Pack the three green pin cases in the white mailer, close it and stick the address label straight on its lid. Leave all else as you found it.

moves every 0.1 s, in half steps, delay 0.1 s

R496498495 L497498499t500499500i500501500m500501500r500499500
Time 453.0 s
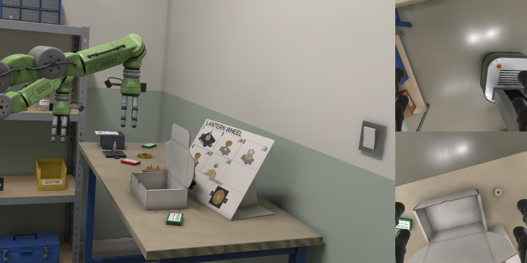C510 R446569655500600500485500599126t518426647i518574647m482574647r482426647e387522606 L367603724500600500515500401126t518574647i518426647m482426647r482574647e322568667

R526506467495498493500t500506500i500494500m500494500r500506500 L483494517508510505500t500494500i500506500m500506500r500494500
R573520423488498481500t500512500i500489500m500489500r500511500 L459490548522526513500t500488500i500512500m500512500r500488500
R606530386483496472500t500511500i500489500m500489500r500511500e516516481 L439484571532538522500t500488500i500512500m500512500r500488500e498518505
R616528367480496469500t500509499i500489499m500489499r500510499 L433476577534544528500t500491500i500511500m500511500r500489500
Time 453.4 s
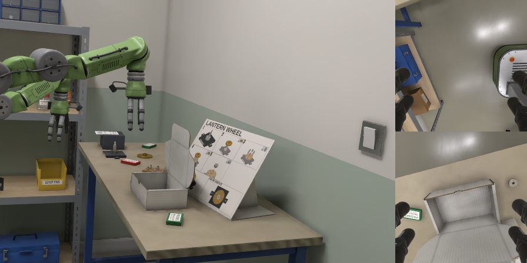C510 R459572642511599493484509598111t518437647i518564647m482564647r482436647e390524602 L360602733493599513499513401110t518563647i518437647m482437647r482563647e322569668

R614522355477494468500t500506500i500489500m500489500r500511500 L430466579534546534500t500494500i500511500m500511500r500489500
R613516347473492468500t500505500i500489500m500489500r500511500 L427458582534546538500t500495500i500511500m500511500r500489500
R606512341469492469500t500505500i500488500m500488500r500512500 L423450583534546543500t500495500i500511500m500511500r500489500
R601506335465492471500t500507500i500489500m500489500r500511500 L425440583532546550500t500494500i500511500m500511500r500489500
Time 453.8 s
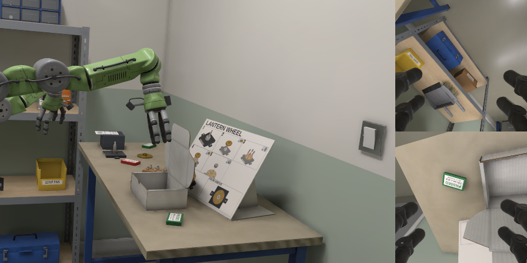C510 R483576611532592476483530594091t518444647i518551647m482551647r482449647e395532591 L345594751477589540462529412090t518556647i518449647m482449647r482551647e321572668

R595502328463490471500t500508500i500490500m500490500r500510500 L427428577532544554500t500492500i500510500m500510500r500490500
R588498322461488472500t500508500i500495500m500495500r500505500 L429418572529544559500t500492500i500505500m500505500r500495500
R579490322458488475500t500509500i500497500m500497500r500504500 L432408567528542566500t500491500i500503500m500503500r500497500
R570482321455488477500t500501500r500501500 L436400563525540572500t500502500i500502500m500502500r500498500
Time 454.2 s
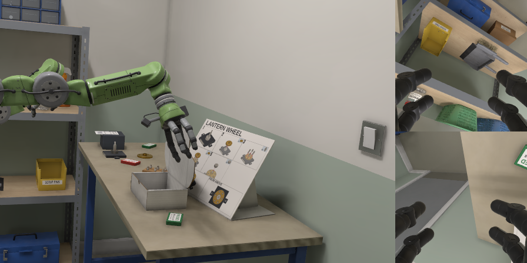C510 R503576575549576457484556581073t518454647i518542647m482542647r482458647e399541578 L330577767462566565426520436073t518546647i518458647m482458647r482542647e319573668

R560476322453486479500t500505500i500485498m500485498r500515498 L444392556525536576500t500494500i500516498m500516498r500484498
R550476324452484482500t500501500i500499500m500499500r500501500 L452386548523534581500t500499500i500501500m500501500r500499500
R542470330450484483500t500504500 L464380540520530586500t500496500
R533466335447482486500 L475376531520526591500t500496499i500499500m500499500r500501500
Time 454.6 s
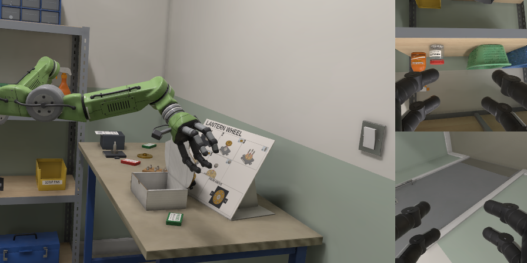C510 R515571539562552442485581556065t518457647i518538647m482538647r482462647e400549565 L320553779453530583412481457065t518543647i518463647m482463647r482537647e318574668

R526462344446482489500t500502500 L491376521520522595500t500498500i500496500m500496500r500504500
R518460352443480492500 L503376514518518598500
R508460366443480496500 L519378505517512601500
R501460380444478498500 L535380497518508602500
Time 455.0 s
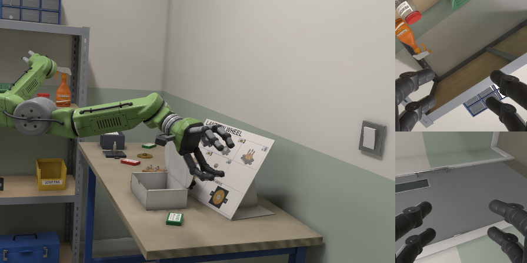C510 R520562508573525436483597519066t518459647i518541647m482541647r482460647e397557551 L321527783458488590438432462066t518541647i518460647m482460647r482540647e317574668

R495460393442478501500 L552388491519504606500
R490464403441476503500 L567398485520500608500
R487470417443476507500 L586412478522496607500
R483474427442476510500 L600424470526494606500
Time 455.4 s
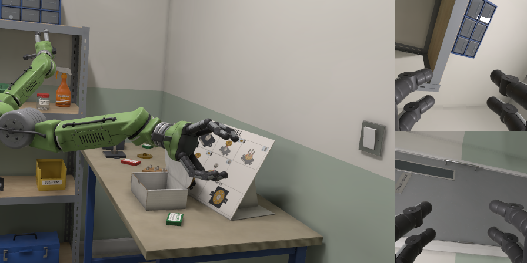C510 R519555488582503443480595477066t518459647i518541647m482541647r482459647e392562540 L335505780481453586500412452066t518541647i518459647m482459647r482541647e317574667

R481478441442474512500 L615438464530492606500
R479484450443472513500 L626454460535490607500
R473490459444472515500 L637474456538490605500
R470496467444474517500 L644490451542490604500
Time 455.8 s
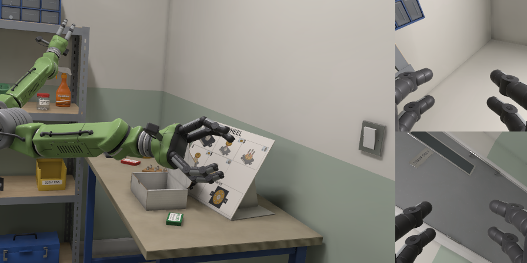C510 R516552478591492460479575437066t518459647i518541647m482541647r482459647e386556531 L362494771518434573559448438066t518541647i518459647m482459647r482541647e319576668

R468502478445472519500 L648510445548490602500
R467508487446470521500 L649526441551492598500e535562546
R464522490447470525500 L648542434555496592500e534544538
R458528492450470526500 L649554425562500590500e533528530
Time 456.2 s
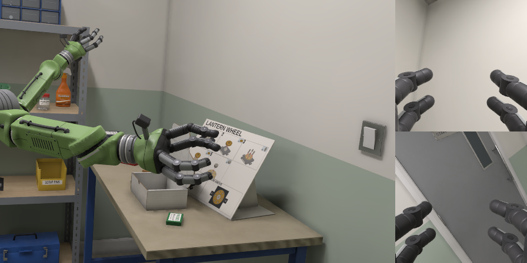C510 R510553475598494482486542410066t518459647i518541647m482541647r482459647e381548523 L394499759559439553576520438066t518541647i518459647m482459647r482541647e325586676

R452536493451470528500 L646572416568504587500
R448536494449470528500 L639584410572508586500
R445540496451468529500 L627598406576514580500
R440546495452468531500 L617612403579520577500
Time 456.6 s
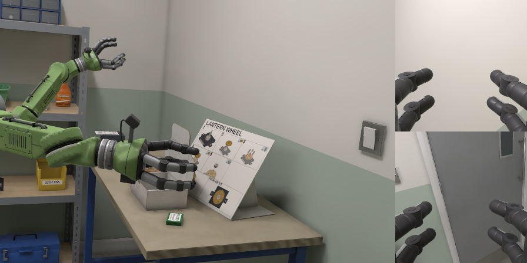C510 R500562474599511502501506400066t518459647i518541647m482541647r482459647e375549518 L424517740590464526543583464067t518541647i518459647m482459647r482541647e331589679

R433548494453468533500 L603622400579526572500
R428550491455468534500 L590626399582532567500
R422550487458468535500 L573630399582540563500
R416550483461468537500 L557628399582546558500
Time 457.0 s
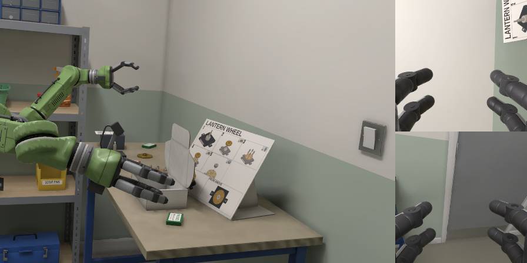C510 R485574473592537515525477406066t518459647i518541647m482541647r482459647e369547514 L444543719600504497496599516067t518541647i518459647m482459647r482541647e337588679

R410548479461470537500 L542628402580550553500
R407544476463470538500 L528624406579556549500
R403540475466470539500 L513618411575560544500
R399534470466470539500 L501610418572564541500
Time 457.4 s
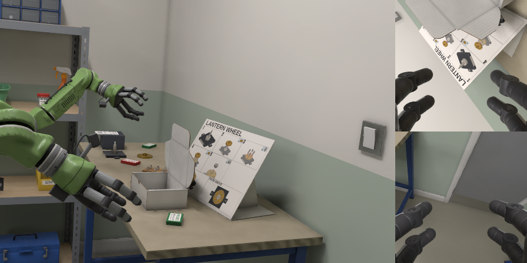C510 R466584468575563520551463422066t518459647i518541647m482541647r482459647e365546511 L450571699586546475483569570067t518541647i518459647m482459647r482541647e345586677

R395532467468472538500 L491602426568566538500
R392526464470474539500 L482592436566570537500
R391520463473474541500 L475582445560572535500
R391514463475476542500 L471570453555572532500
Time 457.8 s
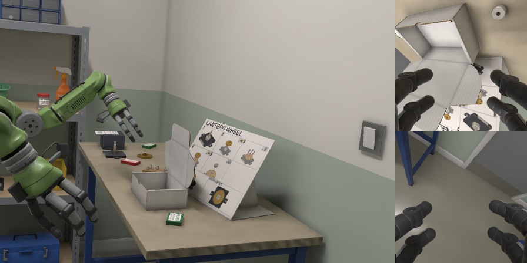C510 R444591460552584516574465442066t518459647i518541647m482541647r482459647e361543510 L446591684555578470514527595067t518541647i518459647m482459647r482541647e352582674

R391506461477476541500 L468560461553572531500
R391500463479478540500 L466550468550574530500
R391494463480480538500 L467538476545572528500
R394490464482482537500e497540486 L468532484541570527500e523464472
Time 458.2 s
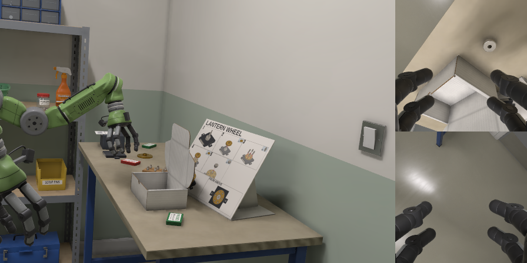C510 R421593452526596508589480460066t518459647i518541647m482541647r482459647e358541508 L439603677524595481559502581067t518541647i518459647m482459647r482541647e359579668

R396486465486482535500e499538485 L470520490536568527500
R399484466487484537500 L472514494534566528500
R422482476490488530500 L480506497527550520500
R460490490 L489502500513526512500
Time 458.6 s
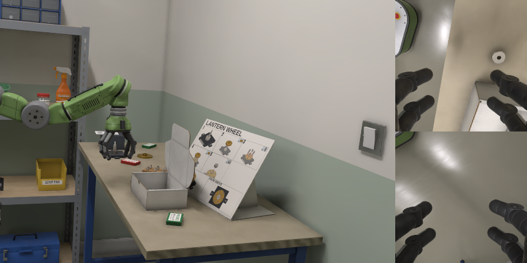C510 R401590445502600501596498472066t518459647i518541647m482541647r482459647e357545507 L433607676501600498588500547067t518541647i518459647m482459647r482541647e362572663

hold
L499500503500500500500
R499496503
hold
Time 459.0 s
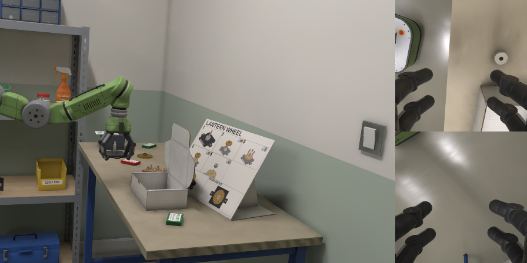C510 R399590445500600500596500472066t518459647i518541647m482541647r482459647e357545507 L433607676500600500590500544067t518541647i518459647m482459647r482541647e363572662

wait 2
L496498501
R497496503 L494498502
R495496504
hold
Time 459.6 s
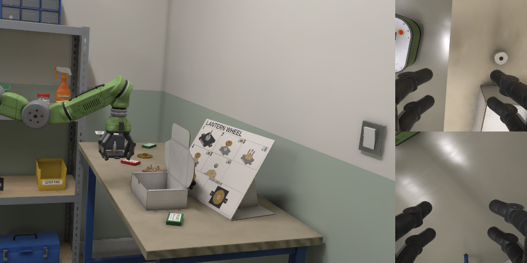C510 R399589445500600500596500472066t518459647i518541647m482541647r482459647e357545507 L433607676500600500590500544067t518541647i518459647m482459647r482541647e362572662

L497498503
hold
hold
B502503501
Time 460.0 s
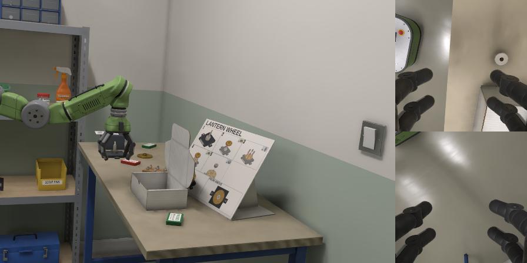C510 R399589445500600500596500472066t518459647i518541647m482541647r482459647e356545507 L433607676500600500590500544067t518541647i518459647m482459647r482541647e362572663

B507508502
B512514504
B517520506
B521526508
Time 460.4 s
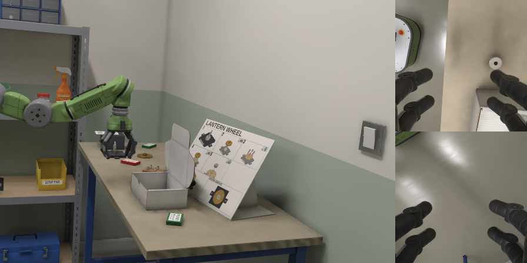C510 R404590451500600500596500473066t518459647i518541647m482541647r482459647e361545513 L435606683500600500589500545067t518541647i518459647m482459647r482541647e365572669

B526531509
B530536510
B534541512
B537545513
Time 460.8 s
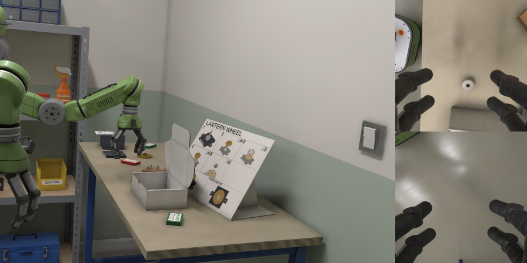C510 R418589471500600500597500476066t518459647i518541647m482541647r482459647e373545531 L443607703500600500588500548067t518541647i518459647m482459647r482541647e373572687

B540549514
B542552515
B545554516
B546556516
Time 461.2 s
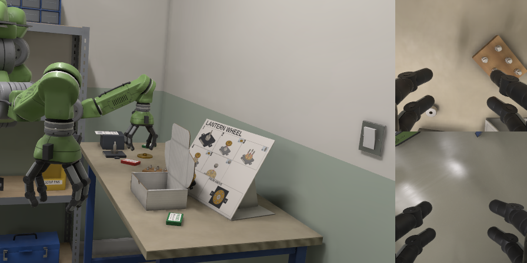C510 R437589500500600500598500480066t518459647i518541647m482541647r482459647e390545558 L452607733500600500586500552067t518541647i518459647m482459647r482541647e383572714

B547558516
B548558517
B548558517
B547557517
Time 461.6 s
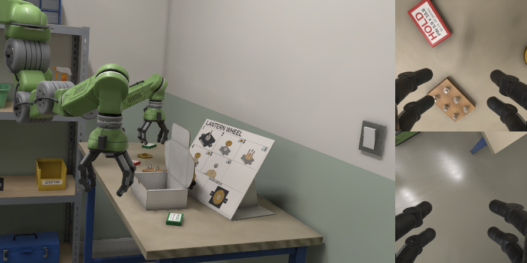C510 R458589534500600500599500485066t518459647i518541647m482541647r482459647e407545590 L461607768500600500583500556067t518541647i518459647m482459647r482541647e393572745

B546557516
B545554516
B543552515
B540549514
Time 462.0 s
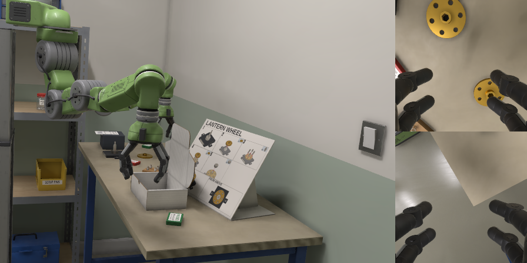C510 R476589567500600500599500489066t518459647i518541647m482541647r482459647e423545620 L468607801500600500580500559067t518541647i518459647m482459647r482541647e401572774

B537545513
B533541512
B530536511
L495496497 B526531509
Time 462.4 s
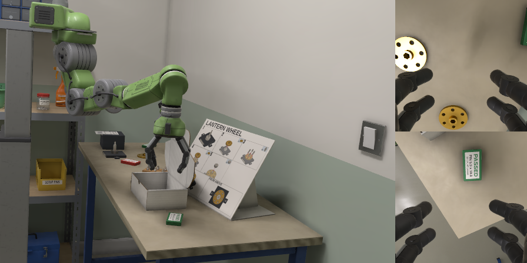C510 R488589593500600500600500493066t518459647i518541647m482541647r482459647e433545644 L472607826500600500578500562067t518541647i518459647m482459647r482541647e406572797

B522525507
B516520506
B512514504
B507508503
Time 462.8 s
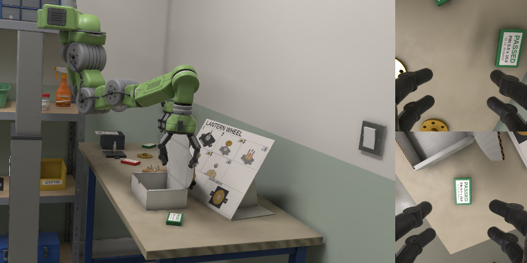C510 R494589606500600500600500495066t518459647i518541647m482541647r482459647e438545656 L474607839500600500577501564067t518541647i518459647m482459647r482541647e408572809

hold
hold
hold
hold
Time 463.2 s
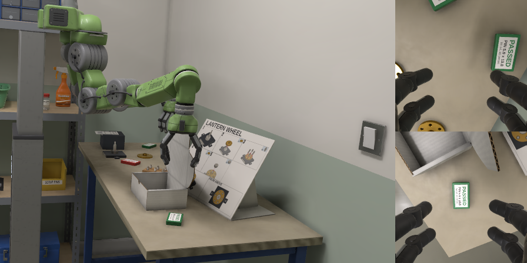C510 R495589606500600500600500495066t518459647i518541647m482541647r482459647e439545657 L474607839500600500577500564067t518541647i518459647m482459647r482541647e409572810

hold
hold
hold
hold
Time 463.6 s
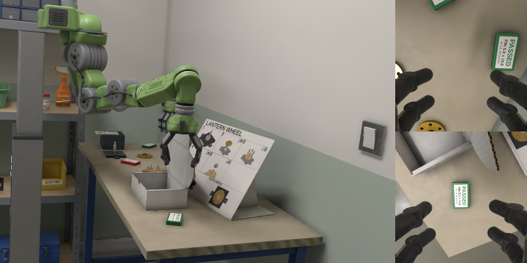C510 R495589607500600500600500495066t518459647i518541647m482541647r482459647e439545657 L474607840500600500577500564067t518541647i518459647m482459647r482541647e409572810

hold
hold
R496504501 L487498506500482500500
R496512503 L478500513500462500500
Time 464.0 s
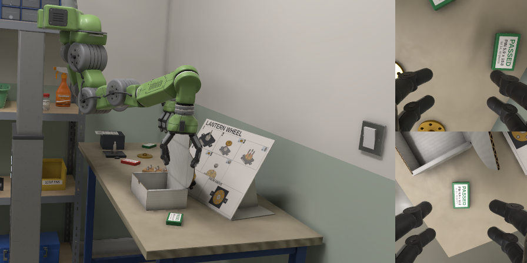C510 R495590606500600500600500495066t518459647i518541647m482541647r482459647e439545657 L474607840500600500574500567067t518541647i518459647m482459647r482541647e408572810

R497516505 L468500518500446500500
R496514503 L462500519500436500500
R496514503 L460500520500432500500
R496516501 L460498520500432500500
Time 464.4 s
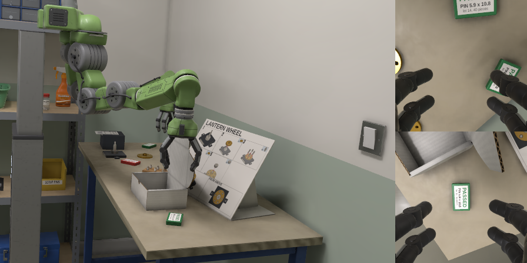C510 R495593607500600500600500495066t518459647i518541647m482541647r482459647e439547657 L467607844500600500539500592067t518541647i518459647m482459647r482541647e403571810

R496520501 L460498520500432500500
R496522501 L460500520500430500500
R496522503 L461500522500430500500
R496520503 L461500522500432500500
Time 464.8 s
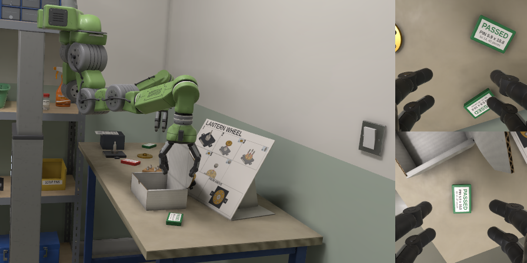C510 R494598607500600500600500495066t518459647i518541647m482541647r482459647e438550658 L459607848500600500490500599067t518541647i518459647m482459647r482541647e396569810

R494522503 L461500522500432500500
R494522503 L461500522500432500500
R496518503 L460498520500432500500
R498514502 L460500520498432500500
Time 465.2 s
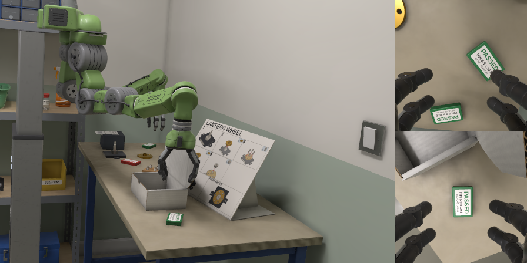C510 R494603607500600500600500495066t518459647i518541647m482541647r482459647e438553658 L451607852500600501444500583067t518541647i518459647m482459647r482541647e391567809

R496514501 L462500519498432500500
R496512501 L465500521500434500500
R496512501 L468500516500444500500
R496512503 L474500514500458500500
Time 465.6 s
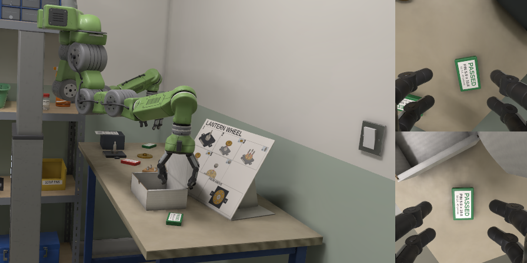C510 R494606607500600500600500495066t518459647i518541647m482541647r482459647e438555658 L445607855500600500413500549067t518541647i518459647m482459647r482541647e386565809

R496508503 L485500508500476500500
Le500484500
hold
hold
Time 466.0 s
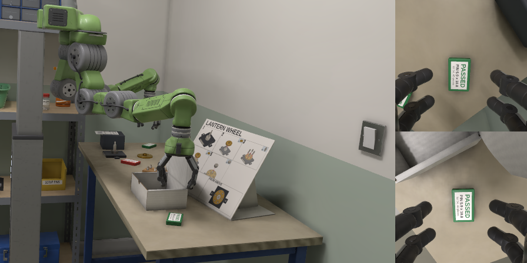C510 R494607607500600500600500495066t518459647i518541647m482541647r482459647e437556659 L443607856500600500408500539067t518541647i518459647m482459647r482541647e385564809

R499526490 L503528510
R499556480 L509556521500502500500
R501578476 L514578526
R503582475 L516584526
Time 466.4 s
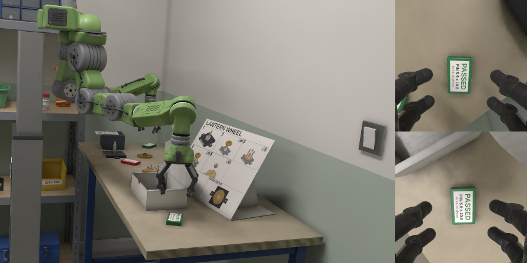C510 R494617604500600501600500495066t518459647i518541647m482541647r482459647e438560656 L445617860500600500408500540067t518541647i518459647m482459647r482541647e387569811

R502576484 L511580519
R499564492 L503566510
R496548499 L497548505
R494534499 L496534501
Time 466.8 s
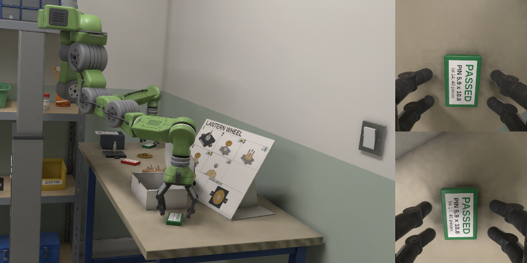C510 R495631601500600501600500495066t518459647i518541647m482541647r482459647e439564655 L447631862499600500408500540067t518541647i518459647m482459647r482541647e388574812

R496518501 L496518501
L498508500500500500500
hold
hold
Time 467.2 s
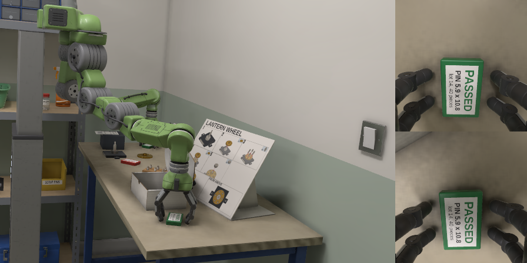C510 R495634601500600500600500495066t518459647i518541647m482541647r482459647e439565655 L446633862500600500408500540067t518541647i518459647m482459647r482541647e388576812

hold
hold
Rt500505500i500495500m500495500r500505500 Lt500495500i500505500m500505500r500495500
hold
Rt500505500i500495500m500495500r500505500 Lt500495500i500505500m500505500r500495500
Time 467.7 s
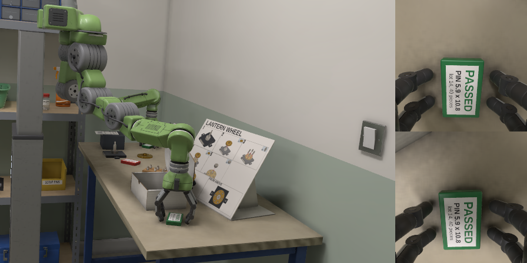C510 R495633601500600500600500495060t518462647i518538647m482538647r482462647e439565655 L446633862500600500408500540060t518538647i518462647m482462647r482538647e388576812

Rt500505500i500495500m500495500r500505500 Lt500495500i500505500m500505500r500495500
Rt500505500i500495500m500495500r500505500 Lt500495500i500505500m500505500r500495500
Rt500505500i500495500m500495500r500505500 Lt500494500i500505500m500505500r500495500
Rt500505500i500495500m500495500r500505500 Lt500494500i500505500m500505500r500495500
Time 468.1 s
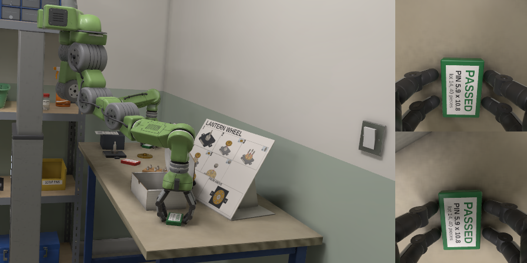C510 R495633601500600500600500495049t518468647i518533647m482533647r482468647e439565655 L446633862500600500408500540049t518532647i518467647m482467647r482533647e388576812

Rt500506500i500495500m500495500r500505500 Lt500494500i500505500m500505500r500495500
Rt500501500i500498500m500498500r500506500 Lt500499500i500501500m500505500r500495500
Rt500505498i500492498m500492498r500507498 Lt500496499i500504499m500504499r500496499
Rt500510497i500484496m500484496r500515496 Lt500491497i500512497m500512497r500489497
Rt500515495i500478493m500478493r500521493 Lt500485495i500520494m500519494r500481494
Lt500484495i500522494m500521494r500479494
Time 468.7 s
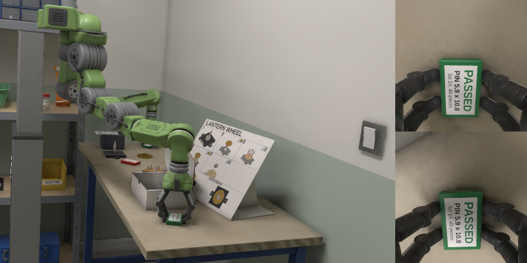C510 R495634601500600500600500495043t518471646i518530646m482530646r482471646e439566655 L447634862500600500408500540043t518528646i518470646m482470646r482529646e388576812

Rt500514496 Lm500521494
Lr500481495
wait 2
R498466500 L498488502
R498434500500498500500 L498480502
R502412498498496500500e506472497 L498476502
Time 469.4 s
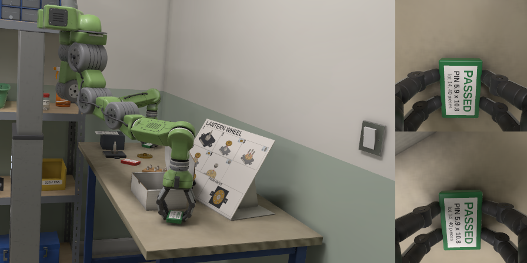C510 R495627601500600500600500495042t518471646i518529646m482530646r482471646e439563655 L447632862500600500408500540042t518528646i518470646m482470646r482529646e388575812

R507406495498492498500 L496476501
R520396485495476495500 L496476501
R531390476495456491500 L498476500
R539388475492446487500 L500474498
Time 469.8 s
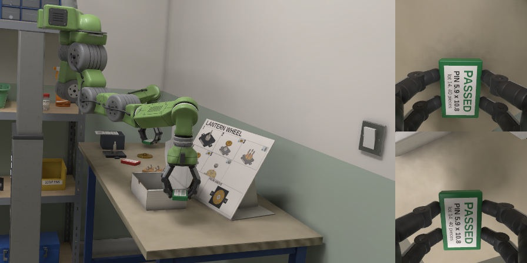C510 R499607598504600497599496513042t518471646i518529646m482529646r482471646e441555653 L446627862500600500408500540042t518528646i518470646m482470646r482529646e388573812

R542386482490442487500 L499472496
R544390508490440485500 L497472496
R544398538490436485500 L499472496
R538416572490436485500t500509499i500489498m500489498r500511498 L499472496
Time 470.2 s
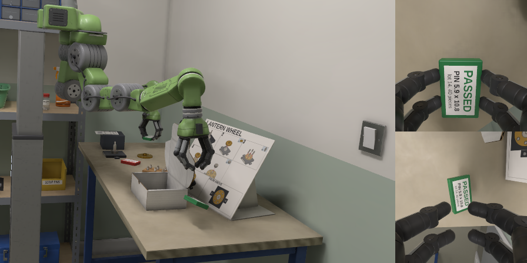C510 R509585599516599495584489554011t518484643i518511641m482511641r482489641e444547652 L447621861500600500408500540042t518528646i518470646m482470646r482529646e389570812

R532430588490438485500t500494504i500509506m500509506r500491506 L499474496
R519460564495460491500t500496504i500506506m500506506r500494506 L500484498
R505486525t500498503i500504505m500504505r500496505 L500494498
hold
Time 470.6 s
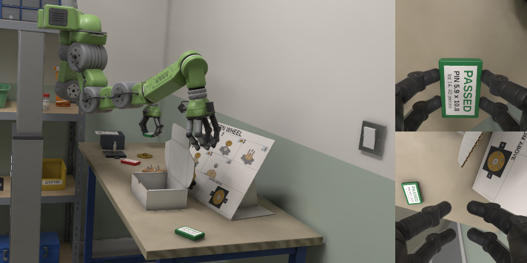C510 R514576612525597495564487576018t518482646i518515646m482515646r482485646e444547658 L447618861500600500408500540042t518528646i518470646m482470646r482529646e389568812

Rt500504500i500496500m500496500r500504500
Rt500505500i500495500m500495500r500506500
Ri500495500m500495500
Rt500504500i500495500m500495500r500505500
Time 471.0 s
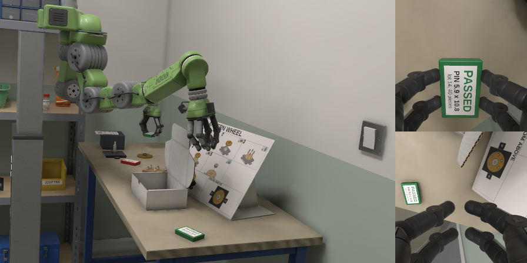C510 R514576611524597496564487576007t518487646i518511647m482510647r482490647e444547658 L447618860500600500408500540042t518528646i518470646m482470646r482529646e389568812

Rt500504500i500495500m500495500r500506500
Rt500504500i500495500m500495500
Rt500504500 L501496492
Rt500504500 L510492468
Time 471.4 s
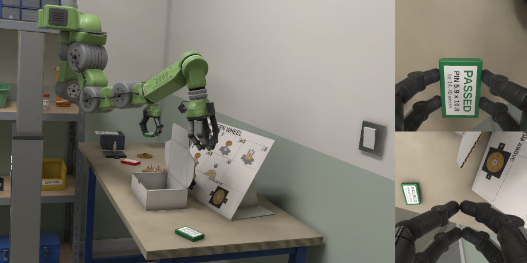C510 R514576611524597496564487576000t518492647i518506647m482507648r482494648e444547658 L448618860500600500408500540042t518528646i518470646m482470646r482529646e389568812

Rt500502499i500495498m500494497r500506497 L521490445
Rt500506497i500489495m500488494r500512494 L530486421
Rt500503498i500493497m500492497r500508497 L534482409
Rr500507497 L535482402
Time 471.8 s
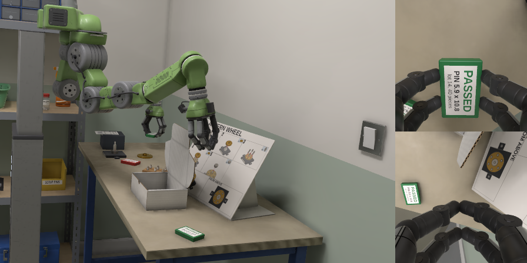C510 R514576611524597496564487576000t518493646i518505647m482506647r482494647e444547658 L454615845500600500408499540042t518528646i518470646m482470646r482529646e389567805

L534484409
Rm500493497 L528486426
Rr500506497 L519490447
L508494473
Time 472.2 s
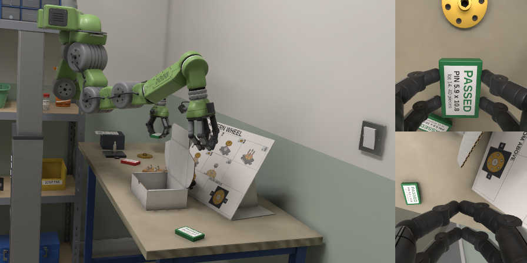C510 R514576611524597496564487576000t518492646i518505647m482506647r482494647e444547658 L460612829499600501408499540042t518528646i518470646m482470646r482529646e390564800

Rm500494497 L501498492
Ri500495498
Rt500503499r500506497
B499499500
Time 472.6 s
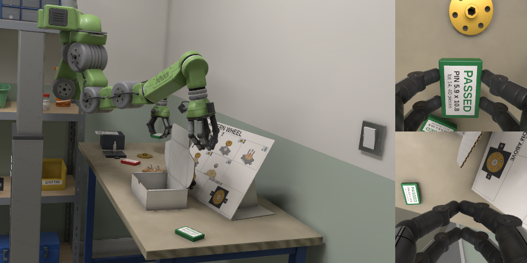C510 R514576611524597496564487576000t518492646i518505647m482506647r482494647e444547658 L460612828500600500408500540042t518528646i518470646m482470646r482529646e390564800

Rm500495497 B497494500
B492485500
Rr500505497 B486475500
B481465500
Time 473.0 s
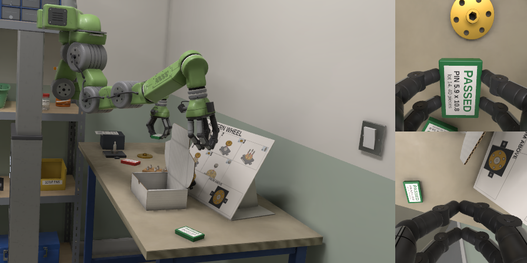C510 R513576607524597495564488576000t518492647i518505647m482506646r482494647e443547652 L460613823499600499408500540042t518528646i518470646m482470646r482529646e389564794

Ri500496498m500495498 B477457500
Rt500502499 B474451500
B471446500
Rt500502498 B469443501
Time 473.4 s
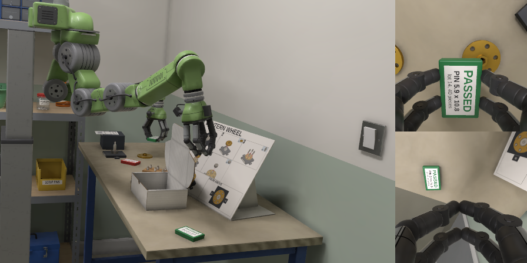C510 R510576583524597496564487576000t518492647i518505647m482506646r482494646e440547630 L457612799500600500408500540042t518528646i518470646m482470646r482529646e387564771

B468442501
Ri500496498m500496498r500504498 B469443500
B470444500
B472448500
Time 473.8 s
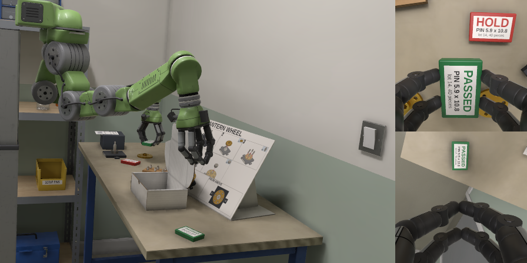C510 R508576556524597496564487576000t518491646i518504646m482506646r482493646e437547603 L454612772500600500408500540042t518528646i518470646m482470646r482529646e384564745

B475454500
B479461500
B483469500
B488478500
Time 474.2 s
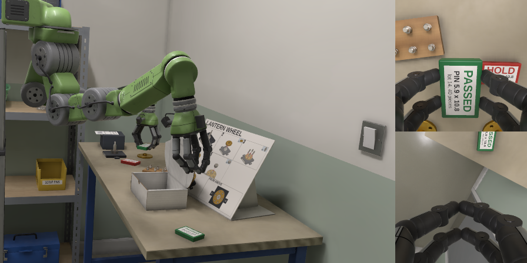C510 R506577536524597497564487576000t518491646i518504646m482506646r482493646e435547584 L452612753500600500408500540042t518528646i518470646m482470646r482529646e382564726

B494488500
hold
hold
hold
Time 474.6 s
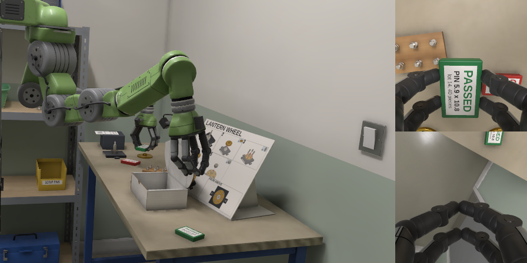C510 R505576534524597496564487576000t518491646i518504646m482506646r482493646e435547581 L451612750500600500408500540042t518528646i518470646m482470646r482529646e381564722

Rr500504498
hold
Rm500497498
hold
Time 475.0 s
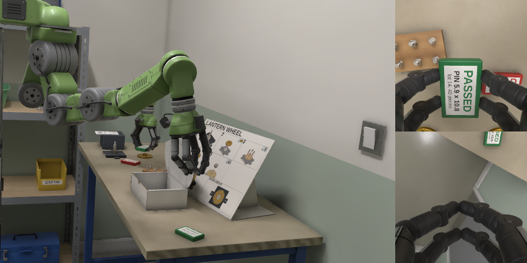C510 R505576533524597496564487576000t518491646i518504646m482506646r482493646e435547580 L451612750500600500408500540042t518528646i518470646m482470646r482529646e381564722

hold
Ri500497498
hold
R496500503t500502500m500497499r500503499 L497496496
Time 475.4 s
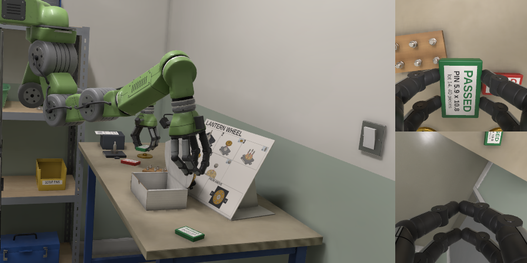C510 R505576534524597496564487576000t518492646i518505646m482507646r482494646e435547580 L452612750500600500408500540042t518528646i518470646m482470646r482529646e381564722

R496508513500500502500t500493501i500507501m500507501r500493501 L494488469500506500500e494504489
R496518529501500504500t500477502i500525502m500525502r500475502e501504508 L490480437500514500500e487512478
R495524539501502506500t500469501i500536501m500536501r500464501e499514522 L486470407500520500500
R494526543501502506500t500473500i500532500m500531500r500469500 L487466389500524500500
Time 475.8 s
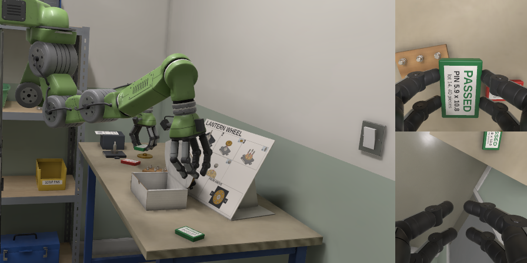C510 R505580539522598496565488576035t518472648i518523648m482525648r482475648e435549583 L450609739500600500412500547042t518528646i518470646m482470646r482529646e378565718

R494530549501500508500t500486499i500519499m500518499 L490468380500526500500
R495536555503500510500r500493499 L495474376498526500500
R496536559503502510500m500501499 L503478374498528500500
R496538559501502508500r500501500 L509484374498528500500
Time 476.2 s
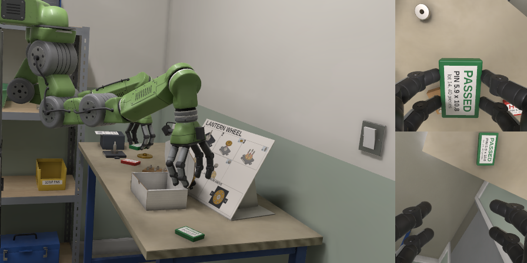C510 R504587549516599498566491575068t518458647i518542647m482543647r482457647e434553590 L450603713500600501422500563042t518528646i518470646m482470646r482529646e376563711

R496538557501500508500i500499500m500499500 L515488373498528500500
R496538557501500510500 L517492373498528500500
R496536557503502510500t500501500 L519492372498528500500
R494536557503502510500 L519494372498528500500
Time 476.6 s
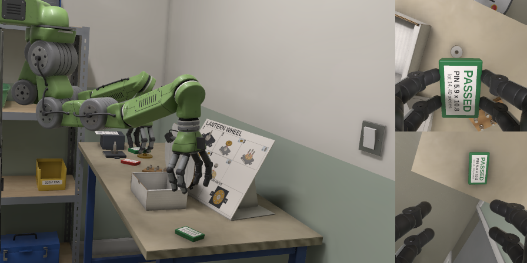C510 R504595561510600498567495574067t518458647i518542647m482542647r482458647e432556596 L454602687500600501436499577042t518528646i518470646m482470646r482529646e381560703

R496536557503502508500m500499500r500501500 L521494372498528500500
R496536557501500508500 L519494372498526498500
R494530549501500508500e500506514 L520492376496526499500e547498441
R495524541501500508500 L519494382498526498500
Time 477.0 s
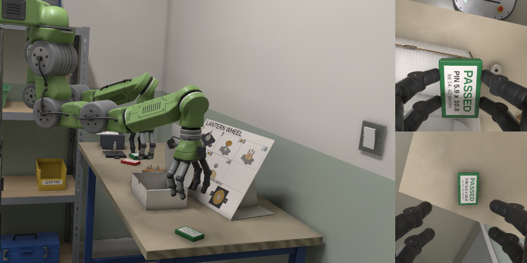C510 R503603572504600499568498574067t518459647i518541647m482542647r482458647e431559601 L458601661499600501452499588042t518528646i518470646m482470646r482529646e391558692

R495522537503500506500 L515494401498522498500
R496518533503500504500 L510494426498516498500t500486497
R494512519 L503496459
R495502509500500502500
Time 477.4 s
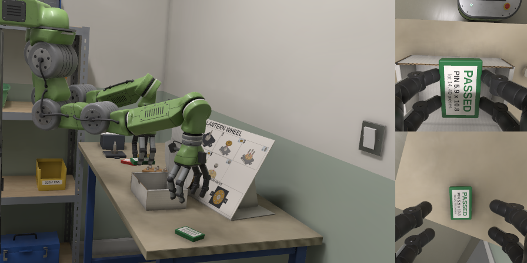C510 R503607578500600500568500574067t518459647i518541647m482542647r482458647e431560604 L461600645499600501463499593043t518528647i518470646m482470646r482529646e397555683

hold
R498496502 L498498502498500498500
hold
hold
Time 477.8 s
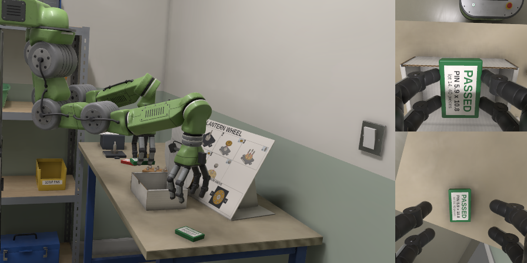C510 R503607579500600500568500574067t518459647i518541647m482542647r482458647e431560603 L461600645500600500462500593042t518528647i518470646m482470646r482529646e396556683

R503522494 L521518509
R509544489 L545542518
R512562484500502500500 L559560522
R514564484 L558568523500502498500
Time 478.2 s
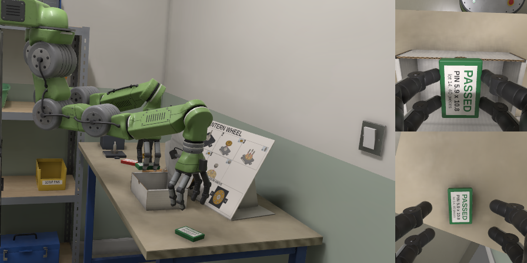C510 R505615576499600500568500573067t518459647i518541647m482542647r482458647e433563602 L469608648499600500462500593042t518528647i518470646m482470646r482529646e402558683

R510564487 L536574515
R505558489 L513576508
R499550494 L498574502
R496542499 L494568501
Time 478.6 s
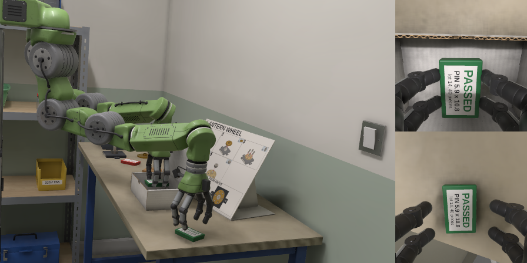C510 R507628574499600500568500573067t518459647i518541647m482541647r482458647e435568601 L474624650499600500463500593042t518528647i518470646m482470646r482529646e405565684

R498534500 L496554501
R498526500 L498538500
R498514502 L498518500
R498502502500500498500 L496506501
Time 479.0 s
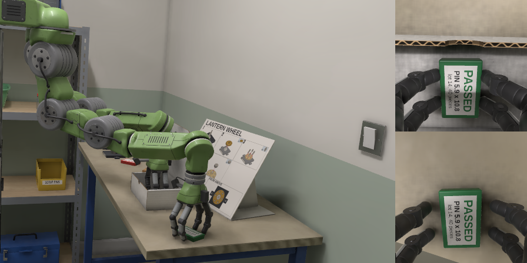C510 R507634574500600500568500573066t518459647i518541647m482541647r482458647e434570601 L474633649500600500463500593042t518528647i518470646m482470646r482529646e405568684

hold
hold
Rt500505500i500495500m500495500r500505500 Lt500493498i500511498m500511498r500490498
Lt500499500i500501500m500501500r500499500
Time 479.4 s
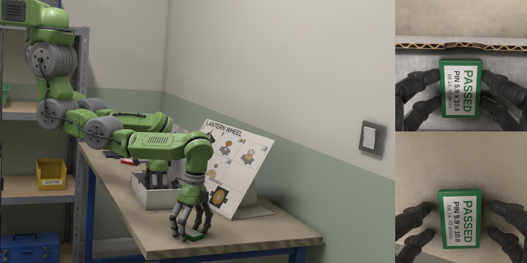C510 R507634574500600500568500573065t518460647i518541647m482541647r482458647e434571601 L474633649500600500463500593043t518528647i518470646m482470646r482529646e404568684

Rt500505500m500495500 Lt500501500i500499500m500499500r500501500
Rt500505500i500495500m500495500r500505500 Lt500502500i500498500m500498500r500501500
Rt500505500i500495500m500495500r500505500 Lt500502500i500498500m500498500r500502500
Rt500505500i500495500m500495500r500505500 Lt500503500i500498500m500498500r500502500
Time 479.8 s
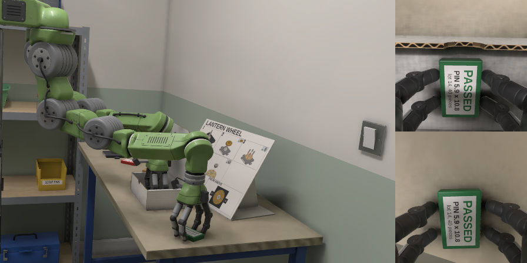C510 R507634574500600500568500573053t518466647i518535647m482535647r482463647e434571601 L474633649500600500463500593048t518531647i518467647m482468647r482531647e404568684

Rt500505500i500495500m500495500r500505500 Lt500508500i500493500m500493500r500508500
Rt500506500i500494500m500495500r500505500 Li500494500m500494500r500507500
Rt500506500i500494500m500495500r500505500 Li500496500
Rt500500499i500499500m500500499r500506500
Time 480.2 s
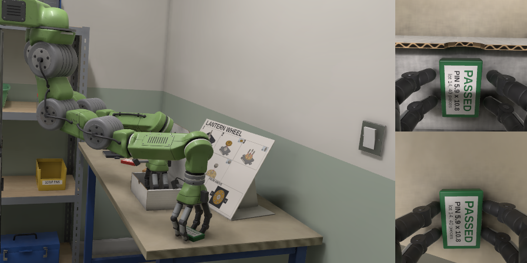C510 R507633574500600500568500573045t518471647i518532647m482531647r482468647e434571601 L474633649500600500463500593061t518538647i518462647m482462647r482538647e404568684

Rm500501500r500506500
Rt500505499i500495499m500496499r500503499
Rt500511498i500487497m500487497r500510497
Rt500516496i500479494m500479494r500518495
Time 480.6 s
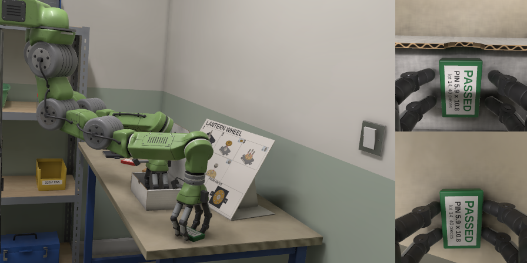C510 R507634574500600500568500573044t518471647i518532647m482531646r482470647e434571601 L474633649500600500463500593061t518539647i518462647m482462647r482538647e404568684

Rt500516495i500476493m500477493r500520494
Rm500478494
hold
R496498501
hold
R498490500 L498482502t500505500i500494500m500494500r500506500
R498474500e504498499 L498450502t500511500i500489500m500489500r500511500
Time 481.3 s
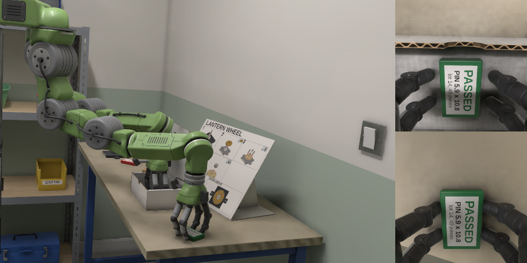C510 R507633574500600500568500573042t519472646i518530647m482530646r482471646e434570601 L474632649500600500463500593063t518539647i518461647m482461647r482539647e404568684

R498458500e504496499 L496420503t500516500i500484500m500484500r500516500
R496454503 L495404505i500487500m500487500r500513500e508466497
R497452504e504492499 L485410524e497474508
R499452504500498500500 L473432558502496500500
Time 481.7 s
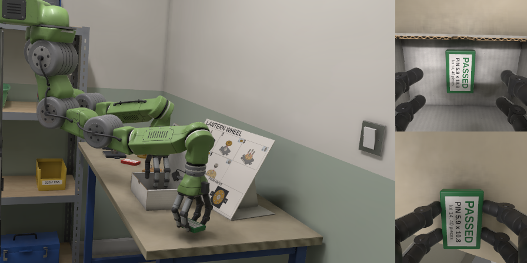C510 R507625574500600500568500573042t519472646i518530647m482529646r482471646e434569601 L473614651501600500463501593094t518555647i518445647m482445647r482555647e404562685

R503446506500496498500 L460460590502494502500
R501446510499492496500 L450482612500492502500
R504442512499486494500 L446494620500492502500
R506440515497478490500 L444500621500492502500
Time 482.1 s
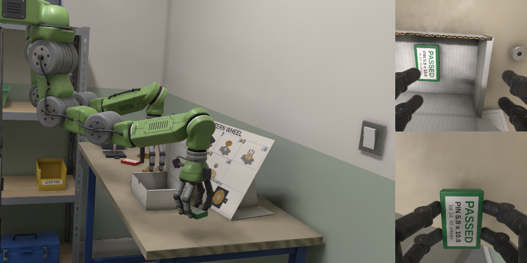C510 R508614575503600500564498577042t519472646i518530647m482529646r482471646e434566602 L465609672502600499459501591095t518555647i518445647m482444647r482556647e392565696

R508438517496474488500 L445500618503492504500
R509438519498472488500 L447498618503492504500
R511436519498470488500 L447498620502494502500e449514541
R509438519498470486500 L447500620502494502500e450514537
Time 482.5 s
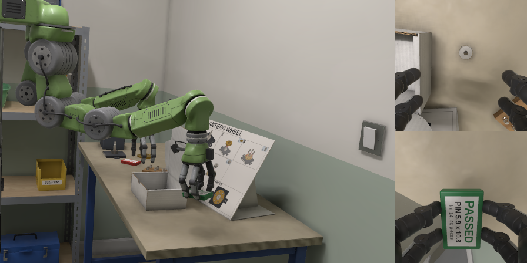C510 R511602579512599499547495588042t519472646i518530647m482529646r482471646e433563603 L454608696502600500454501589095t518555647i518445647m482444647r482556647e380568706

R511438521498472486500 L450500622502492502500e458510534
R511436521498472486500 L454498623500492502500e468504529
R511436521498470488500 L460500626500492502500e477506527
R511436519498470488500 L467500628502492502500e490504528
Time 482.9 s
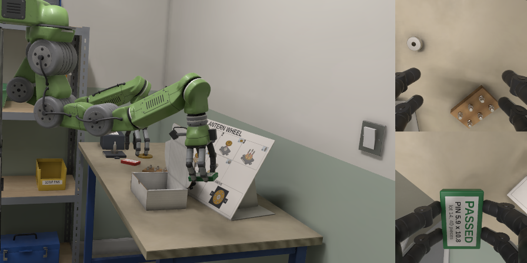C510 R513589583521598501527493596042t519472646i518530647m482529646r482471646e433560604 L445608721501600499450501586095t518555647i518445647m482444647r482556647e372570712

R511438521498472486500 L475500628502492502500e504504530
R511436521498472486500 L481500630502492502500e515504534
R509436521496470488500 L485498631502492502500e521496539
R511436519496470486500 L487498631502494502500e526490543
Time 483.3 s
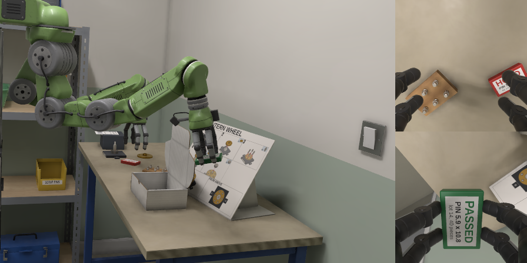C510 R516576587530595505505493600042t519472646i518530647m482529646r482471646e435556604 L442608747500600499445501583095t518555647i518445647m482444647r482556647e374570719

R511438519498472486500e506490499 L489498631502494500500e529486549
R509438519498472488500e510496497 L491498630502492500500e530480555
R509436519498472488500 L491498630502492500500e530480561
R511438519498472488500 L491498630504492499500
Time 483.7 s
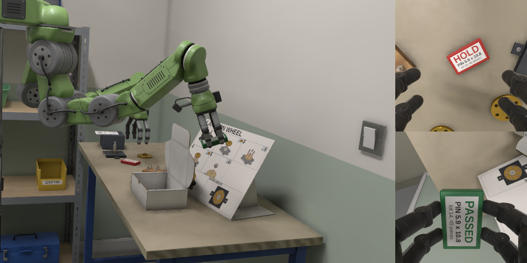C510 R519563591537592510484496599042t519472646i518530647m482529646r482471646e437552603 L440608773500600499441501581095t518555647i518445647m482444647r482556647e380566731

R510444517498474488500 L491498628504492499500
R506454515499478490500 L491498626504492497500
R504460512499482492500 L491498612502494498500
R503462510499484492500 L492498588502496500500
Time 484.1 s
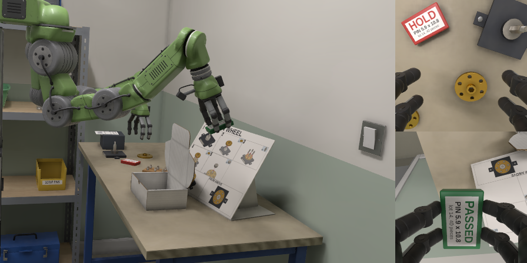C510 R522553595541590516468498595042t519472646i518530647m482529646r482471646e439547602 L439607798500600499437501578095t518555647i518445647m482444647r482556647e386562746

R503470508499488494500 L494496557504496499500
L496496527
hold
L498498498
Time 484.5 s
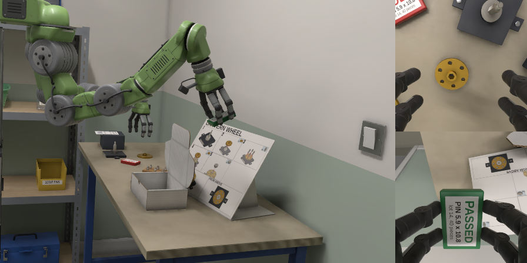C510 R522550596543589517463500593042t519472646i518530647m482529646r482471646e440545602 L439607806500600500436500577095t518555647i518445647m482444647r482556647e388561750

hold
hold
hold
L500500500
hold
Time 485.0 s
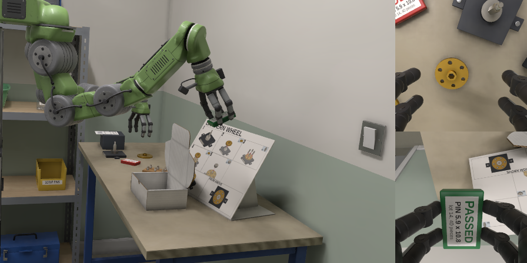C510 R522550596543589517463500593042t519472646i518530647m482529646r482471646e440545602 L439607806500600501436500577095t518555647i518445647m482444647r482556647e388561750

hold
hold
B502501500
B508504500
B517508500
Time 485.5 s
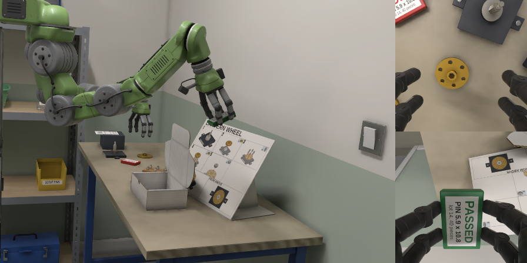C510 R522550596543589518463500593042t519472646i518530647m482529646r482471646e441545603 L439607806500600501436500577095t518555647i518445647m482444647r482556647e388561751

B527513500
B535518499
B542521499
B547524500
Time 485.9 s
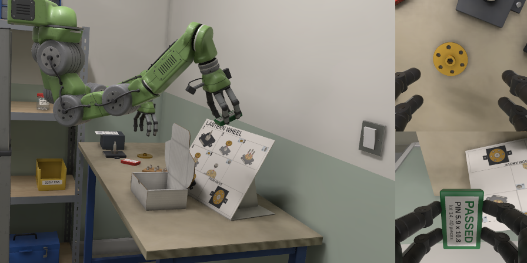C510 R531550605543589518463499593042t519472646i518530647m482529646r482471646e451545614 L448607816500600501436500577095t518555647i518445647m482444647r482556647e399561762

B551525500
B553526499
B553526499
B551525500
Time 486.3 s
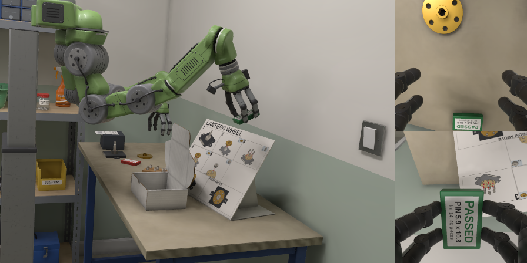C510 R547550623543589517463500593042t519472646i518530647m482529646r482471646e467545632 L464607834500600501436500577095t518555647i518445647m482444647r482556647e415561780

B547523500
B542521500
B536518500
B528514500
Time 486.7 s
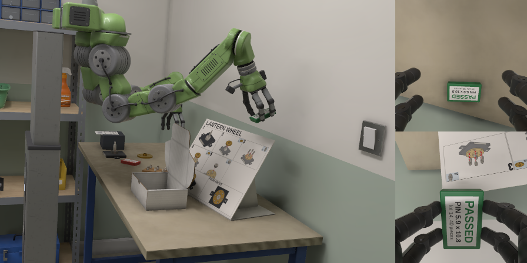C510 R562550640543589517463500593042t519472646i518530647m482529646r482471646e480545647 L479608850500600500436500577095t518555647i518445647m482444647r482556647e428561795

L495496495 B519509500
B509505499
hold
hold
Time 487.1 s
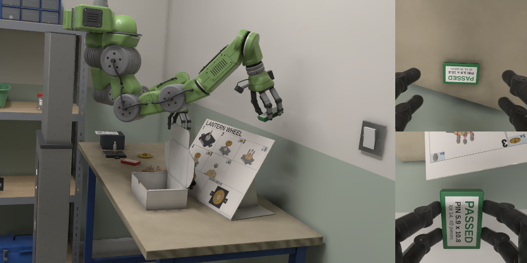C510 R567550645543589517463500593042t519472646i518530647m482529646r482471646e484545651 L484608856500600500436500577095t518555647i518445647m482444647r482556647e432561799

hold
hold
hold
hold
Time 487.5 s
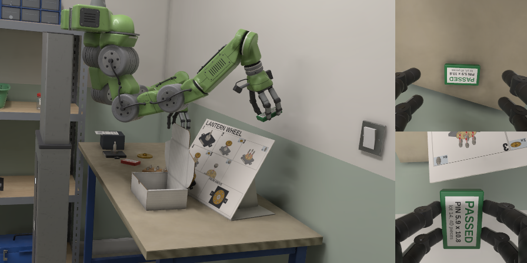C510 R566550644543589517463499593042t519472646i518530647m482529646r482471646e484545651 L483607854500600501436500577095t518555647i518445647m482444647r482556647e432561799

hold
hold
hold
hold
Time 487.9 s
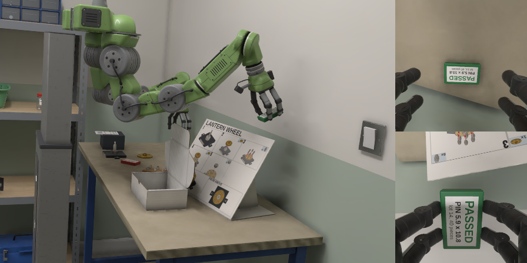C510 R566550644543589517463500593042t519472646i518530647m482529646r482471646e484545651 L484607855500600501436500577095t518555647i518445647m482444647r482556647e432561799

L505528507
L514558514
L517580518500502500500
L517582518500502500500
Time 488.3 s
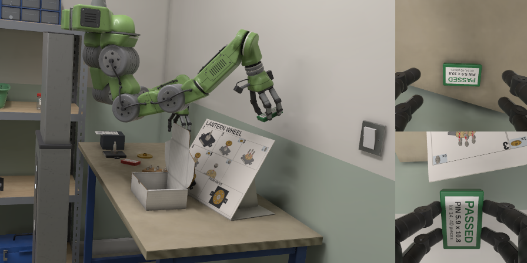C510 R566550644543589517463500593042t519472646i518530647m482529646r482471646e484545651 L486615857500600500436500577095t518555647i518445647m482444647r482556647e434564801

L510576513
L503562506
L498548500
L496534499
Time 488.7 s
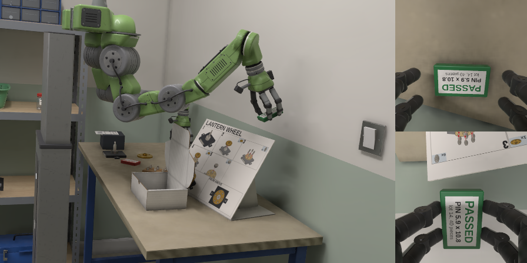C510 R566550644543589517463500593042t519472646i518530647m482529646r482471646e484545651 L488630859499600500437500577095t518555647i518445647m482444647r482556647e435568802

L498518498
hold
hold
hold
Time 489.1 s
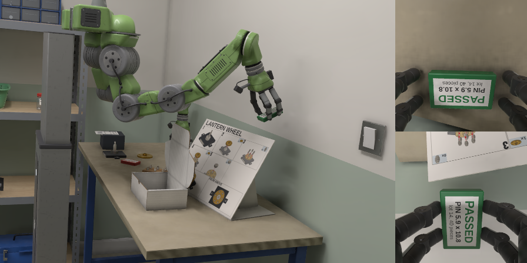C510 R566550644543589517463500593042t519472646i518530647m482529646r482471646e484545651 L488634859500600500437500577095t518555647i518445647m482444647r482556647e435569802

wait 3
L496498499
hold
hold
L498498500
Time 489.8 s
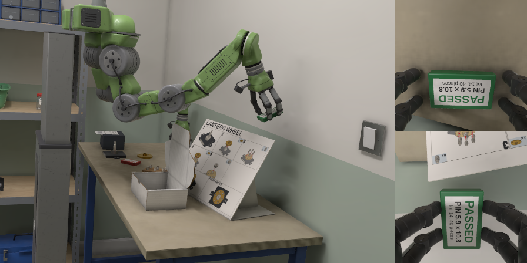C510 R566550644543589517463500593042t519472646i518530647m482529646r482471646e484545651 L487633859500600500437500577095t518555647i518445647m482444647r482556647e435570802

hold
Lt500493500i500504500m500504500r500495500
hold
Li500504500m500504500
Lt500499500i500505500m500504500r500495500
Lm500504500r500495500
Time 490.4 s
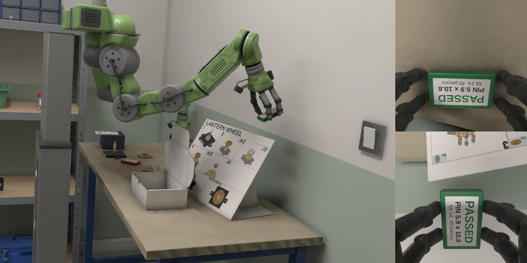C510 R566550644543589517463500593042t519472646i518530647m482529646r482471646e484545651 L487633859500600500437500577084t518549647i518449647m482449647r482550647e435569802

Li500505500m500504500r500495500
Lt500498500i500505500m500505500r500495500
Lt500497499i500505500m500505500r500495500
Li500505500m500505500r500495500
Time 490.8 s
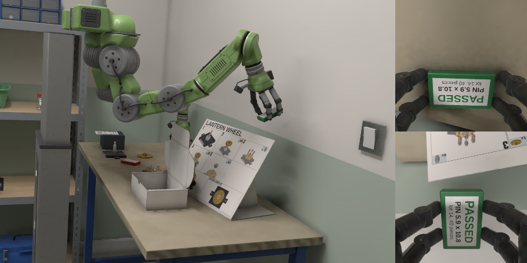C510 R566550644543589517463500593042t519472646i518530647m482529646r482471646e484545651 L487633859500600500437500577078t518548647i518454647m482453647r482546647e435569802

Lt500497500i500499500m500500499r500501500
Lt500497500i500499500m500499500
Lt500498500i500505500m500504500r500495500
Lt500494500i500515499m500514500r500486499
Lt500488499i500523497m500522498r500478498
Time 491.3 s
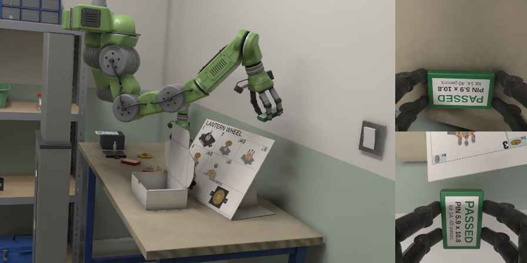C510 R566550644543589517463500593042t519472646i518530647m482529646r482471646e484545651 L487633859500600500437500577075t518546647i518455647m482455647r482545647e435569802

Lt500486499i500523497m500522497r500477497
hold
Li500521497
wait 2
L498472498
L498444498
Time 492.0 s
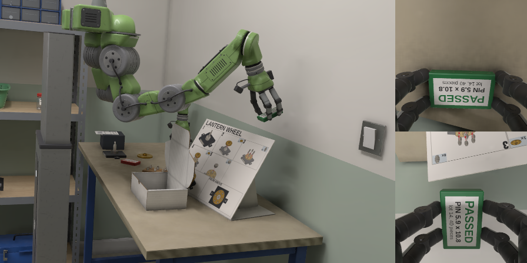C510 R566550644543589517463500593042t519472646i518530647m482529646r482471646e484545651 L487632859500600500437500577073t518545647i518457647m482456647r482545647e435569802

L498426500
L498422498
L498424500
L498436500
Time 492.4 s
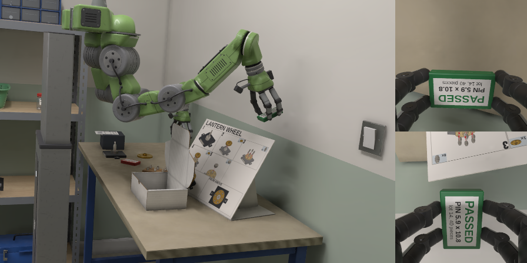C510 R566550644543589517463500593042t519472646i518530647m482529646r482471646e484545651 L487617859500600501437500577073t518545647i518457647m482456647r482545647e435563802

L498462500
hold
hold
hold
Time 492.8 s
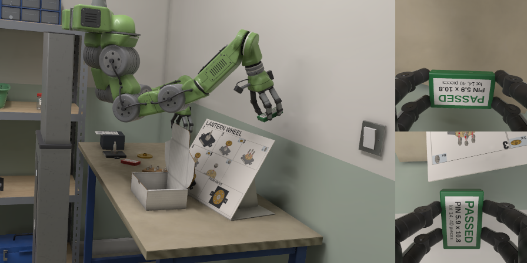C510 R566550644543589517463500593042t519472646i518530647m482529646r482471646e484545651 L487612859500600500437500577073t518545647i518457647m482456647r482545647e435561803

B497497500
B490492500
B482486500
B475481500
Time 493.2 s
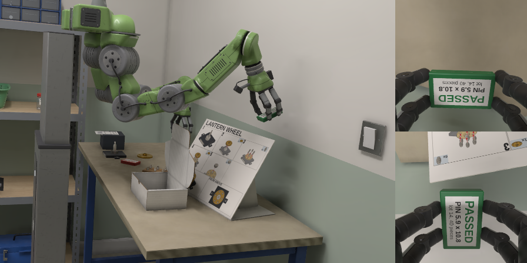C510 R564550642542589517463500593042t519472646i518530647m482529646r482471646e481545647 L486613856500600500437500577073t518545647i518457647m482456647r482545647e433561798

B469475500
B462470500
B456466500
B452463500
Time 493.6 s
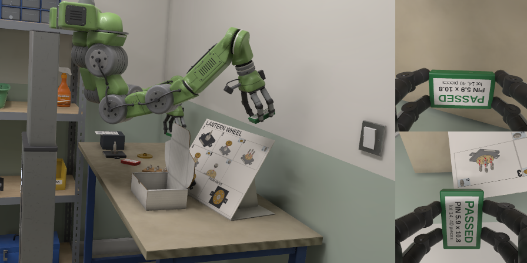C510 R554550624543589517463500593042t519472646i518530647m482529646r482471646e472545630 L475612838500600500437500577073t518545647i518457647m482456647r482545647e423561782

B449460500
B446457500
B444456500
B443455500
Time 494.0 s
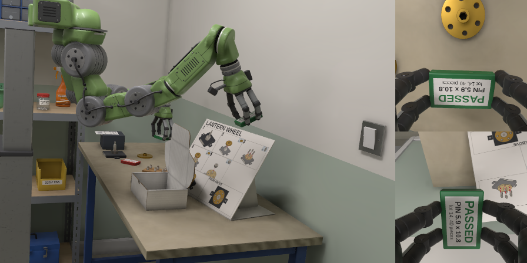C510 R540550600543589517463500593042t519472646i518530647m482529646r482471646e458545606 L461612814500600500437500577073t518545647i518457647m482456647r482545647e409561758

B443455500
B443455500
B445457500
B448460500
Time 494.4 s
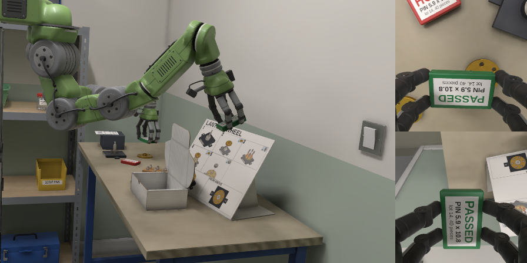C510 R525550573543589517463499593042t519472646i518530647m482529646r482471646e443545580 L446612788500600500437500577073t518545647i518457647m482456647r482545647e394561732

B452463500
B457466500
B463470500
B469475500
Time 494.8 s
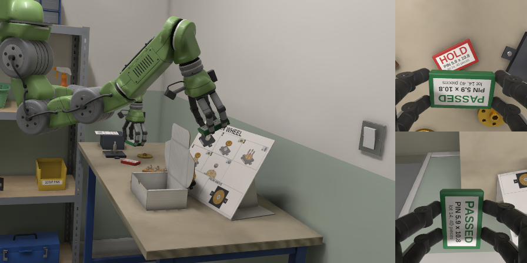C510 R513550553543589517463499593042t519472646i518530647m482529646r482471646e431545560 L434612767500600500437500577073t518545647i518457647m482456647r482545647e383561712

B475481500
B482486500
B490492500
hold
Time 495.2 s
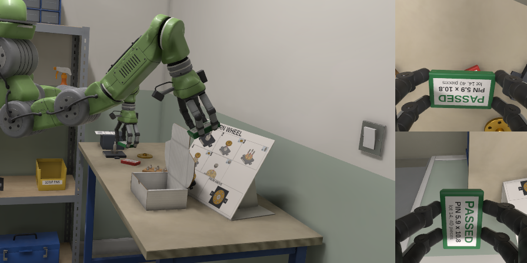C510 R508550544543589517463499593042t519472646i518530647m482529646r482471646e426545551 L429612759500600501437500577073t518545647i518457647m482456647r482545647e378561703

hold
hold
hold
hold
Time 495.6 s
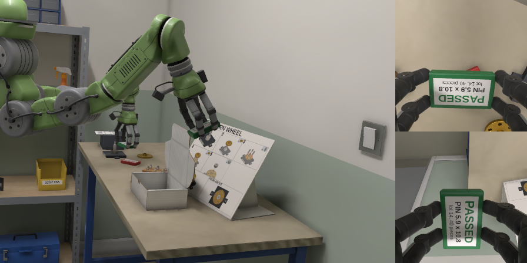C510 R509550545543589517463500593042t519472646i518530647m482529646r482471646e426545551 L430613760500600500437500577073t518545647i518457647m482456647r482545647e378561703

hold
hold
hold
hold
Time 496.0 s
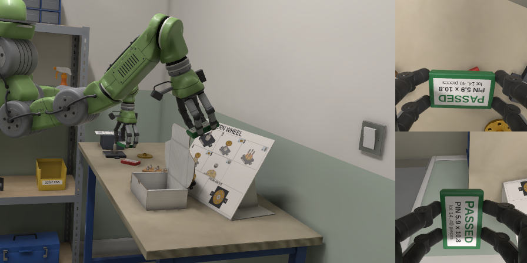C510 R508550544543589517463500593042t519472646i518530647m482529646r482471646e426545551 L429612759500600500437500577073t518545647i518457647m482456647r482545647e377561703

hold
R485510526498500502500
R471524552499500506500e473512536 Le502500502
R459538580497500508500
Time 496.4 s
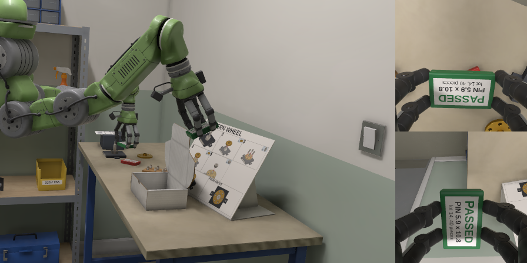C510 R506553550541590517463500593042t519472646i518530647m482529646r482471646e423547554 L430612759500600500437500577073t518545647i518457647m482456647r482545647e377561703

R451544598495500511500
R448552606496500513500
R450552608496500513500e463532552
R452552606496498513500t500515496e466530547
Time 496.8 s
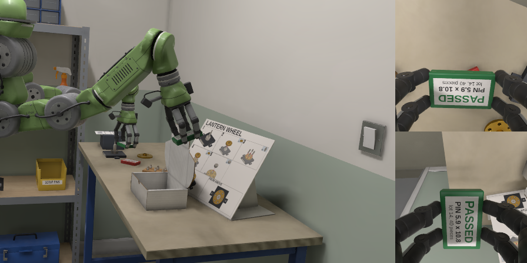C510 R496563571535593513464500593042t519472646i518530647m482529646r482471646e414553565 L429612759500600500437500577073t518545647i518457647m482456647r482545647e378561703

R450552604496498513500e468526545 Le502500502
R450552604496498513500e469522541 Le502494502
R450552606496500515500e471518540
R448554606496500515500e477510538
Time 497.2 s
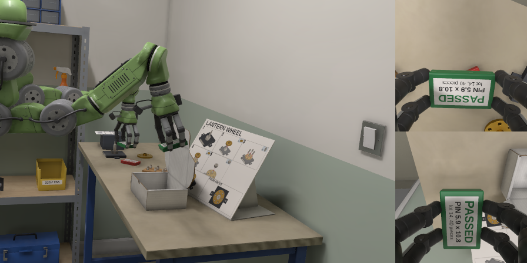C510 R486574593527596510463501593042t519472647i518530647m482529646r482471646e407558574 L430612759500600500437500577073t518545647i518457647m482456647r482545647e378561703

R450552606496500517500e481506537
R450552604496500517500e491506538
R452552604496498517500
R452554604494498517500
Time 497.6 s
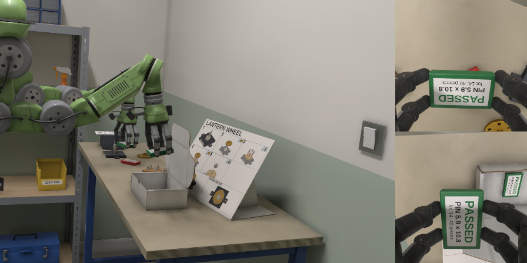C510 R475585615515599506463500593042t519472647i518530647m482529646r482471646e404560582 L429612759500600500437500577073t518545647i518457647m482456647r482545647e378561703

R452550604494500515500
R452548602496500515500
R453548597496500515500
R461540580498500512500
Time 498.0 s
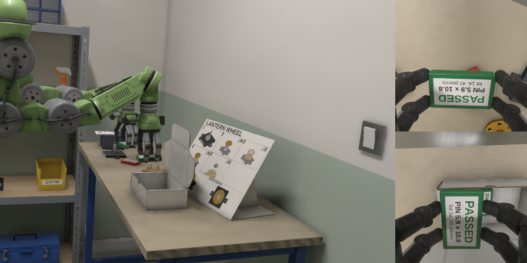C510 R465596636504600500463501593042t519472647i518530647m482529646r482471646e405559591 L429612759500600500437500577073t518545647i518457647m482456647r482545647e377561703

R470528561499500508500
R484514530
R493502507502500502500
R497498496
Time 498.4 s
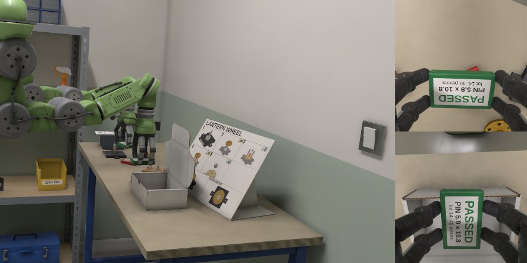C510 R461600645500600499463501593042t519472647i518530647m482529646r482471646e405559595 L430612760500600500437500577073t518545647i518457647m482456647r482545647e377561703

hold
R504502497
R521518505
R538536513500498500500
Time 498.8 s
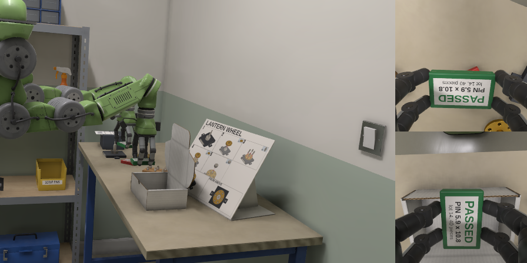C510 R463602645500600500464500593042t519472647i518530647m482529646r482471646e407559596 L429612759500600500437500577073t518545647i518457647m482456647r482545647e377561703

R553552519
R557562518502498500500
R542566510
R519566503
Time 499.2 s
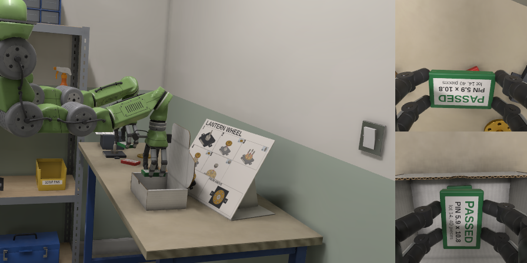C510 R473615649498600500462500593042t519472647i518530647m482529646r482471646e415563601 L430612760500600500437500577073t518545647i518457647m482456647r482545647e377561703

R504564497
R497558496
R497546496
R498532498
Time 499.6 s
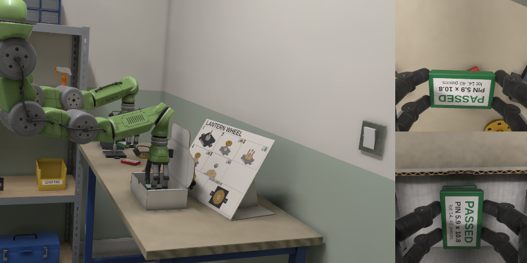C510 R474627649499600500462500593042t519472647i518530647m482529646r482471646e414569600 L429612759500600500437500577073t518545647i518457647m482456647r482545647e377561703

R500516498
hold
hold
hold
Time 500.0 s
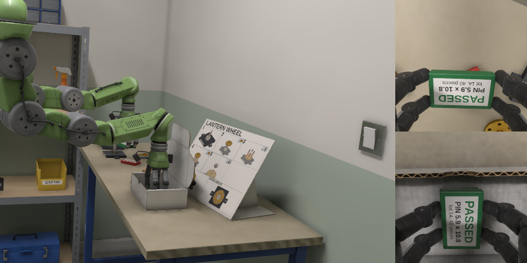C510 R474629650500600500462500593042t519472647i518530647m482529646r482471646e414570600 L430612759500600500437500577073t518545647i518457647m482456647r482545647e377561703

R498498498
hold
Rt500507498i500488497m500489498r500510497
Rt500501500i500499500m500499500r500501500
Rt500499500i500501500m500501500r500499500
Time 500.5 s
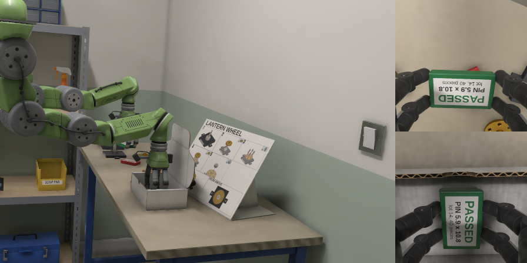C510 R474629650500600500462500593044t519471647i518531647m482530646r482470646e414570600 L430612759500600500437500577073t518545647i518457647m482456647r482545647e377561703

Rt500499500i500502500m500502500r500499500
Rt500498500i500502500m500502500r500498500
Rt500497500i500502500m500502500r500498500
Rt500491500i500507500m500508500r500492500
Ri500506500m500507500r500493500
Rm500505500
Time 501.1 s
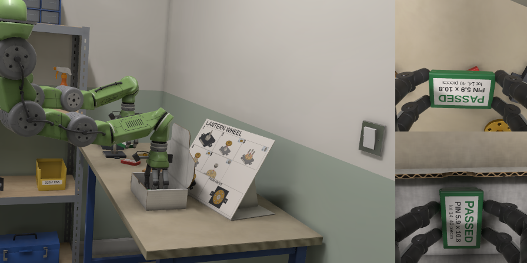C510 R474629650500600500462500593056t519464647i518536647m482536646r482465646e414570600 L429612759500600500437500577073t518545647i518457647m482456647r482545647e377561703

hold
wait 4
R499500494
hold
R499498494
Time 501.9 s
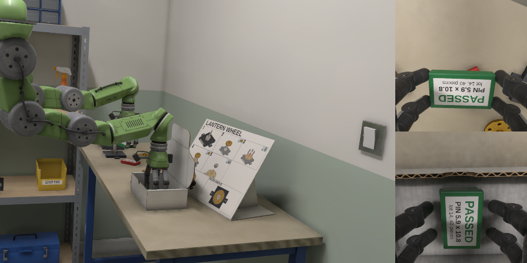C510 R474629649500600500462500593062t519461647i518539647m482539646r482461646e414570600 L429612759500600500437500577073t518545647i518457647m482456647r482545647e377561703

hold
hold
R500480498 L506494467500502500500
R500460498 L515490435500504500500
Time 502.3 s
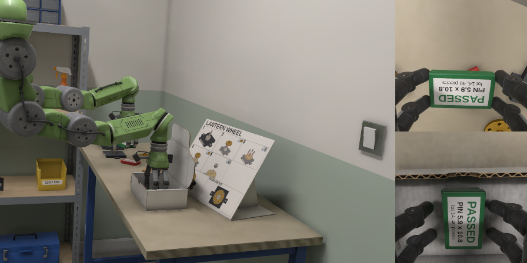C510 R474629649500600500462500593062t519461647i518539647m482539646r482461646e414570600 L430612759500600500437500577073t518545647i518457647m482456647r482545647e377561702

R499446496 L523488404500508500500
R497446494 L530486385500510500500
R499442494 L531486377500510500500
R501442492 L531486377498508500500
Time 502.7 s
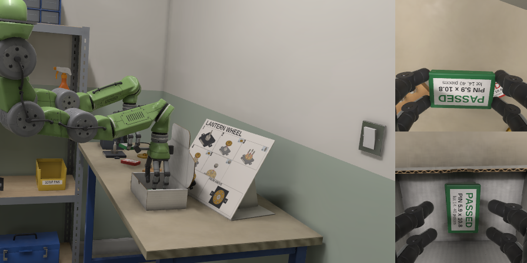C510 R474619649500600500462500593062t519461647i518539647m482539646r482461646e414565600 L435610739500600501441499581073t518545647i518457646m482456647r482545647e376563689

R507448479 L533486376498508500500
R511460464 L533486376498510502500
R517470449 L533486374498510500500
R522478440e509498477 L533486374498510500500e508496454
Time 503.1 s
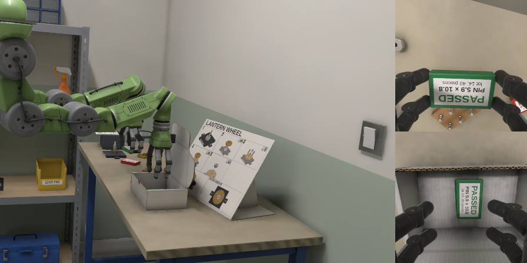C510 R476609644500600501462499593062t519461647i518539647m482539646r482461646e415561598 L442607714500600501446499584073t518545647i518457646m482456647r482545647e375562678

R525488432e511506474 L533486374498510500500e510494458
R527498430 L533486374498510500500e513490460
R527504430 L531486377498510500500e517488459
R525506430 L531486377498510500500
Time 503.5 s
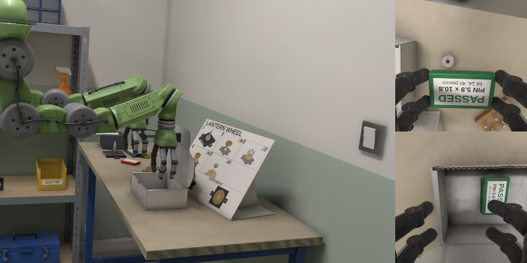C510 R482607630500600501462499593062t519461647i518539647m482539646r482461646e417563591 L449605689500600501452500588073t518545647i518457646m482456647r482545647e377561668

R525504430 L532484379498510500500
R525504432 L532486379498510500500
R522504438 L532486380498508500500
R517504447 L528486385498508498500
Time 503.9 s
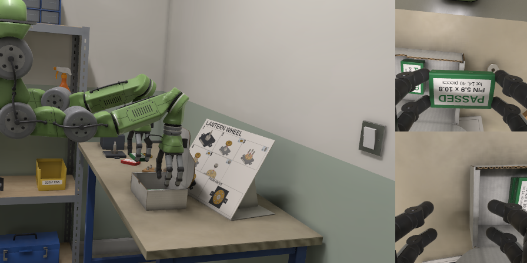C510 R487608616500600501462499593062t519461647i518539647m482539646r482461646e418564586 L456603663499600500459499591073t518545647i518457646m482456647r482545647e382557660

R514504456 L523488404498508498500
R511502462 L516492429500506498500
R507500477 L509494462
hold
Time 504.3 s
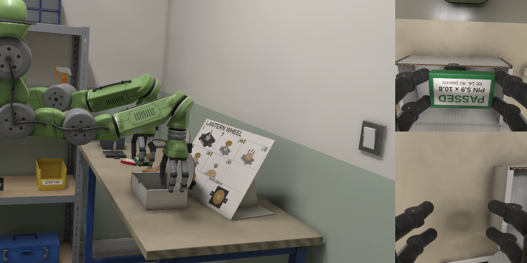C510 R491609607499600501462499593062t519461647i518539647m482539646r482461646e419565583 L461601645500600501463499593073t518545647i518457646m482456647r482545647e386554654

hold
hold
L496498503498500500500
hold
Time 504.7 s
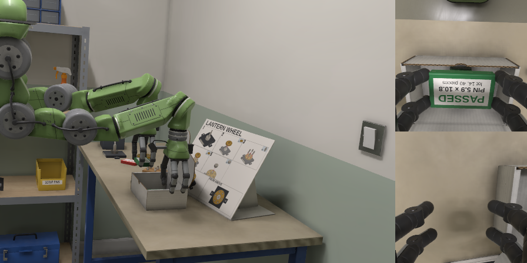C510 R491610607500600500462499593062t519461647i518539647m482539646r482461646e420565583 L462601645500600500463500593073t518545647i518457646m482456647r482545647e386554654

R496498503
R497498505
hold
hold
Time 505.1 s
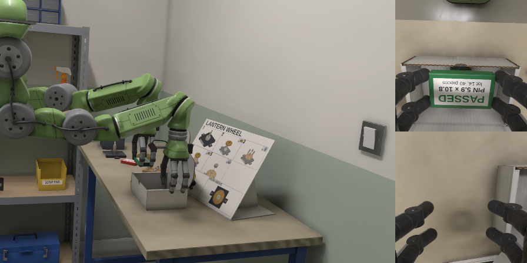C510 R491610607500600500462499593062t519461647i518539647m482539646r482461646e420564583 L462601645500600500463500593073t518545647i518457646m482456647r482545647e386554654

hold
L515516506
L534534513
L549548521
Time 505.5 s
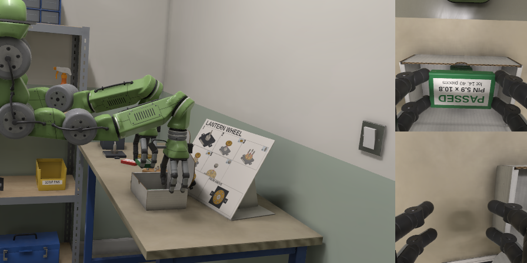C510 R491609607500600500462500593062t519461647i518539647m482539646r482461646e420565583 L465604646499600500463500593073t518545647i518457646m482456647r482545647e390555654

L554554523502500498500
L541558517
L521558509
L505554505
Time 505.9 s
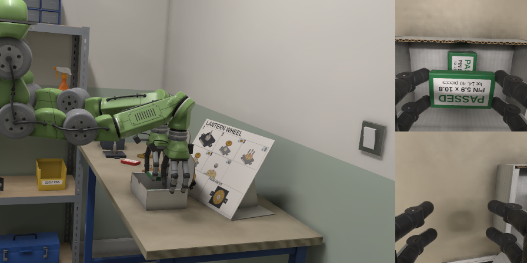C510 R491610608500600500462500593062t519461647i518539647m482539646r482461646e419565583 L474616649499600500463499593073t518545647i518457646m482456647r482545647e397558655

L498546502
L496538501
Re504498501 L498528500e500522500
L498516500
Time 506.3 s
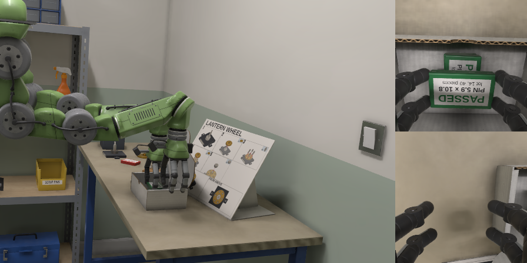C510 R491609607500600500462500593062t519461647i518539647m482539646r482461646e419564583 L474625649500600500463500593073t518545647i518457646m482456647r482545647e397563655

hold
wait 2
Lt500490499i500516499m500515498r500483498
Lt500496500i500505500m500505500r500494500
Lt500501500i500499500m500499500r500501500
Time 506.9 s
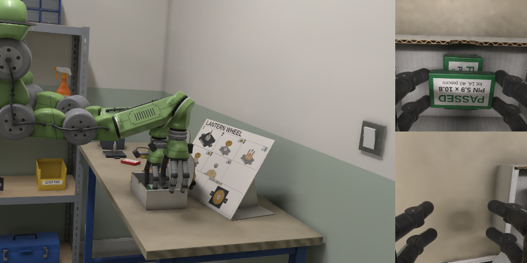C510 R491610607500600500462499593062t519461647i518539647m482539646r482461646e419564583 L474626649500600500463500593076t518547647i518455647m482455647r482546647e396564655

Lt500501500i500499500m500499500r500501500
Lt500502500i500499500m500499500r500502500
Lt500502500i500498500m500498500r500502500
Lt500506500i500493500m500494500r500506500
Lt500507500i500491500m500491500r500508500
Lm500493500r500506500
hold
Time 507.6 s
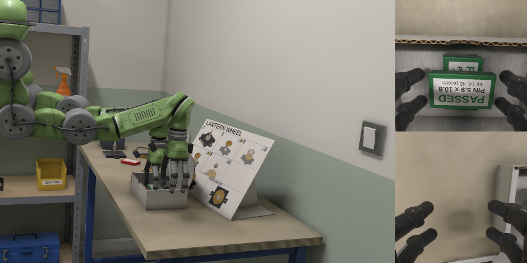C510 R491610607500600500462499593062t519461647i518539647m482539646r482461646e419564583 L474626649500600500463500593091t518554647i518447647m482447647r482554647e396564655

hold
hold
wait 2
L498470500t500491500i500506500m500505500r500495500
L498440500t500486500i500511500m500511500r500489500
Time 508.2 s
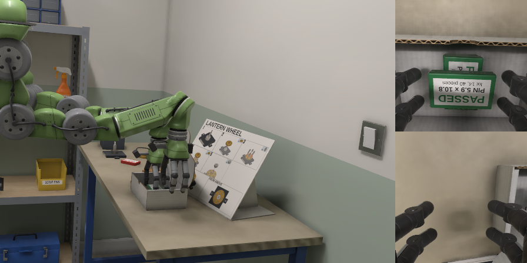C510 R491610607500600500462499593062t519461647i518539647m482539646r482461646e419564583 L474624649500600500463500593091t518553647i518446647m482446647r482554647e396563655

L498418500t500487500i500512500m500512500r500488500
L496414501i500512500m500512500r500488500
L498418500i500512500m500512500r500488500
L498434502t500498500i500512500m500512500r500488500
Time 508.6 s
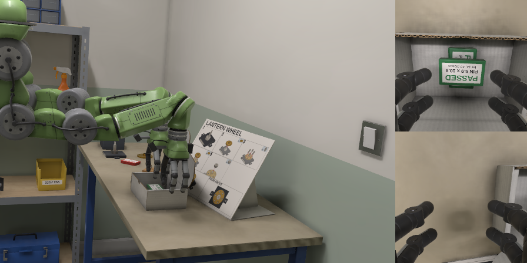C510 R491609607500600500462499593062t519461647i518539647m482539646r482461646e419564583 L474607649501600500463500593064t518541647i518461647m482461647r482539647e397555655

L498460502t500495500i500512500m500512500r500488500
Lt500490500i500510500m500511500r500489500
L496498501t500488500i500505500m500505500r500495500
Lt500495500
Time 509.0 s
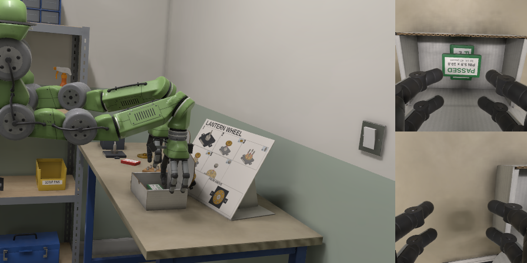C510 R491610607500600500462499593062t519461647i518539647m482539646r482461646e419564583 L474602649500600500463500593043t518532647i518473647m482473647r482527647e397552655

Lt500496499i500509498m500508498r500492498
R496492501 L496492501t500497500i500502500m500502500r500498500
R496478501e502488502 L496478501t500496499i500504499m500504499r500496499e504486499
R498472500e504482501 L498472500t500491498i500509497m500510497r500490497e504480499
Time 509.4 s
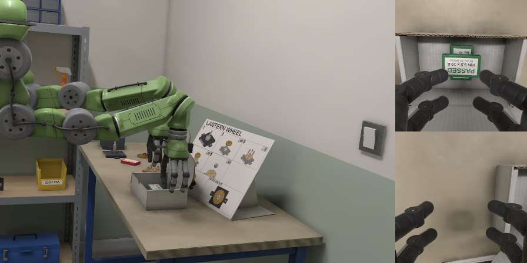C510 R491608607500600500462499593062t519461647i518539647m482539646r482461646e419563583 L474601649500600500463500593034t518527646i518477646m482477646r482523646e397551655

R498474500e504482501 L498476500t500486496i500518494m500518494r500482494e504480499
R496482501e502484500 L496484501t500500501i500496501m500496501r500504501e504484499
R496482501e502484500 L496482501e502482500
R498482500e502482500 L498482500e502482500
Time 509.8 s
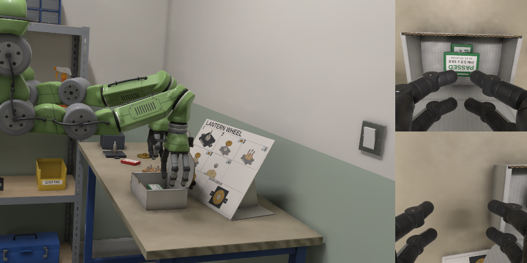C510 R491603607500600500462499593062t519461647i518539647m482539646r482461646e420560583 L474596649500600500463500593025t518522646i518481645m482481645r482519645e398547655

R498480500e502482500 L498480500e504482499
R498482500e502484500 L496482501e502484500
R496484501e502486500 L496484501e502484500
R496484501e502486500 L496484501e502484500
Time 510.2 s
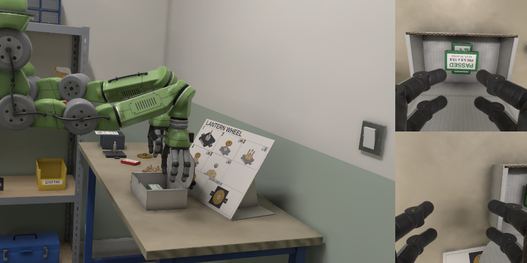C510 R491600607500600500462499593062t519461647i518539647m482539646r482461646e420556583 L474593649500600500463500593033t518525647i518475646m482475646r482525646e397543655

R496482501e502484500 L498482500e504484499
R498484500e502484500 L498484500e502484500
R498490500e502488500 L496490501e502488500
Re502494500 Le502492500
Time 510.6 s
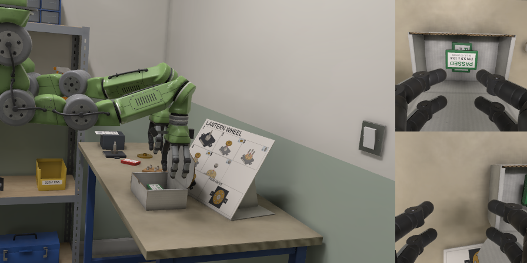C510 R491597607500600500462500593062t519461647i518539647m482539646r482461646e420553583 L474590649500600500463500593034t518525647i518475646m482475646r482525646e398540655

Re500498502 Le502496500
hold
hold
B499499500
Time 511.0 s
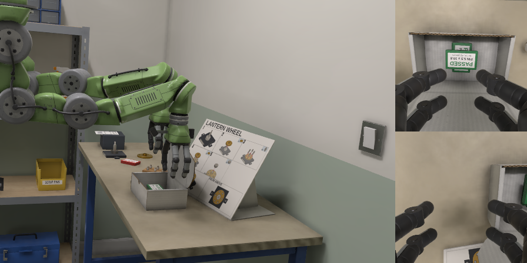C510 R491597607500600500462499593062t519461647i518539647m482539646r482461646e420553583 L474590649500600500463500593034t518525647i518475646m482475646r482525646e397540655

B492496500
B479489500
L494496497 B465482501
B455476501
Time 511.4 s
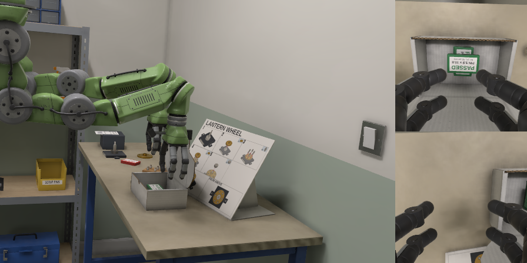C510 R486598603499600500462500593062t519461647i518539647m482539646r482461646e413553577 L470591645500600500463500593034t518525647i518475646m482475646r482525646e391540648

B451474501
B453476500
B461480500
B474487500
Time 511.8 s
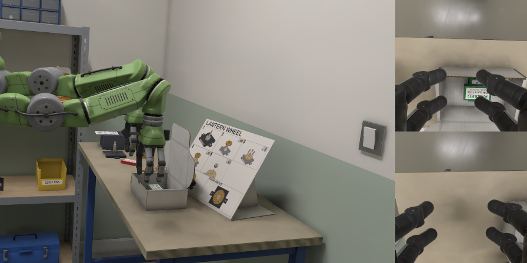C510 R470597583500600501462499593062t519461647i518539647m482539646r482461646e400553561 L453589625501600501463499593034t518525647i518475646m482475646r482525646e378540632

hold
hold
hold
hold
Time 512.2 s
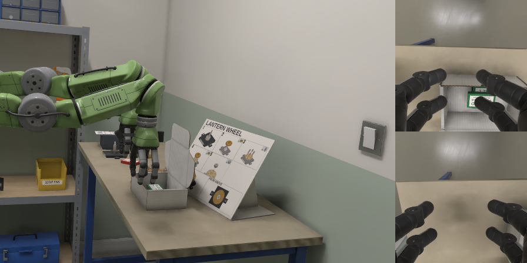C510 R470598584499600500462500592062t519461647i518539647m482539646r482461646e399553559 L453591626500600500462500593034t518525647i518475646m482475646r482525646e376540631

hold
hold
hold
hold
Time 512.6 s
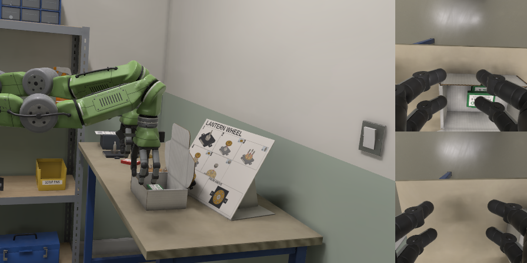C510 R469597582500600501462499593062t519461647i518539647m482539646r482461646e398553558 L452590624501600501463500593034t518525647i518475646m482475646r482525646e376540630

hold
R501500506
R498498502t500501500i500499500m500499500r500501500
R503490506505510503500t500506500i500494500m500494500r500506500 L501488506499490496500
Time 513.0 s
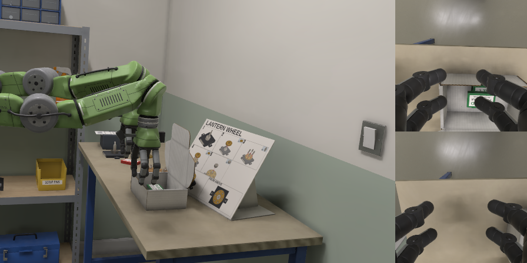C510 R470598583499600500462500592062t519461647i518539647m482539646r482461646e398553559 L453590625500600500462500593034t518525647i518475646m482475646r482525646e376540630

R516480514511526509500t500512500i500488500m500488500r500512500 L510472517497474490500
R532470526518542514500t500512500i500488500m500488500r500512500 L524458531494460487500
R541466535523554517500t500502500i500496500m500497500r500503500 L534452540492450485500
R548464540527562519500t500507498i500489497m500489498r500511498 L538448545492444483500
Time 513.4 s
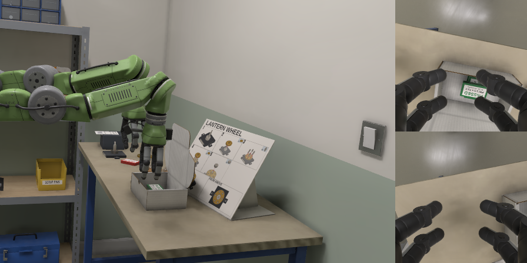C510 R475593588492599513489487598040t519472647i518528647m482528647r482472647e407544559 L458583630508600498440507580034t518525647i518475646m482475646r482525646e377537633

R548464542529564520500t500501500i500499500m500499500r500501500 L540446545491442481500
R546466538529562520500t500507498i500492498m500492498r500508498 L538448545493440481500
R544470538527562521500t500500501i500501501m500501501r500499501 L536450544493440481500
R544476538527564519500t500503499i500494499m500495499r500506499 L538456545493440481500
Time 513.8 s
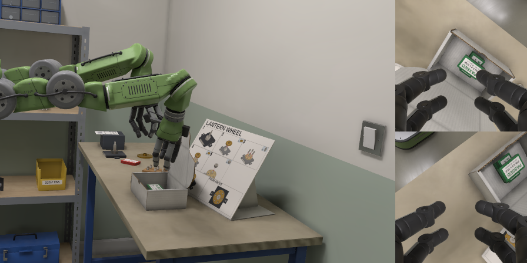C510 R486586597488593536535470589030t519476646i518523645m482523645r482477645e417533558 L467573640522598499414520547034t518525647i518475646m482475646r482525646e378532637

R548484542529564518500t500499501i500502501m500502501r500498501 L543460549491440479500
R551494546529564518500i500502501m500502501r500498501 L548468554491440479500
R551502548527564519500 L550472558493442481500
R551508548527562519500 L552478557493442481500
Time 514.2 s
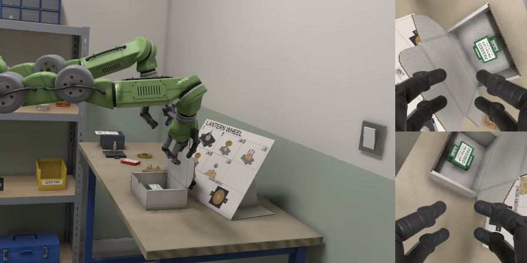C510 R497584607496583556574465557033t519475646i518524647m482524647r482476647e423531557 L478566651534594506406534506034t518525647i518475646m482475646r482525646e382528641

R549512546529562518500 L550482556493444481500
R542510541524556517500 L543488549496450482500
R533510534520546513500 L536490540496458484500
R521504523513530506500 L522492525498472488500
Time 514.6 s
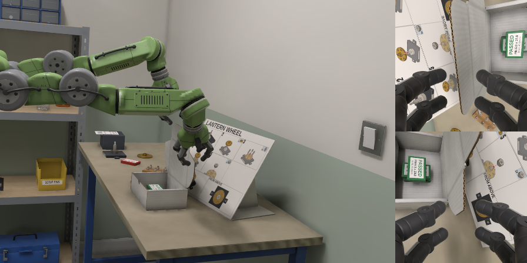C510 R507586616510573568594470519033t519475647i518525647m482525647r482475647e424533557 L488563661540590515415543471034t518525647i518475646m482475646r482525646e387524643

R506502511506516501500 L508496511
Re498542502
Re502536502 L496498501500500498500
Re506532499
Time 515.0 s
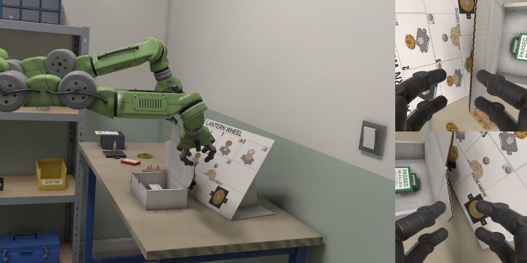C510 R508587617514571569595470511033t519475647i518525647m482525647r482475647e423536558 L490563663542589517417545467034t518525647i518475646m482475646r482525646e388524643

Re506528501
Re506526501
Re506524501
Re506524501
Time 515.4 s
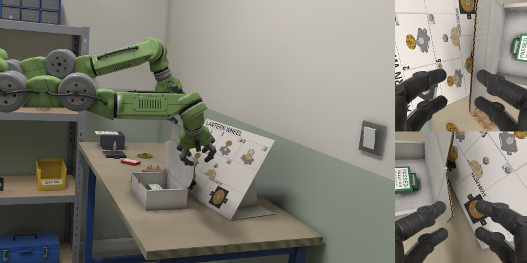C510 R508587617514571569595470511033t519475647i518525647m482525647r482475647e423536558 L490563663542589517418546466034t518525647i518475646m482475646r482525646e388524643

R494498499 L494498499
hold
hold
hold
L496502503
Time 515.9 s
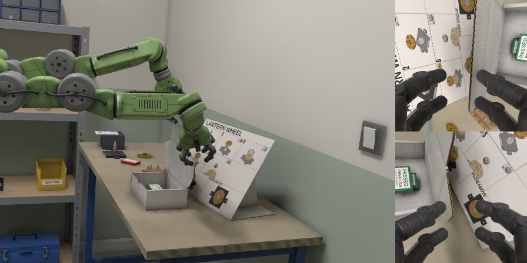C510 R508587617514571569595470511033t519475647i518525647m482525647r482475647e423536558 L489563662542589517418546467034t518525647i518475646m482475646r482525646e387524643

L498516502
L498532502
L498536500
L498532500
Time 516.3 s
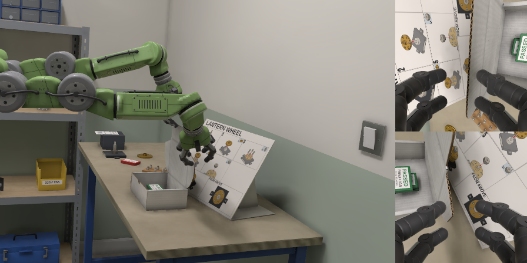C510 R508587617514571569595470511033t519475647i518525647m482525647r482475647e423536558 L490568663542589517417545466034t518525647i518475646m482475646r482525646e387527643

L496530501
L496528501500500500500
L496518501
hold
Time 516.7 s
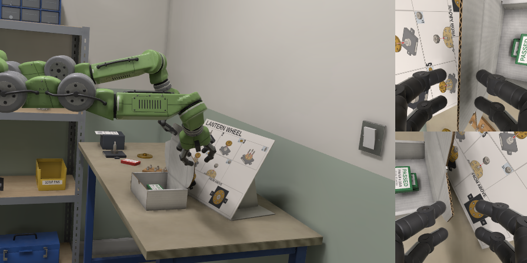C510 R508587617514571569595470511033t519475647i518525647m482525647r482475647e423536558 L490574663542589517417545466034t518525647i518475646m482475646r482525646e387529643

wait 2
Lt500497500i500502500m500502500r500498500
Lt500495500i500504500m500504500r500496500
Lt500495500i500504500m500504500r500496500
Lt500495500i500504500m500504500r500496500
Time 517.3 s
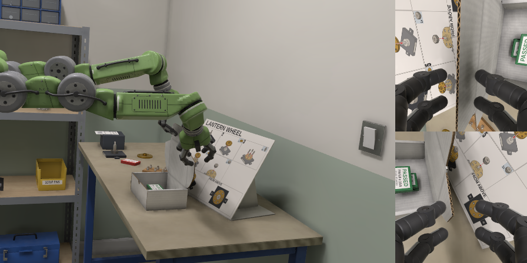C510 R508587617514571569595470511033t519475647i518525647m482525647r482475647e423536558 L490574663542589517417545467028t518521647i518477646m482477646r482523646e387530643

Lt500495500i500504500m500504500r500496500
Lt500495500i500504500m500504500r500496500
Lt500495500i500504500m500504500r500496500
Lt500495500i500504500m500504500r500496500
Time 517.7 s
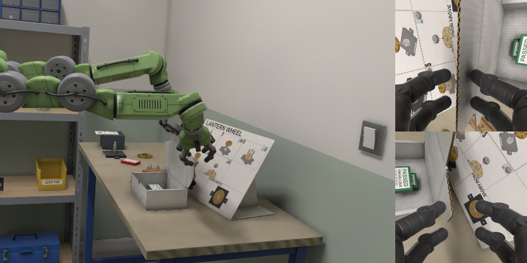C510 R508587617514571569595470511033t519475647i518525647m482525647r482475647e423536558 L490574663542589517417545467018t518515647i518482646m482482646r482518646e387529643

Lt500495500i500504500m500504500r500496500
Lt500495500i500504500m500504500r500496500
Lt500495500i500504500m500504500r500496500
Lt500495500i500504500m500504500r500496500
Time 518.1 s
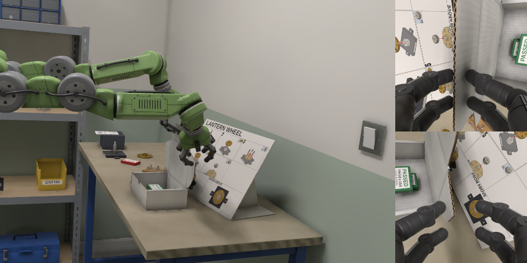C510 R508587617514571569595470511033t519475647i518525647m482525647r482475647e423536558 L490574663542589517417545467008t518510647i518486646m482486646r482514646e387530643

Lt500495499i500504500m500504500r500496500
Lt500500499i500505500m500505500r500495500
Li500499500m500499500
Lr500495500
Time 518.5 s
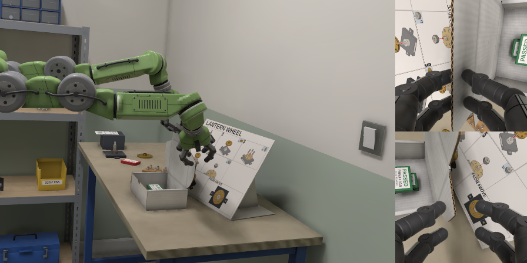C510 R508587617514571569595470511033t519475647i518525647m482525647r482475647e423536558 L490574663542589517417545467003t518508647i518489647m482489647r482509646e387529643

Li500502499m500502499r500499499
Lt500494497i500510496m500511496r500493496
Lt500489496i500518493m500518493r500486493
Lt500486493i500521490m500521490r500481490
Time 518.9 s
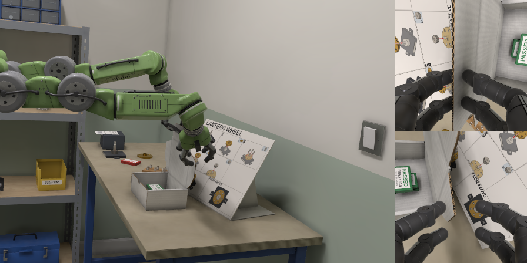C510 R508587617514571569595470511033t519475647i518525647m482525647r482475647e423536558 L490574663542589517417545467000t518507646i518491646m482491646r482507646e387529643

Lt500487494i500518491m500519491
hold
hold
hold
Re504496501 L481502495504500487500e475546493
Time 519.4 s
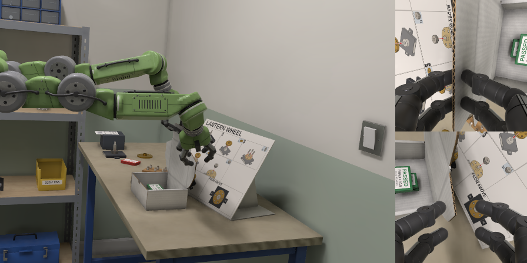C510 R508587617514571569595470511033t519475647i518525647m482525647r482475647e423536558 L490574663542589517417545467000t518506646i518491646m482491646r482507645e387529643

L466506488509500477500
L458512486512500470500
L460516485514500468500
Re504526501 L462524487515500462500e456550488
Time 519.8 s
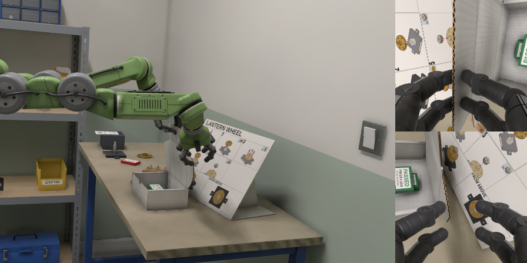C510 R508587617514571569595470511033t519475647i518525647m482525647r482475647e423536558 L484575660558578523428563471000t518506646i518491646m482491646r482506645e373547639

L466532488518500457500
L470540490520500453500
L475548493522500451500i500520491r500484493
R500500502500500500500 L483552496522498451500
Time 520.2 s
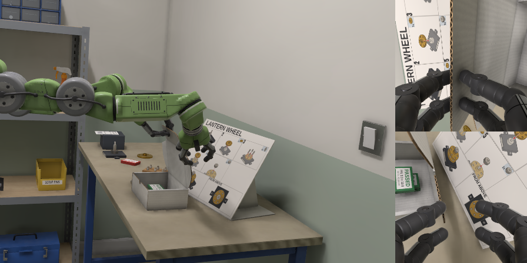C510 R507586617514571569595470511033t519475647i518525647m482525647r482475647e423540558 L478578658579552532452586480000t518504645i518490646m482490646r482504644e353562636

L488558500522498451500
L494556501522500451500
R500500502 L496552503520500453500i500519491r500485492
L499544504517502459500
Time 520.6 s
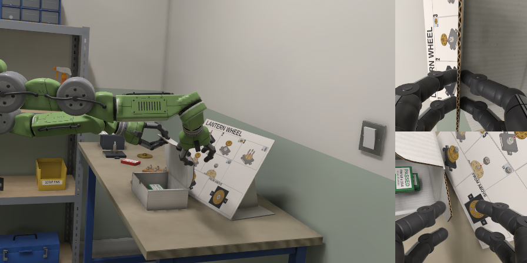C510 R508587617514571569595470511033t519475647i518525647m482525647r482475647e423539558 L478585658591516538485599494000t518505645i518491646m482491646r482505646e343577635

L501540504515502466500
L503536506514500470500t500489494m500518492r500483490
R496498501 L507536507512498470500
L509532507510500472500
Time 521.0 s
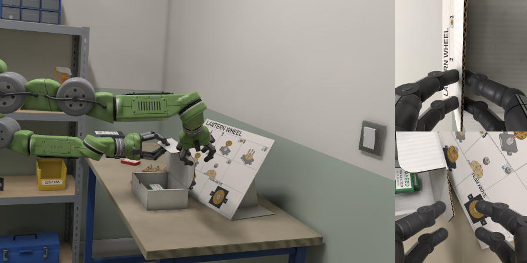C510 R508587617514571569595470511033t519475647i518525647m482525647r482475647e423540558 L479591658592491538508600504000t519505645i518491646m482491646r482505646e345587635

L506524503508502483500i500517492m500517492
hold
hold
hold
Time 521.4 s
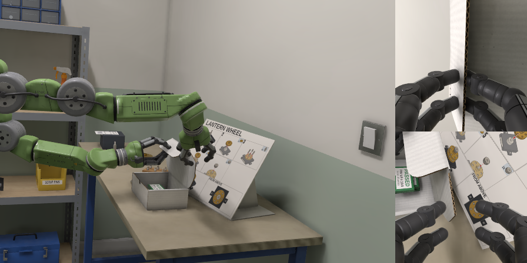C510 R508587617514571569595470511033t519475647i518525647m482525647r482475647e423540558 L480592659591482537517598507000t519505646i518492645m482492646r482506646e347587635

L498498500500500500500
hold
Lt500488493i500516493m500516493r500481489
hold
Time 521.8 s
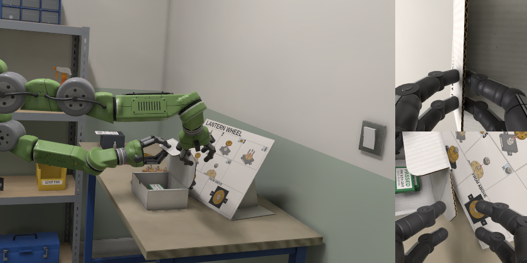C510 R508587617514571569595470511033t519475647i518525647m482525647r482475647e423540558 L480592659591481537518598507000t518505646i518492645m482492646r482505646e348587635

hold
Lt500488494i500515494m500515494r500482489
Lt500494497i500507497m500507497r500491495
Lt500501500i500501500m500501500r500500501
Li500499500m500499500r500501500
Lt500502500i500499500m500499500r500502500
Lt500502499i500499499m500499499r500502499
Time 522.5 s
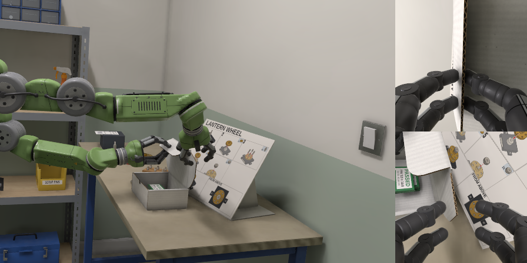C510 R508587617514571569595470511033t519475647i518525647m482525647r482475647e423540558 L480592659591481537517598507002t519507646i518489646m482489646r482507646e347587635

Lt500503500i500498499m500498499r500503500
Lt500510501i500491500m500491500r500511501
Lt500516501i500484500m500484500r500516501
Li500483500m500484500
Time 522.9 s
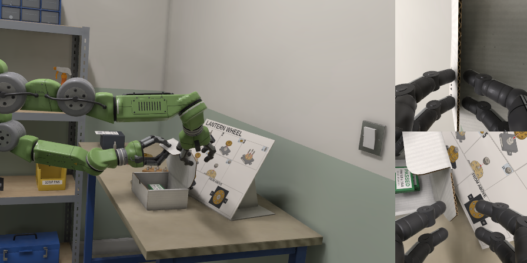C510 R508587617514571569595470511033t519475647i518525647m482525647r482475647e423540558 L480592659591482537517598507015t518513646i518482646m482482646r482513646e347588635

Li500487499m500487499r500509500
Li500492499m500493499
Li500497499r500502500
Li500501500m500501500
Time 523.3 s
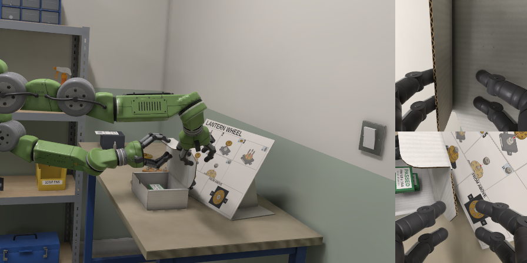C510 R508587617514571569595470511033t519475647i518525647m482525647r482475647e423540558 L480592659591482537517598507043t518524646i518465646m482466646r482524647e347588635

Li500503500m500504500
L486500498497500508500i500505501m500506500
L468500490491500521500i500506501m500507500
L458498486488500530500i500507501m500507500
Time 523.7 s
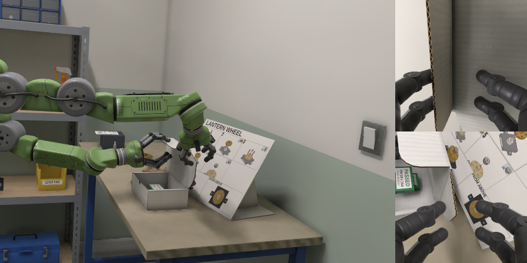C510 R508587617514571569595470511033t519475647i518525647m482525647r482475647e423540558 L479593659592486538513599506042t518524646i518467646m482467646r482525647e343588635

L456490490486500532500i500507500m500507500
L461488495486500534500m500506500
L464490505485500536500i500504500m500505500
L472490520484500543500
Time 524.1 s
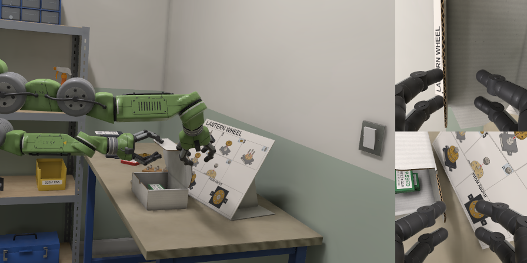C510 R508587617514571569595470511033t519475647i518525647m482525647r482475647e423540558 L471592657592511538489599496036t518525646i518473647m482473647r482525647e335584634

L478490533480500549500i500501500
L480488543477500556500
L481488551472500562500
L481484571463506555500
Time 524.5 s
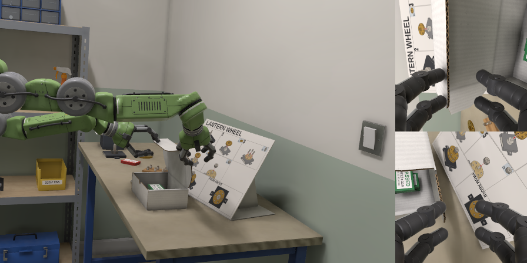C510 R508587617514571569595470511033t519475647i518525647m482525647r482475647e423540558 L466591664581548534456588482035t518525646i518473647m482475647r482525647e341573637

L480480593451512537500
L485480611438512523500i500500499m500500499
L492480618433512515500m500499500
L508480602437512513500i500501500
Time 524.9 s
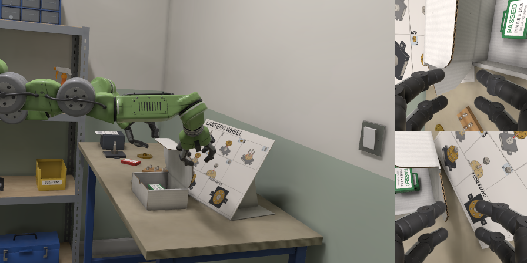C510 R508587617514571569595470511033t519475647i518525647m482525647r482475647e423540558 L462588682568574505434563460035t518525646i518473646m482476646r482525647e353561652

L530488573445512510500i500502501
L547492548453510508500
L552496529459506508500i500501500e581414578
Re504494501 L553498517467504507500e578420568
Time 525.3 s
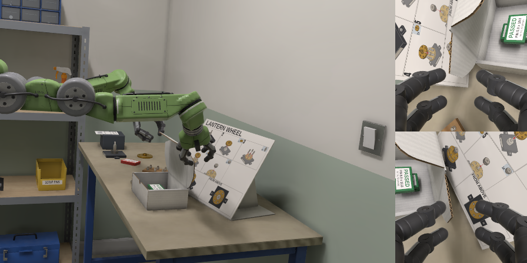C510 R508587617514571569595470511033t519475647i518525647m482525647r482475647e423540558 L469587696561574471426540446034t518525646i518475647m482475646r482525647e369544671

L537500507476504505500
L516498502
hold
hold
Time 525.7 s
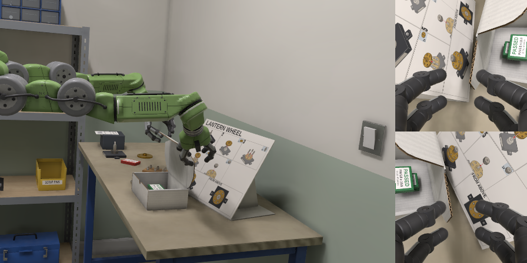C510 R508587617514571569595470511033t519475647i518525647m482525647r482475647e423540558 L476587697558571459423530443034t518525646i518475647m482475646r482525647e376536678

hold
hold
L499500496
L501500496
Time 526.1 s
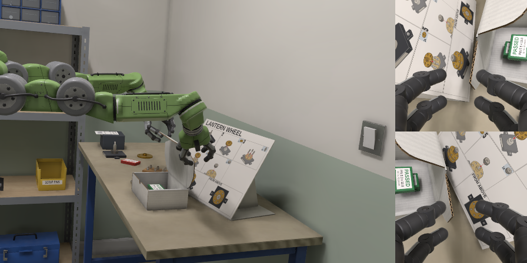C510 R508587617514571569595470511033t519475647i518525647m482525647r482475647e423539558 L476587697558571460424530443034t518525646i518475647m482475646r482525647e376536677

hold
hold
hold
R491514507502500498500 L497512480498496498500
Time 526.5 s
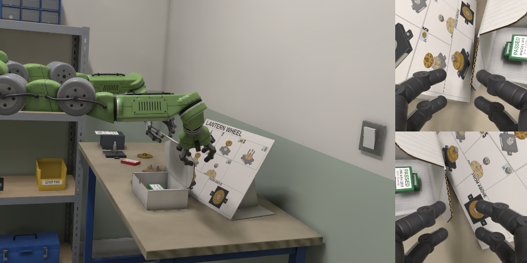C510 R508587617514571569595470511033t519475647i518525647m482525647r482475647e423539558 L476587697558571460424530443034t518525646i518475647m482475646r482525647e376536677

R486530518501502496500 L499526466498494498500
R483536524 L501534464498494500500
R487528524 L506526471
R487528522 L507530475
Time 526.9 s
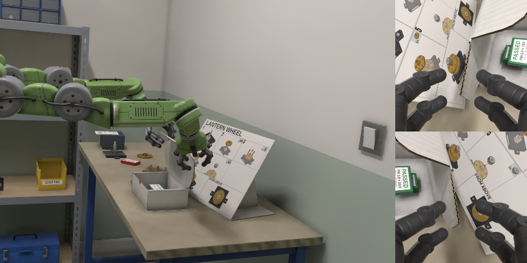C510 R506593622516570570594469511033t519475647i518525647m482525647r482475647e420544559 L478593691560570461426529440034t518525646i518475647m482475646r482525647e375542673

R489526520 L507528477
R492516513 L504516483
R495504505
hold
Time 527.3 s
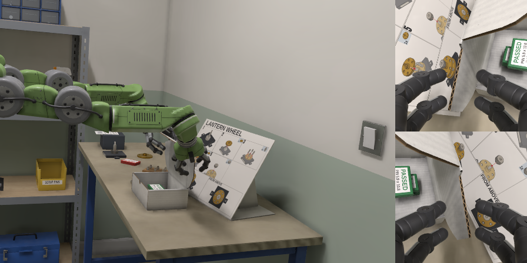C510 R505597625516570570594469511033t519475647i518525647m482525647r482475647e420546561 L479597688560570461426529440034t518525646i518475647m482475646r482525647e376544671

hold
L496498499
R498498498
L496498501
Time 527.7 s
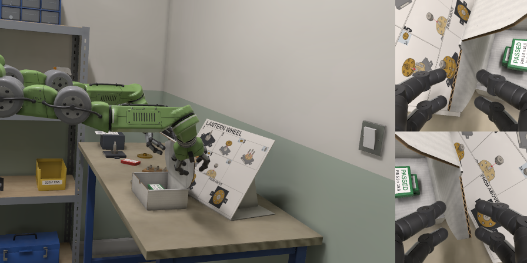C510 R505597624516570570594468510033t519475647i518525647m482525647r482475647e420546561 L479597688560570461426530440034t518525646i518475647m482475646r482525647e376544672

hold
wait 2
Rt500505500i500495500m500495500r500505500 Lt500496500i500505500m500505500r500495500
hold
Rt500505500i500495500m500495500r500506500 Lt500496500i500505500r500495500
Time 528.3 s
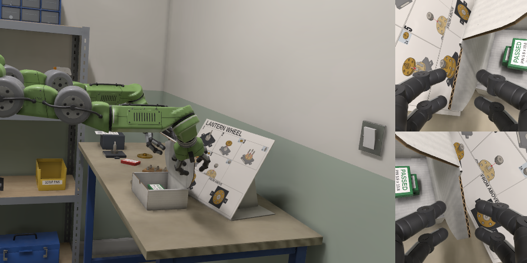C510 R505597624516570570594468510029t519478647i518523647m482523647r482477647e420546561 L479597688560570461426530440030t518523646i518477647m482477646r482523647e375544672

Rt500505500i500495500m500494500r500506500 Lt500496500i500505500m500505500r500495500
Rt500505500i500495500m500495500r500506500 Lt500496500i500505500m500505500r500495500
Rt500505500i500495500m500494500r500506500 Lt500496500i500505500r500495500
Rt500505500i500495500m500494500r500506500 Lt500496500i500505500m500505500r500495500
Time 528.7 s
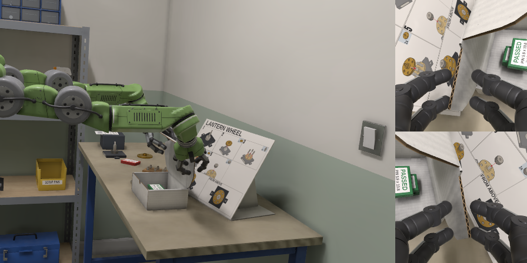C510 R505597624516570570594469510017t519484647i518517647m482517647r482484647e420546561 L479597688560570461426529440019t518518646i518483647m482483646r482517647e375544672

Rt500505500i500495500m500494500r500506500 Lt500496500i500505500m500505500r500495500
Rt500505500i500495500m500494500r500506500 Lt500496500i500505500r500495500
Rt500505500i500494500m500494500r500506500 Lt500496500i500505500m500505500r500494500
Rt500505500i500494500m500494500r500506500 Lt500496500i500505500m500505500r500494500
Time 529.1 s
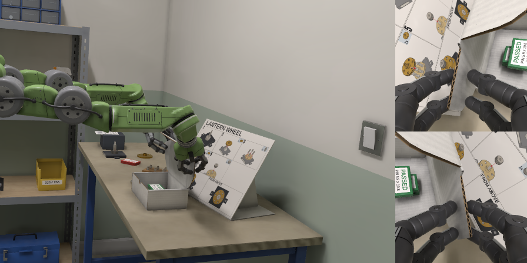C510 R505597624516570570594469510006t519490647i518511647m482510647r482490647e420546561 L479597688560570461426530440009t518513646i518488647m482487646r482512647e375544672

Rt499500500i500494500m500499499r500501499 Lt500496501i500505500m500505500r500494500
Rt500503498i500495498m500494497r500506497 Lt500496501i500506500m500505500r500495500
Rt500509495i500487493m500485492r500515492 L496498499t500496500i500501499m500500499r500499499
Rt500516493i500480489m500478489r500523488 Lt500497498i500506497m500506497r500493497
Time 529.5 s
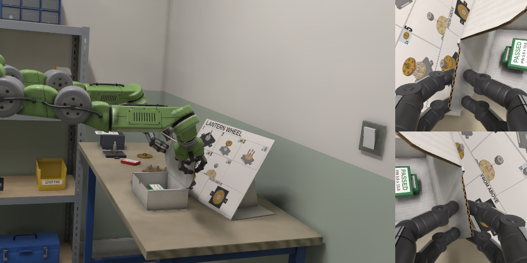C510 R505597624516570570594469510001t518491647i518508647m482509647r482491647e420546561 L479597688560570461426530440002t519509647i518491648m482490648r482508648e375544672

Rt500516492i500478488m500476488r500525487 Lt500491495i500515492m500515493r500484492
Rm500477488 Lt500486492i500523488m500523488r500477488
Ri500478488 Lt500485492i500524487m500524487r500476486
Lm500523488r500477487
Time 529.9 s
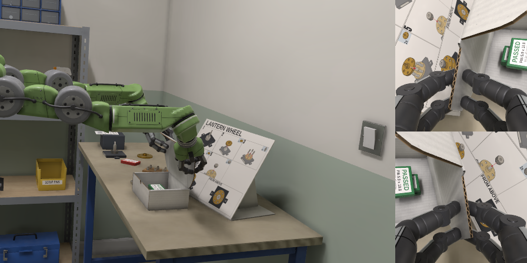C510 R505597625515570570594469511000t518493646i518507646m482507646r482493646e420546561 L479597688560570461426529440000t519507646i518493646m482491646r482506647e375544672

hold
hold
R489496495499516508500 L491496493497484506500e490518487
R481498495498532516500 L484498488492468513500
R475498495499540520500 L480498485488460516500
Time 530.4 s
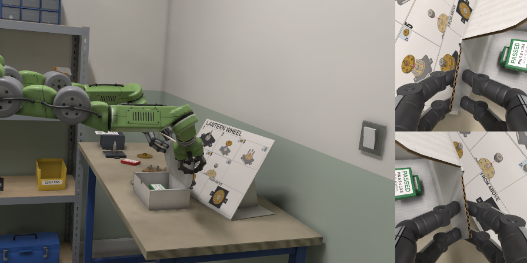C510 R504597624519572567597474501000t518493646i518507646m482507646r482494646e417546561 L478597687560572465432524431000t519507646i518493646m482492646r482506646e373547669

R473498498499542522500e464526505 L479498483486460514500
R476496501501542522500 L484498484484460512500
R478498505503542522500 L487498482482460513500
R479500507507542521500i500480489r500522489 L491500481479460511500i500521489r500478488
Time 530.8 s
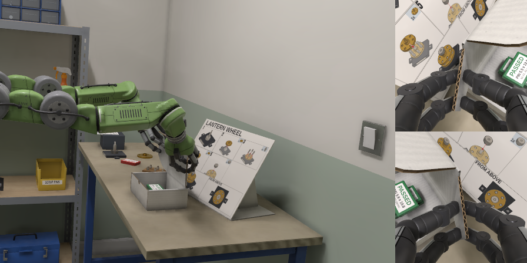C510 R499597624526575560595489472000t518492646i518506646m482507646r482494646e409551562 L475597684561575475453509412000t518507646i518494646m482492646r482505646e368550663

R479500509511540521500 L491500479479460509500
R479498509513540520500 L493498477479460507500
R479498511515540518500 L495500476478460505500
R480500515515540518500 L497500476478460501500
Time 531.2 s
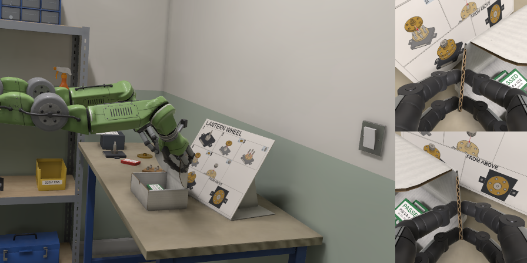C510 R496597625533575557583505445000t518492646i518506646m482507646r482494647e402553562 L473597681563575482480494402000t518508646i518495646m482492646r482505646e364552658

R482500517516540516500m500479489r500523487 L497500476478462499500
R482500515519538509500 L497500476479464495500
R482502513521534505500 L497502478483468490500
R481502511520530499500t500516492i500482491 L495504476486472486500t500484492i500519490m500521490r500477487
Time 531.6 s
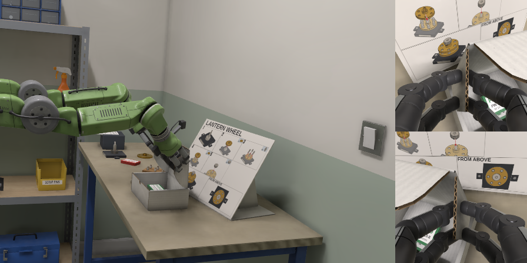C510 R493598628542571556565520426000t518492646i518505645m482506645r482493647e395556562 L473597677569571489505480402000t518508646i518495645m482493645r482506647e358555653

R481504511520526495500 L491506479490476483500
R478508505520518487500 L487510482495482478500
R476510501520510481500 L485512482500488474500
R475514497517506477500m500481491r500524486 L482516484504494471500t500483491i500518491m500520491r500476486
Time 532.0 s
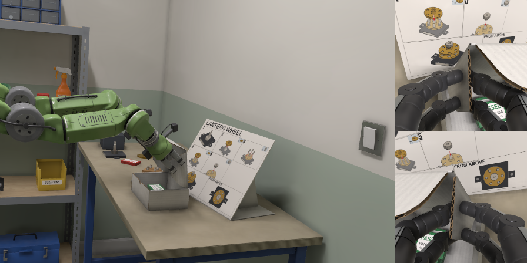C510 R489599629555561558555526421000t518492647i518505645m482506645r482493647e385563559 L471599674580561497516474405000t518508647i518495645m482493645r482506647e349562648

R477516497515504474500 L480516487506498471500
R477518497514500470500 L480520487510500470500
R477520495514498470500 L480522489512500468500
R477522495514498470500 L480524489512502468500
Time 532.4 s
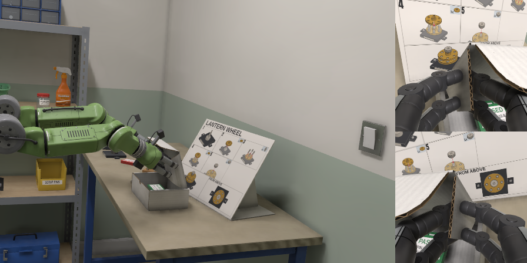C510 R486602628566544561558522422000t518492647i518506645m482506645r482493647e375571554 L467602672590543502513478403000t518508647i518495645m482493645r482507647e339570644

R479524497512498468500 L482526488512502468500
R481524496512498468500 L485526490512502468500
R481524496512498470500t501517491r499525485 L485528490512502468500m500519491
R484524498512500470500 L487526492512502470500
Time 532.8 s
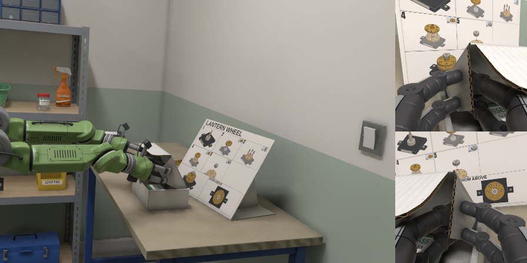C510 R482607626573524564562516423000t518492647i518506645m482506645r482493647e369580551 L464606671597523504508483402000t518508647i518495645m482493645r482507647e332580641

R486524498512500472500 L487526494510502472500
R490516499507498481500 L491518495507502481500
R494504501503498490500
Li500517492m500518492r500475485
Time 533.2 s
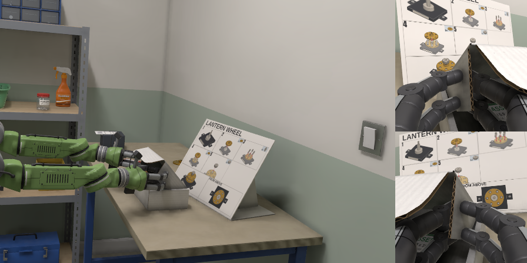C510 R481610626575510565564512424000t519492647i518506645m482506645r482493647e366589550 L463609670599510505506488401000t518508647i518495645m482493645r482507647e329588640

hold
Ri499483492m499482492 Lt500485492i500515493m500516493r500478488
Lt500494497i500506498m500507498r500491496
Lt500501500i500499500m500500501r500501500
Lt500501500m500499500r500501500
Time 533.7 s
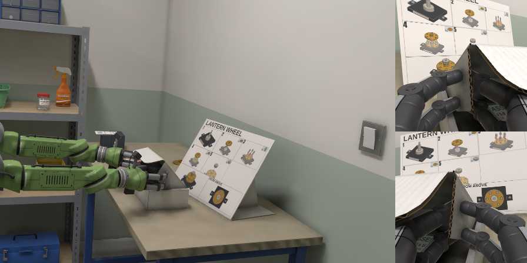C510 R481610626576510565564512424000t519492647i518506645m482506645r482493647e366589550 L463609670599510505506488401000t518509647i518494646m482493645r482507648e329588640

Lt500501500i500498500m500498500r500501500
Lt500502500i500498500m500497500r500501499
Lt500504500i500495500m500495500r500504499
Rt500517490r500526484 Lt500510499i500488500m500488500r500512499
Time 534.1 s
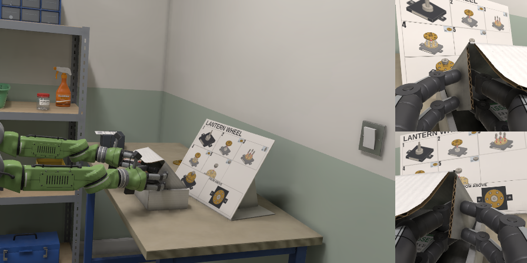C510 R481610626575510565564512424000t519492647i518506645m482506645r482493647e366589550 L463609670599510504506488401004t518511647i518491646m482490646r482509647e330588640

Lt500514499i500480500m500480500r500516499
Lt500515500i500480501m500474500r500518500
Li500487501m500484500
R498498498 Li500495500m500496500r500507500
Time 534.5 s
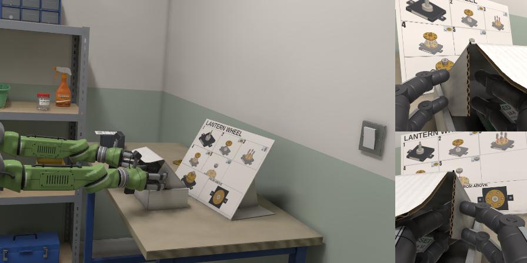C510 R481610626575510565564511424000t519492647i518505645m482506645r482493647e366589550 L463609670599510504505488401038t518527647i518473646m482469646r482526647e330588640

Rm500483493 Lt500502500i500499500m500504501
hold
hold
L487496496502500502500
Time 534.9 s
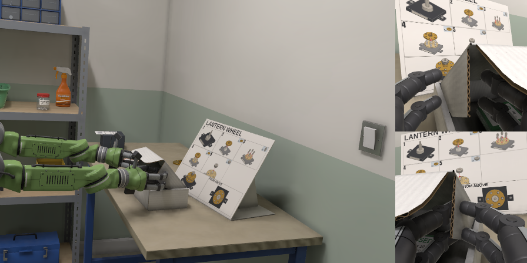C510 R481610626575510565564511424000t519492647i518505645m482506646r482493647e366589550 L463609670599510504505488401044t518530647i518470646m482469647r482530647e330588640

L475494493506502501500
L466492490506502501500
L464490489506502501500
L459488495
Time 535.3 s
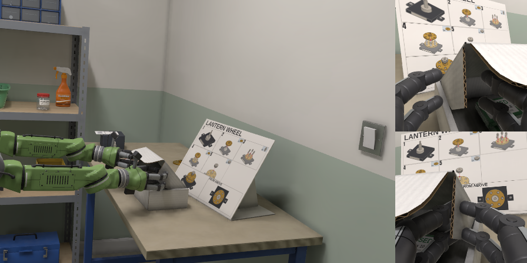C510 R481610626575510565564511424000t519492647i518505645m482506646r482493647e366589550 L458609669599511504505491401044t518530647i518470646m482470647r482530647e324588638

L453486510
L455484536
L458478560500502500500
Rt500518490i500485493r500526484 L472466558508510511500
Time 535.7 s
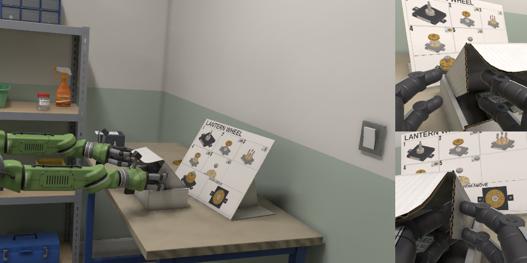C510 R480610626575510565564511424000t519492647i518505645m482506646r482493647e366589550 L449606673599512503504492400044t518530647i518470646m482470647r482530647e319588636

L486456544517520524500
L500444526527530537500
L508438513532536544500
L515438504535540550500
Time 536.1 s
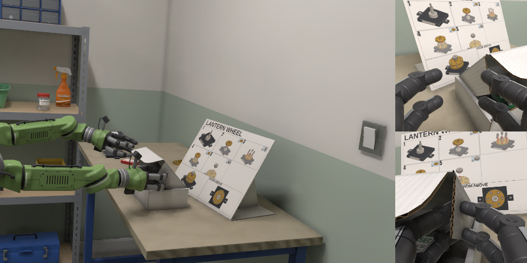C510 R481610626575510565564511424000t519492647i518505645m482506646r482493647e366589550 L446597681595530490488506401044t518530647i518470646m482470647r482530647e327582643

L518444496537540551500
L522452485537542551500
L525458474535542552500
Rt500518489m500484493r500526483 L529468462535542552500
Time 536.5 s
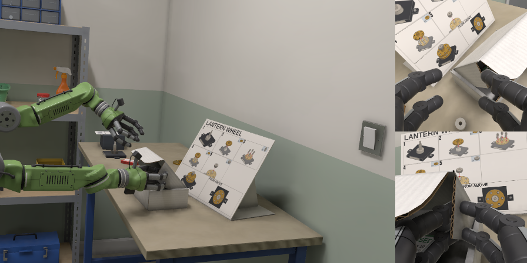C510 R481610626575510565564511424000t519492647i518506645m482506646r482493647e366589550 L450588680573564478456520412044t518530647i518470646m482470647r482530647e345569654

L534478453537540549500
L535484447537542549500
L535486443535542550500
L535488443535540550500
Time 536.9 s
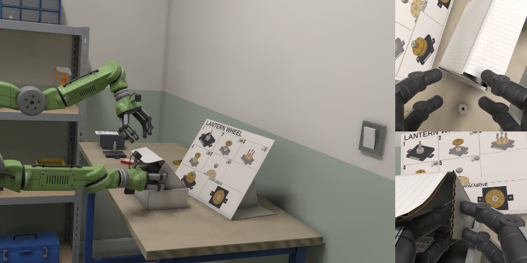C510 R481610626575510565564511424000t518492646i518506645m482507646r482494647e366589550 L456585671539590481426519435044t518530647i518470646m482470647r482530647e367552654

L533492447535538548500
L526498454529532538500
L517504463522522527500
L508516473512512515500
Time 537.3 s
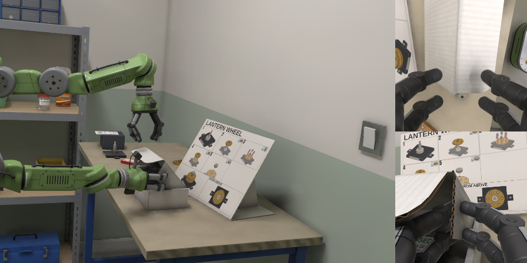C510 R481610626575510565564511424000t518492646i518505645m482507646r482494647e366589550 L462585661506600497409504459044t518530647i518470646m482470647r482530647e385537647

L503524479
L500534482
L500534484
L499524490
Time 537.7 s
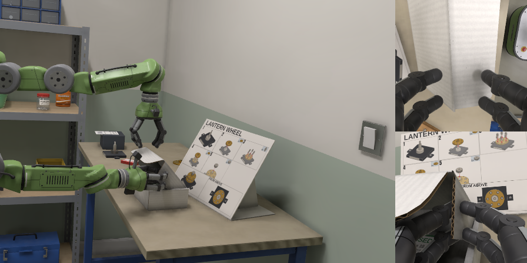C510 R481610626575510565564511424000t518492646i518506645m482507646r482494647e366589550 L463590657501600500407501462044t518530647i518470646m482470647r482530647e386538645

L497508494
hold
hold
hold
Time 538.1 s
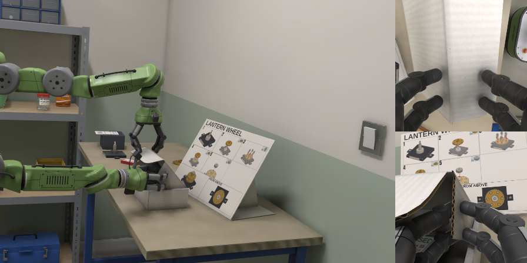C510 R481610626575510565564511424000t518492646i518505645m482507646r482494647e366589550 L463593656502600500407502462044t518530647i518470646m482470647r482530647e386539645

hold
Rt500512494i500491496m500489496r500516491
Rt500502499i500498500m500498500r500503499
Rt500499500i500501500m500501500r500499500
Rt500499500i500502500r500499500
Rt500499499m500502500r500499499
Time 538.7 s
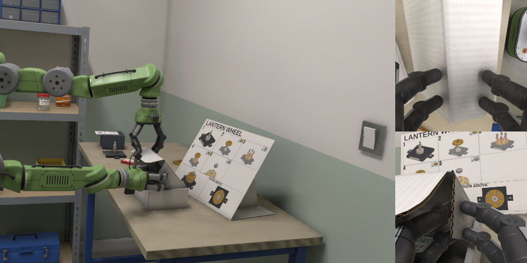C510 R481610626575510565564511424002t518489647i518507646m482509646r482492647e366589550 L463593656502600500407502462044t518530647i518470646m482470647r482530647e386539645

Rt500498499i500502500m500502500r500498499
Rt500493499i500508500m500508500r500491499
Rt500491500i500510500m500511500r500490500
Rt500494500m500512500
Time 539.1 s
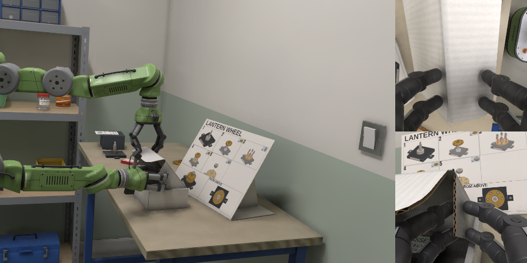C510 R480610626575510565564511424014t518484646i518513646m482515646r482486646e366590550 L463593656502600500407502462044t518530647i518470646m482470647r482530646e386539645

Ri500506501m500506501
Rm500501500r500498500
Rm500498501
R494498497
R485496492496498499500m500498500
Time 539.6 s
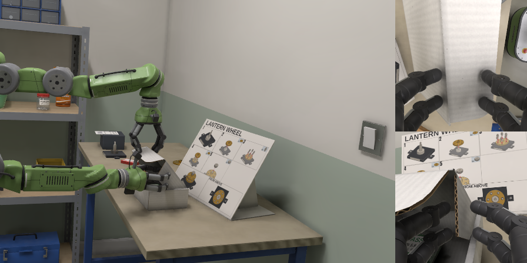C510 R480610626575510565564512424022t518481646i518519647m482521647r482481647e365590550 L463593656502600500407502462044t518530647i518470646m482470647r482530646e386539645

R476492487494498497500
R470492486494498497500
R467492482496498499500
R466488474
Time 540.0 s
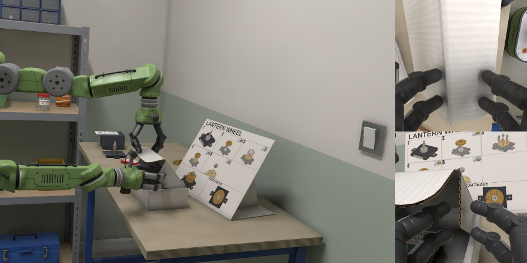C510 R476609623574511566566508425022t518481646i518519647m482519647r482481647e360589547 L463593656502600500407502462044t518530647i518470646m482470647r482530646e386539645

R474486459
R496484440
R517478429500500500500 L498504500501502496500
R534468435499500504500 L496516499506502485500
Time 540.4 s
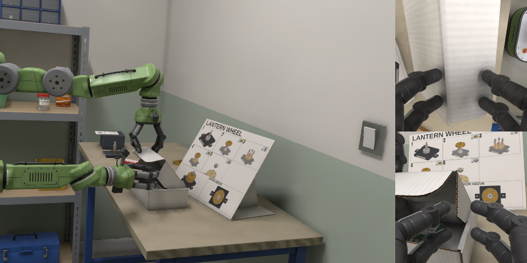C510 R473606613574512566566507425022t518481646i518519647m482519646r482481647e355589544 L463593656502600500407502462044t518530647i518470646m482470647r482530646e386540645

R545456447495500511500 L494526499511500474500
R554446464492500515500 L492532497512500468500
R556442478492500517500t500500501 L494534499514500466500
R550448485492502517500 L494536499515500462500r500499501
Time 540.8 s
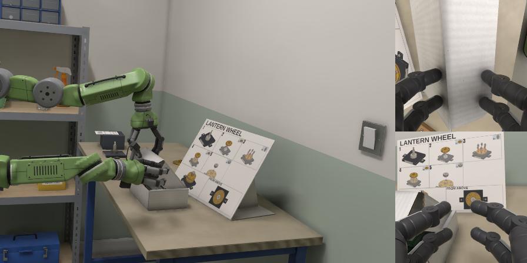C510 R483597604572520566566510425022t518481646i518519647m482519646r482481647e364585545 L463598655520598507409521464045t518530647i518470646m482470647r482531646e374555641

R539460489494502515500 L496536501517500459500
R521478493 L498532500515500462500
L498528500514500466500
L498528502512500470500r500498500
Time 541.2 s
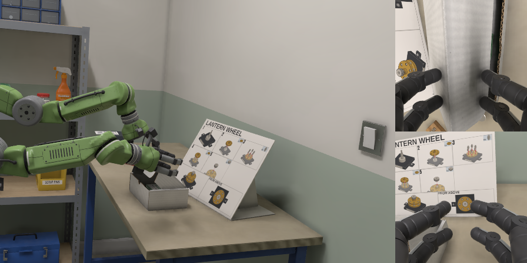C510 R490591602571528565564513424022t518481647i518519647m482519646r482481647e370582546 L464603656545588517419548467045t518530647i518469646m482470647r482531647e360569638

L500530502509500479500
L500532500i500501501
R498500502 L498528500500500500500i500502501
L494522499494500515500
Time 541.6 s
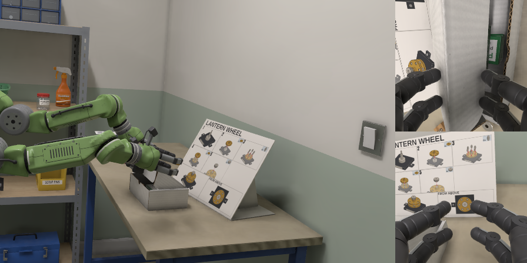C510 R489591602571528565564513424022t518481647i518519647m482519646r482481647e370582546 L464609656554581521425559470046t518530647i518469647m482469647r482531647e355574637

L492514497488500528500i500503500r500497499
L490508497485500538500e560464514
Re502494500 L488508498483500541500i500504499m500502499e544480508
L485510496485500536500r500495499
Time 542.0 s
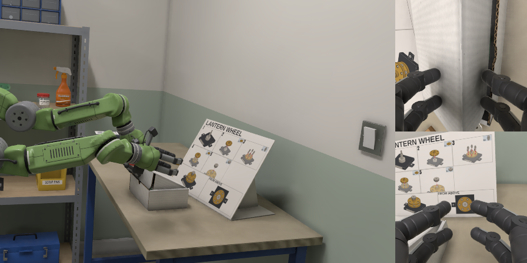C510 R489591602571528565564513424022t518481647i518519647m482519646r482481647e370582546 L462611655538592515415540466047t518531647i518468647m482468647r482532647e364569639

L483514496488502532500i500505499m500503499
Re502502500 L481518495491502523500i500505499r500501500e525462507
L481524495494500515500i500506499
L485524494497500508500i500506499
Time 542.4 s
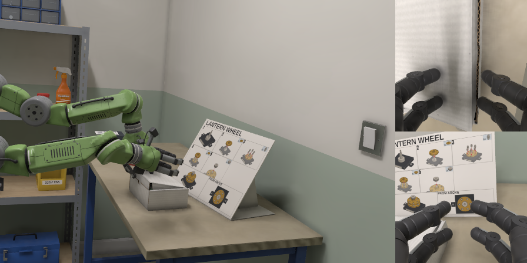C510 R490591602571528565564513424022t518481647i518519647m482519646r482481647e369581546 L459615654519598507409521464046t518530647i518468647m482470646r482528646e370563641

L490522497499500504500i500506499m500500501
L494514499
hold
Li500499500
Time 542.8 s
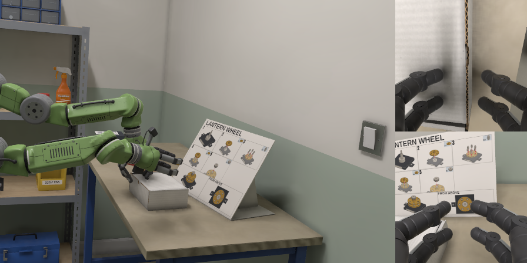C510 R490591602571528565564513424022t518481647i518519647m482519646r482481647e370581546 L457618653517598506409518463041t518530647i518474646m482470646r482530646e370564641

hold
Li500497501
hold
R500498502
R503498504 Li500498500
hold
Li500497500
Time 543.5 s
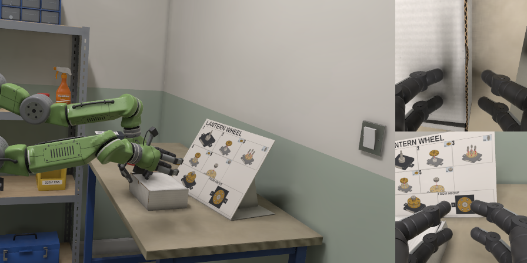C510 R490591602571528565564513424022t518481647i518519647m482519646r482481647e370581547 L457618653517598506409518463043t518530647i518471646m482470647r482530646e370564641

hold
Lt500498500i500501500m500501500r500499500
L498498500t500495500i500505500m500505500r500496500
L498494500t500495500
L498488500t500495500i500505500r500496500
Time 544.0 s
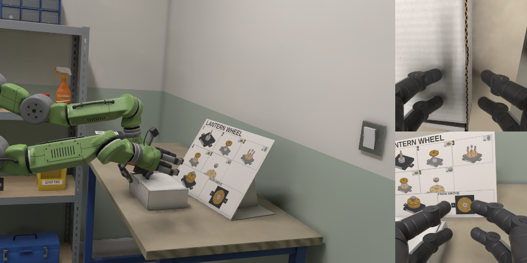C510 R490591602571528565564513424022t518481647i518519647m482519646r482481647e370581547 L457618653517598506409518463039t518527647i518472646m482471647r482528646e370564641

L498484500t500496500i500504500m500505500r500496500
L498474500t500498500i500502500m500502500r500498500
L498464500t500493498i500509498m500509498r500491498
L488452514t500499500i500502500m500502500r500498500
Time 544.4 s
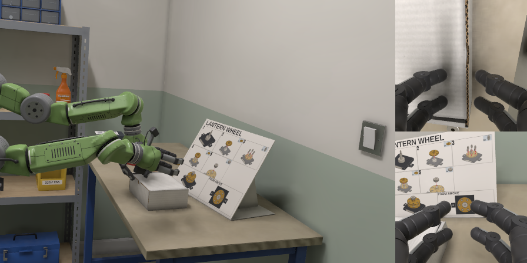C510 R490591602571528565564513424022t518481647i518519647m482519646r482481647e370581547 L457614653517598506409518463031t518523647i518476646m482476646r482524646e370562641

L470448530t500494498i500507498m500508498r500493498
L447462554t500502501i500498501m500498501r500502501
R496498501 L429482574
L419498586
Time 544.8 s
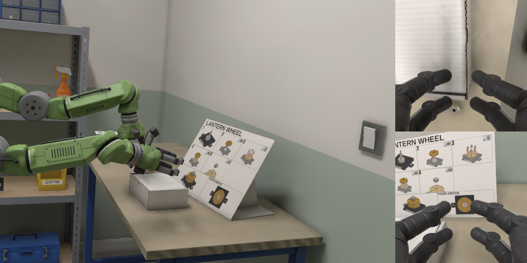C510 R490591602571528565564513424022t518481647i518519647m482519646r482481647e370581547 L450606661517598506409518463023t518519646i518481646m482481646r482519645e363563644

L417500588
L417500586
L421500583
L431500572
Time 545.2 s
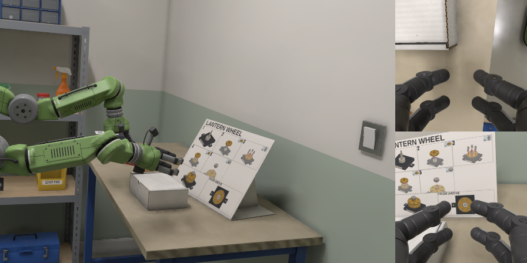C510 R490591602571528565564513424022t518481647i518519647m482519646r482481647e370581547 L433606678518598506409518463027t518521647i518479646m482479646r482522646e352567649

L447500556
L468500533
L485500512
L496498503
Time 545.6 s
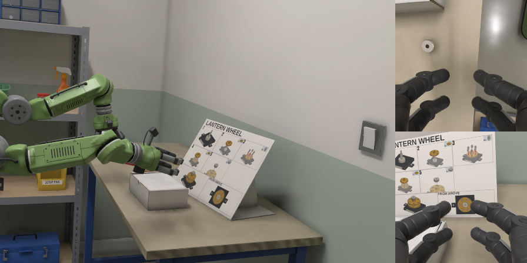C510 R490591602571528565564513424022t518481647i518519647m482519646r482481647e370581547 L424606688517598506409518463027t518521647i518479646m482479646r482522646e348568651

hold
hold
hold
B501502500
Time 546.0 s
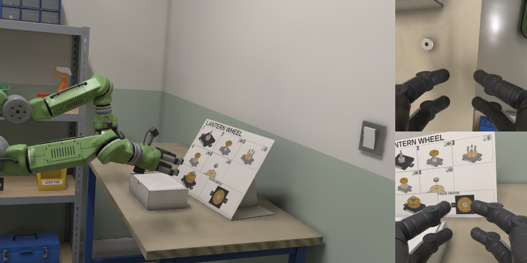C510 R490591602571528565564513424022t518481647i518519647m482519646r482481647e370581547 L424606688517598506409518463027t518521647i518479646m482479646r482522646e348568651

B505508501
B511519503
B517531504
B523541505
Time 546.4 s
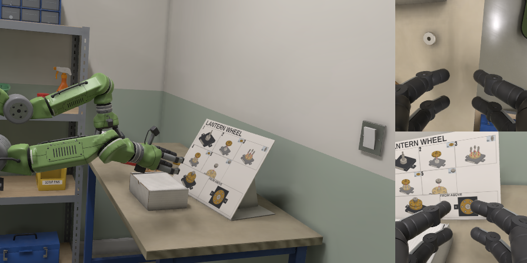C510 R491591610570527566565513425022t518481647i518519647m482519646r482481647e372581555 L424605695517598507409518463027t518521647i518479646m482479646r482522646e349568659

B528549506
B531555507
B532557507
B532557507
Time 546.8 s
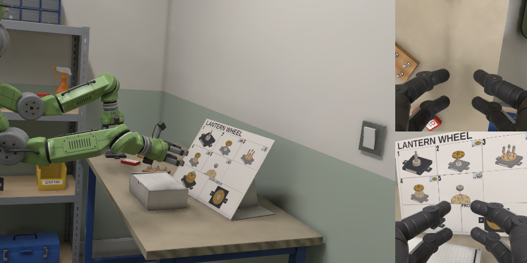C510 R494591640569528567566512426022t518481647i518519647m482519646r482481647e375581581 L426606725516598506410518461027t518521647i518479646m482479646r482522646e350568685

B530555507
B528550506
B524543505
B519533504
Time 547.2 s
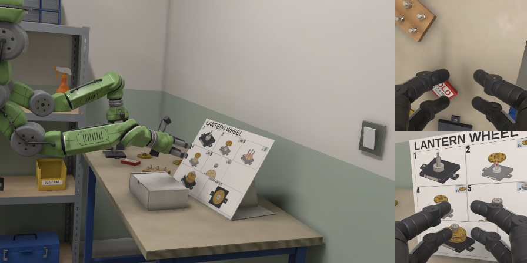C510 R495591667568528568567512427022t518481647i518519647m482519646r482481647e378581606 L426606750517598506410518459027t518521647i518479646m482479646r482522646e351568709

B512523503
B506511502
hold
hold
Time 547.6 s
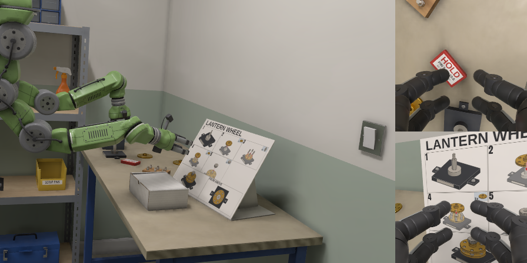C510 R496591675568528568568512427022t518481647i518519647m482519646r482481647e378581613 L426606758517598507411518459027t518521647i518479646m482479646r482522646e351568716

hold
hold
hold
hold
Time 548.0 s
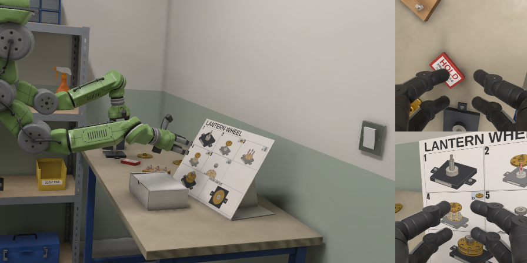C510 R496591674568528568568513428022t518481647i518519647m482519646r482481647e379581613 L426606757516598507411518459027t518521647i518479646m482479646r482522646e352568716

hold
hold
hold
hold
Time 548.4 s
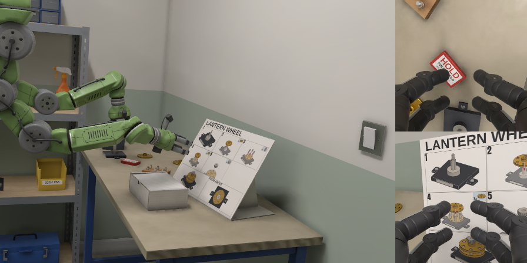C510 R496591674568528568568513428022t518481647i518519647m482519646r482481647e379581613 L426606757516598507411518459027t518521647i518479646m482479646r482522646e351568716

L480500524503500494500
L458500554505502486500
L436500578508504479500
L424500591510504475500
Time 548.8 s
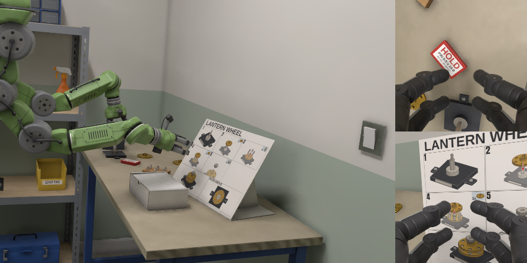C510 R496591674568528568568513428022t518481647i518519647m482519646r482481647e379581613 L419606767525596510412527461027t518521647i518478646m482479647r482522646e345571717

L418502595510504475500
L420500597512504475500
L422500597512504475500
L422502599512502475500
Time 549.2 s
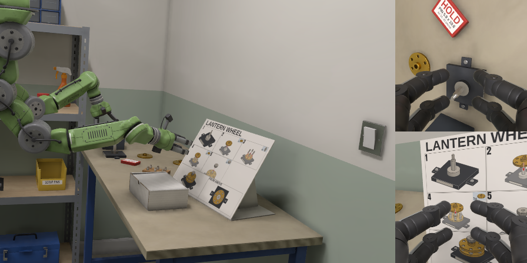C510 R496591674568528568568513428022t518481647i518519647m482519646r482481647e379581613 L403606787543589515418545466027t518521647i518478646m482479647r482522646e334576718

L422502599512502473500
L420502599512504473500
L420500597512504475500
L420500597514502475500
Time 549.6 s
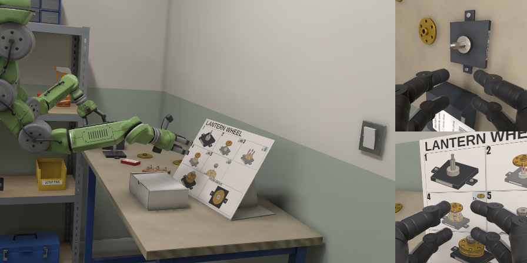C510 R496591674568528568568513428022t518481647i518519647m482519646r482481647e379581613 L387606808559578520427563472027t518521647i518478646m482479647r482522646e328577724

L422502595512502475500
L426502593512502475500
L438500578510502479500
L453500556507502485500
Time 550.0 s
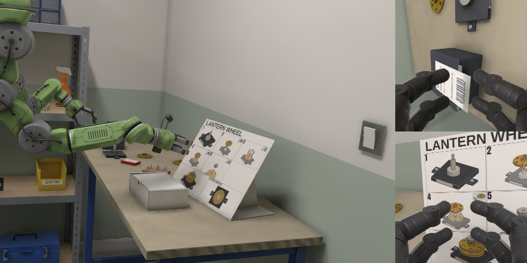C510 R496591675568528568568513428022t518481647i518519647m482519646r482481647e379581613 L373607828572565524439576479027t518521647i518478646m482479647r482522646e323576736

L474498528505500492500
L491498507
L500498496
hold
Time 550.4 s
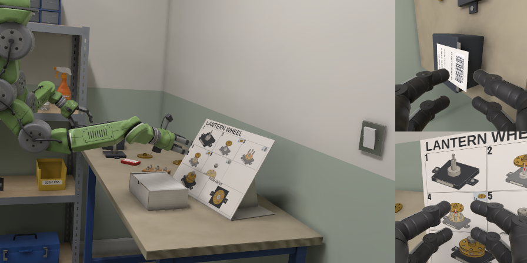C510 R496591675568528568568513428022t518481647i518519647m482519646r482481647e379581613 L369607832575561525442579481027t518521647i518478646m482479647r482522646e321575739

hold
hold
hold
L502498498
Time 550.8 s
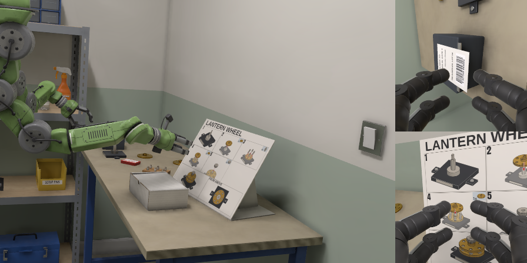C510 R496591675568528568568512428022t518481647i518519647m482519646r482481647e379581613 L370607832575561525442579481027t518521647i518478646m482479647r482522646e321575739

L502498496
hold
hold
hold
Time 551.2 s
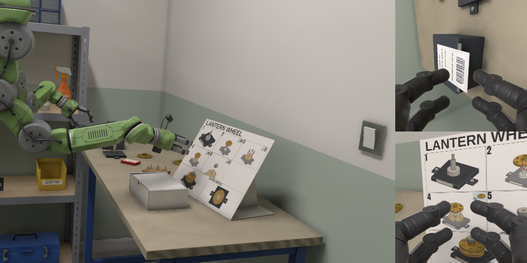C510 R496591675568528568568513428022t518481647i518519647m482519646r482481647e379581613 L370607831575561526442579481027t518521647i518478646m482479647r482522646e321575739

L508520503503502490500
L517542509504502482500
L521552510506500477500
L521542510508500479500
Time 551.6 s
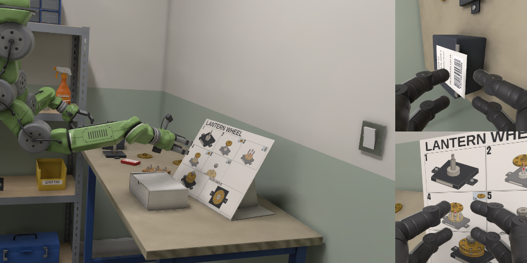C510 R496591675568528568568512428022t518481647i518519647m482519646r482481647e379581613 L373613833581553526450585483027t518521647i518478646m482478647r482522646e321576740

L523528508
L527514508503500494500
L529506506
L527500506
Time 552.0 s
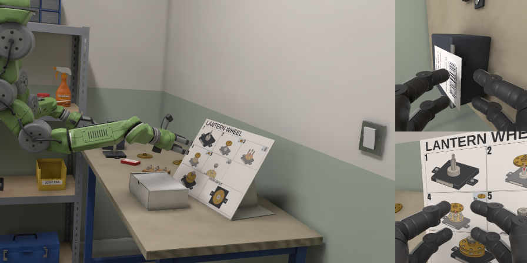C510 R496591675568528568568512428022t518481647i518519647m482519646r482481647e379581613 L379618836584547527456588486027t518521647i518478646m482478647r482522646e322576742

L516500503
hold
L500498498
hold
hold
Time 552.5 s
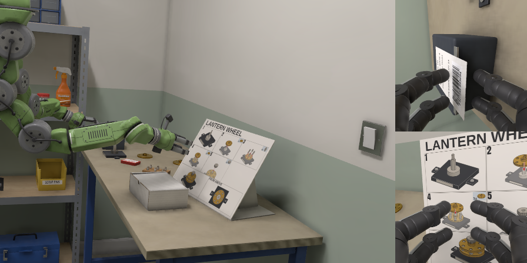C510 R496591675568528568568512428022t518481647i518519647m482519646r482481647e379581613 L381618836584547527455588485027t518521647i518478646m482478647r482522646e323576743

hold
L500496496
hold
hold
L498496498
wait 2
Lt500495500i500504500m500505500r500496500
hold
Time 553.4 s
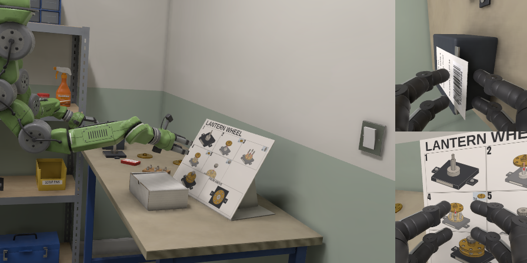C510 R496591675568528568568512428022t518481647i518519647m482519646r482481647e379581613 L381618836584547527455588485027t518521647i518478646m482479647r482522646e323576743

Lt500495500i500504500m500505500r500496500
Lt500495500i500505500m500505500r500496500
Lt500495500m500505500r500496500
Lt500495500i500505500m500505500r500496500
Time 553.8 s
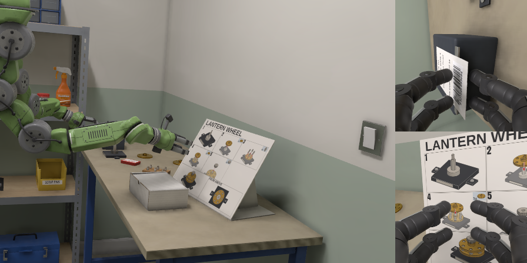C510 R496591675568528568568512428022t518481647i518519647m482519646r482481647e379581613 L381618836584547527455588485015t518515647i518484646m482485647r482517646e323576743

Lt500495500i500505500m500505500r500496500
Lt500495500i500505500m500505500r500496500
Lt500495500i500505500m500505500r500496500
Lt500495500i500505500m500505500r500496500
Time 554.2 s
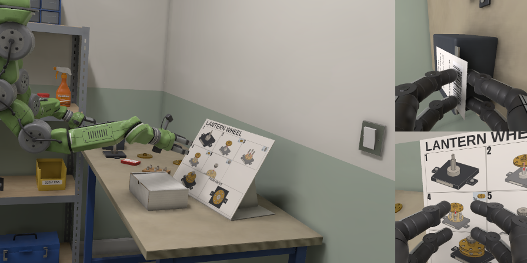C510 R496591675568528568568512428022t518481647i518519647m482519646r482481647e379581613 L381618836584547527455588485003t518508647i518489647m482490647r482512646e323576743

Li500505500m500505500r500496500
Lt500500499i500500499m500500499r500496501
Lt500500499i500500499m500500499r500495500
Lt500497499i500503499m500503499r500499500
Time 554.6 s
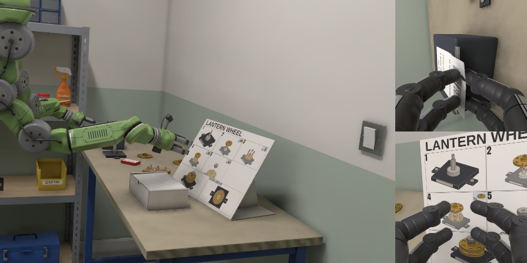C510 R496591675568528568568512428022t518481647i518519647m482519646r482481647e379581613 L381618836584547527455588486000t518507647i518491647m482492647r482509647e323576743

Lt500493497i500509497m500510496r500494496
Lt500489496i500515494m500517493r500489494
Lt500487494i500518492m500520491r500485492
Lt500487494m500519491
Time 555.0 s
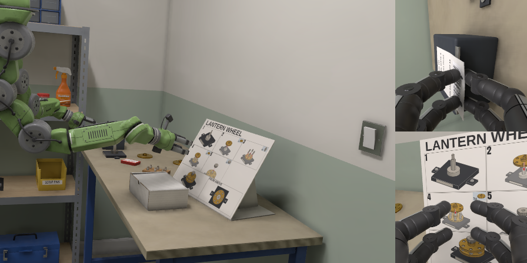C510 R496591675568528568568513428022t518481647i518519647m482519646r482481647e379581613 L381617836584547527456588486000t518506647i518492646m482493647r482506646e323576743

hold
hold
R497500492496492496500t500502500i500499500m500499500r500501500 L489492493
R497500484489482491500t500506498i500493498m500494498r500507498 L481482492
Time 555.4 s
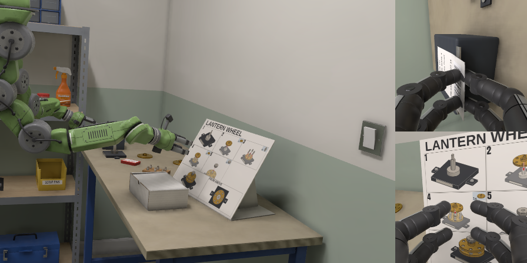C510 R496591675567528568568512428022t518481647i518519647m482519646r482481647e379581613 L381617836584546527456589486000t518505647i518493646m482494647r482506646e323576743

R498500478487476489500t500503500i500498500m500498500r500502500 L473472488498500502500
R496500476485476487500t500503499i500496499m500496499r500504499 L473462488
R496502474483472487500t500508497i500489496m500489496r500510496 L477450490t500490495i500518491r500487494
R498504474481468486500t500501500i500499500m500500501r500500501 L481438492
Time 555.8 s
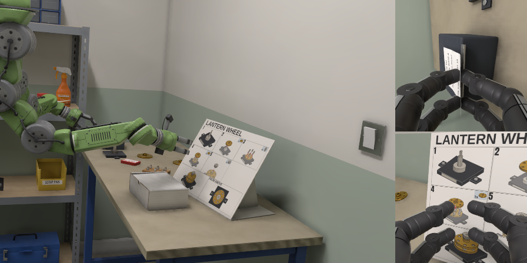C510 R495591671558530576580499439013t518486646i518515646m482515646r482485646e383581611 L376611835584548527455588485000t518504646i518493647m482494646r482506645e321576740

R500504474481468486500t500505499i500493498m500494498r500506498 L483426493
R500504474481468486500t500495502i500506503m500505503r500495503 L487424491
R498502472481466484500 L504420478500506498500
R498502472479466484500 L525426460500510498500
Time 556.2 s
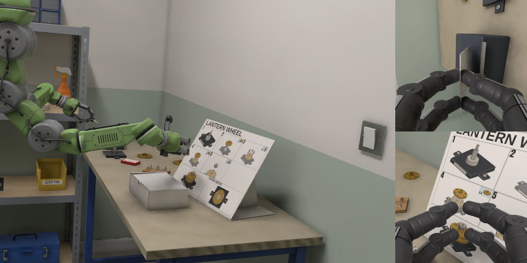C510 R494592666543535583590483460007t518488646i518511645m482512645r482488645e392579610 L373597833584548527455588485000t518504646i518493647m482495646r482506645e320574739

R498502472479466486500 L544448432500516500500e514508475
R498502472479466486500 L558474407500522500500e517516460
R498502472481466486500 L563492392500528500500e516518454
R498500474481468484500 L563496390500530498500e514512457
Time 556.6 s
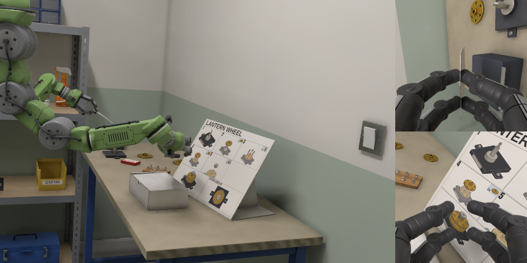C510 R493593661527544586594468487014t518485646i518515647m482515647r482485647e401575608 L383588818586548517453588491000t518504646i518493647m482495646r482506645e323577731

R496502474479468484500 L561500390500530498500e513514459
R496500476479466484500 L561500390500530498500
R496502476479466486500 L561502390500530498500
R496500476479468486500 L561502390498528500500
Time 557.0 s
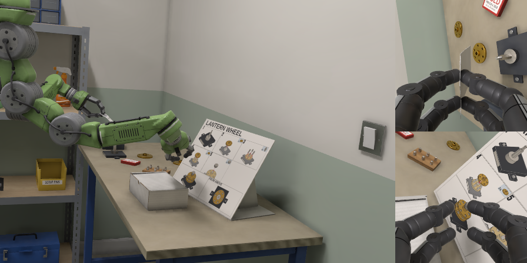C510 R492594656513554583589457514014t518485646i518515647m482515647r482485647e409570606 L396588795588548500452588500000t518504646i518493647m482495646r482506645e326579721

R496502476479468484500 L561502390498528500500
R496500476479466484500 L561502388500528498500
R496500476479466484500 L561500388500528498500
R496500476479468486500 L561502390500528498500
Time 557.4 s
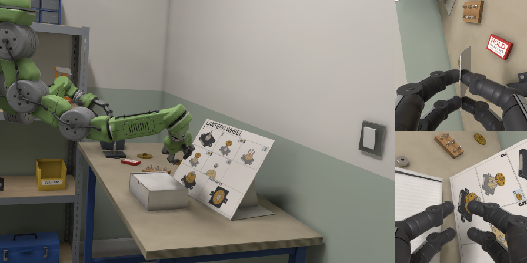C510 R492595651501565576577451541014t518485646i518515647m482515647r482485647e415564606 L409588772586548484453588509000t518504646i518493647m482495646r482506645e327581713

R494502478481468486500 L561502390498528500500
R494502478481466484500 L561502390498528500500i500518490r500488494
R494502478479466484500 L561500390498528498500
R496500478479468484500 L561502390500528498500
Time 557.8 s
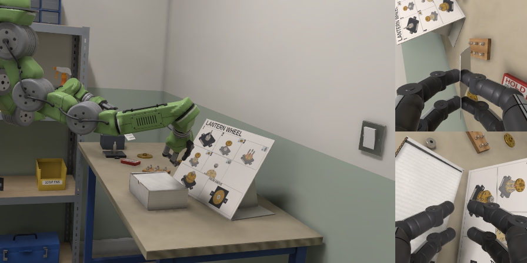C510 R491596646492575565559451564014t518485646i518515647m482515647r482485647e420560607 L421588750582548468455588517000t518504646i518493646m482495646r482506645e328581709

R494500478479468484500 L561502390500528498500
R492502479479466484500 L561502388500526498500
R494500478479466484500 L561502390498526500500
R494500478479468484500 L561502390498528500500
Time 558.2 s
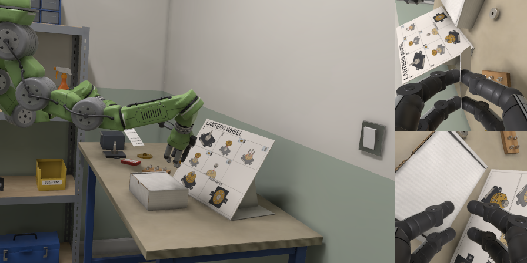C510 R490597641488585550535456583014t518485646i518515647m482515647r482485647e422558609 L434589727575548453460588525000t518504646i518493646m482495646r482506645e332581708

R494500478479468484500 L561502390500528498500
R492504479479468486500 L561502390500526498500
R492502479481466486500e495490512 L561500390500526500500e530498501
R492502479481466484500e491488513 L561500388500526500500e562492499
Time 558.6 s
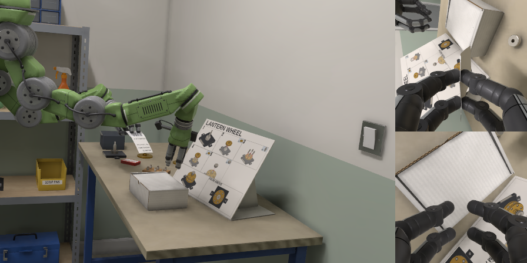C510 R489598636488593534510467594014t518485646i518515647m482515647r482485647e421557611 L447589704564547440465588532000t518504646i518493646m482495646r482506645e341580708

R492500479479468484500e487496513 L561500390500526500500
R492502481479468484500e487502513 L561502390498526500500
R492502481479468484500e485504511 L561500390500526498500
R490502481481468486500e481506510 L561500390500526498500
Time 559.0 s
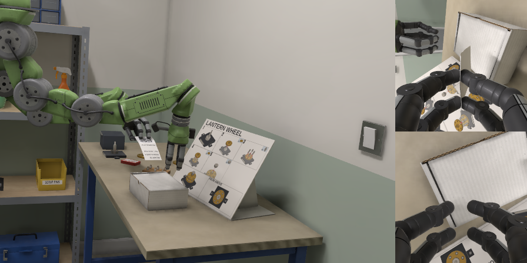C510 R488599631493598518484481597014t518485646i518515647m482515647r482485647e418557613 L460590681552547429471588538000t518504646i518493646m482495646r482506645e356576706

R492502483483472487500e481508508 L557500397500524500500
R495500484485476489500e483508508 L550500405500522500500
R493500487487480489500 L540498424500518498500
R493500489487484491500 L528500447500512498500
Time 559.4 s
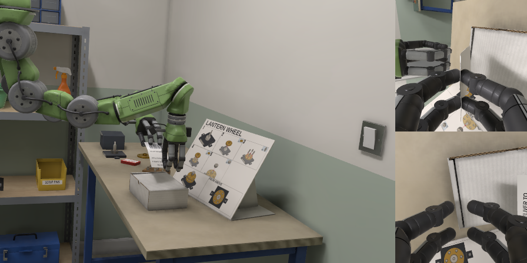C510 R488600627500600506464495593014t518485646i518515647m482515647r482485647e413559615 L471590660539547421478588542000t518504646i518493646m482495646r482506645e371570702

R494498495492490495500 L512498473
hold
R496498500
hold
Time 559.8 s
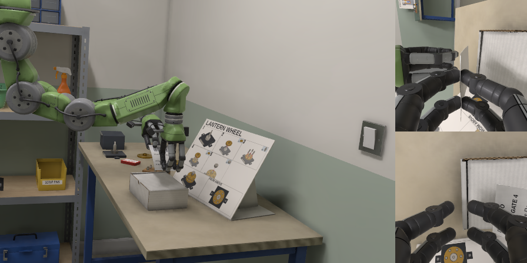C510 R487600625503600501459500591014t518485646i518515647m482515647r482485647e412561615 L474590655536547420480588543000t518504646i518493646m482495646r482506645e374568701

hold
hold
L498500502i500519490r500488495
hold
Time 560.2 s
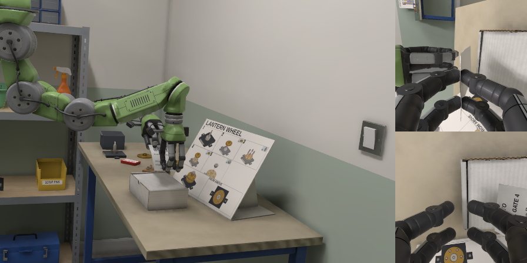C510 R488600625503600501459500591014t518485646i518515647m482515647r482485647e412561615 L474590655537547420480588543000t518504646i518493646m482495646r482506645e374568701

L496500504
hold
hold
hold
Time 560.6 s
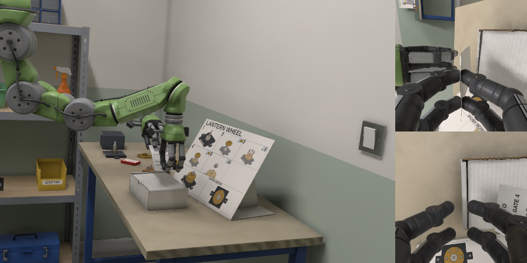C510 R487600625503600501459500591014t518485646i518515647m482515647r482485647e412561615 L474590656537547420480588543000t518504646i518493646m482495646r482507646e374568701

L496520498
R494500505 L496544498
R488510521 L496556500
R479518540 L496550504
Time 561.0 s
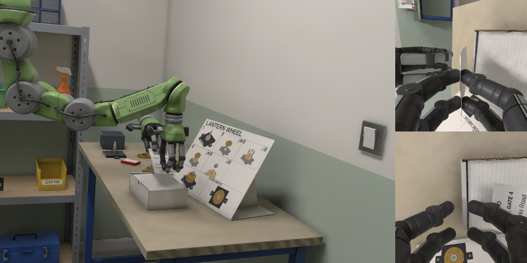C510 R487600626503600501459500591014t518485646i518515647m482515647r482485647e412561616 L474596655536547420480588543000t518504646i518493646m482495646r482507646e373570701

R474524550500498500500 L495540508
R476524550 L491532513
R476528546 L491528513
R479530538502500498500 L491528513
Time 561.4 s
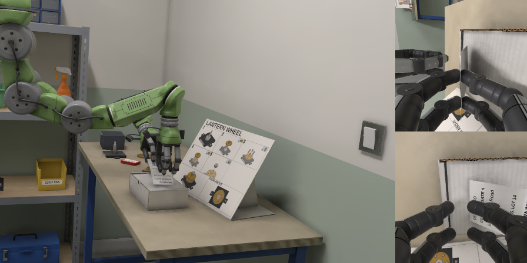C510 R483606636503600501458500591014t518485646i518515647m482515647r482485647e408565619 L473605657536547420480588543000t518504646i518493646m482495646r482507646e373571702

R484532529 L493524513
R488534521 L493522511
R491530515500500500500 L495514506
R493526511 L494506503
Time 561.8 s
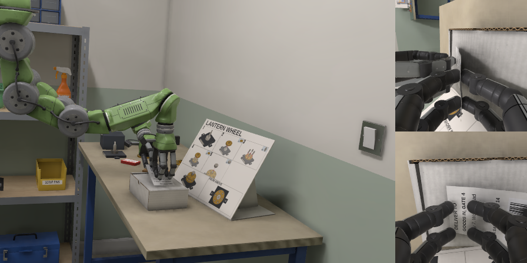C510 R480613641503600502458500591014t518485646i518515647m482515647r482485647e405568620 L472610659537547420480588543000t518504646i518493646m482495646r482507646e372572703

R495520506
R496516502
R496516500
R496518498 L498498500
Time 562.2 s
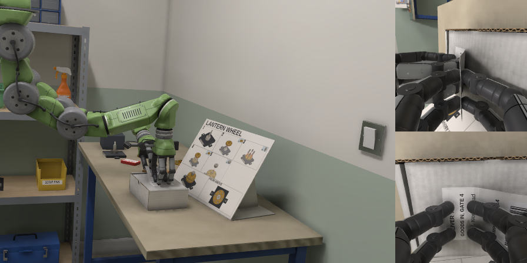C510 R480616642503600502458500591014t518485646i518515646m482515647r482485647e405569621 L472611659537547420481588543000t518505646i518494646m482495646r482506646e372572703

R496518498 Lr500490496
hold
hold
Lt500494498i500509496m500509496r500495498
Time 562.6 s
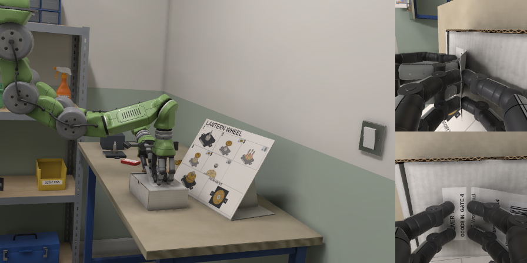C510 R480616642504600502458500591014t518485646i518515646m482515647r482485647e405570621 L471610659537547420481588543000t518505647i518494646m482495646r482506646e372572703

Lt499500500i500501500m500501500r500499500
Rt500499501 L500498502t500501500i500499500m500499500r500501500
Lt500502500i500498500m500498500r500502500
Lt500502499i500498499m500498499
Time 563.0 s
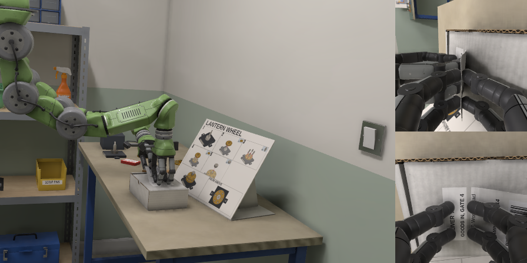C510 R480616642504600502458500591014t518485646i518515646m482515647r482485647e405570621 L471610659537547420481588543000t518507647i518493647m482494647r482507646e372572703

Lt500502500i500497500m500497500r500503500
Rr500499500 Lt500509499i500492500m500491500r500510500
R496518498 Lt500509499r500511500
Ri500500501 Lt500509499r500511500
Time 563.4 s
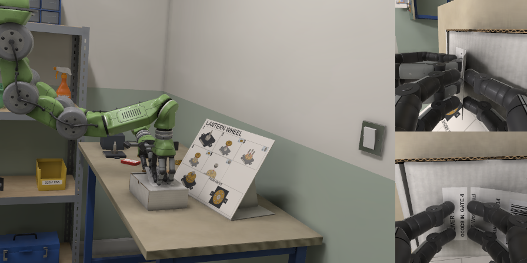C510 R480616642504600502458500591014t518485646i518515646m482515646r482485646e405569621 L471610660537547420480588543009t518514647i518488646m482488647r482513646e372572703

Lt500504499r500508500
hold
Lt500497499i500504499m500505498r500496499
Rm500501500 L498500502t500492498i500510497m500512496r500487497
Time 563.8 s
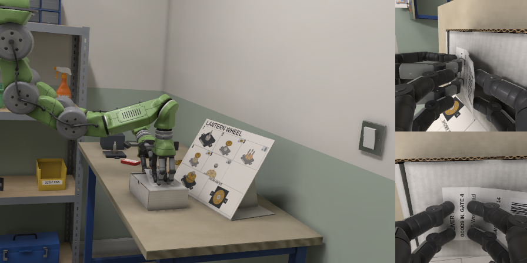C510 R480616642504600502458500591014t518485646i518515646m482515646r482485646e405569621 L472610659537547420481588543020t518521646i518485646m482484647r482522646e372572703

L498500504i500509497m500510497r500488497
L499500506t500495499i500505498m500505498r500493498
Rr500499501 L497498506t500497499i500502499m500502499
L497496508t500496499i500502500m500502500r500497499
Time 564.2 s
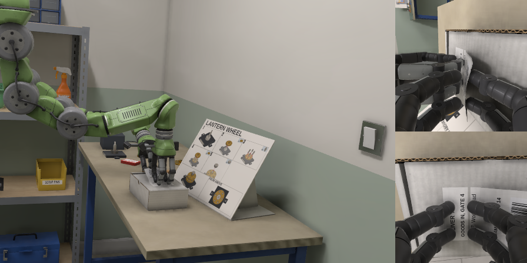C510 R480616642503600502458500591014t518486646i518515646m482515646r482485646e405569621 L471611660537547420480588543005t518514645i518493643m482494643r482513645e372572703

Rt500498502m500500501 Lt500497500i500501501m500500501r500498500
Ri500500502 L497498508t500498500i500499501m500499501
L497498508i500499501m500499501
Rt500497501 L497498508i500499501m500499501
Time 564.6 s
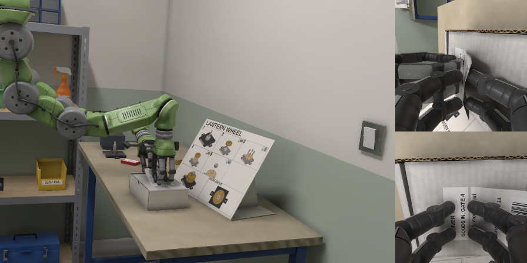C510 R480616642504600502458500591013t518486647i518515647m482515647r482485647e405569621 L471611660537547420480588543004t518514646i518494644m482494644r482513646e372572703

Ri500500501 Li500498501m500498501r500499499
Rt500496501 L497498508m500498501r500499500
Li500498501
L499498508t501499500r500499500
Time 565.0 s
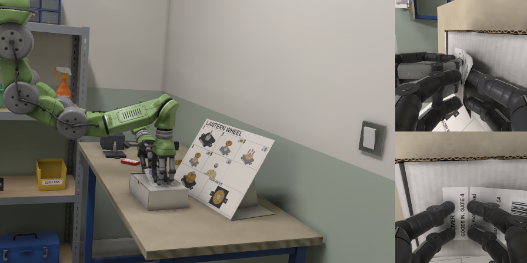C510 R480616642503600502458500591013t518486647i518515647m482515647r482485647e405569621 L471611661537547420480588543006t518514646i518492645m482492645r482514646e371573703

Lm500499501r500500499
hold
Rt500496501
Lt500501499i500493501m500493501r500502501
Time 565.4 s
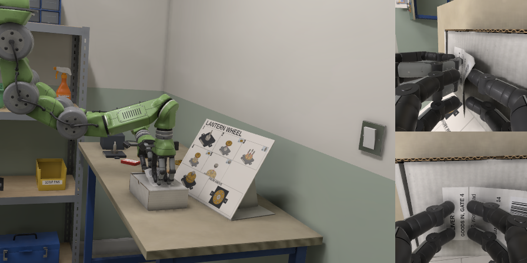C510 R480616643504600502458500591013t518485647i518515647m482515647r482484647e405569621 L471610661537547420481588543008t519515647i518491646m482491646r482514645e371572704

Lt500502499
Ri500501501m500501500 L498498502r500502501
Rr500501500 Lm500497500
hold
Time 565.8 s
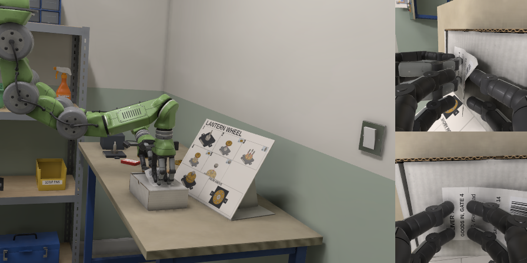C510 R480616643504600502458500591014t518485647i518514647m482515647r482484647e405569621 L471610661537547420481588543017t518518647i518485647m482485647r482515646e371573704

Rt500497501i500502501
Lt500499500
Rm500501500
Ri500502501r500501500
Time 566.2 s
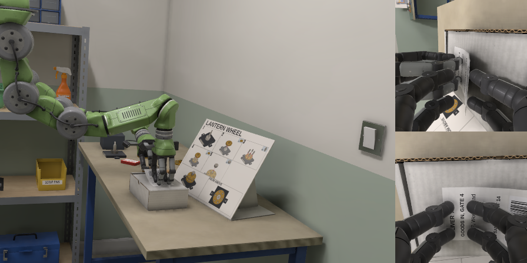C510 R480616643504600502458500591014t518485647i518515646m482515647r482484647e405569621 L470610662537547420481588543016t519516646i518484647m482484647r482516646e371573704

hold
hold
Rr500501500 L502502498
hold
hold
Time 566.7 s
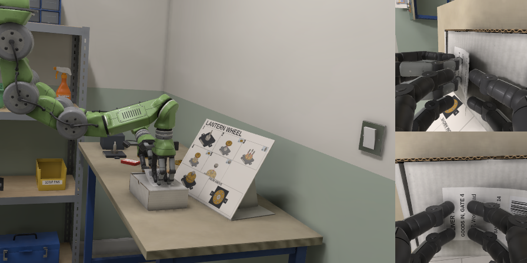C510 R480616643504600502458500591014t518485646i518515646m482515646r482485647e405569621 L471610662537547420480588543016t519516646i518484647m482484647r482516646e372572704

hold
R500500500500500500500
Rt500496501
hold
Rt500499500m500499500
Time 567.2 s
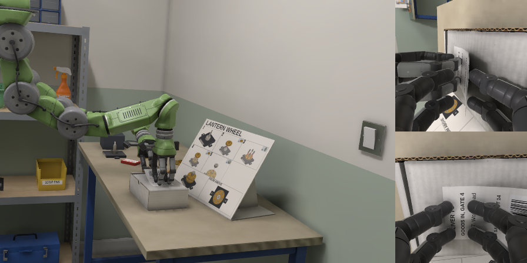C510 R481616643504600501458500591016t518483647i518515647m482515647r482485647e405569621 L471611661537547420480588543016t519516646i518484647m482484647r482516646e372573704

Rt500501500
R496498500
Ri500501500
Rt500501500r500499500
Rt500501500i500499500
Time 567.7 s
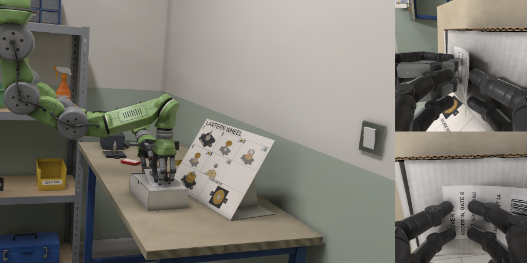C510 R480616643504600502458500591016t518484647i518516647m482515646r482485647e405569621 L471611661537547420480588543016t519516646i518484647m482484647r482516646e371573704

Rt500499500i500501500m500503500r500497500 L498498502
Ri500502500 L495498508
L491496515
R494504501 L486496525
R492510501 L483492532
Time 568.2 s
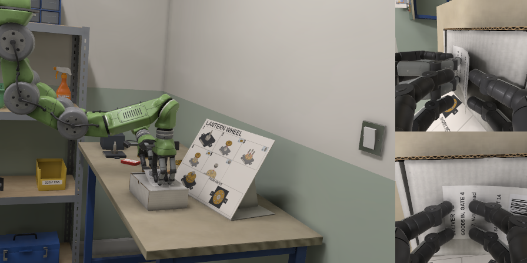C510 R480616643504600502458500591018t518483647i518517647m482517646r482483647e405569621 L470610663537547420480588543016t519516646i518484647m482484647r482516646e370573705

R487512509 L478486542
R483512517500500502500 L474478550
R482510526 L471464557
R482510530 L471452561
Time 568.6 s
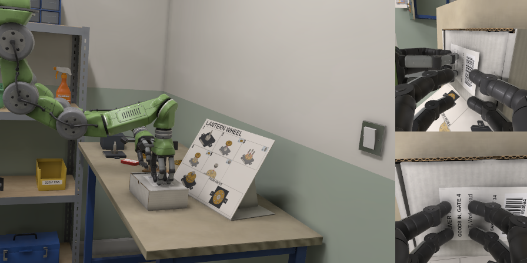C510 R479616644504600501458501591018t518481647i518516646m482516646r482483647e404569622 L466607672537547420480588543016t519516646i518484647m482484647r482516646e366574708

R483510532t500501499m500502501 L475448558
R483510532i500505502 L478456550
R483510532t500502499i500506502m500505502 L485472531
R482510530i500507502m500505502 L493488513
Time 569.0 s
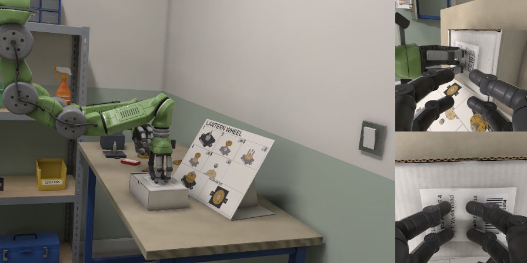C510 R476616650504600501458501591017t518482646i518514646m482515646r482482647e403569624 L461597684537547420480588543016t519516646i518484647m482484647r482516646e364574712

R482510530i500506502m500504502
R482510530t500500501r500506499 L500498500
R482512526t500499501m500504502
R486514521i500505502r500507499
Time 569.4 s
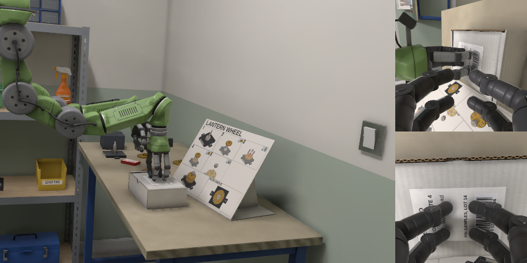C510 R474616656504600501458500591017t518483646i518517646m482517647r482478647e401570626 L460597684537547420480588543016t519516646i518484647m482484647r482516646e364573712

R489516515m500504501r500508499
R491518509i500506502r500509498
Rm500505501r500510498
Rt500499500r500511498
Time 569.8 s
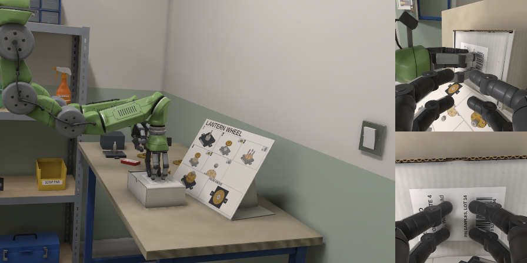C510 R473616657505600501458501591018t518483646i518517646m482517647r482478647e401569626 L460597684537547420480588543016t519516646i518484647m482484647r482516646e364573712

Rr500512497
Ri500506502r500513497
hold
R492518505r500514496
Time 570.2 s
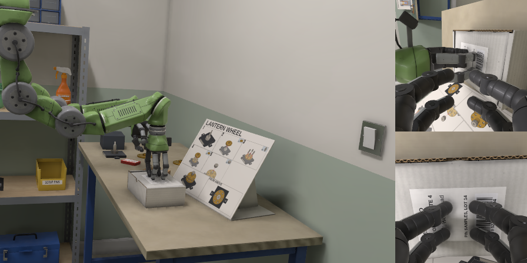C510 R473616657505600501458501591018t518483646i518517646m482518646r482478647e401570626 L460597684537547420480588543016t519516646i518484647m482484647r482516646e364573712

Rt500498500r500515496
Ri500506502r500516496
Rt500498501m500503502r500517496
Rt500502500i500499500m500497500r500511497 L498498504
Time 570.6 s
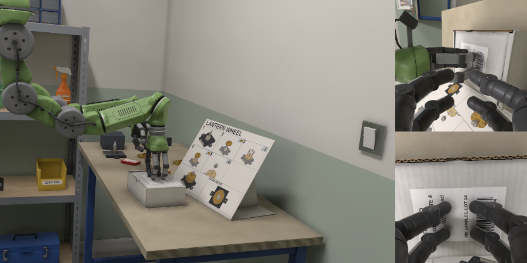C510 R473616657505600501458501591020t518481646i518517646m482518647r482479647e401569626 L460597684537547420480588543016t519516646i518484647m482484647r482516646e364573712

Rt500508498i500490497m500489497r500514495
Rt500512495i500483493m500483493r500520492
Rt500510496i500486494m500486494r500519493
Rt500503500i500496499m500495499r500511497
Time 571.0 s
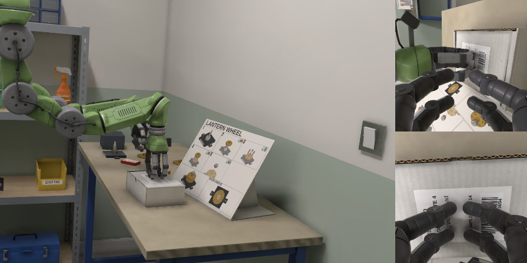C510 R473618658504600501458501591000t518493642i518506642m482505642r482489643e401570626 L460597685537547420480588543016t519516646i518484647m482484647r482516646e364573712

Rt500495503i500503502m500504502r500502501
R494504501t500493503i500505502m500507503r500500501
R494494501t500485504i500514504m500516504r500490503 L498500500
R496482500t500475504i500525504m500526504r500478503
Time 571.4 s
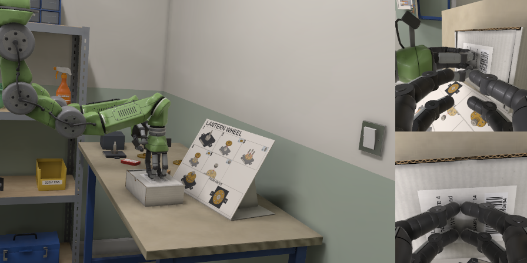C510 R473617658504600502458500591006t518488644i518511644m482509644r482488645e401570626 L460597685537547420480588543016t519516646i518484647m482484647r482516646e364573712

R498466498t500474503i500527503m500528503r500474502
R497446494t500481501i500521501m500524501r500477500
R496426482i500511500m500512500r500484499
R499420464t500497500m500504500r500490498
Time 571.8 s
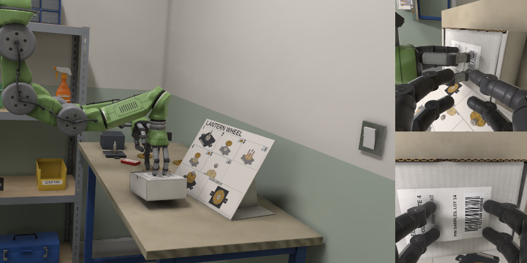C510 R472608657503600502458500591059t518462647i518537647m482538647r482460647e401566626 L461597685537547420480588543016t519516646i518484647m482484647r482516646e364574712

R501426438
R499440424t500501500i500499500m500499500r500497499e498458472 Le504500502
R500452426t500505499i500492499m500493499r500507500
R499464444t500509498i500486497m500487498r500514499
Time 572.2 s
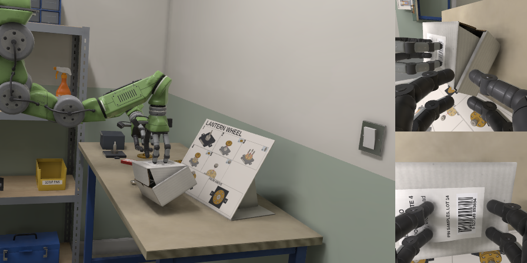C510 R473595643503600502458499591058t518462647i518536647m482537646r482457646e401558620 L461596685537547420481588543016t519516646i518484647m482484647r482516646e364574712

R500482472t500510498i500486497m500486498r500516499e499476490 Le502502502
R499490492t500503499i500494499m500494499r500508499
Rt500498501i500503501m500502501r500501500
Rt500495501i500507501m500507501r500496500
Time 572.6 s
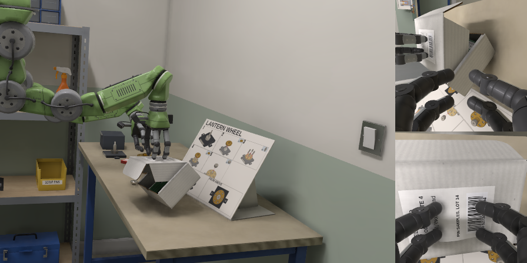C510 R473593639503600502458499591039t518470645i518525645m482526645r482467646e400555619 L461597685537547420480588543016t519516646i518484647m482484647r482516646e364574712

R500500502t500494501i500508501m500508501r500495500
R508502505t500495501i500506501m500506501r500495500
R515506507i500504501m500505501r500496500
R519508508i500503500r500497500
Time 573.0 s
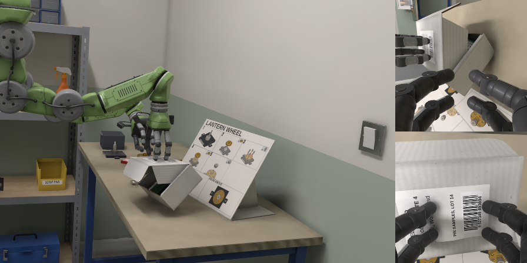C510 R475594640503600502458500591054t518464646i518533646m482534646r482462646e402555620 L460597685537547420480588543016t519516646i518484647m482484647r482516646e364574712

R517512509t500499500i500504500m500503500r500501500
R517512511t500498500i500504500m500503500r500501500
R513510507
R506504503
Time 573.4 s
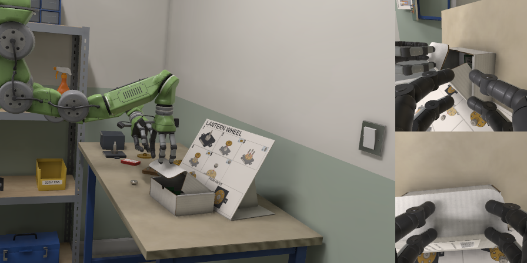C510 R479596642503600502458500591059t518462646i518537646m482537647r482462646e406555621 L461597685537547420480588543016t519516646i518484647m482484647r482516646e364574712

hold
hold
R506504501
R514508505
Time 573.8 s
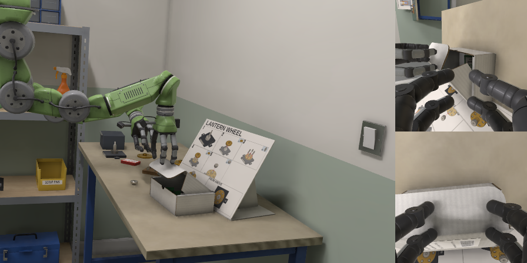C510 R480597642503600502458500591060t518462646i518537646m482538646r482462646e406556621 L460597685537547420480588543016t519516646i518484647m482484647r482516646e364574712

R517514507
R517516509
R517518509
R517516509
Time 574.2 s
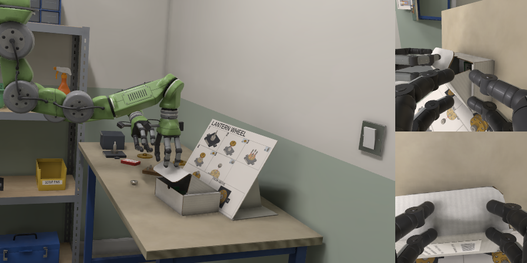C510 R484600644503600502458499591060t518462646i518537646m482538646r482462646e410556622 L460597685537547420480588543016t519516646i518484647m482484647r482516646e364574712

R515516507
R512514505
R506510503
hold
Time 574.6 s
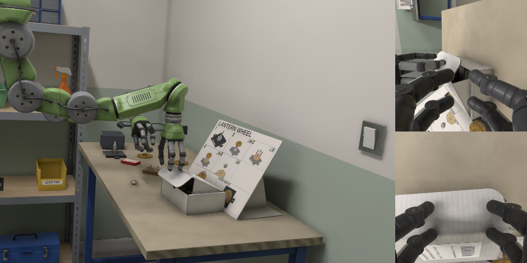C510 R486603645503600502458500591060t518462646i518537646m482539646r482462646e412556623 L460597685537547420480588543016t519516646i518484647m482484647r482516646e364574712

hold
R500498500
hold
Rt500503500i500497500m500497500r500503500
R498490500t500505500i500495500m500495500r500505500
R496482498
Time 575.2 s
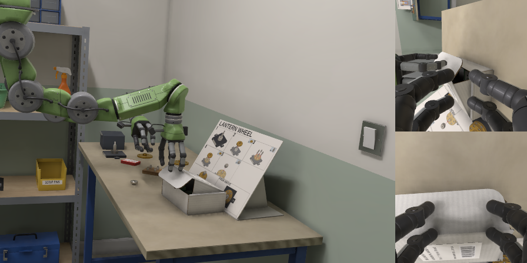C510 R487602645503600502458500591056t518464646i518536646m482537647r482464646e412556623 L460597685537547420480588543016t519516646i518484647m482484647r482516646e364574712

R494478499t500505500i500495500m500495500r500505500
R492478497t500504500i500496500m500495500r500505500 L500496498
R494476497t500504499i500494499m500494499r500506499 L510492495502500500500
R494476499t500502500i500499500m500498500r500502500 L521486492504502502500
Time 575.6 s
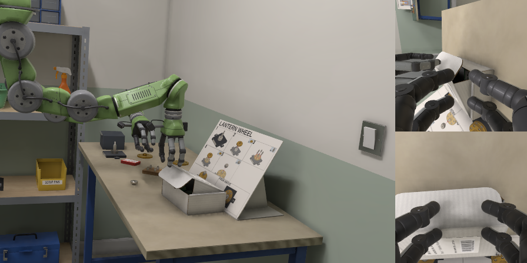C510 R486598645503600502458500591045t518469646i518530646m482531646r482470646e411554623 L462596684537548420480588543016t519516646i518484647m482484647r482516646e365573712

R496470498t500504499i500495499m500494499r500505499 L529482491504502502500
R496464498t500500501i500501501m500500501r500499501 L531482489504500502500
R496456496 L531484489504500502500
R495454494 L529482489504502502500
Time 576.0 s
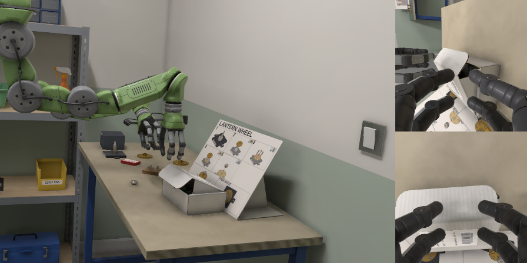C510 R485591644503600502458500591042t518471647i518529646m482529647r482471647e412550623 L468593682535550421479586546016t519516646i518484647m482484647r482516646e372569712

R497456494502502500500m500501500r500499500 L527482492506502501500
R499460492502508500500 L529482489506500501500
R501472490502524502500 L529482489504500502500
R503484488506542499500 L529484489504500502500
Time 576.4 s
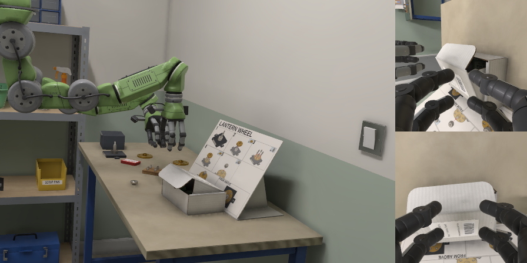C510 R486583643504600503465499594043t518470647i518530647m482530647r482470647e412545622 L475590680533553422479585549016t519516646i518484647m482484647r482516646e379563712

R507494483508556499500 L529482491504500502500
R508496479508564499500 L529482489506502501500
R508496477508566499500 L529482489506502501500
R508496477508566499500 L527482492
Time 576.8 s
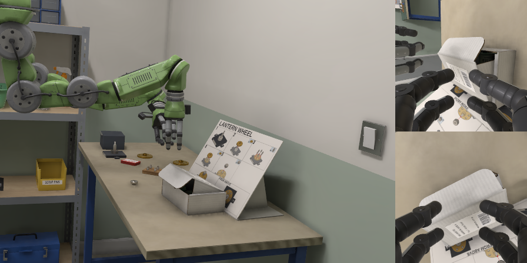C510 R488583639506600506508493599043t518470647i518530647m482530647r482470647e412543619 L482587678531556424478583552016t519516646i518484647m482484647r482516646e386555711

R508496477508564499500 L516488495
R508496479508564499500 L502494498502500500500
R506498479508564497500 L496498500
R506498479508564497500
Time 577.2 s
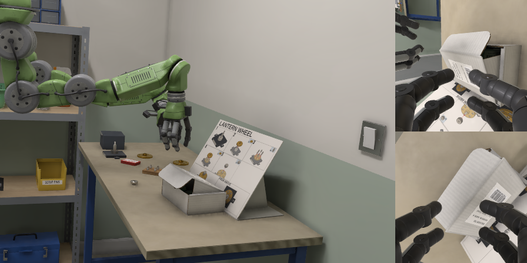C510 R491582634510599509552488584043t518470647i518530647m482530647r482470647e411542617 L484586677531558424478582553016t519516646i518484647m482484647r482516646e388553711

R508496479508564499500
R508496479508562499500
R507496483506552499500
R503498488504538500500
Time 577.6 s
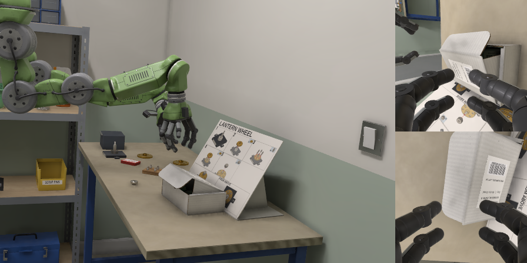C510 R493582630514599509583484554043t518470647i518530647m482530647r482470647e410540615 L484586677531558424478582553016t519516646i518484647m482484647r482516646e388552711

R501496494502522498500
R498498498
hold
hold
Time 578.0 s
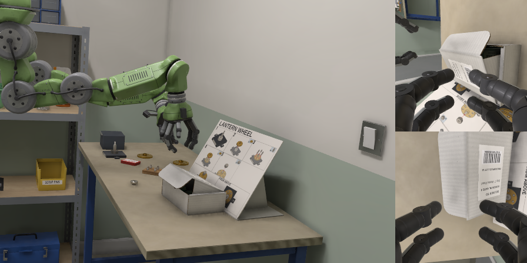C510 R493582629516598508587482545043t518470647i518530647m482530647r482470647e409540614 L484586677531558424478582553016t519516646i518484647m482484647r482516646e388553711

hold
hold
hold
L494498501
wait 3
L476498520520494496500t500498500i500503500m500503500r500497500
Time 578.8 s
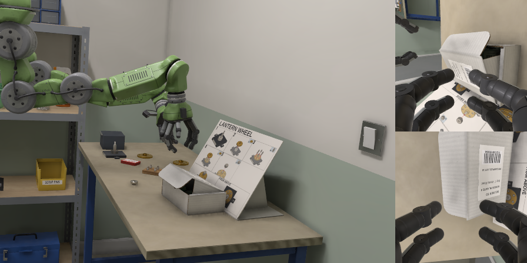C510 R493582629516598508587482546043t518470647i518530647m482530647r482470647e409540614 L484586677531558424478582553016t519516646i518484647m482484647r482516646e388553711

L451500542540488495500t500496500i500506500m500505500r500495500
L429500558555482491500t500496500m500505500
L421500567565480490500t500496500m500504500r500496500
L418502573569478490500t500498499i500505498m500504498r500496498
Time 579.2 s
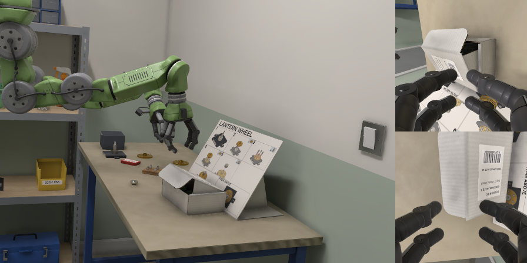C510 R494582629515598508587483546043t518470647i518530647m482530647r482470647e409540614 L474586687541575448476564573007t519512646i518489647m482488647r482512647e374564707

L420504573571478490500t500494498i500510496m500510496r500491496
L420506573571478490500t500499500i500502500m500502500r500499500
L424506571570478492500t500496499i500505498m500505498r500495498
L433504562560480493500m500504499r500496499
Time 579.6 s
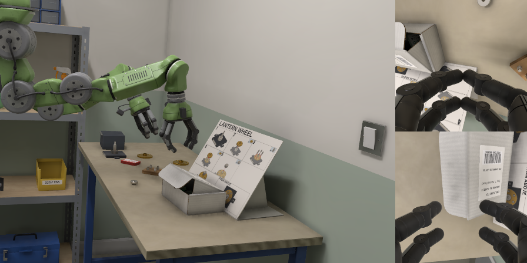C510 R493582629515598508587483546043t518470647i518530647m482530647r482470647e409540614 L458588703552586496466525591000t519509646i518494645m482493645r482508645e358574700

L446504549548484494500t500501501i500496501m500498501r500502501
L466502529528492498500
L487502511512496499500t500501501m500497501
Li500498501
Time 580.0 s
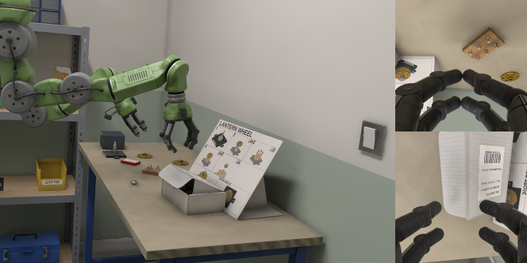C510 R493582629516598508587482546043t518470647i518530647m482530647r482470647e409540614 L449588713554581524459501591002t519510646i518491646m482492646r482509646e350578698

hold
hold
L496498500
B500498500
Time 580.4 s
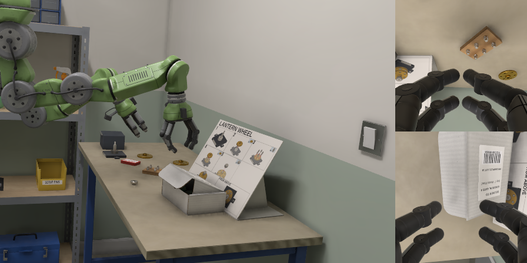C510 R494582629516598508587483546043t518470647i518530647m482530647r482470647e409540614 L450588712554581525458500591003t519509647i518490647m482490646r482509646e350578698

B499492501
B499482502
B498472503
B497463504
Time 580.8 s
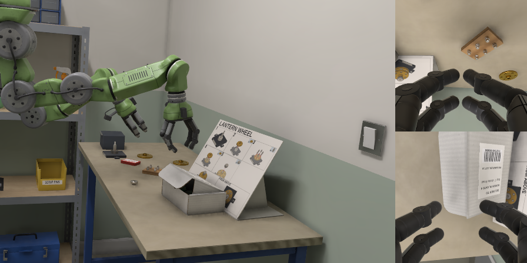C510 R494581627516598508587482546043t518470647i518530647m482530647r482470647e412540609 L450588710554581524458501591003t519509647i518490647m482490646r482509646e352578692

B496456504
B496450505
B496445506
B496441506
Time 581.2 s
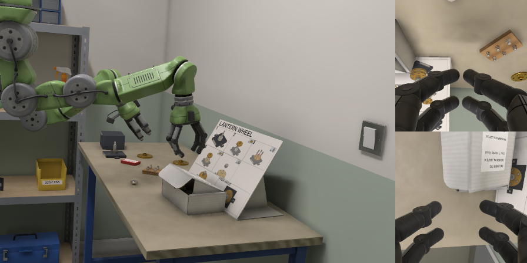C510 R502582610515598508586482547043t518470647i518530647m482530647r482470647e419540591 L457588692553581526456500590003t519509647i518490647m482490646r482509646e358578673

B496440506
B496440506
B495441506
B495443506
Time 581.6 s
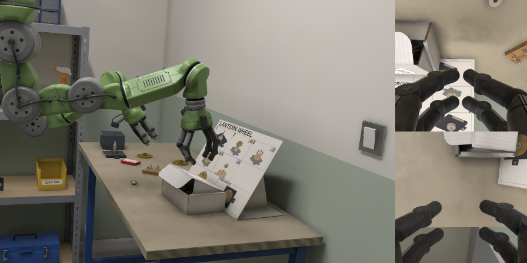C510 R512582590515598509586483549043t518470647i518530647m482530647r482470647e429540570 L465588671553581527455500589003t519509647i518490647m482490646r482509646e367578651

B496448506
B497454505
B497461504
B498470503
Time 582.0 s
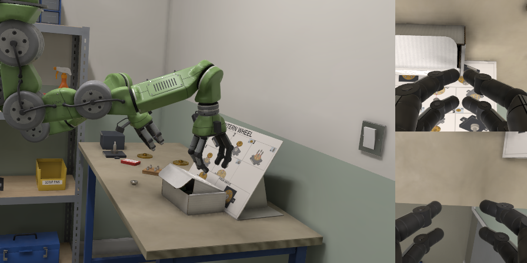C510 R520582572515598509585482550043t518470647i518530647m482530647r482470647e437540553 L472588653552581528453500588003t519509647i518490647m482490646r482509646e374578633

B498479502
B499488501
hold
hold
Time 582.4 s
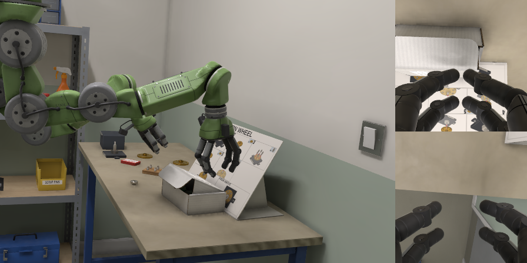C510 R523582566515598509585482550043t518470647i518530647m482530647r482470647e439540548 L475588647552581528453500588003t519509647i518490647m482490646r482509646e376578627

hold
hold
hold
hold
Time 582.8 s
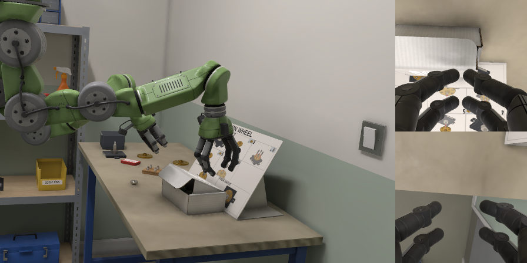C510 R522582567515598509585483550043t518470647i518530647m482530647r482470647e440540548 L474588648552581528453500588003t519509647i518490647m482490646r482509646e376578627

hold
hold
hold
R501510528512494488500t500504500i500497500m500497500r500503500
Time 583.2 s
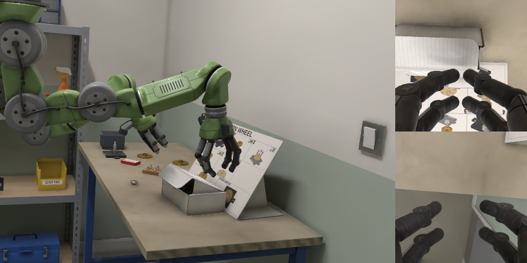C510 R523582566515598509585482550043t518470647i518530647m482530647r482470647e440540547 L474588647552581528453500588003t519509647i518490647m482490646r482509646e376578627

R506526554525488475500t500503499i500497499m500497499
R504542574537484465500t500508498i500489498m500489498r500511498
R497546584543480459500t500502500i500497500m500497500r500503500
R477554589547478455500t500506499i500493499m500493499r500508498
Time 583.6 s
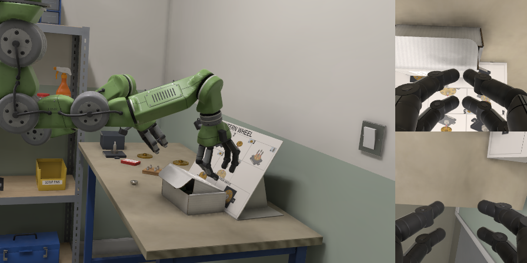C510 R525588579531591529575458552032t518476646i518524646m482524646r482476646e430554546 L474588648552581528453500588003t519509647i518490647m482490646r482509646e376578627

R457554589549478453500t500498501i500502501m500502501r500498501
R441556586551478452500
R430556582551476452500t500497501
R422558570551476452500
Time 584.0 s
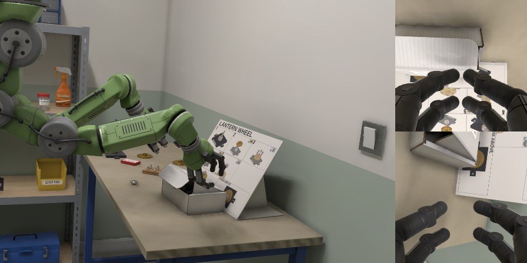C510 R516599598548563561548423541032t518475646i518524646m482524646r482476646e409571542 L474588648552581528453500588003t519509647i518490647m482490646r482509646e376578627

R416558557551478452500i500501500m500501500
R409554539549480455500
R407550525547480457500
R416540515541484463500
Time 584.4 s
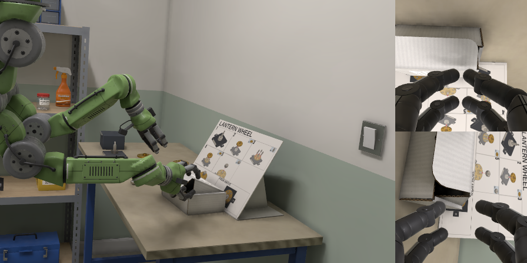C510 R499609609550522584515403517034t518475647i518525646m482525647r482475647e392583539 L474588648552581528453500588003t519509647i518490647m482490646r482509646e376578627

R436528508533488471500
R462514505519492481500
hold
R496500500
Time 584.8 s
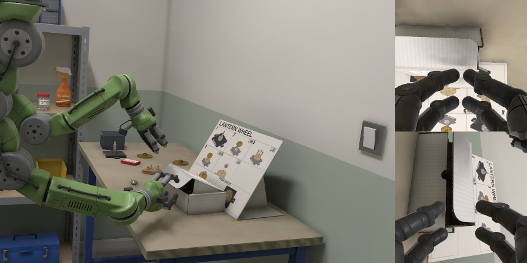C510 R488613611546497589497400499034t518475647i518525646m482525647r482475647e390587538 L474588648552581528453500588003t519509647i518490647m482490646r482509646e376578627

hold
R498498502
R504498516
R511498530
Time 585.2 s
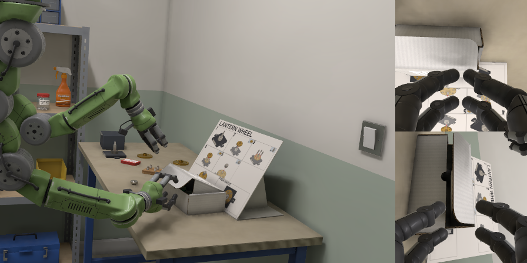C510 R488613611545497589497400498034t518475647i518525646m482525647r482475647e390587538 L474588648552581528453500588003t519509647i518490647m482490646r482509646e376578627

R517498535
R517498536
R517494534
R513490530
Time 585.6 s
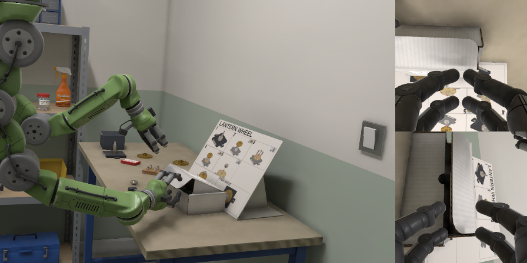C510 R492613619545497589497400498034t518475647i518525646m482525647r482475647e396587540 L474588648552581528453500588003t519509647i518490647m482490646r482509646e376578627

R509478520500500498500
R504472508
R506468504502500496500
R508468506502500496500
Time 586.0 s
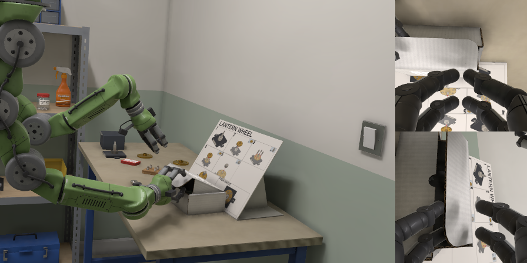C510 R494609622545496589496400498034t518475647i518525646m482525647r482475647e397587541 L474588648552581528453500588003t519509647i518490647m482490646r482509646e376578627

R512470508504500494500
R514472508504500494500
R514472508504500494500
R514472508502500494500
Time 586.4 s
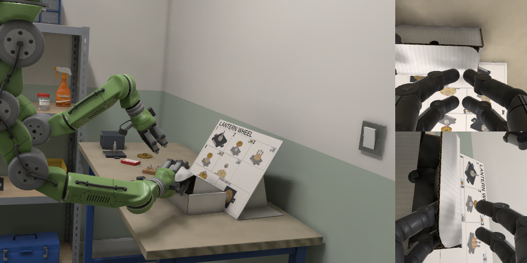C510 R497603624545492589492400495034t518475647i518525646m482525647r482475647e400587542 L474588648552581528453500588003t519509647i518490647m482490646r482509646e376578627

R512472508502500494500
R512474508504500494500
R508484506
hold
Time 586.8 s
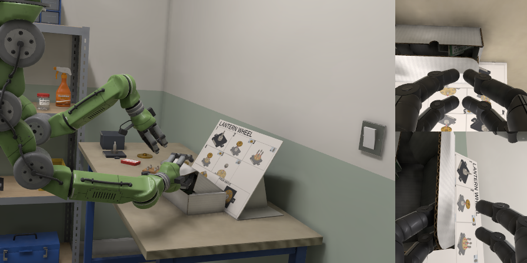C510 R500598625544489589488401493035t518474647i518525646m482525647r482475647e402586543 L474588648552581528453500588003t519509647i518490647m482490646r482509646e376578627

R498498500
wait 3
R498498498
hold
R498498498t500501499
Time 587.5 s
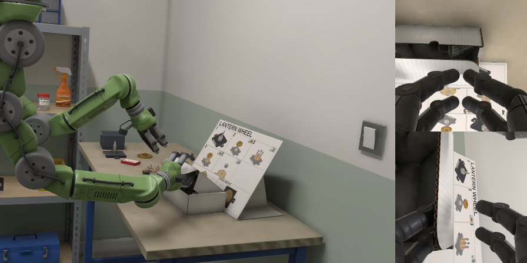C510 R500598625544489589488401493035t518474646i518525646m482525647r482475647e402586543 L474588648552581528453500588003t519509647i518490647m482490646r482509646e376578627

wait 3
Rt500499500i500495500m500495500r500505500
hold
Rr500505500
Ri500495500m500495500r500501500
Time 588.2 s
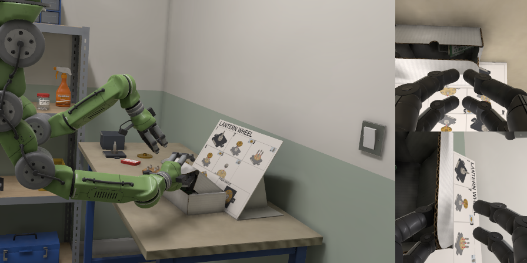C510 R500598625544489589488401493031t518474646i518521646m482521646r482478647e402586543 L474588648552581528453500588003t519509647i518490647m482490646r482509646e376578627

Ri500495500m500495500
Ri500495500m500495500
Ri500495500m500495500
Ri500495500m500495500
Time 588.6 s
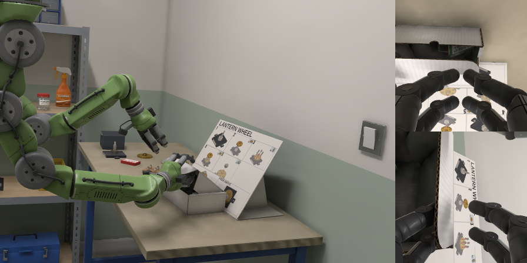C510 R500598625544489589488401493026t518474646i518515647m482515647r482478647e402586543 L474588648552581528453500588003t519509647i518490647m482490646r482509646e376578627

Ri500495500m500495500
Ri500495500m500495500
Ri500495500m500495500
Ri500495500m500495500
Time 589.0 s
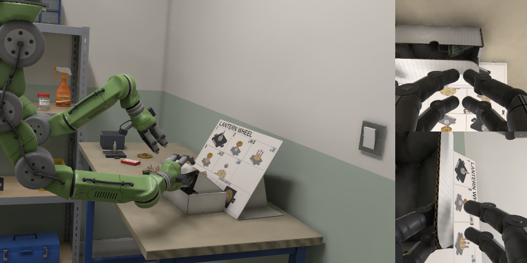C510 R500598625544489589488401493020t518474646i518510647m482510647r482478647e402586543 L474588648552581528453500588003t519509647i518490647m482490646r482509646e376578627

Ri500495500m500495500
Rt500501500i500498499m500498499r500504499
Rt500505499i500494497m500494497r500509497
Rt500508498i500490494m500490494r500514495
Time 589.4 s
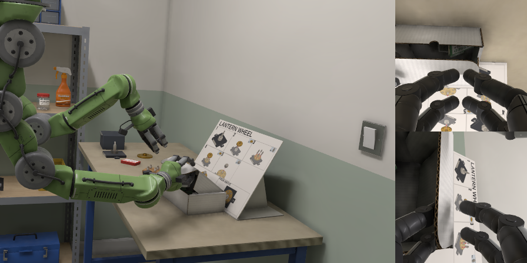C510 R500598625544489589488401493014t518475646i518505646m482505646r482479647e402586543 L474588648552581528453500588003t519509647i518490647m482490646r482509646e376578627

Rt500508498i500490495m500490495r500514495
Rt500507498i500492496m500492496r500512496
Rm500493497
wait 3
R498488500494500508500
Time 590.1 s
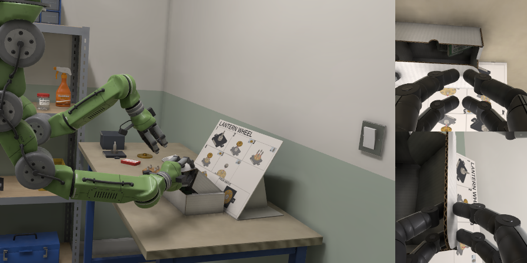C510 R500598625544489589488401493000t518482644i518498642m482500643r482485645e402586543 L474588648552581528453500588003t519509647i518490647m482490646r482509646e376578627

R500480502489500518500
R502474502485500526500m500493497r500510497
R504474504485500530500
R506472504483500533500
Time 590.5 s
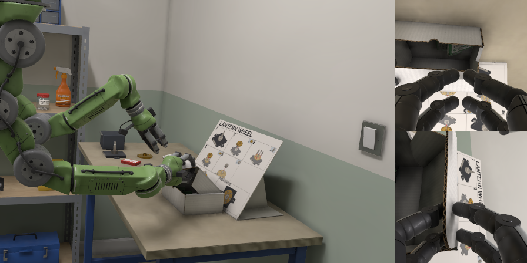C510 R501595626545502589502400501000t518482644i518498642m482500643r482486645e401583542 L474588648552581528453500588003t519509647i518490647m482490646r482509646e376578627

R506474504481500535500
R508474504481500535500i500496499
R508474506481500535500
R510474506481500537500e538454515 Le502502500
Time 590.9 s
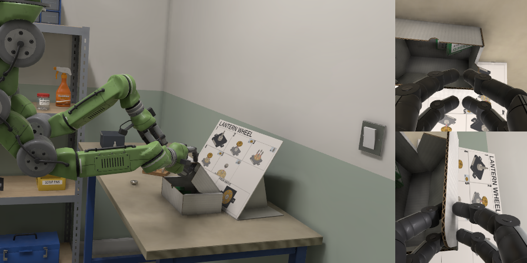C510 R503590627542524587526404514000t518482645i518498642m482500643r482486645e405576544 L474588648552581528453500588003t519509647i518490647m482490646r482509646e376578627

R510474506481500537500
R510474506483500535500
R510478506483500533500
R510480506485500528500
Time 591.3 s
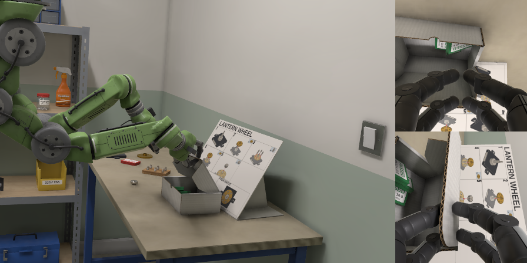C510 R505586628534544583548416525000t518481645i518497643m482500643r482486645e414567548 L474588648552581528453500588003t519509647i518490647m482490646r482509646e376578627

R506484506487498522500
R502490502492498514500
R498494500
hold
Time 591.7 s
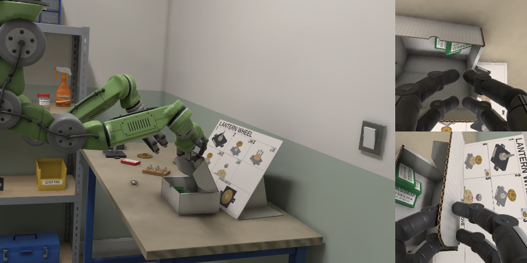C510 R507585629527555579559426531000t518481645i518497643m482500643r482486645e419563550 L474588648552581528453500588003t519509647i518490647m482490646r482509646e376578627

hold
hold
hold
R500496502498500504500
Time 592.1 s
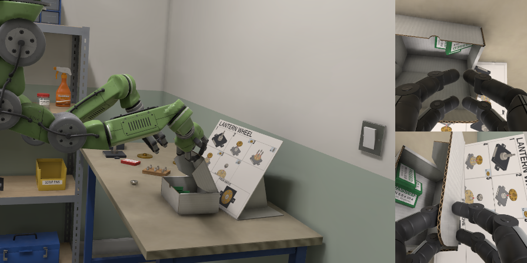C510 R507584629527555579559426531000t518481645i518497643m482500643r482486645e419563550 L474588648552581528453500588003t519509647i518490647m482490646r482509646e376578627

R502496502498500508500i500496497
R504494504496498510500
R506496502496498512500 L498500500500502500500
R506492504494500514500i500497498 L506504500500512500500
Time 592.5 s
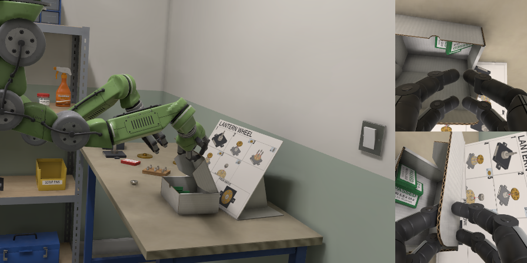C510 R508584629523558578563430533000t518481645i518497642m482500643r482486645e423560552 L474588648552581528453500588003t519509647i518490647m482490646r482509646e376578627

R506494504494500516500r500510496 L512510500502522502500
R506492504494500514500t500504499i500497499 L520516501504532502500
R506494502494500514500 L524522501504540502500
R506494504494500514500 L526524501502544502500
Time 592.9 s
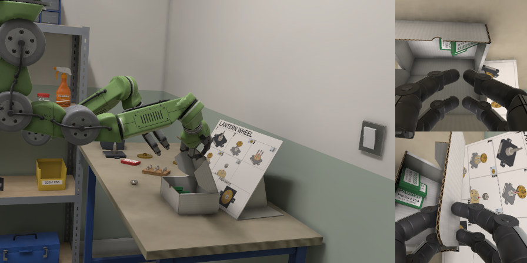C510 R510583630517563576570438536000t518481645i518497642m482500643r482486645e429556554 L478591648555581520469498595003t519509647i518490647m482490646r482509646e377579629

R508494504494500514500 L526522501502544502500
R506494504496500514500 L526522501502542502500
R506494502496500514500 L526520501504542502500
R504496502496500512500 L526522501504544502500
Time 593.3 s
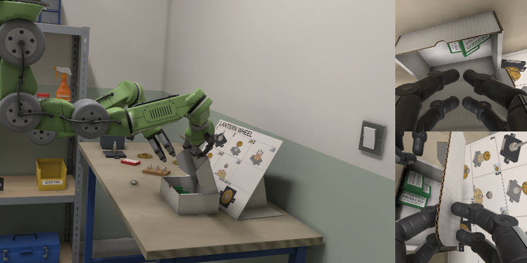C510 R512583630511567574576447537000t518481645i518497642m482500644r482486645e434552556 L484596647557582504500496600003t519509647i518490647m482490646r482509646e380578633

R502494502496500508500 L526522501504544502500
R500496500 L526522501502542502500
L524520499502540502500
L522522497502532502500
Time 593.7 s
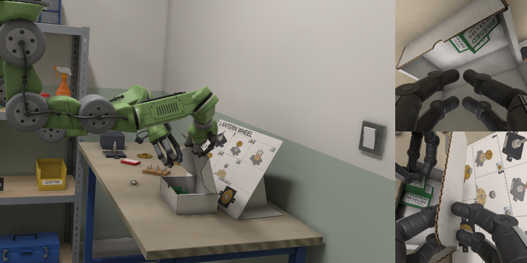C510 R512582631507569572578451539000t518481645i518497642m482500644r482486645e436550557 L490602647554583488530494595003t519509647i518490647m482490646r482509646e387576637

L522526497502522500500
L524532495
L522536491
L514524494
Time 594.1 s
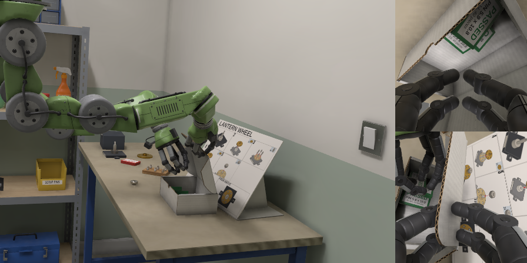C510 R512582631508569572578451539000t518481645i518497642m482500644r482486645e436550557 L496608646552584482543493590003t519509647i518490647m482490646r482509646e391574638

L504508496
hold
hold
hold
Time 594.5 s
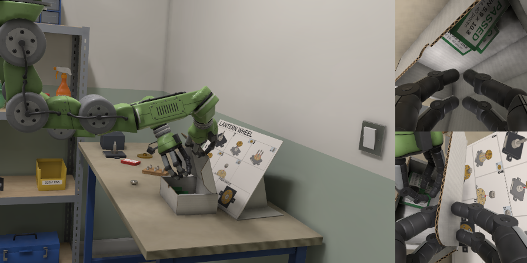C510 R512582631508569572578451539000t518481645i518497642m482500644r482486645e436550557 L497610645552584482543493590003t519509647i518490647m482490646r482509646e391574638

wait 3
Ri500498499
hold
L500498498
hold
L502508498
L510528498
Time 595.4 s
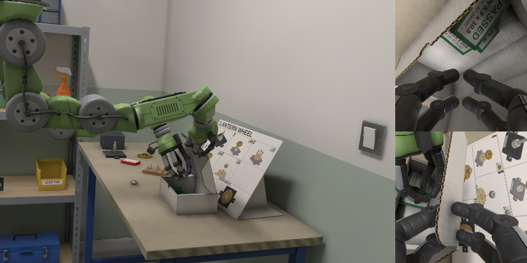C510 R512582631508569572578451539000t518481645i518497643m482500644r482486645e436550557 L497610645552584482543493590003t519509647i518490647m482490646r482509646e391574638

L516542496
L520544493
L516540494
L512528494
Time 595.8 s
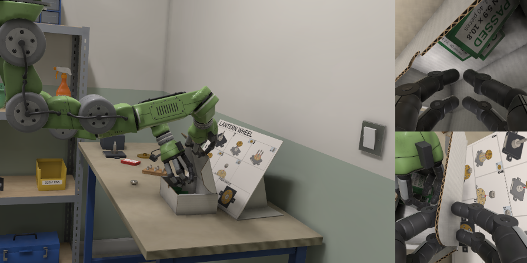C510 R512582631508569572578451539000t518481645i518497643m482500644r482486645e436550557 L501619644552584482543493590003t519509647i518490647m482490646r482509646e394573638

L510522496
L510518496
L510520496
L510518496
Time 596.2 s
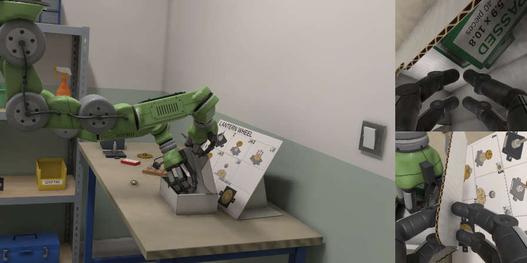C510 R512582631508569572578451539000t518481645i518497643m482500644r482486645e436550557 L504624643552584482543493590003t519509647i518490647m482490646r482509646e396573638

L508514496
hold
hold
hold
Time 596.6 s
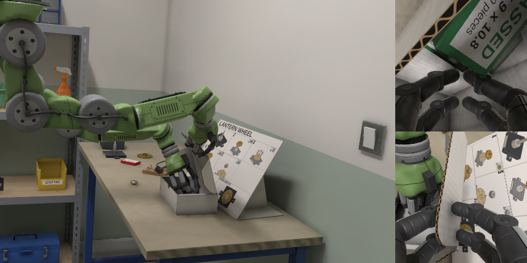C510 R512582631508569572578451539000t518481645i518497643m482500644r482486645e436550557 L506627643552584482543493590003t519509647i518490647m482490646r482509646e397572637

hold
L498500500
L498502500
hold
hold
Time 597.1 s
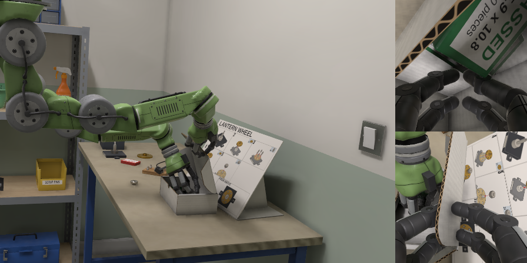C510 R512582631508569572578451539000t518481645i518497643m482500644r482486645e436550557 L506627643552584482543493590003t519509647i518490647m482490646r482509646e397572637

hold
hold
L498500500
hold
L496500498
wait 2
L498502500
hold
L498502498
L500502494
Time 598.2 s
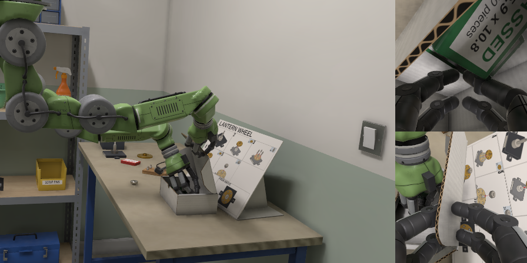C510 R512582631508569572578451539000t518481645i518497643m482500644r482486645e436550557 L506627643552584482543493590003t518509646i518490647m482490646r482509646e397572637

L502502490
L506502486t500501500
L507502482
L509502480
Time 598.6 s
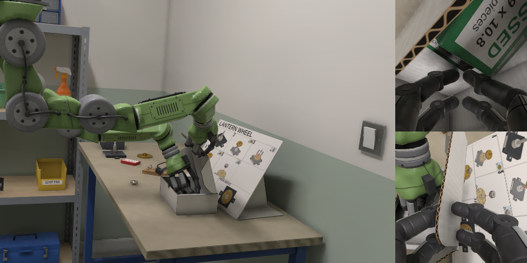C510 R512582631508569572578451539000t518481645i518497643m482500644r482486645e436550557 L507627641552584482543493590003t518509646i518490647m482490646r482509646e399571637

L507502482t500501501
L509496482t500500501
L509496482
L509496482
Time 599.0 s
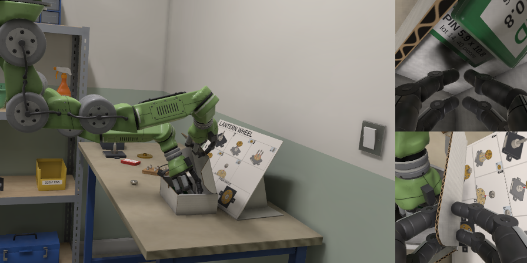C510 R512582631508569572578451539000t518481645i518497643m482500644r482486645e436550557 L509628637552584482543493590004t518510647i518490647m482490646r482509646e401570635

L508498484t500499499
L506496486
L504496490
L500498492
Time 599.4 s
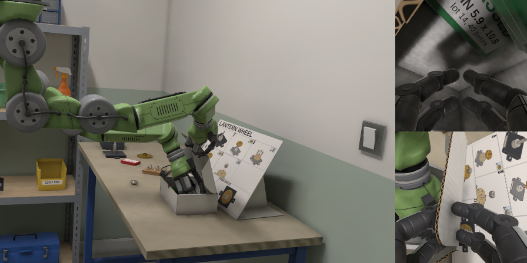C510 R512582631508569572578451539000t518481645i518497643m482500644r482486645e436550557 L511628634552584482543493590003t518509646i518490647m482490646r482509646e402569634

hold
hold
hold
hold
R502496502498500504500 L484478508t500504500i500497499m500497500r500503500
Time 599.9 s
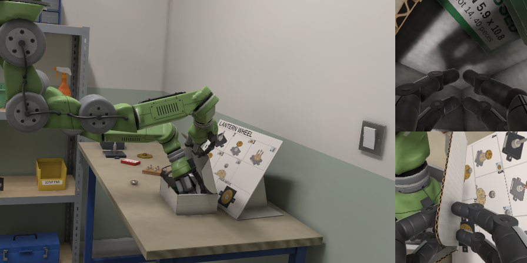C510 R512582631508569572578451539000t518481645i518497643m482500644r482486645e436550557 L511628633552584482543493590003t518509646i518490647m482490646r482509646e402569634

R506494504498500508500 L470458515t500509500i500492499m500491500r500509500
R510494504496500510500 L463448519t500514500i500486500m500486500r500514500
R510494504496500510500 L461450519t500517500i500483500m500483500r500518500
R510494504496500510500 L459454517500502502500t500518500i500481500m500481500r500519500
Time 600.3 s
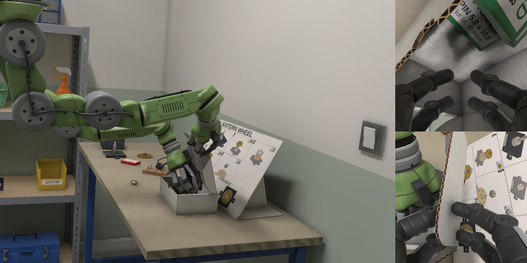C510 R515582631503571571581457540000t518481645i518497643m482500644r482486645e441546558 L505619637552583482543493590028t518523646i518478646m482478646r482522646e396572635

R508494504496500508500 L458460513502506502500t500518500i500481500m500481500r500519500
L466472505504516506500t500518500i500481500m500481500r500519500
R500496500 L474482501508528510500t500518500i500481500m500481500r500519500
L476488499512534514500t500518500i500481500m500481500r500519500
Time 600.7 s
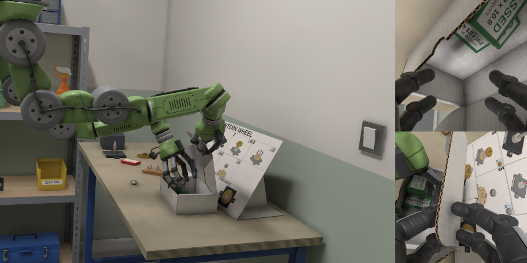C510 R516581632500572569583461540000t518481645i518497643m482500644r482486645e444544560 L498613638547586480552491585073t518545647i518456647m482456647r482544647e394573636

L474494497512536516500t500517500i500480500m500481500r500519500
L472498495512538516500t500516500i500481500m500481500r500519500
L474496495512538514500t500516501i500482500m500482500r500518500
L472496495512538514500t500510501
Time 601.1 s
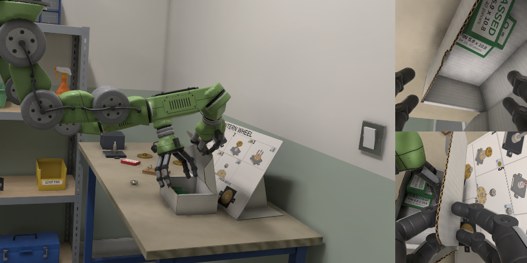C510 R516581632500572569583461540000t518481645i518497643m482500644r482486645e444544560 L493613637532592478574490567119t518567647i518432647m482432647r482568647e397569636

L472494495512536516500t500506500r500506500
L472496495512536516500t500504499
L474498493512536514500t500502499
L478498493510530512500
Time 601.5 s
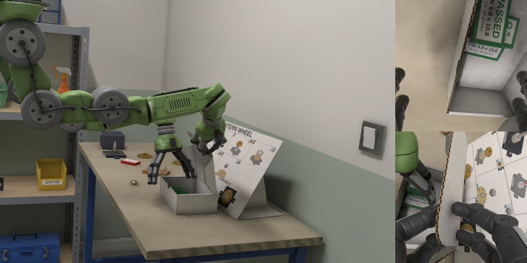C510 R516581632500572569583461540000t518481645i518497643m482500644r482486645e444544560 L487612636517596480589493545126t518574647i518426647m482426647r482574647e401566636

Rr500511496 L482498495508522510500
L488498498504512506500
hold
hold
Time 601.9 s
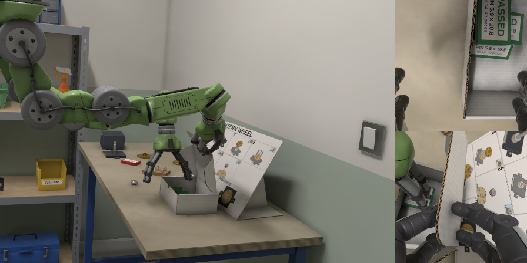C510 R516581632500572569583461540000t518481645i518497643m482500644r482486645e444544560 L485612636511598482594496535126t518574647i518426647m482426647r482574647e402565635

hold
L498498500
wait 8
L496518500
L496540500
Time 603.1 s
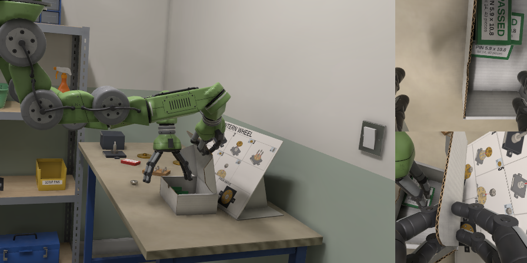C510 R516581632500572569583461540000t518481645i518497643m482500644r482486645e444544560 L485614636511598482594496535126t518574647i518426647m482426647r482574647e402565635

L494554500
L494550500
L494544500
L496536500
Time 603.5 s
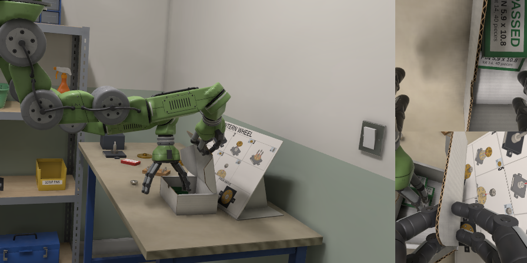C510 R516581632500572569583461540000t518481645i518497643m482500644r482486645e444544560 L484624636510598481594497535126t518574647i518426647m482426647r482574647e401568635

L496530500
R496498500 L496522500
L498512500
L498502500
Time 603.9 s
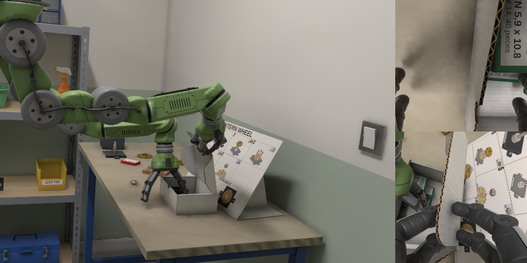C510 R516581632500572569583461540000t518481645i518497643m482500644r482486645e444544560 L484630636510598482594497535126t518574647i518426647m482426647r482574647e401569635

hold
hold
L498500500
hold
hold
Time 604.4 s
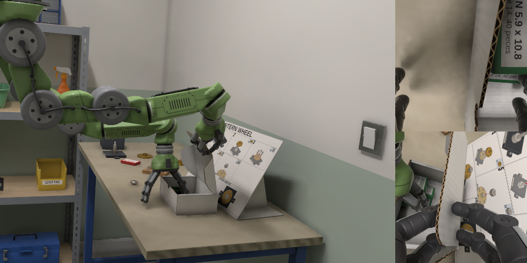C510 R516581632500572569583461540000t518481645i518497643m482500644r482486645e444544560 L484630636511598482594496535126t518574647i518426647m482426647r482574647e401569635

hold
L496500500
L496502500
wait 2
L498502500
L498504500
Lt501500501
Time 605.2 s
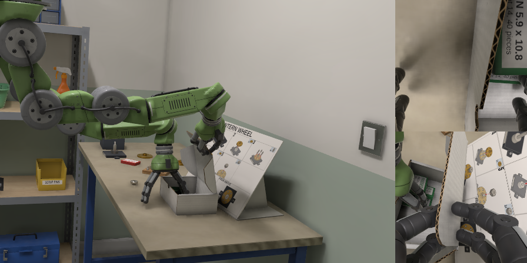C510 R516581632500572569583461540000t518481645i518497643m482500644r482486645e444544560 L484630636511598482594496535126t518574646i518426647m482426647r482574647e400569635

hold
hold
L498502498t501499500
L500502498
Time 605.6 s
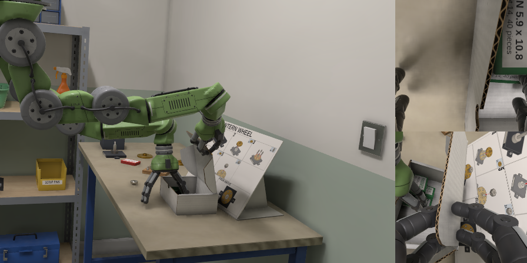C510 R516581632501572569583460540000t518481645i518497643m482500644r482486645e444544560 L484630636512598482593495535126t519574647i518426647m482426647r482574647e400569635

L502502496
L502502494t500499500
L504504492
L504504492
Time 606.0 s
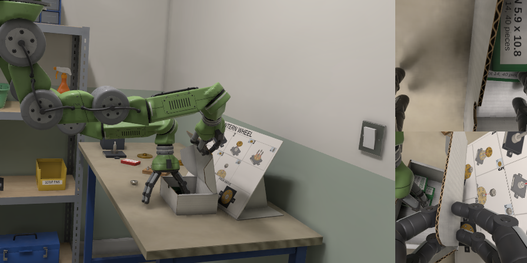C510 R516581632501572569583461540000t518481645i518497643m482500644r482486645e444544560 L485630635512598482593495535126t519574646i518426647m482426647r482574647e401568634

L502502492t499499500
Rr500511495 L500502492
L500502494
Lt499498501
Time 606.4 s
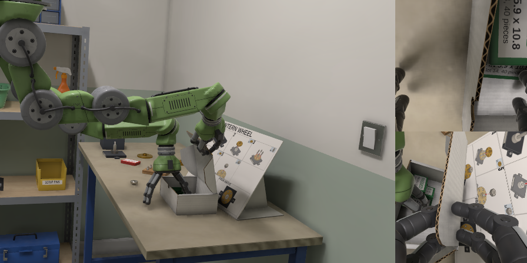C510 R516581632500572569583461540000t518481645i518497643m482500644r482486645e444544560 L486630634512598482593495535126t519575646i518426647m482426647r482574647e402568634

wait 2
L496496498
L494492500t499497502
L486492500
L476494503t500499501
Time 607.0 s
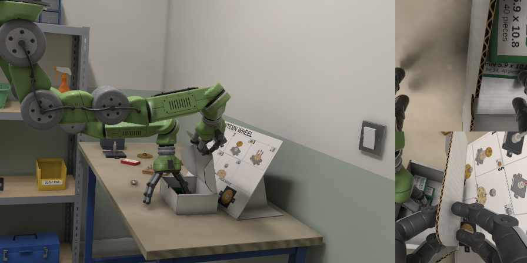C510 R516581632500572570583461540000t518481645i518497643m482500644r482486645e444544560 L486629634511598482594496535126t518573647i518426647m482426647r482574647e402568634

L470498503t500501500
L472500503t501501499
L482502503
L492500500t500501499
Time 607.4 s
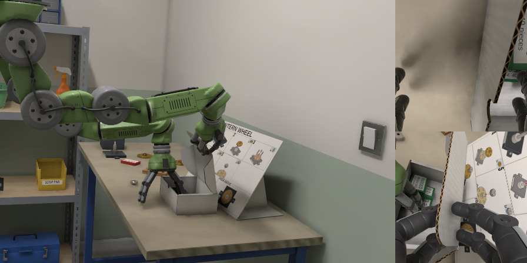C510 R516581632500572569583461540000t518481645i518497643m482500644r482486645e444544560 L481629634511598482594496535126t518573647i518426647m482426647r482574647e397571634

hold
hold
Lt500507497i500493497m500494497r500507497
Lt500510495m500493497
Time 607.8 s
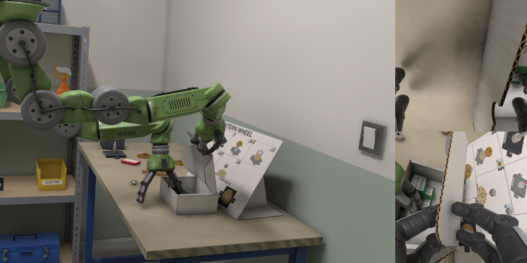C510 R516581632500572569583461540000t518481645i518497643m482500644r482486645e444544560 L481630634511598482594496535126t518574646i518426647m482426647r482574647e397571634

Lt500509495i500493497m500493497r500507497
Lt500507496i500493496m500493496r500507496
Lt500503498i500493496m500493496
Lt500502499i500494497m500494497r500505497
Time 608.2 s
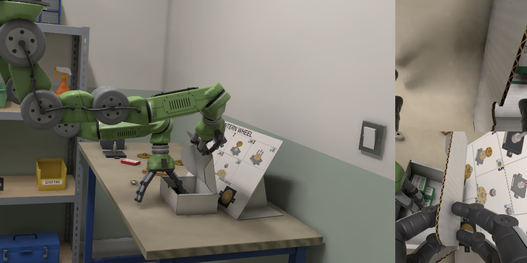C510 R516581632500572569583461540000t518481645i518497643m482500644r482486645e444544560 L481630634511598482594496535126t518585641i518417643m482418643r482583643e397571634

Lt500501499i500496498m500496498r500504498
Lm500498499
hold
hold
L502500502506502504500
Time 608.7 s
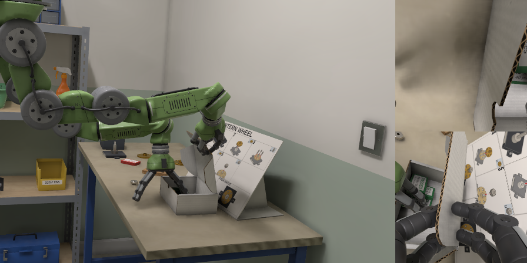C510 R516581632500572569583461540000t518481645i518497643m482500644r482486645e444544560 L481630634511598482594496535126t518587640i518412640m482413640r482588640e397571634

L504504504512502508500
L504506502510500506500
L500508500
L498506500
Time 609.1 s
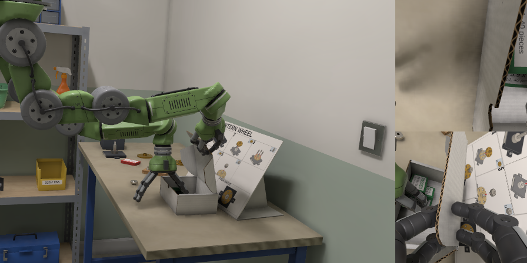C510 R516581632500572570583461540000t518481645i518497643m482500644r482486645e444544560 L482631635507599487594498534126t518587639i518412640m482413640r482588640e400569633

L496504500
L496502500t500499501
Lt501499501
hold
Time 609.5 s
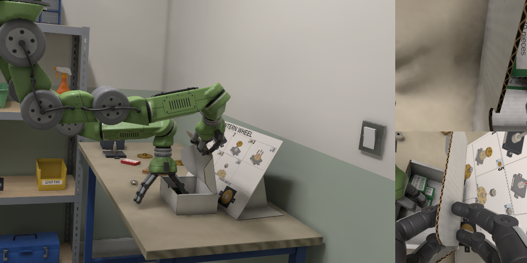C510 R516581632500572569583461540000t518481645i518497643m482500644r482486645e444544560 L482632635507599487594497535126t518587639i518412640m482413640r482588640e400569633

hold
L498502500
L496504500
L496504500
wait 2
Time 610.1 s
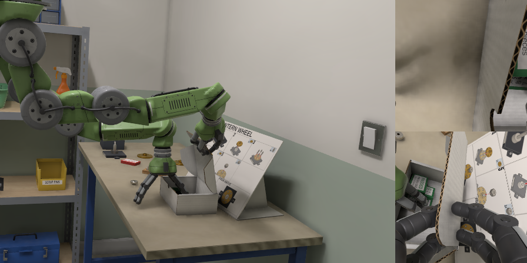C510 R516581632500572569583460540000t518481645i518497643m482500644r482486645e444544560 L482632635508599488594497534126t519588639i518412640m482413640r482588640e400570633

L498504500
L498506500
L496506500
hold
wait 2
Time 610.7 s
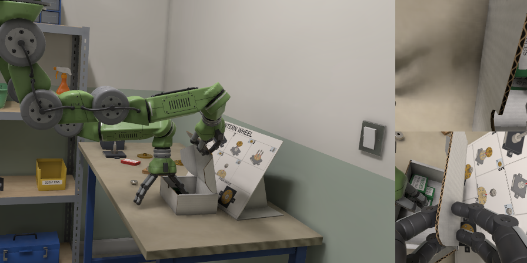C510 R516581632500572570583460540000t518481645i518497643m482500644r482486645e444544560 L482632635509599488594496535126t519588639i518412640m482413640r482588640e399570633

Ri499498499 L498504500
L500504498
L502504496
L502504494e516494502
L504504494e516494500
L504504492e516492500
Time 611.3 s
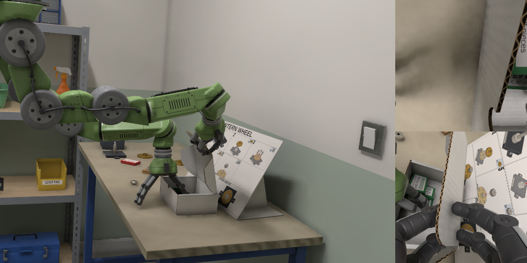C510 R516581632501572570583460540000t518481645i518497643m482500644r482486645e444544560 L483633634509599488594496535126t519589639i518412640m482413640r482588640e400570632

L502504492e516488500
L500504494e514488502
L500504496e514490502
Le512492502
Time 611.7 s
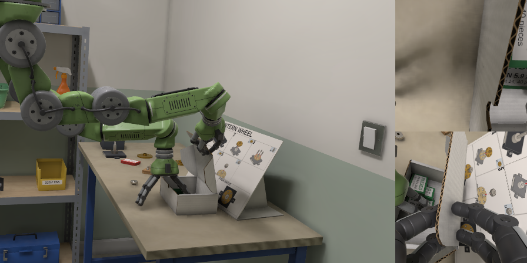C510 R516581632500572569583460540000t518481645i518497643m482500644r482486645e444544560 L484633633509599488594496535126t519589639i518412640m482413640r482588640e401569632

hold
hold
L498504496
L500504494
L504504490
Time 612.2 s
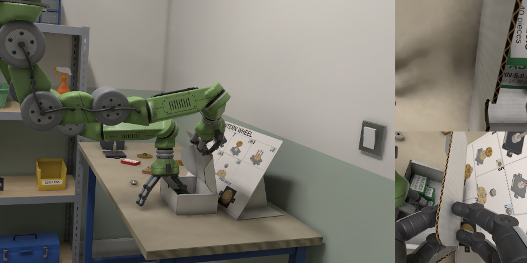C510 R516581632501572569583460540000t518481645i518497643m482500644r482486645e444544560 L484633632509599488594496535126t520589639i518412640m482413640r482588640e402569632

L508504488
L508504488
L508504486
L508504486
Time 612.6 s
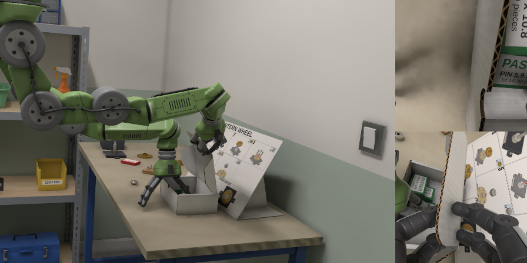C510 R516581632501572569583460540000t518481645i518497643m482500644r482486645e444544560 L487633630509599488594496535126t520589638i518412640m482413640r482588640e404567631

L510504486
L508504486
L508504486
L508504488
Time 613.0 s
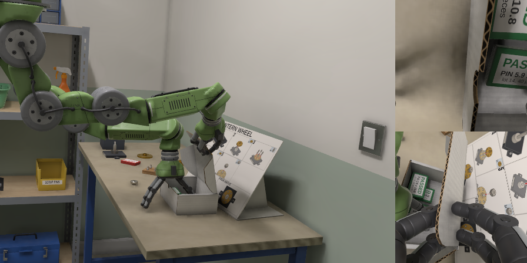C510 R516581632501572569583460540000t518481645i518497643m482500644r482486645e444544560 L489633628509599488594496535126t520589638i518412640m482413640r482588640e407565630

L506504490
Ri499498499m499493497 L502504492
Ri499498499m499493497 L500504494
Ri499498499
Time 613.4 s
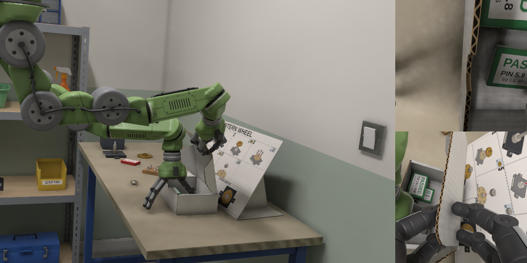C510 R516581632501572569583460540000t518481645i518497643m482500644r482486645e444544560 L491633626509599488594496535126t520590638i518412640m482413640r482588640e408564629

Ri499498499 L496502496498502504500
Ri499498499
Ri499498499
Ri499498499
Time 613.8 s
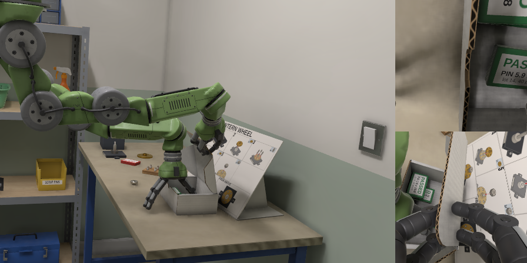C510 R516581632500572569583461540000t518481645i518497643m482500644r482486645e444544560 L491633626508599489594496535126t520590638i518412640m482413640r482588640e409563629

Ri499498499 L494496498
Ri499498499 L494490500
Ri499498499 L494482502
Ri499498499 L492474506t500498501
Ri499498499 L488460512
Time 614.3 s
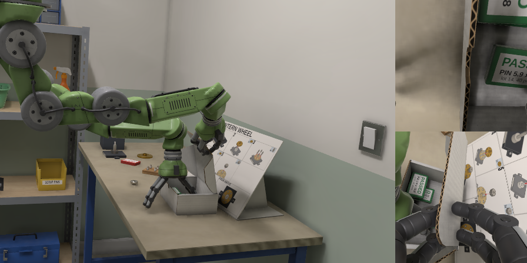C510 R516581632500572570583461540000t518481645i518497643m482500644r482486645e444544560 L491630626507599488594497534126t519587640i518412640m482413640r482588640e408563630

Ri499498499 L483454523
Ri499498499 L477462537504500502500
Ri499498499 L474478553508500504500
Ri499498499m499492496 L472488561508500504500
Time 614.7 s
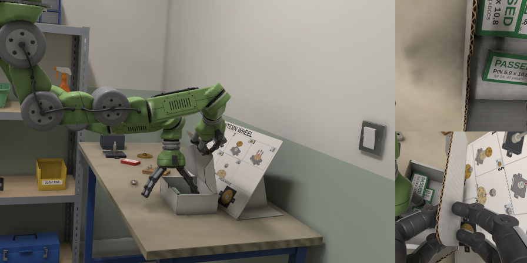C510 R516581632500572570583461540000t518481645i518497643m482500644r482486645e444544560 L487623632507599490594497534126t519586640i518412640m482413640r482588640e405564632

Ri499498499m499492496 L470494563508500504500
Ri499498499 L472498561510500504500
Ri499498499m499493497 L476498553508500504500
Ri499498499m499493497 L485498532
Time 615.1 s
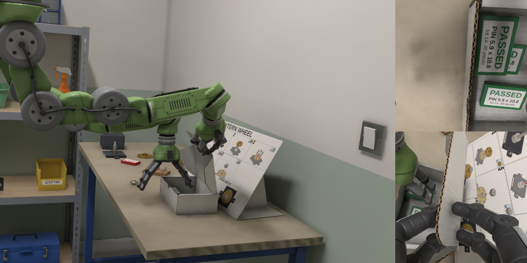C510 R516581632500572569583461540000t518481645i518497643m482500644r482486645e444544560 L482622645504600496594497534126t519586640i518412640m482413640r482588640e402566636

Ri499498499m499493497r499511496 L492498512502500502500
Ri499498499
Ri499498499m499492496 L498498498502500500500
Ri499498499m499492496r499511495
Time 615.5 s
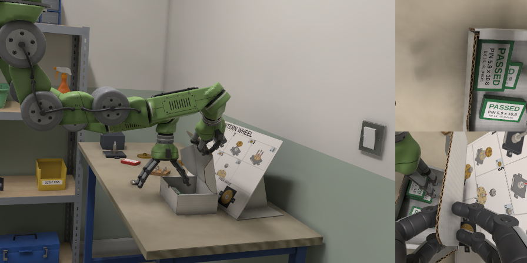C510 R516581632500572569583461540000t518481645i518497643m482500644r482486645e444544560 L481622648503600497594498534126t519586640i518412640m482413640r482588640e402566636

Ri499498499m499492496r499511495
Ri499498499m499492496r499511495 L496502500
Ri499498499m499492496r499510495 L492518498502500500500
Ri499498499m499492496r499510495 L488534498504502502500
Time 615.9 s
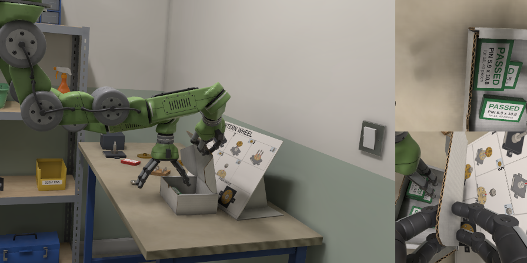C510 R516581632500572569583461540000t518481645i518497643m482500644r482486645e444544560 L481623648503600498594498534126t519586640i518412640m482413640r482588640e402567636

Ri499498499r499511495 L490540498
Ri499498499m499493497r499511496 L494532498502500500500
Ri499498499m499493497r499511496 L496524500
Ri499498499m499493497r499511496 L496516500
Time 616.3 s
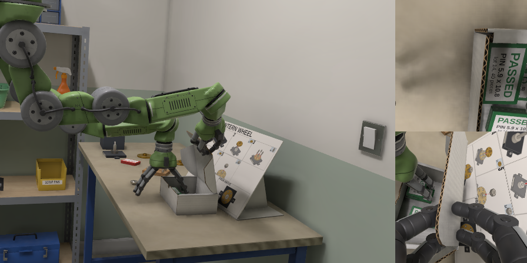C510 R516581632500572569583461540000t518481645i518497643m482500644r482486645e444544560 L479630647502600500594498534126t519586640i518412640m482413640r482588640e401568635

Ri499498499m499492496r499511495 L496510500
Ri499498499m499492496r499511495 L498506500
Ri499498499m499492496r499511495
Ri499498499m499492496 Lr500501499
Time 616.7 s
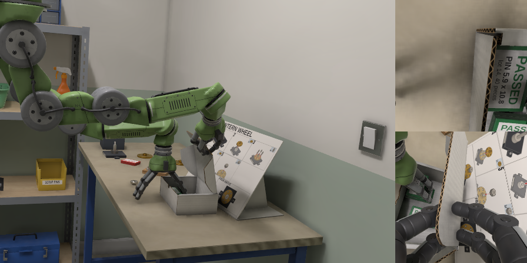C510 R516581632500572569583461540000t518481645i518497643m482500644r482486645e444544560 L480632647503600500594497534126t519587640i518412640m482413640r482588640e401569635

Ri499498499m499492496
Ri499498499m499492496 Lr500502498
Ri499498499m499493496 Lr500501499
Ri499498499m499493496 L496502500
Ri499498499m499493497r499511496 L496504500r500499501
Ri499498499m499492497r499510496
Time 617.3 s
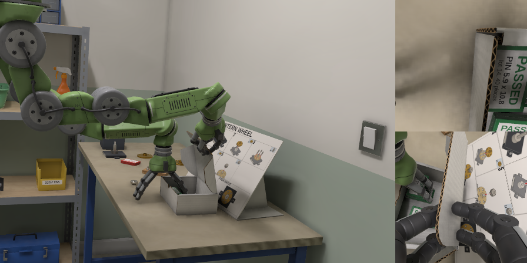C510 R516581632500572569583461540000t518481645i518497643m482501643r482486645e444544560 L480633647503600500594497534126t519587640i518412640m482413640r482589639e401569635

Ri499498499m499492497r499510496 Lr500498502
Ri499498499m499492496r499510495 Lr500497502
Ri499498499m499492496r499511495 L498498500500500500500r500496503
Ri499498499m499492496r499511495 Lr500495503
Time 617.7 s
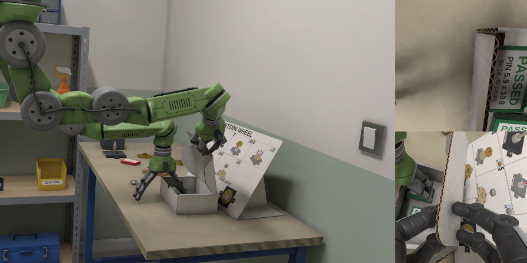C510 R516581632500572569583460540000t518481645i518497643m482500644r482486645e444544560 L480633647504600501594496534126t519587640i518412640m482413640r482588640e401569635

Ri499498499r499511496
Ri499498499r499511496 Lr500499501
Ri499498499r499511496 L496500500t501499501r500501499
Ri499498499m499493496r499511495
Ri499498499m499493496r499511495 L496502500
Ri499498499m499492496r499511495 L496504498498502504500
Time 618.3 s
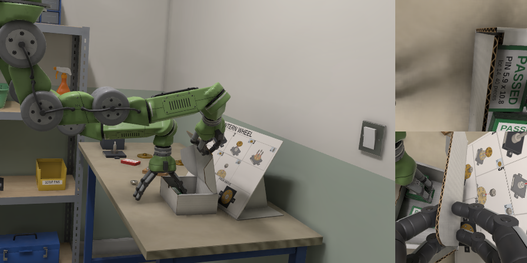C510 R516581632500572569583461540000t518481645i518497643m482500644r482486645e444544560 L480633647504600501594496534126t520587640i518412640m482413640r482588640e401569635

Ri499498499m499492497r499510496 L496506498r500498501
Ri499498499m499492497r499510496 L496508498
Ri499498499m499492497r499510496 Lr500496502
Ri499498499m499492496r499510496 L494508500
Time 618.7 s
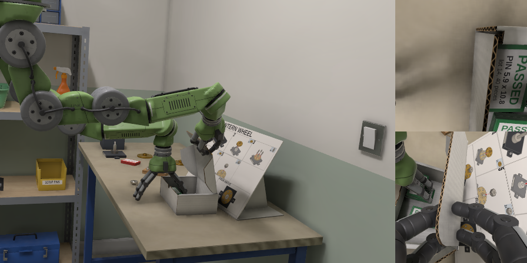C510 R516581632501572569583460540000t518481645i518497643m482500644r482486645e444544560 L480633647504600501594496533126t520587640i518412640m482413640r482589639e401569635

Ri499498499m499492496r499511496 Lr500495503
Ri499498499m499492496r499511496 Lr500496503
Ri499498499m499492496r499511495
Ri499498499m499492496r499511495 L496508498
Ri499498499m499492496r499511495 L498508498
Ri499498499m499492496r499511495 L502506496
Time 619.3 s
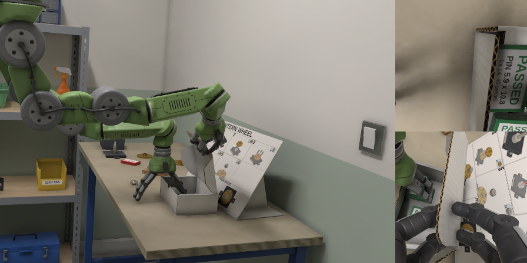C510 R516581632501572569583460540000t518481645i518497643m482500644r482486645e444544560 L480633647504600501594496533126t520587640i518412640m482413640r482588640e401569635

Ri499498499m499492496r499511495 L504506496r500500499
Ri499498499m499492496r499511495 L508508494r500502498
Ri499498499m499492496r499511495 L510508494
Ri499498499m499492496r499511495 L510506492r500501499
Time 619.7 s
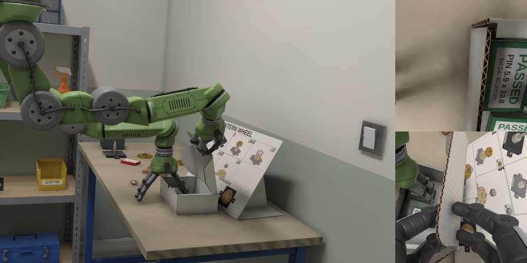C510 R516581632501572569583460540000t518481645i518497643m482500644r482486645e444544560 L482633647504600501594496533126t521588640i518412640m482413640r482589638e403568635

Ri499498499m499492496r499511495 L510506492r500499501
Ri499498499m499492496r499511495 L510506494r500498502
Ri499498499m499492496r499511495 L508506494
Ri499498499m499492496r499511495 L506506494
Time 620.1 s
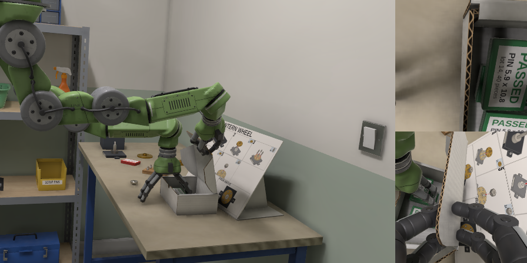C510 R516581632501572569583460540000t518481645i518497643m482500644r482486645e444544560 L485633646504600501594496534126t521588639i518412640m482413640r482589639e406565634

Ri499498499m499492496r499511495 L502506496
Ri499498499m499492496r499511495 L500506496
Ri499498499m499492496r499511495
Ri499498499m499492496r499511495 L496506498r500499500
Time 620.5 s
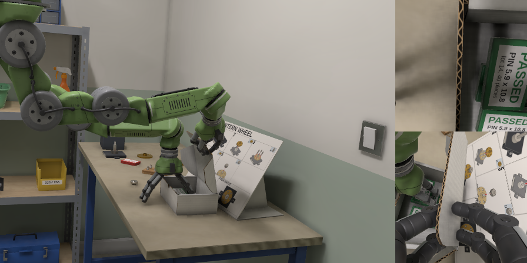C510 R516581632501572569583460540000t518481645i518497643m482500644r482486645e444544560 L486633645504600501594496534126t521588639i518412640m482413640r482589639e407564634

Ri499498499m499492496r499511495
Ri499498499m499492496r499511495
Ri499498499m499492496r499511496 L494500498r500497502
Ri499498499m499492496r499511496 L494494498
Ri499498499m499492496r499511495 L494486500r500498502
Ri499498499m499492496r499511495 L494478500r500497502
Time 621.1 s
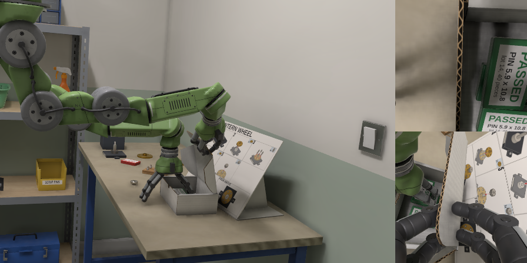C510 R516581632500572570583461540000t518481645i518497643m482500644r482486646e444544560 L485632645503600500594497533126t521587640i518412640m482413640r482588640e407564634

Ri499498499m499492496r499511495 L488464500r500499501
Ri499498499m499492496r499511495 L482450499
Ri499498499m499492496r499511495 L484458498r500501499
Ri499498499m499492496r499511495 L490478500
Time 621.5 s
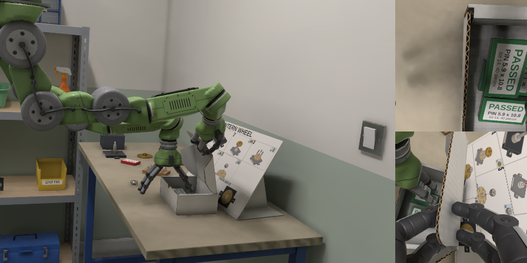C510 R516581632500572569583461540000t518481645i518497643m482500644r482486645e444544560 L483624645503600500594498533126t520586641i518412640m482413640r482587641e405565634

Ri499498499m499492496r499511495
Ri499498499m499492496r499511496
Ri499498499m499492496r499511495
Ri499498499m499492496r499511495 L494488500
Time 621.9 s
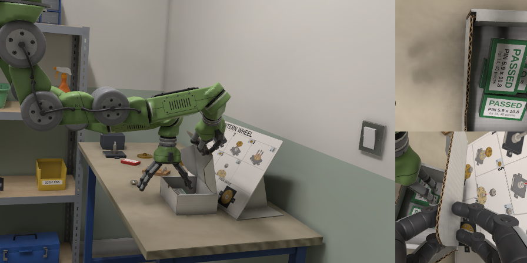C510 R516581632500572569583461540000t518481645i518497643m482500644r482486645e444544560 L483624645502600500594498533126t520586641i518412640m482413640r482588640e405564634

Ri499498499m499492496r499511495 L488470500
Ri499498499m499492496r499511495 L488462498500500498500
Ri499498499m499492496r499511496
Ri499498499m499492496r499511496 L496492500
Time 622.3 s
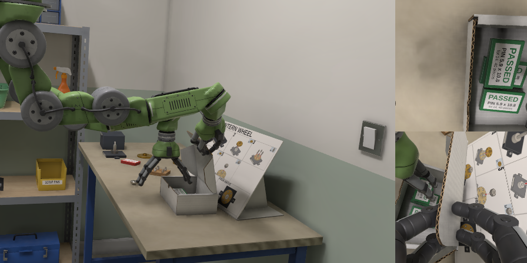C510 R516581632500572569583461540000t518481645i518497643m482500644r482486645e444544560 L481618645503600500594497533126t520586641i518412640m482413640r482588640e403565634

Ri499498499m499492496r499511496
Ri499498499m499492496r499511495
Ri499498499m499492496r499511495
Ri499498499m499492496r499511495 L494496500t499492504i500516506m500516506r500484506
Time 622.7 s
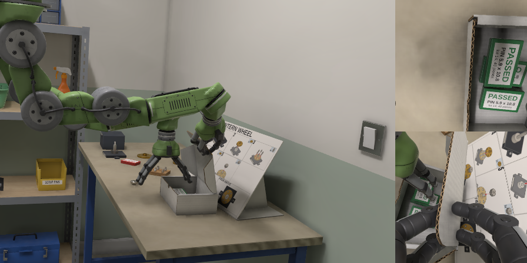C510 R516581632500572569583461540000t518481645i518497643m482500644r482486645e444544560 L482618645503600500594498533126t520586641i518412640m482413640r482588640e403564634

Ri499498499m499492496r499511495 L482472503t498480506i500522507m500521507r500479507
Ri499498499m499492496r499511496 L470448505500496500500t498478505i500523505m500523505r500477505
Ri499498499m499492496r499511496 L472446509490476506500i500516502m500516502r500483502
Ri499498499m499492496r499511496 L478460513478454515500t500493500i500512500m500512500r500487500
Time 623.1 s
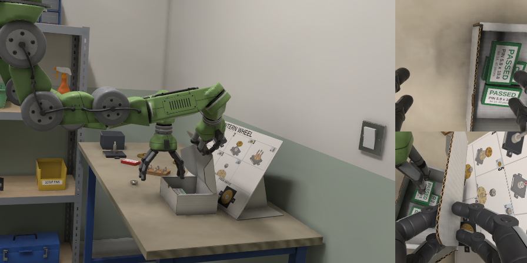C510 R516581632500572569583461540000t518481645i518497643m482500644r482486645e444544560 L477611646502600498592499539111t518564647i518437647m482437647r482563646e401563635

Ri499498499m499492496r499511495 L484468516469438521500t500496500i500512500m500512500r500487500
Ri499498499m499493496r499511495 L485470518467434521500i500512500m500512500r500487500
Ri499498499m499493496r499511495 L485470518467434521500t500496500i500512500m500512500r500487500
Ri499498499m499493497r499511496 L483470519469434521500t500494500i500512500m500512500r500487500
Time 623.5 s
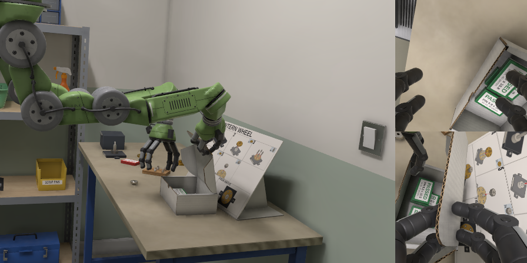C510 R516581632500572569583461540000t518481645i518497643m482500643r482486645e444544560 L475605648494596474564523573093t518559647i518450647m482451647r482548646e404553643

Ri499498499m499492497r499511496 L481470519469434521500t500491500i500512500m500512500r500487500
Ri499498499m499492497r499510496 L481470519467432521500t500489500i500512500m500512500r500488500
Ri499498499m499492496r499510496 L483472521467432521500t500489500i500512500m500512500r500488500
Ri499498499m499492496r499511496 L485474522469434519500t500489500i500512500m500512500r500488500
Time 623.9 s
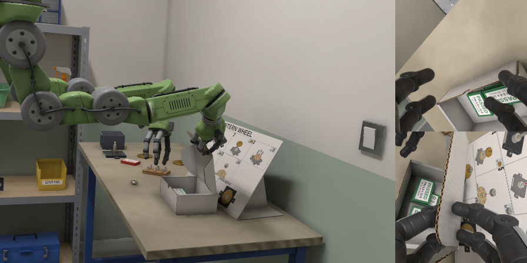C510 R516581632500572569583461540000t518481645i518497643m482500644r482486645e444544560 L472599652499587451519548585067t518547647i518464647m482464647r482534646e401546651

R494498498502502496500i499498499m499492496r499511496 L487476522469434519500t500490500i500511500m500511500r500495500
R492498496502506490500i499498499m499492496r499511496 L489478524467434519500t500489500i500505500m500505500r500495500
R490498494504508484500i499498499m499492496r499511495 L493482524467434521500t500488500i500504500m500504500r500497500e473504525
R488498494503510480500i499498499m499492496r499511495e482518495 L495484524469434521500t500488500e469522519
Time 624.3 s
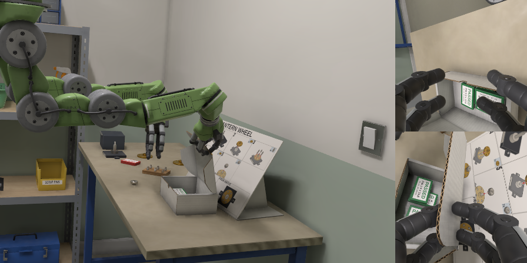C510 R516581632507571570581455537000t518482645i518497643m482500644r482486646e440548558 L471594656515575435472566570044t518534647i518473647m482473647r482527646e395545656

R488498494505510478500i499498499m499492496r499511495 L497486524469434519500t500498499i500506499m500506499r500495499e464528511
R488496494505512478500i499498499m499492496r499511495 L499486524469434519500t500498500i500501500m500501500r500499500e460522505
R488500492505512478500i499498499m499492496r499511495 L501492522469434519500t500498500i500502500m500502500r500499500
R490498492505510478500i499498499m499492496r499511495 L505492522469434519500t500492499i500506498m500506498r500494499
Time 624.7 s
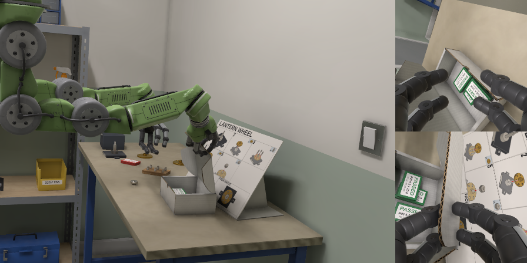C510 R514581631523566571576441529000t518482645i518497643m482500644r482486645e429554555 L471591661537563432437571531036t518528647i518477646m482477647r482524646e386550657

R490502494505508478500i499498499m499492495r499511495 L507494524469434519500t500497500i500498500m500498500r500501500
R490504494505504478500i499498499m499492495r499511495 L509494526469434519500
R490506494507502478500i499498499m499491495r499511495 L511496526469434519500r500504501
R490508494507502478500i499498499m499492495r499511495 L515498526469432519500
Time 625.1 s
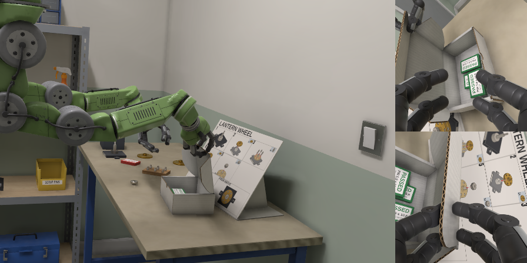C510 R513581630535558573566429524000t518482645i518497642m482500644r482486645e421560552 L474590667559556442424562482033t518525647i518476646m482476646r482524646e378554653

R490508496507502482500i499498499m499492495r499511495 L515498526469432519500
R492506498506500484500t500502499i499498500m499492496r499511495 L515498526469432519500
Ri499498500m499491496r499511495 L517496526469434519500
Ri499498500m499491496r499511496 L519498525469434519500
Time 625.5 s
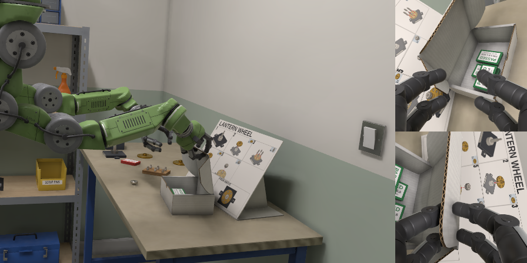C510 R511582629542551575558421521000t518482645i518498643m482501644r482486645e416564550 L478590673575554462437542435034t518525647i518475646m482475646r482525647e372555648

Ri499498500m499491496r499511496e502498502 L519498525471434519500e485508474
Ri499498499m499491495r499511495e500510500 L517498524473436519500
Ri499498499m499491495r499511495 L515496520476444517500
Ri499498499m499491496r499511496 L510494516482458513500
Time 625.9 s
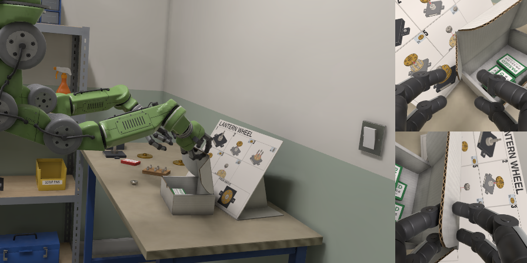C510 R512583629542551575558421521000t518482645i518497643m482500644r482486645e416565550 L482589680579559485469518407034t518525647i518475646m482475646r482525647e370555643

Ri499498499m499491495r499511495 L504498508490476506500
Ri499498499m499491495r499511495 L502498502496490502500
Ri499498499m499491495r499511495
Ri499498499m499491495r499511495
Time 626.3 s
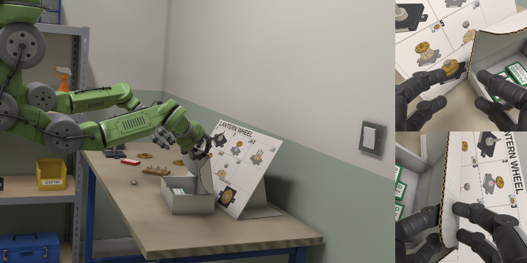C510 R512583629542551575558421521000t518482645i518498643m482501644r482486645e416564550 L483589681579561491479513403034t518525647i518475646m482475646r482525647e370554643

R498500498t500502500i499498500m499493497r499509497
Rt500501500i500499500m500497499r500503499
Rt500499500i500501500m500501500r500499500
R498500500r500499500
Rt500498500i500502500m500502500r500498500
Rt500497500i500503500m500502500r500498500
Rt500494500i500508501m500507500r500495500
Rt500491501i500518502m500516501r500492500
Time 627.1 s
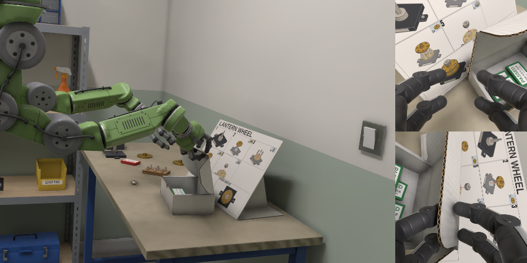C510 R511583629542551575558422521006t518478645i518500643m482503644r482483646e416565550 L483589681579561491479513403034t518525647i518475646m482475646r482525647e370554643

Rt500492501i500522503m500520502
Ri500518503r500495501
Rt500497501i500511502m500510502
Rt500503501i500506501
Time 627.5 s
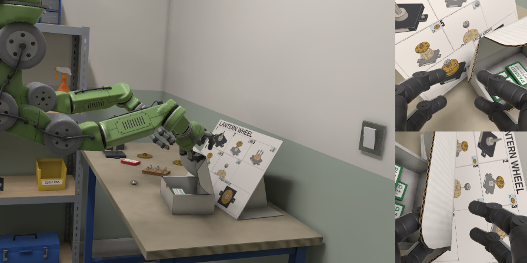C510 R511583629542551575558421521035t518470646i518521646m482522646r482475646e416565550 L483589681579561491479513403034t518525647i518475646m482475646r482525647e370554643

hold
Rt500505500
R498498498t500502499i500496499m500496499r500504499
R498494488t500503500i500501500m500501500r500501500
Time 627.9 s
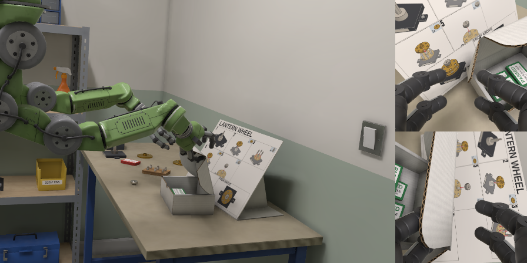C510 R512583629542551575558421521036t518473647i518525646m482524647r482475647e416565550 L483589681579561491479513403034t518525647i518475646m482475646r482525647e370554643

R497490474t500503500i500501500m500501500
R497488466r500498500
R497490466t500503500r500499500
R497488468
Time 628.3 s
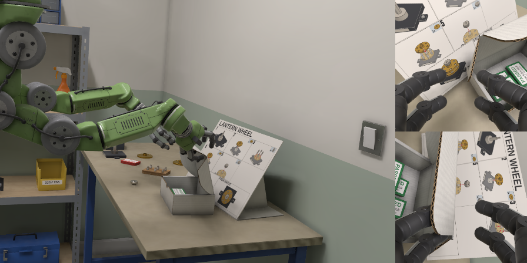C510 R511581625542551575558421521034t518474647i518525646m482525647r482475647e415565548 L483589681579561491479513403034t518525647i518475646m482475646r482525647e370554643

R497490468
R497490466t500502499
R499490468
R501492464
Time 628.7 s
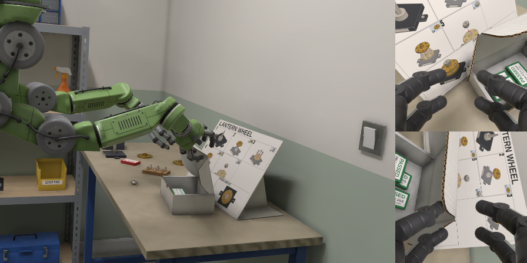C510 R511579618542551575558421521033t518476647i518525646m482525647r482475647e413564546 L483589681579561491479513403034t518525647i518475646m482475646r482525647e370554643

R503492462t500499500
R501496472
R500498488
hold
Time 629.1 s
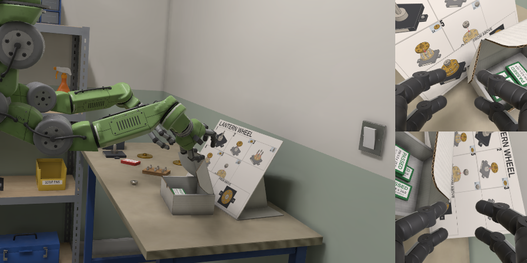C510 R512579612542551575558421521033t518476646i518525646m482525647r482475647e413564545 L483589681579561491479513403034t518525647i518475646m482475646r482525647e370554643

Rt500499500
hold
B498507494
B495520482
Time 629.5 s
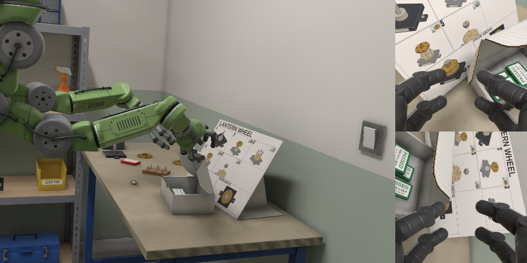C510 R512579611542551575558421521034t518475646i518525646m482525647r482475647e412564545 L483589681578561491478513403034t518525647i518475646m482475646r482525647e370554643

R494496502500500498500 B491535468
R488494509 B489547458
L487498511 B488553454
B488552455
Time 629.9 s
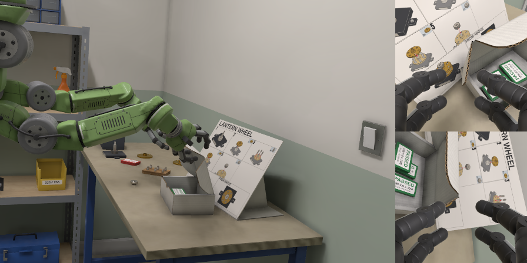C510 R503578608550551570560421514034t518475646i518525646m482525647r482475647e397564552 L482589679577561482468513406034t518525647i518475646m482475646r482525647e366554655

B489545460
B492533470
B496518483
hold
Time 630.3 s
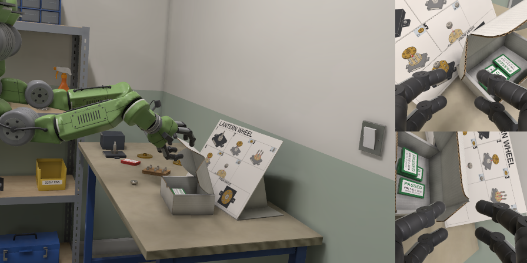C510 R495578607557551565560421509034t518475646i518525646m482525647r482475647e386564559 L481589680575561475460513409034t518525647i518475646m482475646r482525647e364554664

hold
hold
hold
hold
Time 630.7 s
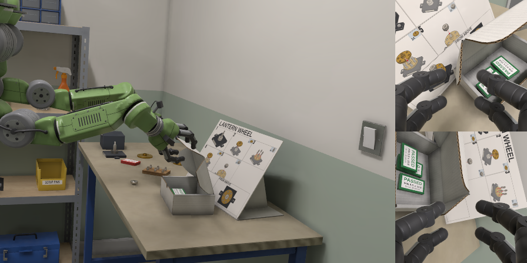C510 R497579604556551565561421509034t518475646i518525646m482525647r482475647e385564559 L482589678575561475459513410034t518525647i518475646m482475646r482525647e364554664

hold
hold
hold
hold
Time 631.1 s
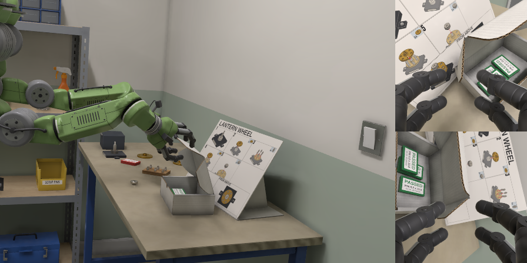C510 R496578606556551565561421509034t518475646i518525646m482525647r482475647e385564559 L482589679575561475460513409034t518525647i518475646m482475646r482525647e363554664

hold
R501506496508508508500 L500500498501500498500
R505514495515518519500 L501504498e502510500
R509524494521524526500e504498501 L501508498501500498500e502518500
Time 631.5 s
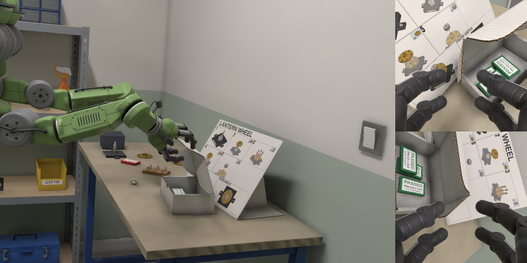C510 R497580605557551565566425501034t518475646i518525646m482525647r482475647e386564559 L482590678576561476460514410034t518525647i518475646m482475646r482525647e363555664

R511526495523528529500 L503506497501500496500e502516500
R512528499526530533500 L505504497501500496500e502512500
R511528504526530533500 L505506495501500496500
R510528508526530533500 L503506495503500495500
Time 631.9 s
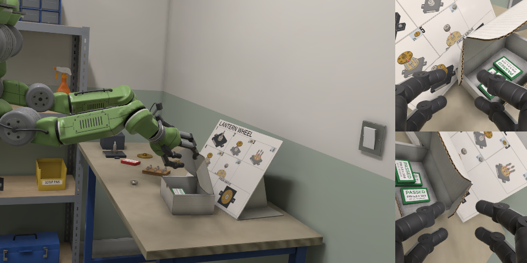C510 R500586604558553562579444474034t518475646i518525646m482525647r482475647e387563560 L484591678577559476460516410034t518525647i518475646m482475646r482525647e364557664

R509524510526530533500 L501506496
R509524512526530531500 L501506498501500498500
R508524515526530531500 L503506497501500496500
R507522513521524526500 L503506497503500495500
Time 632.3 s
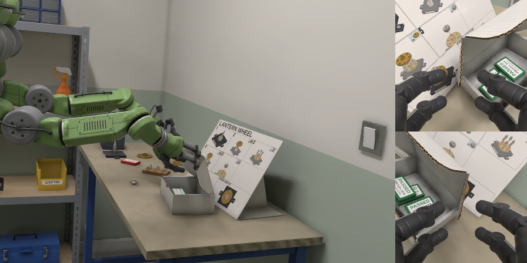C510 R502592607558555560580470449034t518475646i518525646m482525647r482475647e389562561 L485593677579557477460518410034t518525647i518475646m482475646r482525647e363559663

R506514509517518521500 L503506497
R501508506509512512500 L501502498
hold
hold
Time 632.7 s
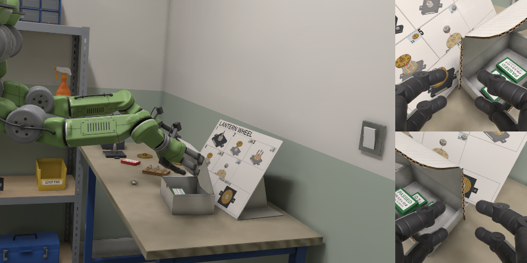C510 R503594609558556559578483439034t518475646i518525646m482525647r482475647e390562561 L486594677579557477461519410034t518525647i518475646m482475646r482525647e363559663

hold
hold
R514508509500498500500 L513510495
R527518518 L529520491
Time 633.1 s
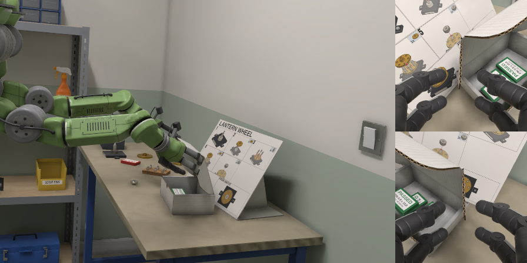C510 R504595609558556559578483440034t518475646i518525646m482525647r482475647e391562562 L486594677579557477461519410034t518525647i518475646m482475646r482525647e364559663

R532522523500498500500 L535522490
R525522521 L531520491
R521520520 L525518492
R515518519 L521516493
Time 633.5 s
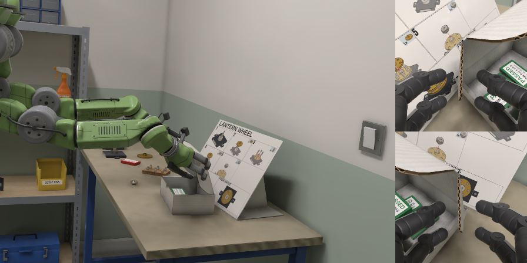C510 R510600614557557559579483441034t518475646i518525646m482525647r482475647e398562564 L493600675579557477460519410034t518525647i518475646m482475646r482525647e370560664

R509508512 L511508495
hold
L498498499
hold
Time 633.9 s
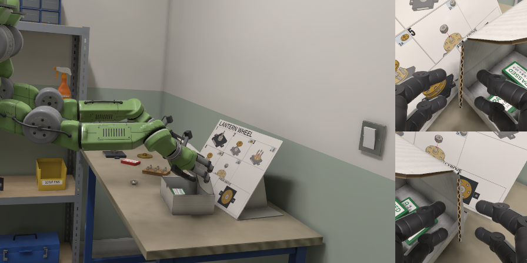C510 R512601615557557559579483441034t518475646i518525646m482525647r482475647e399562564 L495601674579557477461519410034t518525647i518475646m482475646r482525647e372560664

Rt500502500i500498500m500497500r500503500 Lt500497500i500502500m500502500r500497500
Rt500504500i500496500m500495500r500505500 Lt500495500i500504500m500505500r500495500
Rt500504500m500495500 Lt500495500i500504500
Rt500504500i500496500m500495500r500505500 Lt500495500i500504500m500505500r500495500
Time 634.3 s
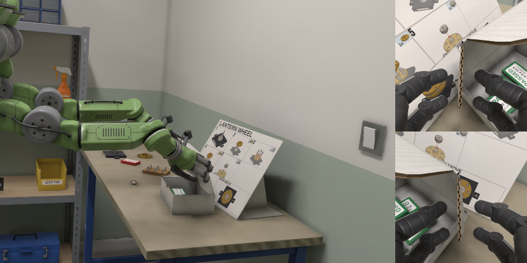C510 R512601615557556559578483440028t518478646i518522646m482521647r482479647e399562564 L495601674579557477461519410027t518521647i518478646m482478646r482521647e372560664

Rt500504500i500496500m500495500r500505500 Lt500495500i500504500m500505500r500495500
Rt500504500i500496500m500495500r500505500 Lt500495500i500504500m500505500r500495500
Rt500504500i500496500m500495500r500505500 Lt500495500i500504500m500505500r500495500
Rt500504500i500496500m500495500r500505500 Lt500495500i500504500m500505500r500495500
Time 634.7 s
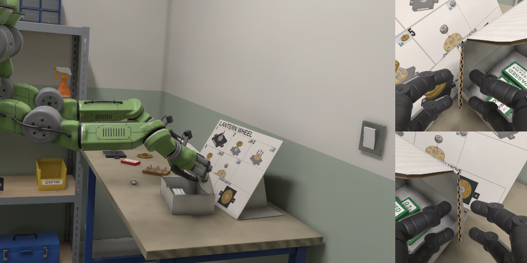C510 R512601615557556559578483440019t518483646i518518646m482516647r482484647e399562564 L495601674579557477461519410017t518515647i518482646m482484646r482516647e372560664

Rt500504500i500496500m500495500r500505500 Lt500495500i500504500m500505500r500495500
Rt500504500i500496500m500495500r500505500 Lt500495500i500504500m500505500r500495500
Rt500504500i500496500m500495500r500505500 Lt500495500i500504500m500505500r500495500
Rt500504500i500496500m500494500r500505500 Lt500495500i500504500m500505500r500495500
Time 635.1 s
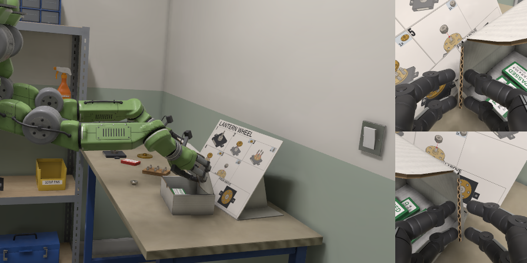C510 R512601615557556559578483440010t518488646i518513646m482510647r482490647e399562564 L495601674579557477461519410006t518509647i518486646m482489647r482510647e372560664

Rt500504500i500496500m500494500r500505500 Lt500495500i500505500m500505500r500495500
Rt500504500i500496500m500499499r500505499 Lt500500499m500500499r500495500
Rt500504500i500496500m500500499r500501499 Lt500500499i500505500m500500499
Rt500499500i500496500 Li500502500r500499499
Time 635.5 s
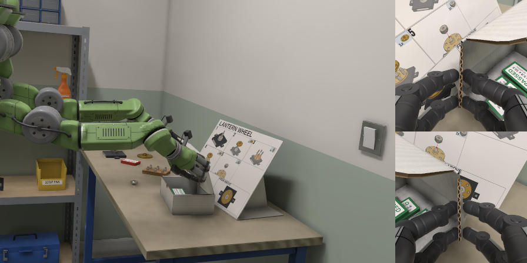C510 R512601615557556559578483441001t518492647i518509646m482509647r482493647e399562564 L495601674579557477461519410002t518508647i518490647m482489647r482506647e372560664

Rt500499500i500495500 Lt500492497i500508496m500511496r500491495
Rt500506498i500493497m500490496r500509497 Lt500486495i500516492m500520492r500483491
Rt500513495i500485492m500482492r500518492 Lt500483492i500522488m500525488r500477487
Rt500517492i500479487m500476487r500525487
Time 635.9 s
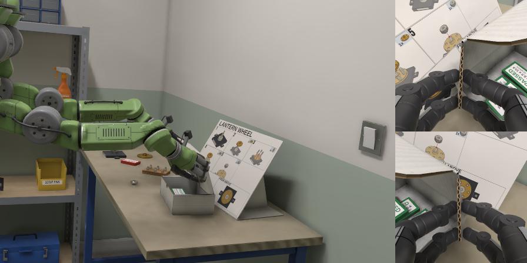C510 R512601615557556559578483440000t518493647i518507646m482508646r482494646e399562564 L495601674579557477461519410000t518505646i518492646m482492646r482505646e372560664

Ri500479488
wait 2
R502494501498500507500r500522488 L502494501499498506500
R507490502497500513500 L507490502497498513500
R511488504496502519500 L511488504494498518500
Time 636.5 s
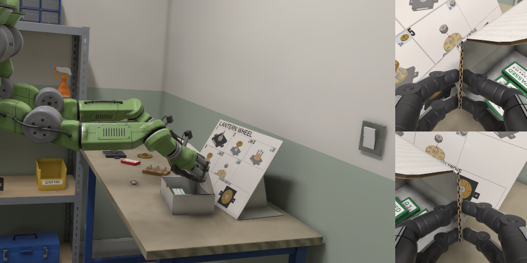C510 R512601616556559559579484441000t518493646i518507646m482507646r482494646e402560565 L496600674578559478461518410000t518505646i518492646m482492646r482505646e374558665

R511490504497504521500 L513490501491496521500
R510490506499508523500 L512490499489492521500
R508490506502512524500 L510492498486486520500
R504492509504516524500 L507492494484482518500
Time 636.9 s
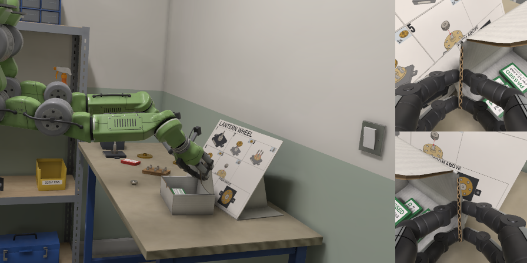C510 R515599617548567556578496438000t518493646i518506646m482507646r482494646e409554567 L499599675570567476463506407000t518505646i518492646m482492646r482505646e381552667

R502494510508520523500 L506494492481478517500
R499494513511524520500 L504496489481476515500
R497496513512526518500 L503498487480472511500
R493498514513528513500i500481490 L501498485481470505500t500484491i500520490m500524487r500478488
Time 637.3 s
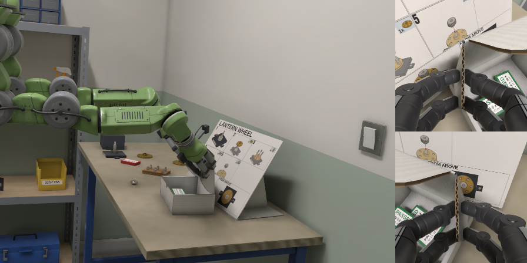C510 R515598619546571553567511427000t518493646i518506646m482507646r482494646e411550569 L500598673566572478478490403000t518506646i518492646m482492646r482505646e384548666

R491498513515528511500 L498500484480470501500
R490500511514526507500 L496502484483472498500
R490500511515524503500 L497502486485476495500
R490502509514520499500 L495504487487480491500t500482491i500518491m500523488
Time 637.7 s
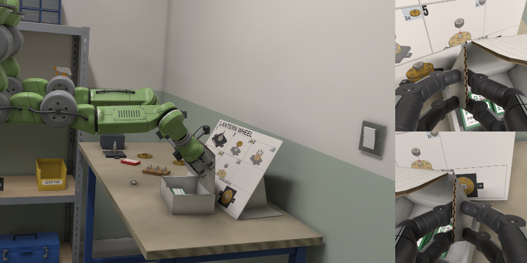C510 R514598621551570550551523417000t518493647i518506645m482507646r482494647e406552570 L500598670570570483499478402000t518506647i518493645m482492646r482506647e381549663

R487504507513516493500t500516491m500478488r500523486 L493504487491484488500
R484506504511510487500 L487508491496490484500
R482510500510504481500 L484510492501494479500
R479512497509500477500 L482514492504498474500
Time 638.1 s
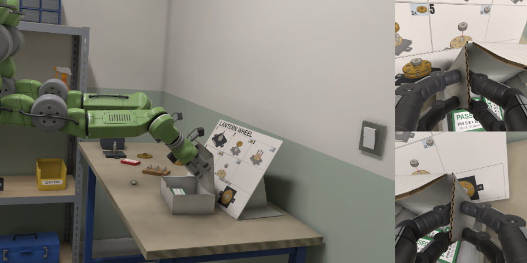C510 R512599622560562550544527414000t518492647i518506645m482507646r482494647e399557568 L499599668577562487506473404000t518507647i518493645m482492646r482506647e373554660

R477514497508500473500i500482491m500478489r500524486 L480516493506500472500
R479516497510500471500 L480518493506500472500
R479518497510500471500 L480518493508500471500
R479520497510498471500 L480520493507500470500
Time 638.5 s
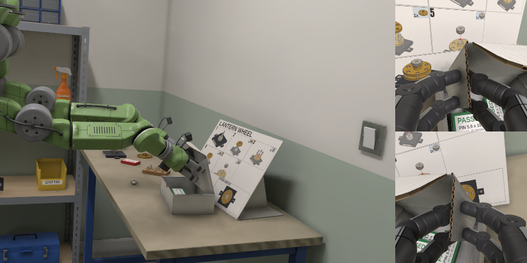C510 R508602621571547553548523415000t518492647i518506645m482507646r482493647e389565566 L495602667588547491502477403000t518506647i518493645m482492646r482506647e364562658

R481520496510498471500 L480520493507502470500
R483520496510498471500 L482522494507502470500
R483522496508500471500 L485522495508500471500
R485520497508500473500 L486520495506500474500t500482490i500517492
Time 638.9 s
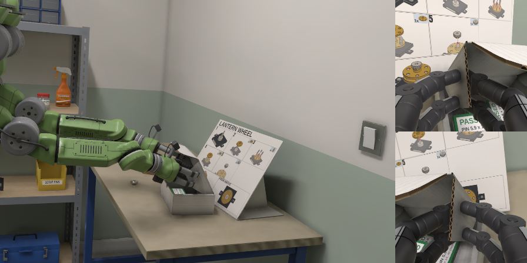C510 R505606620578529555552518417000t518492647i518506645m482507646r482494647e382576564 L492606666595529493498482402000t518506647i518493645m482492646r482506647e357574657

R487520497507498476500 L488518495507502476500
R489518498507498478500t500517491i500483492 L491516496505502478500
R491514498506500482500 L491512498504500481500
R494506499504500489500
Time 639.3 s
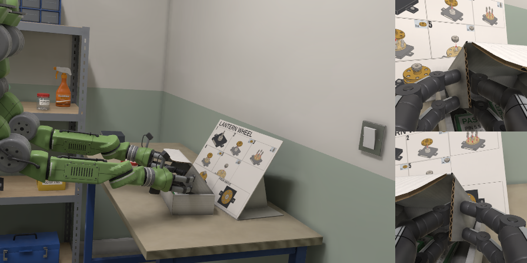C510 R503610620582513556555513417000t518492647i518506645m482507646r482494647e379587563 L490609666599514494496487401000t518506647i518493645m482492646r482506647e353587656

L498500499501500496500
hold
R498498500 Lt500481489
Rt500513493i500487494m500484492r500519489
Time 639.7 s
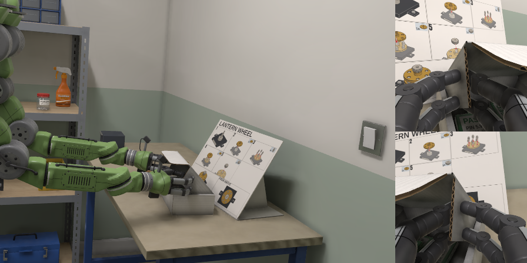C510 R503610620582510556555511417000t518492647i518506645m482507646r482494647e379588562 L489610666599511494496488401000t518506647i518493645m482492646r482506647e352588656

Rt500505498i500496498m500494498r500507497
Rt500499500i500501500m500501500r500499500
Rt500499500i500501500m500501500r500499500
Rt500498500i500502500m500502500r500498500
Rt500498499i500502500m500502500r500498499
Rt500495499i500506500m500506500r500493499
Rt500490500i500513501m500513501r500488500
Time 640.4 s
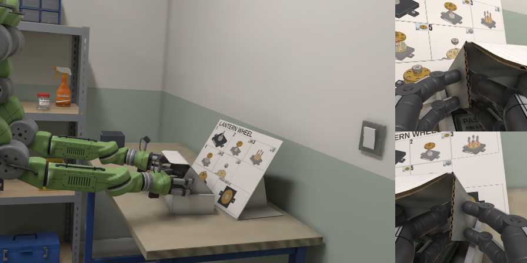C510 R502610620582510556555512417006t518488646i518510646m482511646r482490646e379588562 L489610666599511494496488401000t518506647i518493645m482492646r482506647e353588656

Rt500485500i500518501m500520500r500484500 Li500516493r500477487
Rt500485500i500517501m500523499r500484500
Ri500511500m500511500
Rm500503500
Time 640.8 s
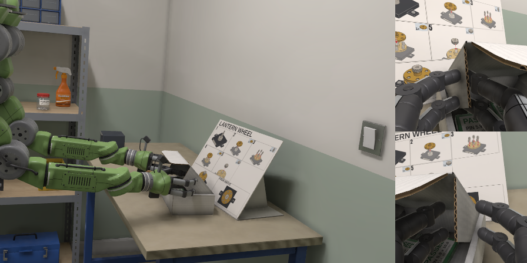C510 R503610620582510556555512417040t518472646i518528647m482533646r482472646e379588562 L489610666599511494496488401000t518506647i518493646m482492646r482506647e353588656

Rm500497501
hold
R495498497
R486496495498498499500
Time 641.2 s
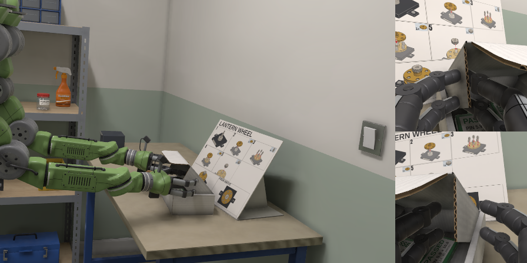C510 R502610620582510556555512417044t518470646i518530646m482530647r482470646e378588562 L489610666599511494496488401000t518506647i518493646m482492646r482506647e353588656

R475494491493498498500
R469492489493498498500 Lt500480488
R466492486493498498500
R464490478
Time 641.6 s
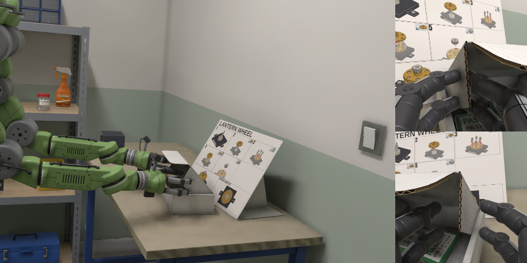C510 R497609618581512557556507418044t518470646i518530646m482530647r482470646e373587561 L489610666599511494496488401000t518506647i518492646m482492646r482506647e353588656

R467488465
R483484445
R501478428500498500500
R513468433488490503500 Li500515494m500522489
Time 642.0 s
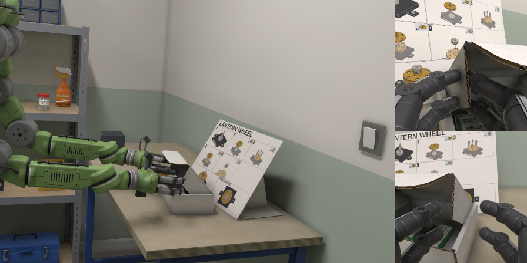C510 R493606607581512557557507418044t518470646i518530646m482530647r482470646e367587558 L489610665599511494496488401000t518506647i518492646m482492646r482506647e353588656

R515460451475482508500
R516452472460472514500
R515448484448464516500
R515444492443460518500
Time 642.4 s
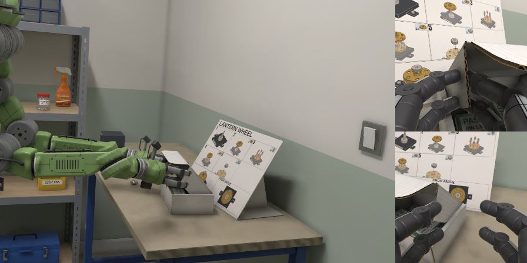C510 R496598600568533566571492431044t518470646i518530646m482530647r482470646e377580558 L489610665599511494496488401000t518506647i518492646m482492646r482506647e353588656

R512446497441460518500
R510448506441460520500
R510454516441460520500
R508460527441458518500
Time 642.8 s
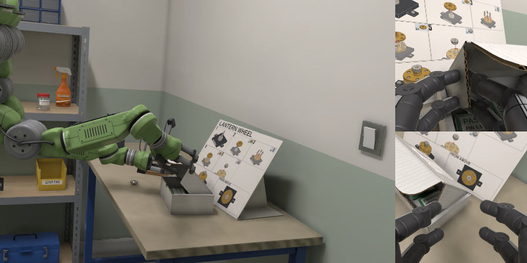C510 R498589600543567560589479460044t518470646i518530646m482530647r482470646e397568559 L489610665599511494496488401000t518506647i518492646m482492646r482506647e353588656

R507468537441458518500
R503476547441458520500
R502484553441460518500
R501488555441460518500
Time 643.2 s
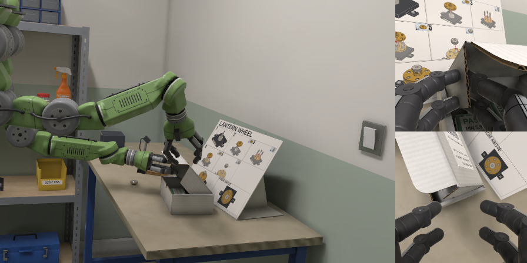C510 R499585608518592535598482496044t518470646i518530646m482530647r482470646e416551570 L489610665599511494496488401000t518506647i518492646m482492646r482506647e352588656

R499492556443462518500
R499496546452466514500
R496504536464474511500
R493516524481486505500
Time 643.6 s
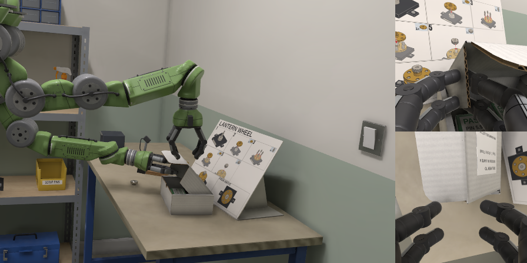C510 R499586617502600504597497524044t518470646i518530646m482530647r482470646e427536585 L490610666599511494496488401000t518506647i518492646m482492646r482506647e352588656

R492524518
R491534513
R492532508
R493522504500500500500
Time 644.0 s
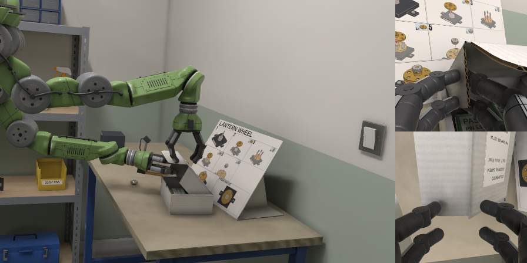C510 R498592620502600501596498526044t518470646i518530646m482530647r482470646e427539587 L489610666599511494496488401000t518506647i518492646m482492646r482506647e352588656

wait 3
Lt500489495i500508497m500512495r500488494
Lt500499500i500501500m500501500r500499500
Lt500501500i500499500m500499500r500501500
Lt500501500i500498500m500499500r500501500
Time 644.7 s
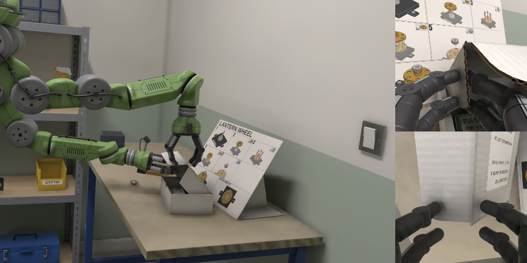C510 R497593621501600501596498526044t518470646i518530646m482530647r482470646e427539587 L489610666599511494496488401001t518508648i518491646m482490647r482507648e352588656

Lt500502499i500498500m500498500r500502499
Lt500502499i500497500m500498500r500502499
Lt500509499i500491500m500491500r500510500
Lt500510500i500489500m500488500r500511500
Li500492500m500488499
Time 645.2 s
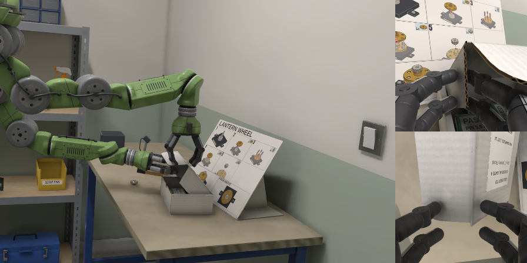C510 R497593621501600501596498526044t518470646i518530646m482530647r482470646e427539587 L489610666599511494495488401012t518513646i518486646m482485647r482512647e352588656

Li500497501
Lm500501500
Li500501500m500504501
hold
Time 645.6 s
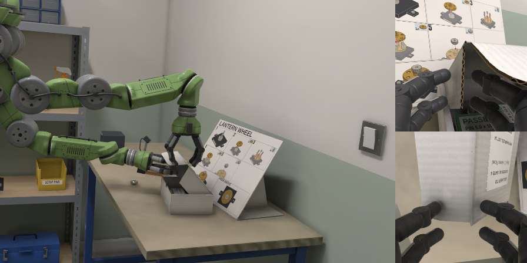C510 R497593621501600501596498526044t518470646i518530646m482530647r482470646e427539587 L489610665599511494495488401023t518519647i518480647m482477646r482519647e352588656

hold
L491496498502502500500
L481496496506502501500m500501500
L472494496506504501500
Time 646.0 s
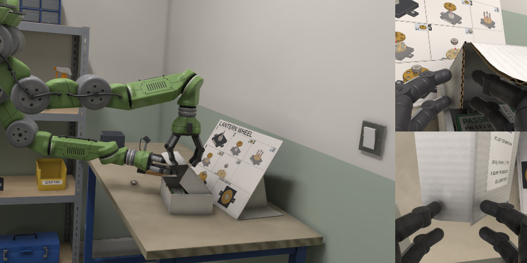C510 R497593621501600501596498526044t518470646i518530646m482530647r482470646e427539587 L489610665599511493495489401022t518519647i518481646m482480647r482519647e351588655

L468494493506504501500
L462492495
L457490500
L457486518502500500500
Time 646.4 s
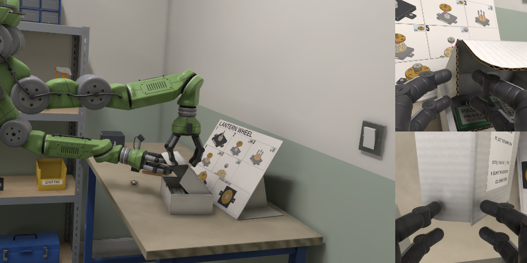C510 R497593621501600501596499526044t518470646i518530646m482530647r482470646e427539587 L482609665599512492493493401022t518519647i518481646m482481647r482519647e344588654

L464484546
R496506499501500494500 L470482563
R496518499505500485500 L476484563
R496528499507500476500 L482488545
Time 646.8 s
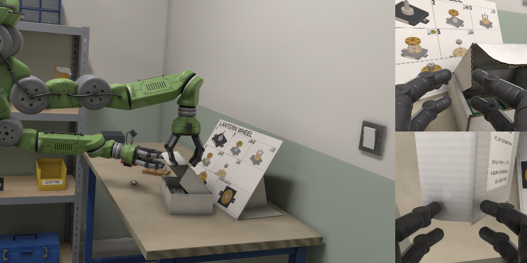C510 R497594621504600501596496526044t518470646i518530646m482530647r482470646e424543586 L474606674599512492493493400022t518519647i518481646m482481647r482519647e340588654

R493530498507500470500 L491494521
R493530498508500465500
R495532497512500462500
R498532499511500460500 L500498498
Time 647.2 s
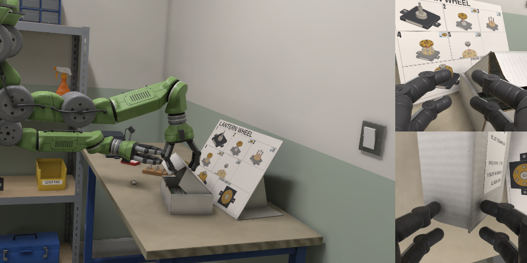C510 R497600621526596507593473526045t518469646i518530646m482530647r482470646e412558582 L473605679599512492493493400022t518519647i518481646m482481647r482519647e340588654

R500532498511500458500
R500528500510500463500
R500528500509500469500t501500501
R500528500505500478500
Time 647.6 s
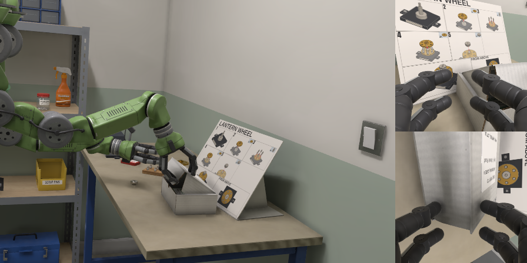C510 R498605621550586514583448523044t518470646i518530646m482530647r482470646e399571577 L473605678599512492493493400022t518519647i518481646m482481647r482519647e340588654

R500530498503500487500
R498524500500500498500
R496520499498500509500t500501500
R496510499497500513500
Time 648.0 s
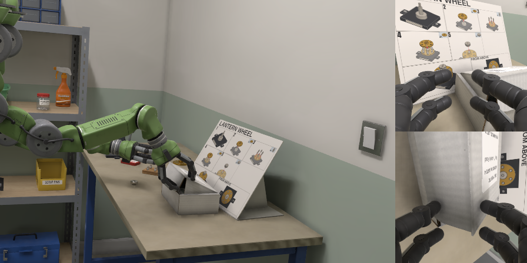C510 R498610621554583515579444522045t519469647i518530646m482530647r482470646e397573576 L473605678599512492493493400022t518519647i518481646m482481647r482519647e340588654

hold
Rt499502499
hold
Ri500498500
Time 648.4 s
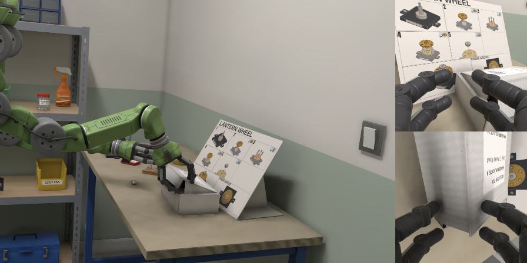C510 R497611621550585514582448523046t518469647i518531646m482530647r482470646e398572576 L473605678599512492493493400022t518519647i518481646m482481647r482519647e340588654

hold
Ri500498501
Rt500503500
R500496500499502504500i500497501
R502492500498502507500
R506488501496500509500
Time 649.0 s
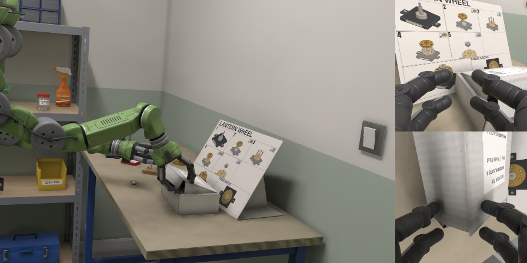C510 R497611621549586513583449522044t518470647i518530647m482530647r482470646e400571577 L473605678599512492493493400022t518519647i518481646m482481647r482519647e340588654

R507484502495500514500i500498499
R507482502495500514500t501502499
R504482501497500513500i500500499e532480515 Le502498500
R504484501496500511500
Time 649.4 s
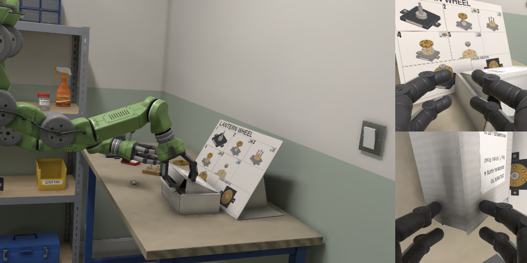C510 R498608621541590510587457524042t518470647i518528647m482530647r482470646e406566580 L473605678599512492493493400022t518519647i518481646m482481647r482519647e340587654

R504484501496500511500i500501500
R502486501496500509500i500501500
R502490500498500507500
hold
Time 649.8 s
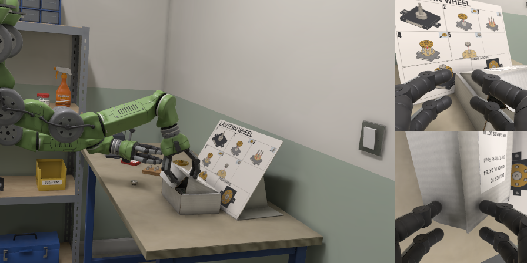C510 R499606621535593508590465525042t519471646i518529646m482530647r482470646e410562582 L473605678599512492493493400022t518519647i518481646m482481647r482519647e340587654

R500498500
Rt499501500
Rt499500500
hold
L498498500500502502500t500502500i500498500m500498500r500502500
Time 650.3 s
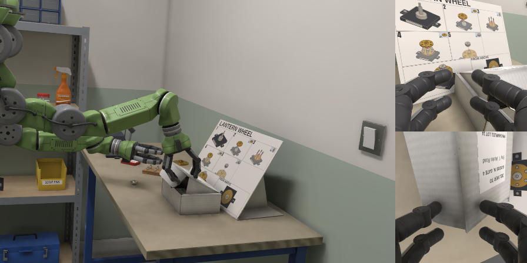C510 R499605622534594508590465525043t518471646i518529646m482530647r482470646e411562582 L473605678599512492493493400022t518519647i518481646m482481647r482519647e340587654

L502490501508510508500t500508500i500492500m500492500r500507500
L505484505517520519500t500513500i500487500m500487500r500513500
Re502498500 L514480509523530529500t500516500i500483500m500483500r500517500e552482529
L521484509529536536500t500517500i500482500m500482500r500518500
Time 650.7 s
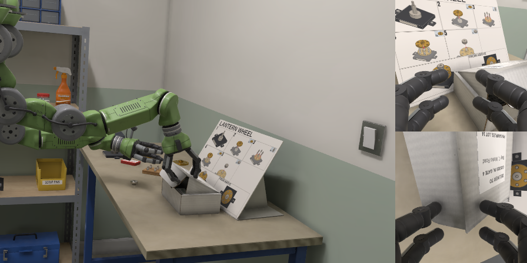C510 R499605622534594508590465525043t518470646i518529646m482530647r482470646e411562582 L474603679596521484483500401040t518529647i518472646m482472647r482527647e345585657

Rt500500501 L524486507532540538500
L521494503532540540500
L520498499532540540500
Rt501500500 L522500497532540540500
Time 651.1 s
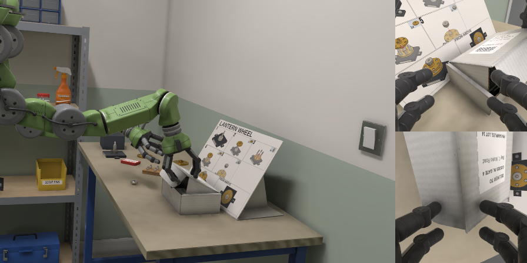C510 R499605622534594508590466525043t518470647i518529646m482530647r482470646e411562582 L478603680580550467455513411069t518543647i518458646m482458647r482542647e362577666

L524502496532540540500
L528504495532540540500
L529504493532540538500
L529504493532540538500
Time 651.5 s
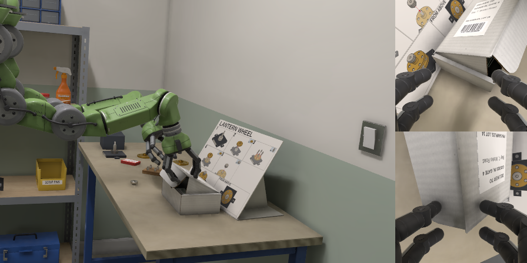C510 R499605622534594508590465525043t519470647i518529646m482530647r482470646e411562582 L483604679552577462429515431070t518543647i518457646m482457647r482543647e383564672

L527506492532540540500
L527506492532538538500
L522506491528532530500
Rt499500500 L518510490522526524500
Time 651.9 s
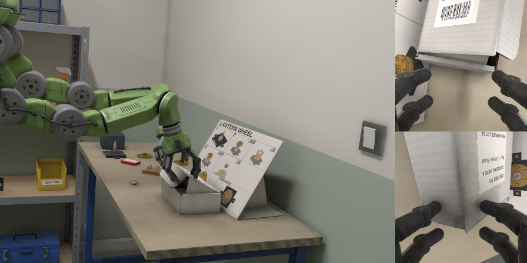C510 R500605622534594508590465526044t519470647i518529646m482530647r482470646e411562582 L488607678519594471410505457070t518543647i518457646m482457647r482543647e404546673

L511522487513514513500
L507532486507504504500
L502528489
hold
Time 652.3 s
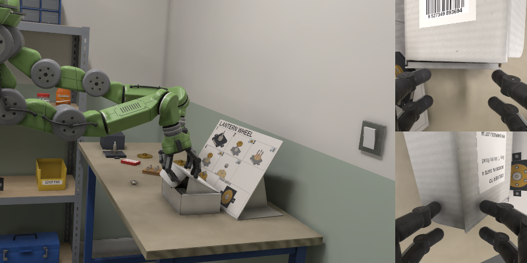C510 R499605622534594508590465525044t518470647i518529646m482530647r482470646e411562582 L491613676507597477406499466070t518543647i518457646m482457647r482543647e412540671

hold
Rt500501499 L496496499500500498500
hold
hold
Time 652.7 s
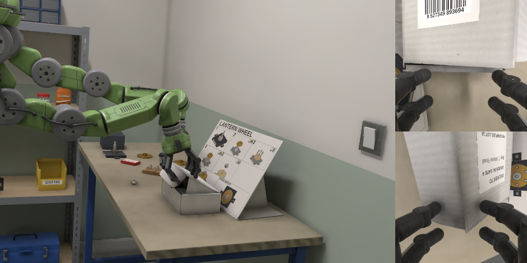C510 R499605622534594508590466525043t518470646i518529646m482530647r482470646e411562582 L491614676508597477406500465070t518543647i518457646m482457647r482543647e411540671

Rt501500500
hold
L495498497
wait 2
R498498499t500501501
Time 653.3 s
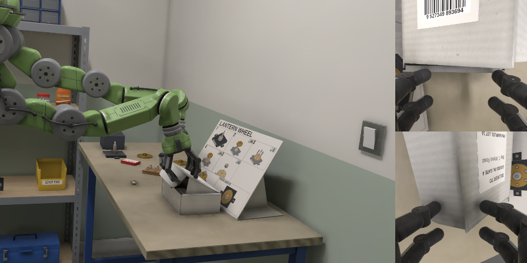C510 R499605622534594508590465525043t519470647i518529646m482530647r482470646e411562582 L491614676508597477406500465070t518543647i518457646m482457647r482543647e411540671

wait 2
L493506496500498500500
Rt499500500 L492514492
L492516492500498500500
L495512495
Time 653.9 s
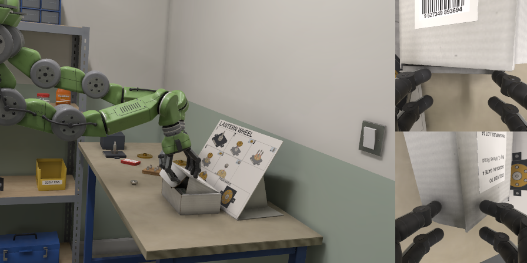C510 R499605622534594508590466525043t518470647i518529646m482530647r482470646e411562582 L491616675509597477407500465070t518543647i518457646m482457647r482543647e411542671

L495510497
Rt500501499 L496508499
hold
hold
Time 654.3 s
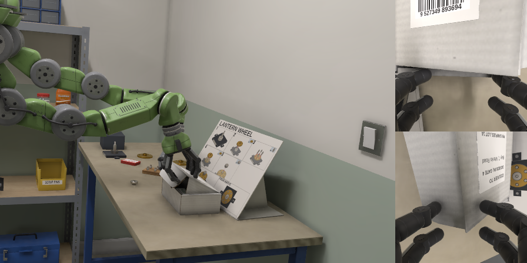C510 R499605622534594508590465525043t518470647i518529646m482530647r482470646e411562582 L491617675509597477407500464070t519543647i518458646m482457647r482543647e411542671

L495504497
hold
hold
L493506498t500499500i500498501
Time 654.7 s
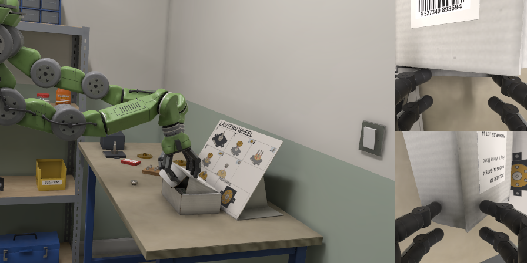C510 R499605622534594508590465525043t518470646i518529646m482530647r482470646e411562582 L491617675509597477407500464070t519543647i518458646m482457647r482543647e411542671

L493508498
L493510498
Rt500500501
R504496499502500493500 L493512498
R506494501505500486500t501500501 Li500497501
R507494502507500480500
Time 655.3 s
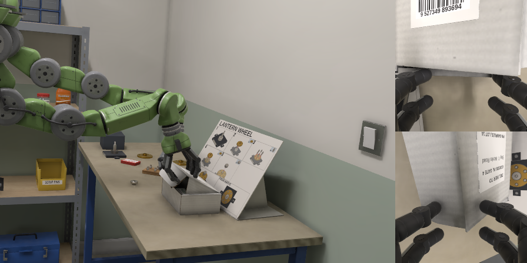C510 R500605621536593509589463525045t518469647i518529646m482530647r482470646e409563581 L491617675510597477407501464070t519544647i518458646m482457647r482543647e411542671

R507494502510500475500
R507496502510500473500t500503499
R505498503510500471500 Li500496501
R505502503510502471500t500504499
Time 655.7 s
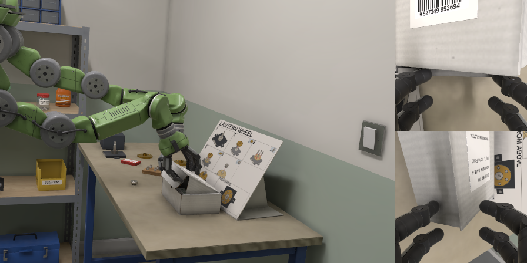C510 R501603622551584515581446522046t519468647i518530646m482530647r482470646e402570578 L491617675510597477407501464070t519543647i518458646m482457647r482543647e411542671

R504504501510502473500t500504499 Lt499499500
R504504501509500477500
R502506501506500482500
R500504502504500489500 Li500496501
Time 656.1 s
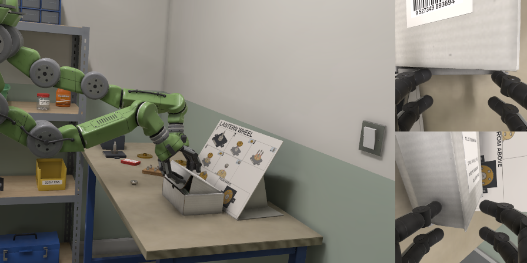C510 R502603622565573520571432518043t519471646i518530646m482530647r482470646e395576574 L491617675510597477407502464069t518542647i518458646m482457647r482543647e411543671

Lt501500500
hold
Rt499500500
L493510498i500495501
L495510497498498509500
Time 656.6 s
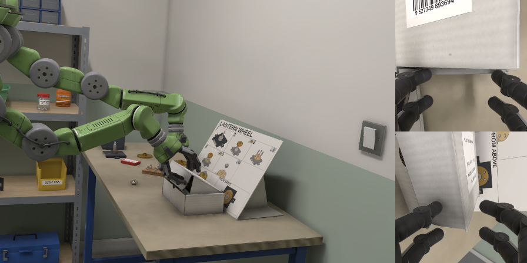C510 R502603623567571521569430518042t518471646i518530646m482530647r482470646e394576574 L491617675511597477407502464069t519542647i518458646m482457647r482543647e411543671

L493508496497496513500
R502502500t500499501 L490508494498492511500
Rt501499501 L488510493499488506500i500493501e495512495
L488512495500492502500i500492501e480540492
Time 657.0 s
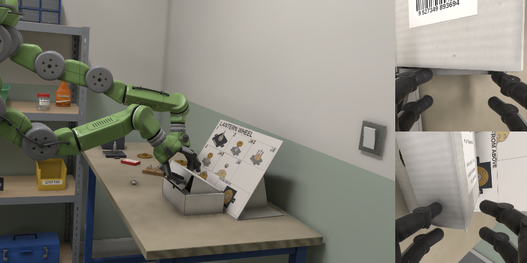C510 R502603623567571521569430518043t518471646i518530646m482530647r482470646e394576574 L492617674508597476408498461067t519542647i518459646m482457647r482543647e413538671

L486516495504496499500
L489518496503500497500t500501500i500492501
L489520496502500500500i500492501
Li500494501
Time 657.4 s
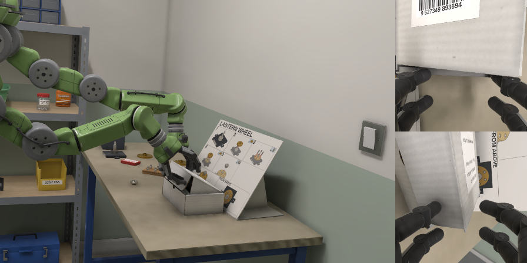C510 R502603622567571521569430518044t518470647i518530646m482530647r482470646e394576574 L491617674512597478409502458071t519542646i518455647m482457647r482543647e409546670

R502502501501500498500 Lt499502501
R504502501503500495500 Lt499503501i500497501
R505500503504500491500 Li500498500
R507500502505502488500 Lt499504501
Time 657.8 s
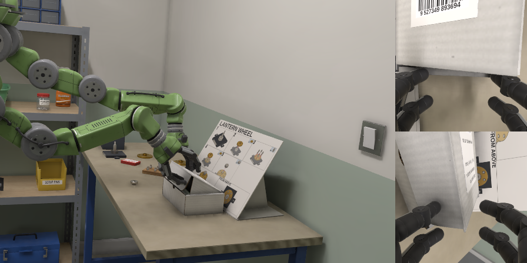C510 R502603622569569522567428517044t519469647i518530646m482530647r482470646e393577573 L491617674512597478409502458071t519541646i518454647m482457647r482543647e409546670

R505502503505500488500 Li500499500
R505502503t500502499
Lt499504501i500501500
Rt500503499 Lt499505501
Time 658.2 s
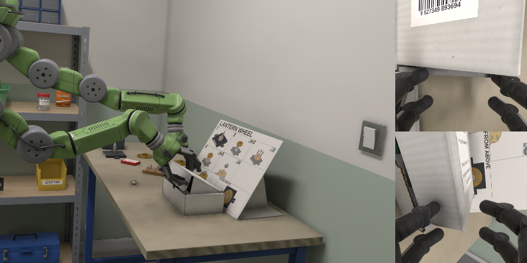C510 R503603623572565523563424515045t518469647i518530646m482530647r482470646e391578573 L491617674512597477409501458071t519541646i518454647m482457647r482543647e410545670

hold
Rt500503500 Li500501500
R500502500501502496500 Lt499505501i500502500
R498506500502502493500
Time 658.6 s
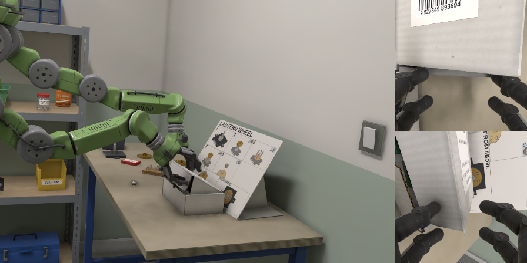C510 R503603623573565523563424515044t518469646i518530646m482530647r482470646e391578572 L491617674512597477409501458071t518542646i518455647m482457647r482543647e410545670

R498512499 Li500503500
R500514500 Lt499506501
R500514500500500500500 Li500504500
R500512500499500502500
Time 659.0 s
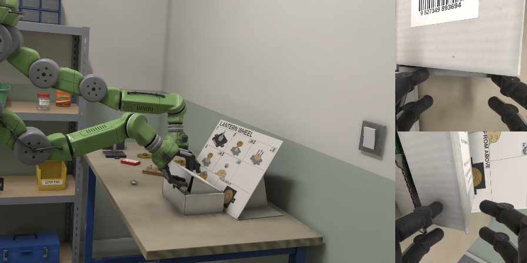C510 R503605623574563524561422514041t518472646i518530646m482530647r482470646e390579572 L491617674511597477409501458070t518542647i518455647m482457647r482543647e410545670

R502510500497500505500t500499501
R502508501496502509500 Li500503500
R502508501495502514500t500498501 Lt500507501
R502508501494500516500 Li500503500
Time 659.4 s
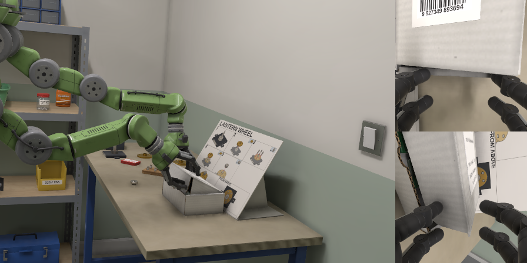C510 R503607623571567522565426515042t518472647i518530646m482530647r482470646e392578573 L491617674511597477409500458070t518542647i518457647m482457647r482543647e410545670

R504510501492500516500t500498500 Lt500507500i500503500
R502508501493500514500
R502504500496500509500t500498500
hold
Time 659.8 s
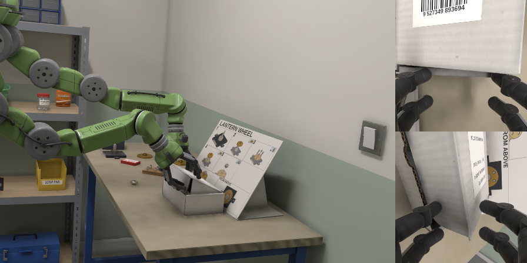C510 R503609623564575519572434519043t518470646i518530646m482530647r482470646e396575575 L491617674511597477409501458069t519543646i518458646m482457647r482543647e410545670

Lt499507501
R500502500 Li500501501
hold
R502502500498500500500
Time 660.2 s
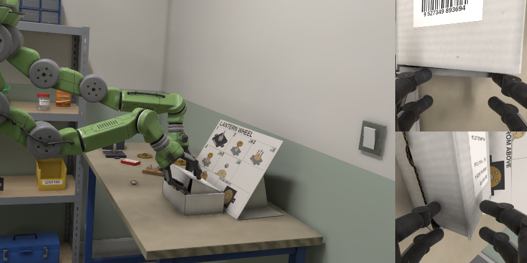C510 R503609623563575519573434519044t518469646i518530646m482530647r482470646e396575575 L491617674512597477409501458069t518543647i518458647m482457647r482543647e410545670

R503502497493500506500 Li500500501
R505504495491502513500 Li500499500
R506504492488502517500t500500501
R506504490484500520500t500501501
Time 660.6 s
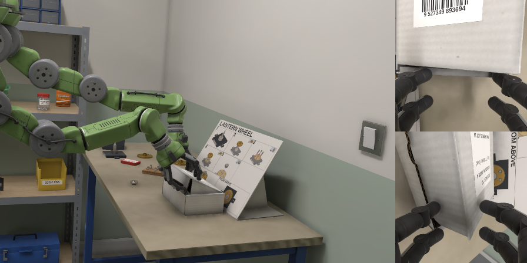C510 R503610622558580515577440522045t518469647i518530646m482530647r482470646e401572577 L491617674512597477409501458069t518543647i518458647m482457647r482543647e410545670

R506502490485500522500
R504502491485502522500
R500504492482502521500t500501499 Lt500506500
R496508493479502517500
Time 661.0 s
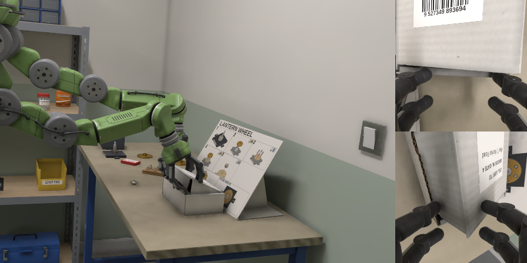C510 R504610620546589506585455527046t518470647i518532646m482530647r482470646e409565582 L491617674511597477409501458070t518544647i518458647m482457647r482543647e410545670

R495512495481502515500 Li500499500
R493516496484502512500 Lt500505501
R493518496488502509500i500497500 Li500498501
R493518498489502507500
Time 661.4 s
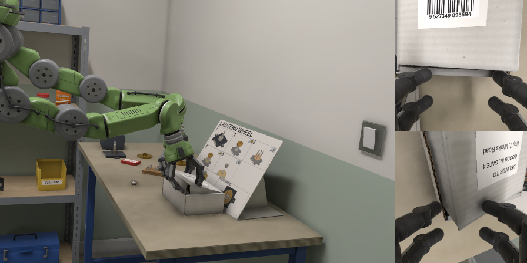C510 R503613619537593494589466531045t518470646i518532647m482530647r482470646e413561585 L491617674512597477409501458070t518544646i518458646m482457647r482543647e410545670

R495518497491500506500i500496500
R498516499495500503500 Lt500504501
R497518497i500495500 Li500497500
R498516499
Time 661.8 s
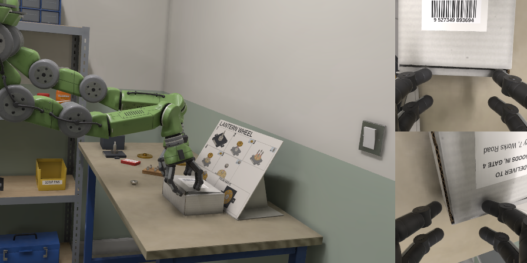C510 R502616619534593489590471532046t518470646i518532647m482530647r482470646e414561587 L491617674512597477409501458070t519543647i518458647m482457647r482543647e409545670

R498514499i500494500
R498512499 Lt499504500
Ri500494499
R498508499499500502500
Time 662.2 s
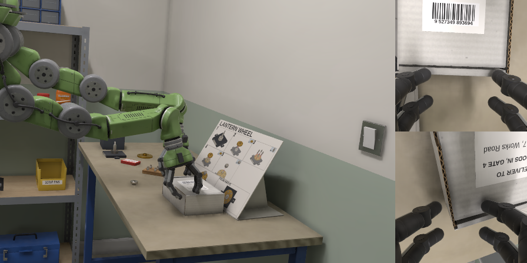C510 R502618618535593489590470532045t518470646i518531647m482530647r482470646e413561586 L491617674511597477409501458070t519543647i518457646m482457647r482543647e410545670

hold
Ri500493499
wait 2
Ri500492499 Lt499504501
Rt500497500i500495499m500503499r500497500
R498502499t500491500i500502500m500509500r500492500 L493514496
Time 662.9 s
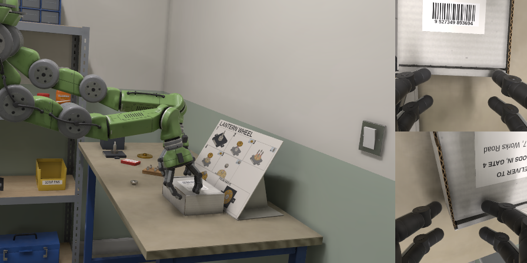C510 R502618618534593489590470531046t518470646i518532647m482530647r482470646e414561587 L491617674511597477409501458070t518543646i518457646m482457647r482543647e410545670

R498494499t500486500i500509500m500514500r500486500 L493508498
R500486500t500483500i500517500m500517500r500483500 L493504498t499504501
R500478500502498500500t500482500i500524500m500518500r500481500 L493498496i500499501
R497470503506496499500t500485500i500520500m500516500r500484500 L491492496t500502500
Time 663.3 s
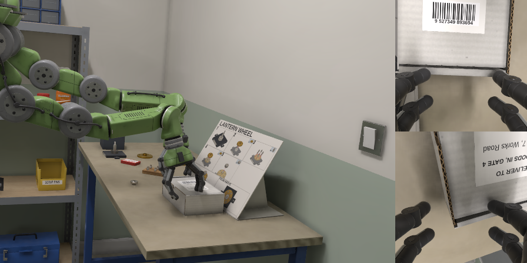C510 R502616619534593489590471532079t518451647i518547647m482548647r482452647e413561587 L491617674511597478409500458073t518545647i518456647m482457647r482543647e409546670

R493466506510494498500i500512500 L493488498t501497500i500505500m500505500r500495500
R491474514511494495500 L494486501t501490499i500514499m500513499r500487499
R490490525511494495500 L495486505t501484497i500523496m500522496r500478496
R487504532510494498500 L495492512t500499500i500499500m500498500r500502500
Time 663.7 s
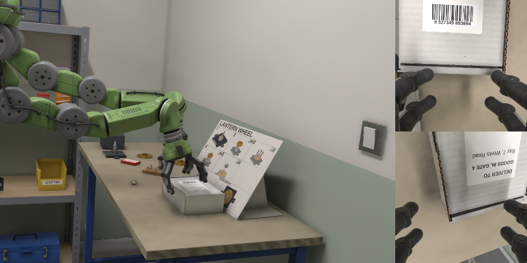C510 R501612622536593497588466534100t518442647i518558647m482558647r482443647e411562585 L490615674511597478409501458053t518537646i518467646m482468646r482531646e408546670

R488506536510494498500 L496498519500502500500t500506501i500490501m500489501r500512501
R488510534509494496500 L494508520t500509501
R488508534509494496500 L495512515r500508500
R487508532509494496500 L496520507500500502500
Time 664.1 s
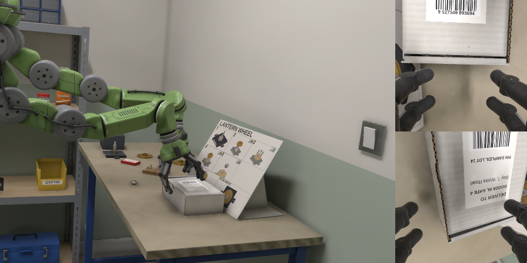C510 R499613630538592505586462535100t518442647i518558647m482558647r482442647e409564586 L490617678510597478409500459068t519542647i518458647m482458647r482542647e409545672

R487506532509494496500 L499522502
R487508532510494498500 L498526500500500500500
R487508532510494498500 L498526499
R489510531511494495500 L498524499
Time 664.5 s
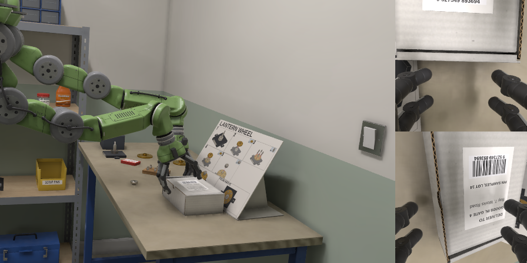C510 R496615637540591512583458536100t518442647i518558647m482558647r482442647e407565586 L491622679510597478409500459069t519543647i518458647m482458647r482543646e412541673

R489512529511494495500e494518501 L494522499501500498500e517464504
R491512521 L492512500e511470504
R493514512504496499500
R495516505
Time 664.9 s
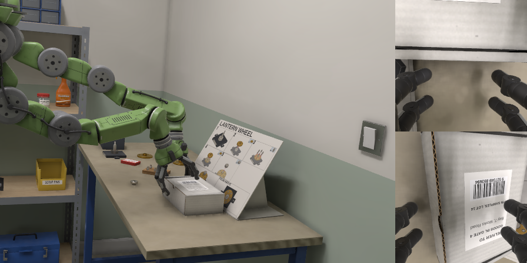C510 R495618642541589518581455537100t518442647i518558647m482558647r482442647e405568586 L491626679510597478409500459069t519543647i518458647m482458647r482543646e414536674

R498518500
R498518499
R500516498
R498514499
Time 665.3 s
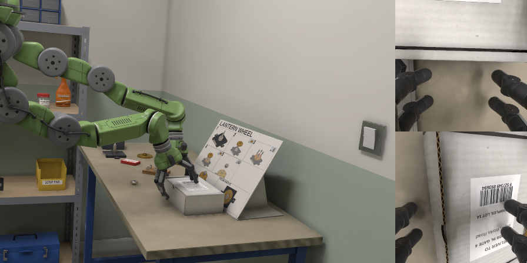C510 R495622642541589519581455537100t518442647i518558647m482558647r482442647e405569586 L491626679510597478409501459069t519543647i518458647m482458647r482543646e414536674

R498510499
R497510497
R498508499
hold
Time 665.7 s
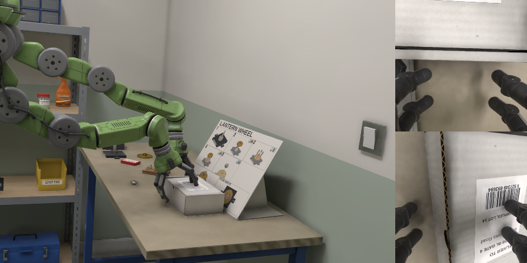C510 R495624642542589519581454537101t518442647i518559647m482559647r482442647e405569586 L491626679510597478409501459069t519543647i518458647m482458647r482543646e414536674

R498504499i500499500
Rm500499500
hold
Ri500498500m500498500
hold
R498504499
R498508499i500498500
Ri500497500m500498500
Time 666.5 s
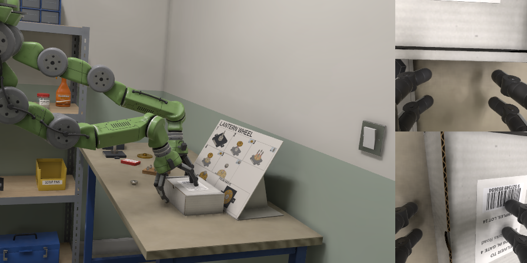C510 R495624642542589519581454536101t518442647i518559646m482559646r482442647e405570586 L491626679510597478409501459069t519543647i518458647m482458647r482543646e414536674

R497508497
R497502497
R498494499m500497501
R498486499i500496501
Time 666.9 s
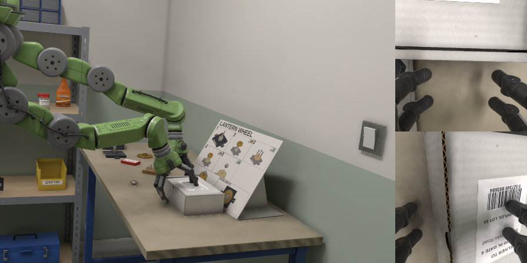C510 R495624642542589519581454536101t518442647i518559646m482559646r482442647e405570586 L491626679510597478409501459069t519543647i518458647m482458647r482543646e414536674

R498480499m500496501
R495480503i500499501m500499501
R492484510i500501500m500501500
R492492516i500502500
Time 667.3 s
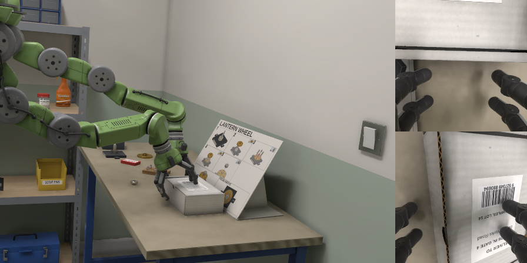C510 R494621643541589519581455537098t518442647i518556647m482556647r482442647e405569587 L491626679510597478409501459069t519543647i518458647m482458647r482543646e414536674

R490498519
R491506514
R494510508
R496512501
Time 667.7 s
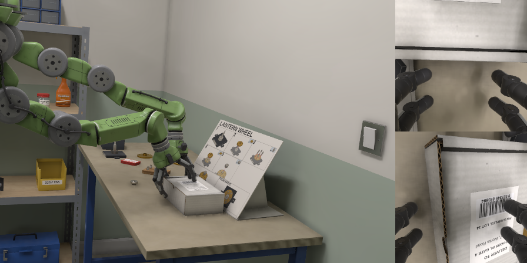C510 R493621646541589519581455537099t518442647i518558647m482558647r482442647e405568588 L491626679510597478409501459069t519543647i518458647m482458647r482543646e414536674

R498514499
R498512499
R498512499
R497512497
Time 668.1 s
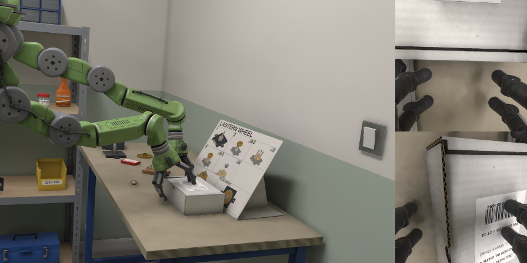C510 R493624647542589519581454537100t518442647i518558647m482558647r482442647e405569588 L491626679510597478409501459069t519543647i518458647m482458647r482543646e414536674

hold
L495498497
hold
hold
R493506496i500498501m500498501
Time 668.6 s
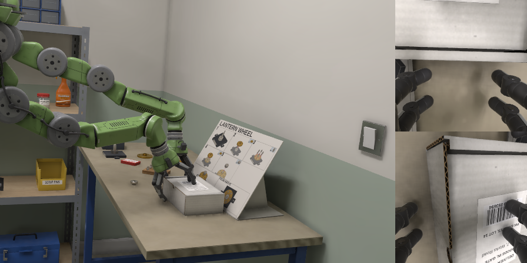C510 R493624647542588519581453536101t518442647i518559646m482559646r482442647e404569588 L490625679510597478409501459069t519543647i518458647m482458647r482543646e414536674

R486506493m500497501
R477506489i500497501
R470506485i500495501m500495501
R463506482i500494501m500494501
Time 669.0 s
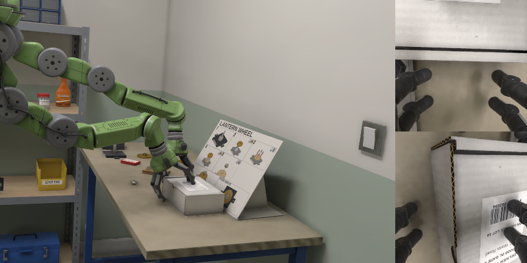C510 R490624646542589519581454536103t518442647i518562646m482561646r482442647e401571586 L491626679510597478409500459069t519543647i518458647m482458647r482543646e414535674

R461504483i500493501m500493501
R460504481i500493501
R463506482i500493501m500493501
R463506482
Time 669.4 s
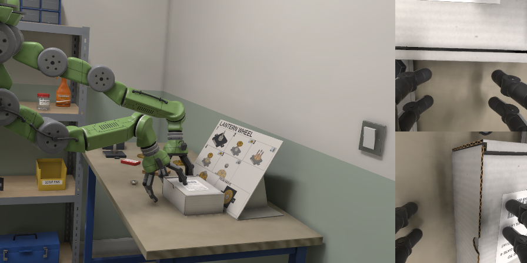C510 R483624642542589519581454536101t518442647i518559647m482559646r482442647e395574582 L491625679510597478409501459069t519543647i518458647m482458647r482543646e414535674

R461506483m500494501
R460504481i500494500
R460504481
R460504481
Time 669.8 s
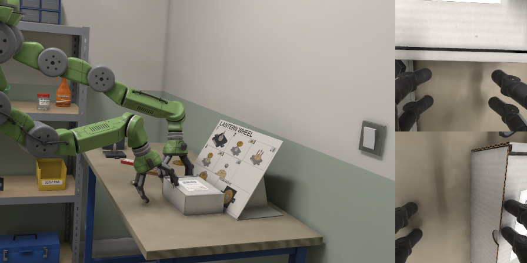C510 R476625639542589519581454536100t518442647i518558646m482558647r482442647e389577578 L491626679510597478409501459069t519543647i518458647m482458647r482543646e414535674

R463504482
R474504488
Ri500496501
hold
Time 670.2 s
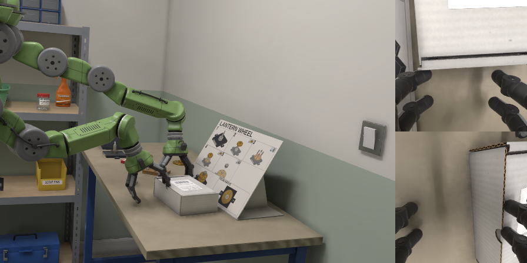C510 R471625637542589519581454536099t518442647i518557646m482558647r482442647e385578576 L490625679510597478409501459069t519543647i518458647m482458647r482543646e414535674

hold
R496496499t500505500i500497501m500493500r500505500 L493498504t500495500i500505500m500505500r500495500e494516501
R495488497t500511500i500499500m500489500r500511500 L490498509e488532503
R496478499t500512500m500501500r500512500 L485500506500498500500t500495500r500495500e471566499
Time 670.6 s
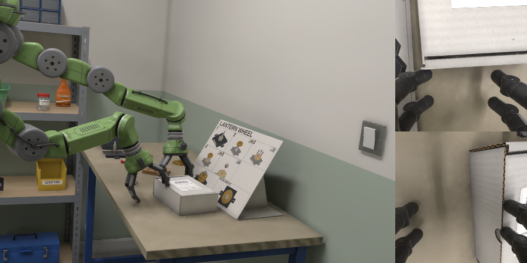C510 R471624637542589519581454537094t518447647i518556647m482554647r482447647e385578576 L490626680510597478409500459063t519539647i518461647m482461647r482540646e413539674

R498470499500500502500m500503500r500512500 L475498498501496498500t500495500i500505500m500505500r500495500e456596490
R501458496503498505500t500505500m500506500r500512500 L466498488501494496500t500495500i500505500m500505500r500495500
R509450487504496509500t500503500r500512500e524490507 L465496482503494495500t500499500i500501500m500501500r500499500
R526456473505496511500t500504500r500505500 L468498479503492495500t500495499i500508498m500508498r500492499
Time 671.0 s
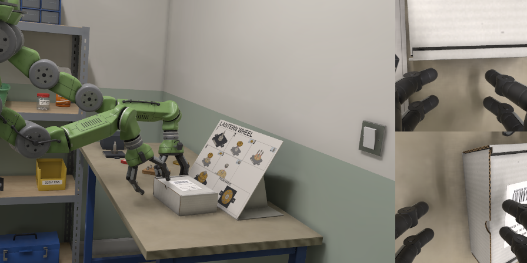C510 R471616636538590521582457537084t518456647i518556646m482557647r482461647e387575576 L485625679514597480410503456053t519534647i518465647m482465647r482535647e402558671

R543470457507496513500t500505500r500505500 L473500480503492495500t500499500i500502500m500502500r500498500
R555480446507496513500t500505500r500504500 L473500480503492495500t500494499i500508499m500508499r500493499
R558484443507496511500t500505500 L475500479503494495500t500501501i500498501m500498501r500501501
R556486443505496511500t500504500r500502500 L483498479501496496500t500501500i500498500
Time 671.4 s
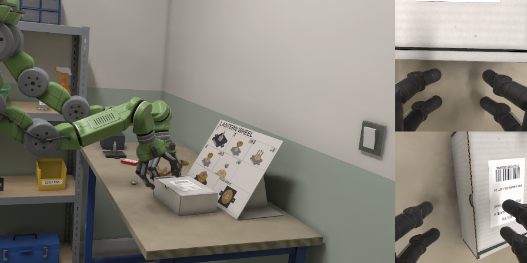C510 R482611626530592526584462538079t518461647i518556646m482557647r482466647e396572575 L480625675518597483413508451044t519531646i518470646m482470646r482530646e393568667

R554488444505496511500t500504500 L492498483
R554488444507496511500t500501500i500499500r500501500 L498498490500498500500t500501500
R556488443507496511500t500504500i500491501m500492501r500507499
R559492445507494511500t500502500i500497500m500498500r500501500
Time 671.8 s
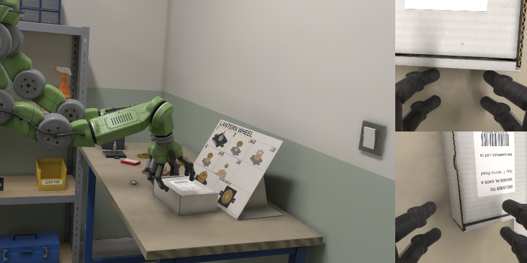C510 R493609615521593531586467539074t518465647i518555647m482556647r482468647e408566572 L479625673520597484414509450050t519533647i518467647m482467647r482532647e392569666

R560498451505494511500t500502500i500493500m500494500r500499500
R555510464504498507500i500491500m500491499
R549520482503500503500i500488500m500490500
R542532496500500500500i500488500m500489500
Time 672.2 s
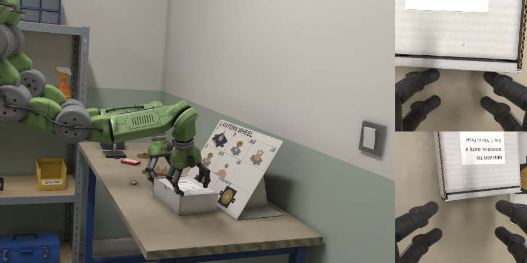C510 R505611607514593535587472540062t518467647i518544647m482546647r482468647e421559570 L480626673519597484414509450050t519533647i518467647m482467647r482533647e392569666

R540538503i500489500m500488500
R532542507i500495500m500489500
R525542509i500495500m500495500
R514542509t500502500m500498500r500502500
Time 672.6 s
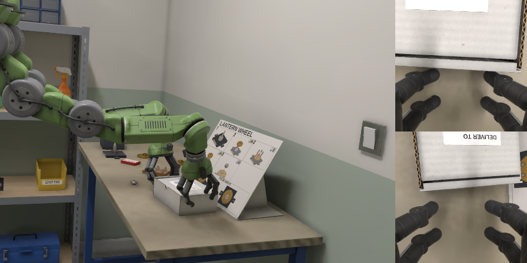C510 R513620608513593535587472541053t518467647i518535647m482535647r482467647e429555571 L480625673519597484414509450050t519533647i518467647m482467647r482533647e392569666

R506538509t500501500m500498500r500499500
R498528511
R495518512t500499500r500499500 L498498499
R493508512 L499498496
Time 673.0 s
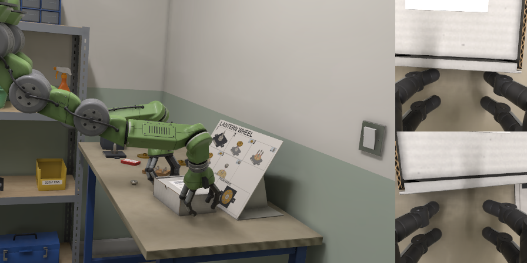C510 R514626610514593534587472540050t518468647i518533647m482533647r482467647e430555572 L480626673519597484414509450050t519533647i518467647m482467647r482533647e392569666

R493500512 L501498494
R492498510 L501498494
R494498508 L501498494
hold
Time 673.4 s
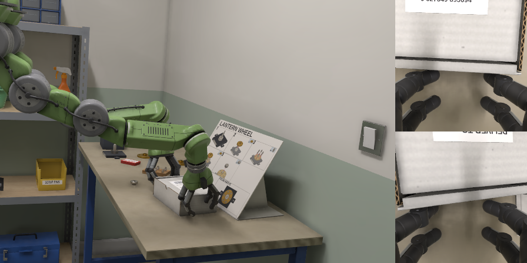C510 R513627612514593534587472540050t518467647i518533647m482533647r482467647e430556573 L480625672519597484414509450050t518533647i518467647m482467647r482533647e392569665

hold
hold
R490498502 L497500497
R484498504500502500500 L493498498
R477500506t501500500 L486498501500502500500
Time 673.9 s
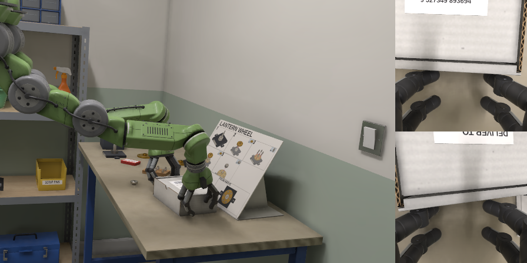C510 R513627613515593534587471540050t518468647i518533647m482533647r482467647e428557573 L480626672519597484414509450050t518532646i518467647m482467647r482533647e392569665

R469500507502504501500 L479498505500504500500
R459498510502506501500 L473498506498504499500
R453498509500506500500 L469498507498504499500t501501500
R451498512500506500500t502499500 L465498510500504500500
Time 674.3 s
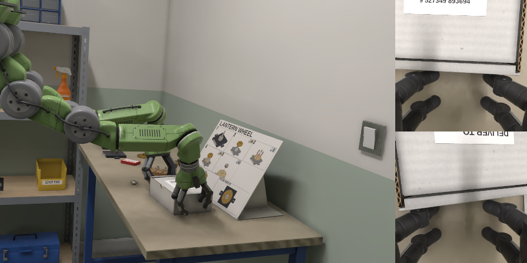C510 R506627613516593534588471538049t518468647i518533647m482533647r482467647e421563573 L475626674519597483412509453050t518532646i518467647m482467647r482533647e388572666

R449498512502506500500 L464498511500504500500
R449500512502506501500t502499500 L465498510500506500500
R449500512500506502500t501499500 L465500510498506500500
R449498512500506502500 L465498510498504500500
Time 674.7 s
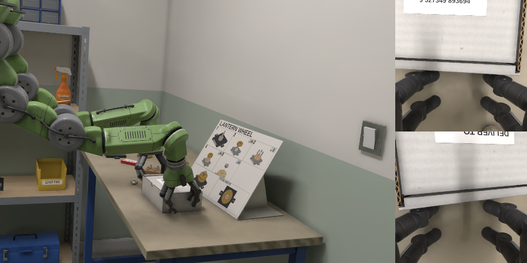C510 R496627615517593533589471535050t518468646i518533647m482533647r482467647e411568572 L468625677518597482410509457050t518532646i518467647m482467647r482533647e383575666

R449498512502506501500 L465498510498504500500t502502501
R453498511502506501500 L469498507500504500500
R460498512502506501500 L471498507500504500500
R467500510 L478500503
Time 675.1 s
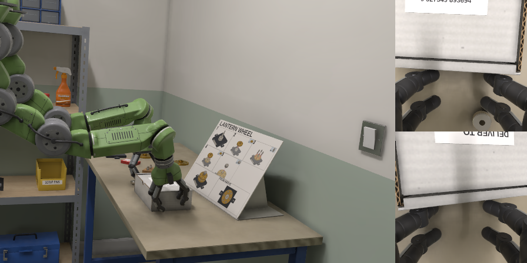C510 R488627616518593532590471531050t518467646i518533647m482533647r482467647e403572571 L461625679517597482409509460050t519533647i518467647m482467647r482533647e378577667

R475500508500504502500t502499500 L484500502498502500500
R483498508 Lt501501500
R489498507 L494500499
R496498501 L496500501
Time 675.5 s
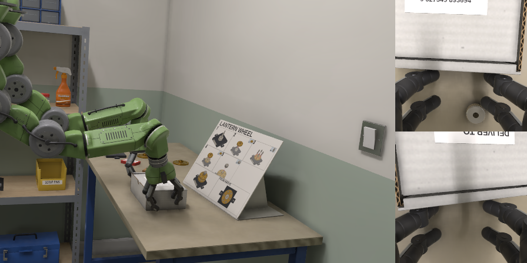C510 R485627617518593532591472530050t519467646i518533647m482533647r482467647e400573571 L459625680517597481408508461050t519533647i518467647m482467647r482533647e377578667

R499498496 L495500503
R502498489502502500500t501499501 L492498510t501501500
R503498485 L491498514
Rt499500500 L492498510t499500500
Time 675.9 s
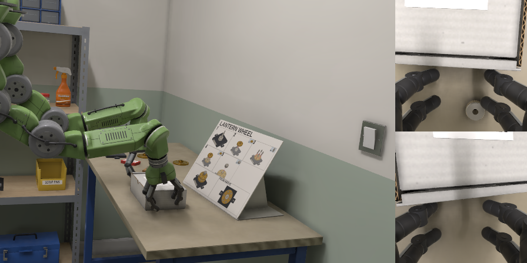C510 R485627615518593532591472530051t520466647i518533647m482533647r482467647e400573570 L458625682517597481408508461051t520534647i518467647m482467647r482533647e376578668

R501500494t499501500 Lt499499500
hold
Rt499501500
hold
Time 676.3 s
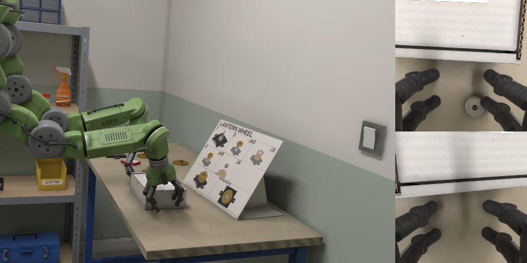C510 R486627615518593532591472529050t518467647i518533647m482533647r482467647e401573570 L458626683517597481408508461050t519533647i518467647m482467647r482533647e376578668

hold
L500498500
L500500500
hold
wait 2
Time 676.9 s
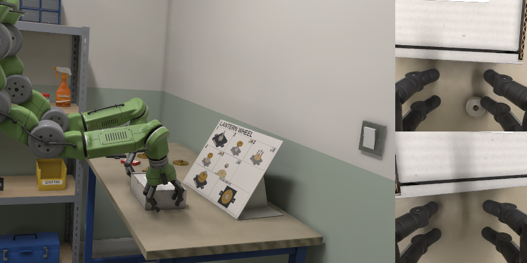C510 R486627615518593532591472529050t518467647i518533647m482533647r482467647e400573570 L458626683517597481408508461050t519533647i518467647m482467647r482533647e376578668

R500474498e506502501 L498474500
R499452494e508494500 L497452503e507496502
R502442489 L494442510500500498500
R503448485503502503500 L491448513496498499500
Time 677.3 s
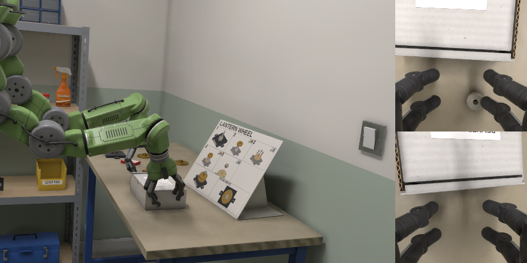C510 R486619614519593532591471529050t518467647i518533647m482533647r482467647e401572570 L458618684517597481409509460050t519533647i518467647m482467647r482533647e377577668

R504460481513508511500 L489462515487490497500
R507474478521516520500 L490476517477482497500
R508484473526520525500 L489486521468476495500
R510486471529522526500 L487486524466474494500
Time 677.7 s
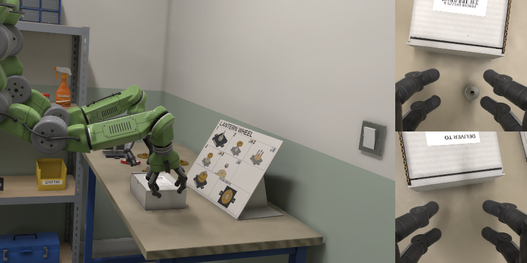C510 R487613610512590543596479517050t518467647i518533647m482533647r482467647e405568567 L456612687523592469414504449050t519533647i518467647m482467647r482533647e375575673

R509486467531522526500 L484488527464472494500
R508484465531522526500 L482488527464472494500
R508486465531522526500e517492484 L482488527464472494500e476492522
R508488465531522526500 L482490527466472494500
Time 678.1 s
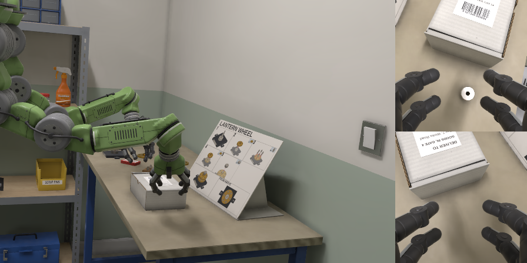C510 R489610603504580560600496498050t518467647i518533647m482533647r482467647e409566561 L453610692534581452426492433050t519533647i518467647m482467647r482533647e370575678

R508488465531522526500 L482488527466474494500
R508490465531522528500 L481492525466474494500
R508488465531522526500 L484488527465472492500
R506488466529522526500 L484490527463472492500
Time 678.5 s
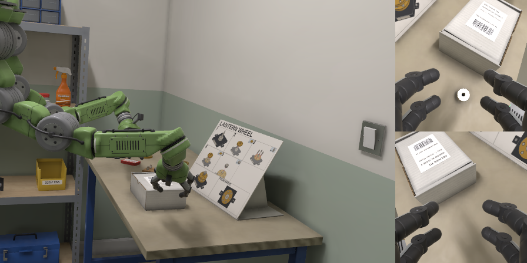C510 R491608597501565576597518484050t518467647i518533647m482533647r482467647e413564554 L451607698548566442439478424050t519533647i518467647m482467647r482533647e365575681

R507488468529520526500 L481490525466474494500
R507488470528520524500 L481490523468474495500
R506492472523518519500 L486492518472478494500
R501494479518514514500 L489496513478484495500
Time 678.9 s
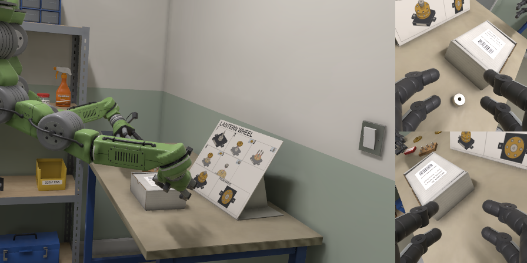C510 R493605591503550587589538476050t518467647i518533647m482533647r482467647e416562549 L448605703561550439452461421050t519533647i518467647m482467647r482533647e360577682

R500496490510508508500 L494496508
hold
L498498500500500500500
R498498500
hold
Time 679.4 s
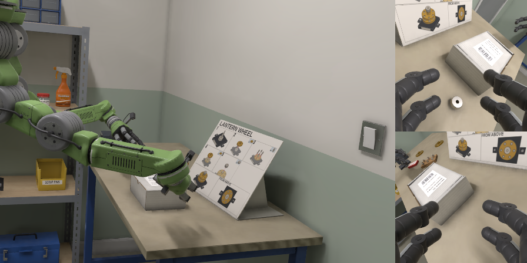C510 R493605590504546589587542474050t518467647i518533647m482533647r482467647e416562548 L447605704564546438455458421050t519533647i518467647m482467647r482533647e359577682

B505499501
B513496503
B523492506
B532489508
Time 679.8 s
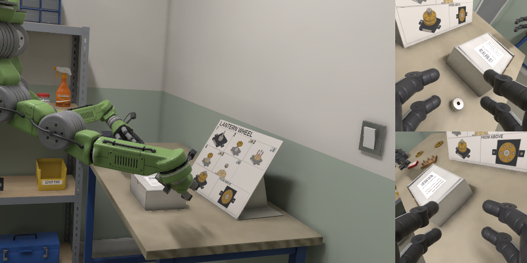C510 R497604591503546589588541475050t518467647i518533647m482533647r482467647e422562549 L450604705565546439455458421050t519533647i518467647m482467647r482533647e364577682

B540487509
B546485510
B550483511
B553483512
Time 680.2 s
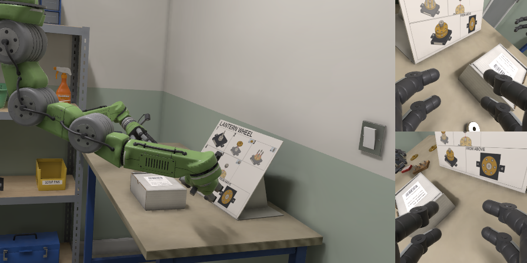C510 R518605595501546589588542478050t518467647i518533647m482533647r482467647e443562551 L468605707566546441458458420050t519533647i518467647m482467647r482533647e380577682

B553483512
B551483512
B547484511
B541487509
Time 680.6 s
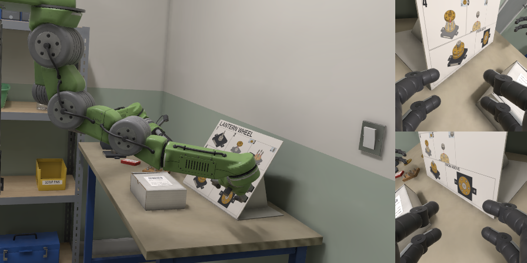C510 R541605601498546589589542481050t518467647i518533647m482533647r482467647e466562554 L486605711568546443460458418050t519533647i518467647m482467647r482533647e400577683

L496496499 B534489507
B526491506
B517494504
hold
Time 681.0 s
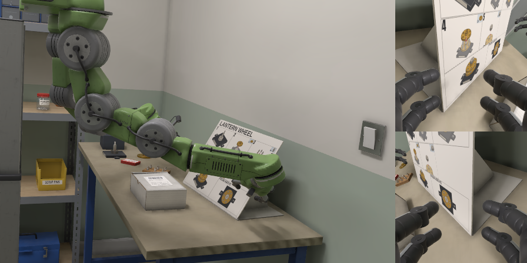C510 R553605604496546589589542482050t518467647i518533647m482533647r482467647e479562556 L497605714569546444462458418050t519533647i518467647m482467647r482533647e410577684

hold
hold
hold
hold
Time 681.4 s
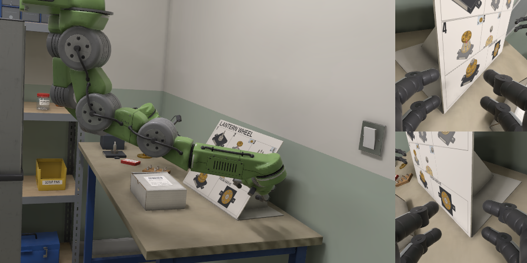C510 R552604604496546589589542482050t518467647i518533647m482533647r482467647e479562556 L496604714569546444462458418050t519533647i518467647m482467647r482533647e410577684

hold
hold
hold
hold
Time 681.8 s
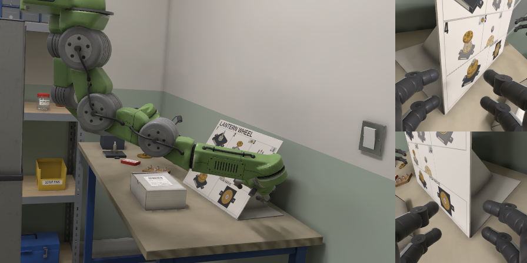C510 R553605604496546589589542482050t518467647i518533647m482533647r482467647e479562556 L497605714569546444462458418050t519533647i518467647m482467647r482533647e411577684

hold
hold
R500518512 L506518501
R502536526 L514538502
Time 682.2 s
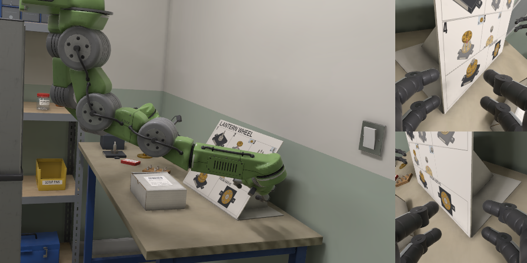C510 R553606605496546589589542482050t518467647i518533647m482533647r482467647e480562556 L497606714569546444462458418050t519533647i518467647m482467647r482533647e411577684

R501546532 L518550501
R501544532 L518548501
R499542533 L516544498500498500500
R496538531500500500500 L515538492
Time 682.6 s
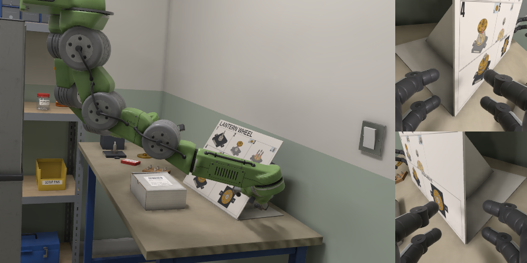C510 R553615612496546589589542483050t518467647i518533647m482533647r482467647e482564559 L501616714569546444462458418050t519533647i518467647m482467647r482533647e414578686

R490528530 L514526484
R488516526 L511514478
R484508527 L510504472
R482502527 L510502470
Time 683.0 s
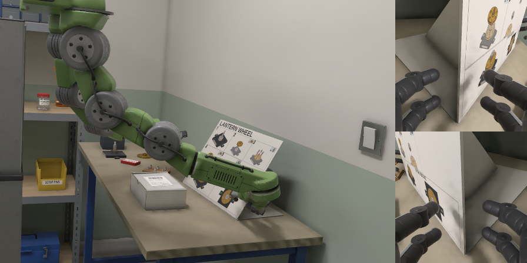C510 R551620618495546589589542483050t518467647i518533647m482533647r482467647e481566562 L504620710569546444462458418050t519533647i518467647m482467647r482533647e414579684

R480500527 L510500470
R481498525 L508500473
R486500514 L504500483
R495498505
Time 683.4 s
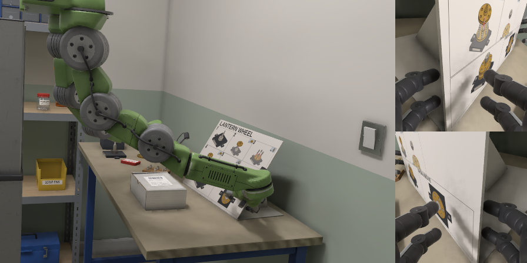C510 R548620623496546589589542483050t518467647i518533647m482533647r482467647e477568564 L506620705570546445462458418050t519533647i518467647m482467647r482533647e414580681

L500498498
hold
L498498498
hold
R495496497 L495496497
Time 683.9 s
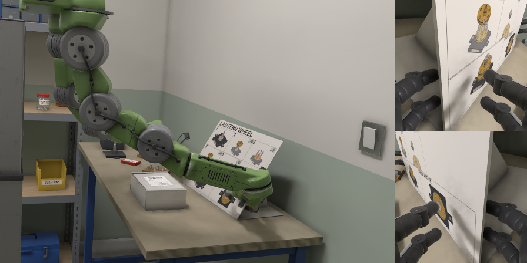C510 R548620623495546589589542483050t518467647i518533647m482533647r482467647e477568564 L506620705569546445462458418050t519533647i518467647m482467647r482533647e414580681

R491494495 L491494495
R489492494 L487492494
R489492494 L487492494
R489494496500498500500 L487494494
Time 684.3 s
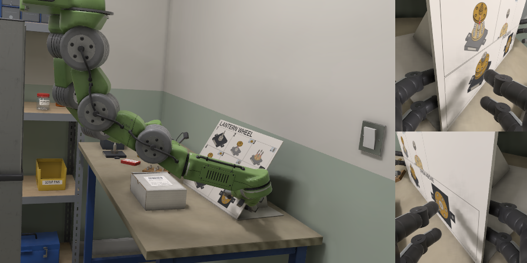C510 R547620623496546589589542483050t518467647i518533647m482533647r482467647e475568563 L505619704570546445462458417050t519533647i518467647m482467647r482533647e412581679

R489498496 L485498492500498500500
R489498496500496500500 L480498491500496500500
R487498494500496500500 L476498487500496500500
R487498494500496500500 L474498486500496500500
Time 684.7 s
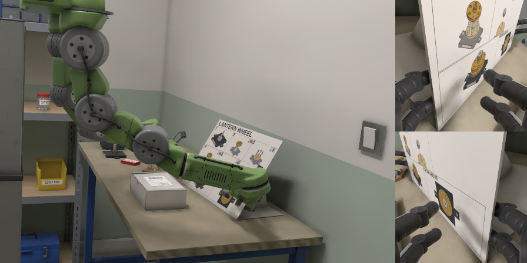C510 R545619622494546589589542484050t518467647i518533647m482533647r482467647e474569563 L501619703570546446464458417050t519533647i518467647m482466647r482533647e408582676

R485498494500494500500 L472498486500496498500m500501499
R487498494 L472498488500496498500m500502499
R487498494500496500500 L474498488500496500500
R487498496500496500500 L476500487500496500500
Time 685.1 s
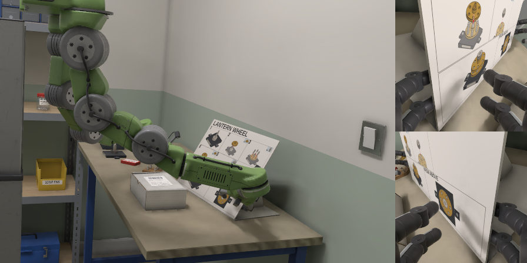C510 R542619621491546588590542487050t518467647i518533647m482533647r482467647e473569563 L496619700572546448466458416050t519533647i518467647m482466646r482533647e404584671

R487498496500496500500 L478500489498496500500
R489498496500496500500 L480498491
R492498497 L485498492500498500500
R496498499500498500500
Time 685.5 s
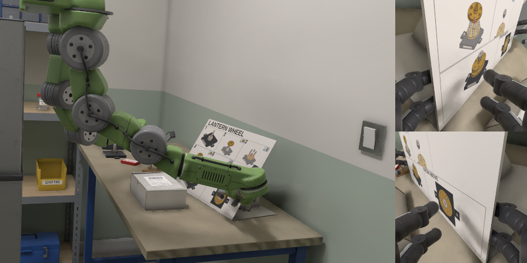C510 R540619620489546588590542489050t518467647i518533647m482533647r482467647e473569562 L492619698573546450469458415050t519533647i518467647m482467646r482533647e401585667

hold
L498498498m500501500
hold
hold
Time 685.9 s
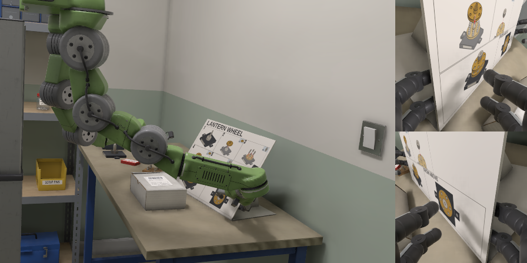C510 R540619620488546588590542490050t518467647i518533647m482533647r482467647e473569562 L492619698574546450469458415050t519533647i518467647m482467646r482533647e400585666

R504502499 L503502504
R512504500 L507506509m500502501
R518504495 L507504517m500501500
R521500489 L501500524m500499500
R525496480 L492494531m500499500
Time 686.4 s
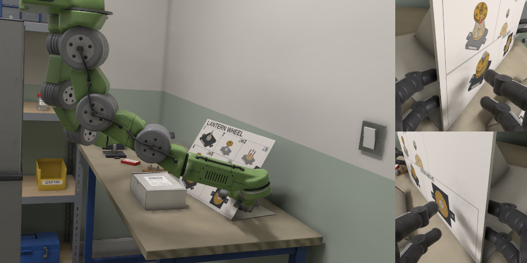C510 R543620619488546588590543490050t518467647i518533647m482533647r482467647e478567562 L493620700574546450469458415050t519533647i518467647m482468647r482533647e402584670

R526490472 L485490537
R525486466 L481484537
R523480466 L483478535
R520460471 L482460529
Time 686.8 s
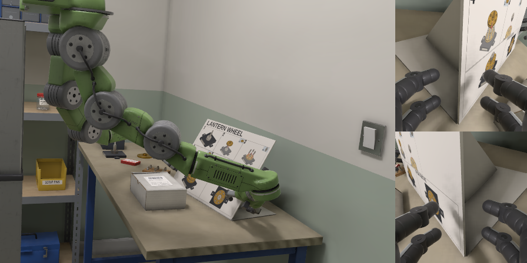C510 R549618614488546588590542490050t518467647i518533647m482533647r482467647e484563560 L490618708574546450469458415050t519533647i518467647m482467647r482533647e403583674

R514440472 L481438525
R508424475 L479424519
R506416473 L478418517
R506412473 L480416517
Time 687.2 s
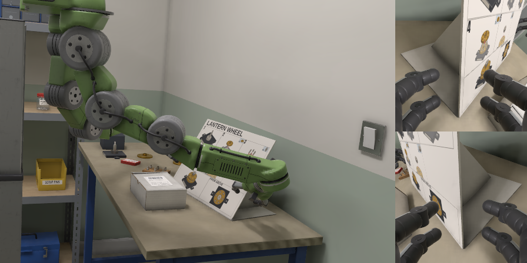C510 R552606608489546588590542490050t518467647i518533647m482533647r482467647e484558557 L487605713574546451469458415050t519533647i518467647m482467647r482533647e403580676

R504414475 L482416517
R505424479 L482424517
R505436481 L486438512e505484519
R502460488 L491462507e504494514
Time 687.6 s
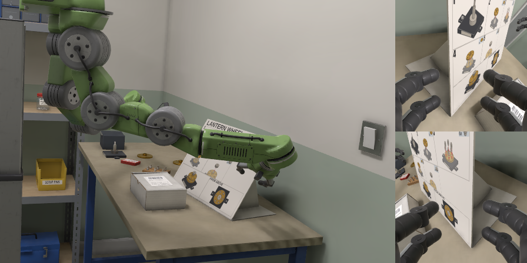C510 R554589603489546588590542489050t518467647i518533647m482533647r482467647e484551555 L483589717574546451469458415050t519533647i518467647m482467647r482533647e404575680

hold
hold
R498498500
hold
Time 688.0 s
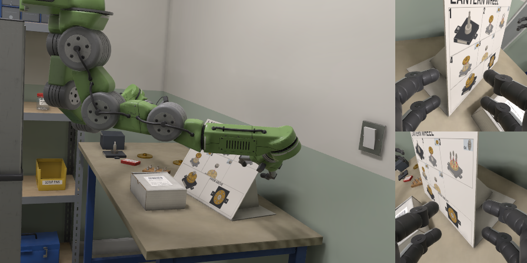C510 R554586602488546588590542490050t518467647i518533647m482533647r482467647e485550555 L483586717574546451469458415050t519533647i518467647m482467647r482533647e404575681

hold
hold
hold
hold
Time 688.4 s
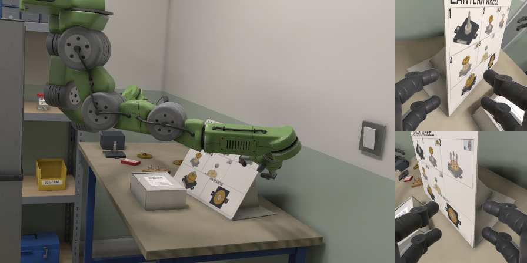C510 R554586602488546588590542490050t518467647i518533647m482533647r482467647e485550555 L483586717574546450469458415050t519533647i518467647m482467647r482533647e404575681

hold
hold
hold
hold
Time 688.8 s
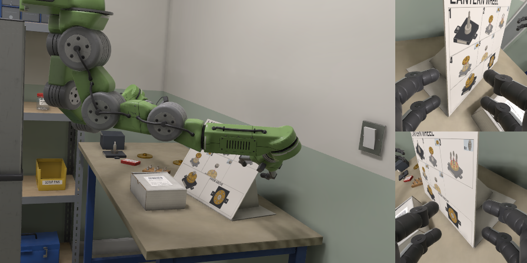C510 R554586602488546588590542490050t518467647i518533647m482533647r482467647e485550555 L483586717574546450469458415050t519533647i518467647m482467647r482533647e404575681

done
